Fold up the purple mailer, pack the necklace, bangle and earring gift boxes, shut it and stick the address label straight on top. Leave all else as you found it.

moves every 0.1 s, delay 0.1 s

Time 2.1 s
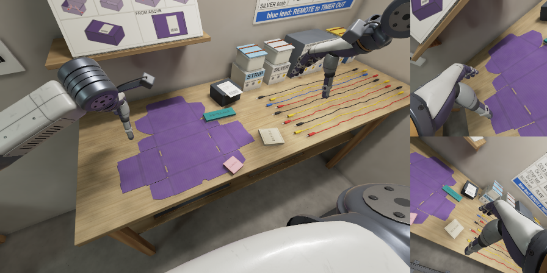C550 R575574357500600500460500592096t515488623i521606624m504606625r487607622l472604602e633537268 L442598340500600500540500408096t515512623i521394624m504394625r487393622l472396602e388573268 E476550

hold
R500497500 L500497500
R500490500e500491500 L500490500e500491500
R500484500e500482500 L500483500e500483500
R500482500e500479500 L500482500e500480499
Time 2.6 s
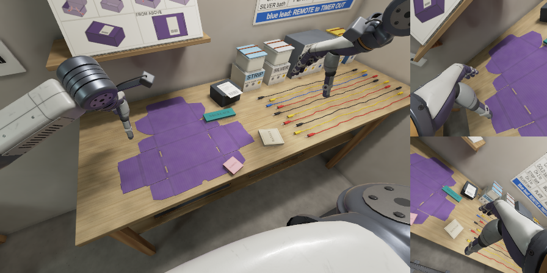C550 R575573356500600500460500592096t515488623i521606624m504606625r487607622l472604602e633539268 L442597340500600500540500409096t515512623i521394624m504394625r487393622l472396602e388574268 E476550

R500487499e500485500 L500488499e500487500
Le500494500
hold
hold
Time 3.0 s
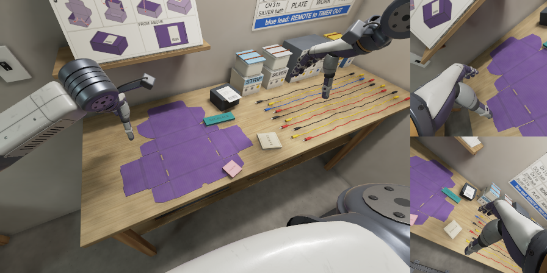C549 R575574356500600500460500592096t515488623i521606624m504606625r487607622l472604602e633537268 L442598340500600500540500409096t515512623i521394624m504394625r487393622l472396602e388573268 E476550

hold
L500499500
B500498500
B500489501
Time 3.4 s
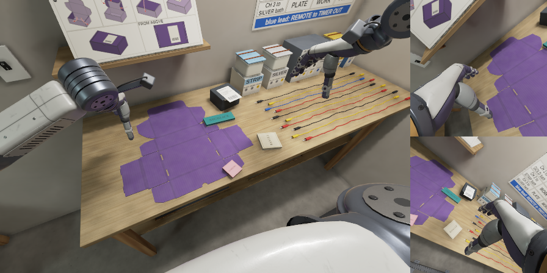C549 R575574356500600500460500592096t515488623i521606624m504606625r487607622l472604602e633537268 L442598340500600500540500409096t515512623i521394624m504394625r487393622l472396602e388573268 E476550

B500474503
B500459505
B500448505
B500443506
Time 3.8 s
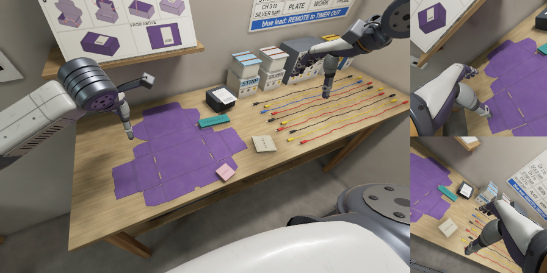C549 R575573357500600500460500592096t515488623i521606624m504606625r487607622l472604602e632537267 L443598340501600500540500408096t515512623i521394624m504394625r487393622l472396602e387573268 E477550

B500443506
B499450505
B499462504
B500478503
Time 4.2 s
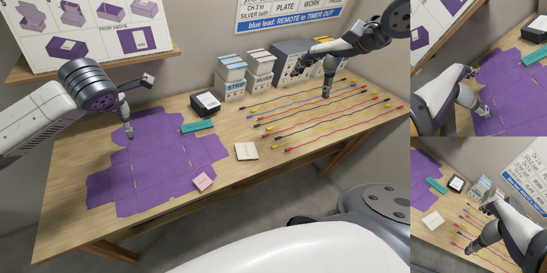C550 R575574356500600500460500592096t515488623i521606624m504606625r487607622l472604602e630537267 L442598340500600500540500409096t515512623i521394624m504394625r487393622l472396602e386573267 E476550

hold
hold
hold
hold
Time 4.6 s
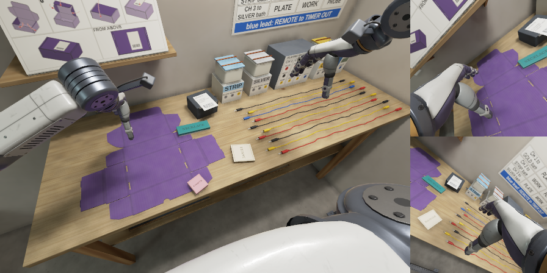C550 R575574356500600500460500592096t515488623i521606624m504606625r487607622l472604602e633537268 L442598340500600500540500409096t515512623i521394624m504394625r487393622l472396602e389573268 E476550

hold
hold
hold
hold
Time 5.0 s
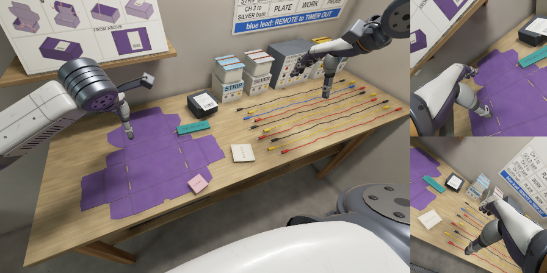C550 R575574356500600500460500592096t515488623i521606624m504606625r487607622l472604602e632537268 L442598340500600500540500408096t515512623i521394624m504394625r487393622l472396602e388573268 E476550

E501500
E514504
E541511
E570519
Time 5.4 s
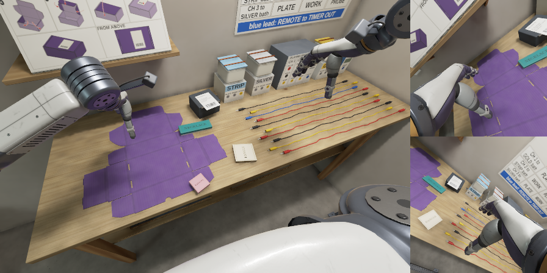C550 R578574355500600500462500593096t515488623i521606624m504606625r487607622l472604602e634537265 L445598342500600500538500407096t515512623i521394624m504394625r487393622l472396602e390573271 E478550

E586523
E579521
E552514
hold
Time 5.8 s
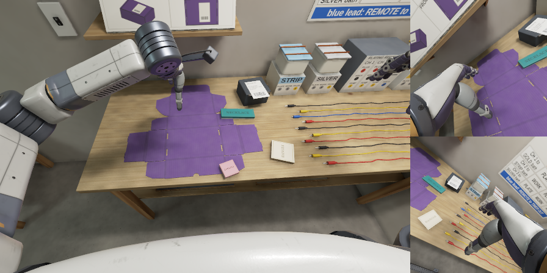C555 R615572324500600500494500600096t515488623i521606624m504606625r487607622l472604602e639535221 L485596354500600500506500400096t515512623i521394624m504394625r487393622l472396602e410571306 E497555

hold
hold
hold
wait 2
R484513514500501500500t500506501i500494501m500493500r500493500l500495503 L509508489500509500500t500494501i500506501m500507500r500507500l500505503
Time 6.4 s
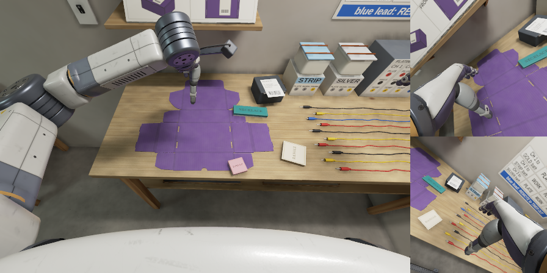C556 R620572318500600500500500600096t515488623i521606624m504606625r487607622l472604602e638535213 L492596355500600500501500400096t515512623i521394624m504394625r487393622l472396602e414570311 E500556

R468525528t500512501i500488501m500488500r500488500l500491505 L519517479500517500500t500495501i500503501m500501500r500506500l500504502
R459532535500501500500t500508501i500491501m500488500r500488500 L523522475500521500500t500478504i500512503m500508500r500508500l500506503
R460532535500502500500t500506500i500495500m500495500r500495500l500496502 L523521476500521500500t500495500i500505500r500505500l500504502
R460531534500502500500r500497500l501497501 L523520474500522500500m500505500
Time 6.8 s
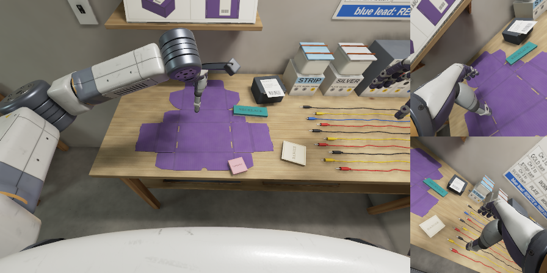C556 R610580327500600500501500600083t515498624i521595626m504596625r488596622l472597606e642542226 L498601349500600500481500402091t515504625i521399626m504397625r487400622l472402606e414574310 E500556

R460530534500502500500t500511501i500495500m500498500 L523520473500522500500t500505498m500503500
R460530534501502500500t500502500i500498500 L523520473499521499500t500490501i500504501m500505500
R459531534501502500500t500511501i500495501m500496500e482546555 L523521474499521499500t500501500i500500499m500501500
R460530534500502499500t500497500i500501500m500499500 L522521475500521499500i500499500e504509498
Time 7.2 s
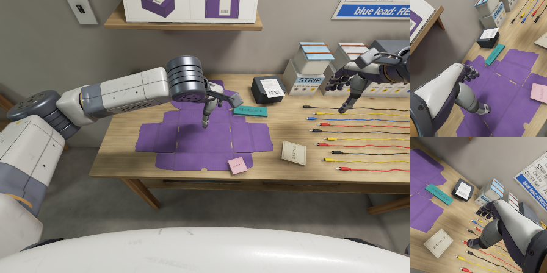C556 R593593341499600500504500600073t515504625i521591626m504593625r488593622l473594607e640565252 L508609338500600500452500412081t515500625i521405626m504404625r488403622l472404607e414579309 E500556

R459531534 L522520474500521500500i500498499
R459531534500501500500t500494499 L523520474500521500500i500499500
R460531534501502500500 L523521474500522499500
R460531534501502500500 L523520474500522499500
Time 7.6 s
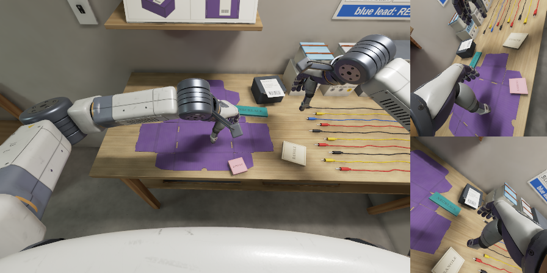C556 R576606355500600499506501600075t515502625i521592626m504592625r488593622l473594607e629580272 L517618327499600500428500431083t515502625i521405625m504404625r488403622l472404607e417583308 E500556

R460531534501502500500 L522520474499521500500
R461530533 L521521476499519500500
R461532533500502500500 L520522478500518499500
R466533529 L515523484500514499500
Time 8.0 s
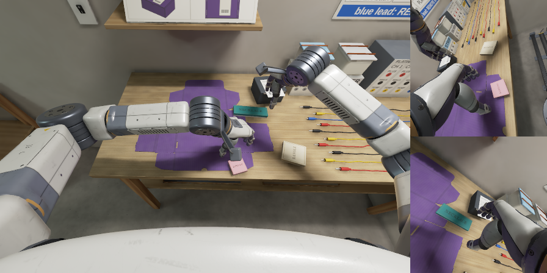C556 R559618369500600500509500600076t515501624i521592626m504592625r488593622l473594607e614590286 L527627316499600500410499456083t515502624i521404625m504404625r488403622l472404607e422587308 E500556

R472533524 L509523490500509500500
R482533515501501500500e481511507 L504523494500504500500
R491534508e490510501 L502522497
R499533502 L501520499e499507496
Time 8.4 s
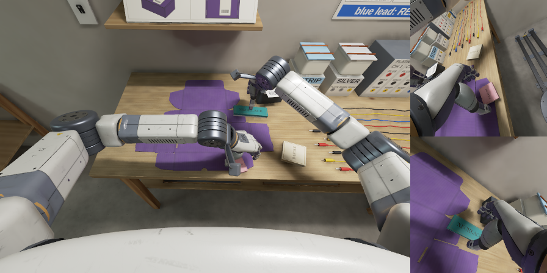C556 R547632379500600499511501599076t515501624i521592626m504592625r488593622l473594607e601596294 L531637311500600500405500470083t515502624i521404625m504404625r488403622l472404607e426592307 E500556

R501531500 L500520500
R501519500 L500513500
hold
hold
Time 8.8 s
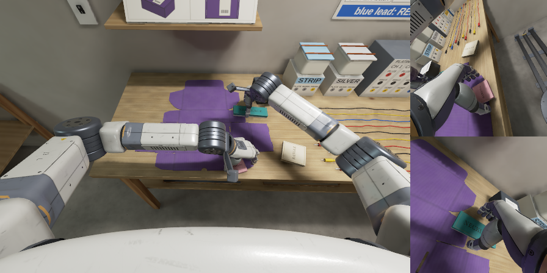C556 R547644380500600499511501599076t515501624i521592626m504592625r488593622l473594607e599600292 L531644311500600500405500470083t515502624i521404625m504404625r488403622l472404607e425595305 E500556

hold
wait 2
R500506500t500506500i500496500m500495500r500495500l500490502 L499505501t500495500i500505500m500505500r500505500l500504502
R500511500 L499509501
R500510500t500506500i500496500m500495500r500495500l500491501 L499508501i500505500m500505500r500505500l500504502
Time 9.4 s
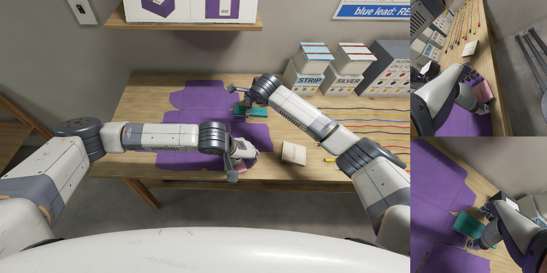C556 R547645380500600500511500599075t515502624i521592626m504591625r488592622l473592608e599600292 L531645311500600500405500470082t515501625i521405625m504405625r488404622l472404607e425595305 E500556

Rt500505500i500496500m500495500r500495500l500495500 L500503500t500496500i500505500m500505500r500505500l501503501
Rt500505500i500496500m500495500r500495500l500495500 Lt500496500i500505500m500505500r500505500l501504501
Rt500505500i500496500m500495500r500495500l500495500 Lt500496500i500505500m500505500r500505500l500505501
Rt500505500i500496500m500495500r500495500l500495500 Lt500496500i500505500m500505500r500505500l500503500
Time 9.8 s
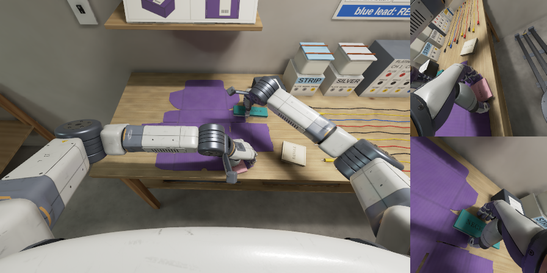C556 R547647380500600500511500599061t515509624i521586626m504584625r488585622l473581609e599601292 L531647311500600500405500469069t515495625i521412625m504412625r488411622l473411609e425596304 E500556

Rt500504500i500496500m500495500r500495500l500495500 Lt500496500i500505500m500505500r500505500l499500499
Rt500504500i500496500m500495500r500495500l500495500 Lt500496500i500505500m500505500r500505500l499498498
Rt500504500i500495500m500495500r500495500l500495500 Lt500496500i500505500m500505500r500505500l499497498
Rt500499500i500495500m500495500r500495500l500495500 Lt500496500i500505500m500505500r500505500
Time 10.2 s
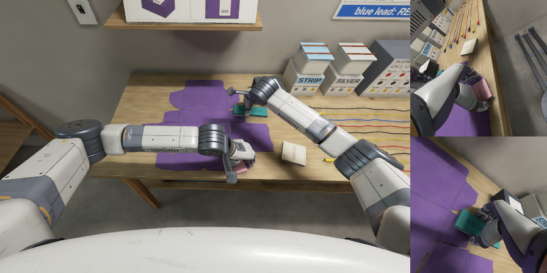C556 R547647380500600500511500599051t515514624i521581626m504578625r488579622l473575609e599601292 L531647311500600500405500469058t515491625i521418625m504418625r488417622l473416611e425596304 E500556

R500498500t500499500i500495500m500500499r500495500l500495500 L500497500t500496500i500505500m500505500r500505500l500502499
R501488499i500495500m500501500r500501500l500495500 L495482501500501500500t500501500i500501500m500505500r500505500l500505500
R502478497i500495500r500502500l500495500 L487468501t500495500i500502500m500501500r500505500l500509500
R507478491500502500500t500502500i500499500r500499500l500498500 L466473502500503500500t500488499i500504499m500501499
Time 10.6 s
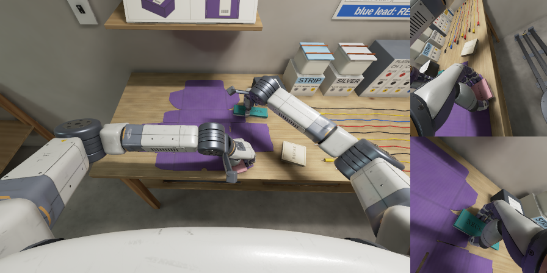C556 R547646380500600500511500599049t515512624i521576626m504577625r488575622l473569609e599601292 L531644311500600500405500470053t515490625i521422625m504422626r488423622l473418609e424595305 E500556

R512486483500505500500t500508499i500497499m500498499r500499500l500506500 L447487502500505500500t500482498i500507499m500501499r500502500
R517493479500506499500t501514499i500495499m500496499r500498500 L435497503500505500500t500485498m500503499
R519496479500507499500t501516498i500492498m500496499r500498499 L434499503499505500500t500485498i500510499m500506499r500501500l500502500e439478474
R523498482500508500500i500491498 L435500503499506500500m500507499e442476470
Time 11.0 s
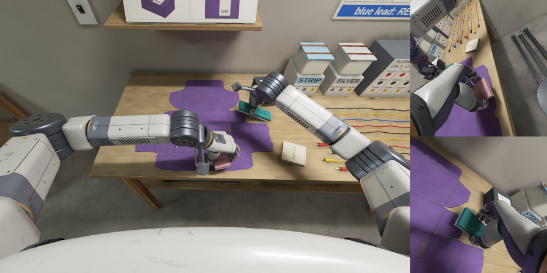C556 R552639374500600500517500599046t515515624i521576625m504576625r488575622l473571609e605599289 L512637312500600501403500475051t515487624i521422625m504421625r488425622l473424609e406588301 E500556

R526499485500509500500t501514498i499488498m500495499l500498500 L436500503500506500500l500502500e447476465
R530499490499509500500r500499500l500498500 L435501503500505501500m500506499r500502500
R530499495499510500500 L435500503499505501500
R531500499500511500500 L435500504499505500500
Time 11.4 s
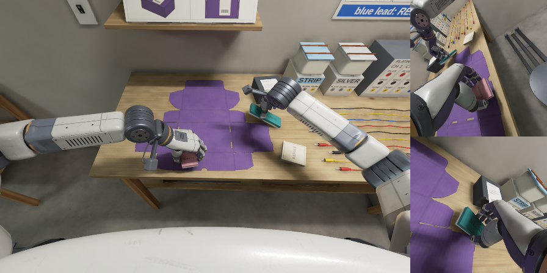C556 R562638368500600500529499596044t515516624i521575625m504575625r488573621l472571609e612599282 L484637313500600501401500483050t515487624i521422625m504422626r488426622l473426609e383578286 E500556

R532500502500511500500e511494493 L435500504500506500500
R532501502500510500500 L436501503500506501500
R530503502500510500500 L436501503500505501500
R524508502500508500500 L436501504500505500500
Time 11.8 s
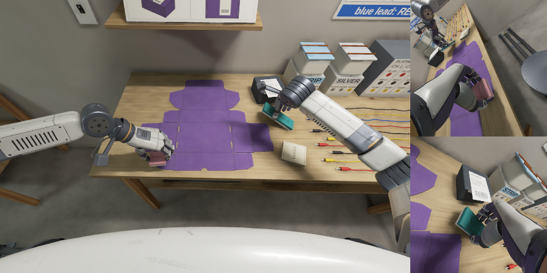C556 R575638368500600500543500590044t515516624i521575625m504574625r488573621l472571609e616596279 L458636314500600500400500491050t515487624i521423625m504422626r488426622l473426609e369570268 E500556

R516514501500506500500 L441505503499505500500
R508517501 L458516502499504500500
R503516501 L478526501500503501500
R501514500 L492525501
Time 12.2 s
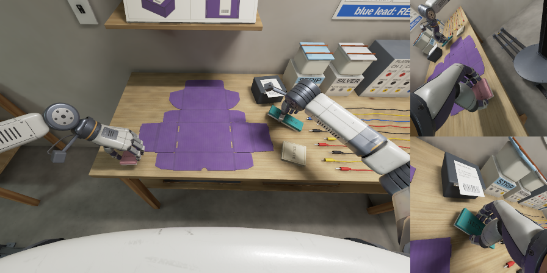C556 R583643369500600500551500586044t515515624i521575625m504574624r488573621l472571609e617597277 L434639316501600500400501497050t515487624i521423625m504422626r488426622l473426609e364566256 E500556

R500511500t501515498i500490498m500498501r500499500 L498518501e502503505
R500505500500500500500t501516497m500496500l500499500 L501509500
L501503501
hold
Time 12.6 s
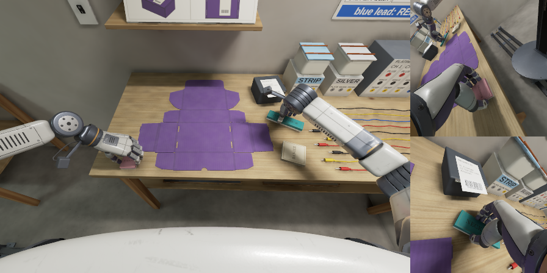C556 R583646369500600501551499586040t515517624i521571625m504574625r488572621l472571609e617599277 L432647316500600501400500498050t515487624i521423625m504422626r488426622l473426609e365568258 E500556

hold
R500505500499502501500t500507500i500497500m500498500 L500501501499502500500t500492499i500504499m500502499
R500504500499503501500t500500501i500501500m500499500 L500500501499503500500t499500500i500499500m500499500r500500501
R500502500499501500500t500498500i500502500m500502500r500502500l500503500 L501497501499501500500t500502500i500498500m500498500r500498500l500498500
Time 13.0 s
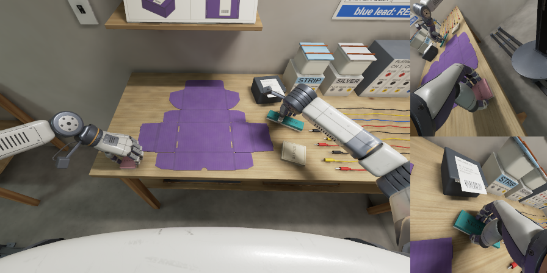C556 R583646369500600501552499585041t515517624i521571625m504574625r488572621l472570609e616599277 L432647316501600501400501500051t515488624i521423625m504422625r488427622l473426609e365568258 E500556

R500498500499498500500t501496499i500505500m500505500r500505500l500505500 L501494501499498501500t500504500i500496500m500496500r500495500l500495500
R501495500t501491499i500514500m500511500r500513500l500516500 L501492501500497501500t500509500i500489500m500489500r500485500l500486500
R500490500499498500500i500516500m500510500l500515500 L500489501t500508500m500491500r500486500l500484499
R497481496499496500500t500495500i500509500 L500483502t500504500i500493500
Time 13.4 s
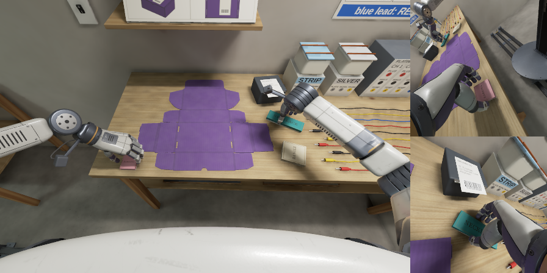C556 R583644368500600500551499586055t515511624i521580625m504582625r488580621l472581610e617598277 L432644316500600500400500498065t515494624i521415625m504414626r487417622l472417609e364567257 E500556

R494474492500491500500m500502501 L502477505500500499500
R491479485500483500500r500501501e517485489 L506480515500500498500t500498500l500499500
R488488480500477500500t500501501e520484484 L509487524500499497500
R487493478500475501500 L511492530500499497500
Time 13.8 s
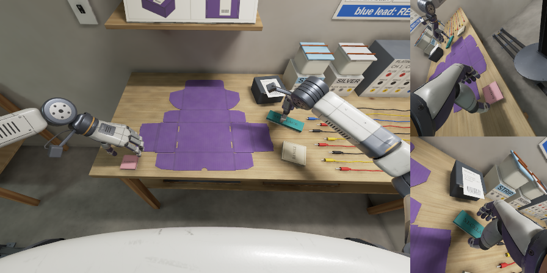C556 R580636364501600500535499594063t515508624i521586625m504586625r488585622l472587609e621594275 L434636320502600500400502498070t515496624i521411625m504411626r487411622l472408608e364566257 E500556

R487495480499476501500 L510493528500499497500
R491497487500484500500 L506496518
R496499494500494500500
hold
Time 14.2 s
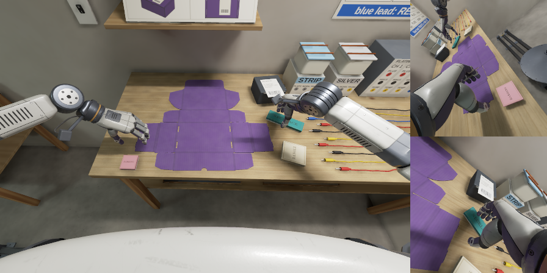C556 R576634357501600501508499600062t515508625i521586625m504586626r488586622l472587609e627589268 L437634329505600500400505496069t515495624i521411625m504411626r487411622l472409608e367568265 E500556

hold
hold
Lt500502500i499498500m500505499r500501500
L500500500t500507500i497492500m500522490r500516496l501508502
Lt500513500i495487500m501538472r501540479l503529499
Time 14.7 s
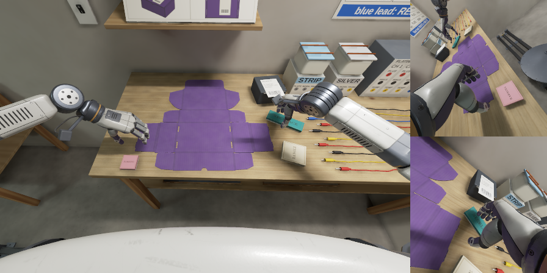C556 R576634357500600500508500600062t515509625i521586625m504586626r488586622l472587609e627589268 L437634329505600500400505496069t515496624i521410625m504414625r488412622l472409608e367568265 E500556

Lt500515499i495486498m502538459r502546455l507551479
Lm502523461r502530451l506544455
Lm501508476r501511469l503521454
Lr501501490l500502472
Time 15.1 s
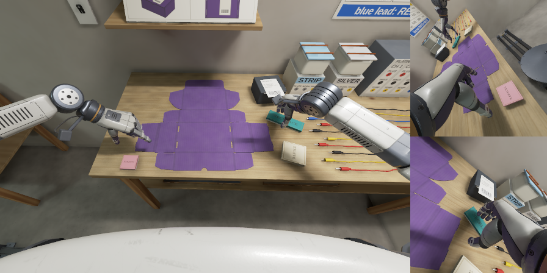C556 R576634357500600500508500600062t515509625i521586625m504586626r488586622l472587609e627589268 L437634329505600500400505496071t515511623i516395624m506456581r489460574l479463578e367568265 E500556

Lm500500496r501500498l499497492
Lr500500498l500499497
Rt500498500i500502501m500496499 Lr500500496
Rt500492500i498509501m500479490r500488497l501495501 Ll501500498
Rt500485500i496515500m501464473r501467482l503474497
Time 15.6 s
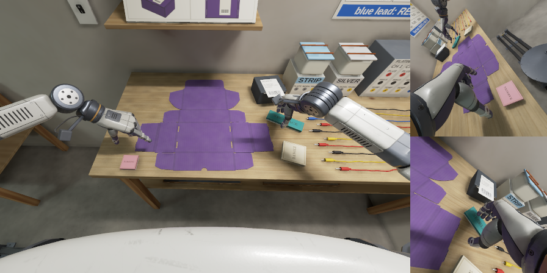C556 R576634357500600500508500600062t515508625i521586625m504585625r488586622l472587609e627589268 L437634329505600500400505496072t515512623i515394624m506456574r490460568l478460560e367568265 E500556

Rt500482498i495516498m502465457r502456458l507452477
Rt500487498i496511498m501479464r502468453l506458456
Rm501493479r501487464l502479456
Rm501498493r501499483
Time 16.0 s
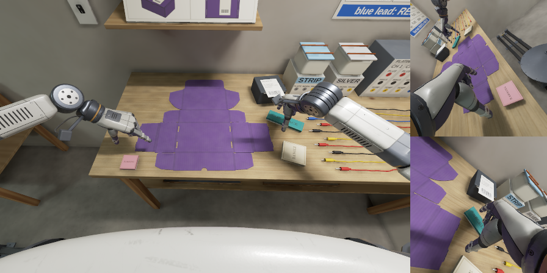C556 R576634357500600500508500600069t515491624i516604624m505545585r489541584l479541588e627589268 L437634329505600500400505496072t515512623i515394624m506456574r490460566l479461559e367568265 E500556

Rm501500494l499503492
Rl500501497
R498500502500496501500t500508502i500493502m500500497r500500499l501500498 L502501504500500499500t500487502i500514502
R491502505501486502500t500511502i500489502 L507503516500500498500t500484500i500518498
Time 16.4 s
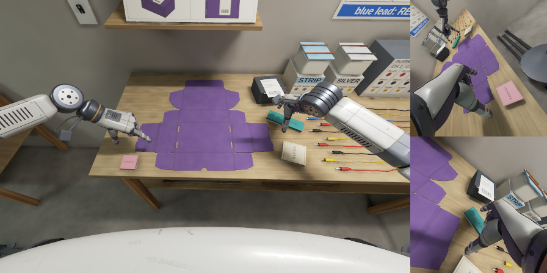C556 R576634357500600500508500600072t515488623i515606624m506544575r490540567l478540562e627589268 L437634329505600500400505496072t515512623i515394624m506456574r490460566l479461559e367568265 E500556

R485505509503476502500t500513501i500486501 L512506528500500497500t500486499i500516497e513506525
R482507511503472503500t500510498i500488496 L514508534500500497500t500491494i500513486e517509529
R481506512503471503500t500509494i500490490 L515507534500500497500t500490487i500510485e518511527
R480506511504471503500t500510488i501488483 L515507533500500497500t501489484i500503492e520512527
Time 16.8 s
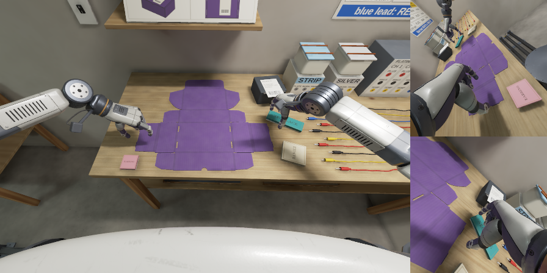C556 R570636360497600502480497598050t515502625i515590625m506543574r490540566l479539560e627588269 L441636339509600500400509496045t515495622i515415620m506456574r490460566l479461559e372571274 E500556

R481505511504471503500t501511484i501493488 L514507533500500497500t500495491i501502495
R482506511503471504500t500505491i500497493 L514507533501500497500t500498497i500500499
R482506512503471504500t500504494 L515507533501499496500t499496501i500506498m500500499r500499499l500500499
R482506511503471503500t499505499i500495499m500500499r500500499l500500499 L514507533501499496500t500499500i500501500m500501500r500499500l500501500
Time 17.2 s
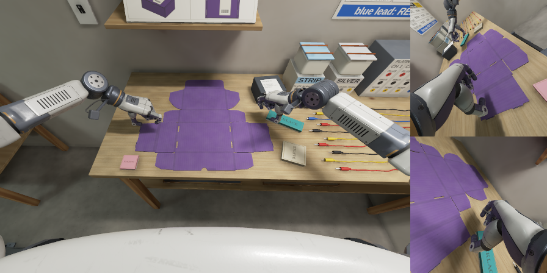C556 R562638365491600504442491581032t516514610i516579609m506543574r490540566l479539560e624589274 L447639353513599500401513497032t516486609i516421609m506456574r490460566l479461559e381576285 E500556

R481505511504471503500t500501500i500499500m500501500 L514507533500500497500t500494500i501506499m500500499r500500498l500500499
R480505511504471503500t500506499i501493497m500500498r500501498l500500498 L515507533500500497500t500501498i500498499r500500499
R481506511503471503500t500498500i500502500m500500501r500500501l501500500 L514508530501500497500t500501497m500500501r500500501l500500501e531506523
R481506511503471503500t500499498i500502499r500500501l500500501 L513512524m500500501r500500501
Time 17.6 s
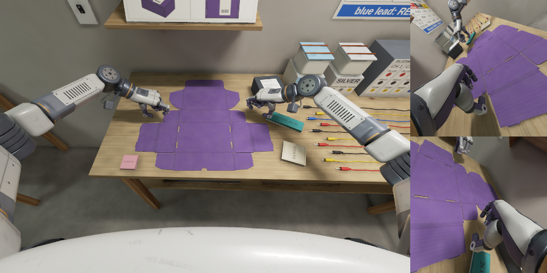C556 R554640369485599504415485550028t516517609i516576608m506544574r490540565l478539559e615593283 L454642367519598500402519496026t516482609i516426608m506456573r490460565l479461558e394581295 E500556

R481508511503472503500m500500501 L511515517501500499500
R481514510503475502500 L509518508
R482518507503481501500 L506517503
R487520503502490500500 L503513500
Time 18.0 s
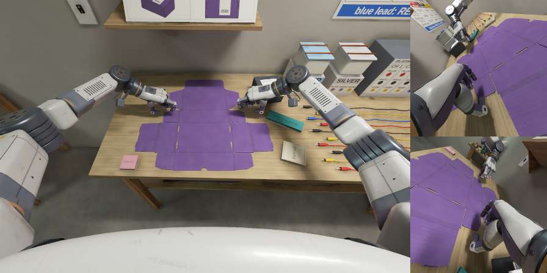C556 R545644374479598501403479512029t516516607i516578608m506544574r490540566l478539560e599595296 L459648374521598500402521497030t516484607i516422608m506456574r490460566l479461560e404584301 E500556

R493519501 L502509499
R497515500500500500500 L502507499
R499510500500500500500 L501507500
R500506500 L500505500
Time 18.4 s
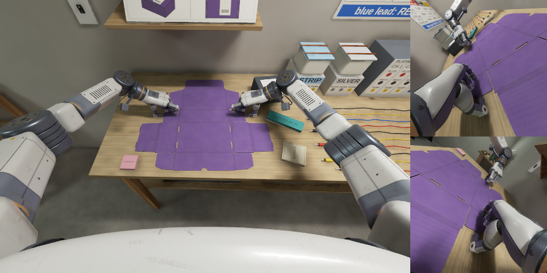C556 R542652375479598500402479503030t516516607i516578607m506544574r490540566l478539560e592597299 L460652374521598501402521496030t516484607i516422608m506456574r490460566l479461560e407587302 E500556

hold
hold
R495503500 L503504499
R490502500t501499500 L507503499t501501500
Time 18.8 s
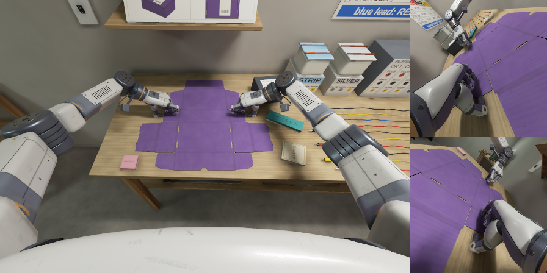C556 R542652375479598501402479503029t515516607i516578607m506544574r490540566l478539560e591597300 L460652375521598501402521496030t515484607i516422608m506456574r490460566l479461560e407587303 E500556

R489502500 L508503499
R492502500 L507503499
R494502499 L506502499t501500500
R495501499 L505501499499500499500
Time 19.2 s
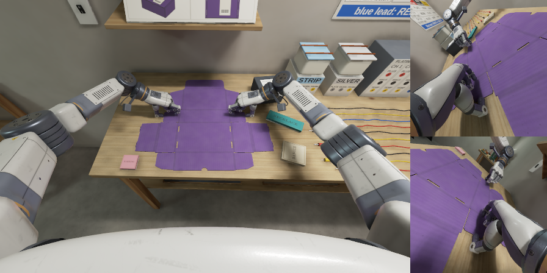C556 R539652375480598501402480503031t516515607i516578607m506544574r490540566l478539560e590597300 L462652374520598501402520496031t516485607i516422608m506456574r490460566l479461560e407587302 E500556

R495500500499499499500t501502499 L505500499499500500500t501498500
R494498500499499498500t501503499 L506499499499500502500
R493496499500500497500 L507497499500500504500t501497499
R492493499500500495500t499504498 L508494499500500505500
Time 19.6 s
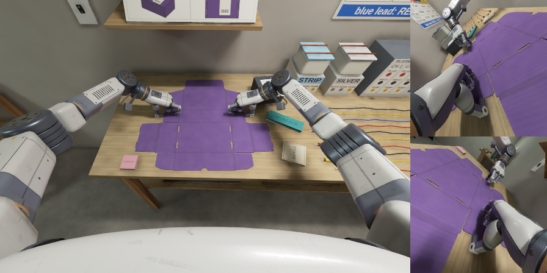C556 R538652375482598500402482503032t517513608i516578607m506544574r490540566l478539560e590596300 L462652374518598501402518496032t516486608i516422608m506456574r490460566l479461560e407586302 E500556

R492491499500500494500t499505498 L508491499500500506500t500495498
R491490500500500493500t498506497 L509491499500500506500t499494497e500487506
R490491499500500492500 L511490500499501507500t499493497
R488490500500499492500t498507497 L512490500499501508500t498493496
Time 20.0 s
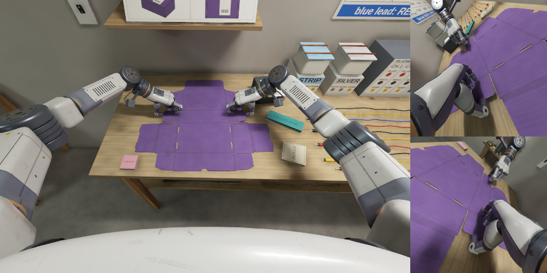C556 R538649375491600500400491503033t517513608i516578607m506544574r490540566l478539560e591594301 L462649374509600501401509495033t518487609i516422608m506456574r490460566l479461560e406582303 E500556

R486490500499499491500t498507496e496487508 L515490500499501509500t498493496
R485491500499500490500 L516491499500501510500t497492496
R483492500499500490500t498507496 L518492500499501511500t497492496
R483495500499499492500 L518494500499500509500
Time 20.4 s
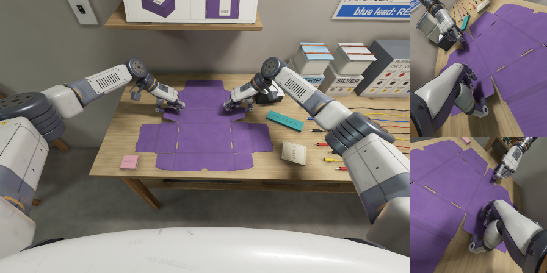C556 R536644375505600500400505504031t517515607i516578607m506544574r490540566l478539560e591589305 L464645375495600500400495495032t517486608i516422608m506456574r490460566l479461560e407576307 E500556

R483497501499499499500 L519497501499500501500t498494496
R484500501500499508500 L517500501499501492500
R484502501500499515500 L517503501499501484500
R484505501499500519500 L516507501500501481500
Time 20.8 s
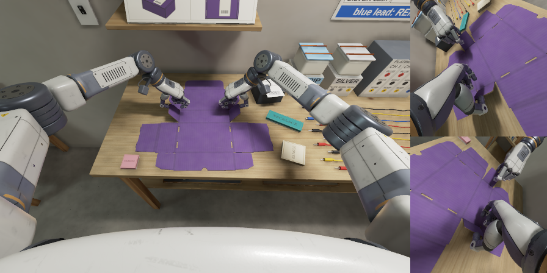C556 R531639376508600501400508503027t516519606i516578607m506544574r490540566l478539560e589587308 L469639375492600500400492495026t516480605i516422608m506456574r490460566l479461560e409573310 E500556

R484508502499500520500t499499500 L516509502500501480500t498502500e497522491
R484510503499500520500t500496501 L515511502499501480500t499505502e501522493
R484512503499500518500t500494502 L514513503499500482500t499508503
R484515503499500517500t501492502 L514514503499500484500t500510503
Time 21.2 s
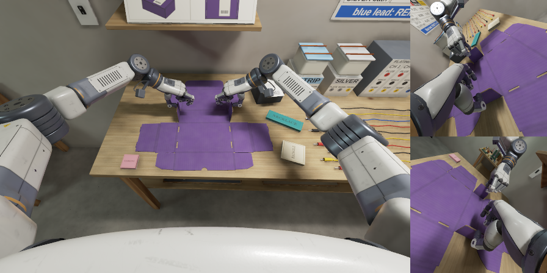C555 R524636376482598502402482503022t515524604i516578607m506544574r490540566l478539560e589593305 L477637375518598502402518496021t515474603i516422608m506456574r490460566l479461560e408579308 E500556

R485516502499500515500t501490502 L517510503500500485500t501508502
R484507500500500513500t501495501 L517506500501500486500t501505501
R486507497501500510500t500496500 L515508497501500489500
R486510498501500508500t500497500 L513510498500500492500t501502500
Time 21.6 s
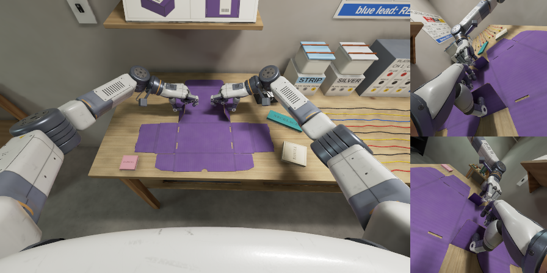C556 R516641374461592501408461503030t516516607i516578607m506544574r490540566l478539560e584599300 L484641374539592502408539496031t515485607i516422608m506456574r490460566l479461560e411588303 E500556

R489513500500500507500 L510513501500500493500
R492514501500500506500t501499499 L508514501500500494500t501500499
R495512500500500504500t501500499 L506512500500500496500
R496509500500500503500 L504509500500500498500t501499499
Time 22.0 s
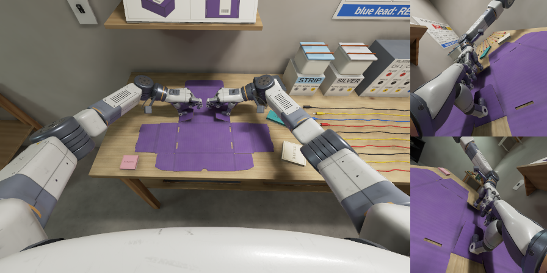C556 R511645374452588501412452503032t516514607i516578607m506544574r490540566l478539560e579603300 L489646374548588502413548496032t516486607i516422608m506456574r490460566l479461560e417594303 E500556

R498506500t500501499 L502506500
R499504500 L501505500
Lt500499499
hold
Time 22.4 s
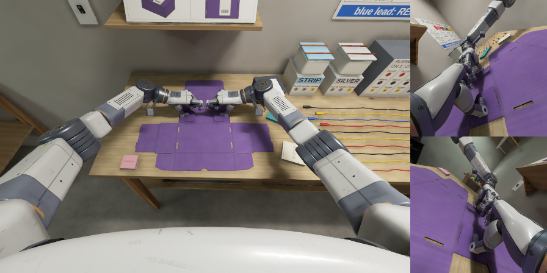C556 R511647375450586501414450502031t516515607i516578607m506544574r490540566l478539560e577604301 L490647374550587502413550496031t516485607i516422608m506456574r490460566l479461560e419595304 E500556

Rt500501499 L501505500500500499500
hold
hold
R507485501499500496500 L494486500499500503500t500499499
R516468501499500492500e528485501 L484469500499500507500e472476501
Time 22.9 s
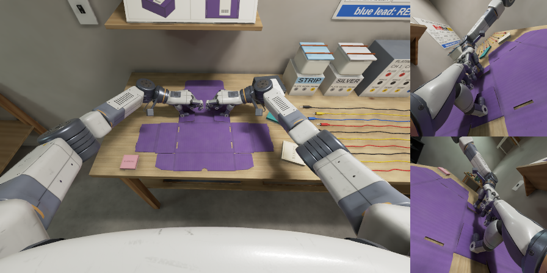C556 R511647375450587501413450502030t516516607i516578607m506544574r490540566l478539560e577604301 L490647375549587502413549496030t516484607i516422608m506456574r490460566l479461560e419595304 E500556

R530458501500500489500 L470458501500500511500
R540462495500500487500t500499500 L460462495500500513500t500501500
R543472482500500487500 L458472481499500512500
R539484466499500490500 L461484465499500510500
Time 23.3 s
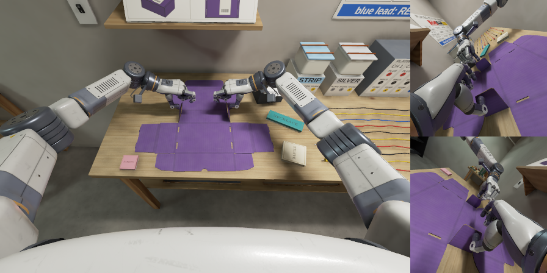C556 R522633374464593501407464503029t516517607i516578607m506544574r490540566l478539560e590596300 L478633373536593502407536496029t516483606i516422608m506456574r490460566l479461560e405584303 E500556

R531495449499500493500 L468495450499500507500e450484467
R524501439 L476500439499500504500e452487460
R519504435499499498500 L481504435499501502500e457489457
R519505434499499498500e544492452 L482506434500501502500
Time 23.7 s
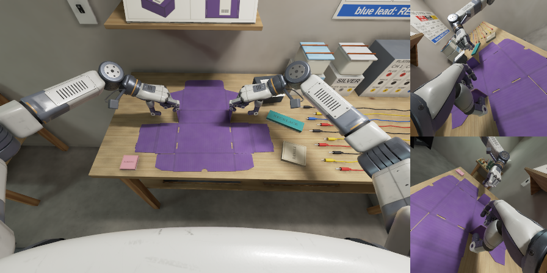C556 R536630355475597501403475503030t516516607i516578607m506544574r490540566l478539560e611595286 L464630355525597501403525495030t516484607i516422608m506456574r490460566l479461560e385577289 E500556

R518506436499500498500 L482507436500501502500
R517511440499500498500 L484510439499500502500
R509525454 L492524454
R500539472 L500538472499500501500
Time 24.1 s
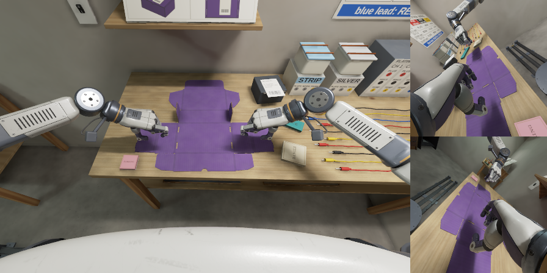C556 R544632328478598501402478503030t516516607i516578607m506544574r490540566l478539560e628590266 L457633328522598502403522496030t516484607i516422608m506456574r490460566l479461560e370572270 E500556

R493543489 L507543489
R490538498 L510539498
R492527501 L508527501
R496517499 L504517499e505506506
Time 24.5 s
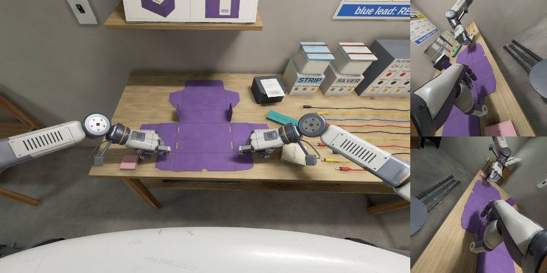C556 R542648321478598500402478503030t516516607i516578607m506544574r490540566l478539560e627595261 L459648320521598501402521495030t516484607i516422608m506456574r490460566l479461560e371578268 E500556

R499508499501500499500 L501507499
hold
L500504500
hold
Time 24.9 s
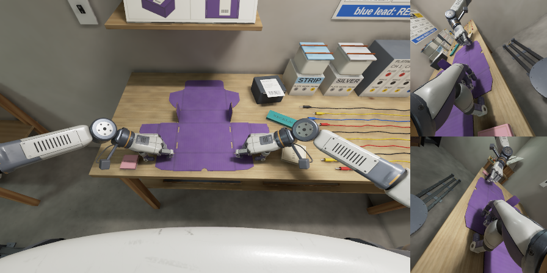C556 R541652321479598501402479503029t515516607i516578607m506544574r490540566l478539560e626597262 L460652321521598501402521495029t515483607i516422608m506456574r490460566l479461560e372579270 E500556

R499502500 L501503500
R496502499 L505503498
R493501498t501499500 L510502497
R491501498 L511502497t501501501
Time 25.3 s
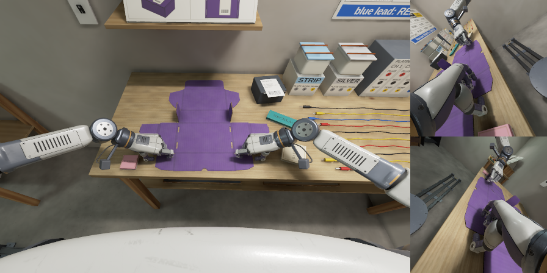C556 R541652321480598501402480503030t515516607i516578607m506544574r490540566l478539560e626597262 L460652320520598501402520495029t515483607i516422608m506456574r490460566l479461560e372579270 E500556

R492501499 L509502498
R494501499 L506502499
R495500499t501502500 L505501499t502499500
R495499499499499500500 L505500499499500500500
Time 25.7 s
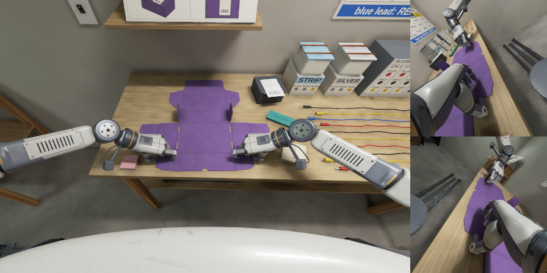C556 R539652321480598501402480503032t516514607i516578607m506544574r490540566l478539560e625598262 L462652320520598501402520495032t515486608i516422608m506456574r490460566l479461560e373579271 E500556

R494497499499499498500t501503499 L506498499499500502500t502498499
R493495499499500496500t500504498 L507496499500501504500t502497499
R493493499500500496500 L507494499500501505500
R492491499500500495500t499506497 L508492499500500505500t499495498
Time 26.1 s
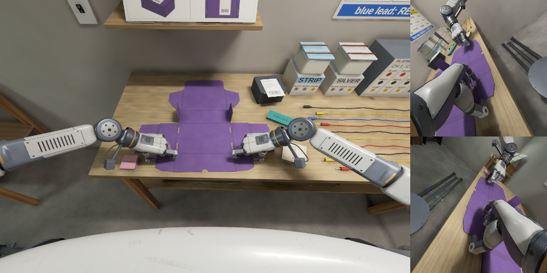C556 R539651320484599500401484503033t518513608i516578607m506544574r490540566l478539560e625597263 L463651319516599501401516495034t518488609i516422608m506456574r490460566l479461560e373578272 E500556

R491491499500500494500t498507497e496495513 L509490499499500506500t498493497
R490491499499500492500 L510490499499501507500t498492496
R489490499499499492500t498508496 L511489500500501508500t498491496
R487490500500500491500 L513490500500500509500t497490495
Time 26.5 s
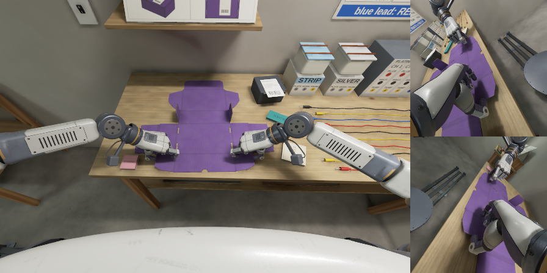C556 R538648320494600500400494503033t517513609i516578607m506544574r490540566l478539560e624595268 L464648320506600500400506495035t518489609i516422608m506456574r490460566l479461560e374576276 E500556

R485490500500500491500t498509495 L515490500499500510500
R484491500499500490500 L517491500499500510500t497490494
R483493500499499492500t498509495 L518492501499500509500t497490494e515493523
R483496500499499500500t498508496 L518495501500500501500t497490494
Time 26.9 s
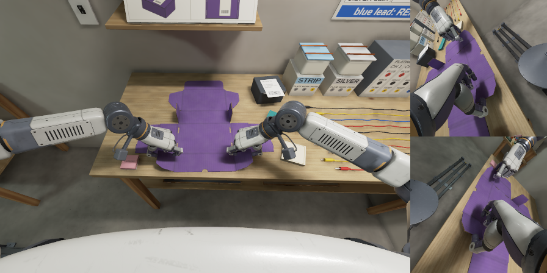C556 R536643321509600500400509503031t517515607i516578607m506544574r490540566l478539560e621594276 L466644320491600500401491495033t517487608i516422608m506456574r490460566l479461560e378573283 E500556

R484499500499499509500 L517498501500501491500
R484502500499499516500t498504497 L517502500499501484500
R484505502499500519500 L516506501499501481500
R485507503499500520500t499498500 L515508503499501480500t499502500
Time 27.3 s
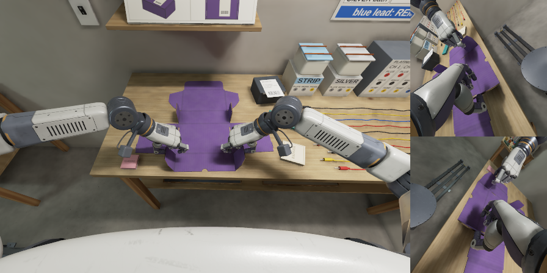C555 R530638321502600501400502502023t515523604i516578607m506544574r490540566l478539560e619595278 L472638320498600501400498495022t515476603i516422608m506456574r490460566l479461560e379572285 E500556

R485508503499500520500t499494502 L513509504500500480500t500507502
R485510503499500518500t500492503 L514509504500500481500t500510504
R485511503500500516500t500489504 L516508503500500483500t501509503
R483505501501500515500t501492502 L517504501500500485500t501508502
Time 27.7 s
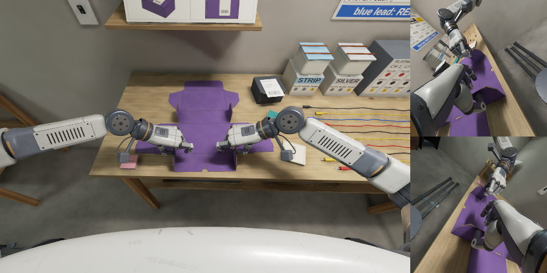C556 R523639320476597500403476503024t514522605i516578607m506544574r490540566l478539560e620600270 L479640320524597501403524496024t514478604i516422608m506456574r490460566l479461560e377579279 E500556

R485505499501500513500 L516505499501499487500t501506501
R485508498500500511500t501496500 L514508499501499489500t501505501
R487511500500500509500 L513511500500500491500t501503500
R489513501500500507500 L510513501500500494500
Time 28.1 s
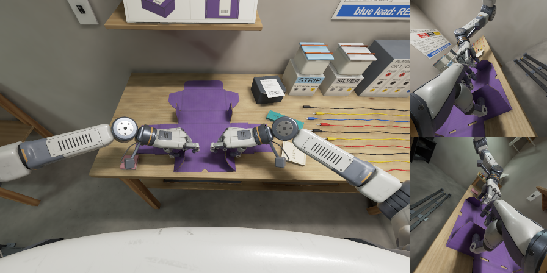C556 R515641320458591501409458502031t515515607i516578607m506544574r490540566l478539560e617606267 L486642320542591502409542496031t515485607i516422608m506456574r490460566l479461560e379588276 E500556

R492513500500500505500 L508513500500500495500
R495512500500500504500 L505512500500500496500e506512498
R497510500t501500499 L504510499500500497500t500500499
R498507500500500501500 L502507500
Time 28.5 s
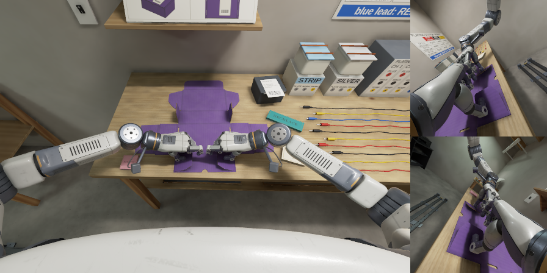C556 R511646320451587501413451502031t516514607i516578607m506544574r490540566l478539560e613611264 L490646320549587502413549496032t516486607i516422608m506456574r490460566l479461560e382594274 E500556

L501505500t501500499
R499503500 Lt501500499
Rt501500499 Lt501499499
hold
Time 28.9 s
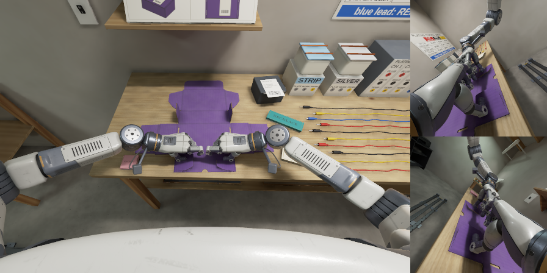C556 R511647320450587501413450502031t516515607i516578607m506544574r490540566l478539560e612612265 L490647320549587502413549496031t516485607i516422608m506456574r490460566l479461560e383595275 E500556

Rt501501499
R500500500 L501501499
R507484500500500497500 L494485499500500502500
R516467501500500493500e520474509 L485468500499500507500
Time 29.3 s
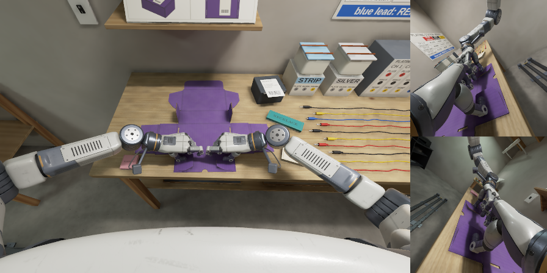C556 R511647320451587501413451502030t516516607i516578607m506544574r490540566l478539560e613612264 L490647320548587502413548496030t516484607i516422608m506456574r490460566l479461560e383594275 E500556

R530459501500501489500 L471459501500500511500
R541464501499500487500t499500500 L460463501499500513500t499500500
R548475510499500487500 L451475509499500513500e481465489
R553486522499500489500 L447486521499500511500e487475490
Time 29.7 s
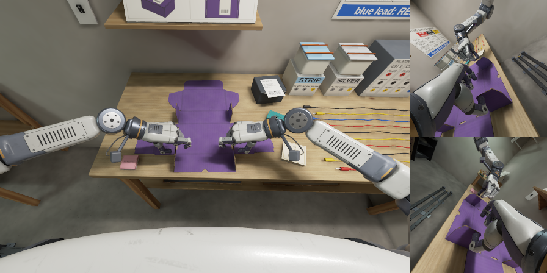C556 R526632321466594501406466502029t516517607i516578607m506544574r490540566l478539560e622599267 L476632320534594502406534495030t516484607i516422608m506456574r490460566l479461560e375580274 E500556

R552499534499500492500 L447499533499501507500e494488495
R551507541500500495500 L448507541499501505500
R550512544500500497500 L449512544500500504500
R549515541500499497500 L452514541500500503500
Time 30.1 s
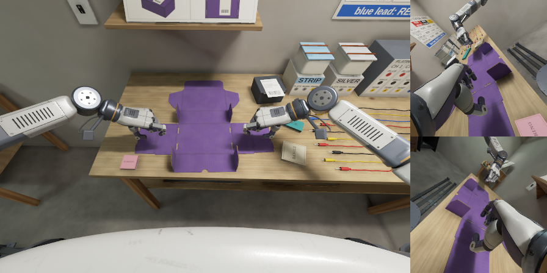C556 R548632335476597501403476503029t516517607i516578607m506544574r490540566l478539560e626592268 L454632334524597501403524496030t516484607i516422608m506456574r490460566l479461560e372573271 E500556

R544524532500500497500 L455524532500500503500
R536533521 L464534520
R519538510500500498500 L481538509e508513506
R503535503 L497535503e508511506
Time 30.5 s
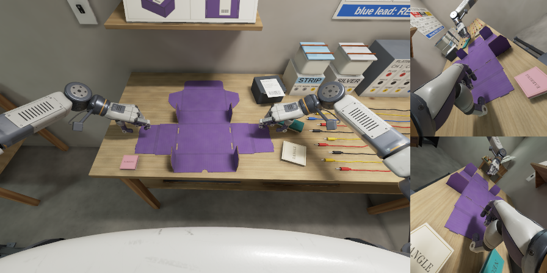C556 R565643347478598500403478503029t516517607i516578607m506544574r490540566l478539560e623594272 L437643345522598501402522496030t516484607i516422608m506456574r490460566l479461560e375577275 E500556

R496528499 L504527500
R497518500 L503518499
R498508500 L501508500
hold
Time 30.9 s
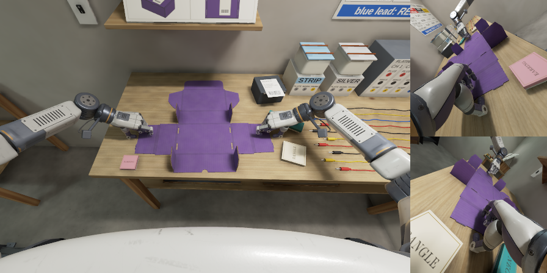C556 R564652347479598500402479503029t516517607i516578607m506544574r490540566l478539560e619598273 L437652346521598501402521496029t516483607i516422608m506456574r490460566l479461560e377582277 E500556

Rt500499500 L501504500
hold
R499503500t501499500 Lt501501501
R495502499 L505503497
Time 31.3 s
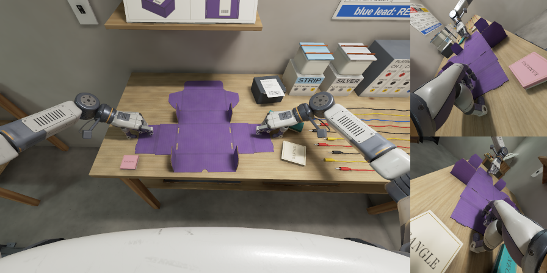C556 R564652347479598501402479503029t515516607i516578607m506544574r490540566l478539560e619598274 L437652346521598501402521496029t516483607i516422608m506456574r490460566l479461560e378582277 E500556

R491502499499499501500 L509503495499499499500
R488502499 L511503496t501501500
R489502500 L510503498
R492501500t501499500 L508502499
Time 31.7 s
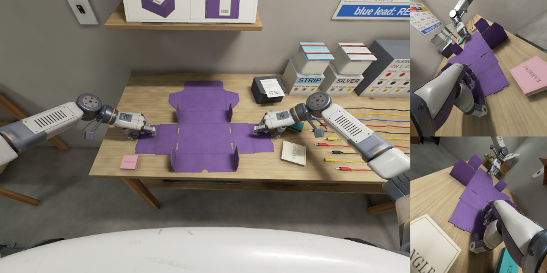C556 R561652347479598500402479502031t516515607i516578607m506544574r490540566l478539560e619598274 L440652345521598501402521494031t515485607i516422608m506456574r490460566l479461560e377582277 E500556

R493501499t501501500 L507502499
R492500499500499499500e501497502 L507500499500501501500t502498500
R491498499500500498500t500503499 L509499498500501502500t502497499
R491496499500500497500t500504499 L509496499499500503500
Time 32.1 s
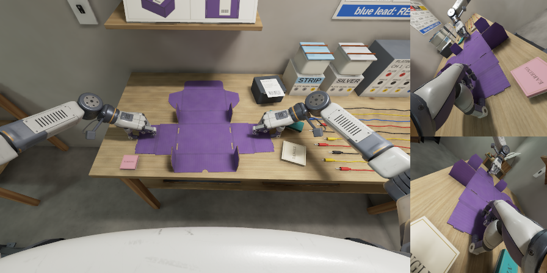C556 R560652347481598500402481502034t517512608i516578607m506544574r490540566l478539560e619598274 L440652345518598502402518495033t516487608i516422608m506456574r490460566l479461560e377581277 E500556

R491494499500500496500t499506498 L509494499499500504500t501495498
R490491499500499494500t499507497 L510491499499500505500
R490490499500499493500t499508496 L511490499499501507500t498493497
R488489499499499493500t498509495 L513489499499501508500t498492496
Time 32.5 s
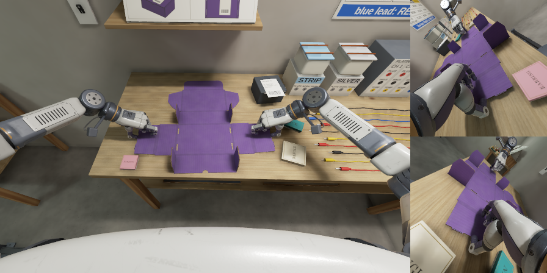C556 R560649347490599501401490502035t517511609i516578607m506544574r490540566l478539560e620595275 L441650345511599500401511494035t518489609i516422608m506456574r490460566l479461560e377579278 E500556

R486489499499500492500t498510495 L514489500500501508500t497491495
R484490499499500491500 L516489500500500509500t497490495
R482491499500499491500t498510494 L518490500499500509500t497489494
R481492500499499491500t498510494 L519491500499501509500t496489494
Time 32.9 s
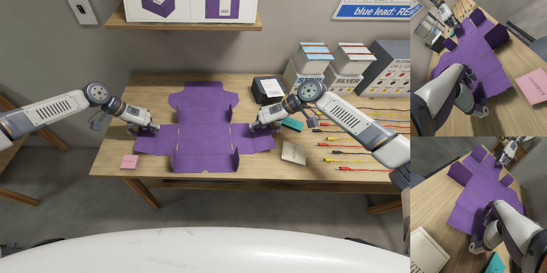C556 R558644347504600500400504503033t517513609i516578607m506544574r490540566l478539560e620592279 L442645345496600500400496494034t518488609i516422608m506456574r490460566l479461560e378575281 E500556

R480494500499499491500t497510494 L520493500499501509500t496489493e510489517
R479497500499499491500 L522495501499501510500
R479499500499499490500t497506496 L523498502498501510500t497492495
R480502502498500489500t498503497 L521502502498501511500
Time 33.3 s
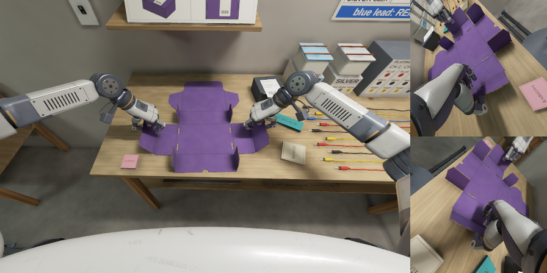C555 R554639348518598501402518502025t516521605i516578607m506544574r490540566l478539560e617590286 L447639346481598500402481494026t516480605i516422608m506456574r490460566l479461560e381570288 E500556

R482502503498500490500t499500498 L519502502498500510500t498498498
R488496503499500494500t499498500 L512497502499500506500t498501499
R495488502t499496500 L504489503499500502500t498504501
R498479500t500494502 L500480501t500506502
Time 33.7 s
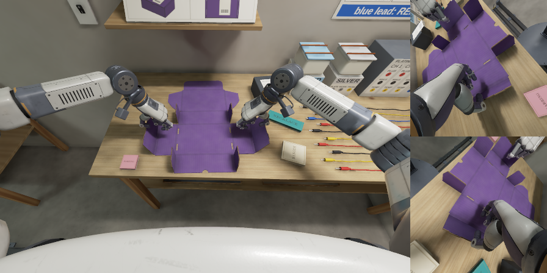C556 R548637346530595499405530502023t515523604i516578607m506544574r490540566l478539560e612588290 L453637345470595498405470495022t514476603i516422608m506456574r490460566l479461560e386567293 E500556

R500476498500500500500t501494502 L500476498t501507503
R500485498t501495502 L500484498t502505502
R500495500 Lt501503501
hold
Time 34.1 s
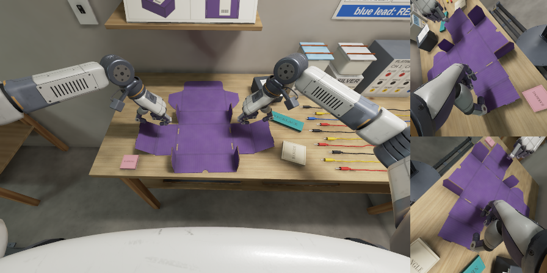C556 R548629347530595500405530502029t516517607i516578607m506544574r490540566l478539560e612586292 L453629345470595498405470495029t515483606i516422608m506456574r490460566l479461560e385564294 E500556

hold
hold
hold
L500500499
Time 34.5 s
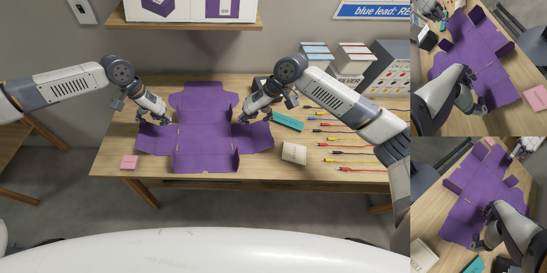C556 R548629346530595499405530502030t516516607i516578607m506544574r490540566l478539560e612586291 L453630345470595498405470495029t516483607i516422608m506456574r490460566l479461560e385564293 E500556

R500500500
hold
hold
hold
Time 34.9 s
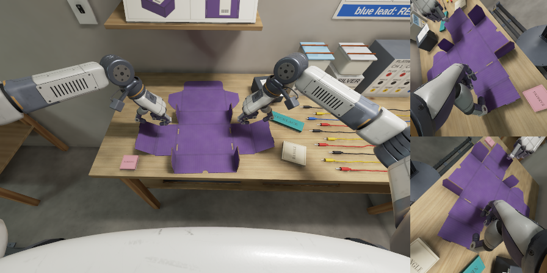C556 R548629346530595499405530502030t516516607i516578607m506544574r490540566l478539560e612586291 L453630344470595498405470495029t516483607i516422608m506456574r490460566l479461560e385564293 E500556

Lt501501502i500499502m500500501
Lt502505509i500493510m500499512
Lt503513515i502483516m499491532
Lt498522515i504477514m499462547
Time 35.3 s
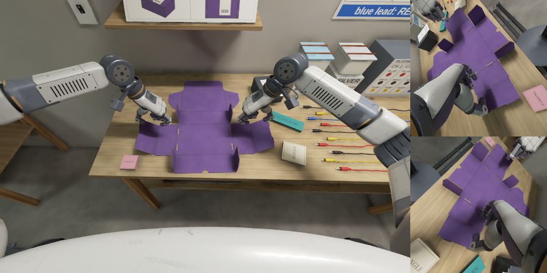C556 R548629346530595499405530502030t516516607i516578607m506544574r490540566l478539560e612586291 L453630345470595498405470495035t517486612i516417615m506457581r490460566l479461560e385564293 E500556

Lt499523508i506482506m500440538
Lt498515502i506492501m501453519
Lt499507498i504498499m501471502
Lt499503499m501489499
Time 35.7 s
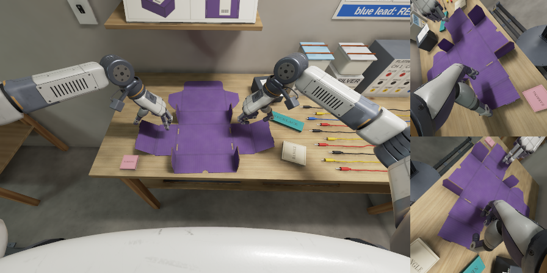C556 R548629346530595499405530502030t516516607i516578607m506544574r490540566l478539560e612586291 L453630345470595498405470495096t516510624i522397625m506402626r490460566l479461560e385564293 E500556

hold
Ri500500501
Rt501497506i500505508m499500508
Rt502489514i502515516m499506527
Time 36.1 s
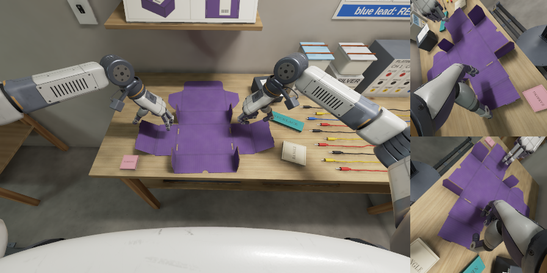C556 R548629346530595499405530502030t516516607i516578608m506544574r490540566l478539560e612586291 L453630345470595498405470495096t515513623i523395624m506394625r490460566l479461560e385564293 E500556

Rt501479516i505523515m499532546
Rt496476510i505520508m501554541
Rt500483503i504508502m502551523
Rt499493500i503504500m500536506
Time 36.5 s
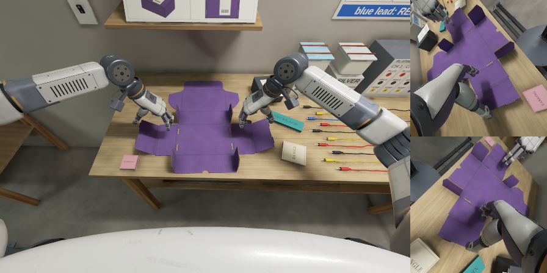C556 R548629346530595499405530502085t515493624i521604625m506581624r490540566l478539560e612586291 L453630345470595498405470495096t515513623i523395624m506394625r490460566l479461560e385564293 E500556

Rt500497499i503502500m500516500
hold
Rt500501501i501498501m500500499 Lt500497501i500501501m500501500
R490499499500499502500t500517501i500487501m500488500 L503499494500500498500t500483501i500517501m500512500
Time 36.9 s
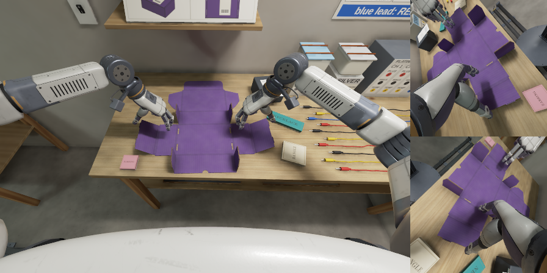C556 R548629346530595499405530502096t515488623i524605625m506606625r490540566l478539560e612586291 L453630345470595498405470495096t515513623i523395624m506394625r490460566l479461560e385564293 E500556

R476498497500499505500t500517501 L507497485500501495500i500516501
R466498496500499507500t500513501i500489500m500487501e488505508 L510496478500501492500t500487500m500512500
R463498495500499507500i500490499m500488500e487504509 L510495477500500491500t500489500i501511500m500512500
R462498495500499507500t500512499i500489500m500488500 L511496477500500491500t500486500i500513500m500512500
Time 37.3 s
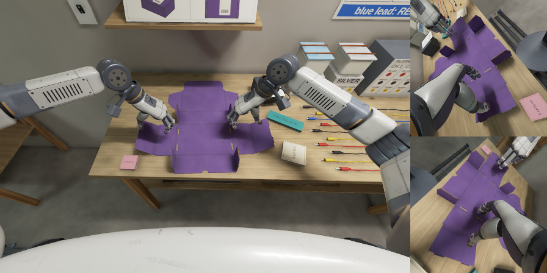C556 R538629345523597500403523501072t515505627i524591626m506592626r490540566l478539560e609587293 L456629338478597498403478496072t515496624i523411625m506407625r490460566l479461560e382565290 E500556

R463498496500499508500t500499498i500489500m500488500 L511496477500501491500t500486500i500513500m500512500
R464498496500499508500t500505499i500489500m500489500 L511496477500501491500t500489500i500512500m500512500e489500486
R464497496500499508500t500507499i500495500m500495500 L510496478500500491500t500492500i500505500m500512500
R463498495500499508500i500495500m500496500 L510496478500500491500t500498500i500505500m500505500
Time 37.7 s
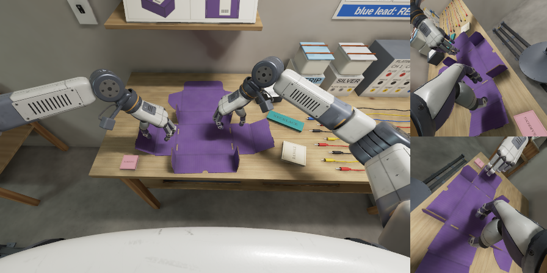C556 R522628343512599500401512499053t515510625i524577625m506577626r490540566l478539560e603590296 L461627329490600499401490496041t515481624i524427625m506423625r490460566l479461560e378565284 E500556

R464500496500499507500t500499500i500499500 L511496477500501491500t500498500m500505500
R468507497500499506500t501510499i500492499m500492498r500500498l501500498 L511496478500501491500t500497499i500503499m500502499
R473515497500500506500t500503500i500499500m500499500r499500500l501500500 L511496478500500491500t501486497i499508499m500508498r500500498l500500498
R482523498500500504500t501514498i500494499m500495498r500500499l501500499 L510498479500500491500t500495499i500503499m500503499r500500499l500500499
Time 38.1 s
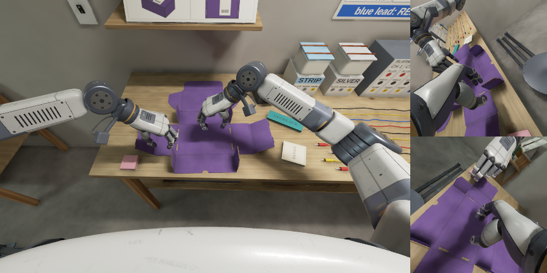C556 R507629342503600500400503498039t515518624i524572625m506572625r490540565l479539559e596594299 L466625320503600500400503497032t515477624i524430625m506429625r490460566l479461560e374567278 E500556

R491528498t500499500i500503500m500503500r500500501l500500501 L510501480500500492500t501488498i499506499m500506499r500500498l500499498
R497530499500500501500m500503500 L508506485500501494500t499507502i501495501m500497502r500500501l500500501
R499530500 L506510491500501496500m500497501
R500526500 L504512496m500496501
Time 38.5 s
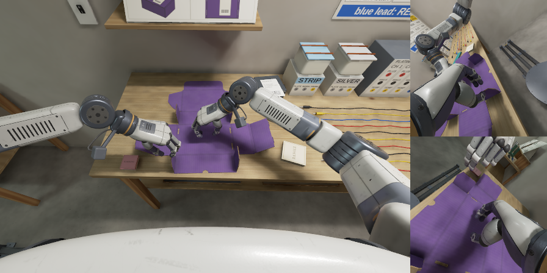C556 R503641341500600499400500498038t515521624i524573625m506574625r490540566l479539560e592600297 L470626312513599500401513498023t516470623i523433625m506432625r490460565l478461559e371568273 E500556

R500518500 L503513499
R500513500 L502513500
R500510500 L502512500
R500507500 L501509500
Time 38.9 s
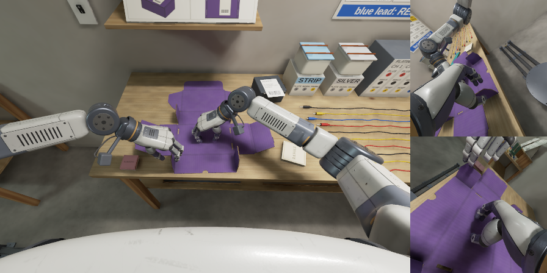C556 R503648341500600499400500498040t515519624i524574625m506575625r490540566l479539560e591603295 L472631312514599500401514498032t515476625i524430625m506430625r490460566l478461559e372571273 E500556

hold
L500501500
hold
Rt499500501
L500500501
hold
R501504500 L500500503e501497503
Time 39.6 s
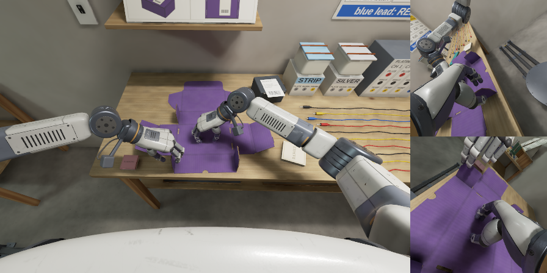C556 R503649341500600500400500498040t515519625i524574625m506575625r490540566l479539560e591604295 L472633312514599500401514498032t515476625i524430625m506430625r490460566l478461559e372572274 E500556

Rt499501500
hold
hold
R501510500 L501508501t500494500i500505500m500505500
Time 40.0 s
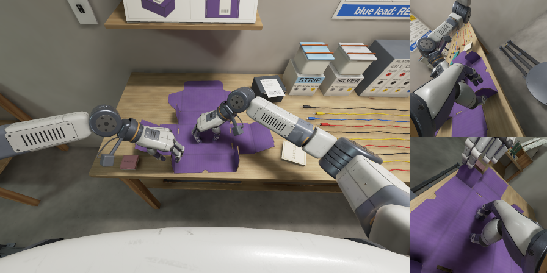C556 R503648341500600500400500498040t515519625i524574625m506575625r490540566l479539560e591603295 L472633312514599500401514498032t515476625i524430625m506430625r490460566l478461559e372571275 E500556

R501514500 L502516500
R501515500 L503519500499499500500t500494500i500505500m500505500
R502515500 L503516501t500495500i500505500m500505500
L501510503t500495500i500505500m500505500
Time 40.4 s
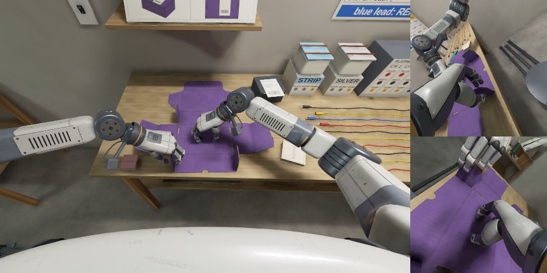C556 R503649342500600500400501498041t515518624i524574625m506575625r490540566l479539560e590604296 L473638312514599500401514497022t515471625i524434625m506434625r490460566l478461559e373573276 E500556

Rt498502500i500501501 L500504502t500495500i500506500m500505500
Rm500500501 Lt500495500i500506500m500505500
Rt499504499i500500501m500499500 Lt500495500i500506500m500505500
Rt500509499i500498500m500497500r500500498l500500498 Lt500495500i500506500m500505500
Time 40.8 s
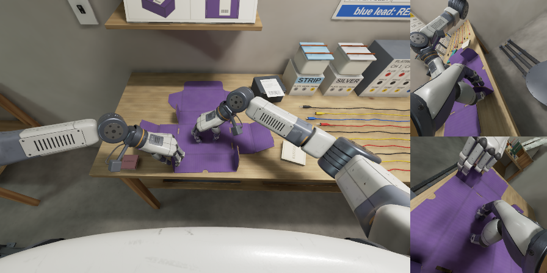C556 R503649342500600500400500498041t516518624i524574625m506575625r490540566l479539560e590604296 L473640312514599499401514497010t515465625i524441626m506440625r490460566l478461559e374575276 E500556

Rt500512498i500496499m500496499r500500497l501500497 Lt500495500i500506500m500505500
Ri500497499 Lt500494500i500505500m500505500
Rt500510499r500500497l501501497 L500500503t500497499i499502499m500501500
Rt500508499r500500497 L499497508496500500500t501492497i498504498m500502498r500500499l501500499
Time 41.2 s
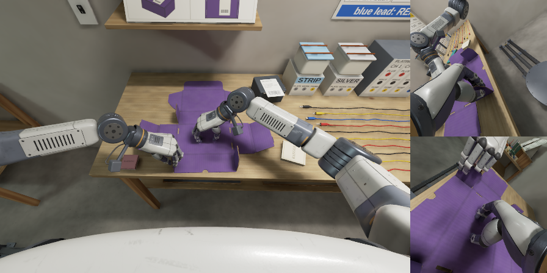C556 R503649342500600500400500498038t516519624i524573625m506571624r490540564l479539557e590604296 L473640312514599499401514497001t515462625i525446626m506446626r490460566l478461559e374574276 E500556

Rt500506500i500499501m500501501l500500498 L499493513493500500500t501487495i498506497m500504497r500500497l501500497
Rt500505500m500502501r500501498l500500498 L500491517491500500500t501485494i498507497m499505496
Rt499504500l500501499 L500491519491500500500m499505497r500500497
Rl500501500 L500492520491500499500i498508497m499506497r500500497l501499497
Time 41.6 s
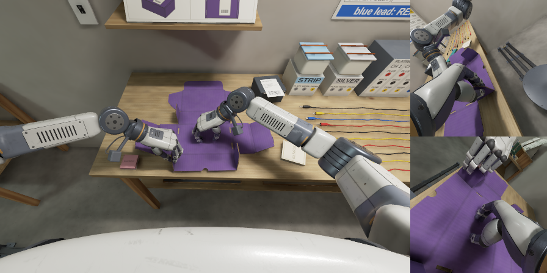C556 R503649342500600500400500498038t516519624i524572625m506571625r490540561l479540555e590604296 L473638315514599491401514496000t516460624i524446626m507446625r490460563l479461557e376574279 E500556

Rt499503500i500501500r500501501l500500501 L499493522492500499500t500487495
Rm500501500r500500502l500499502 L499495522492500500500r500500497
Rr500500502 L499496523491500500500r500500497l500500498
Rr500500502l501499502 L500498523491500500500e513500516
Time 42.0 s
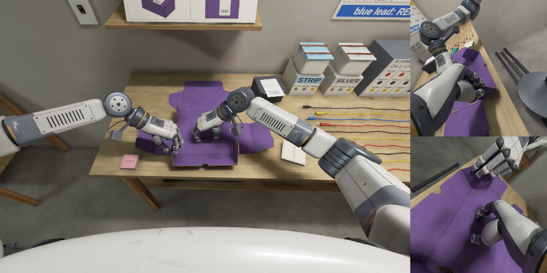C556 R503649342500600500400500498038t516519624i523572625m506572625r490541561l478540555e590604296 L473635321515597478401514494000t516460624i524447626m506446625r491460560l479460554e380575284 E500556

Rt500502500m500501500 L500500523491499500500
Rr500500501 L499503523492499500500t498487495i498507497r499499498l500499498
Rt500503500 L499505523492500500500
Rt500504500 L499507522491500500500
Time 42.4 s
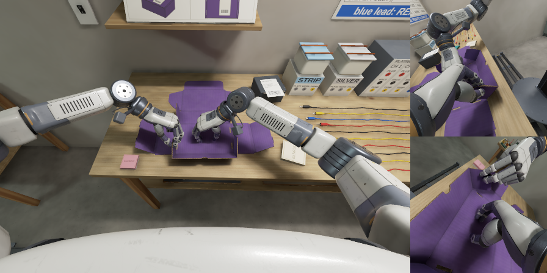C556 R503649342500600500400500498039t516519624i523573625m506573625r490541563l479539557e590604296 L473634328515593466401513492000t517460624i524447626m506446625r490460558l479460552e385576290 E500556

Rt500506500i500499500m500499500r500500499l500501499 L499508520492500500500r500498499l500499499
Rt500507500r499500497l500501498 L499507514495500500500
hold
Rt500506500l500501498 Lt497488496r500499499
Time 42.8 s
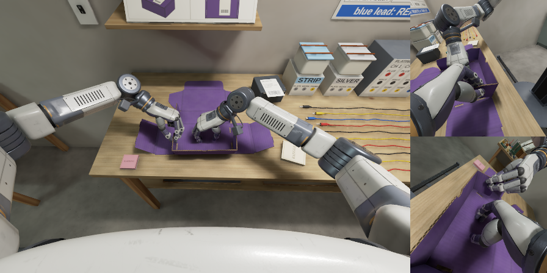C556 R503649342500600500400500498038t516519624i523573625m506572625r490541562l479540556e590604296 L472635334515588456401513491000t517459624i524446625m506446625r490458556l478458551e391579295 E500556

Rt500504500r500501499
Rt500503500i500500501m500501500 Lt497491497i499505499m500505498
Rt500502500r500500501l501499501 L499503504501501499500t499497499i500502499m500502499
Rr500499502l501499502 L499503504501502499500t500501500i500499500m500499500r500500501
Rm500501500r500499503 L500502504500500500500t500503500i500497500m500497500
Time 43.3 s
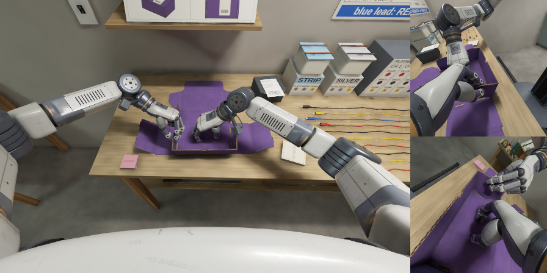C556 R503649342500600500400500498038t515519624i523572625m506572625r490541560l479541555e590604296 L472635334515588456401513492000t516460624i524446626m506445626r490457556l478458551e391579296 E500556

Rt500502500l500500502 L500497503500498501500t500505500i500495500m500495500
L500480503500498501500t499517499i500484499m500484499r500502503l501502502
Rr500500501 L499465506501499501500t499515500i500486500m500487500r500503504l501502505e494482501
L498466520505500500500t499511500r500502507l500501504e499481505
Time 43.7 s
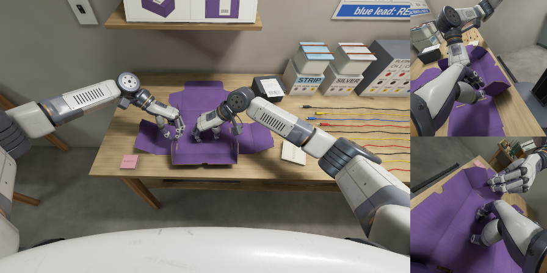C556 R503648342499600500400499498039t516518624i523572625m506573625r490540563l479540557e590604296 L472632334515589456401513491012t516466625i524440626m506439625r490458557l478459551e391578295 E500556

Rt500503500 L497477536511501500500i500497500l500501503e507484511
L497490550515501500500r500500504l500500503
L496501555517500501500l500500503
L495506557518500501500r500500502l500500503
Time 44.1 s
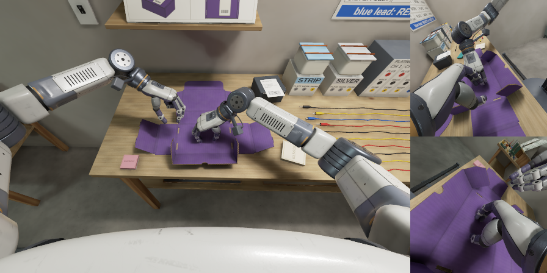C556 R503649342499600500400499498039t515519624i523572625m506573625r490540564l479540557e590604296 L471621347515594469401513493033t516477624i524430625m506430625r490460564l479461556e393571299 E500556

Ri500501500r500500499 L495507557518500500500e522501515
L497512550515501500500e523502513
Rt500504500 L499519540513501501500l500500501e521505511
Rt500505500i500499500m500499500l500500499 L501526524508500501500
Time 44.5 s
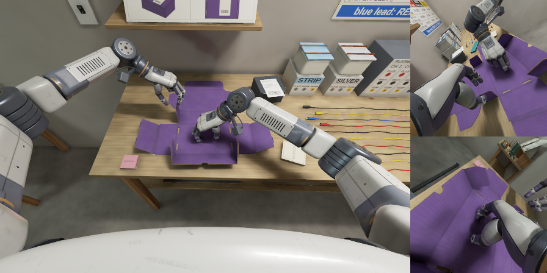C556 R503649342500600500400500498039t515519624i523572625m506573625r490540563l479540557e590604296 L469624370515599492401514497033t515477625i524430625m506430625r490460566l478461559e402572305 E500556

Rt500507500m500498500r500501498l500500498 L502528510
Rt500508500i500498500 L502519503
Rt500507500r500500497l501501498 L501508502
Rt500506500i500499500r500501498l501501498
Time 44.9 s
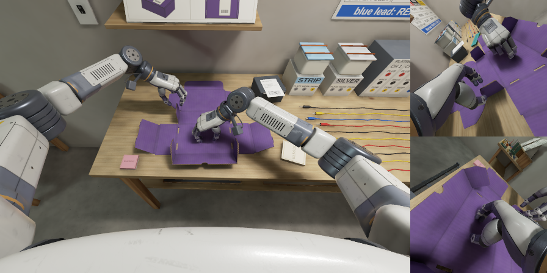C556 R503649342500600500400500498038t516519624i523573625m506572625r490541561l478540556e590604296 L470633376514599499401514498033t515477625i524430625m506430625r490460566l478461559e407576307 E500556

Rt500504500m500501500
Rt500503500i500500501r500500501l500499500
Rl500499502
Rt500502500i500501500m500501500r500499502 L499503503
Rr500500502l500500502 L499504503
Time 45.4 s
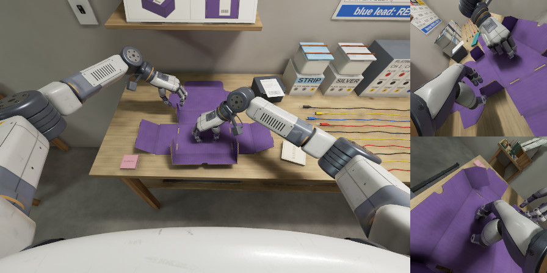C556 R503649342500600500400500498038t516519624i523572625m506572625r490541561l479540555e590604296 L470633376514599499401514498033t515477625i524430625m506430625r490460566l478461559e407576307 E500556

Rr500500502
Rr500500502l501500502
Rt500503500
Rt500504500i500499500l501500500
Rt500505500m500499500r500500499l500500499 L501505502t500494500i500505500m500505500
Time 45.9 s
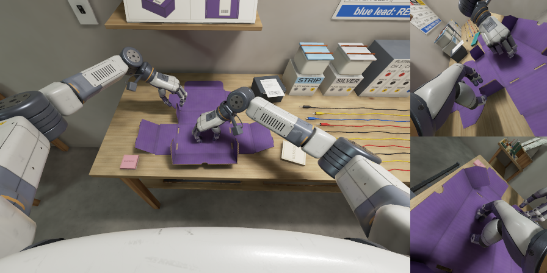C556 R503649342500600500400500498039t516519624i523573625m506573625r490541563l479540558e590604296 L470634376514599499401514498033t515477625i524430625m506430625r490460566l478461559e407577307 E500556

Rr500500498l500500498 L503511503
Rr500500497l500500498 L504516503m500506500
L504517502500501499500t499495500i500505500m500506500
Rt500504500 L502513502t499496500i500505500m500505500
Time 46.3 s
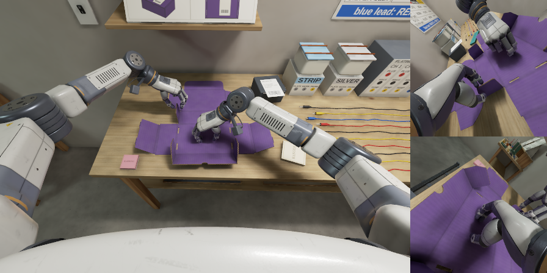C556 R503649342500600500400500498038t516519624i523573625m506572625r490541561l479540556e590604296 L471638376514599499401514498022t516471625i524435625m506435626r490460566l478461559e409578307 E500556

Rm500501500 L501508502500500500500t500496500i500505500m500506500
Rt500503500i500500501r500500501 Lt500495500i500505500m500506500
Rl500500501 Lt500495500i500505500m500506500
Lt500495500i500505500m500506500
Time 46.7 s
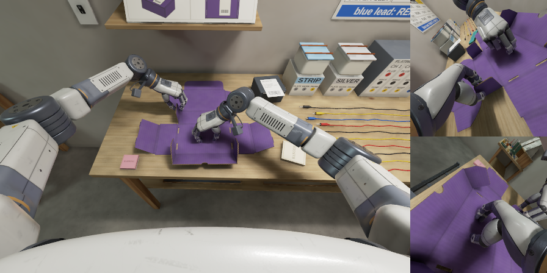C556 R503649342500600500400500498039t516519624i523573625m506573625r490541561l479540555e590604296 L472640376514599499401514498010t515466625i524441625m506443626r490460566l478461559e410580307 E500556

Lt500495500i500505500m500506500
Rt500503500i500501500r500500501 Lt500495500i500505500
Rl500500501 Lt500499500m500502499
Rt500502500r500500502 L499500500501500500500t500494498i499501499m500503498
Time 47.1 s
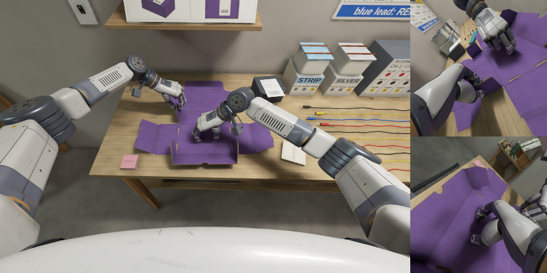C556 R503649342500600500400500498039t516519624i523572625m506573625r491541562l479540556e590604296 L472640376514599500401514498001t515462625i524446626m506447627r490460566l478461559e410580307 E500556

Rt500503500 L499497496505500500500t501489496i499503498m500506496r500500497l501500498
Rt500505500i500499500m500499500r499500500 L500494492509500500500t502485494i498504497m499507496
Rt500507500m500498500r499500498l501500499 L500492490510500500500t502487495i499504498r500500497l501499497e473494486
Rt500508500i500498500r500500497l501501498 L500493488510500500500t502487495i499505498m499508496r500500497l501500497e475493487
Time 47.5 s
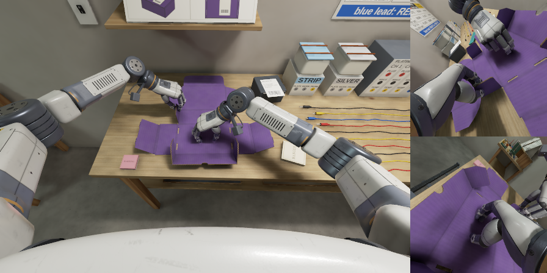C556 R503649342500600500400500498039t516519624i523573625m506573625r490541563l478540557e590604296 L472638374514599509401514500000t515461624i523447625m506448626r490460563l479461558e405580304 E500556

Rt500507500 L500493488510500500500r500500497
Rt499505500i500499500r500501498l500500498 L500494487510500500500r500500497l500500498
Rt499504500m500501500l500500499 L501495487510500499500
Rt499503500i499500500m500502500 L501496486509500499500i499504499m499507497r500499497l500500498
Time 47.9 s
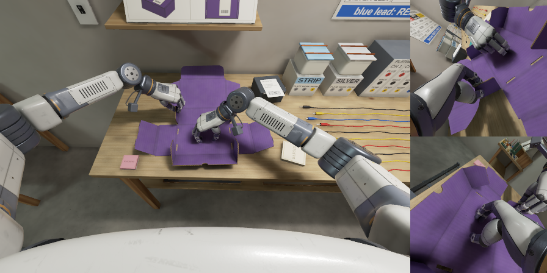C556 R503649342500600500400500498037t516520624i524573625m506571625r490541560l479540555e590604296 L471636369513596524401513502000t515462624i524448625m507448625r490460560l479460555e395578298 E500556

Rt499502500r500500501l500500501 L501497485509500500500
Rr500500502l500499502 L501499485509500500500t502486495l500499498
Rt499501500 L501501485510500500500
Rr500499502l501499502 L500502485510501500500t503486495r499499499l500499498
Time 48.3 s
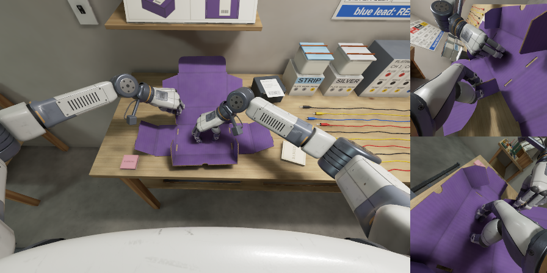C556 R503649342500600500400500498038t516520624i524573625m506573625r490541561l478540556e590604296 L472634364513592537401513503000t514462624i523447625m506448625r491459558l479460553e388577292 E500556

L500504484509501500500
Rt499504500 L500506485509500500500
Rt499505500i500499500m500499500r500501499l500501499 L500507485509500500500r500499499l500499499e490498489
Rt499506500r500501498l500501498 L500509485509500500500
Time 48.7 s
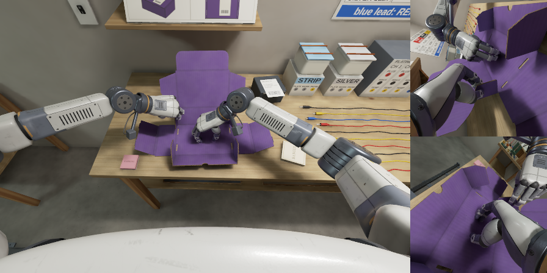C556 R503649342500600500400500498038t516520624i524573625m506573624r490540563l479539557e590604296 L472635359513585551401512505000t513461624i523447625m506448625r490458557l478459551e382577287 E500556

L500510486509500500500
Rt499505500r500500498l500500498 L500512487509500500500
Rt499504500 L500514488508500501500
Rt499503500i500499500m500501500 L500514490506500501500t506486495r500499500
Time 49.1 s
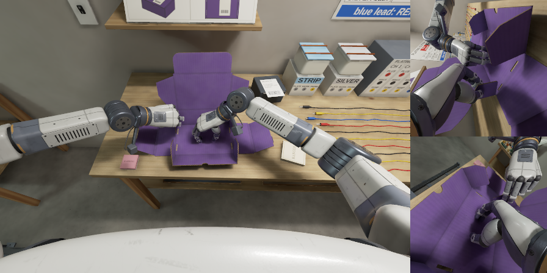C556 R503649342500600500400500498037t516520624i524573625m506572624r490541561l478540555e590604296 L472637353513576563401511507000t513461624i523447625m506448625r490458556l478458551e379578282 E500556

Rt499502500r500500501l501500501 L500513495503500500500
Ri500500501r500500502 L499512500
Rt499501500l500500502
Rt499502500r500500502
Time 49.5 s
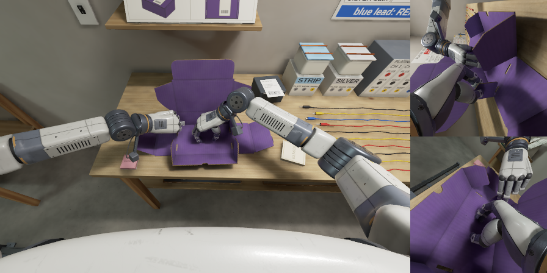C556 R503649342500600500400500498038t516520624i524573625m506573624r490541561l479540555e590604296 L472639351514572568401511508000t513460624i524447625m506448626r490457556l478458550e378582279 E500556

hold
Ri500501500
R502508500t499502500l501500501 Lt506488496i499506498m500508496
R501493499m500501500
R502477499499499501500
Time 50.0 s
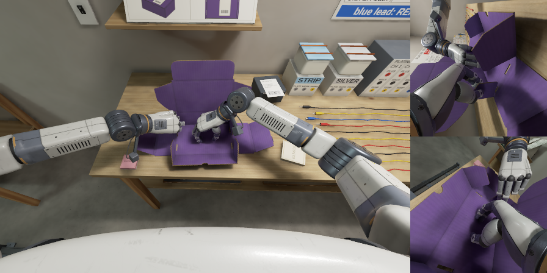C556 R503649342500600500400500498037t515521624i523573625m506573624r490541563l479540557e591604296 L472639351514573567401511508000t514460624i524447625m507448625r490457556l478458550e378582278 E500556

R504464500498500504500t500498501i500501501m500502501r500499503l500499502
R510465499493501508500m500501501l500500502
R518473497486502514500i500501500r500500502l500500502
R525481498482503519500l500500501
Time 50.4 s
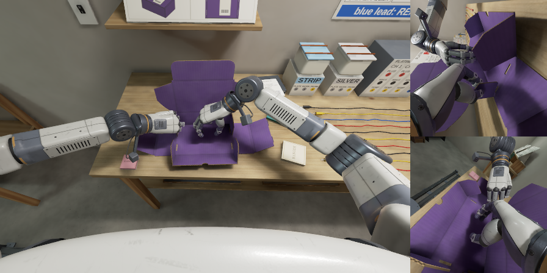C556 R506635340492599493400492499040t515519625i524574626m506575625r490540566l479539559e594601296 L472638351514573567401511508000t514460624i524447625m507448625r490457556l478458550e378582278 E500556

R528488498480503522500e518507481
R529491498480503522500
R529493497480504522500
R527495497480504522500
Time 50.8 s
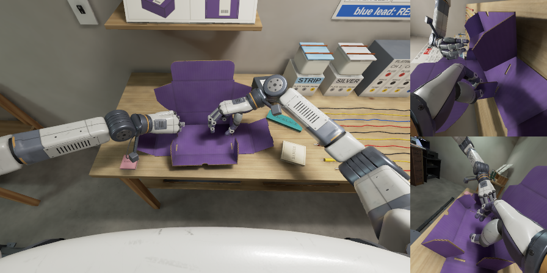C556 R516629338462587468408463510041t515519625i524575625m506574625r490541566l479539559e601603288 L472639351514573567401511508000t514460624i524447625m507448625r490457556l478458550e377582278 E500556

R527496497479504522500 Lt506488496i498506497m498509496
R522497498483503518500
R512499499491501510500
R502500500497500503500
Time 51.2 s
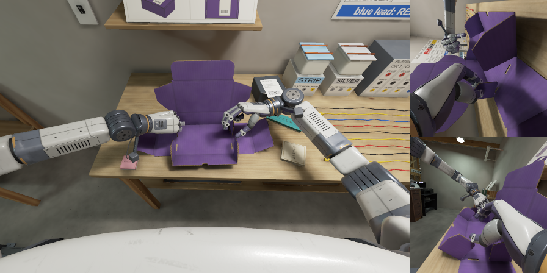C556 R525626335439563452422443526041t515519625i524575625m506574625r490541566l479539559e603609281 L472639351514573567401511508000t514460624i524447625m506448625r490457556l478458550e377582278 E500556

R499501501
hold
hold
hold
R499502503
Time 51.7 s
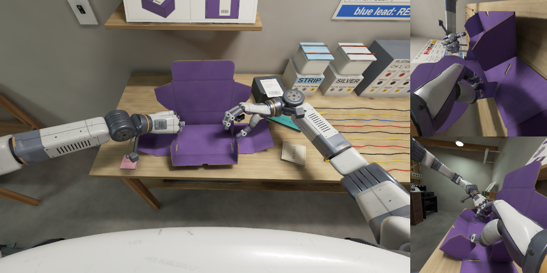C556 R525626335438562451422443526041t515519625i524575625m506574625r490541566l479539559e603610280 L472639351514573567401511508000t514460624i523447625m506448625r490457556l478458550e378582278 E500556

R499503503
hold
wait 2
Rt504502500i500504500m500501500
Rt528515498i501520499m500512502r500499507l500500501
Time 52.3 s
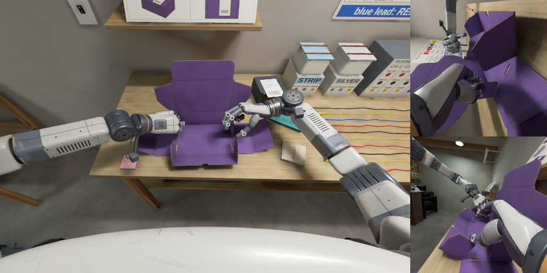C556 R525626336438562451422443526041t515519625i524575625m506574625r490541566l479539559e603610281 L472639351514573567401511508000t514460624i523447625m506448625r490457556l478458550e378582278 E500556

Rt548537486i502541493m500531502r498507532l499500516
Rt549556469i503557478m499564488r494547554l492521540
Rt523565456i502543478m498563477r491592534l483565537
Rt495553461i501525483m498539481r492592504l481578512
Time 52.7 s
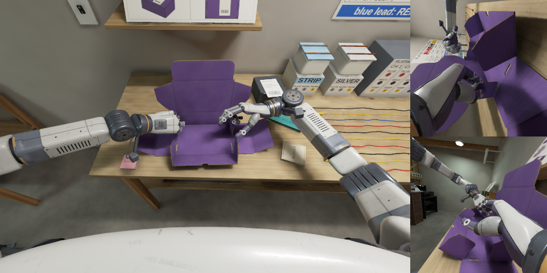C556 R525626336438562451422443526046t562550614i526614619m506607628r489547599l478540578e603610281 L472639351514573567401511508000t514460624i523447625m506448625r490457556l478458550e378582278 E500556

Rt485531477i500509492m499514489r499557482l484561488
Rt487513492i500507493m500508493r501518488l496524486
Rt493504498i500503496m500506493r501509491l501508493
R500509502i500503496l502505495 Lt507488496i499506498
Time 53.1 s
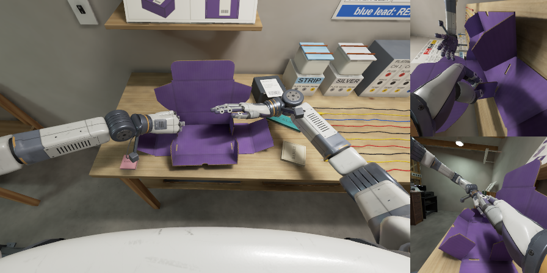C556 R525626336438562451422443526028t559602575i527640601m504649607r482638604l458618590e603610281 L472639351514573567401511508000t514460624i523447625m506448625r490457556l478458550e378582278 E500556

R500523502t498501500m500502497r500505495l501504496
R500533501m500503497 L498508502
R501535501499499499500r500501499
R501530501
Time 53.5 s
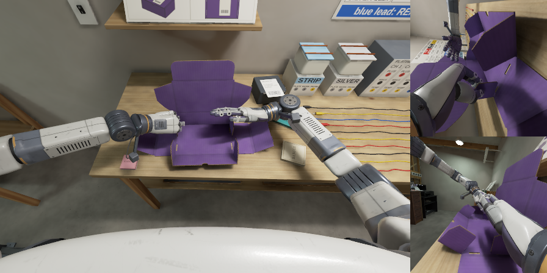C556 R525634336438562451422443526029t556604575i527643597m504652604r482644598l460623585e600612280 L472639351514573567401511508000t515460624i524447625m506448625r490457556l478458550e378582278 E500556

R500524502t501500499m500501498
R500519501m500500499
R500519501m500499500
R500520501t499500500m500499501l498499501
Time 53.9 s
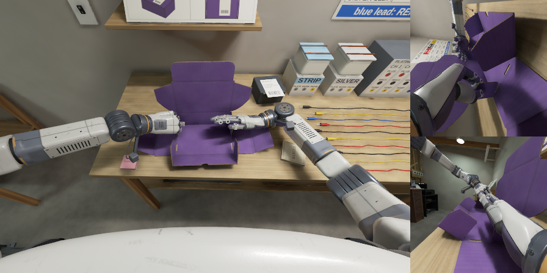C556 R525643336439562451422443525030t556604574i527643597m504654601r482645597l462624584e596614281 L472639351514573567401511508000t515461624i524447625m506448626r490457556l478458550e378582278 E500556

Rt499500500
R501515502l496498502
Rl496498502
hold
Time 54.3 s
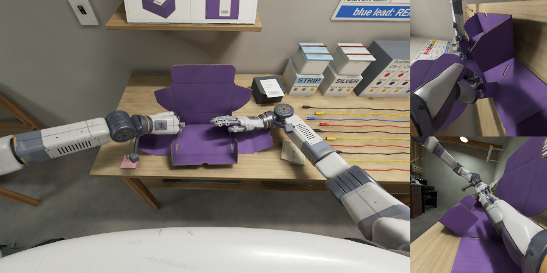C556 R525645337439565455422441521029t555604574i527643597m504653602r482645597l464625582e596615282 L472639351514573567401511508000t516461624i524447625m506448626r490457556l478458550e378582279 E500556

Rl495498503 Lt504491498i499504499m500506497
Rl495497504 L499504505499501502500t501498499i500501499m500502499
Rl494496504 L499502505499502503500t500501500i500499500m500499500
Rl494495505 L499501505499500501500t500503500i500497500m500497500
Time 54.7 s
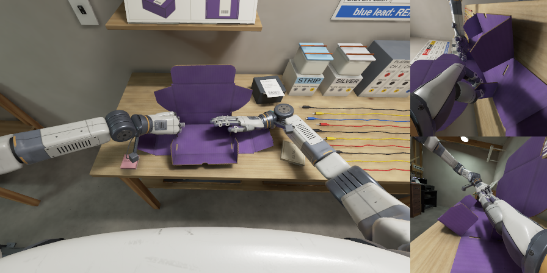C556 R525645337439566456422441521029t555604574i527643597m504653602r482645597l463626582e596615282 L472639351513573567401509509000t516462624i524446625m507448626r490457556l478458550e378581279 E500556

Rl493494506 L499496504499498498500t500505500i500494500m500493500
Rl493495505 L499484500t500519500i500482500m500478499r500500503l500501501
Rl493495505 L500471498499499499500t500523500i500477500m499477499r500501504l501502505
Rl493495505 L500465496498498500500t499518500m500481500r500502507l501503505
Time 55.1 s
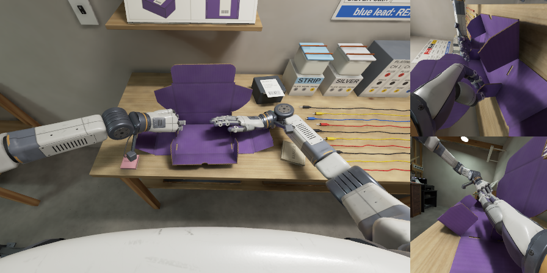C556 R525645337439566456422441520029t555604574i527643597m504653602r482645597l461623584e597614281 L472634350513573567401511508024t516473625i524435625m507434625r490457557l478459551e377580278 E500556

Rl494495505 L501467493495495498500m500491500l501501506
L504475487490488494500r500500503
L506483482484481490500t500501500r500500502l500500503
Rl495497503 L507489481482477488500r500500502
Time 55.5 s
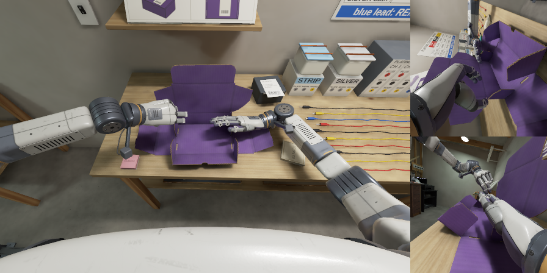C556 R525644337439566456422441520029t555604574i527643597m504653602r482645597l459622586e596614282 L473621344510579561402517495051t515486624i524421625m506420625r490459563l479460558e374577275 E500556

Rl496497503 L508492482481476488500r500501502l500500502e501513495
Re497499504 L509494482481476487500l500500501
Rl496497503 L509495482481476487500
L511496479480477487500
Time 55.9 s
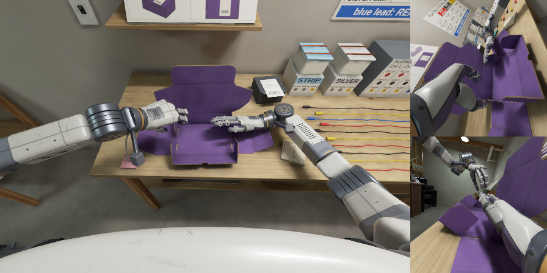C556 R525644337439566456422441520029t555604574i527643597m504653602r482645597l459623585e597614282 L476617334508591541414528457051t515486624i524421625m506420625r490459566l479461559e375583273 E500556

L516498475480480488500
L526504471484489491500
Rl497496503 L535510469488500494500
L541515469493510497500
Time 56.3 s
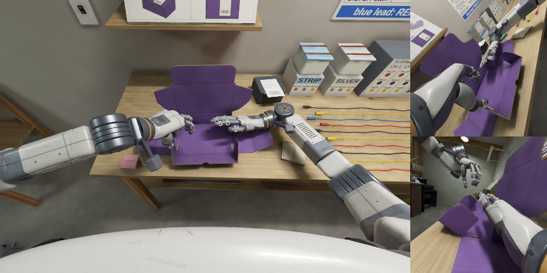C556 R526644337439566456422441520029t555604574i527643597m504653602r482645597l459623585e597613282 L484617321516597521431526433051t515486624i524421625m506420625r490460566l478461559e379590274 E500556

Rl497498501 L540520473498512499500
Rl497497502 L530525482502500500500
L517528490503484499500
Rl497497503 L505526498504473497500e525543475
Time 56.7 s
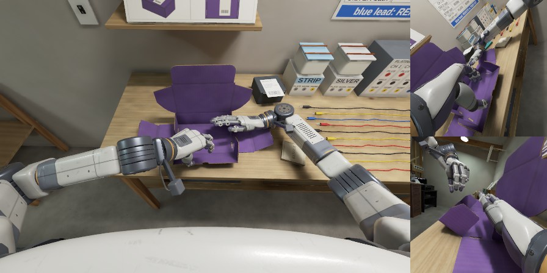C556 R525645337439566456422441521029t555604574i527643597m504653602r482645597l460622585e597613282 L498626310519597518428526436051t515486624i524421625m506420625r490460566l478461559e389602277 E500556

Rl497498502 L497524503504469497500
L494523506504468498500
L494523507504468498500
Rl498498503 L494523507505467498500e535532473
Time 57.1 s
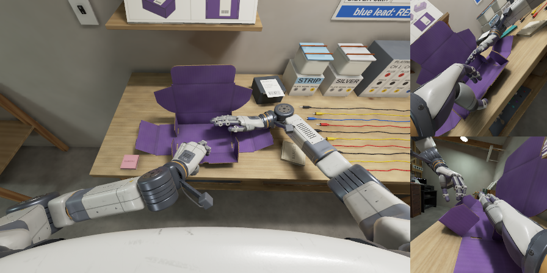C556 R526645337439566456422441521029t555604574i527643597m504653602r482645597l459623584e597614282 L497635310512595530463532413051t515486624i524421625m506420625r490460566l478461559e400619266 E500556

L494521506504470499500e533525479
L497513505502481500500
Rl498495505 L499506504501493500500
hold
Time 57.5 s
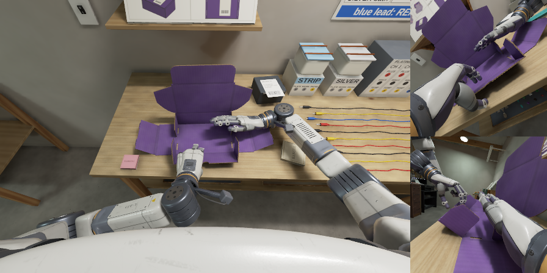C556 R525645337439566455422441521029t555604574i527643597m504653602r482645597l460624584e597613282 L495641311503593537495537407051t515486624i524421625m506420625r490460566l478461559e413630257 E500556

Rl497495505
Rl497496504
Rl497496504
L500501504
L501501505
L501501504
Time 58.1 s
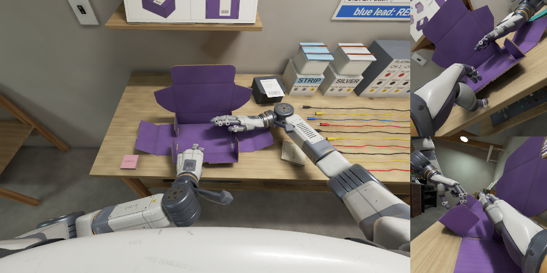C556 R526645337439566455422441521029t555604574i527643597m504653602r482645597l461622586e597613282 L495642312503593538494538408051t515486624i524421625m506420625r490460566l478461559e413630257 E500556

hold
hold
L499500511499492501500
L497499518499484501500
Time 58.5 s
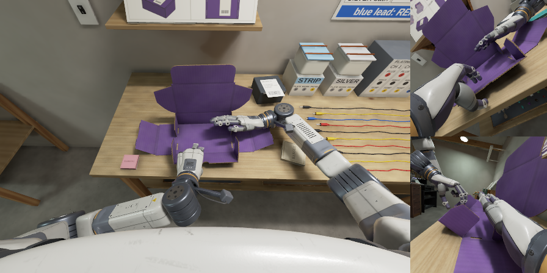C556 R526645337439566455422441521029t555604574i527643597m504653602r482645597l461622586e597613282 L495641312502593538495538407051t515486624i524421625m506420625r490460566l478461559e413630257 E500556

L497497520498484500500
L498496517496487500500
L499494517493489500500
L501494517491492499500
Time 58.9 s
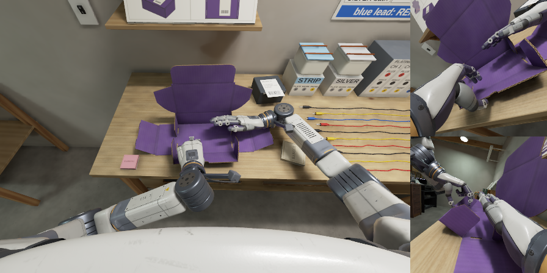C556 R525645337439566455422441521029t555604574i527643597m504653602r482645597l460622586e597613282 L493640319494594533515534407052t515487624i524421625m506420625r490460566l478461559e423633259 E500556

L503494519491495498500
L505495520490498498500t501498500e516497518
Rl496497504 L508495520490500498500
L510496521491500498500t502497500
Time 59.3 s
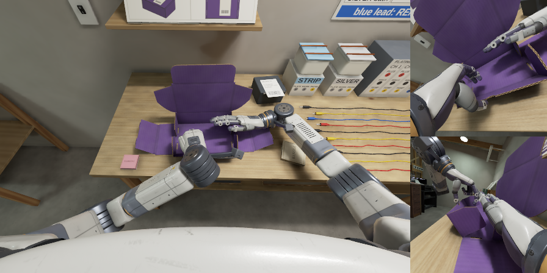C556 R526644337439566455422441521029t555604574i527643597m504653602r482645597l460622586e597613282 L495637325495598520521520404053t514488624i524421625m506420625r490460566l478461559e432632265 E500556

Rl496497503 L511498520492500498500t502496500
Rl497495505 L511500519493500499500t503495500
L509500517495500499500t503494500
R501515499492500499500l498497503 L507500514t504493500
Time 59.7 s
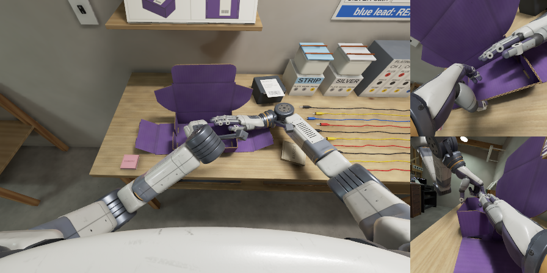C556 R526644337439566456422441521029t555604574i527643597m504653602r482645597l460622586e597613282 L499636331497600509521509403054t513489624i524421625m506420625r490460566l478461559e439631271 E500556

R501518502496500500500 L504501511
R501521506502499500500l498498502 L502501508t505492500
R500523507505499500500l497498502 Lt506492500
R500523507507500500500 Lt506492500
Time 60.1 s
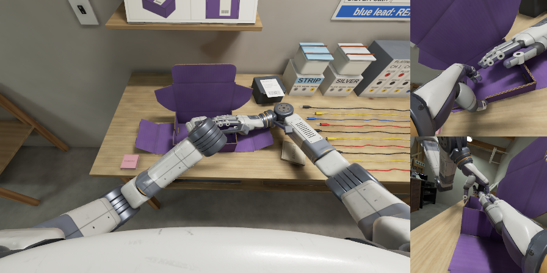C556 R526646340439570462422439514029t555604574i527643597m504653602r482645597l460623586e596614283 L500635334498600508521508403053t513488624i524421625m506420625r490460566l478461559e441630274 E500556

R500522506508502499500
R499521506508502499500 Lt505493499
R499520506506502500500
R499518505504502500500t502499501
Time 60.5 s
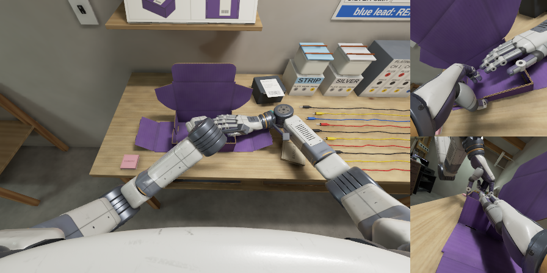C556 R525650342438576480422437501029t555604573i527643597m504653602r482645597l459623585e596615281 L500635334498600508521508403050t515485624i524421625m506420625r490460566l478461559e441630273 E500556

R499516502500502499500t502499502l499497503
R500516500497501499500l499497503 Lt503497500
Rt503497503 Lt502498500
Rt502497503l499498501 Lt501499500
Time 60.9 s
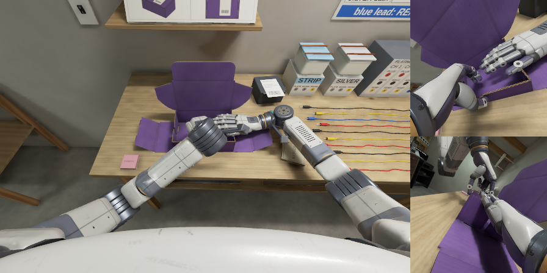C556 R525651344438577486422437499027t553606572i527643597m504653602r482645597l459622586e596616280 L500636334498600508522508403047t518482624i524421625m506420625r490460566l478461559e441630273 E500556

Rt503497504l500499501 L501502503t500500501
Rt505496504 Lt499501501
Rt506495504l500498502 Lt499501500
Rt506495504l500498502 Lt498502500
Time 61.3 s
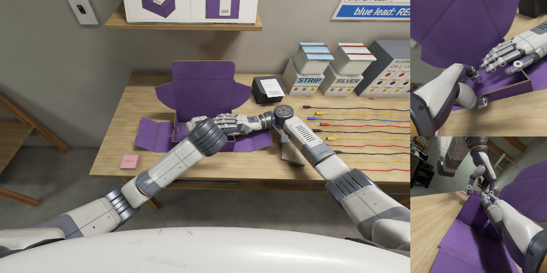C556 R525651344438577485422437499027t552606573i527643597m504653602r482645597l460623585e596616280 L500636334498600508522508403048t517483625i524421625m506420625r490460566l478461559e441630273 E500556

Rt507495504 L498501502t498503500
Rt505496505 L492500502500502500500
Rt505496504 L486495502500503500500
R500515497t506495504 L486479499500503500500
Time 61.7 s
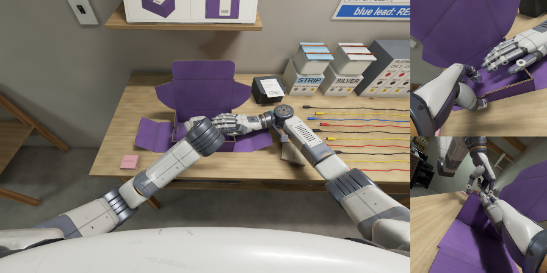C556 R525651344438577485422437500028t554605574i527643597m504653602r482645597l460622585e596616280 L498635334498600508520509402051t516486625i524421625m506420625r490460566l478461559e440630273 E500556

Rt506495504 L488466497500504500500e494492514
Rt508495503 L481464497503511499500
Rt508495503 L471472497506520498500
L464485497508526497500
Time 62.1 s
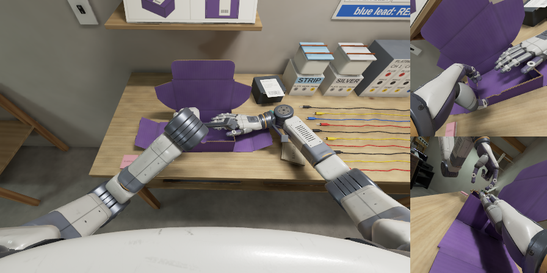C556 R525651344438577485423437500029t555604574i527643597m504653602r482645597l460622585e596616280 L490622332501599512508512401051t516486625i524421625m506420625r490460566l478461559e433627276 E500556

L462494498509529497500
Rt506495504 L461499499510530496500
Rt506494505l499498502 L462500499510531496500
L462500499509531496500
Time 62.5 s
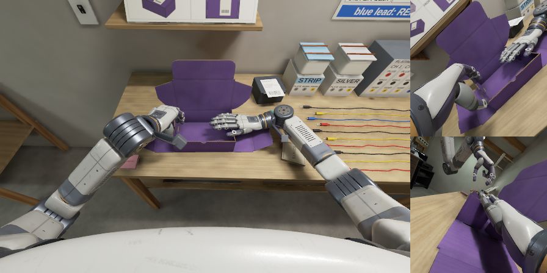C556 R525651344438577485422437500029t556604574i527643597m504653602r482645597l460622585e596616280 L475619331512597523469526409051t515486625i524421625m506420625r490460566l478461559e405623264 E500556

L464500501508529495500
Rt507495503 L469501504507525494500e444438474
Rt506495503 L474503506505520495500e457439486
L477504507504517496500
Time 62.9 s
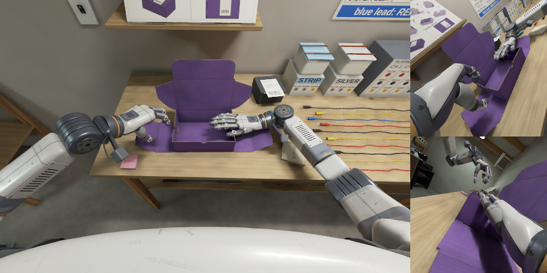C556 R525651344438577484422437500030t556603575i527643597m504653602r482645597l460622585e596615280 L462618330527593526438538431051t515486625i524421625m506420625r490460566l478461559e376601248 E500556

L477505510504516496500e483466496
Rt507495503l498499502 L477505512503515495500e495491496
Rt508495503 L479506512502516495500e506514497
Rl499498503 L481506511502517495500e512525500
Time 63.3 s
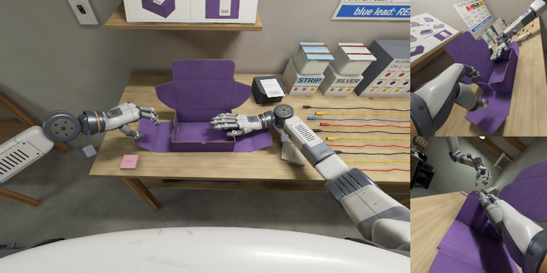C556 R525651344438577484422437500030t556603574i527643597m504653602r482645597l460623585e596615280 L453620333538589523427545449051t515486625i524421625m506420625r490460566l478461559e368587246 E500556

Rt505496503 L475509515503521494500
Rt503496504 L468512521503526492500
Rt502496504l499498502 L465514524503529490500
L467517525503529490500
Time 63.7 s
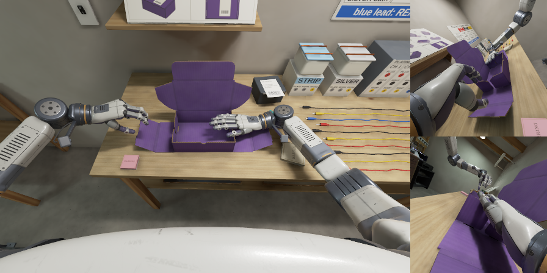C556 R525651344438577485422437500030t557604574i527643597m504653602r482645597l460623586e596616280 L442623339553584513420554476051t515486625i524421625m506420625r490460566l478461559e374599251 E500556

Rt503496504 L477523518503522493500
L491529510501512496500
Rt505496504 L499533503499504498500
L502533502499501499500
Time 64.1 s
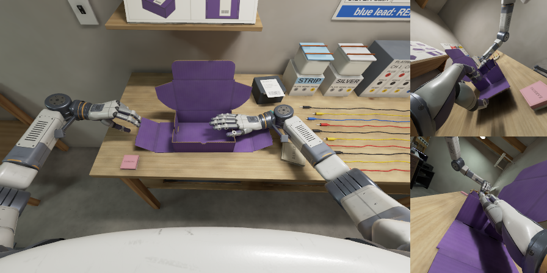C556 R525651344438577485422437500029t555604574i527643597m504653602r482645597l460623585e596616280 L434633344563577501423563499051t515486625i524421625m506420625r490460566l478461559e385605267 E500556

Rt504496504l500499502 L502525502
Rt504495504 L501512503
hold
Rl499498502 L500501502500500500500
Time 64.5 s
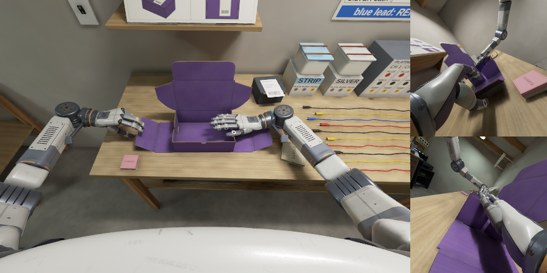C556 R525651344438577485422437500029t554604575i527643597m504653602r482645597l461624584e596616280 L434640344564577501423564499051t515486625i524421625m506420625r490460566l478461559e389608268 E500556

Rt507495503l499498502
Rt509495503l499498503
Rt509495502l498499501
Rt506495503l498499501 L503502503
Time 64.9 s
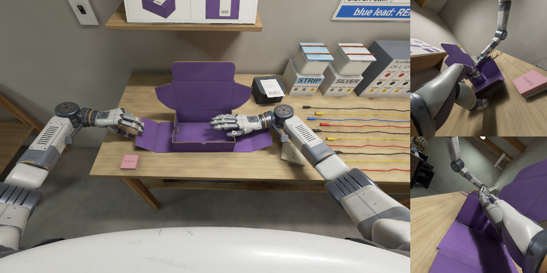C556 R525651344438577485422437500030t557603574i527643597m504653602r482645597l461623586e596616280 L434640344564577501423564499051t515486625i524421625m506420625r490460566l478461559e389608269 E500556

Rt502497504l498499501 L513503503
Rl498499501 L523505503e503504500
Rt499498504 L527510502
Rt501496504 L526513502500500498500
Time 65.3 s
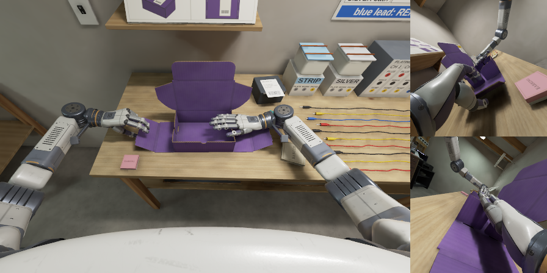C556 R525651344438577485422437500029t556604574i527643597m504653602r482645597l460624584e596615280 L440641344564577501423564499051t515486625i524421625m506420625r490460566l478461559e390609269 E500556

L526511502500500497500
Rt504496504l499497502 L524505503
Rt505497503l499497503 L518497502
Rl499498501 L511492502500500501500
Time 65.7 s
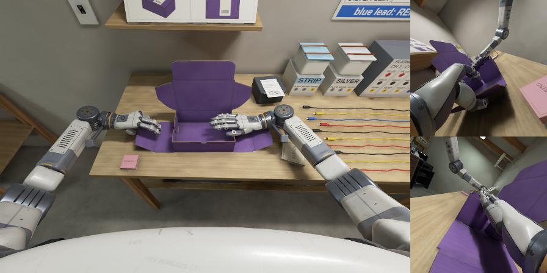C556 R525651344438577485422437500029t552604575i527643597m504653602r482645597l460623585e596616280 L450644344566575501425566499051t515486625i524421625m506420625r490460566l478461559e394613269 E500556

Rt502497503l499497502 L507488502500500504500
Rt502497503 L508486502500500506500
Rt505496502l499499501 L511484502499500509500t500497499
Rt506496503l499500500 L515482502499500511500t499497499
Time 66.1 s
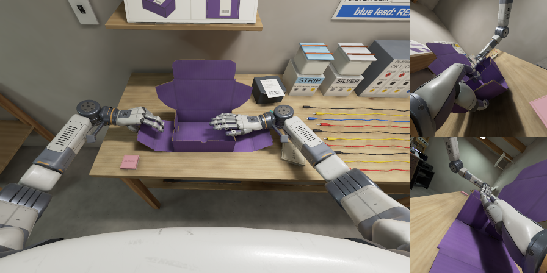C556 R525651344438577485422437500028t549605575i527643597m504653602r482645597l460622585e596616280 L454639344561579501421561499054t515489625i524421625m506420625r490460566l478461559e393612268 E500556

Rt505497503 L520480502500500515500t499496499
Rt505497503l499500501 L525479502500500517500t500495500
Rt503497503l499500501 L531481503500500519500t500493500
Rl499499502 L534485503500500519500t500491500r500500501
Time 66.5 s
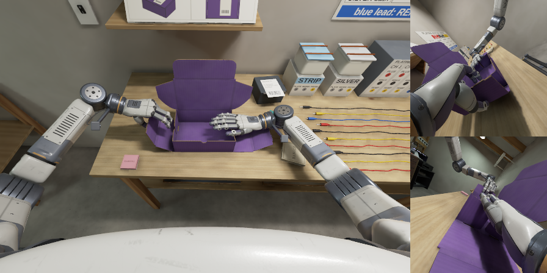C556 R525651344438577484422437500028t551605575i527643597m504653602r482645597l460624583e596616280 L461630344542591500409542499056t515491624i524421625m506420625r490459566l479461559e390606272 E500556

Rt503497502l500496505 L535490503500500518500t500491500e510486528
Rt503498502 L533495503499500516500t500490500e513488527
Rt503498503l500496505 L526499502499500511500t500490500r499501501
Rt503498503l499496505 L516500502499500506500t499490500
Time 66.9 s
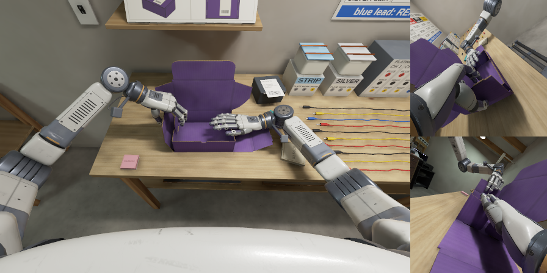C556 R525651344438577485422437500028t549605574i527643597m504653602r482645597l460623585e596616280 L474626344517599500401517499054t515489624i524421625m506420625r490459566l479461559e393600284 E500556

Rt502498503 L492493502499500499500
L471484503500500494500t500491499
L458478503500500492500
Rt503497502 L456479502499500492500t501496499r501500499
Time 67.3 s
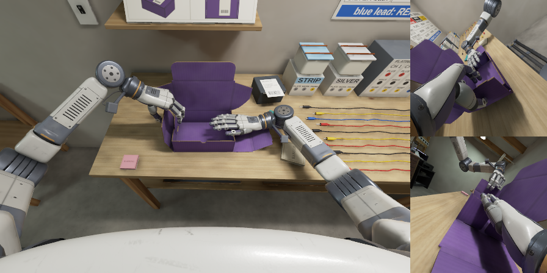C556 R525651344438577485422437499027t548606575i527643597m504653602r482645597l460622586e596616279 L468621344519598501402519499046t514481624i524421625m506420625r489460567l478461559e392598284 E500556

Rt504497502 L452488503499500489500t500503500
L448498503499500486500t500506501
Rt505498502 L441506502499500484500t500507501
Rt504498502l499498502 L444510502500500484500
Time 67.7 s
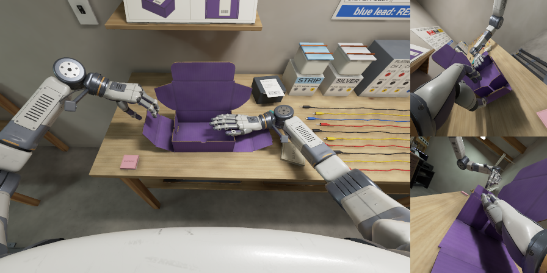C556 R525651344438577485422437499027t547606574i527643597m504653602r482645597l460622587e596616280 L448616344535594500406535499048t515483624i524421625m506420625r490460566l478461559e383596275 E500556

L464508502500500489500
L488505502
Rl499498501
Rl499499501 L502501503
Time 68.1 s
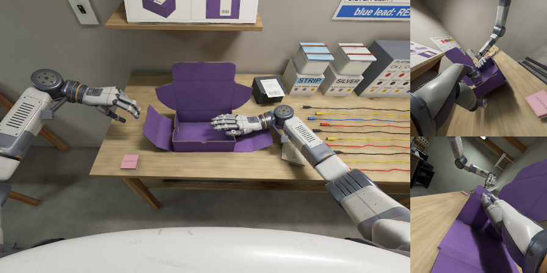C556 R525651344438577485422437499027t548606574i527643597m504653602r482645597l460622587e596616279 L436618344548588501412548499051t515486625i524421625m506420625r490460566l479461559e380597269 E500556

Rl499499500
hold
hold
Rl499498502
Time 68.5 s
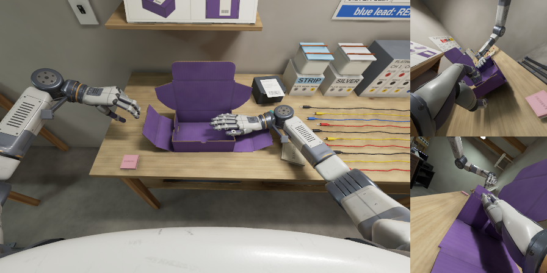C556 R525651344438577485422437500027t548606574i527643597m504653602r482645597l460622585e596616279 L436618344547588500412547499051t515486625i524421625m506420625r490460566l479461559e380597269 E500556

hold
Rt504497503l499499502 L501503502t500496500i500504500m500503500
L500515502500500498500t500495500i500505500m500506500
L500530502500500494500t501484497i499507499m500507498r500499499l500500499e505511496
L504537502499500492500t500495500i500505500m500505500r499500500l501500500
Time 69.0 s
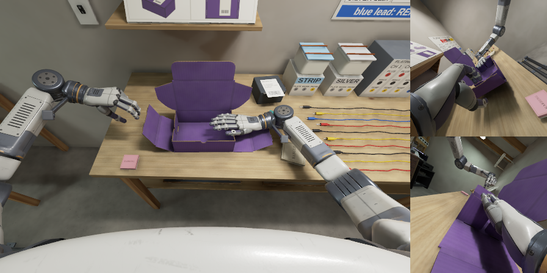C556 R525651344438577485422437499027t548606574i527643597m504653602r482645597l460623584e596616280 L436620344548588501412548499046t515483625i524424625m506423625r490460566l479461559e381598268 E500556

L510536502499500493500t500497500i500504500m500504500
L521523502500500493500t500500501i500503501m500503501r500500501l500500501
Rt503497503 L531508502500500493500i500503500m500504500
L537497503500500493500t501486497i499507499m500506499r500500499l500500499
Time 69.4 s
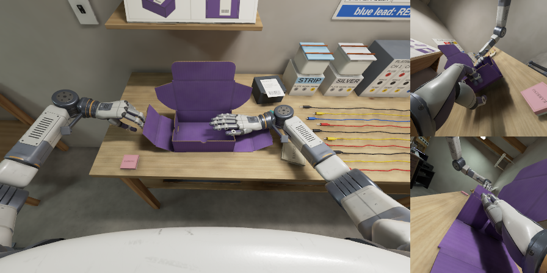C556 R525651344438577485422437499027t548606574i527643597m504653602r482645597l460623585e596616279 L440632344557582500418557499033t515477624i524429625m506429625r490460566l479461559e386605268 E500556

L538493502500500492500t503470490i498515496m499514495r500500497l501500497
L537493503500500492500t503467487i498517495m499515494
Rl499498503 L537494503500500493500t499511503i501495501m500496502r500500501l500500501e513510503
Rt503498503 L536498503500500494500m501487505l500500502e513509504
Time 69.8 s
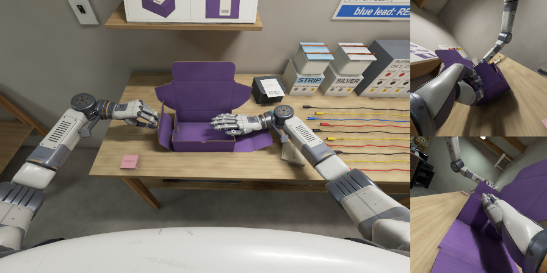C556 R525651344438577485422437499027t547606574i527643597m504653602r482645597l460623585e596616280 L456630344566575500425566499000t517452617i522442622m505442621r490460564l479461557e391610269 E500556

L535503502e514509503
R501512499t503498503l499496504 L528511502499499505500i501494502m500496502e508504505
R501508499l499495505 L520517502499500514500i500498501m500499501e500496507
R500504499t504497502 L511521503500500518500
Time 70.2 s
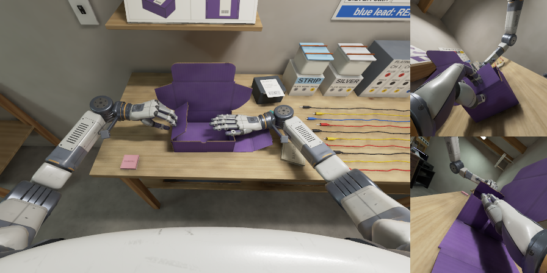C556 R525651344438577485422437499027t547606575i527643597m504653602r482645597l460623585e596616280 L470630344568573500427568499028t515474624i524432625m506431625r490460566l479461559e396613271 E500556

R500501499l499499501 L506523502500500517500i500501500
R500500500t504498501 L502518501500500511500
Rt502499501l500501499 L500509500500500505500m500502500
L499503501i499502499m500502499
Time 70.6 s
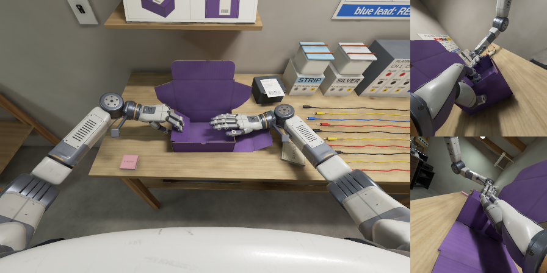C556 R525650343438577484422437501029t551604576i527643597m504653602r482645597l459620588e597615278 L472638344551586500414551499030t515475625i524430626m506430626r490460566l479461559e395611273 E500556

Rt498501500 Li499503499m500502499
Rl501501499 Lm500502499
Rt498501499
Rt498501499l501501498 Lt500497499
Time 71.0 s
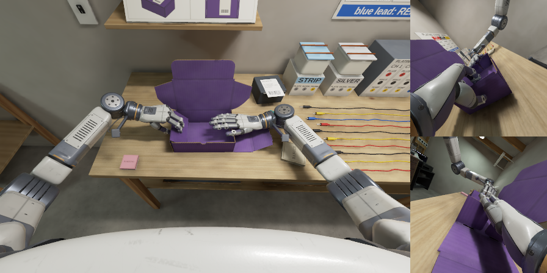C556 R525650343438577483422437501029t552604576i527643597m504653602r482645597l460622586e597615279 L472638344550587500413550499030t515475625i524431625m506431625r490460566l479461559e395610273 E500556

Rt498501499l501501498 L498502501500500502500t502479494i499510498m500509497r500500498l500500499
Rt497501499 L498502501500500505500t504464485i498518494m499517493r500500497l500500497
R500501500 L498501500500500508500t505458479i497523492m499522490l501500497
R500500500t498501500l500501499 L499500500500500509500t505465482r500500497
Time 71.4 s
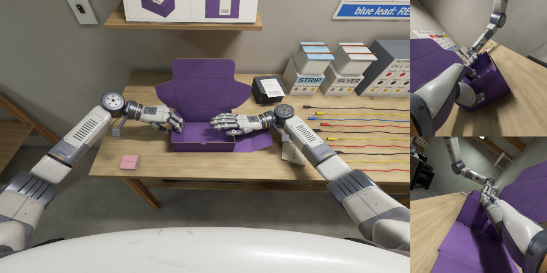C556 R525650342438577483422437501028t550605574i527643597m504653602r482645597l461623584e597615278 L472639344546589500411546499016t515466622i523436624m506436624r490460564l478461557e395610273 E500556

Rl500501499 L500500500499500509500t505465482i498520492m499518491r500500497l501499498
R500499500 L500500501499500509500t505464482m499518492l501499498
R500498500 L500501500500500508500t505464481i498520492m499518492r500500497l500500498
R500496500t501499500l500499502 L500501500500499508500t505464481m499518492l500500498
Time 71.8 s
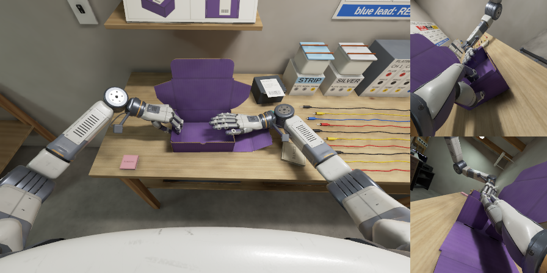C556 R525649342438577483422437501027t549606574i527643597m504653602r482645597l461624583e597615278 L471639344533594500406533499011t516464622i524439624m506439623r490460561l479460555e394607276 E500556

R500490500t504499500 L501505500500499507500t504466482i497518493m499517492r500499497l500500498
R501483500t506498500 L501509500500500505500t504469485i497515494m500514494l500499498
R509480499e513492499 L501514500499500505500t503472487i498513495m501512495r500499498l500499498
R521482498t503499500e518490496 L501520500499500507500t503475489i498511496m500510496r500499498
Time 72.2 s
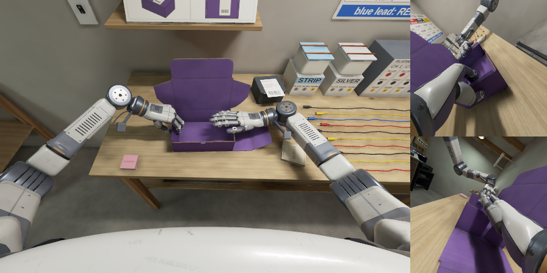C556 R525644343438577483422437501028t554605574i527643597m504653602r482645597l461623585e598615279 L471640344525597501403525499008t515463622i523441623m506441623r490458558l479460552e393605278 E500556

R531484498e520490493 L501523499499500508500t503476490i499509497m500508497l500499499
R533484499e519490492 L502526499498500508500t503479491i499507498m500506497r500500499
R532485500e519490493 L502528499497500507500t502481493i499505499m500504498
R531485500 L502530499496500506500t502482493
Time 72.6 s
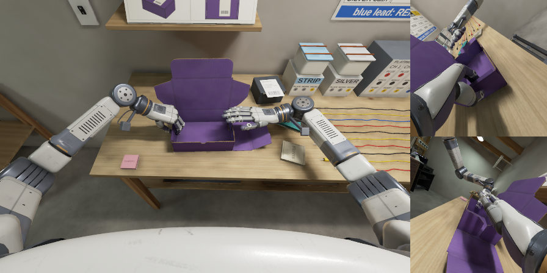C556 R537637342438577484422437501029t556604574i527643597m504653602r482645597l461623585e606611277 L471641346515599503401515499004t516462622i523443623m506444622r490456556l478458551e394604282 E500556

R523490501
L501530499495500502500
R501501505
R499502505 Lt501481493m499504499
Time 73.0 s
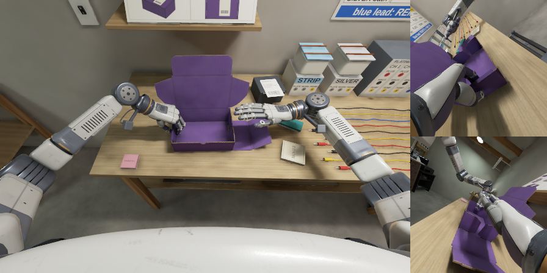C555 R545633341438577483422437501029t556604574i527643597m504653602r482645597l461623585e611607275 L471641346511599504401511500005t517463622i522444623m506444622r490456555l478458551e395603283 E500556

hold
hold
R500503506
R500503507
R500503508
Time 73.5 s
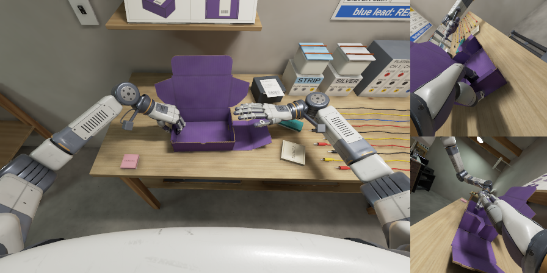C555 R545632341438577483422437501029t556604574i527643597m504653602r482645597l461623585e611607275 L471641346511599504401511500004t517463622i522444623m506444622r490456555l478458551e395603283 E500556

hold
Lt501482493
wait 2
L499529499494498499500t501484494i500503499m500502499
Lt500487496i500502499m500501500
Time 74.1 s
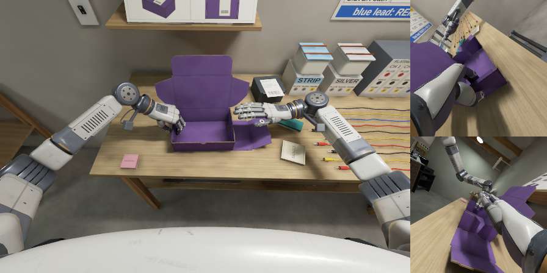C555 R545633342438577483422437501029t556604574i527643597m504653602r482645597l461623585e611607276 L471641346511599504401511500005t517463622i522444623m506444622r490456555l478458551e395603283 E500556

R500503505 L499530499495498501500t500489497i500501500m501500500
L499531499495499503500t500490497i500499500m500499500
L499531499494499503500t500491498
Lt500491498m500498501
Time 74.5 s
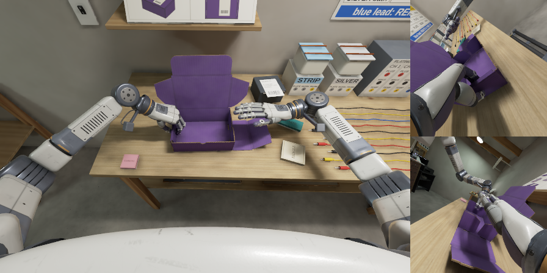C555 R545633342438577483422437501029t556604574i527643597m504653602r482645597l461623585e610607276 L471642346510599506401510498006t517464623i523444623m506443622r490457554l478458551e394603283 E500556

Lm500499501
Lt500488496m500500501
Lt500488496m500501499r499500502
L497529499493499501500t499492498i500498501m500499500r500501504l500501501
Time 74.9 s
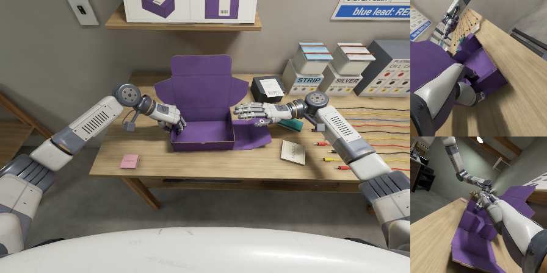C555 R545633342438577483422437501029t556604574i527643597m504653602r482645597l461623585e610607276 L471642346509599506400509498009t517466623i523443623m506442623r490457553l478458551e394603283 E500556

L497529500493499502500t499500500i501495501m500495501r500502508l501501503
L498529501493500504500t498505501i501493502m500493503r500504510l501503506
L497529501493500505500t498506501r500502513l501502507
Lr500501514
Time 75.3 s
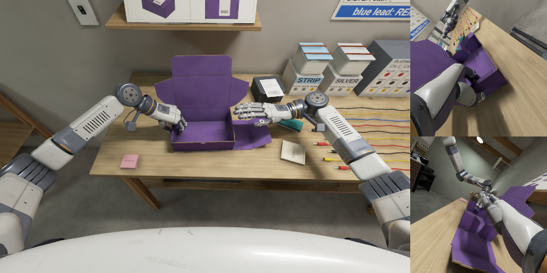C555 R545633342438577483422437501029t556604574i527643597m504653602r482645597l461623585e610607276 L472642347506600506400507498015t516468624i523439624m506438624r490459553l478460554e395603284 E500556

Lt499502500r500500515l500499503
Li500499500r500499506l501500501
L498505499498499500500t500499500i500496501r500501504
Lm500498500
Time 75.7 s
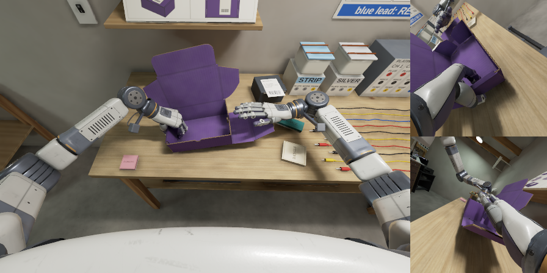C556 R545633341438577483422437501029t556604574i527643597m504653602r482645597l461623585e611607274 L471647345503600501400503498021t515473624i523438625m506436625r490459567l478461559e396603283 E500556

Lt500498500i501496501
L498505500m501499501r500501500
L498501500499500498500t501491498i500501500m500504499r500501498
L497496500499500496500t502482495i499505499m500508498r500500497l500500498
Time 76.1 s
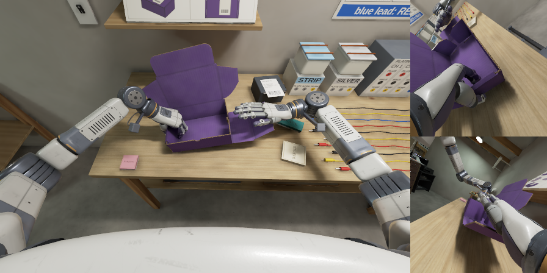C556 R545633341438577483422437501029t556604574i527643597m504653602r482645597l461623585e611607274 L471647345503600500400503497021t515472624i523438624m506436625r490459568l479461559e396604283 E500556

L497492500500499494500t502477492i499508497m499510496
R498501500 L499489500500499492500t501483495i499507498m500506498r500500497l501500497
R490505502 L499489499500500492500t499493498i500506499m500502500r500500497
R481510504 L499490500500500493500t496498499i500505499m500498501l501499497
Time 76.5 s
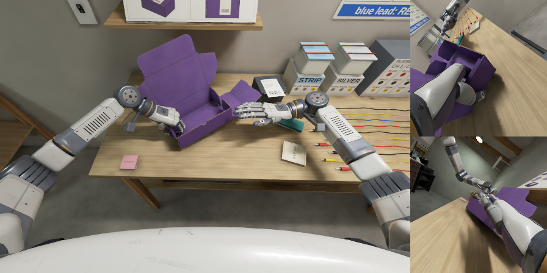C556 R545633341438577483422437501029t556604574i527643597m504653602r482645597l461623585e611607274 L471645344510599500401510496006t518463622i523438624m506445622r490458565l479461557e395604281 E500556

R475512506 L498491501501500492500t496500500i500503500m500496502r500500497
R474512506500501500500 L498493500501500492500t496501500i500501500m500496502r500500497l500500498e495499495
R474512506 L499493500500500493500t496501500m500496501l500499498
R474513505 L500493500500500495500i500499500m500497501r500500497l500499499
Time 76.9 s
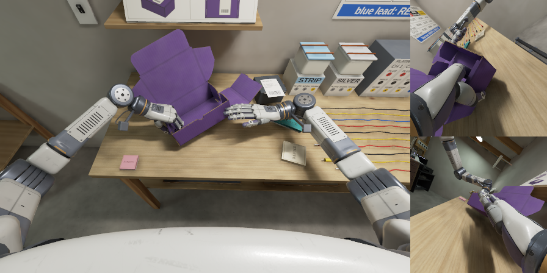C556 R535637343438576483422437502029t556604574i527643597m504653602r483645597l460623585e605610277 L470641344521598500402521497011t517467624i523440625m506442624r490458562l479461554e393604278 E500556

R473514504l500499501 L502495500t498495499i501498500r500500499l500499501
R474514504 Lr500500501l500500502
R482510502500500498500r496499502l503498502 L502499500500501499500t500492499l500500503
R491506500r496498503l504498502 Lm500499500r500501502l500501502
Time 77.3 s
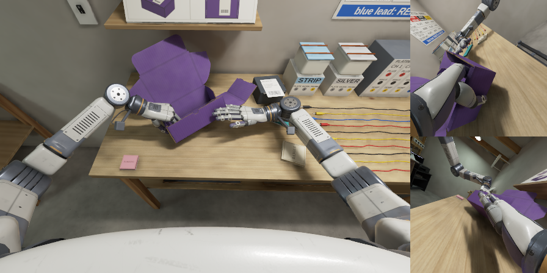C556 R526642346436575484423436503029t556604574i527643597m504653602r488647594l457624584e598613280 L470639345525597500403525496024t515477625i524439625m506439625r490459560l479460554e392604278 E500556

Rr494497504l504498503 Lr500501502l500501502
Rr492496505l505499502 Lt500488498
Rr491496505l505499502 Lt500486498m500501500
R499503499r490495506l506499502 Lt501485497r500500499l500499499
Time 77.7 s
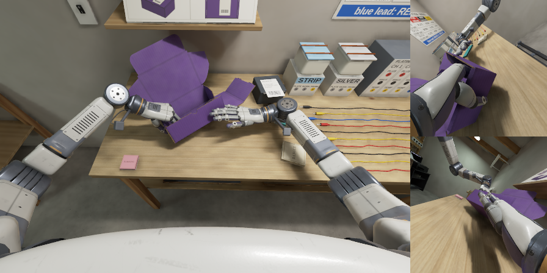C556 R524642346436575485424435503029t556604574i527643597m504653602r490648594l458622585e597614280 L469639345525597500403525497027t515480626i524438625m506438625r490459563l479461557e392604278 E500556

R502505497r489494506l506499503 Lt501482496i499501500m500503499r500499498l501499498
R505507490r488494507l506499502e509498495 Lr500500497
R506508482r487494507l506500501 Lt501482496r500500497l501499498
R507509476r487494506l506498503 Lt501482496i500503499m500501499r500500497l500500498
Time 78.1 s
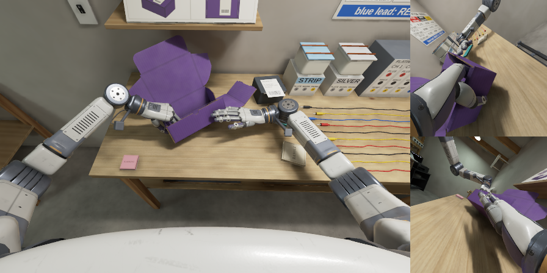C556 R526643345436575485424435503029t556604574i527643597m504653602r489646596l459622587e599614278 L470639345525597500403525497024t515478625i523437625m506441624r490459561l479460555e393604278 E500556

R508510473r487495505l505502497 Lt501481496i500504499m500501500l500500498
R509510473r486495504 Li500504499m500501500r500500497l500500498
R510509473r487494505l504503496 Lt500479496m500501500r499500497l500499498
R512506474r487494505l504503496 Lt500480496i500501500r499500497
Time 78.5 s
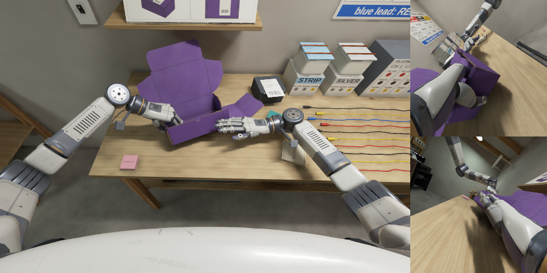C556 R529646335436576485423436503029t556604574i527643597m504653602r483646596l461620589e604615270 L470639344524597500403524498023t516479626i523441624m506442624r490457560l479460553e393604278 E500556

R513502475r488494505l504503495 Lt499482496i500499500m500499500r500500498
R515497479r491495504l504503495 Lt499488498i500495501m500494502r501504506l500502505
R518493483r492496503l504503495e520490484 Lt499486498r501505507
R524488489r496497502l504503495 Lt498484497r500505507l500501505
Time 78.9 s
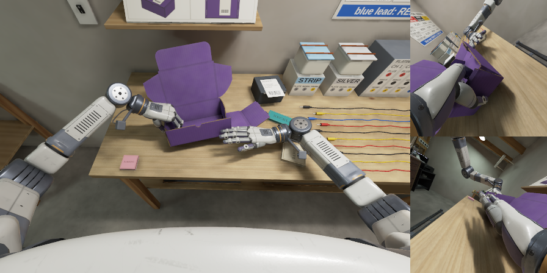C556 R534647325438577484422437502029t556604574i527643597m504653602r476642600l461621587e611615261 L471639344524597500403524498024t516480626i523441624m506441624r490456561l479459552e393604279 E500556

R529484495r498498501l503502495 L499502500t499483497r500504505l500500502
R530482502r506502499l499501497 Lt498485496l500500502
R528484506r508504497l498500499 Lt499490497i501500500
R518490506r507505496l497500501 Lt498491497i501501500l501500502
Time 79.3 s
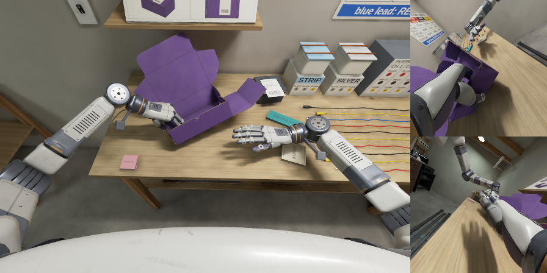C556 R544641323438577484422437503029t556604574i527643597m504653602r474640602l464623585e618609257 L470639345525597500403525497018t516469624i523436625m506436625r490461567l478461558e393604278 E500556

Rr505503497l497499502
Rl498499501
Lt498493498i500502500r500500502
R500500500
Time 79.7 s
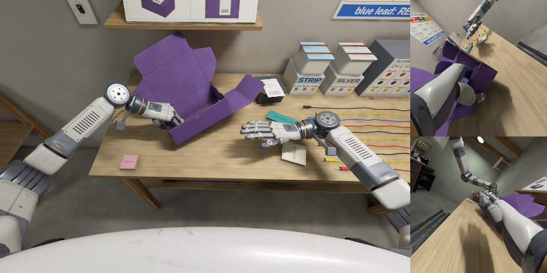C556 R549638324438577484422437503029t556604574i527643597m504653602r482645598l460622586e620607258 L470639345525597501403525497017t515468624i524436626m506436625r490461567l479461559e393604278 E500556

Lt498494499r500500501
R500500499 Li500502500
R500499498 Lt498495499
R500498497 Li500502499
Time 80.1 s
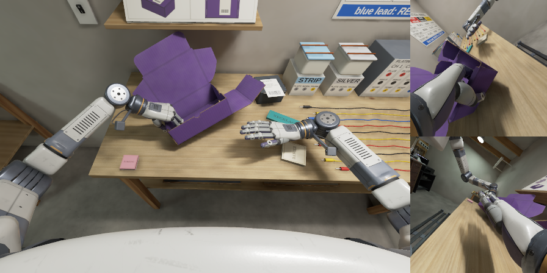C556 R549638324438577484422437503029t556604574i527643597m504653602r482645598l460622585e620607258 L470639345525597500403525497017t515468624i524436626m506436625r490460567l479461559e393604278 E500556

R500498497 Li500503499
Lt498496498
R500500500 Lr500500501
Li499502499r500499500
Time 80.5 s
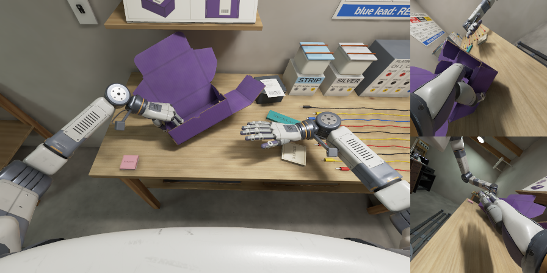C556 R549638323438577484422437503029t556604574i527643597m504653602r482645598l460622585e620607257 L470639345525597500403525497017t515468624i524437626m506436625r490460567l479461559e393604278 E500556

Lt498496499i499502499r500499500
Lr500501500
Lr500501500
Lt498496499
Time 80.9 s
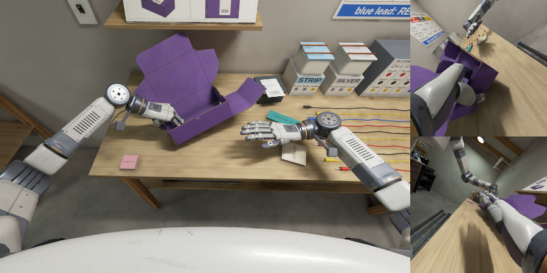C556 R549638323438577484422437503029t556604574i527643597m504653602r482645598l460622585e620607257 L470639344525597500403525497018t515469624i523437625m506436625r490459566l479461559e393604278 E500556

Lt498496499
hold
L501501501502502502500
L502503501504504505500t498497499
L503504500505505507500
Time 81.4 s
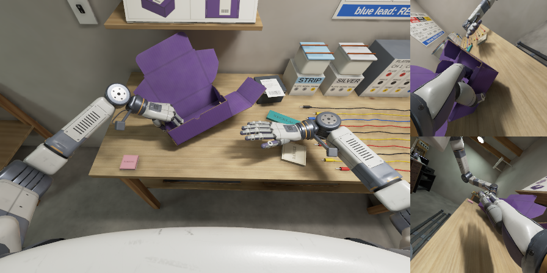C556 R549638323438577484422437503029t556604574i527643597m504653602r482645598l460622585e620607257 L470639345524597501403524498018t515469624i523437625m506436625r490460566l479461559e393604278 E500556

L503504499506506507500i500502500
L503504499506507507500
L503505499507508508500
L502505499507508508500
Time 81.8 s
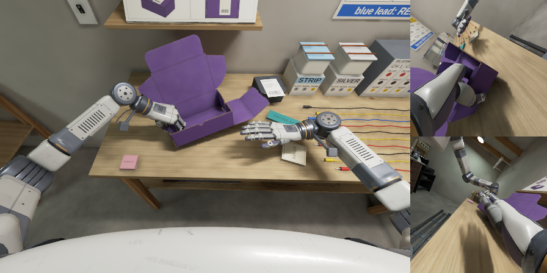C556 R549638323438577484422437503029t556604574i527643597m504653602r482645598l460622585e620607257 L471641345514599507401514508019t515470624i523437625m506436625r490460566l479461560e394603281 E500556

L502506499507508508500
L502506499507508508500
L502506499507508508500r500500499
L501506499507507508500t498495499
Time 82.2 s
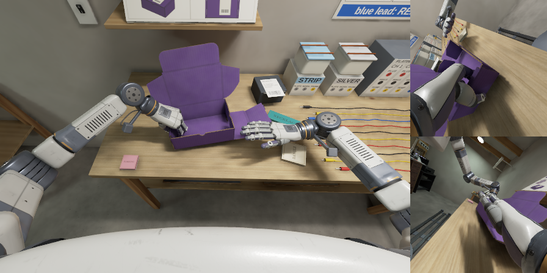C556 R549638323438577484422437503029t556604574i527643597m504653602r482645598l460622585e620607257 L472644345504599516402500520019t515471624i524437626m506436625r490460566l479461560e395602283 E500556

L501505500506506507500
L501505500505505505500
L500505500504504504500r500501500
L500503500502503503500t499495499i500501499
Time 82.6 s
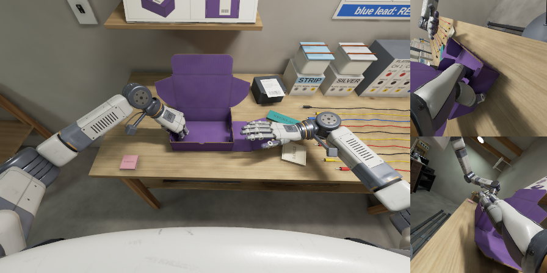C556 R549638323438577484422437503029t556604574i527643597m504653602r482645598l460622585e620607257 L472646345495597524405488529019t514470624i524437626m506436625r490459566l479461559e397601285 E500556

hold
hold
R499499503500500498500 Lt500496499
R490491514503501488500
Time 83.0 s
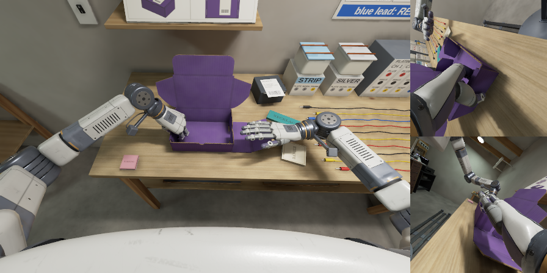C556 R549638323438577484422437503029t556604574i527643597m504653602r482645598l460622585e620607257 L472646345493596527406485531018t514469624i524437625m506436625r490460566l479461560e397601286 E500556

R480482527506502478500
R475477534507503472500
R473477534507503471500 Li501500501r500500501
R470482531507502471500
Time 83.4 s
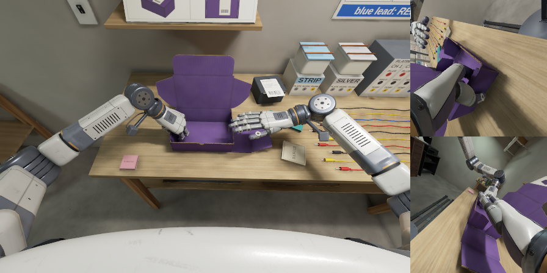C556 R543632332460591490408460501029t556604574i527643597m504653602r482645598l460622585e620602268 L472646345493596527406485531018t514469624i524437625m506436625r490460566l479461560e397601286 E500556

R467489527506502471500 Lr500500501
R463501517504501472500 Lt500497500i500501500
R461512509502501474500
R465521504501500479500 Lt501497500
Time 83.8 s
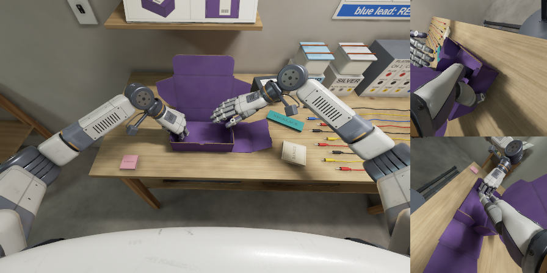C556 R531628343501600498400501502029t556604574i527643597m504653602r482645598l460623585e609595288 L472646345493596527406485531018t514469624i525436626m506436625r490460566l479461560e397601286 E500556

R473526502500500485500e470500521 Li499501499
R484531500500500492500 Lr500500501
R491532500
R495528500
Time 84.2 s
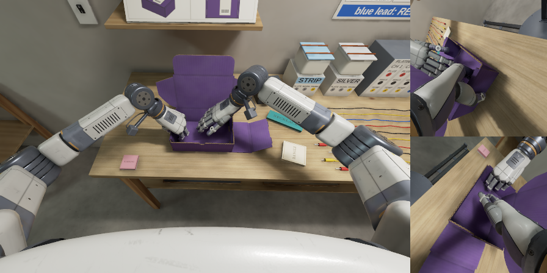C556 R520639344525597499403525502029t556604574i527643597m504653602r482645598l460623585e596596298 L472646345493596527406485531018t515469625i524436625m506436625r490460566l479461560e397601286 E500556

R497522500
R499517500 Lt500498499
R500514500 L499501500
R501508500 L499497500
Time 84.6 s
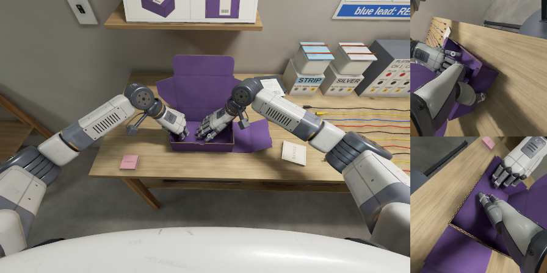C556 R519648344524597499403525502029t556604574i527643597m505653602r482645598l460623585e594600296 L472646345493596527406485531018t515469625i524436625m506436625r490460566l479461560e397601286 E500556

L499493500499499499500i500502500
L499490501498498497500
L499489502496496495500
Rm499497504 L498489502493494492500
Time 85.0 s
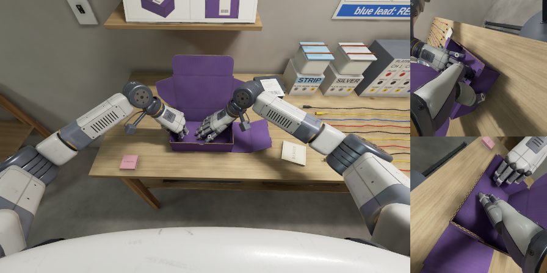C556 R519650344522597500403522503030t556604574i527643597m505655599r482645598l460623585e594600295 L471644345495597525406487530019t515470624i524436626m506436625r490460567l479461560e396600286 E500556

L497490503491492489500
Rm499496505 L496492503490491488500
L496495503490491488500t500498499i499503499
Rm498495506 L496497502490491489500
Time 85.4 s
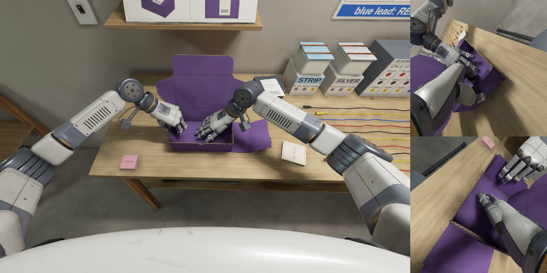C556 R519650344522598500403522503030t556604574i527643597m505656599r482645598l460623585e594600296 L471640345506599514402503520018t515469624i524436626m506436625r490460567l479461560e395601284 E500556

L496498502490492489500
Rm498494507 L496498502491492490500
L497498502493493491500t499500500
Rm499494507 L497499502496496495500i500503499
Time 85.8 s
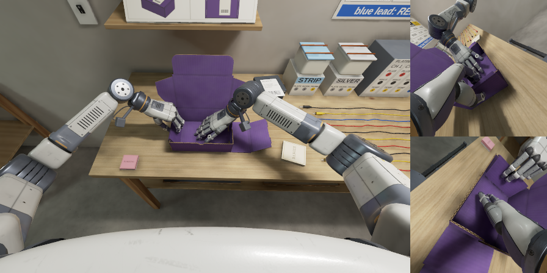C556 R519650344522598500402522502030t556604574i527643597m504655600r482645598l460623585e594600296 L470638346521598502402521507017t515468624i523436625m506436625r490460567l479461560e394603281 E500556

Lt500501501
Rm499494507 Lt500501501m501501500
hold
R501501500m499493508 Lm500502499
R503487500m500492508
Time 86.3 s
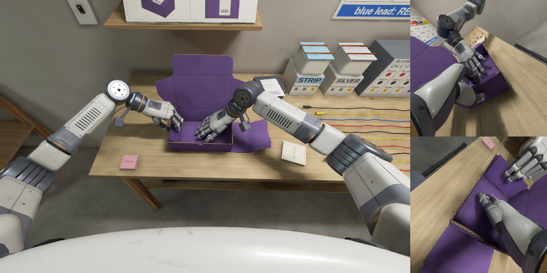C556 R519650344522598500402522502030t556604574i527643597m504655600r482645598l460623585e594600296 L470638346526597499403526502018t515469625i524437625m507436626r490460567l479461560e394604280 E500556

R505472500499500498500
R510463500500500505500m501497503
R515465499500500514500m501504496
R521476499500500523500m500505495 Li500501500
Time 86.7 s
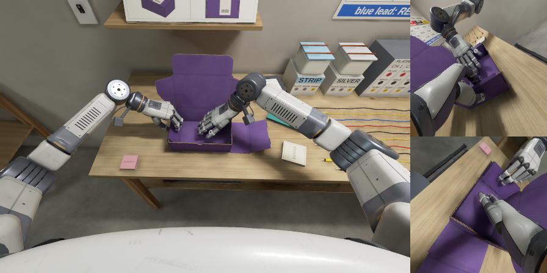C556 R521640344520598499402520502026t556604574i527643597m504648608r482645598l460623585e597597296 L470638346526597499403526502018t515470625i524438625m506437625r490460567l479461560e394604280 E500556

R522488499500500529500m500504495
R518499499498500532500 Lt501499499
R511508500497500532500m500501499
R500519500494500531500 L500501500
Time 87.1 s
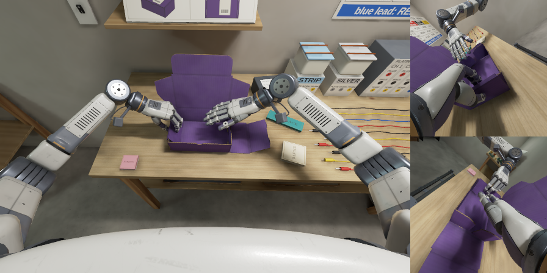C556 R527634344483598499402483502029t556604574i527643597m504653602r482645598l460623585e608601284 L470638346525597499403525502019t515471625i524438625m506437625r490460567l479461560e394604280 E500556

R492527500492500530500
R489530499492500525500
R490528499494500519500 Lt501497499i500501500
R494523499497499510500 Li500500501m501500500
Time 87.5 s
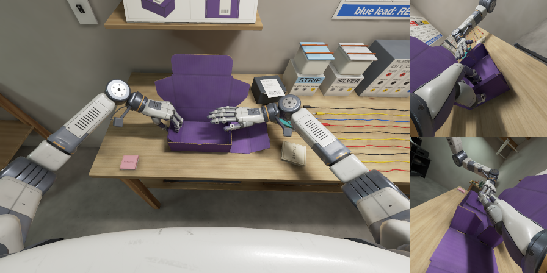C556 R524642343444582490417444505029t556604574i527643597m504653602r482645598l460623585e602613276 L470638346526597499403526502019t515471624i524438625m506437625r490460567l479461560e394604280 E500556

R498519500 Lt501497500i500499500
R500517500500500500500
R500515500 Li500500499
R500514499 Lt501497500m499501501
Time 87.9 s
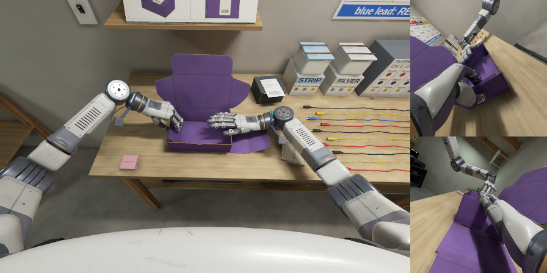C556 R522649343436576487423437506029t556605573i527643597m504653602r482645598l460623585e597617276 L470638346525597499403525502019t515470624i524436625m507436625r490460567l479461560e394604280 E500556

R500513498t501498502 Li500501500
hold
Rt504497503
Rt504497504 Lt501496499i500501500m500501499
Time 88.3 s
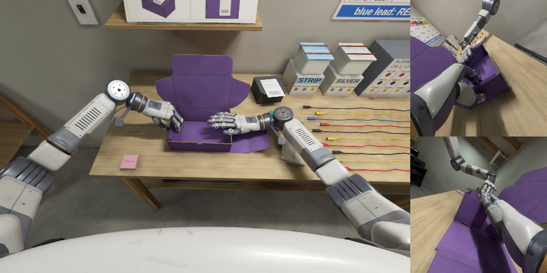C556 R522650344436576489423437506027t551606572i527643597m504653602r482645598l460624584e596617276 L470638346526597499403526503019t515470625i524436625m506436626r490460567l479461560e394604281 E500556

R500511497496500499500l500499502
R500509494491500499500t505496504e501499501
R500506492486500500500l499498503e502498501
R500505491484500500500t505496503l499497504
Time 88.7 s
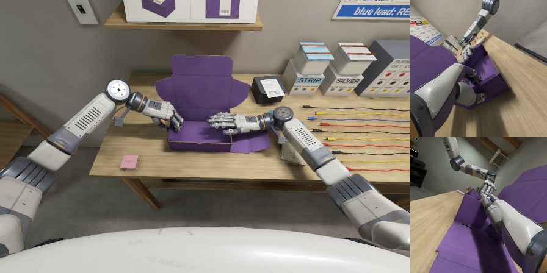C556 R522650343437576486423437508028t554605574i527643597m504653602r482645598l461625583e597617277 L470638346525597499403525503019t515470625i524437626m506436626r490460567l479461560e394604281 E500556

R500506491485500500500t505496502l498496504
R500507492489500500500t500501499l498495505
R500509495494500500500t498502497
R500512500501500500500t497503497l497498502
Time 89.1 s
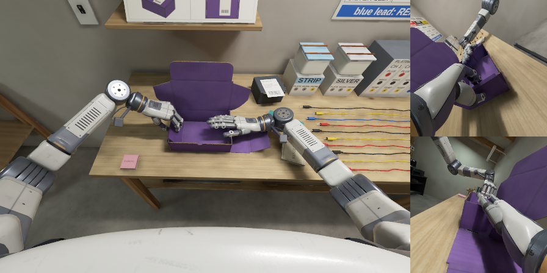C556 R522648339437574477423439516033t559601577i527643597m504653602r482645598l461623585e599617276 L470638346525597499403526503019t515470625i524436626m506436626r490460567l479461560e394604281 E500556

R501515503507500500500 Li499502499
R501515504509500500500l498499501 Lm500502499
R500514504508500499500t499500500
R500513503504500499500t499500502
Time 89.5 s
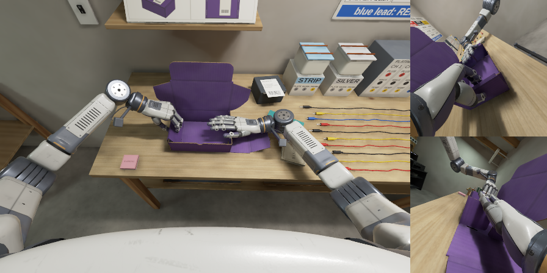C556 R522650341436576486423437508028t556605572i527643597m504653602r482645598l459622586e598618274 L470638346525597499403525503019t515470625i523437625m506436625r490460567l479461560e394604281 E500556

Rt499499503 Lt500496499i500501500
Rl501500500
Rt504497504
Rt505496504 Lt500492498i500503500m500503499r500500499
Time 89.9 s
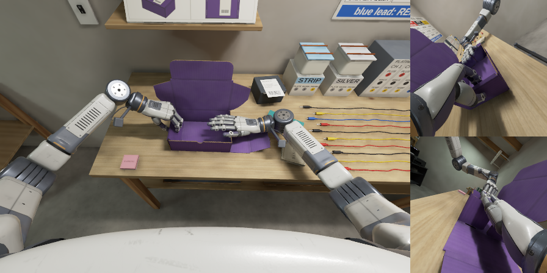C556 R522651342437577490423437505026t551607571i527643597m504653602r482645598l459622586e598618275 L470638346525597499403525503018t515470625i523437625m506437625r490460567l479461560e394604281 E500556

Rt506495504 L498501502500500498500t502480493i499509497m499509496r500500497l500500498
Rt503496504 L495502502500501496500t503468486i498515494m499515493
Rt504496505 L496503501t504468485i498515494m499515493r500500497l501500497
Rt507495505 L499503501t503476489r500500497
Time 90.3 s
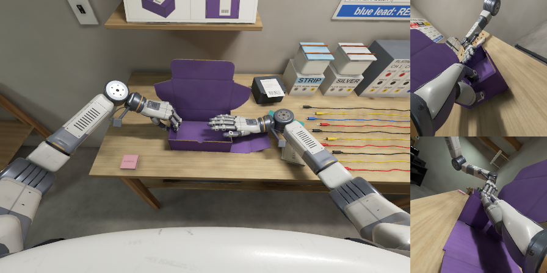C556 R522651342437577489423437505027t552606573i527643597m504653602r482645598l460623585e598618275 L469638346528596499404528503005t516461622i523442624m506441623r490460564l479461558e394604280 E500556

R499511497t507495505l500500501 L501503501499500501500t503479491r500500497l501499497
L501504501499500502500t502481492m500511495r500500497
Rt505495505 L501507501500500503500t502484493i498509496m500509496r500500497l500500498
Rl499499501 L501512501500500504500t501488495i499506498m500506498r500499497l500500498
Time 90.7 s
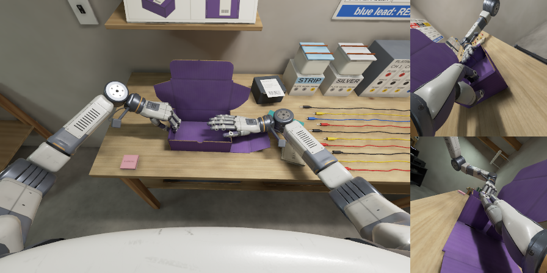C556 R522650342437577489423437505028t554605574i527643597m504653602r482645598l460624585e598618275 L469639346528596499404528503004t516461622i523442624m506442623r490460561l479460555e394604280 E500556

Rt506495505 L502518501500500506500t501491497i499504499m499504499l500500498
L502522501500500508500t500493498r500499498l500499498
Rl500499501 L502524500499500507500t501491497r500499498l500499498
Rt509494504l500500499 L502526500498500507500t501489497m500505498
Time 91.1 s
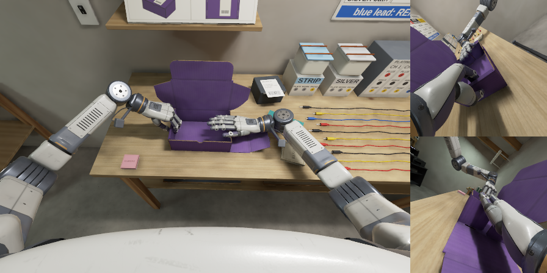C556 R522650343437577489423437506029t553605575i527643597m504653602r482645598l460622586e598618276 L469641347521598501402521504005t516460622i523441624m506441624r490459558l479460553e395604282 E500556

L501527500497500507500r499499499l500499499
Rt509495502l500501498 L501528500497500506500t501487495i499505498m500506497r499499499
Lt501486495
Rt508495502l500501497 L500527500495500503500t501487495m499505498
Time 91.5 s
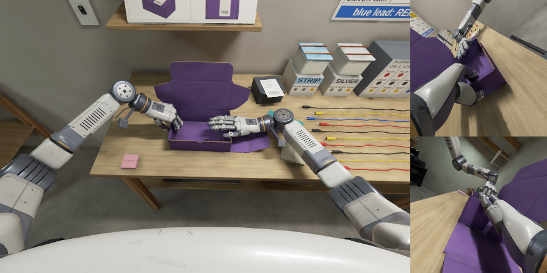C555 R522650343437577489423437506030t555604575i527643597m504653602r482645598l460621587e597618276 L469642348515599503401514504005t516462622i523442624m507442623r490457555l478458551e395603284 E500556

Rl500501497 Lt501485495i499505498m499505498
Rl500502496 Lt501484494i499506498m499506498
Rl499502496 Lt500488496i499504499m500505498r500500501
Rt505496503l499503495 L500524499t500496499i500501500m500502500
R500511500t504496503l499503494 L500520499t500501500i500499500m500499500r500500501
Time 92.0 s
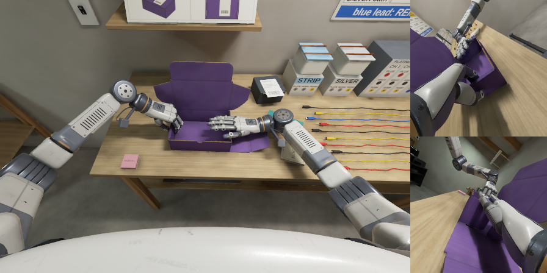C555 R522650343437577489423437505030t558603574i527643597m504653602r482645598l461622587e597618276 L469642348514599504401513504005t517462622i523442624m506442623r490457554l478458551e395603284 E500556

R500509500l499503493 L500514500495500503500t500503500i500497500m500497500
R500506500t503497503l499503493 L500506500t500504500i500495500m500494500r500500501
R500501500t504496503l499503493 L500497500496500504500t499509501i500492501m500491501r500501504l500502504e499492506
R499494499l499500500 L500488500t499511501i501493501r500503509l500501503
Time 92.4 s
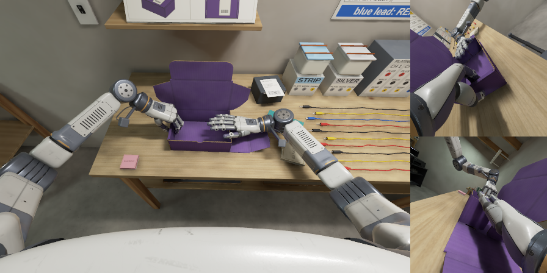C556 R522650342437577488423437506030t558603574i527643597m504653602r482645598l460625581e598618275 L469641347512599502401511504011t516465622i523439624m506439623r490457554l478458551e395602283 E500556

R499487499t501498503l500497505 L500480500t499508501i501495501m500495501r500502506l501502506
R503480498t499500501l501494509 L500477499499500501500t499504501i501497501r500501506l501500503
R520476497t496503498l501497505 L500477499r500500504l500500503
R537475494t495504497e528485490 L500479500i500499500r500501503l500500502
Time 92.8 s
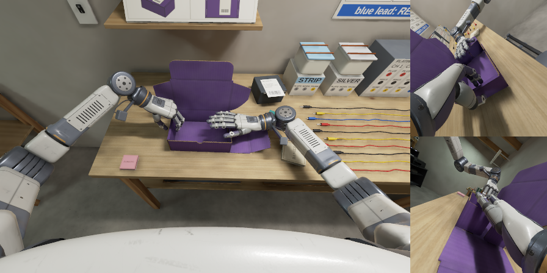C556 R522645341437577488422437506033t561600578i527643597m504653602r482645598l459624583e600616273 L469634346509600499400509503028t515475624i524432625m506432625r490459562l478460556e394598285 E500556

R547475493e531482487 L500480501r500500502
R545476493e527483488 L501480500
R528485495 L500487500r500500501l501500501
R510495497
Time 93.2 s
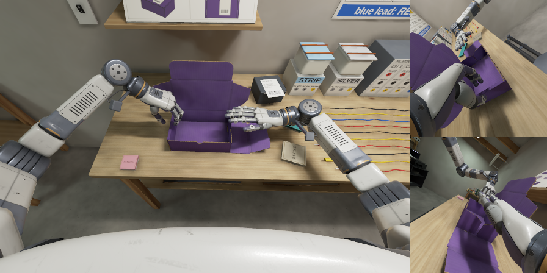C556 R539635338437577489422437506030t556604575i527643597m504653602r482645598l460623585e612610269 L469626346508600499400508503029t515475624i524431625m506431625r490460565l478460558e393595287 E500556

hold
R499501501 Ll500501501
hold
hold
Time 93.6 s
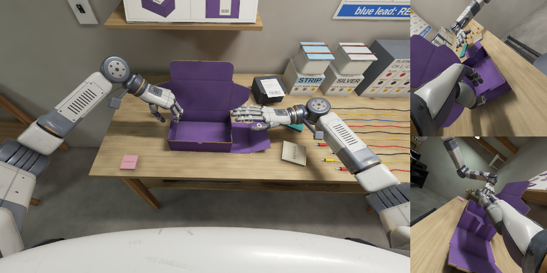C556 R542633337437577489422437506029t556604575i527643597m504653602r482645598l460623585e613609268 L469624346508600499400508503029t515475624i524431625m506431625r490460566l479461559e393595287 E500556

L501500499
R500501500 L501500497
L500500497
R500501500
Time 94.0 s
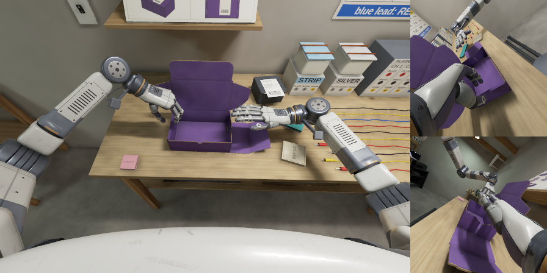C556 R542633337437577489422437506029t556604575i527643597m504653602r482645598l460623585e613609268 L469624345508600499400508503029t515475624i524431625m506431625r490460566l478461560e393595287 E500556

hold
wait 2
Rt512491505i500495507m500497503r500498502
Rt523466522i499485516m501486512r501477516l501491508
Rt513436539i498470523m502474517r504425518l507454519
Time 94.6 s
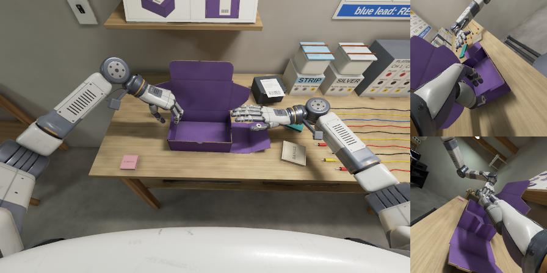C556 R542633337437577489422437506030t558603575i527643598m504653603r482644598l460623585e613609268 L469624345508600499400508503029t515475624i524431625m506431625r490460566l478461560e393595287 E500556

Rt478413545i497470520m502465518r507401483l516423498
Rt445418531m501473511r507424455l517430470
Rt449444513i499491504m501481507r504467452l519463460
Rt469472500m500489502r501495476l509494475
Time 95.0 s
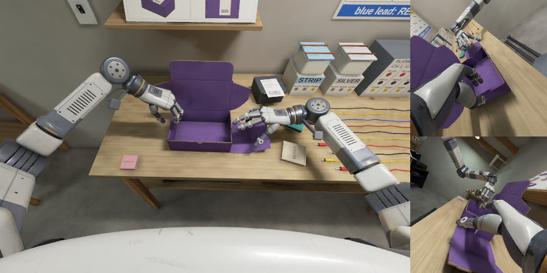C556 R542633337437577489422437506079t551518624i524607624m506618623r489545592l471545587e613609268 L469624345508600499400508503029t515475624i524431625m506431625r490460566l478461560e393595287 E500556

Rt486487497m500493501r500499491l501500490
R502500500t492505500i500492501m500489500r500500497l500500495 L503500500
R510498501501501500500t495511500i500488501m500487500 L514500499501500501500
R519495503503502500500t498513500i500488500m500488500 L526501499501500503500
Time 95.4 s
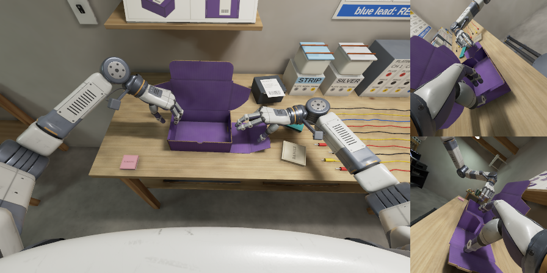C556 R542633338437577489422437506096t517490624i523603625m506605625r490540566l479539561e613609268 L469624345508600499400508503029t515475624i524431625m506431625r490460566l478461560e393595287 E500556

R523494503504502499500i500490500m500489500 L533501499500500504500
R523494503504501499500t500505500i500489500m500488500 L533502499500500504500
R522494504503501499500t500507499i500489500m500488500 L529506499501500504500
R522493504503502499500t499501498i500496500m500494500 L524512499501500503500
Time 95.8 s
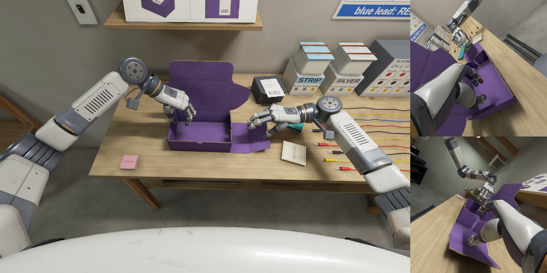C556 R550631339438578494422438504068t516505627i523588626m506589625r490540566l478539560e616607266 L481625344503600499400503504029t515475624i524431625m506431625r490460566l478461560e400596292 E500556

R522493503504502499500t500508499i500496500m500495500 L515520500
R521495503504502500500t500504500i500496500m500496500r500500499l501500499 L507526500
R519499503503502500500t501520498i500488498m500489497r500500497l501501498 L502528499
R516504502502501500500t500504500i500498500m500497500r500500499l501500500e504496498 L500528500500500500500
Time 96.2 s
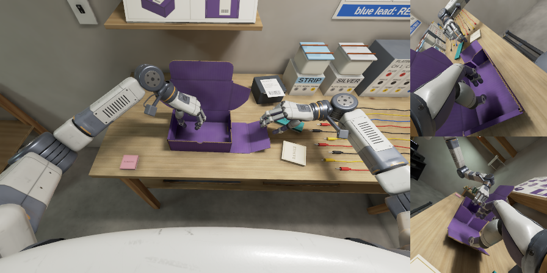C556 R560628341438578500422438503054t515511624i523580626m506581626r490540566l479539560e619604264 L488632344500600500400500504029t515475624i524431625m506431625r490460566l478461560e406599294 E500556

R509509502t501519497i500493499m500492498r500500499l500501499e501499500 L500529500
R503512501501500501500t499493501i500506501m500505502r500500502l500500501e498502500 L500528500
R500514500500500501500 L500522500
R499514500500500501500m500506501 L500516501
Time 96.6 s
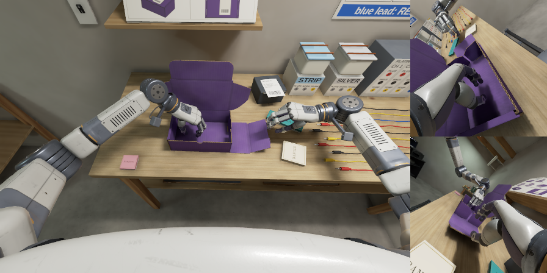C556 R564631341438578502422437503033t516525623i523574625m506574624r490540565l479539559e620604264 L488644344500600500400500504029t515475624i524431625m506431625r490460566l478461560e407603291 E500556

R499514500t500495500 L500512500
R499514500500500501500 L500509500
R499514500 L500510500
R499513500500500501500 L500512500
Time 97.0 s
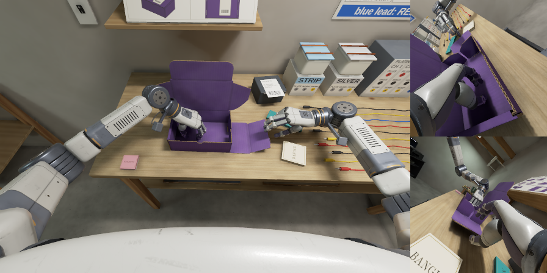C556 R564637342436577502423436503050t515514625i523579626m506579625r490540566l479539560e618606264 L488649345500600500400500504029t515475624i524431625m506431625r490460566l479461560e408605291 E500556

R500508501 L499513500
Lt500500501
R500501503 Lt500499500
Lt500495500i499502500m500502500r500500499l500499499
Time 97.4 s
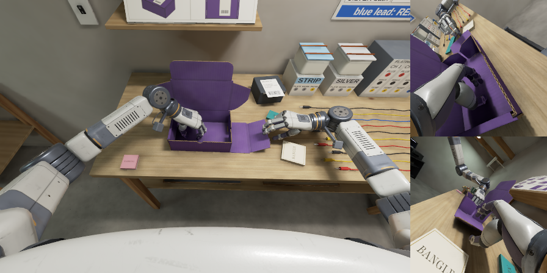C556 R564640342436577502423436503051t515514625i523579626m506580625r490540566l479539560e616608265 L488649345500600501400500504030t515476624i524432625m506431625r490460566l479461560e408605292 E500556

Lt501490498i499504499m500504499r500500497l501500497
Lt501488498i499505499m500505499l501499497
R500501503 Lt501489498m500503499r500500497
R500501505 Lt500493499i500502500m499500500r500500497l501499497
Lt500496500i500499501m500498501
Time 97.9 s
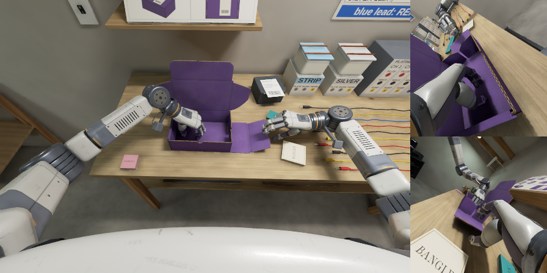C556 R564640342436577503423436503051t515514625i523579626m506580625r490540566l479539560e617608265 L488649345500600501400500503023t516474623i523435624m506436624r490460563l479460557e408605292 E500556

Lt500497500i500498501m500497501r500500497l500500498
Lt500498500i500497501r500499498l500499499
Lt500498500m500498500r500499499
R495501502 Lt499499501i501496501r500499501l500500501
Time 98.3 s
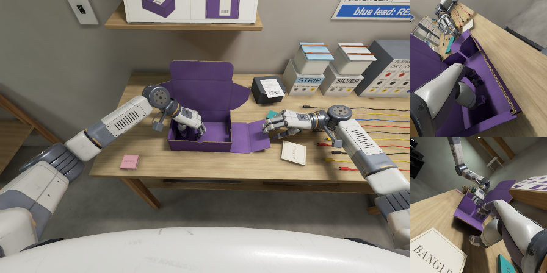C556 R564640343436577502423436503051t515514625i523579626m506580625r490540566l479539560e616608266 L488649345500600501400500504024t516474624i523436624m506434625r490459560l479460554e408605292 E500556

R482502502 Lm500498501r500500502l500501502
R472505503 Lt499500501i501495501r500500503l500501503
R470511503499500501500
R473512503500500502500 Lr500500502
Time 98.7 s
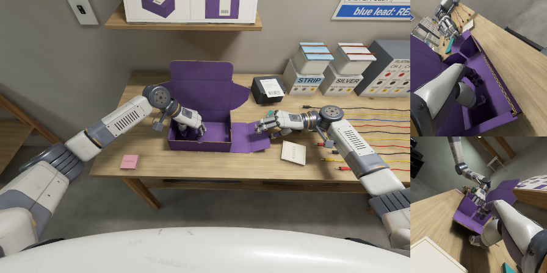C556 R556641343436577502423436503051t515514625i523579626m506580625r490540566l479539560e614610266 L488649346499600501400499504027t516475624i524434625m506432625r490459562l479460556e408605292 E500556

R474509503500501503500 Ll500500501
R478501503e494504502
R486495503500500500500 Lr500500501
R492490502500500497500 Ll501500501
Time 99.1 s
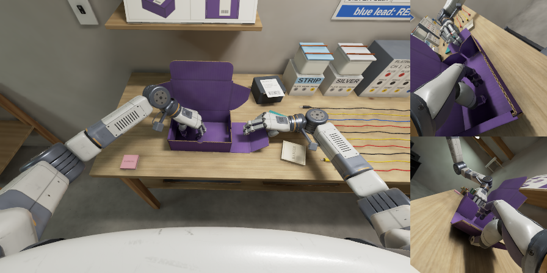C556 R546643343434575503425433503051t515513625i523579626m506580625r490540566l479539560e610614267 L488649345500600501400499504027t516475624i524434625m506432625r490459564l478460557e408605292 E500556

R494487502499500495500
R491484502499500493500t500502500
R488483503500500490500t501503500
R484481503500500488500t501504500
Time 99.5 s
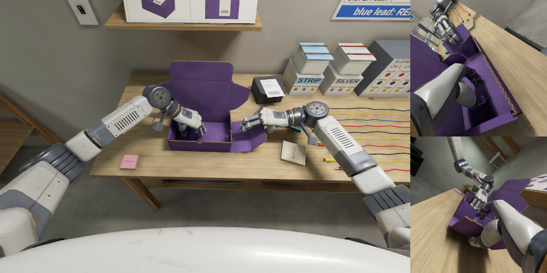C556 R543638343440580502420440503054t515511625i523579626m506580625r490540566l479539560e612611268 L488649345499600501400499504028t516475624i524434625m506432625r490459564l479460558e408605292 E500556

R479479503499500484500t501505500
R474480503499500482500t500506500
R469482504499500481500t500507499
R466487504499500482500
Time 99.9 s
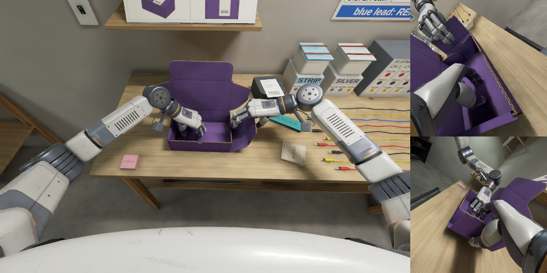C556 R534630344461592502408461503054t515510625i523579626m506580625r490540566l479539560e614605274 L488649345499600501400499504028t516475624i524434625m506432625r490459564l479460558e408605292 E500556

R466492504499500483500t500508499
R469496503499500486500
R477499503499500490500t500508500
R494497502t500509500
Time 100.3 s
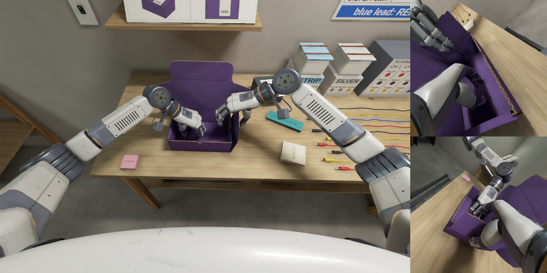C556 R522626344483599501401483504053t515512624i523580626m506580625r490541566l479539560e608599286 L488649345499600501400499504028t516475624i524433625m506432625r490459564l479460558e408605292 E500556

R518488502500500503500r500499500e514492494
R536480501500500507500
R543478501500501508500
R545482500500500509500t500502500
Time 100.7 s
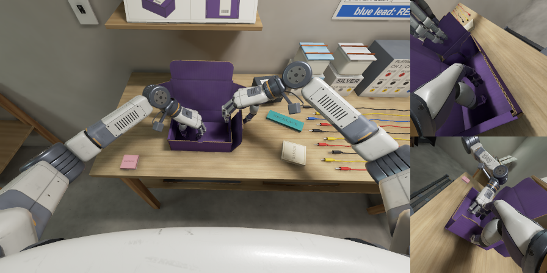C556 R530620344480598501402480504046t515519624i523580626m506580625r490540566l479539560e612596286 L488649345500600501400499504028t516475624i524433625m506432625r490459564l479460558e408605292 E500556

R550491500500500512500t500496500
R557501500500500515500t500495500
R560509500500500517500t500495500
R550510500500500515500t500497500
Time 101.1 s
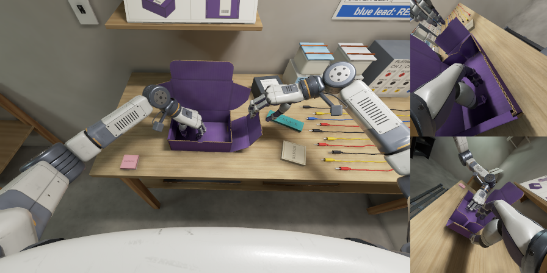C556 R552616343462593502407462503048t515516624i523580626m506580625r490540566l479539560e622594274 L488649345500600501400500504028t516475624i524433625m506432625r490459564l479460558e408605292 E500556

R526507501
R507503502
R499502503
hold
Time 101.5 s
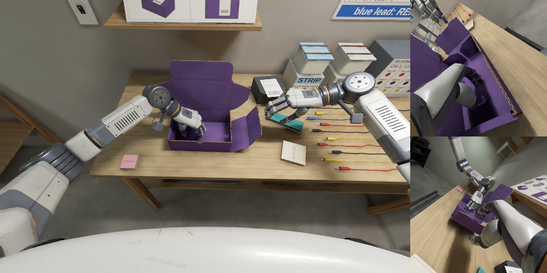C556 R561618342453588503412453503050t515514624i523580626m506580625r490540566l479539560e625595267 L488649345500600501400500503028t516475624i524433625m506432625r490459564l479460558e408605292 E500556

R500509502499500501500t500511500i500489500m500489500
R501525502500500505500t500510499i500495499m500496499r500501499l500500499e496509497
R499536502500500507500t500503500i500497500m500497500r500501500l500499500
R494537502500500508500t500503500i500496500m500495500l500500501
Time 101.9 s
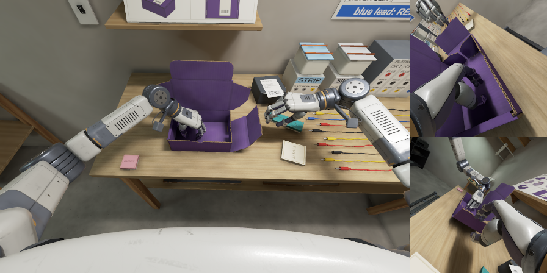C556 R561624342449586502414449503035t515523624i523573625m506573625r490540566l479539559e624597267 L488649345500600501400500504028t516475624i524433625m506432625r490459564l479460558e408605292 E500556

R485528503500500507500m500496501r500500501l500500501
R473514503500500507500m500495500
R465501504500500507500t500505499i500496499m500497499l500500499
R462495503500500508500t502521494i499489497m500490496r500500497l501500497
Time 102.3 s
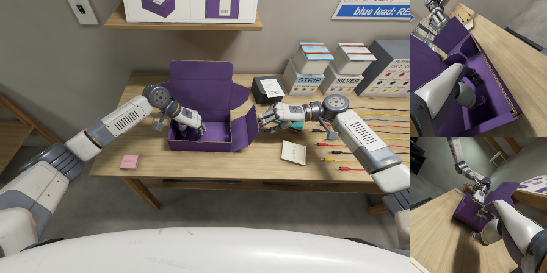C556 R553632343440580502420440503030t515524624i523569626m506569625r490540566l478539560e618605266 L488649345500600501400500504028t516475624i524433625m506432625r490459564l479460558e408605292 E500556

R462493504500500508500t503532489i498484495m499485494
R463493504500500507500t502523492i499489497m499489496r500500497l501501497e486510506
R463496504500500506500t498484505i501509503m500509504r500500502l500500502e486509507
R464500503500500505500m501516506r500500502l500500502e484511506
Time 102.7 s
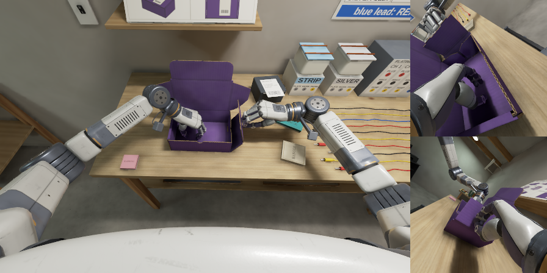C556 R537629343432574503427432503000t517548617i522557622m505556620r490540563l479540557e612610268 L488649345500600501400500504028t516475624i524433625m506432625r490459564l479460558e408605292 E500556

R468507503500500500500i501511503m501513505e487508507
R477515503500500490500i501507501m501503501r500500501l500500501
R487520503499500483500
R493523502499500482500i500501500
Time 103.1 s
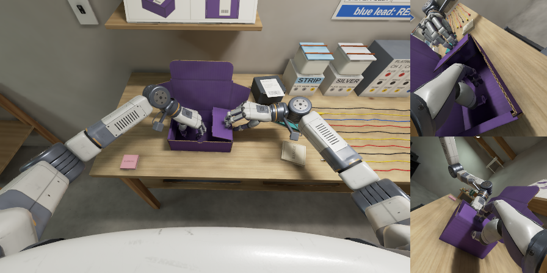C556 R525632344437577503423437502029t515526625i524569626m506569625r490540566l479539559e608612272 L488649345500600501400500504028t516475624i524433625m506432625r490459564l479460558e408605292 E500556

R497521502499501486500i500499500
Ri500498500
Ri500497500m499498500
R501503503500500499500
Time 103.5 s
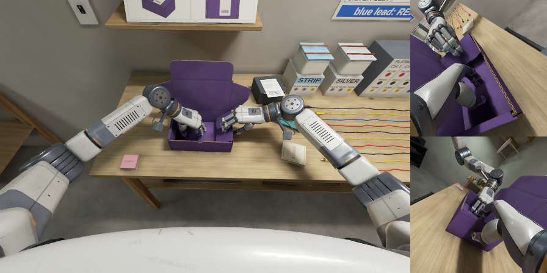C556 R524638344449586502414449504030t515525625i524570626m507570626r490540566l479539560e608610275 L488649345500600501400500503028t516475624i524433625m506432625r490459564l479460558e408605292 E500556

Ri500497499m499497499
Rt501501500
Rt501508498i499494498m500495498
R502503502499500497500t503526492i498487497m500489496r500500498l500500498
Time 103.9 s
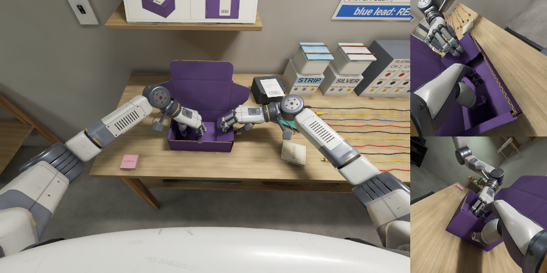C556 R524638344450587502413450503029t515525625i524568625m506568625r490540566l479539560e608610275 L488649346500600501400500503028t516475624i524433625m506432625r490459564l479460558e408605292 E500556

R503502502499499494500t505540482i497480493m500482492r500500497l501500497
R502501503499499492500t506542479i497478492m499480491
R500499503500500491500t505536481i498479492m499481492r500500497l501501497
R500499502500500491500i498479492r500500497
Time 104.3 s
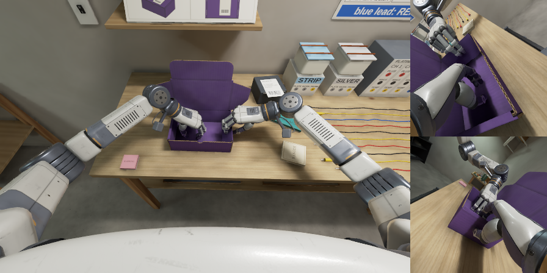C556 R525639344458591501409458503012t515535622i523563624m506563623r490540563l479539557e609608277 L488649345500600501400500504028t516475624i524433625m506432625r490459564l479460558e408605291 E500556

R500499502500500491500t505535482i497479492m499482492l500500498
R501501502499500492500i496481492r500500497l500500498
R501502502499500493500t504532484i497483493m499486493l500500498
R501506503500500494500t504528487i498485494m500488494r500500497l500501498
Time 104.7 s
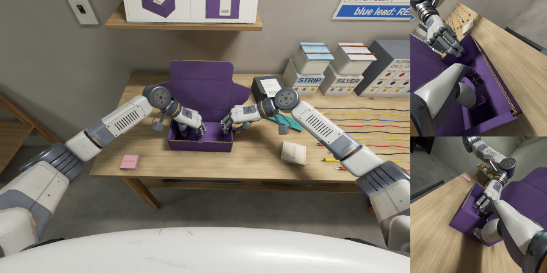C556 R525639344470595501405470503009t515537622i523561624m505561623r491540560l479540554e609605280 L488649345500600501400500504028t516475624i524433625m506432625r490459564l479460558e408605292 E500556

R500511503500500494500t503523489i498487495m500489495l500501498
R500516502499500494500t502521491i498488496m499491496r499501498
R499520502499500493500t502518492i499489496m499492497
R499523502499500492500t503519492i499491497l500501499
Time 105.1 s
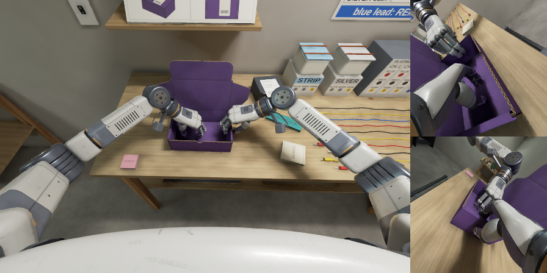C556 R525640345477597502403477503005t515538622i523559623m506559622r490541557l479541552e609604283 L488649346500600501400500503028t514475624i524433625m506432625r490459564l479460558e408605292 E500556

R499526502498500492500r500501499
R499528502497501493500t502520491i498492497r500501499e495501505
R499529502496500493500t502521491i498491497m500493497r500501499
R499529502t503522491m500492497
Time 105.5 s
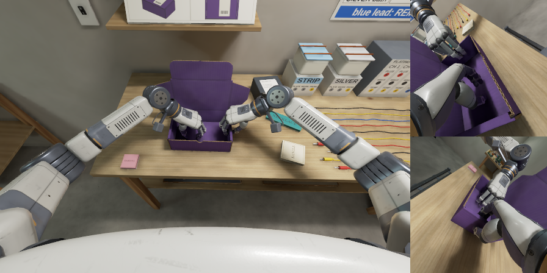C555 R525641346487599504401486503004t516539621i523558623m505558622r490543556l478542551e608602286 L488649346500600502400500503028t513475624i524433625m506432625r490459564l479460558e408605293 E500556

Rt503523489i499489496m500491496
Rt503524489
Rt503523490
Rt502517493i498492497m499494497
R500529501495501501500t500506498i499497499m500498499
R501529502495501502500t500501500i499500500m500500501
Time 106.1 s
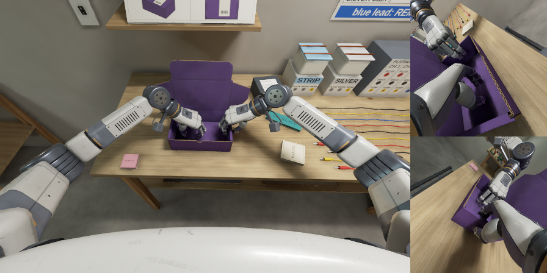C555 R525641346488599504401488502004t516539621i523558623m506558622r490543555l478542551e608601287 L488649346500600502400500503029t513475624i524433625m506432625r490459564l479460558e408605293 E500556

Rt500501500m500500501
R502528501495500498500r500500501
Ri501500500
Rt500505498m500499499
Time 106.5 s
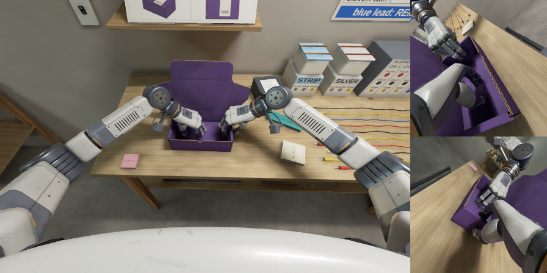C555 R525642346487599506401487502008t516535622i522557623m506558623r490543553l478542551e608602286 L488649346500600502400500504028t513475624i524432625m506431625r490459564l479460558e408605293 E500556

Rt500506498
Rt500507498
R503526501t500500499i500507501m500507501 Lt502500500m500499500
R503522501t499482502i500522502m501522503r500499507l500499501 L500513503498502500500t502506501i500493501m500493501r500500501
R503517501t498465502i500531502m500531503r500498512l501498505 L500512503498504500500t502518501i500481501m500481501l500501501
R503511501494501498500t499465502i500527501m500527502l501498504 L499509502499501500500t502526501i501473501m500476501
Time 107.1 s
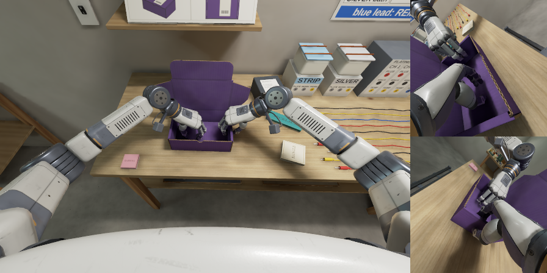C555 R525642346487599506401487502018t516532622i524565625m506565623r490543553l478542551e608602286 L488649346500600501400500505029t513475624i524432625m506431625r490459565l479460558e409605293 E500556

R502504501t499480501r500499512l501498504 L499504502499498500500t501528500i500473500m500475500r500500501
R500496502495500497500t500495500r500499512l500499504 L498494501499497500500t500524498i500477498m500480498l500500501
R499486502m500502500r500500512 L500482501t500508498i499485497m500485498
R499471500497500498500i500501500r499501508l500501503 L500472501t500501499i500498499m500496499
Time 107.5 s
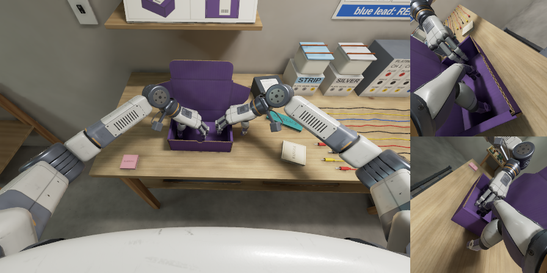C556 R526640344490599502401490504077t515500625i524591626m506591625r490540566l478539556e608600285 L488648344500600500400500504084t515502625i524404626m506404625r491459566l479461559e407605291 E500556

R502460498499502499500r500501498l501500502 L501469499t500497501i500504501m500503501
R512465499499512499500r500500494 L501470499m500506501e496486508
R524477500498524499500r500499494 L500471500i500503501
R531490500498531499500r500500498 L497472499t500499500
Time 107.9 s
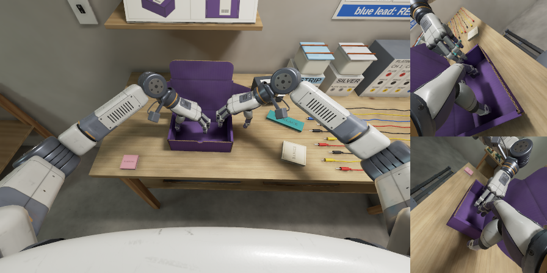C556 R527627344492600501401492510076t515501624i524592626m506592625r490541569l479539560e611595287 L488635345500600500400500504086t515503624i524403625m506402625r490459566l479461560e406600294 E500556

R532497500499532499500r500500498 L492473496
R532500500499533498500 L483480491
R531500500498533498500r500500499 L474488487
R530500500498533498500 L469496485500499500500
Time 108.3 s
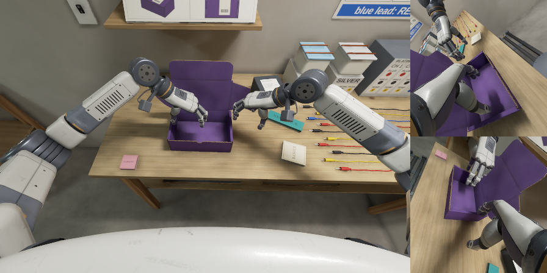C556 R541624344495600502416494554076t515501624i524592626m506592625r490540566l479539560e622591276 L484624343500600501400500504084t515502624i524404625m506404625r490459566l479461560e402596294 E500556

R531500501498533498500 L467500485
R533501502499533498500 L467502484
R533501503499532499500 L468501484499499500500
R533501507499533499500 L467501484
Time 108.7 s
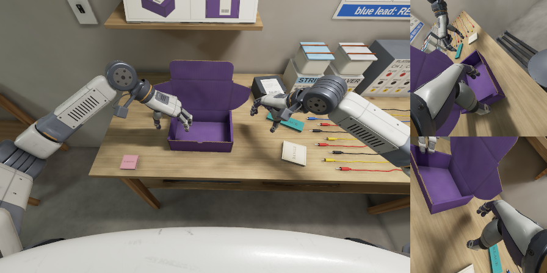C556 R554624344498600501449498586076t515501624i524592626m506592625r490540566l479539560e628588268 L472623336500600501400500503084t515502624i524404625m506404625r490459566l479461560e391594285 E500556

R533502512498534499500e500499500 L467501484
R534503519499534499500 L467501485
R536503525499533499500 L467500485
R537504532499533499500 L467501484500499500500
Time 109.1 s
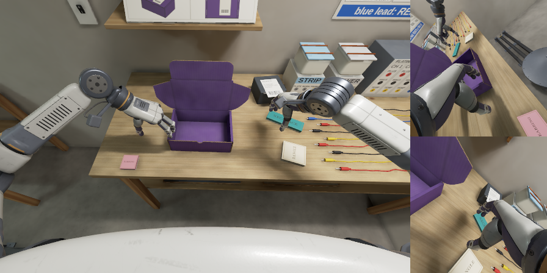C556 R568624349499600501495499600076t515501624i524592626m506592625r490540566l479539560e629587266 L458623329500600501400500502084t515502624i524404625m506404625r490459566l479461560e380591274 E500556

R537506536499532499500 L468501484
R530515532500527499500 L467501484
R523524525500521499500 L467501484499499500500
R513531513500512499500 L469503485
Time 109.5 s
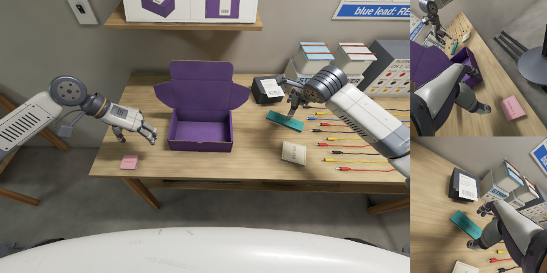C556 R583627363499600500539500592076t515501624i524592626m506592625r490540566l479539560e623592273 L444623323500600501400500501084t515502624i524404625m506404625r490459566l479461560e371585262 E500556

R505533505500505500500 L473507487
R500535501500501500500 L481516490
R499532500 L491522495
R499521500 L497517499
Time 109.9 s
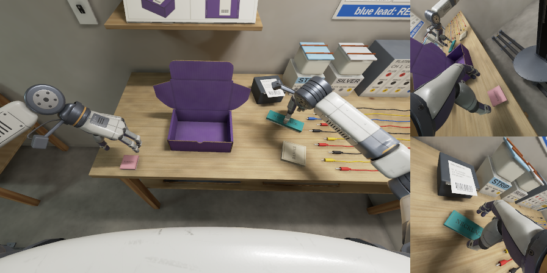C556 R587640366500600500549500587076t515501624i524592626m506592625r490540566l479539560e619597274 L433627317501600500400501500084t515502624i524404625m506404625r490459566l479461560e366578252 E500556

R500508500 L499507501
R500501500
hold
hold
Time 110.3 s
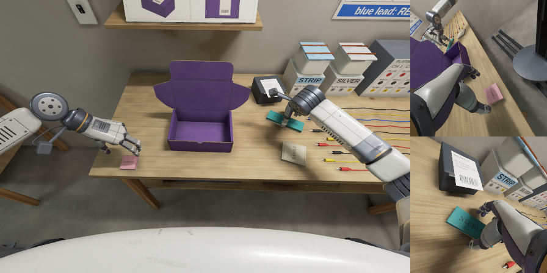C556 R587645366500600500549500587076t515501624i524592626m506592625r490540566l479539560e619599273 L432631317500600500400500500084t515502624i524404625m506404625r490459566l479461560e366579251 E500556

hold
R500500500
R500499498 L500500501
hold
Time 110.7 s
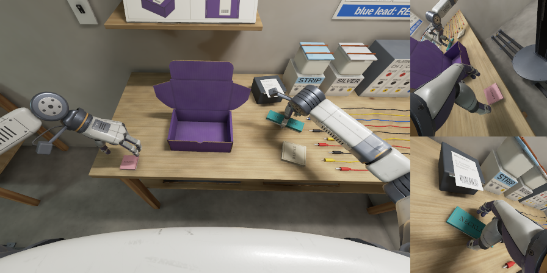C556 R586645366500600500549500587076t515501624i524592626m506592625r490540566l479539560e619599273 L432631317500600500400500500084t515502624i524404625m506404625r490459566l479461560e366579251 E500556

hold
hold
R500507500t500505500i500496500m500495500e500499501
R500512500
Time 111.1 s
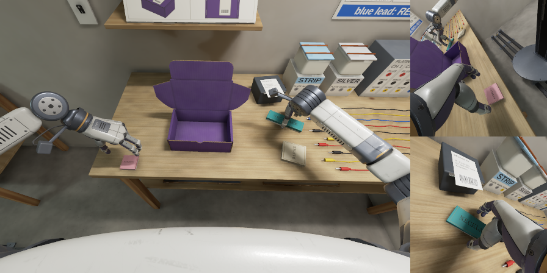C556 R587645365500600500549500587076t515501624i524592626m506592625r490540566l479539560e619599273 L432631317500600500400500500084t515502624i524404625m506404625r490459566l479461560e366579251 E500556

R500510499i500496500m500495500
Rt500504500i500496500m500495500
Rt500504500i500496500m500495500
Rt500504500i500496500m500495500
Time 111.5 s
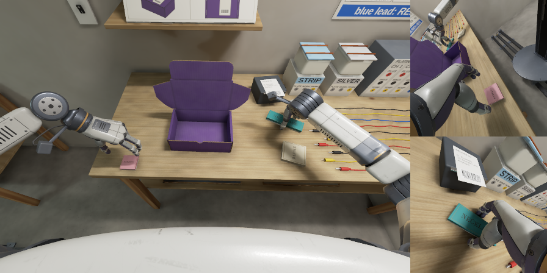C556 R586649365500600500549500587066t515506624i524588626m506586625r490540566l479539560e619599272 L432631317500600500400500500084t515502624i524404625m506404625r490459566l479461560e366579251 E500556

Rt500504500i500496500m500495500
Rt500504500i500496500m500495500
Rt500504500i500495500m500495500
Rt500504500i500495500m500495500
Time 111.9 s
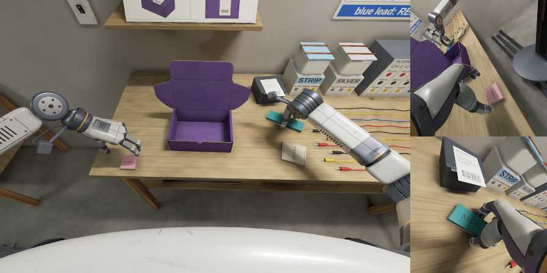C556 R586648365500600500549500587055t515511624i524582626m506580625r490540566l479539560e619599272 L432631317500600500400500500084t515502624i524404625m506404625r490459566l479461560e366579251 E500556

Rt500504500i500495500m500495500
R500497500t500504500i500495500m500495500
R500482500t500499500i500495500m501500500
R500464501i500494500
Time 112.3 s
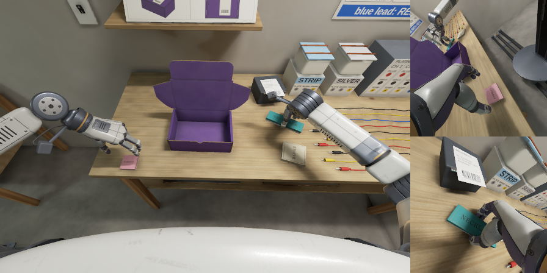C556 R586648365500600500549500587048t515513625i524577626m506576626r490540566l479539560e619599272 L432631317500600500400500500084t515502624i524404625m506404625r490459566l479461560e366579251 E500556

R500454501t500505499i500498499m500497499
R499454499500499500500t501512499i500497499m500494499r500500497l500501498
R492458492500493500500t501518498i499495499m499492498l501500497
R487463486499488500500r500500497
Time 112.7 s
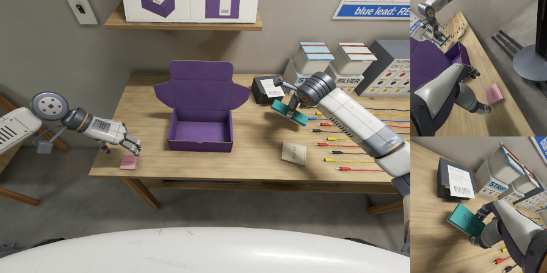C556 R586632365500600500549500587047t515513624i524575625m506575625r490540566l479539559e621594274 L432631317500600500400500500084t515502624i524404625m506404625r490459566l479461560e366579251 E500556

R490477489499491500500t501516498i499492499m500492498r500500497l501500497e508488498
Rm500491498r500500497
R499500500r500500497l500500498
Rr500500497l500500498
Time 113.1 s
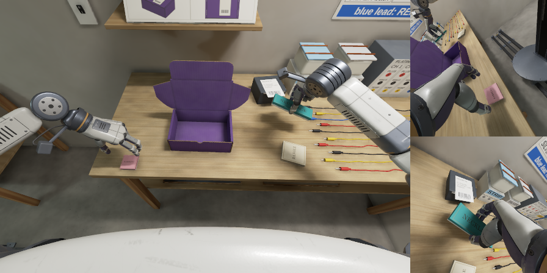C556 R583621362500600500538500592045t515515624i524575625m506574625r490540562l479539555e624590274 L432631317500600500400500500084t515502624i524404625m506404625r490459566l479461560e366579252 E500556

R497500498500498500500
R485499485500487500500m500492498r500501497l500501498
R471499471500475500500
R460499464500470500500
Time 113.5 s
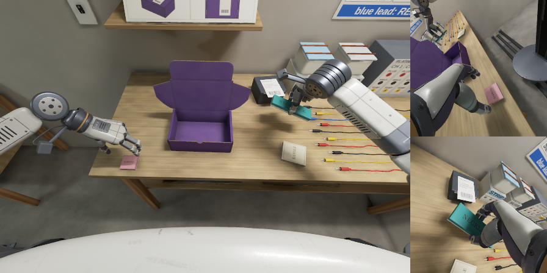C556 R580621359500600500532500595045t515515624i524575625m506574625r490540559l479540553e625589272 L432631317500600500400500500084t515502624i524404625m506404625r490459566l479461560e366579251 E500556

R454499467500472500500t500516498r500501498l500501499
R447500476500480501500
R441501487500488501500
R439500497499496500500r499501499l500501499e465521536
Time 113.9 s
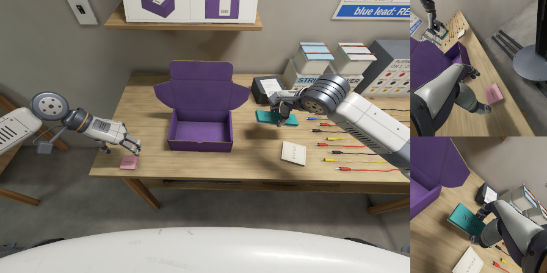C556 R561621346500600500495500600045t515514625i524574625m507574625r490541557l478541552e626590270 L432631317500600500400500500084t515502624i524404625m506404625r490459566l479461560e366579252 E500556

R438500502499502500500e456521542
R438500504500504500500e450519541
R438500503500505500500e446518537
R439499503500505500500e444512534
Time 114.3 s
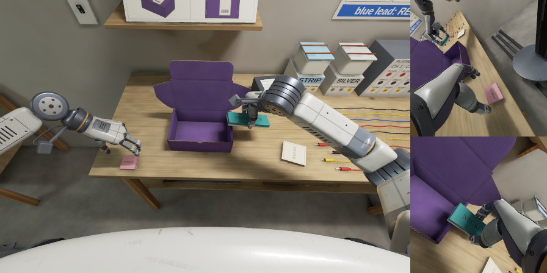C556 R536621346500600500494500600045t515514625i524574625m507574625r490542556l478542551e608599285 L432631317500600500400500500084t515502624i524404625m506404625r490459566l479461560e366579251 E500556

R439500503500504500500e442508530
R440501504500504500500e443505525
R443505504500504500500e445504520
R458516502501503500500e461507509
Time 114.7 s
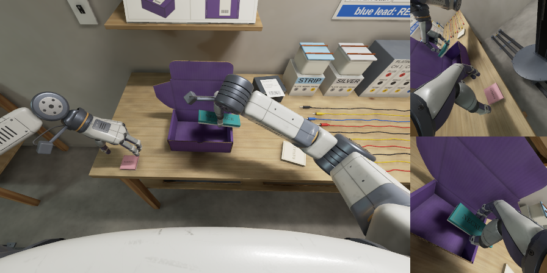C556 R510622347500600499500501600045t515514625i524574625m507574625r490542556l478542551e584603298 L432631317500600500400500500084t515502624i524404625m506404625r490459566l479461560e366579251 E500556

R475527501501502500500e479511498
R490535500e494513491
R498536500e501513489
R501537500500500501500e504513488
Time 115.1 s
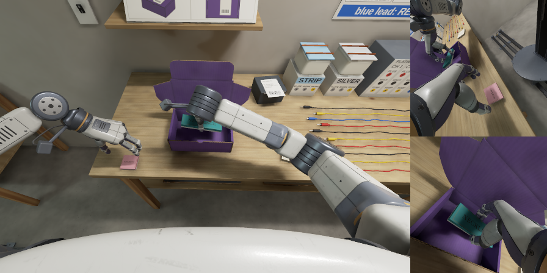C556 R498631348501600500504500600045t515514625i524574625m507574625r490542556l478542551e573606299 L432631317500600500400500500084t515502624i524404625m506404625r490459566l479461560e366579251 E500556

R500534500e503511489
R500526500e502508492
R500518499e501506495
R500509500
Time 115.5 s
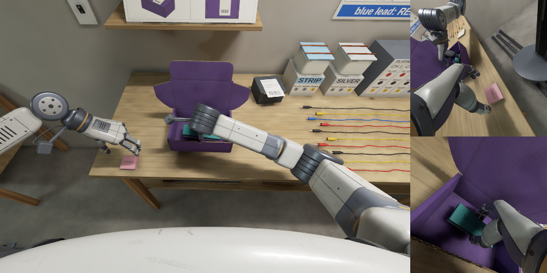C556 R498645348500600499504501600045t515514625i524574626m507574625r490542556l478542551e574611295 L432631317500600500400500500084t515502624i524404625m506404625r490459566l479461560e366579251 E500556

hold
hold
hold
R500500500500502500500t501508499i500497499m500496499
R501499500500503500500t500499500i500499500m500499500
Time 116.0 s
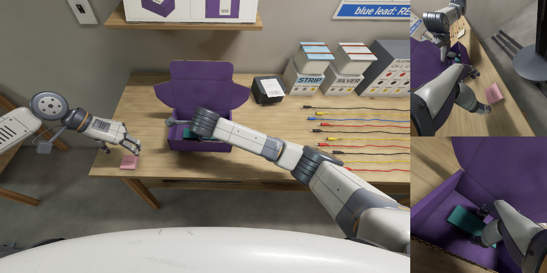C556 R497647348500600500504500600045t515514625i524574626m507574625r490542556l478542551e575612294 L432631317500600500400500500084t515502624i524404625m506404625r490459566l479461560e366579251 E500556

R500496500500501500500t500498500i500502500m500502500
R500490500500498500500t500496500i500504500m500504500
R500474500t500491500i500513500m500513500r500499502l500499501
R501458500t500480500i500523500m500524500r500498506l501497503
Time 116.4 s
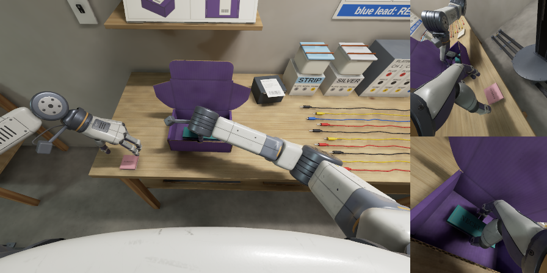C556 R498645348500600500505500600050t515511625i524576626m507576625r490542556l478542551e574611295 L432631317500600500400500500084t515502624i524404625m506404625r490459566l479461560e366579251 E500556

R505449499500497500500t500478498i500524500m500528500r500499505l500499504e504481514
R514454496500493500500m500519500l501499503e515481511
R534471492500486500500i500509498r500500502l500501504e541486497
R552489488499479500500r500500502l501499504e565490480
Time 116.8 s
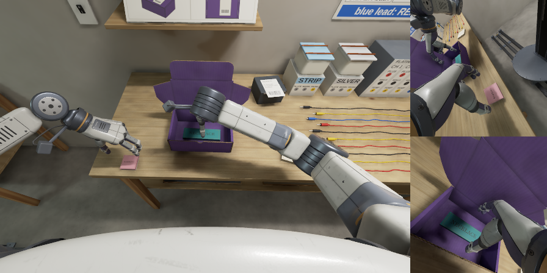C556 R500627347500600500499500600096t515490623i524602625m507604626r490541561l478540555e577605299 L432631317501600500400501500084t515502624i524404625m506404625r490459566l479461560e366579251 E500556

R562499485499475500500l501499504e577487466
R564501484500474500500r500500502e578481458
R562502484500474500500r500500502
R561502485499474500500r500500502
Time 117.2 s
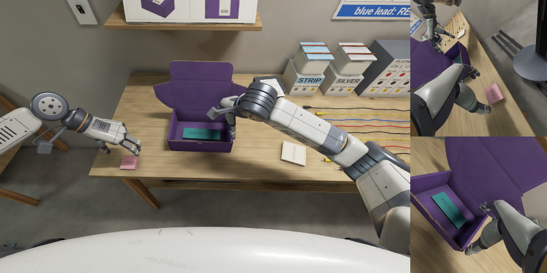C556 R523624341500600500467500594096t515487623i524606624m507606626r490541563l479539559e605599288 L432631317500600500400500500084t515502624i524404625m506404625r490459566l479461560e365579251 E500556

R562502485499473501500r500500502
R563502485499473501500
R565502485499474500500 L500500500
R564502485500474500500
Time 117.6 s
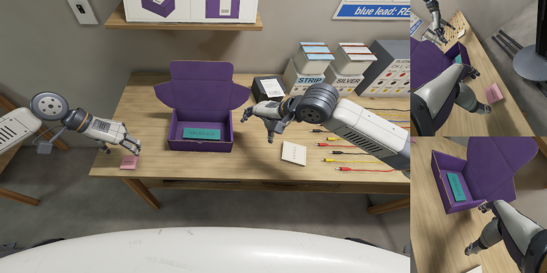C556 R549625335500600500434500575096t515487623i524606624m507606626r490540566l479539559e630585267 L432631317501600500400501500084t515502624i524404625m506404625r490459566l479461560e366579251 E500556

R563502486500474501500
R560504487499476501500
R549513489499480500500
R534524492500485500500
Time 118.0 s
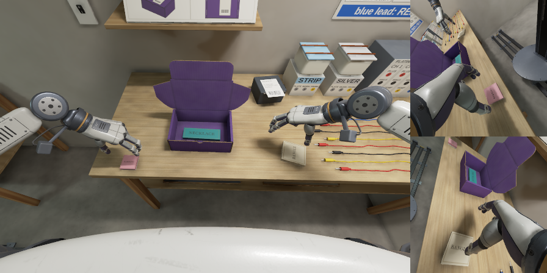C556 R575626329500600500411500546096t515487623i524606624m507606626r490540566l479539559e640570251 L432631317501600500400501500084t515502624i524404625m506404625r490459566l479461560e366579251 E500556

R518531495500491500500
R507533498
R501533500
R500531500
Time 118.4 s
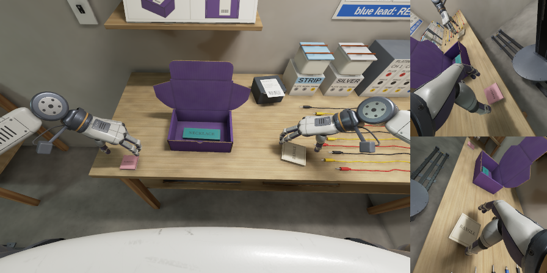C556 R584637327500600500406499533096t515487623i524606624m507606626r490540566l479539559e640571249 L432631317500600500400500500084t515502624i524404625m506404625r490459566l479461560e366579251 E500556

R500520500
R500508500
hold
hold
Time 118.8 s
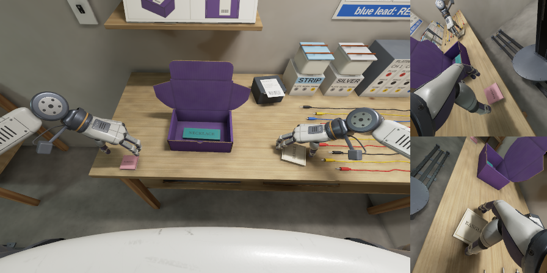C556 R585646327500600500406500533096t515487623i524606624m507606626r490540566l479539559e639575250 L432631317500600500400500500084t515502624i524404625m506404625r490459566l479461560e366579251 E500556

hold
hold
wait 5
R501505499499499500500t500511502i500491502m499495500
R502509499
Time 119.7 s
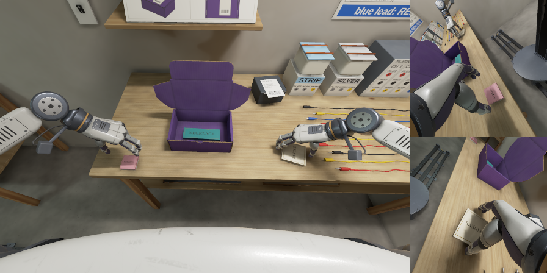C556 R585646327500600500406500533096t515487623i524606624m507606626r490540566l479539559e639575250 L432631317500600500400500500084t515502624i524404625m506404625r490459566l479461560e366579251 E500556

R502507499500499500500i500492501
Rt500505500i500496500m500496500
Rt500499500i500497500m500496500
R499497500i500499500m500496500
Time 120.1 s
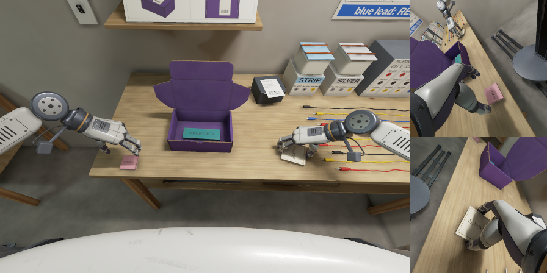C556 R585648326500600500405500532085t515498624i524596626m506600626r490540566l479539559e638576250 L432631317500600500400500500084t515502624i524404625m506404625r490459566l479461560e366579251 E500556

R499481500i500501500m500496500
R500462500m500496500
R500452500m500496500
R497453500m500496500
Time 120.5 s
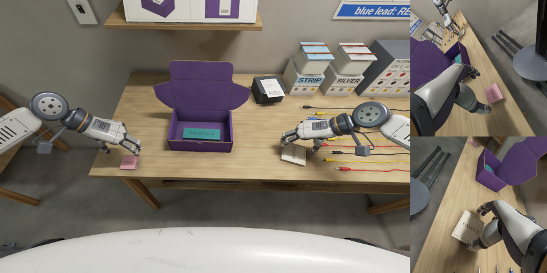C556 R585638326500600500405500532085t515496624i524597626m506595626r490540566l479539559e639572249 L432631317500600500400500500084t515502624i524404625m506404625r490459566l479461560e366579251 E500556

R485457504m500496500
R474466507499499500500m500495500
R479481506m500495500
R491493503m500495500
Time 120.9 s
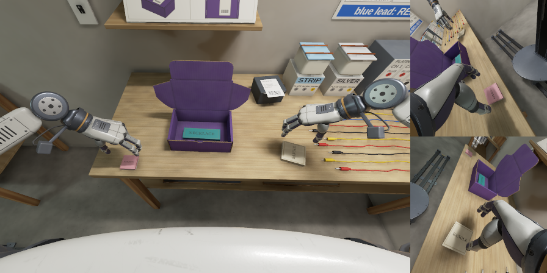C556 R578622328500600500405500531082t515496624i524597626m506589626r490540566l479539559e640570251 L432631317500600500400500500084t515502624i524404625m506404625r490459566l479461560e366579251 E500556

Rm500495500
Rm500495500
R500500500m500495500
Rm500495500
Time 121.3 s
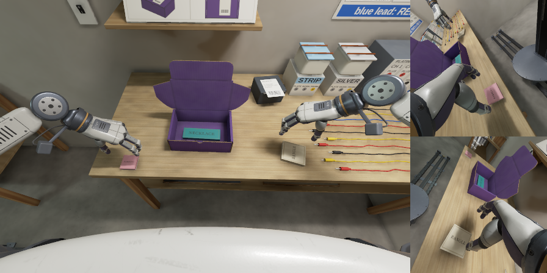C556 R577621328500600499405500531079t515496624i524597626m506583626r490540566l479539559e639571253 L432631317500600500400500500084t515502624i524404625m506404625r490459566l479461560e366579251 E500556

Rm501495500
R496500501m501495500
R475500507m500494500e494510516
R451500512500499500500m500494500
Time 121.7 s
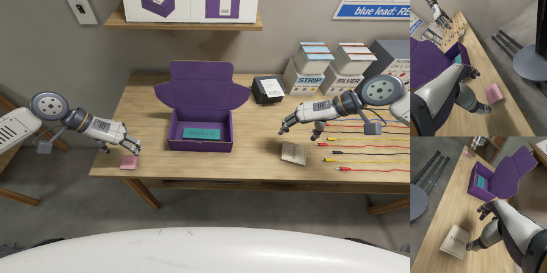C556 R576621329500600499405500531076t515496624i524597626m507577626r490540566l479539559e639571253 L432631317500600500400500500084t515502624i524404625m506404625r490459566l479461560e366579251 E500556

R437500516500498500500m500494500
R435501517m500494500
R435500516501499500500m500494500
R436500515501499500500m500494500
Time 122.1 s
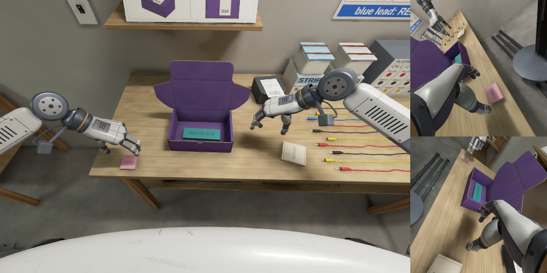C556 R551621335500600499404501529072t515496624i524597626m506570626r490540566l479539559e630582269 L432631317500600500400500500084t515502624i524404625m506404625r490459566l479461560e366579251 E500556

R436500515500498500500m500494500
R437500516500498500500m500494500e458512543
R437500517m500494500
R437500516501499500500m500494500 L500501500
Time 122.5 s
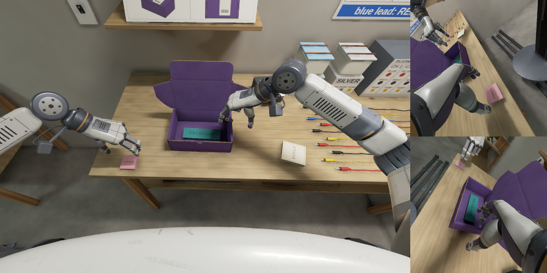C556 R524621341501600499404501527069t515496625i524597626m506562626r490540566l479539559e613589288 L432631317500600500400500500084t515502624i524404625m506404625r490459566l479461560e366579251 E500556

R440504514m500494500 L500507499
R445509513501498501500m500494500 L500514499
R464522509m500494500 L500517500
R482533504t500501500m500499499 L501517500
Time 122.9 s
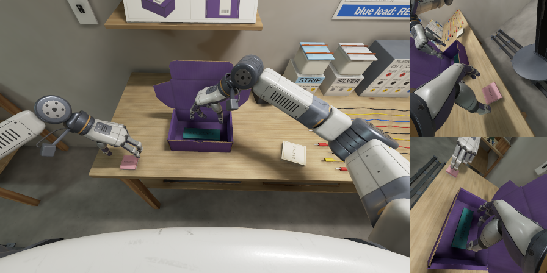C556 R500624347500600499403500525065t515496625i524597626m506555626r490540566l479539559e594592301 L432635317500600500400500500084t515502624i524404625m506404625r490459566l479461560e366580251 E500556

R497539501t500507501i500497500m500497498r500500499l500500499 L501517500
R501537500t500504500i500496500m500497500r500499500l500500501 L501517499e501503500
R501530499t500504500i500496500 L500518499500499501500
R500521500i500496500r500500501l500500501 L499516500
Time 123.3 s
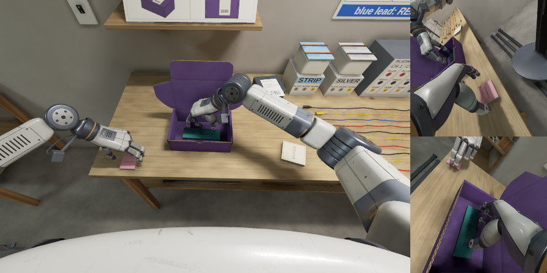C556 R497639348500600500403500525057t515501625i524594626m506551625r490540566l479539559e588599300 L432642317500600500400500500084t515502624i524404625m506404625r490459566l479461560e367582251 E500556

R500510500t500503500i500496500 L500511500
R500504500t500503500i500496500
Rt500503500i500496500
Rt500504500i500496500
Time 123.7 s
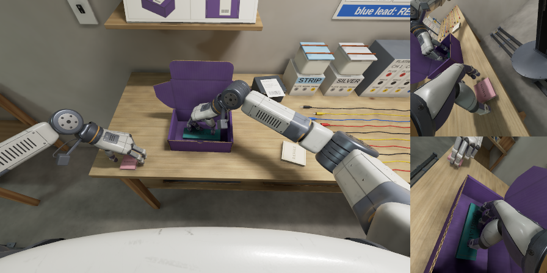C556 R498643348500600500403500525051t515504625i524589626m506550626r490540566l478539560e588601298 L432646317500600500400500499084t515502624i524404625m506404625r490459566l479461560e367584251 E500556

Rt500504500i500496500
Rt500504500i500496500
Rt500505500i500496500
Rt500505500i500495500
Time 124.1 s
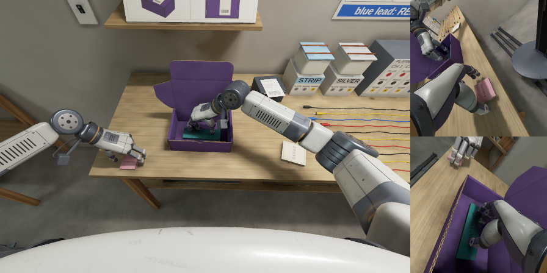C556 R498643348500600500403500525044t515508625i524584626m506550626r490540566l478539560e588601298 L432646317500600500400500499084t515502624i524404625m506404625r490459566l479461560e367584251 E500556

Rt500506500i500495500
Rt500507500i500495500
Rt500507500i500495500
Rt500508500i500495500
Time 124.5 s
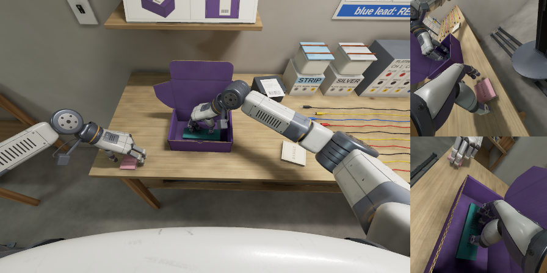C556 R498643348500600500403500525034t515515625i524578626m506550626r490540566l478539560e588601298 L432646317500600500400500499084t515502624i524404625m506404625r490459566l479461560e367584251 E500556

Rt500507500i500495500
Rt500507500i500494500
Rt500507500i500494500
Rt500507500i500494500
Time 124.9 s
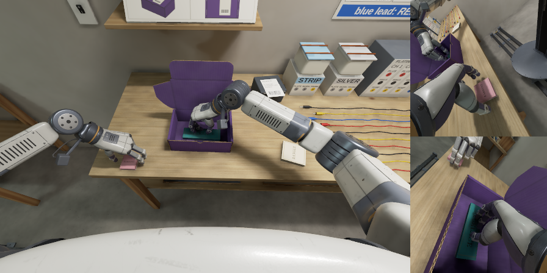C556 R498643348500600500403500525023t515523625i524572626m506550626r490540566l478539560e588601298 L432646317500600500400500499084t515502624i524404625m506404625r490459566l479461560e367584251 E500556

Rt500507500i500494500
Rt500507500i500494500
Rt500507500i500494500
Rt500507500i500494500
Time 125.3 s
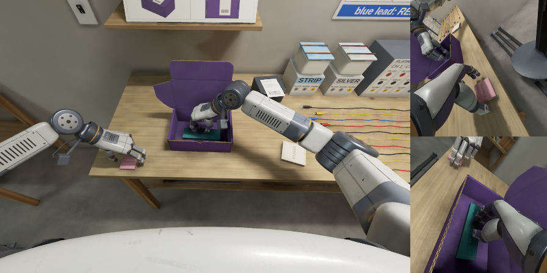C556 R498643348500600500403500525010t515532625i524564626m506550626r490540566l478539560e588601298 L432646317500600500400500499084t515502624i524404625m506404625r490459566l479461560e367584251 E500556

Rt500507500i500494500
R500492500t500492500i500505500m500517500
R500474500t500478500i500519500m500527500
R501457500t500466499i500531499m500538499
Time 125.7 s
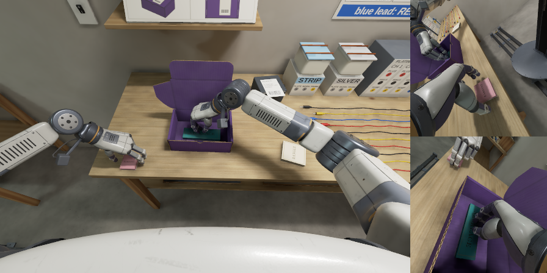C556 R497641348500600500403500525011t515534625i524562626m507558626r490540566l478539560e588601298 L432646317500600500400500499084t515502624i524404625m506404625r490459566l479461560e367584251 E500556

R503449500t500462499i500536500m500537500e506476512
R512455497t500470498i500529498m500531499
R532470492499501500500t500482498
R550486488t500493498
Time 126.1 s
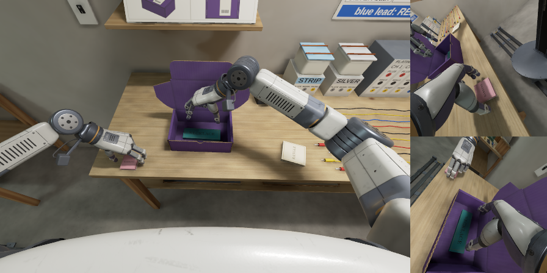C556 R501622347500600500403500525096t515492624i524603625m507602626r490540566l478539560e592593302 L432646317500600500400500499084t515502624i524404625m506404625r490459566l479461560e368584251 E500556

R558497486500502500500
R559502485
R560504485499501499500
R559503485499501499500
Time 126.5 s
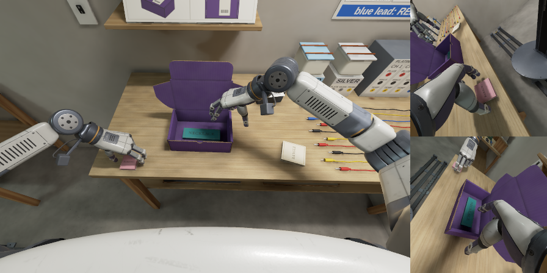C556 R525621341500600500404500527096t515488623i524603625m507606625r490540566l478539560e610590291 L432646317500600500400500499084t515502624i524404625m506404625r490459566l479461560e367584251 E500556

R559503485499501500500
R559503485500501500500
R559503485500502500500
R559503485
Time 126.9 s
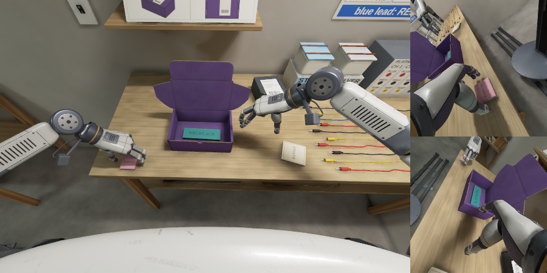C556 R550622335500600500404500529096t515488623i524603625m507606625r490540566l478539560e626585273 L432646317500600500400500499084t515502624i524404625m506404625r490459566l479461560e367584251 E500556

R560503485499501500500
R559505486499501500500
R555508487499502499500
R545514489
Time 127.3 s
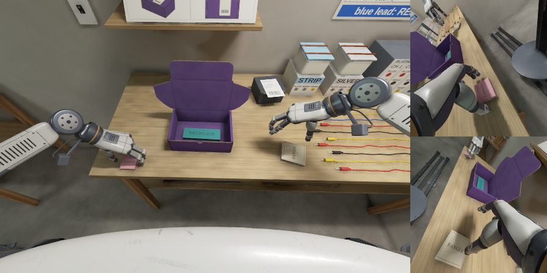C556 R574623329500600500405500531096t515488623i524603625m507606625r490540566l478539560e637574256 L432646317500600500400500499084t515502624i524404625m506404625r490459566l479461560e367584251 E500556

R528523493
R513531497500500500500
R504533499
R501532500e498508503
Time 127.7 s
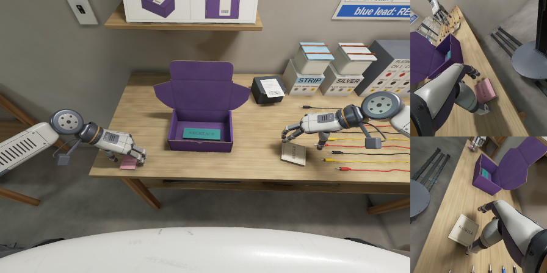C556 R585633326500600500405500532096t515488623i524603625m507606625r490540566l478539560e640570249 L432646317500600500400500499084t515502624i524404625m506404625r490459566l479461560e367584251 E500556

R500532500
R500527500
R500516499
hold
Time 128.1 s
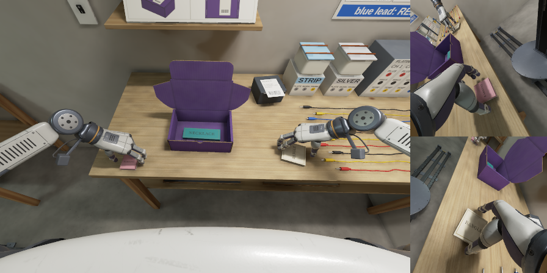C556 R585645326500600500405500532096t515488623i524603625m507606625r490540566l478539560e639574250 L432646317500600500400500499084t515502624i524404625m506404625r490459566l479461560e367584251 E500556

hold
hold
hold
hold
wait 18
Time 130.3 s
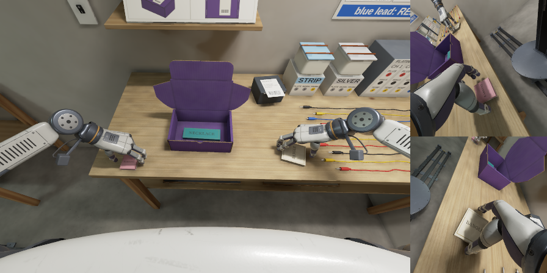C556 R585646326500600500405500532096t515488623i524604625m507606625r490540566l478539560e639574250 L432646317500600500400500499084t515502624i524404625m506404625r490459566l479461560e367584251 E500556

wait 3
R500506500500500501500
R500511500500500502500
R501510500
R501504500
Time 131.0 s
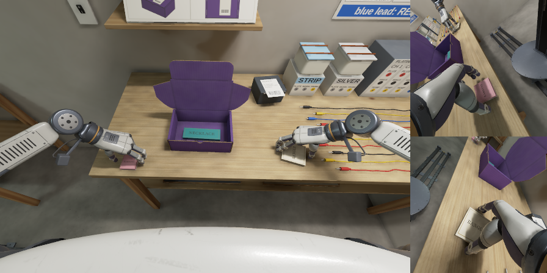C556 R585648326498600500405499532096t515488623i524604625m507606625r490540566l478539560e639575250 L432646317500600500400500499084t515502624i524404625m506404625r490459566l479461560e367584251 E500556

hold
hold
hold
Rt500502500i500499500m500498500
Rt500510501i500495500m500494500
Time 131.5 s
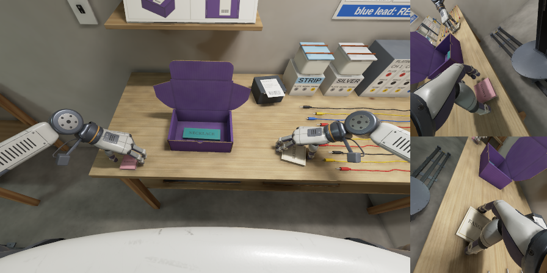C556 R585649326498600500405499532096t515488623i524604625m507606625r490540566l478539560e638576250 L432646317500600500400500499084t515502624i524404625m506404625r490459566l479461560e367584251 E500556

Ri500496500
Rt500509501m500494500
Rt500503500i500507498m500494500
Rm500494500
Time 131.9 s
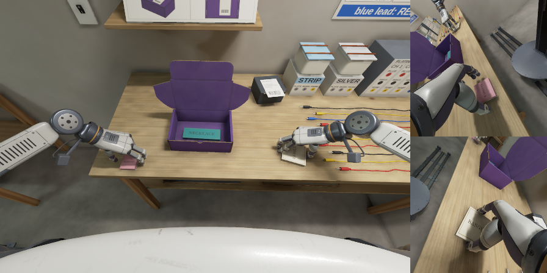C556 R585649326498600500405499532086t515497624i523597627m507599625r490540566l478539560e638576250 L432646317500600500400500499084t515502624i524404625m506404625r490459566l479461560e367584251 E500556

Rm500494500
Rt500503500m500499500
Rt500510501i500498500m500497500r500500499l500500499
Rt500517501i500495501m500494500r500500497l501500497
Rt500521501i500493502m500490500
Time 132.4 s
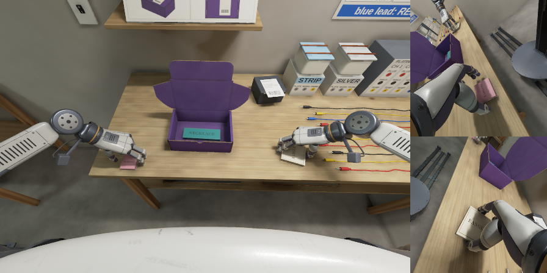C556 R585649326498600500405499532085t516499624i523602626m506596625r490540566l478539560e638576250 L432646317500600500400500499084t515502624i524404625m506404625r490459566l479461560e367584251 E500556

Rm500489500r500500497l501501497
Rt500520500m500489500r500500497l501501497
hold
Rr500500497l500500498
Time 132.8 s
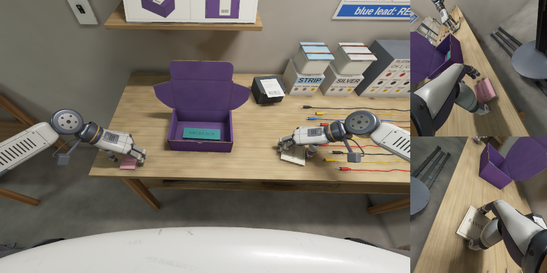C556 R585649326499600500405499532081t516501625i523599627m507596625r490540562l479540556e638576250 L432646317500600500400500499084t515502624i524404625m506404625r490459566l479461560e367584251 E500556

Rt500519500r500500497l500500498
hold
R500489500i500495501m500488500r500501497l500501498
R500471500
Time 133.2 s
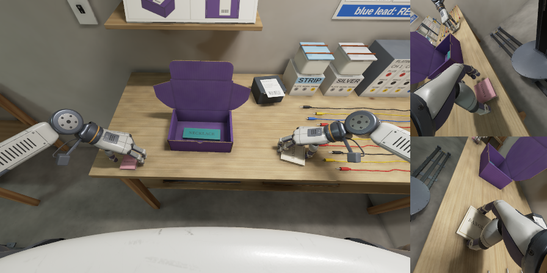C556 R585649326499600500405499532081t516502625i523599626m507596625r490540559l479540553e638576250 L432646317500600500400500499084t515502624i524404625m506404625r490459566l479461560e367584251 E500556

R500457501
R499454500r500501499l500501499
R494455501
R486458504
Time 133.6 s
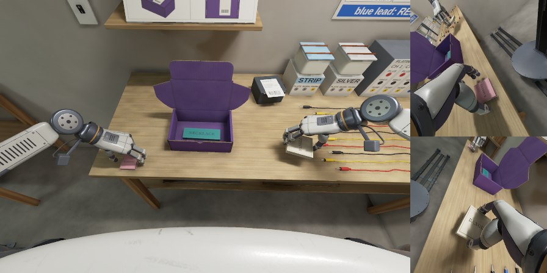C556 R585631326499600500405499532081t516502625i523598626m507596625r490541557l478541552e640570248 L432646317500600500400500499084t515502624i524404625m506404625r490459566l479461560e367584251 E500556

R486470505r499501499l500501499
R492486502
hold
hold
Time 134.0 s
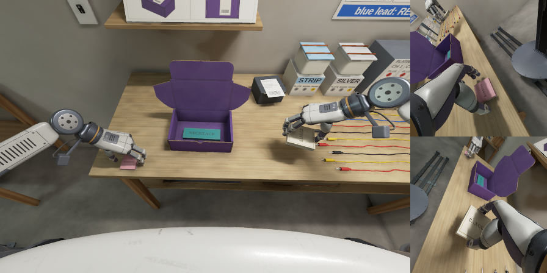C556 R580621327499600500405499532081t516502625i523598626m507596625r490542556l478542551e640568250 L432646317500600500400500499084t515502624i524404625m506404625r490459566l479461560e368584251 E500556

R497500501
R476499507500499500500
R454498512
R442499515500498500500e483526538
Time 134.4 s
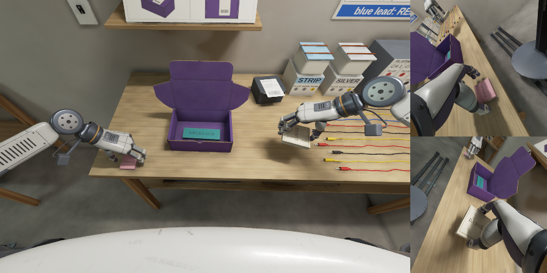C556 R574621329498600500405499531081t516502625i523598626m507596625r490542556l478542551e639571252 L432646317499600500400499499084t515502624i524404625m506404625r490459566l479461560e367584252 E500556

R440500516e478525542
R439499515501498500500
R440500514
R441499515
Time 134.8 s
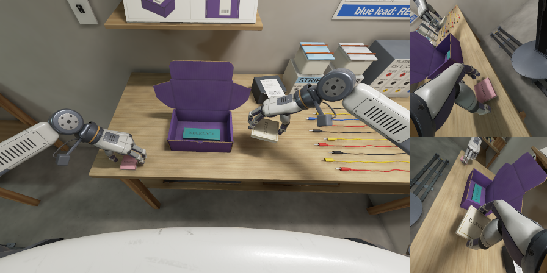C556 R549621335499600500404499529081t516502625i523598626m507596625r490542556l478542551e630582269 L432646317499600500400499499084t515502624i524404625m506404625r490459566l479461560e367584251 E500556

R442500515500499500500
R441500515500498500500
R441500514
R441499514501499501500
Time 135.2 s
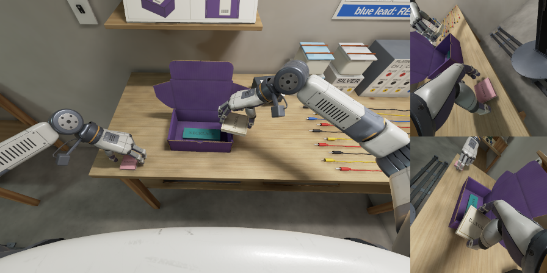C556 R525621341499600499404499527081t516502625i523598626m507596625r490542556l478542551e614590286 L432646317499600500400499499084t515502624i524404625m506404625r490459566l479461560e367584251 E500556

R443501514501499501500
R449508512
R458517510500499500500
R476526506
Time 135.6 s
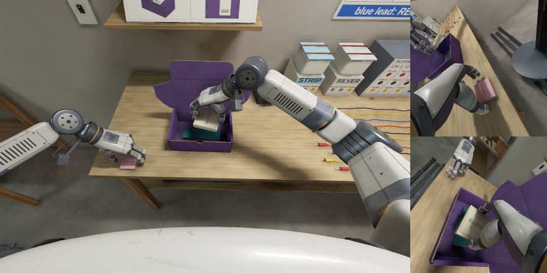C556 R502624347499600500403499526081t516502625i523598626m507596625r490542556l478542551e596593299 L432646317500600500400500499084t515502624i524404625m506404625r490459566l479461560e368584251 E500556

R491532503e493511497
R499536500
R501534499
R501527499
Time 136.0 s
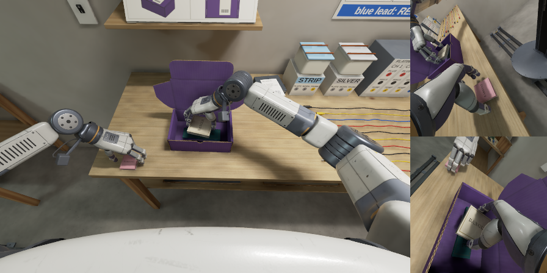C556 R497637348499600499403499525081t516502625i523598626m507596625r490542556l478542551e589598300 L432645317500600500400500499084t515502624i524404625m506404625r490459566l479461560e367584251 E500556

R500518500
R500508500
hold
hold
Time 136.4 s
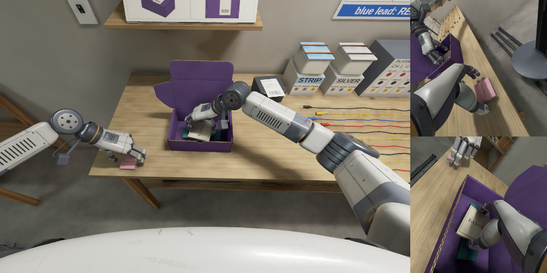C556 R498643348498600500403499525081t516502625i523598626m507596625r490542556l478542551e589601298 L432646317500600500400500499084t515502624i524404625m506404625r490459566l479461560e367584251 E500556

hold
R500500500500501500500t500514500i500497501m499491500r500501500 L500505499500502499500t500495500i500505500m500505500
R500499500500503500500t500505500i500499500m500497500 L500510498500504499500
R500496500500501500500t500499500i500501500m500501500r500499500 L500509498m500505500
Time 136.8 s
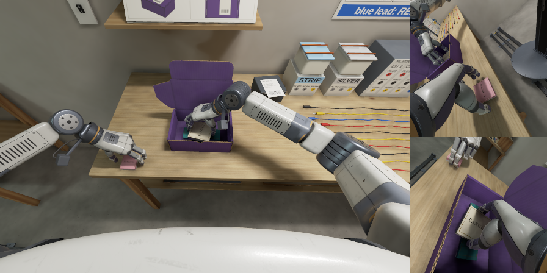C556 R498643348499600500404499526081t516502624i524599626m506597625r490543556l478542551e589601298 L432647316500600500400500501079t515500625i523406626m506406625r490459566l479461560e367584251 E500556

R500490500500498500500t500497500i500502499m500503500r500499500 Lt500496500i500504500m500505500
R500479500t500496500i500503499m500506500 Lt500496500i500505500m500505500
R500468500t500487498i500505498m500509500r500499504l501498503 Lt500496500m500505500
R502463500t500489498i500507498l501497504 Lt500496500i500505500m500505500
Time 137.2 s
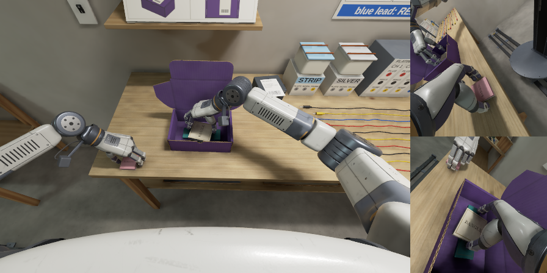C556 R498637348499600500403499525088t515497624i523598627m507601625r490542556l478542551e589600298 L432648316500600500400500503068t515495624i523412625m506413625r490459566l479461560e368585251 E500556

R505463499500502501500t500493499r500499507l500498504 Lt500496500i500505500m500505500
R516466498501506502500l501498503 Lt500496500m500505500
R528471496502510504500r500500504l501498503 Lt500496500i500505500m500505500
R537475495503514505500l501499503 Lt500496500i500505500m500505500
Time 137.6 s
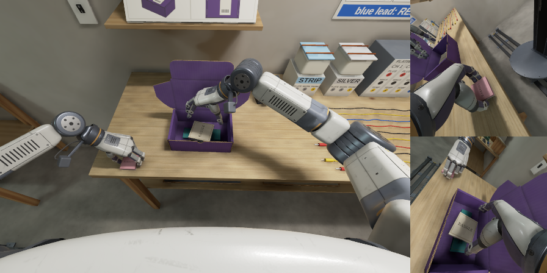C556 R502622347497600501405496531096t515487623i523605625m507606625r490540563l478539556e593594300 L432648316501600500400501503058t515490624i523417625m506419625r490459566l479461560e368585251 E500556

R540478494503515505500i500501500r500500502 L501496500t500496500i500505500m500505500
R541480494503516505500r500500502e540490473 L500481500t500501500i500505500m501500500
R542480494503516505500l500501501 L499465500t500499500i500501500m501500500
R541480494503516505500 L499456500t500492499i500502499m500503499r500500499l500500499
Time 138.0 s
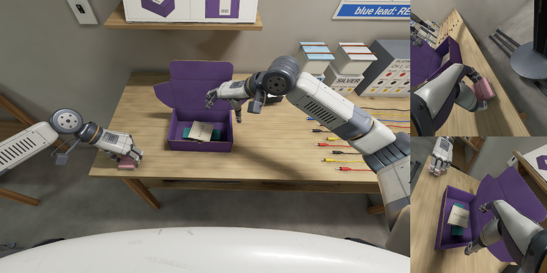C556 R518613345490599508415487551096t515488623i523604625m507607625r490540566l479538558e609592290 L432643316501600500400501502053t515490625i524422626m506421625r490459566l479461560e367584251 E500556

R541479494503516506500l500501501 L502455500t501484498i500505499m500507498r500500497l500500497
R541480494503516506500 L510458504t501481498i499508499m499509498l501500497
R538482494503514505500 L516463508t501483498r499500497
R524489497502509503500 L512477507500500500500t501482498i499510499m500510498r499500497l501499497
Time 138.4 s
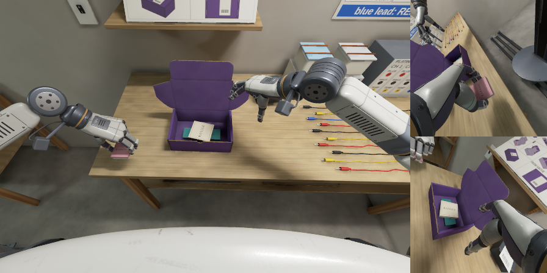C556 R536604343484597516430478568096t515488623i523604625m507607625r490540566l479539559e624586276 L434625317500600500400500502050t515487624i524422625m506422625r491459563l479461557e366578253 E500556

R509496499
L500500500r500500497
Lr500499497l500500498
L504500502
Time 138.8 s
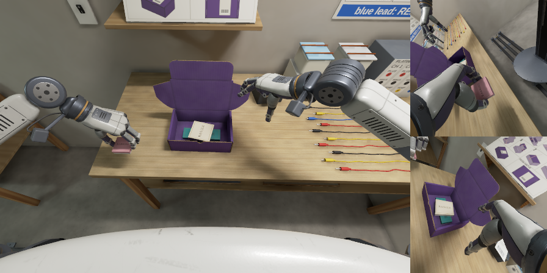C556 R540602342483597518434476571096t515488623i523604625m507607625r490540566l479539559e629584270 L437621318500600500400500502050t515487624i524423625m507423625r490459560l479460555e367579255 E500556

L523499511500499500500r500499497l500500498
L543499521
L554500526500499500500
L555500527r500499498l500499499e534519547
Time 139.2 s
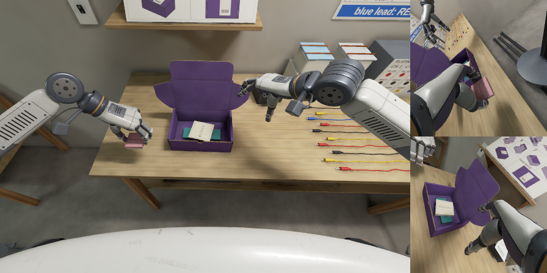C556 R540602342484597518434476571096t515488623i523604625m507607625r490540566l479539559e629584271 L448621324501600500400501501050t515487624i524423625m507423625r490458557l479460552e372585264 E500556

L554499526500498500500e537515545
L554499525
L556500525
L555500526501499500500
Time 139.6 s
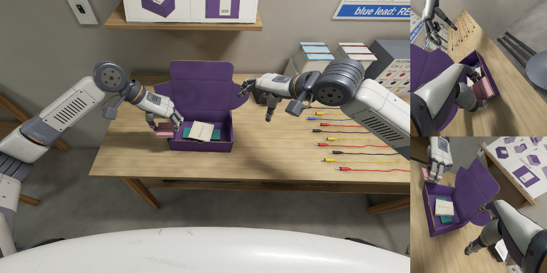C556 R540602342484597518434476571096t515488623i523604625m507607625r490540566l479539559e629584271 L471621335500600500400500500050t515487624i524423625m507423625r490458556l478459551e388593283 E500556

L554501526501498500500
L551503525
R500499500 L538514518
L524526511
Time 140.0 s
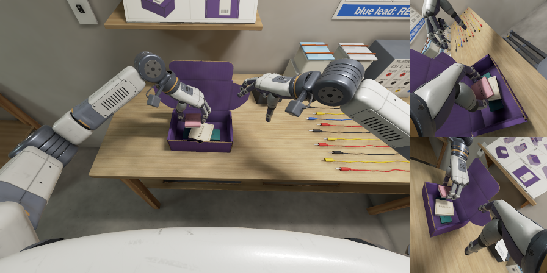C556 R540602342484597518434476571096t515488623i523604625m507607625r490540566l479539559e628584271 L493622346500600500400500498050t515487624i524423625m507423625r490458556l478459551e407595297 E500556

L510534505
L502534502
L499527500
L499518500
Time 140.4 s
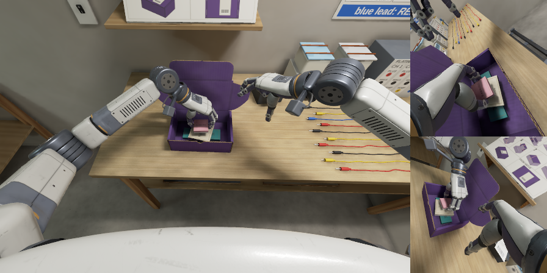C556 R540602342484597518434476571096t515488623i523604625m507607625r490540566l479539559e629584271 L498635348500600500400500498050t515487624i524423625m507423625r490458556l478459551e413600298 E500556

L500509500500499500500
hold
hold
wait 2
R493494501501504500500t500505501i500494500m500494500 L500500499500502500500t501486498i499507499m499507499r500499500l500499500
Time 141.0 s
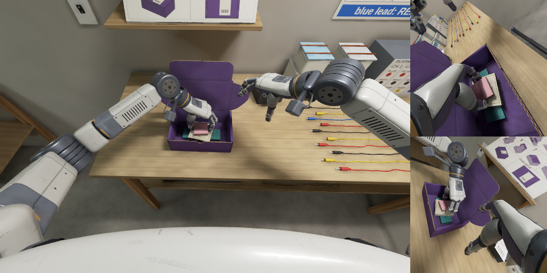C556 R540602342483597518434476571096t515488623i523604625m507607625r490540566l479539559e629584271 L497639348500600500400500497050t515487624i524423625m507423625r490458556l478459551e413602296 E500556

R486488502502508501500t500512501i500488500m500488500 L500499500500503500500t500495500i500502500m500502500r500499500
R482484502503510501500t500512501i500488500m500488500 L500496500500501500500t500501500i500499500m500499500r500501500l500501500
R483484502503510501500t500513500i500489500m500488500 L499491500500498500500t500503500i500497500m500497500r500501500l500501500
R483483502503510502500t500512500i500487500m500488500 L500478500t500505500i500495500m500495500
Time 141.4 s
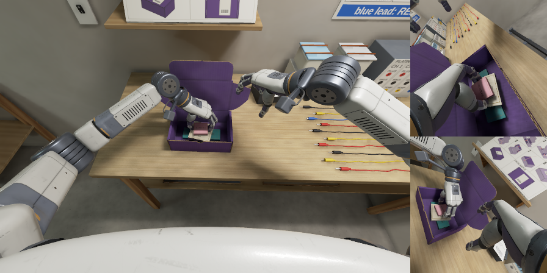C556 R535598343484596521441474576082t515498624i523593625m507596625r490540566l479539559e625585275 L497638348500600500400500499052t515489624i524422625m507422625r490457556l478458551e414601297 E500556

R483484502503509502500t500513500i500487500m500488500 L499467500500498500500t500505500i500492500m500493500r500501504l501501504
R482484502503509501500t500513500i500488500m500488500 L494462501500495498500t500502500i500495500l501501503
R482485503503510501500t500512500i500488500m500488500 L487465500499490496500m500497500r500501507l501501506e482488499
R482484503503510501500t500510500i500495500m500488500 L479473501498484494500t500499500
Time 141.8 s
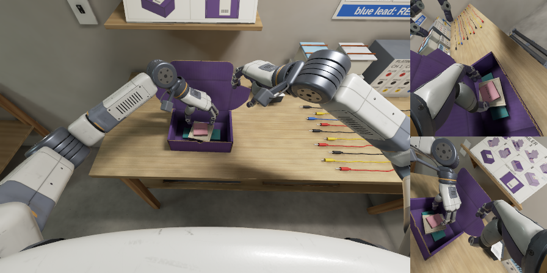C556 R528591344485595527453469583053t515513624i523579625m507582625r490540566l479539559e617588284 L496627348501600500400501495064t515493624i524415625m507415625r490459559l478460554e411598298 E500556

R482484502503509501500t500508500i500495500m500495500 L472484501497480492500t500499500r500500504l500500504
R482484501503509501500t500502500i500497500m500495500 L470490501497477491500
R482484502503510501500t500503500 L469492500498476491500r500500502
R483485503503510501500 L470493500498476491500l501500501
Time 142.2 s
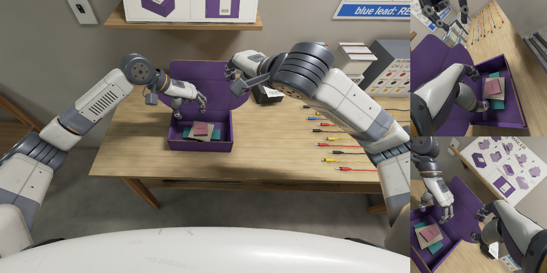C556 R521585346488593533465465587034t515523624i523571625m507572625r490540566l479539559e607589294 L487618348512599499406511468063t515492624i524415625m507414625r490459564l478461558e400597291 E500556

R483486504503509501500 L470493500498477491500
R483487505503509501500t500505499i500497499m500497499r500500499 L470493500497477491500
R484488507503509501500t500501500i501500500m499500500r500499500 L470492501497476491500
R485491509503508500500t500499500r500499500 L470492500498476491500
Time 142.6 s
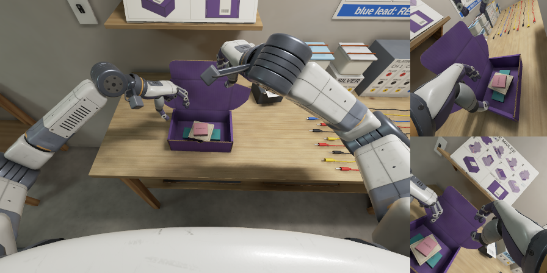C556 R514578347491592539478460589029t515525624i523569625m507569625r490540566l479539559e595587303 L474614348525597502424520438063t515492624i524415625m507414625r490459566l479461559e388597279 E500556

R486492510503508500500m500501501r500500501 L470493500498477491500
R487494511503507500500i500501500 L470493500498477491500
R488495512502506501500r500501500 L470493500497477491500
R489497514502505500500 L472492501497477490500
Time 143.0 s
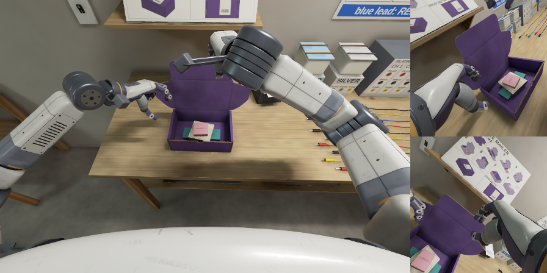C556 R508575352495590543489456589030t515524624i524569625m506569626r490540566l479539559e585585308 L462611348535593509453526416063t515492624i524415625m507414625r490459566l479461559e379596266 E500556

R490497514502505500500e487493507 L474492504497477489500
R490498513502505500500 L478492510497479487500
R491498513502505500500 L484491516498481485500
R490499514503505500500 L491491524498484481500
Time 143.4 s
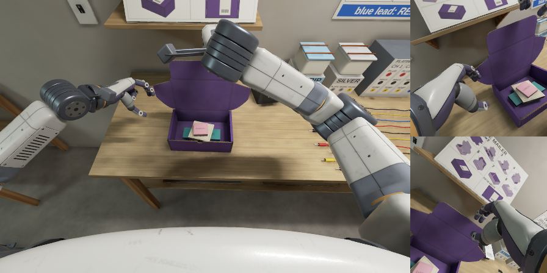C556 R504574357498589546496454589030t515524624i524569625m506569626r490540566l479539559e579582311 L452607351546587518487527405063t515492624i524415625m507414625r490459566l479461559e375595257 E500556

R490499515502505500500 L498491530499487479500
R490499514502504500500 L504491534500490478500
R492499513502504500500 L506491533500492479500
R495499508 L504494521500495486500
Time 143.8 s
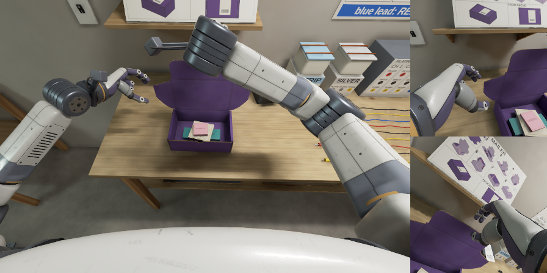C556 R500573363502588548502452588030t515524624i524569625m506569626r490540566l479539559e573581313 L451603363565571528514525404063t515492624i524415625m507414625r490459566l479461559e381603259 E500556

hold
hold
hold
hold
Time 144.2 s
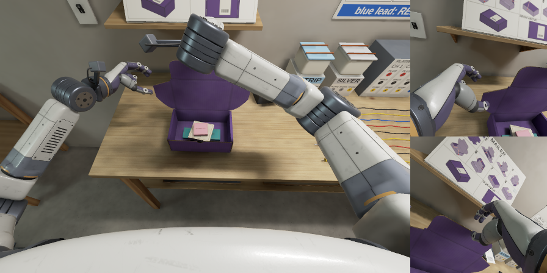C556 R498573365503587549503451587030t515524624i524569625m506569626r490540566l479539559e571580314 L452601368572562531521523405063t515492624i524415625m507414625r490459566l479461559e385607262 E500556

hold
R499512502t500505500i500496500m500494499 Lt500488500i500512500m500512500
R499522502501500501500
R499526502i500496500m500494500e505513494 Lt500489500m500511500
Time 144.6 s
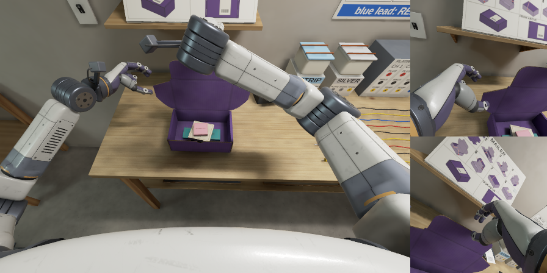C556 R498574365503587549503451587029t515525624i524569625m506568626r490540566l479539559e571581313 L452601368572563531521523405059t515490624i524417625m507416625r490459566l479461559e385607262 E500556

R499522502t500504500i500496500m500495500e504509495 Lt500494499i500503499m500503499
R499514502t500504500i500496500m500496500 Lt500498500i500501500m500501500
Ri500496500m500495500 Lt500495499i500504499m500504499
Rt500504500i500496500m500495500 L500500500t501486497i499509499m499509498r500500497l500500498
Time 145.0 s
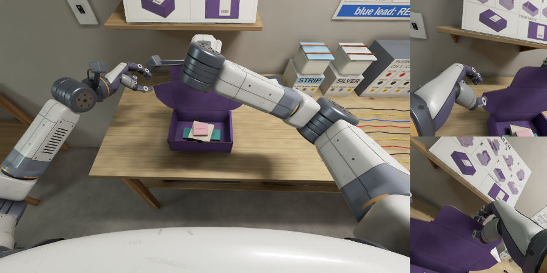C556 R498583366502587550504450586016t515531624i524563625m506561625r490540566l479539559e573586311 L452601368572563531521523405038t515479624i524427625m507427625r490459566l479461559e384607262 E500556

R500500500t500504500i500496500m500495500 Lt500496500i500502500m500502500r500501500l500501500
Rt500504500i500495500m500495500 Lt500504501i500497501m500497501r500500501l500500501
Rt500504500i500495500m500495500 Lt499509502
Rt500505500i500495500m500496500
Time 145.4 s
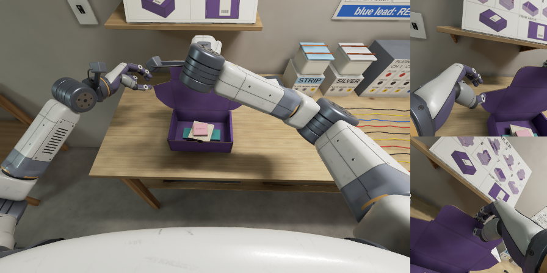C556 R498584366502586550504450586007t515535624i524558625m506555625r490540566l479539559e573586311 L452601368572563531521523405028t515473624i523430625m506430625r490460565l479461559e385607262 E500556

R500500499t499500500i500495500m500499500
R500501496503500500500i500495500
R499502492507500500500t501511496i498496498m499493497r500500499l500500499
R499503489509500500500t502523491i497492496m499489494r500500497l500500497
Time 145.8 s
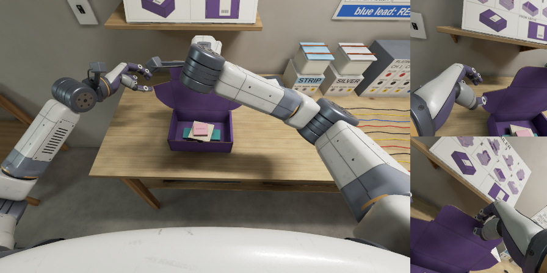C556 R498584366502586551504449586004t515535625i525554626m507553626r490540566l479539559e573587311 L452601368572563531521523405037t515479625i523427625m506428625r490459566l479461560e385607262 E500556

R499504488510500499500t504531486i496489494m499486492l501500497
R499505487511500499500t504528488r500500497
R499507486511500499500i498489495m499486492r500500497l501501498
R500510484512501499500l501500498
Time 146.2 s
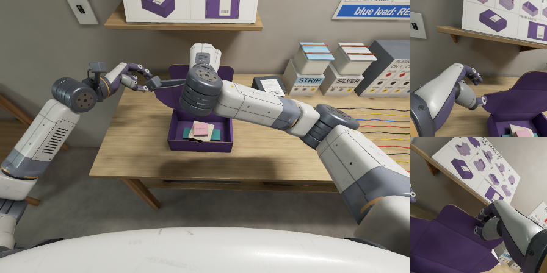C556 R497584361502577563503437577000t514539624i522553625m502552625r490540563l479539557e575589310 L452601368572563531521523405037t515479625i523427625m506428625r490459566l479461560e385607262 E500556

R500514482513501499500m502485491r500500497l500500498e505509495
R498518482513500499500t503524489i498488495r500500497l500500498
R498522484513500499500
R498527486513500499500t502522490i497486494r500501497l500501498
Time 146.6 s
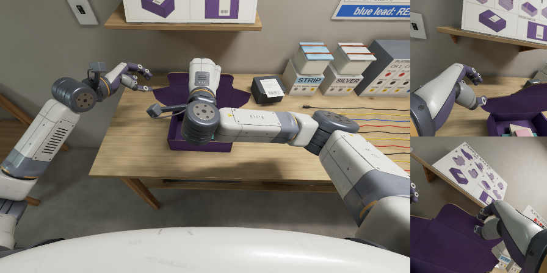C556 R497586354503564577503423564000t516541623i523554625m508553626r490540560l479540554e576593308 L452601368572563531521523405037t515479625i523427625m506428625r490459566l479461560e384607262 E500556

R498530490514500499500t503523489i497487494m497484491l500501498e502521487
R499532495514500498500e502526483
R499530499514501498500e502523484
R500526501515501499500i498488495m501485492r500501499l500501499e502520485
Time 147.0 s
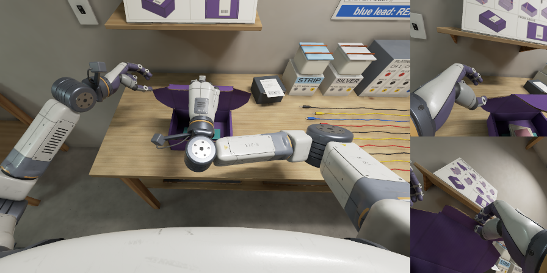C556 R496594349503546589503411546000t514542623i523554625m504554626r490541557l478541552e577600303 L452601368572563531521523405037t515479625i523427625m506428625r490459566l479461560e384607263 E500556

R501524502515500499500t505526487i498490496e501519484
R500524505514500499500
R499524507512500499500t502526487r499502499
R499519507507500499500
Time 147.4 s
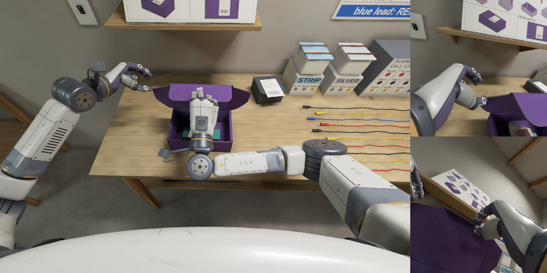C556 R497600349504523597502403523000t516540624i523554625m510556626r490542556l478542551e577608298 L452601368572563531521523405037t515479625i523427625m506428625r490459566l479461560e384607263 E500556

R499514506t502525488i497487494
hold
hold
hold
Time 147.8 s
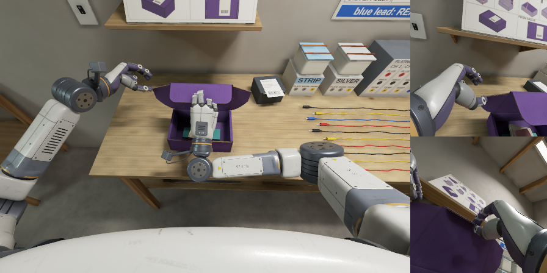C556 R497602350504513599502401513001t516540623i523555625m510558626r490543556l478542551e577609297 L452601368572563531521523405037t515479625i523427625m506428625r490459566l479461560e384607263 E500556

hold
L499502504
L499502505
hold
L499502503
hold
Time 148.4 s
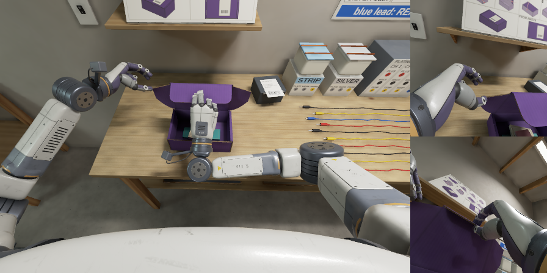C556 R497602350504513599502401513001t516540623i523555625m510558626r490543556l478542551e577609297 L452601369572563531521523405037t515479625i523427625m506428625r490459566l479461560e385607263 E500556

hold
R499509504495500500500t502517493i499491497m497487495 L498502503499499500500
R499509504495500502500t500504499i500498499m499497499 L497502504
R499508504495500500500t500499500i500502500m500501500 L498502503499499501500
R499504502496500497500t500497500i499503500m500503500
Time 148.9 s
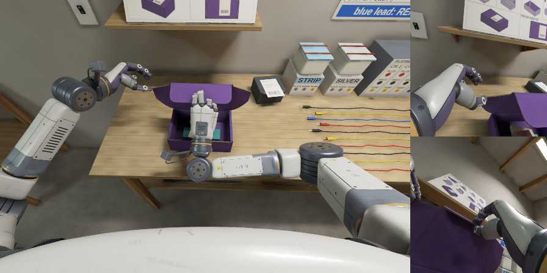C556 R497603350504514599504401514004t515539624i523557625m510559627r490543556l478542551e576609297 L451601369571563531522523405037t515479625i523427625m506428625r490459566l479461560e385607263 E500556

R500496493t500493500i500505500m500506499r500499501l500500501
R503490483497499499500t500481500i500516499m499516498r500498504l500498504e507505493
R514487476494498502500t500484500i500517498m499515497r500499503l500499503e520508485
R527488475489495505500t500489500i500515498m497509498r500498506l500499504 L500500500
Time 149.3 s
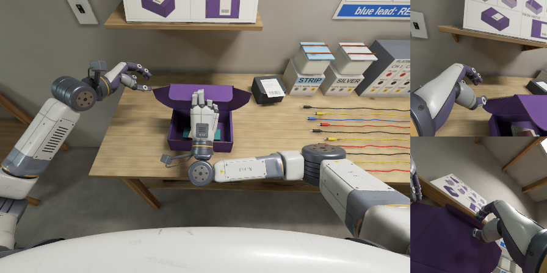C556 R498601344503518598502402518027t515528624i523570625m509571626r490542558l478541553e578609295 L451602369571563531522522405037t515479625i523427625m506428625r490459566l479461560e385607262 E500556

R537490486482491508500i500509499m498500500r500499504
R541492499476488511500i500500501m498496501r500500504l501498504
R542493507472487513500i500494501r500501503e563467484
R541494508472486513500i500492501r500500502l501499503e565456481
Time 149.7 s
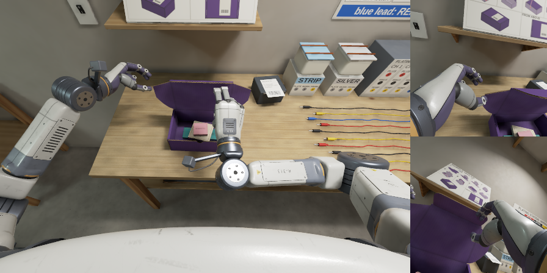C556 R512598340486545588509412546041t515521624i523580625m507574625r490541563l478539557e597607288 L451602369571563531522522405037t515479625i523427625m506428625r490459566l479461560e385607262 E500556

R541494508472486513500r500500502e567447474
R542495509471486513500
R542497511472487514500r500499501
R541499515473489516500
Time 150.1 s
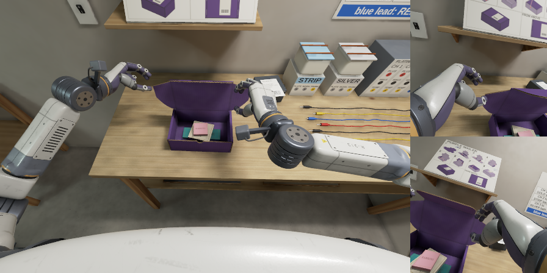C556 R528597343460570559510440579037t515521624i523573625m506573625r490541565l479539559e623586278 L451602369571563531522522405037t515479625i523427625m506428625r490459566l479461560e385607262 E500556

R537503526477494519500
R532508539482500521500
R524514548488507521500
R516515546492510518500e491512513
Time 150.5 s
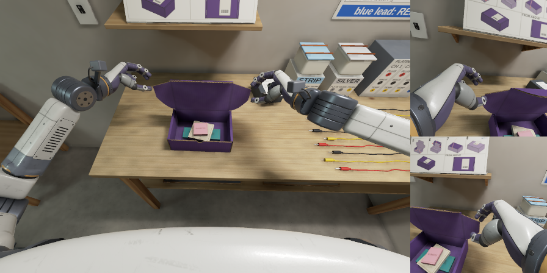C556 R542598354437570535518470594037t515521624i523573625m506573625r490540566l479539559e635571266 L451602369571564531522522405037t515479625i523427625m506428625r490459566l479461560e385607263 E500556

R508512530496508511500e493510511
hold
hold
hold
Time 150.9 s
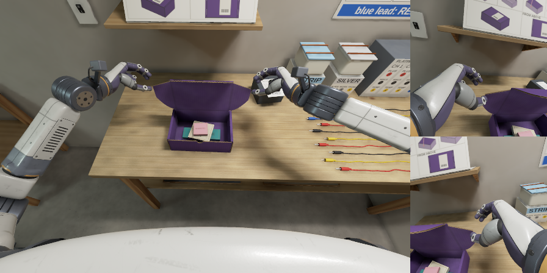C556 R545601364431563537529478593037t515521624i523573625m506573625r490540566l479539559e633574269 L451602369571564531522522405037t515479625i523427625m506428625r490459566l479461560e385607262 E500556

hold
hold
L500500499
R499500500 L500499498
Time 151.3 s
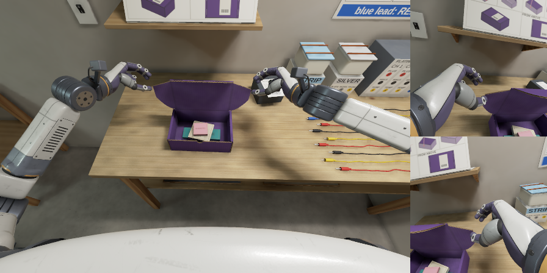C556 R545601364432563537530477593037t515521624i523573625m506573625r490540566l479539559e633575269 L451602369571564531522522405037t515479625i523427625m506428625r490459566l479461560e385607262 E500556

L500499498
hold
R500501501
hold
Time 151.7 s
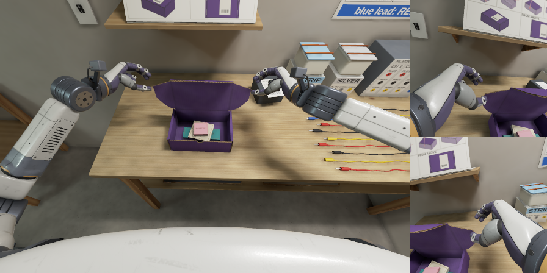C556 R544601364432563537530477593037t515521624i523573625m506573625r490540566l479539559e632575269 L451601368571564531522522405037t515479625i523427625m506428625r490459566l479461560e385607262 E500556

R496503500t500504500i500496500m500495500 L504503500501500500500t500493500i500505500m500505500
R489508499501500500500 L513509498502500499500
R483512499502500500500i500496500m500495500 L519513497502501499500i500505500m500505500
R482513499502500500500t500503500i500496500m500495500 L519514497502501499500t500495500i500505500m500505500
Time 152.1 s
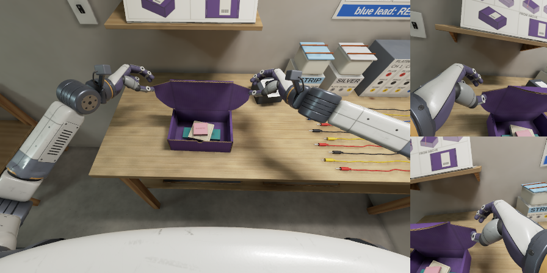C556 R541604364432563538530477593030t515524624i523569625m506569625r490540566l479539559e631577270 L454604368571563532522524405027t515473625i523432625m506432625r490459566l479461560e386608262 E500556

R486510499t500503500i500496500m500495500 L515510498t500495500i500505500m500505500
R492505499i500496500m500495500 L508506499501500500500i500505500m500505500
Rt499503500i500496500m500495500 Lt500495500i500506500m500505500
Rt499503500i500496500m500495500 Lt500495500i500505500m500505500
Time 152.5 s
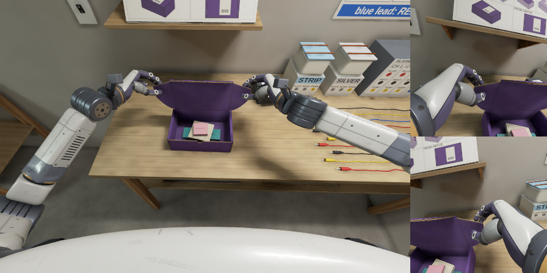C556 R537607364432562539530475592022t516527624i523565625m506563625r490540566l479539559e628582272 L459607367572562533521526406016t515468625i523437626m506437625r490459566l479461560e390613261 E500556

Rt500503500i500496500m500495500 Lt500495500i500506500m500505500
Rt500504500i500496500m500495500 Lt500495500i500506500m500505500
Rt500504500i500495500m500495500 Lt500495500i500506500m500505500
Rt500504500i500495500m500495500 Lt500500499i500506500m500505500
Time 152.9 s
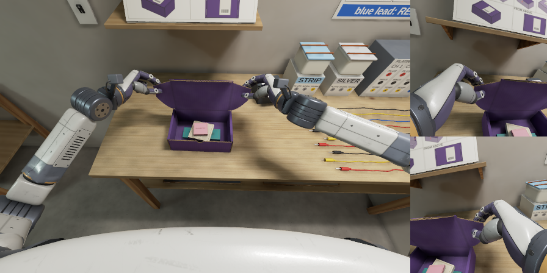C556 R537607364432562539530475592012t515531624i523560625m506557625r490540566l479539559e628582272 L459607367572562533521526406005t515463625i524444626m506444625r490459566l479461560e390613261 E500556

Rt500504500i500495500m500495500 Lm500505500
Rt500504500i500495500m500496500 Lt501489496i499505497m500504497r500500499l500500499
R500501498499503500500t500504500i500495500 L501500497499497500500t502476491i498509495m499507495r500500497l500500497
R499501493497509501500t500504500i500495500 L502501492497492499500t504468486i497511494m499510493
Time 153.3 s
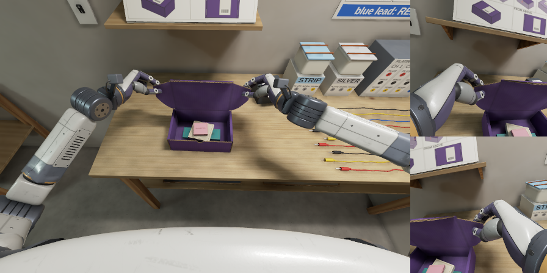C556 R537607364432562539530475592003t515535624i523554626m507552626r490540566l479539559e628582272 L459607367571562533521525406000t515463624i524448625m506448625r490459566l479461560e390613261 E500556

R497501488496514502500t500508497i499497498m499494497r500500499 L502500488495486499500t504472487r500500497
R495501485495517503500t502517493i498492496m499489494r500500497l500500498 L503500486494482498500t504474488i496513494m499513493r500500497l501499497
R494501485494519504500t503526488i497489494m498484491l501500497e486515511 L504500485494481497500
R493501485494519505500t504524489r500500497e483516514 L506501485494481495500t504475489m497514492r500500497
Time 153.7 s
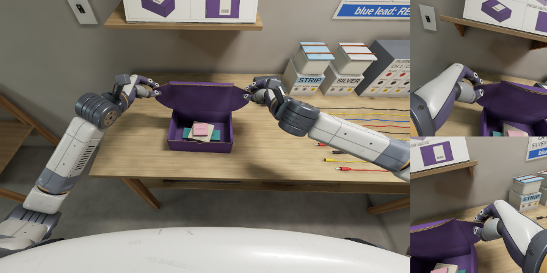C556 R536607360439563548549482585000t514538623i523551625m507552626r490540564l478539558e626586273 L460607363565563543541518411000t515459623i523448625m509446625r490459562l479460556e397620258 E500556

R490501486494518506500t504524489i497489495m497483490r500500497l501501497e480518515 L507501486494482494500r500500497l500500498
R488502487494516508500e478520515 L509502487493483493500
R487503488494515509500t505523490i498489495r500500497l500501498e476520514 L511503487493484492500t506476489m498515491r499499497l500500498
R486504488495515510500r500501497l500500498e474522513 L513505487494485491500
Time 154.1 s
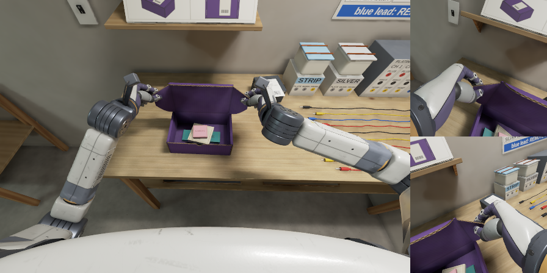C556 R534608354447562558570494571000t514539623i522551624m507552625r490540561l479540555e619593279 L461607358558562553564506423000t513459623i522447625m506446625r491460559l479460553e410628256 E500556

R486504490496516510500e471522513 L513505488494485490500m499514493l500499498
R485505492495516510500m498485492r500501497l500501498e468522514 L514506490494484490500
R485505493496517511500e466522513 L514506492494483489500m502512494r500499499e533508502
R484506493498517512500t503526489i497490496m498486493r500501498l500501498e465524509 L514508492496483488500e519504503
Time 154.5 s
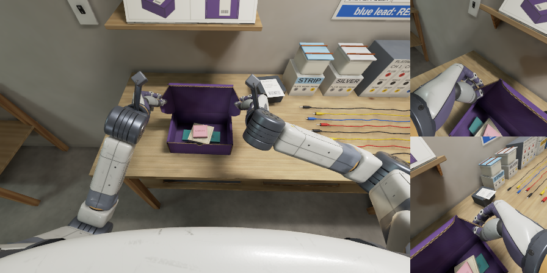C556 R529608350452559566584509553000t515538624i524550624m506550624r490541558l478541552e608602284 L465608353553558562579491440000t514460624i522448625m502448624r490459557l478459552e425634256 E500556

R483508492500517512500e461533499 L515509492499484487500t505473488m503511495r500499499l500499499e514504498
R482510491502517514500e455541487 L516510490501483486500e523507489
R483512489505515514500t503527488i498491496r500502499l500501500e459541477 L516512488503485486500
R487515487508509510500e474534471 L513515486506491490500t503473487m496514493r500499500
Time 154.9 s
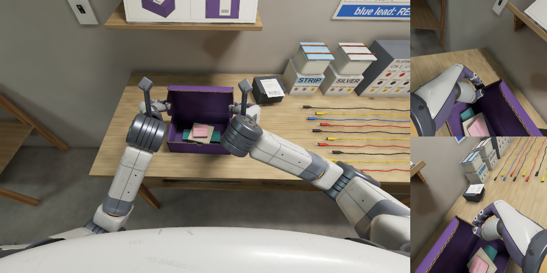C556 R525610347462549578592524530000t515537624i523550625m507552625r490542556l478541551e593614284 L469610349545549575589476462000t515460624i522448625m509445625r490458556l478458551e433636254 E500556

R489518485508503506500e487527467 L510518485507497493500i498512495m496513494
R491519486507500505500e493522466 L508520485506500495500m498516492
R492520488505498504500e497519465 L506521487504502495500
R493521490504497503500e499516466 L505522490503503496500
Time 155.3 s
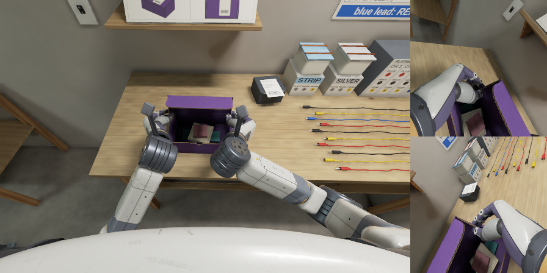C556 R523615341466537587593528525000t513537624i524550624m508553626r490543556l478542551e585626272 L471615343542536583590473467001t513461624i522447625m502443626r490457556l478458551e436638241 E500556

R494522492503496503500t507527488i497492496m497482490e501513466 L504523492503504497500
R494522494502495502500m496480488e503510468 L504523494502505497500
R495522496502494500500e505507470 L503522496501506498500
R496520497502494500500e507504475 L502521497501506499500
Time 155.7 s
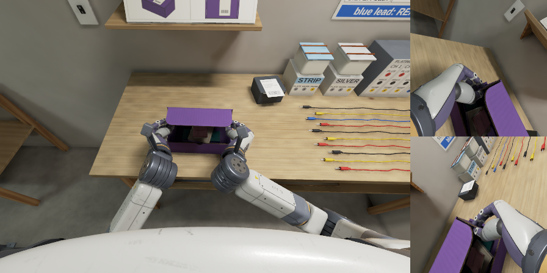C556 R523622337463530588592528528000t512537624i523551624m507554627r490543556l478542551e585631259 L471622339544529585589473463001t511462624i522448625m501443626r490457556l478458551e431638230 E500556

R497519498502494500500t509527488e508502479 L503520498502506500500t509472488i498511496m504518490
R497517499502494499500e507501483 L503517499502505500500
R497514500502495499500e506500488 L503513500501504500500
Rt510527488m496478487e504500494 L503507501t504473488i497514494m497517491
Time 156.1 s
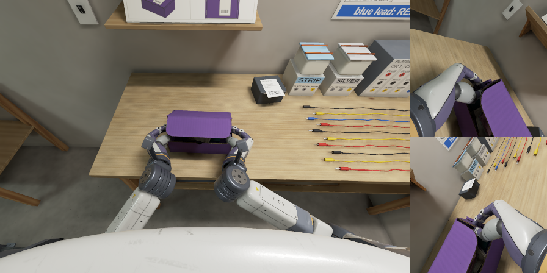C556 R523627335461526588591524534001t513537624i523551624m508554627r490543556l478542551e587633249 L470628338547526584588476458001t515461624i523446626m509444626r490457556l478458551e426636223 E500556

L504503501500504499500
hold
Lt506472488m502515492
L503505500
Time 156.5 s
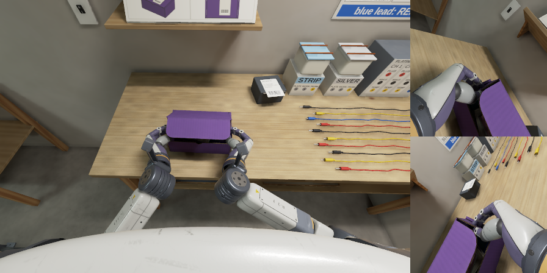C556 R523627335460524589591524534001t513537624i523551624m507554627r490543556l478542551e587633247 L471627338548524584587477457002t513462624i522447625m501445625r490457556l478458551e425636222 E500556

Rt506516494i499496498m498487493 L503505500498503499500t504483494i500507497m503509495
R496505501497498503500t500501500i500499500m500499500e497501494 L503505500499503501500t500499500i500501500m501501500
Rt500498500i500502500m500502500e495503491 Lt500502500i500498500m499498500
R497503500498497500500t500497500i500504500m500504500e496503490 L502503499498502498500t499504500i499497500m498496500
R499499496499497498500t501492500i501510500m500513499r500499502l500499501e500502490 L502501495497502497500t500509500i499490500m498490500r500501502l500501501
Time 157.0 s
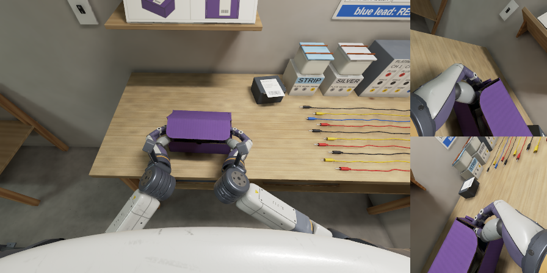C556 R522628335460525588590526534004t513534624i524552625m508555627r490543556l478542551e586634245 L471628338548525584587479456005t513464625i522445626m502444626r490457556l478458551e425636222 E500556

R499495487t501478499i500520500m500524498r500498504l501498503e502500489 L501497486t501522499i500477499m499478500r500503503l500501503
R506490483t501475500i500532499m499530496r500497505l501498506e508498489 L493493482t502526500i500468498m501467499r500502506l501502506
R519486484t501483500i499528499m498520498r500498506l500499503e520493489 L478488486t502519500i501470496m506467497r500500504l501501504
R531484491501498498500i500513500m499508500r500500504e535485492 L467483498499502501500i502488499m505486499r500500503
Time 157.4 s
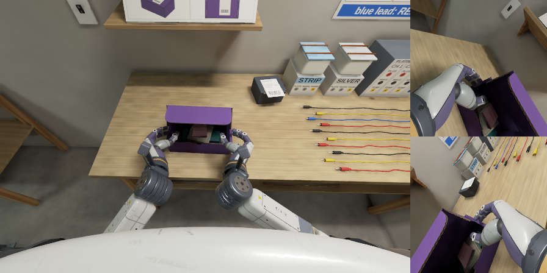C556 R523626330458526587590525536043t514517624i524572625m508578625r490541559l478540554e587634241 L470626332550526583586476456044t514482624i522424625m501424625r490459559l478459554e423635218 E500556

R537485500501493495500i500501501m500499501r500500504l500500502e550475496 L465479512498506505500i502501501m503501501r500500502l500500502
R534488508501487492500m500498501e559465503 L470477522496511511500i501507502m501508502r500500502
R525492514501480488500 L480477525493517516500m500506501r500500502
R516495516501476484500i500499500r500500502l500500502 L489478522492521520500r500500502l500500502
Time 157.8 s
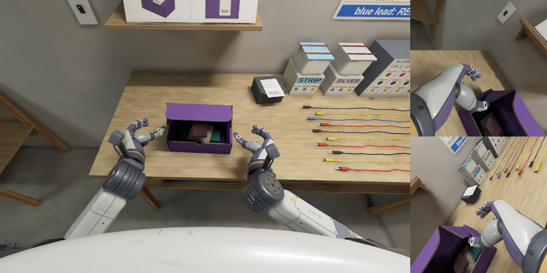C556 R536620329451528583587519545061t515509624i524585625m507585625r490540564l478540557e606624239 L457618336554532578584481449064t515491625i524413625m506412625r490459563l478460557e404628225 E500556

R511497515501474483500 L495479515491522521500r500500502
R508498514502474483500 L499480507491522521500e458454544
R506499515502473483500l501499501 L502480501491523521500r500501501l501501501
R504500516501474484500 L504482500491523521500
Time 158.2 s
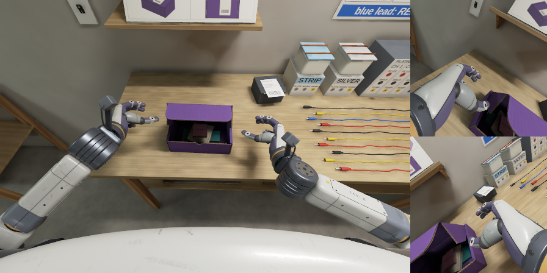C556 R541619335433541562568499574060t515509624i524584625m506585625r490540566l478540559e626603244 L454610341562557554568496427062t515491625i523415625m506415625r490459565l478460559e384612245 E500556

R504500518501474483500 L504481503491523521500
R504500518501474483500 L504481508491523521500
R504500518501474483500 L505481511491522520500
R503499517501475484500 L505482512491521519500
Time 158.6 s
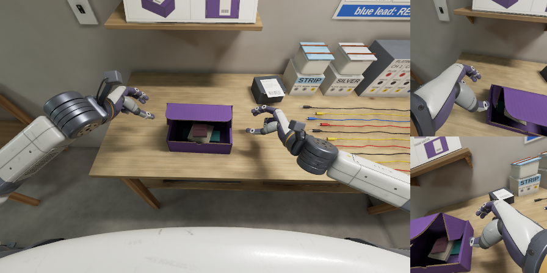C556 R542620341426557536534485593060t515509624i524584625m506585625r490540566l479539560e634587251 L455603342553580526541502409062t515491625i523415625m506415625r490460566l479461560e377597261 E500556

R503499515501478486500e503471523 L506484511492519517500
R502499513501481488500e500475522 L506487510494517515500
R501499512501482489500e498477523 L509488508495515514500
R500499511501483489500 L513489507495513513500
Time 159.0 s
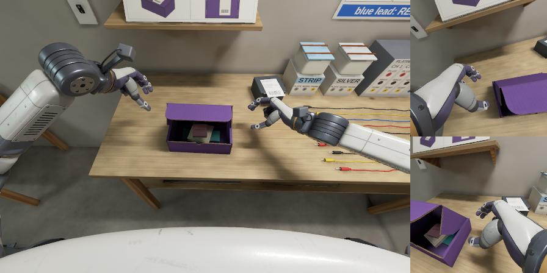C556 R543620346431571514499480598060t515509624i524584625m506585625r490540566l479539560e636574260 L457597345535593503514498401062t515491625i523415625m506415625r490460566l479461560e381589277 E500556

R500500511501484490500 L517490507495512512500
R501501511501484490500 L520491506495510511500
R500501513501482488500 L529493503497506509500
R498502514502480487500 L537496500498503507500
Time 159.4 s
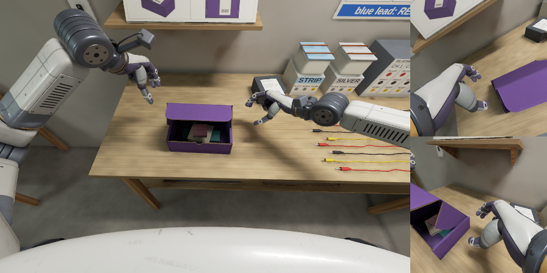C556 R544620350441581500474480594060t515509624i524584625m506585625r490540566l479539560e634565270 L463593348518598492498492400062t515491625i523415625m506415625r490460566l479461560e390584291 E500556

R495504516502477487500 L543498499499501505500e535491529
R492507519502475486500 L547497498499501505500e534482529
R487512523502476487500 L549497498499501505500e534473528
R481519526502479490500 L550497498499500505500e535465527
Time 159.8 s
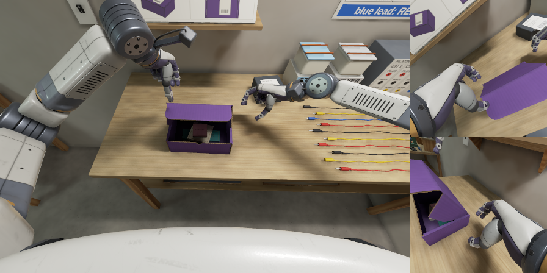C556 R543622357459590486442486580060t515509624i524584625m506585625r490540566l479539560e627566282 L479591347509599489495489401062t515491625i523415625m506415625r490460566l479461560e404580304 E500556

R477526525502484494500 L549497498499500505500e537465524
R475528523502488497500 L550497498499501505500e541466521
R481520516502493498500 L538498499499501503500e534476514
R491509508 L518499499
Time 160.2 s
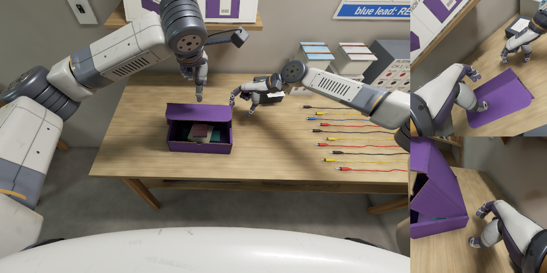C556 R535632367473594480423491563060t515509624i524584625m506585625r490540566l479539560e612573297 L500590346501599487496487401062t515491625i523415625m506415625r490460566l479461560e421566314 E500556

R498501502 L503500499
hold
hold
L500500500
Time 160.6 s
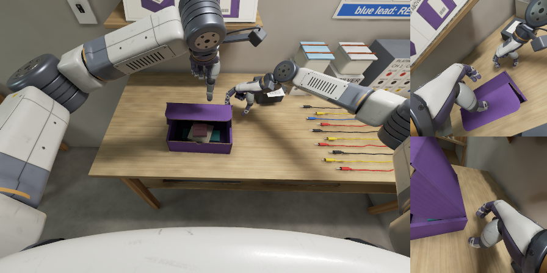C556 R532634369474595480421491561060t515509624i524584625m506585625r490540566l479539560e609574299 L505589346500599486495486401062t515491625i523415625m506415625r490460566l479461560e425563316 E500556

hold
R502500500
hold
hold
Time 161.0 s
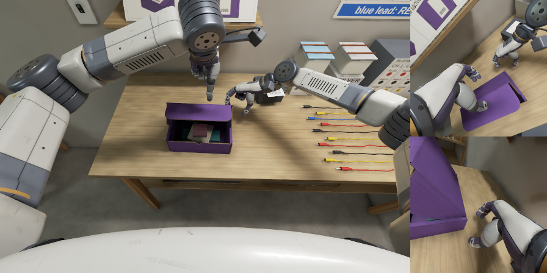C556 R532634369474595480421491561060t515509624i524584625m506585625r490540566l479539560e609574299 L505589346500599486495486401062t515491625i523415625m506415625r490460566l479461560e424563315 E500556

hold
R499501500 L500503499
R492507497 L498516493500500501500
R485514494 L497529487
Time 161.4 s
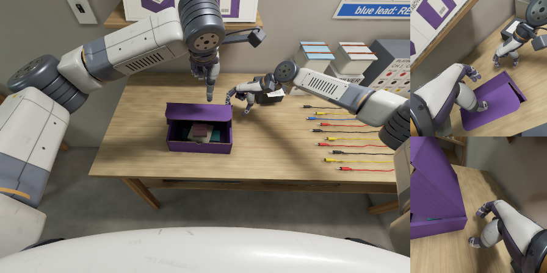C556 R532634369474595480421491561060t515509624i524584625m506585625r490540566l479539560e609574299 L505590346500599486495486401062t515491625i523415625m506415625r490460566l479461560e424563315 E500556

R481517492 L497528490
R482516492 L499521495
R488511490 L500516494
R494505489 L500516489500501500500
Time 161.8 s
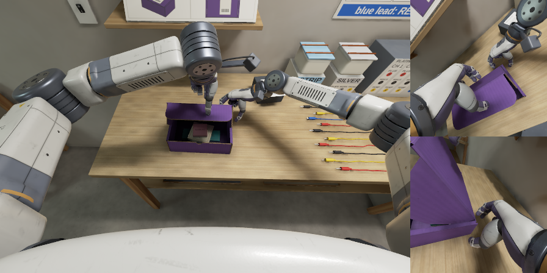C556 R525641365475595480421492561060t515509624i524584625m506585625r490540566l479539560e607577300 L504601342499599486495486401062t515491625i523415625m506415625r490460566l479461560e423569314 E500556

R499501492 L500522484503501500500
L499528482506500500500
L498527485514500500500
R499500500 L499522491520500499500e494511494
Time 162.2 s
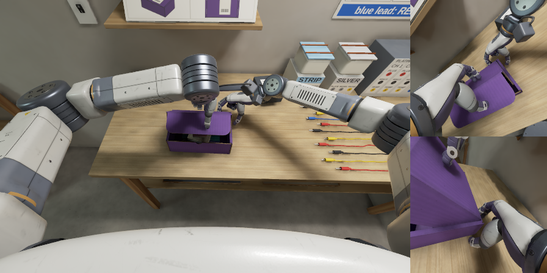C556 R524641363474595481421491561060t515509624i524584625m506585625r490540566l479539560e608577299 L503610336499600493495493400062t515491625i523415625m506415625r490460566l479461560e420575312 E500556

L500519497520500499500e495509495
L500517502516500499500e497509496
L500516506511500499500e498508497
L500514510507500499500e499506497
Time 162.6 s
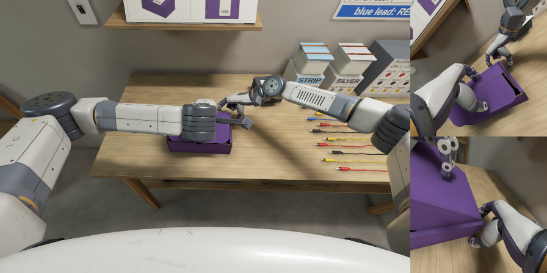C556 R524642363474595480421491561060t515509624i524584625m506585625r490540566l479539560e607577299 L503618336501598518495518402064t515493624i523415625m506415625r490460566l479461560e419579310 E500556

L501510514502500500500t500497499
L501507514498500500500
L501506513496500500500t501495500
L500506510496499500500t502493500
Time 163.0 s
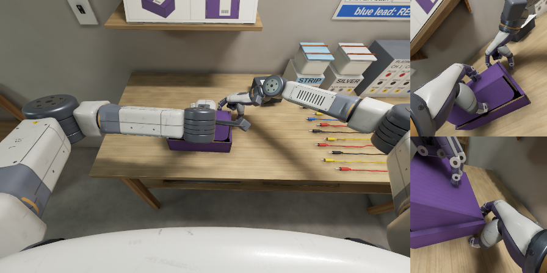C556 R524642363474595481421491561061t515509624i523585625m506585625r490540566l479539560e607577299 L504622340501598519494519402066t514495624i523415625m506415625r490460566l479461560e418581310 E500556

Ri501498500 L500506506500499500500t502493501
Ri501498501 L500507501504500500500t502492501
L500508498505500500500t502492501
L499507496506500500500t502492500
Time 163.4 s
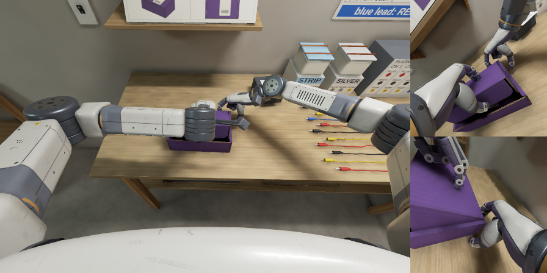C556 R524642363474595481422491561061t515509624i523585625m506585625r490540566l479539560e607577299 L504624341501598520495520402065t514494624i523415625m506414625r490460566l479461560e418582309 E500556

Ri501498500 L499507495506500500500t502492500
Ri501497500 L499507494504500500500t501495500i500504500m500503500
L500507494496500500500t500494500i500507500m500506499r500499498l500500498
Ri501498500 L500506496488500501500r500500497
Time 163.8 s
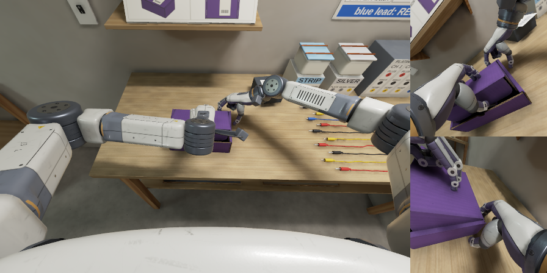C556 R524642363474595481422491561060t515509624i524584626m506585625r490540566l479539560e607577299 L503626339501597526495526404065t515492624i524413625m506411625r490460566l479461559e418585308 E500556

L500506497482500501500i500507500l500500497e501494503
L500506498480500501500t500492500i500506500m500507500r500500497
Ri501499499 L500506499480500501500t501490500l500499498
L500508499480500502500t501488500i499507500m500509500
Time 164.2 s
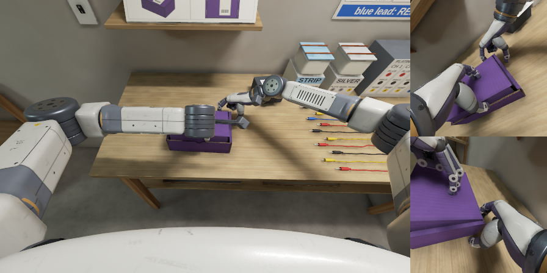C556 R524642363474595480421491561060t515509624i524583626m506585625r490540566l479539560e607577299 L503627338500600505495505400068t515494624i524413625m506410625r490460562l479461556e418583309 E500556

L500510499483500501500t501486500i499508500m500510500r500499499l500499499
Ri500500501 L500509501488500500500m500506500
Ri499501500 L500509500493500500500t499507500i500498501m500497501r500500502l500500502
Ri499501500 L499511499495500501500i501496501
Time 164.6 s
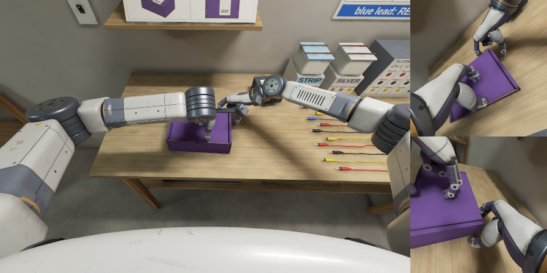C556 R524642363474595480421491561060t515509624i525583625m506585625r490540566l479539560e607577299 L504629338500599487495487401047t516481624i523419625m506420625r490459561l478460555e419583309 E500556

L499512498i501495501l500500503
Li501495501m500496501r500500502
Li501494501m500495501r500500502
Ll500501501
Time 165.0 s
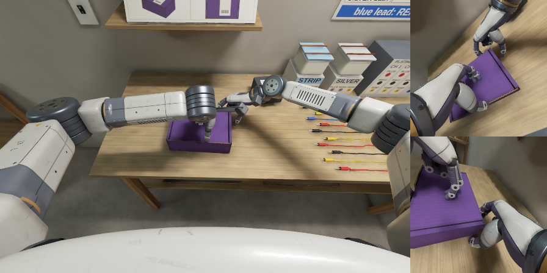C556 R524642363474595481421491561060t515509624i524584625m506585625r490540566l479539560e608577300 L504629338500599486495486401058t515491624i523418625m506418625r490459564l478460558e419583310 E500556

Li502493500m500494500r500500502
Li502493500
R500502503500500500500 Li502492500l501500501
R500502504 Lm500495501
Li502492501
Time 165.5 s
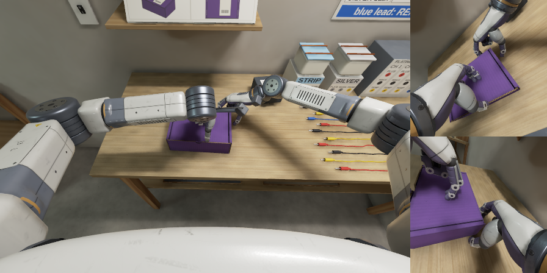C556 R524641363474595481421491561060t515509624i524584625m506585625r490540566l479539560e607577300 L504629338500599487495487401060t515491624i523417625m506416624r490460566l478461559e419583310 E500556

Li502491501
Lm501495502
hold
R505497505t500512500i500488500m500488500 L500509501i503491500
R513488511 L500503501
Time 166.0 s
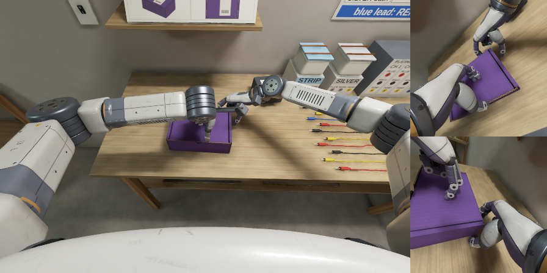C556 R524641364475595481421491561060t515510624i524584625m506585625r490540566l479539560e607578300 L504629338500599487495487401061t515491624i523417626m506415625r490459566l479461560e419583310 E500556

R521480515501501500500t500512500i500488500m500488500 L500493501m500497501
R525477515502502501500t500510500i500495500m500493500e511487495 L500481501
R530478510507506502500t500502500i500496500m500495500 L498471502498503500500i499502500m500501500
R535480504515513504500t500503500i500496500m500495500 L493469503499507500500i498506500m500503499
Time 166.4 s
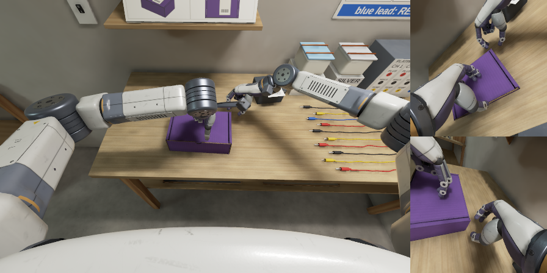C556 R532633368473595484423489563031t515524625i524571625m506570625r490540566l479539560e610574297 L503624337499599483495483402066t515491624i526408626m507412626r490459566l479461560e419581309 E500556

R538484498521519505500i500499500m500498500 L486476506500512500500i498507500m500504499
R539486497524521506500t501512497i499495499m500495498r500500498l500500498 L479484510501519499500
R532490498521518505500t500505499i500498500m500497499r500500499l500500499 L478493511501520499500e470489490
R522493498515512504500t501513497i499493499m500493498r500500497l500500498 L481497509500515499500
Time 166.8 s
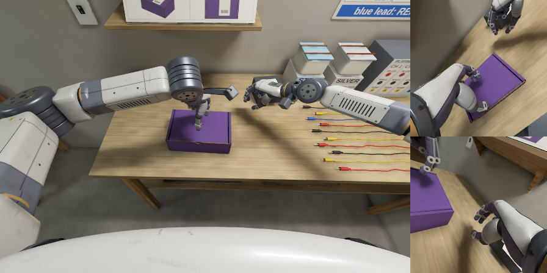C556 R548627370467592520443464574021t515530623i523566625m506565624r490540566l479539559e625570283 L496616340496599484474484405061t515491624i524415626m507415625r490459566l479461560e412576309 E500556

R514494498511508504500t500499500i500501500m500500501r500500501l500500501 L486499507500511500500
R514496499510508503500t500495501i500501500m500503501 L489499506500510500500
R515496499510508503500t499492502i501503501 L490499505501510499500
R517496499511509503500 L488499505501511499500
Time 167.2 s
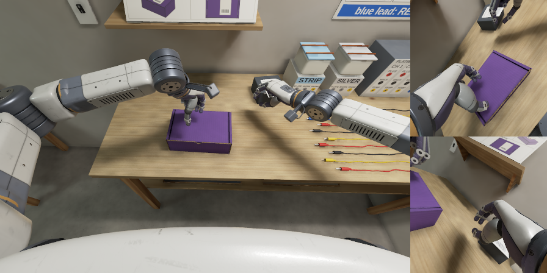C556 R555624370467586539454449573020t515531623i523566625m506565625r491540566l479539559e631574272 L491615343494599485458484410061t515491624i524415626m507416625r490459566l479461560e404573306 E500556

R518495500511510503500 L486500506500512499500
R518495500512511502500 L486499507500511500500
R518495500512511503500 L486499507500512500500
R522494500515513504500e480550465 L484499507501515499500
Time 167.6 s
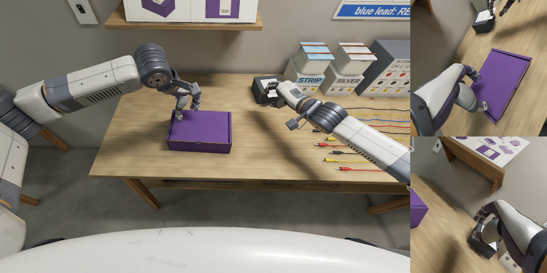C556 R562621370470577557467436569024t515527624i524566625m506566625r491540566l479539559e630591259 L486614345492599487444485419061t515491624i524415626m507416625r490459566l479461560e399572302 E500556

R527492500519516505500 L479498510501518499500
R530498502521518505500 L475498511501521499500
R531510506520518505500 L474497512501523499500
R524525510516515503500 L473498513501524499500
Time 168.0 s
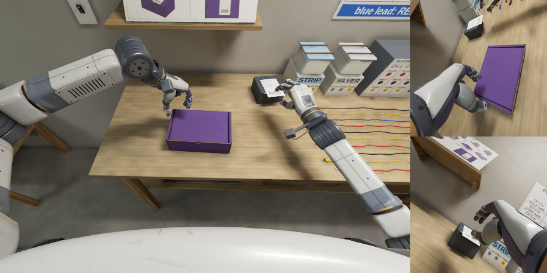C556 R574618371480557580486418555024t515527624i524566625m506566625r491540566l479539559e617615244 L476613350490599491424487437061t515491624i524415626m507416625r490459566l479461560e392571298 E500556

R511538513 L473498514501525499500
R500537518503503501500 L472498513501525499500
R496527522 L472498513501524499500
R496514519 L479498510501519500500
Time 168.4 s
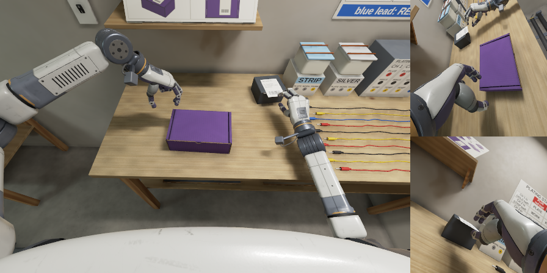C556 R579631377488547587494412547024t515527624i524566625m506566625r491540566l479539559e594631242 L465612355490599496406489467061t515491624i524415626m507416625r490459566l479461560e389571295 E500556

R498506510 L489499505500510500500
R499501502
hold
hold
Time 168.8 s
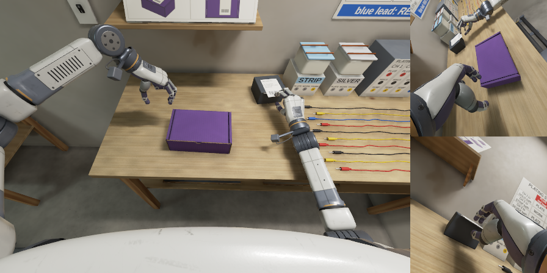C556 R578634381488547587494412546024t515527624i524566625m506566625r491540566l479539559e590632247 L461612357490599497403490480061t515491624i524415626m507416625r490459566l479461560e389571295 E500556

hold
hold
R500499499
R500499498
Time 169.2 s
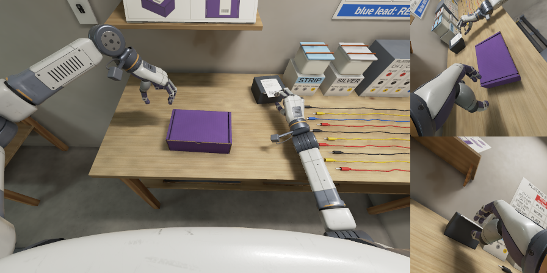C556 R578634381488547587494412547024t515527624i524566625m506566625r491540566l479539559e591632247 L461612357490599497403489479061t515491624i524415626m507416625r490459566l479461560e389571295 E500556

hold
hold
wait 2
Re496501500
hold
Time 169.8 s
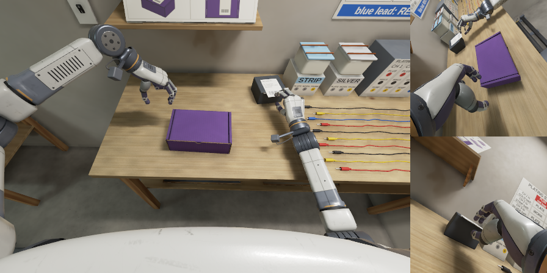C556 R578633381488547587494412547024t515527624i524566625m506566625r491540566l479539559e591632246 L461612357490599497403489479061t515491624i524415626m507416625r490459566l479461560e389571295 E500556

Re493502500
R500500501t500505500i500495500m500496500
R499500508
R499500515t500505500i500494500m500496500
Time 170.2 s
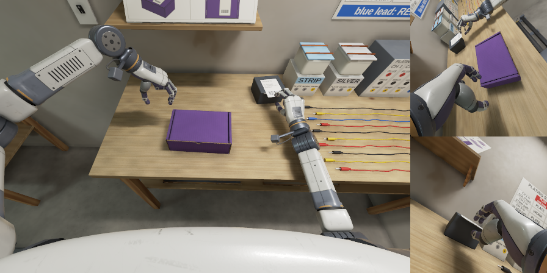C556 R578634381488547587494412547023t515528624i524565626m506566625r491540566l479539559e588633246 L461612357490599497403489479061t515491624i524415626m507416625r490459566l479461560e389571295 E500556

R498500517500500499500t500504500i500494500m500495500
R498500515t500504500i500494500
R499500509t500504500i500494500m500495500
R500500503t500504500i500494500m500495500
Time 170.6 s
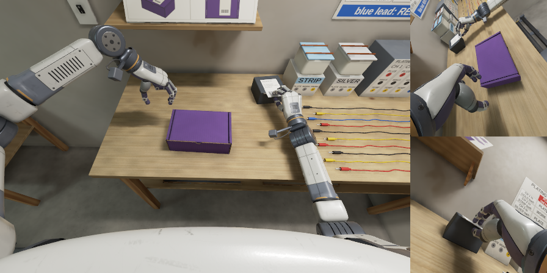C556 R577634387488547587493412547010t515534624i524558626m506560625r491540566l479539559e587632253 L461612357490599497403489479061t515491624i524415626m507416625r490459566l479461560e389571295 E500556

Rt500504500i500497500m500495500
Rt500504500i499499499m500495500
Rt500504500i499500499m500495500
R500500501t500503499i499495499m500499499
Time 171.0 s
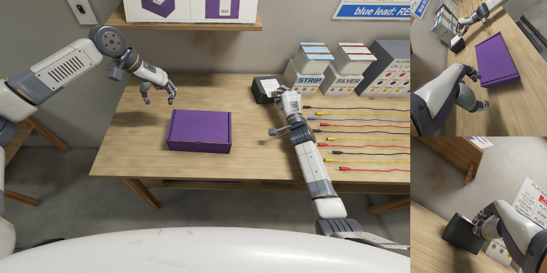C556 R577634388488547588493412546002t515538625i525555626m506555626r491540566l479539559e587632254 L461612357490599498403489479061t515491624i524415626m507416625r490459566l479461560e389571295 E500556

R500494499t501509496i499492498m500496497r499500498l500500498
R501487496t501514494i498490497m499494496r500500497l501500497
R501481489
R502476482t501511496m499494497r500500497l501501497
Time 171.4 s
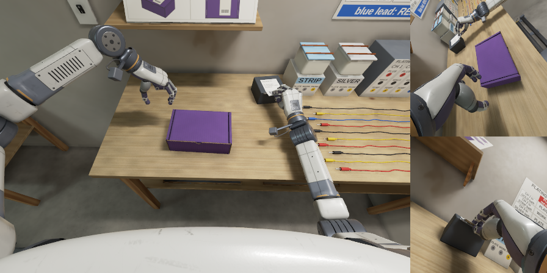C556 R577631387488547587493412547000t515541623i524552626m506553624r490540565l479539558e589631252 L461612357490599497403489479061t515491624i524415626m507416625r490459566l479461560e389571295 E500556

R502475479r500500497
R503474479l500500498
R503474479r500500497l500500498
R502471478
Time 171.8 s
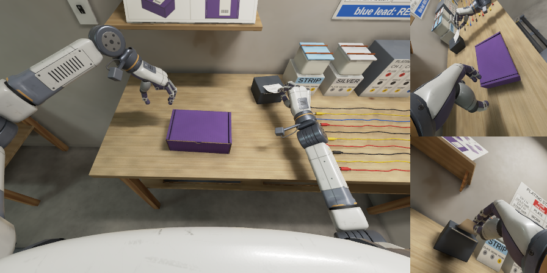C556 R578621379488547587493412547000t515541623i524552625m506553624r490540561l479540555e597629246 L461612357490599497403489479061t515491624i524415626m507416625r490459566l479461560e389571295 E500556

R497469475r500500497l500501498
R489469473500501500500e516491483
R471479476500502500500e497503487
R455491480501503500500r499501499l500501499e476516492
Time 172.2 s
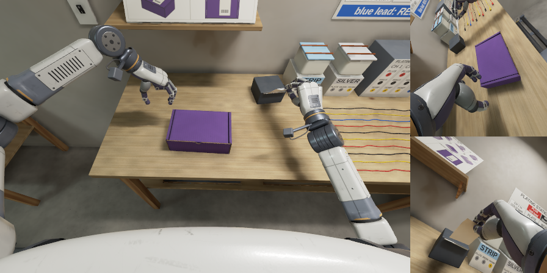C556 R577609369489547587494412547000t515541623i524551625m506553624r491540558l479540553e605624238 L461612357490599497403489479061t515491624i524415626m507416625r490459566l479461560e389571295 E500556

R446499483500504500500
R444500485500504500500
R444499485500503500500r500501499l500501499
R445500484500503500500e445518493
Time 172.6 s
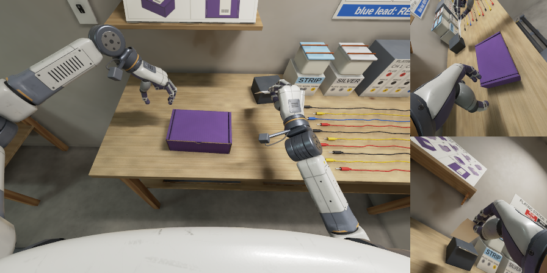C556 R557606361493547588496412547000t515541623i524551625m506553624r490541557l478541552e592632235 L461612357490599497403489479061t515491624i524415626m507416625r490459566l479461560e389571295 E500556

R445500484500504500500e452513494
R445501484500504500500r500502499e464508499
R445500485500503500500e474505504
R445500485500503500500e479503509
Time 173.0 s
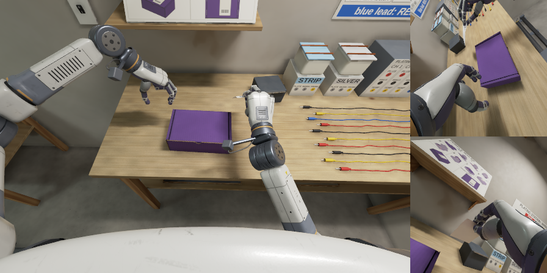C556 R534606354498547588499412547000t515541623i524551625m506553624r490542556l478542551e572638234 L461612357490599497403489479061t515491624i524415626m507416625r490459566l479461560e389571295 E500556

R445500484500503500500e483501516
R445501484500503500500e485500522
R446501485500503500500e485499527
R451503487500503500500e481499523
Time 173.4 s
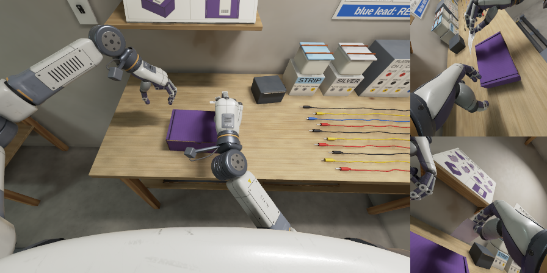C556 R511606348502547588501412547000t515541623i524551625m506553624r490543556l478542551e564639240 L461612357490599497403489479061t515491624i524415626m507416625r490459566l479461560e389571295 E500556

R467510492500502500500e485499511
R482516496
R495513499
R499506500
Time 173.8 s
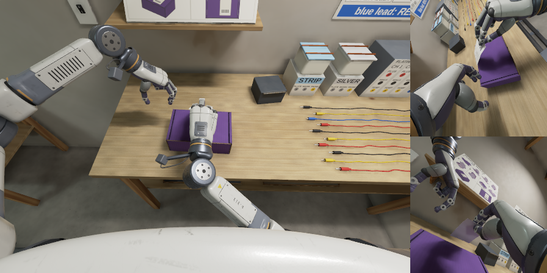C556 R496610344506547588503412547000t515541623i524551625m506553624r490543556l478542551e558639245 L461612357490599497403489479061t515491624i524415626m507416625r490459566l479461560e389571295 E500556

hold
hold
R498502500500502503500 L503503498
R497505500500504506500 L506506495
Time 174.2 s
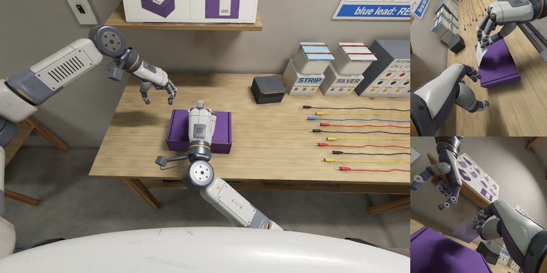C556 R496611344505547588502412547000t515541623i524551625m506553624r490543556l478542551e558639245 L461612357490599497403489479061t515491624i524415626m507416625r490459566l479461560e389571295 E500556

R497508500 L508507494
R499510500 L508507494
R500511496500501500500 L508508494
R500511491 L508508494e500500500
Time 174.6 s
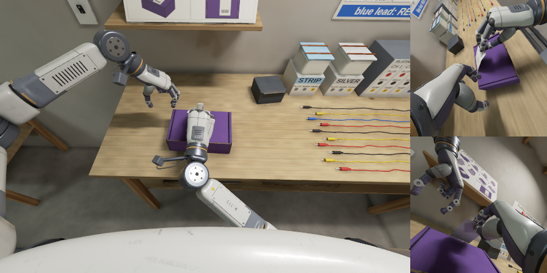C556 R495614344506547588509412546000t515541623i524551625m506553624r490543556l478542551e556639244 L464615355490599497403489479061t515491624i524415626m507416625r490459566l479461560e390572295 E500556

R499511489498500500500 L508507494501501500500
R500513490496500500500 L508506495
R500513491496500501500t501510497 L508507494
R500513493495500501500 L508507495
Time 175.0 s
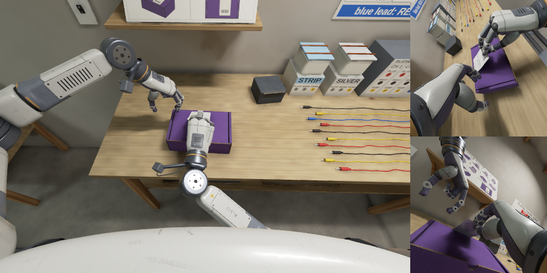C556 R495619340506549587509413549000t515541623i524551625m506553624r490543556l478542551e556639240 L467618353489599498403489480061t515491624i524415626m507416625r490459566l479461560e390573295 E500556

R499512494494499500500 L508507494
R499511496493499500500 L508507494
R500511497493500501500 L508507494
R500510498493500501500 L507507495
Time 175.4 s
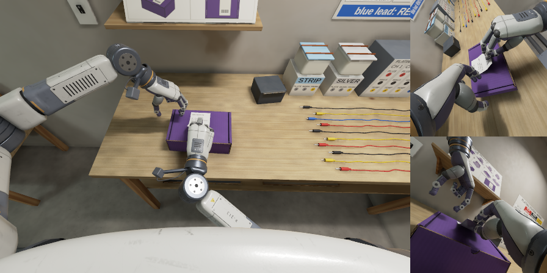C556 R494625337505556583509417556000t515541623i524552625m506553624r490543556l478542551e556639237 L470621350490599498403489480061t515491624i524415626m507416625r490459566l479461560e390575295 E500556

R500506500 L504505497
R500502500
hold
hold
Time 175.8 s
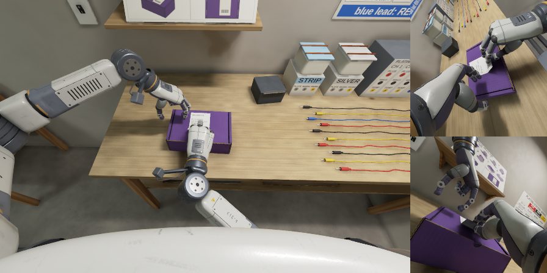C556 R494628337505561579510421561000t515541624i524551625m506553624r490543556l478542551e555639235 L472623349490599498403489480061t515491624i524415626m507416625r490459566l479461560e391576295 E500556

hold
L500499500
L500499499
hold
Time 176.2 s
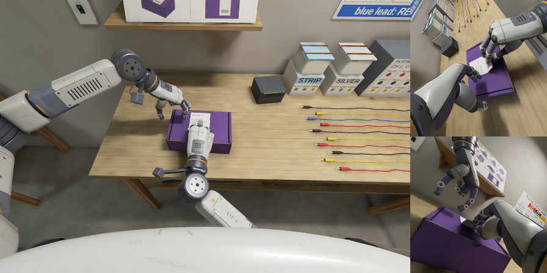C556 R494628337505561579510421561000t515541624i524552625m506553624r490543556l478542551e555639235 L472623349490599498403489480061t515491624i524415626m507416625r490459566l479461560e391576295 E500556

hold
hold
L516501496
L531502493
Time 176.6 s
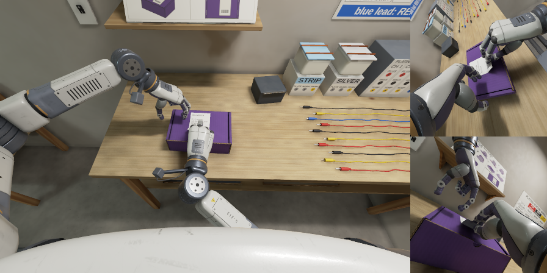C556 R494628337505561579510421561000t515541624i524552625m506553624r490543556l478542551e555639235 L472622349490599498403489480061t515491624i524415626m507416625r490459566l479461560e391576295 E500556

L538504493
L532508497
L519513499
L508516499
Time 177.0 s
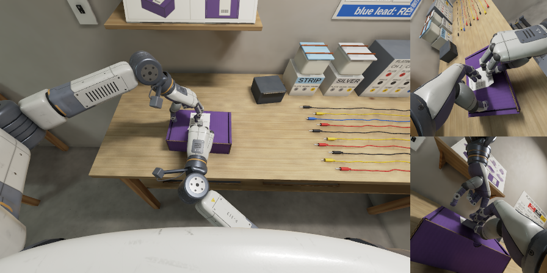C556 R494628337505561579510421561000t515541624i524551625m506553624r490543556l478542551e555639235 L485624346489599498403489480061t515491624i524415626m507416625r490459566l479461560e398578300 E500556

L502515499
L501514499e500503499
L500512500
L498513500
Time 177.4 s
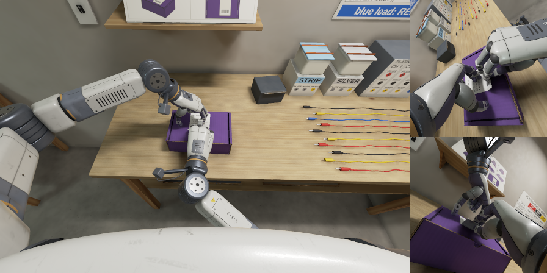C556 R495628337505561579510421561000t515541624i524551625m506553624r490543556l478542551e555639235 L488629346490600499403490480059t515491624i524417625m507417625r490459566l479461560e400580301 E500556

Rt500510496i499495498 L497513500m499497501
Li500497500m499496501
Li500496500m499495501
hold
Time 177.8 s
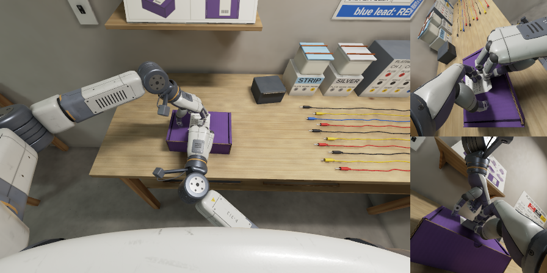C556 R495628337505561579510421561000t515541624i524551625m506553624r490543556l478542551e555639236 L488630347492600499402492480058t515491624i524418625m506418624r490459566l479461560e399581301 E500556

Rt500508497i499496499m500495498 L498512501i500495501m500494502
R500498501500501502500t500503499i500499499m500498499 L498512501
R500498501500502503500t500499500i500501500m500501500 Li500495501m500493502
R500498500500501501500t500497500i500504500m500504500 Li500494501
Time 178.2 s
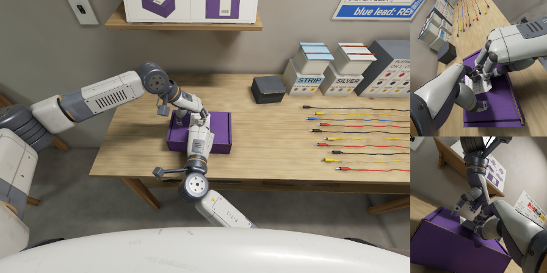C556 R495628337505561579512421560000t514540624i524551625m506553625r490543556l478542551e555639236 L488630347493600500402493480058t515491624i524418625m506418624r490459566l479461560e400581301 E500556

R500499500499499498500t500496500i501506500m500506500 Li500494501m500492502
R500499499499498498500t501493499i500509500m500507500r500498504l501498503
R500499498t501494499r500499503l500499503 Li500493500m500492502
R500500496t501495500m500503501r500498507l500499504 Li500493500m499491502
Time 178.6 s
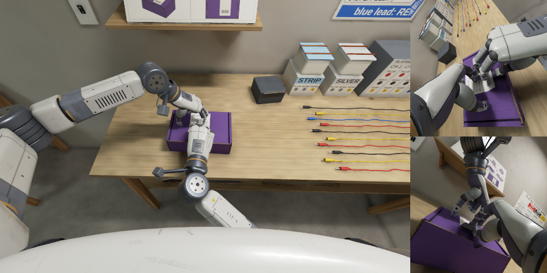C556 R495627337505562579510421561012t514531624i524558625m506559624r490542558l478541552e555639236 L488630347493600499402493480059t515491624i524418626m506418625r490459566l479461560e399581301 E500556

R499499493t501498500r500500504l500499502
R499499490r500500504l501498504 Li500492500
R498499487t500501499r500500502 Lm499490502
R498498486t500502499r500500502l501499503 Li500493500
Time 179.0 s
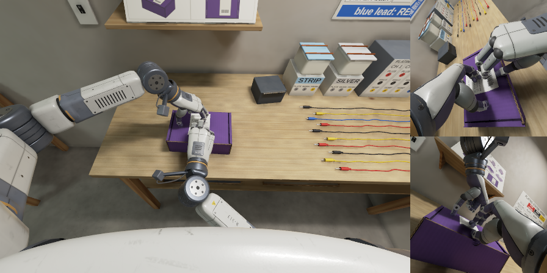C556 R495628334505561579510421561018t515528625i524561625m506561625r490541563l479539556e556639234 L488630346493600500402493480060t515491624i524415625m506417625r490459566l479461560e399581300 E500556

R497498486r500500502l500500502
Rt501502499r500500502 Lm499491502
Rr500499501l500500501 Li499498500
R500500500t500502500r500499501 Li499500500
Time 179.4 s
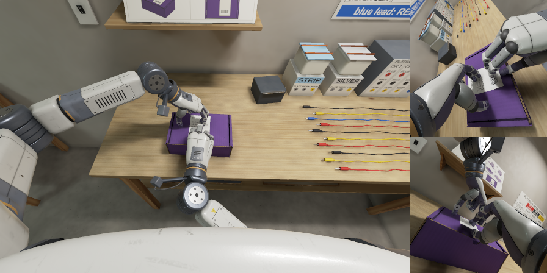C556 R494627330505561579510421561016t515530624i524561625m506561625r490541566l479539559e556639232 L488630347493600500402493480064t515491624i524411625m506414625r490459566l479461560e399581301 E500556

Li499502501m500494503
Rt500501501 L497513502498500504500i499503501m500495503
Li499503500
Li498504500
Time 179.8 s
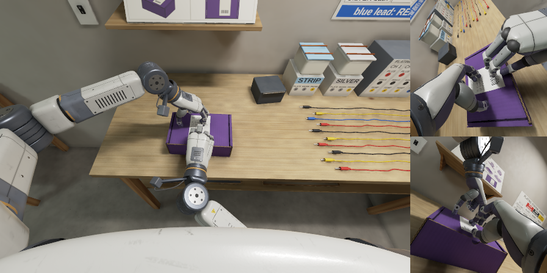C556 R494627330505561579510421561015t515532624i524561625m506561625r490540566l479539559e556639231 L488630347493600500402493481064t515491624i524411626m506414625r490459566l479461560e399581301 E500556

R500502504 Li498505500m500495503
R500502505 Li499504500
R500502504 Li500504500
hold
hold
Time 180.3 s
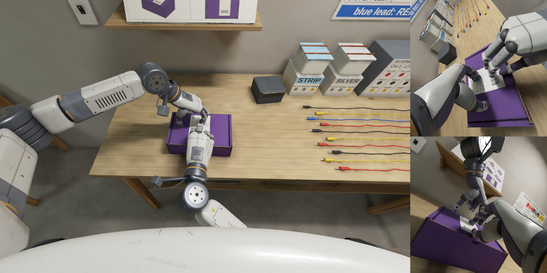C556 R494627331505561579510421561015t515532624i524561625m506561625r490540566l479539559e556639232 L488630347493600501402493481061t515491624i523416626m507415625r490459566l479461560e399581301 E500556

R517497499e517500497 L496506501
R535492496e532499492 L496498501i501500499
R546490498499499500500e541497491 L498491501i501499500m499497502
R546491501498497500500e542495494 L500485497m499499500
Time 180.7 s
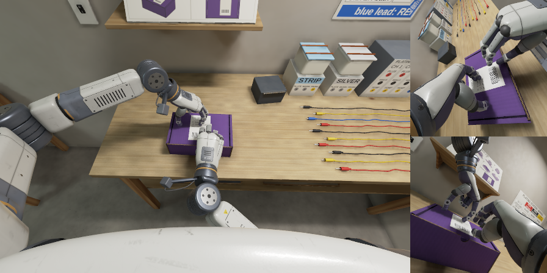C556 R503625329504562579510422561015t515532624i524561625m506561625r490540566l479539559e562639229 L488628346491600499402491481062t515491624i523417625m507411628r490459566l479461560e399580300 E500556

R545492507497495499500e546492501 L500486476499499501500m500504498
R544494513496493498500e549488509 L498494457m500505498
R543494516495492498500m500501500e552484514 L498505464
R542494517495492498500e554479515 L499513484m500502499
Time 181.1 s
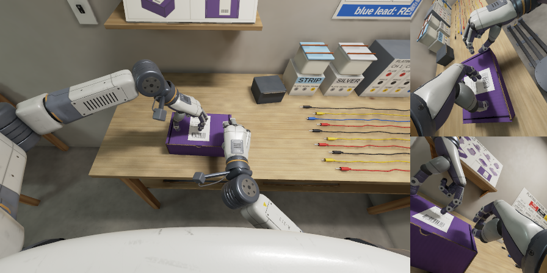C556 R522622333499566575503425566015t515532624i524561625m506561625r490540566l479539559e581636230 L487624335490599499403490480061t515491624i524416626m506414626r490459566l479461560e396578299 E500556

R543495518495493498500e556473516 L501518497
R544495518495493498500 L501519500
R543495516495492499500 L500514500
R543494516495492499500 L498511499
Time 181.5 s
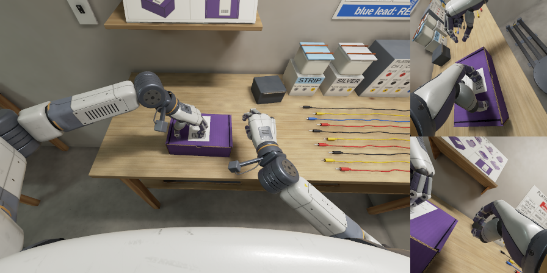C556 R539620339493571570494430571015t515532625i524561625m506562625r490540566l479539559e604625236 L488630333491600499403491480059t515491624i524418625m506417625r490459566l479461560e394580296 E500556

R542496518494492498500 L498505499i500498500
R540496518494493498500 L498497500m501498501
R526497512 L499489500i501498500m501498501
R510498503499498500500 L500483502
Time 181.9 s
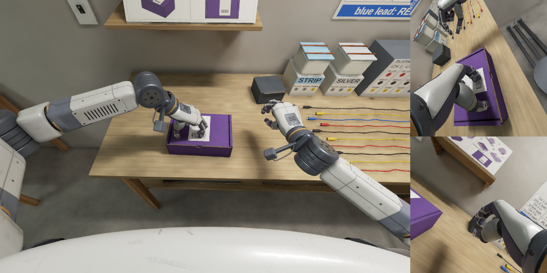C556 R556618346487576563484436575015t515532625i524561625m506562625r490540566l479539559e625606239 L487629333491600498403490480061t515491624i523416625m506415625r490459566l479461560e394580296 E500556

L500483515500500501500i501500500m500501500
L501488531i500501500m500501500
L503495541
L503502541
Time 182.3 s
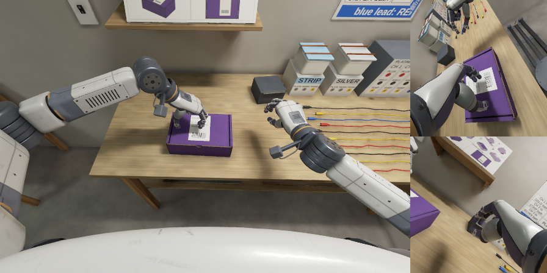C556 R557618346486576563484435575015t515532625i524561625m506562625r490540566l479539559e628603240 L488623342490599498403489480061t515491624i524416625m506416626r490459566l479461560e397578300 E500556

L502509529
L500514515
L499516505
L500517501
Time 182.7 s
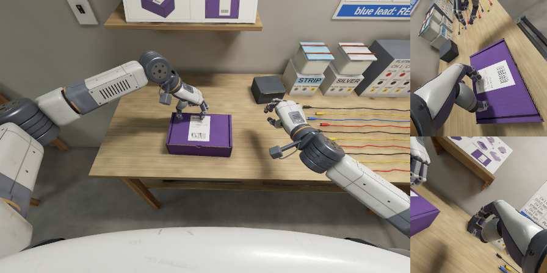C556 R557618346486576563484436575015t515532625i524561625m506562625r490540566l479539559e627603240 L488627352489599498403489480060t515491624i524416625m506416626r490459566l479461560e403579303 E500556

L501514500e500503499
L499511500
L498505500i500498500m500497501
L498497500m500496501
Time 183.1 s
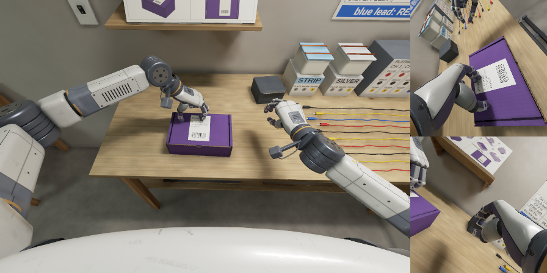C556 R557618346486576563484435575015t515532625i524561625m506562625r490540566l479539559e627603240 L489629353491600499402491480058t515491624i524417625m506418625r490459566l479461560e403580303 E500556

L499485500
R500500501 L499473500
L492467497501498499500m500500499
L483470495501497497500m500501500
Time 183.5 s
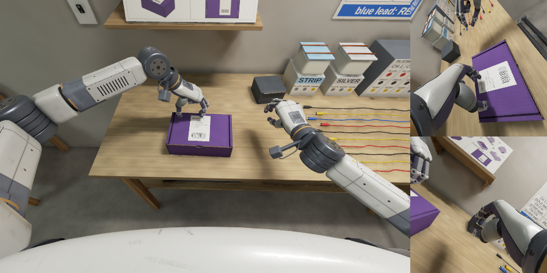C556 R557618346486576563484436575015t515532625i524561625m506562625r490540566l479539559e627603239 L488622352490599498403490479061t515491624i524415625m506415626r490459566l479461560e403577303 E500556

L465480493502494495500m500501500
L451490490502492492500e453496463
L443496488503491491500
L443496487503491490500
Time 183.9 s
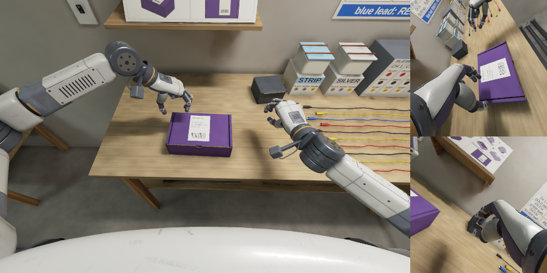C556 R557618346486576563484436575015t515532625i524561625m506562625r490540566l479539559e627603239 L473615348499600501405499470061t515491624i524415625m506416625r490459566l479461560e389574294 E500556

L445496487503491490500
L445497488503491491500
L445498489503491491500
L448497489503491491500
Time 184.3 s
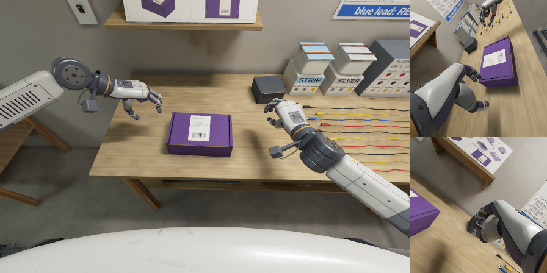C556 R557618346486576563484435575015t515532625i524561625m506562625r490540566l479539559e627603240 L450613344512599507410514458061t515491624i524415625m506416625r490459566l479461560e372572272 E500556

L466498493502494495500
hold
L500501501
hold
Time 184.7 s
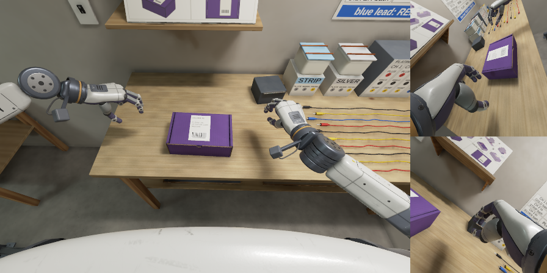C556 R557618346486576563484435575015t515532625i524561625m506562625r490540566l479539559e628603240 L439612341518598511414521453061t515491624i524415625m506416625r490459566l479461560e365568258 E500556

hold
hold
R499499499 L500500499
R500499498
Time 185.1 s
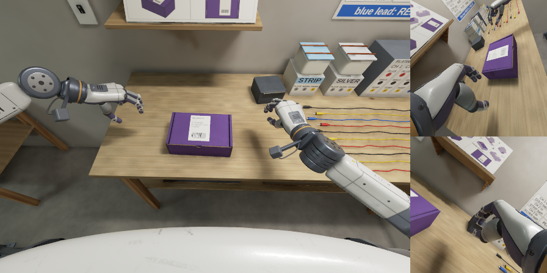C556 R557618346486576563484436575015t515532625i524561625m506562625r490540566l479539559e628603240 L439612341518598510414520453061t515491624i524415625m506416625r490459566l479461560e365568258 E500556

R500498497
L500500499
hold
L500500499500500499500
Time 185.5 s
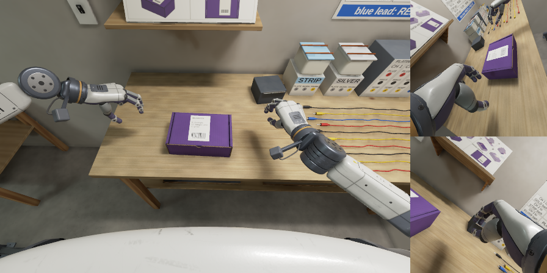C556 R557617345486576563484436575015t515532625i524561625m506562625r490540566l479539559e628602239 L439612341517598510414520453061t515491624i524415625m506416625r490459566l479461560e365568258 E500556

hold
Rt500492500i500509500m500508500
R500498500t500483500i500518500m500517500e502497503
R499496500e503496504
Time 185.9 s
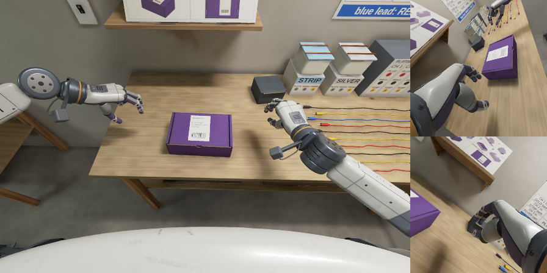C556 R557617345486576563484436575022t515528625i524565625m506566625r490540566l479539559e628602239 L439612341518598510414521453061t515491624i524415625m506416625r490459566l479461560e365568258 E500556

R499495500
R500495500
R501495500t500498500
R500495500
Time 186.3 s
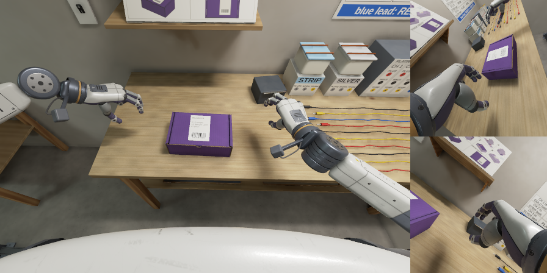C556 R557615345486576563484436575049t515515625i524579625m506579625r490540566l479539559e629601240 L439612341518598510414521453061t515491624i524415625m506416625r490459566l479461560e365568258 E500556

R500496500
R500496500
hold
hold
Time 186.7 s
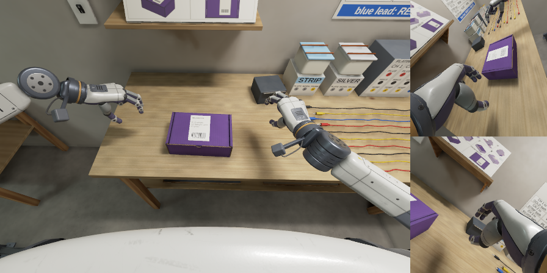C556 R557613345487576563484436575050t515514625i524579625m506579625r490540566l479539559e629600241 L439612341518598510414521453061t515491624i524415625m506416625r490459566l479461560e365568258 E500556

hold
hold
hold
R500501501
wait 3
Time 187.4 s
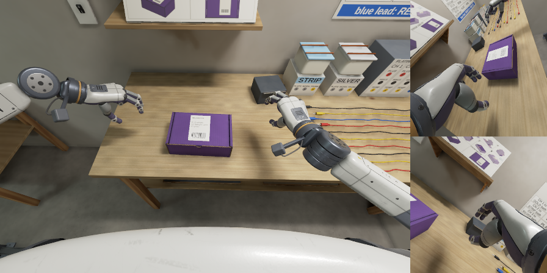C556 R557614345486576563484436575050t515514625i524579625m506579625r490540566l479539559e629600241 L439612341518598510414521453061t515491624i524415625m506416625r490459566l479461560e365568258 E500556

hold
hold
hold
hold
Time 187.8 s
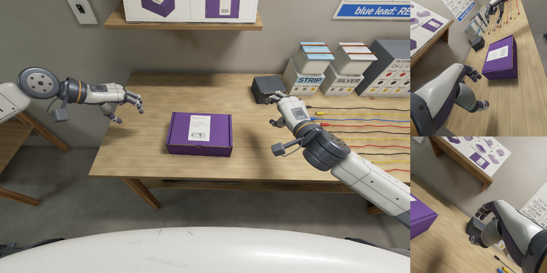C556 R557613345486576563484436575050t515514625i524579625m506579625r490540566l479539559e629600241 L439612341518598510414521453061t515491624i524415625m506416625r490459566l479461560e365568258 E500556

hold
hold
hold
hold
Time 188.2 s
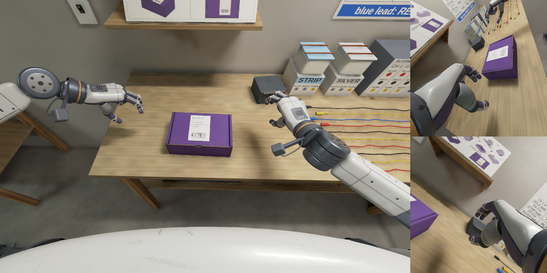C556 R557613345486576563484436575050t515514625i524579625m506579625r490540566l479539559e629600241 L439612341518598510414521453061t515491624i524415625m506416625r490459566l479461560e365568258 E500556

done
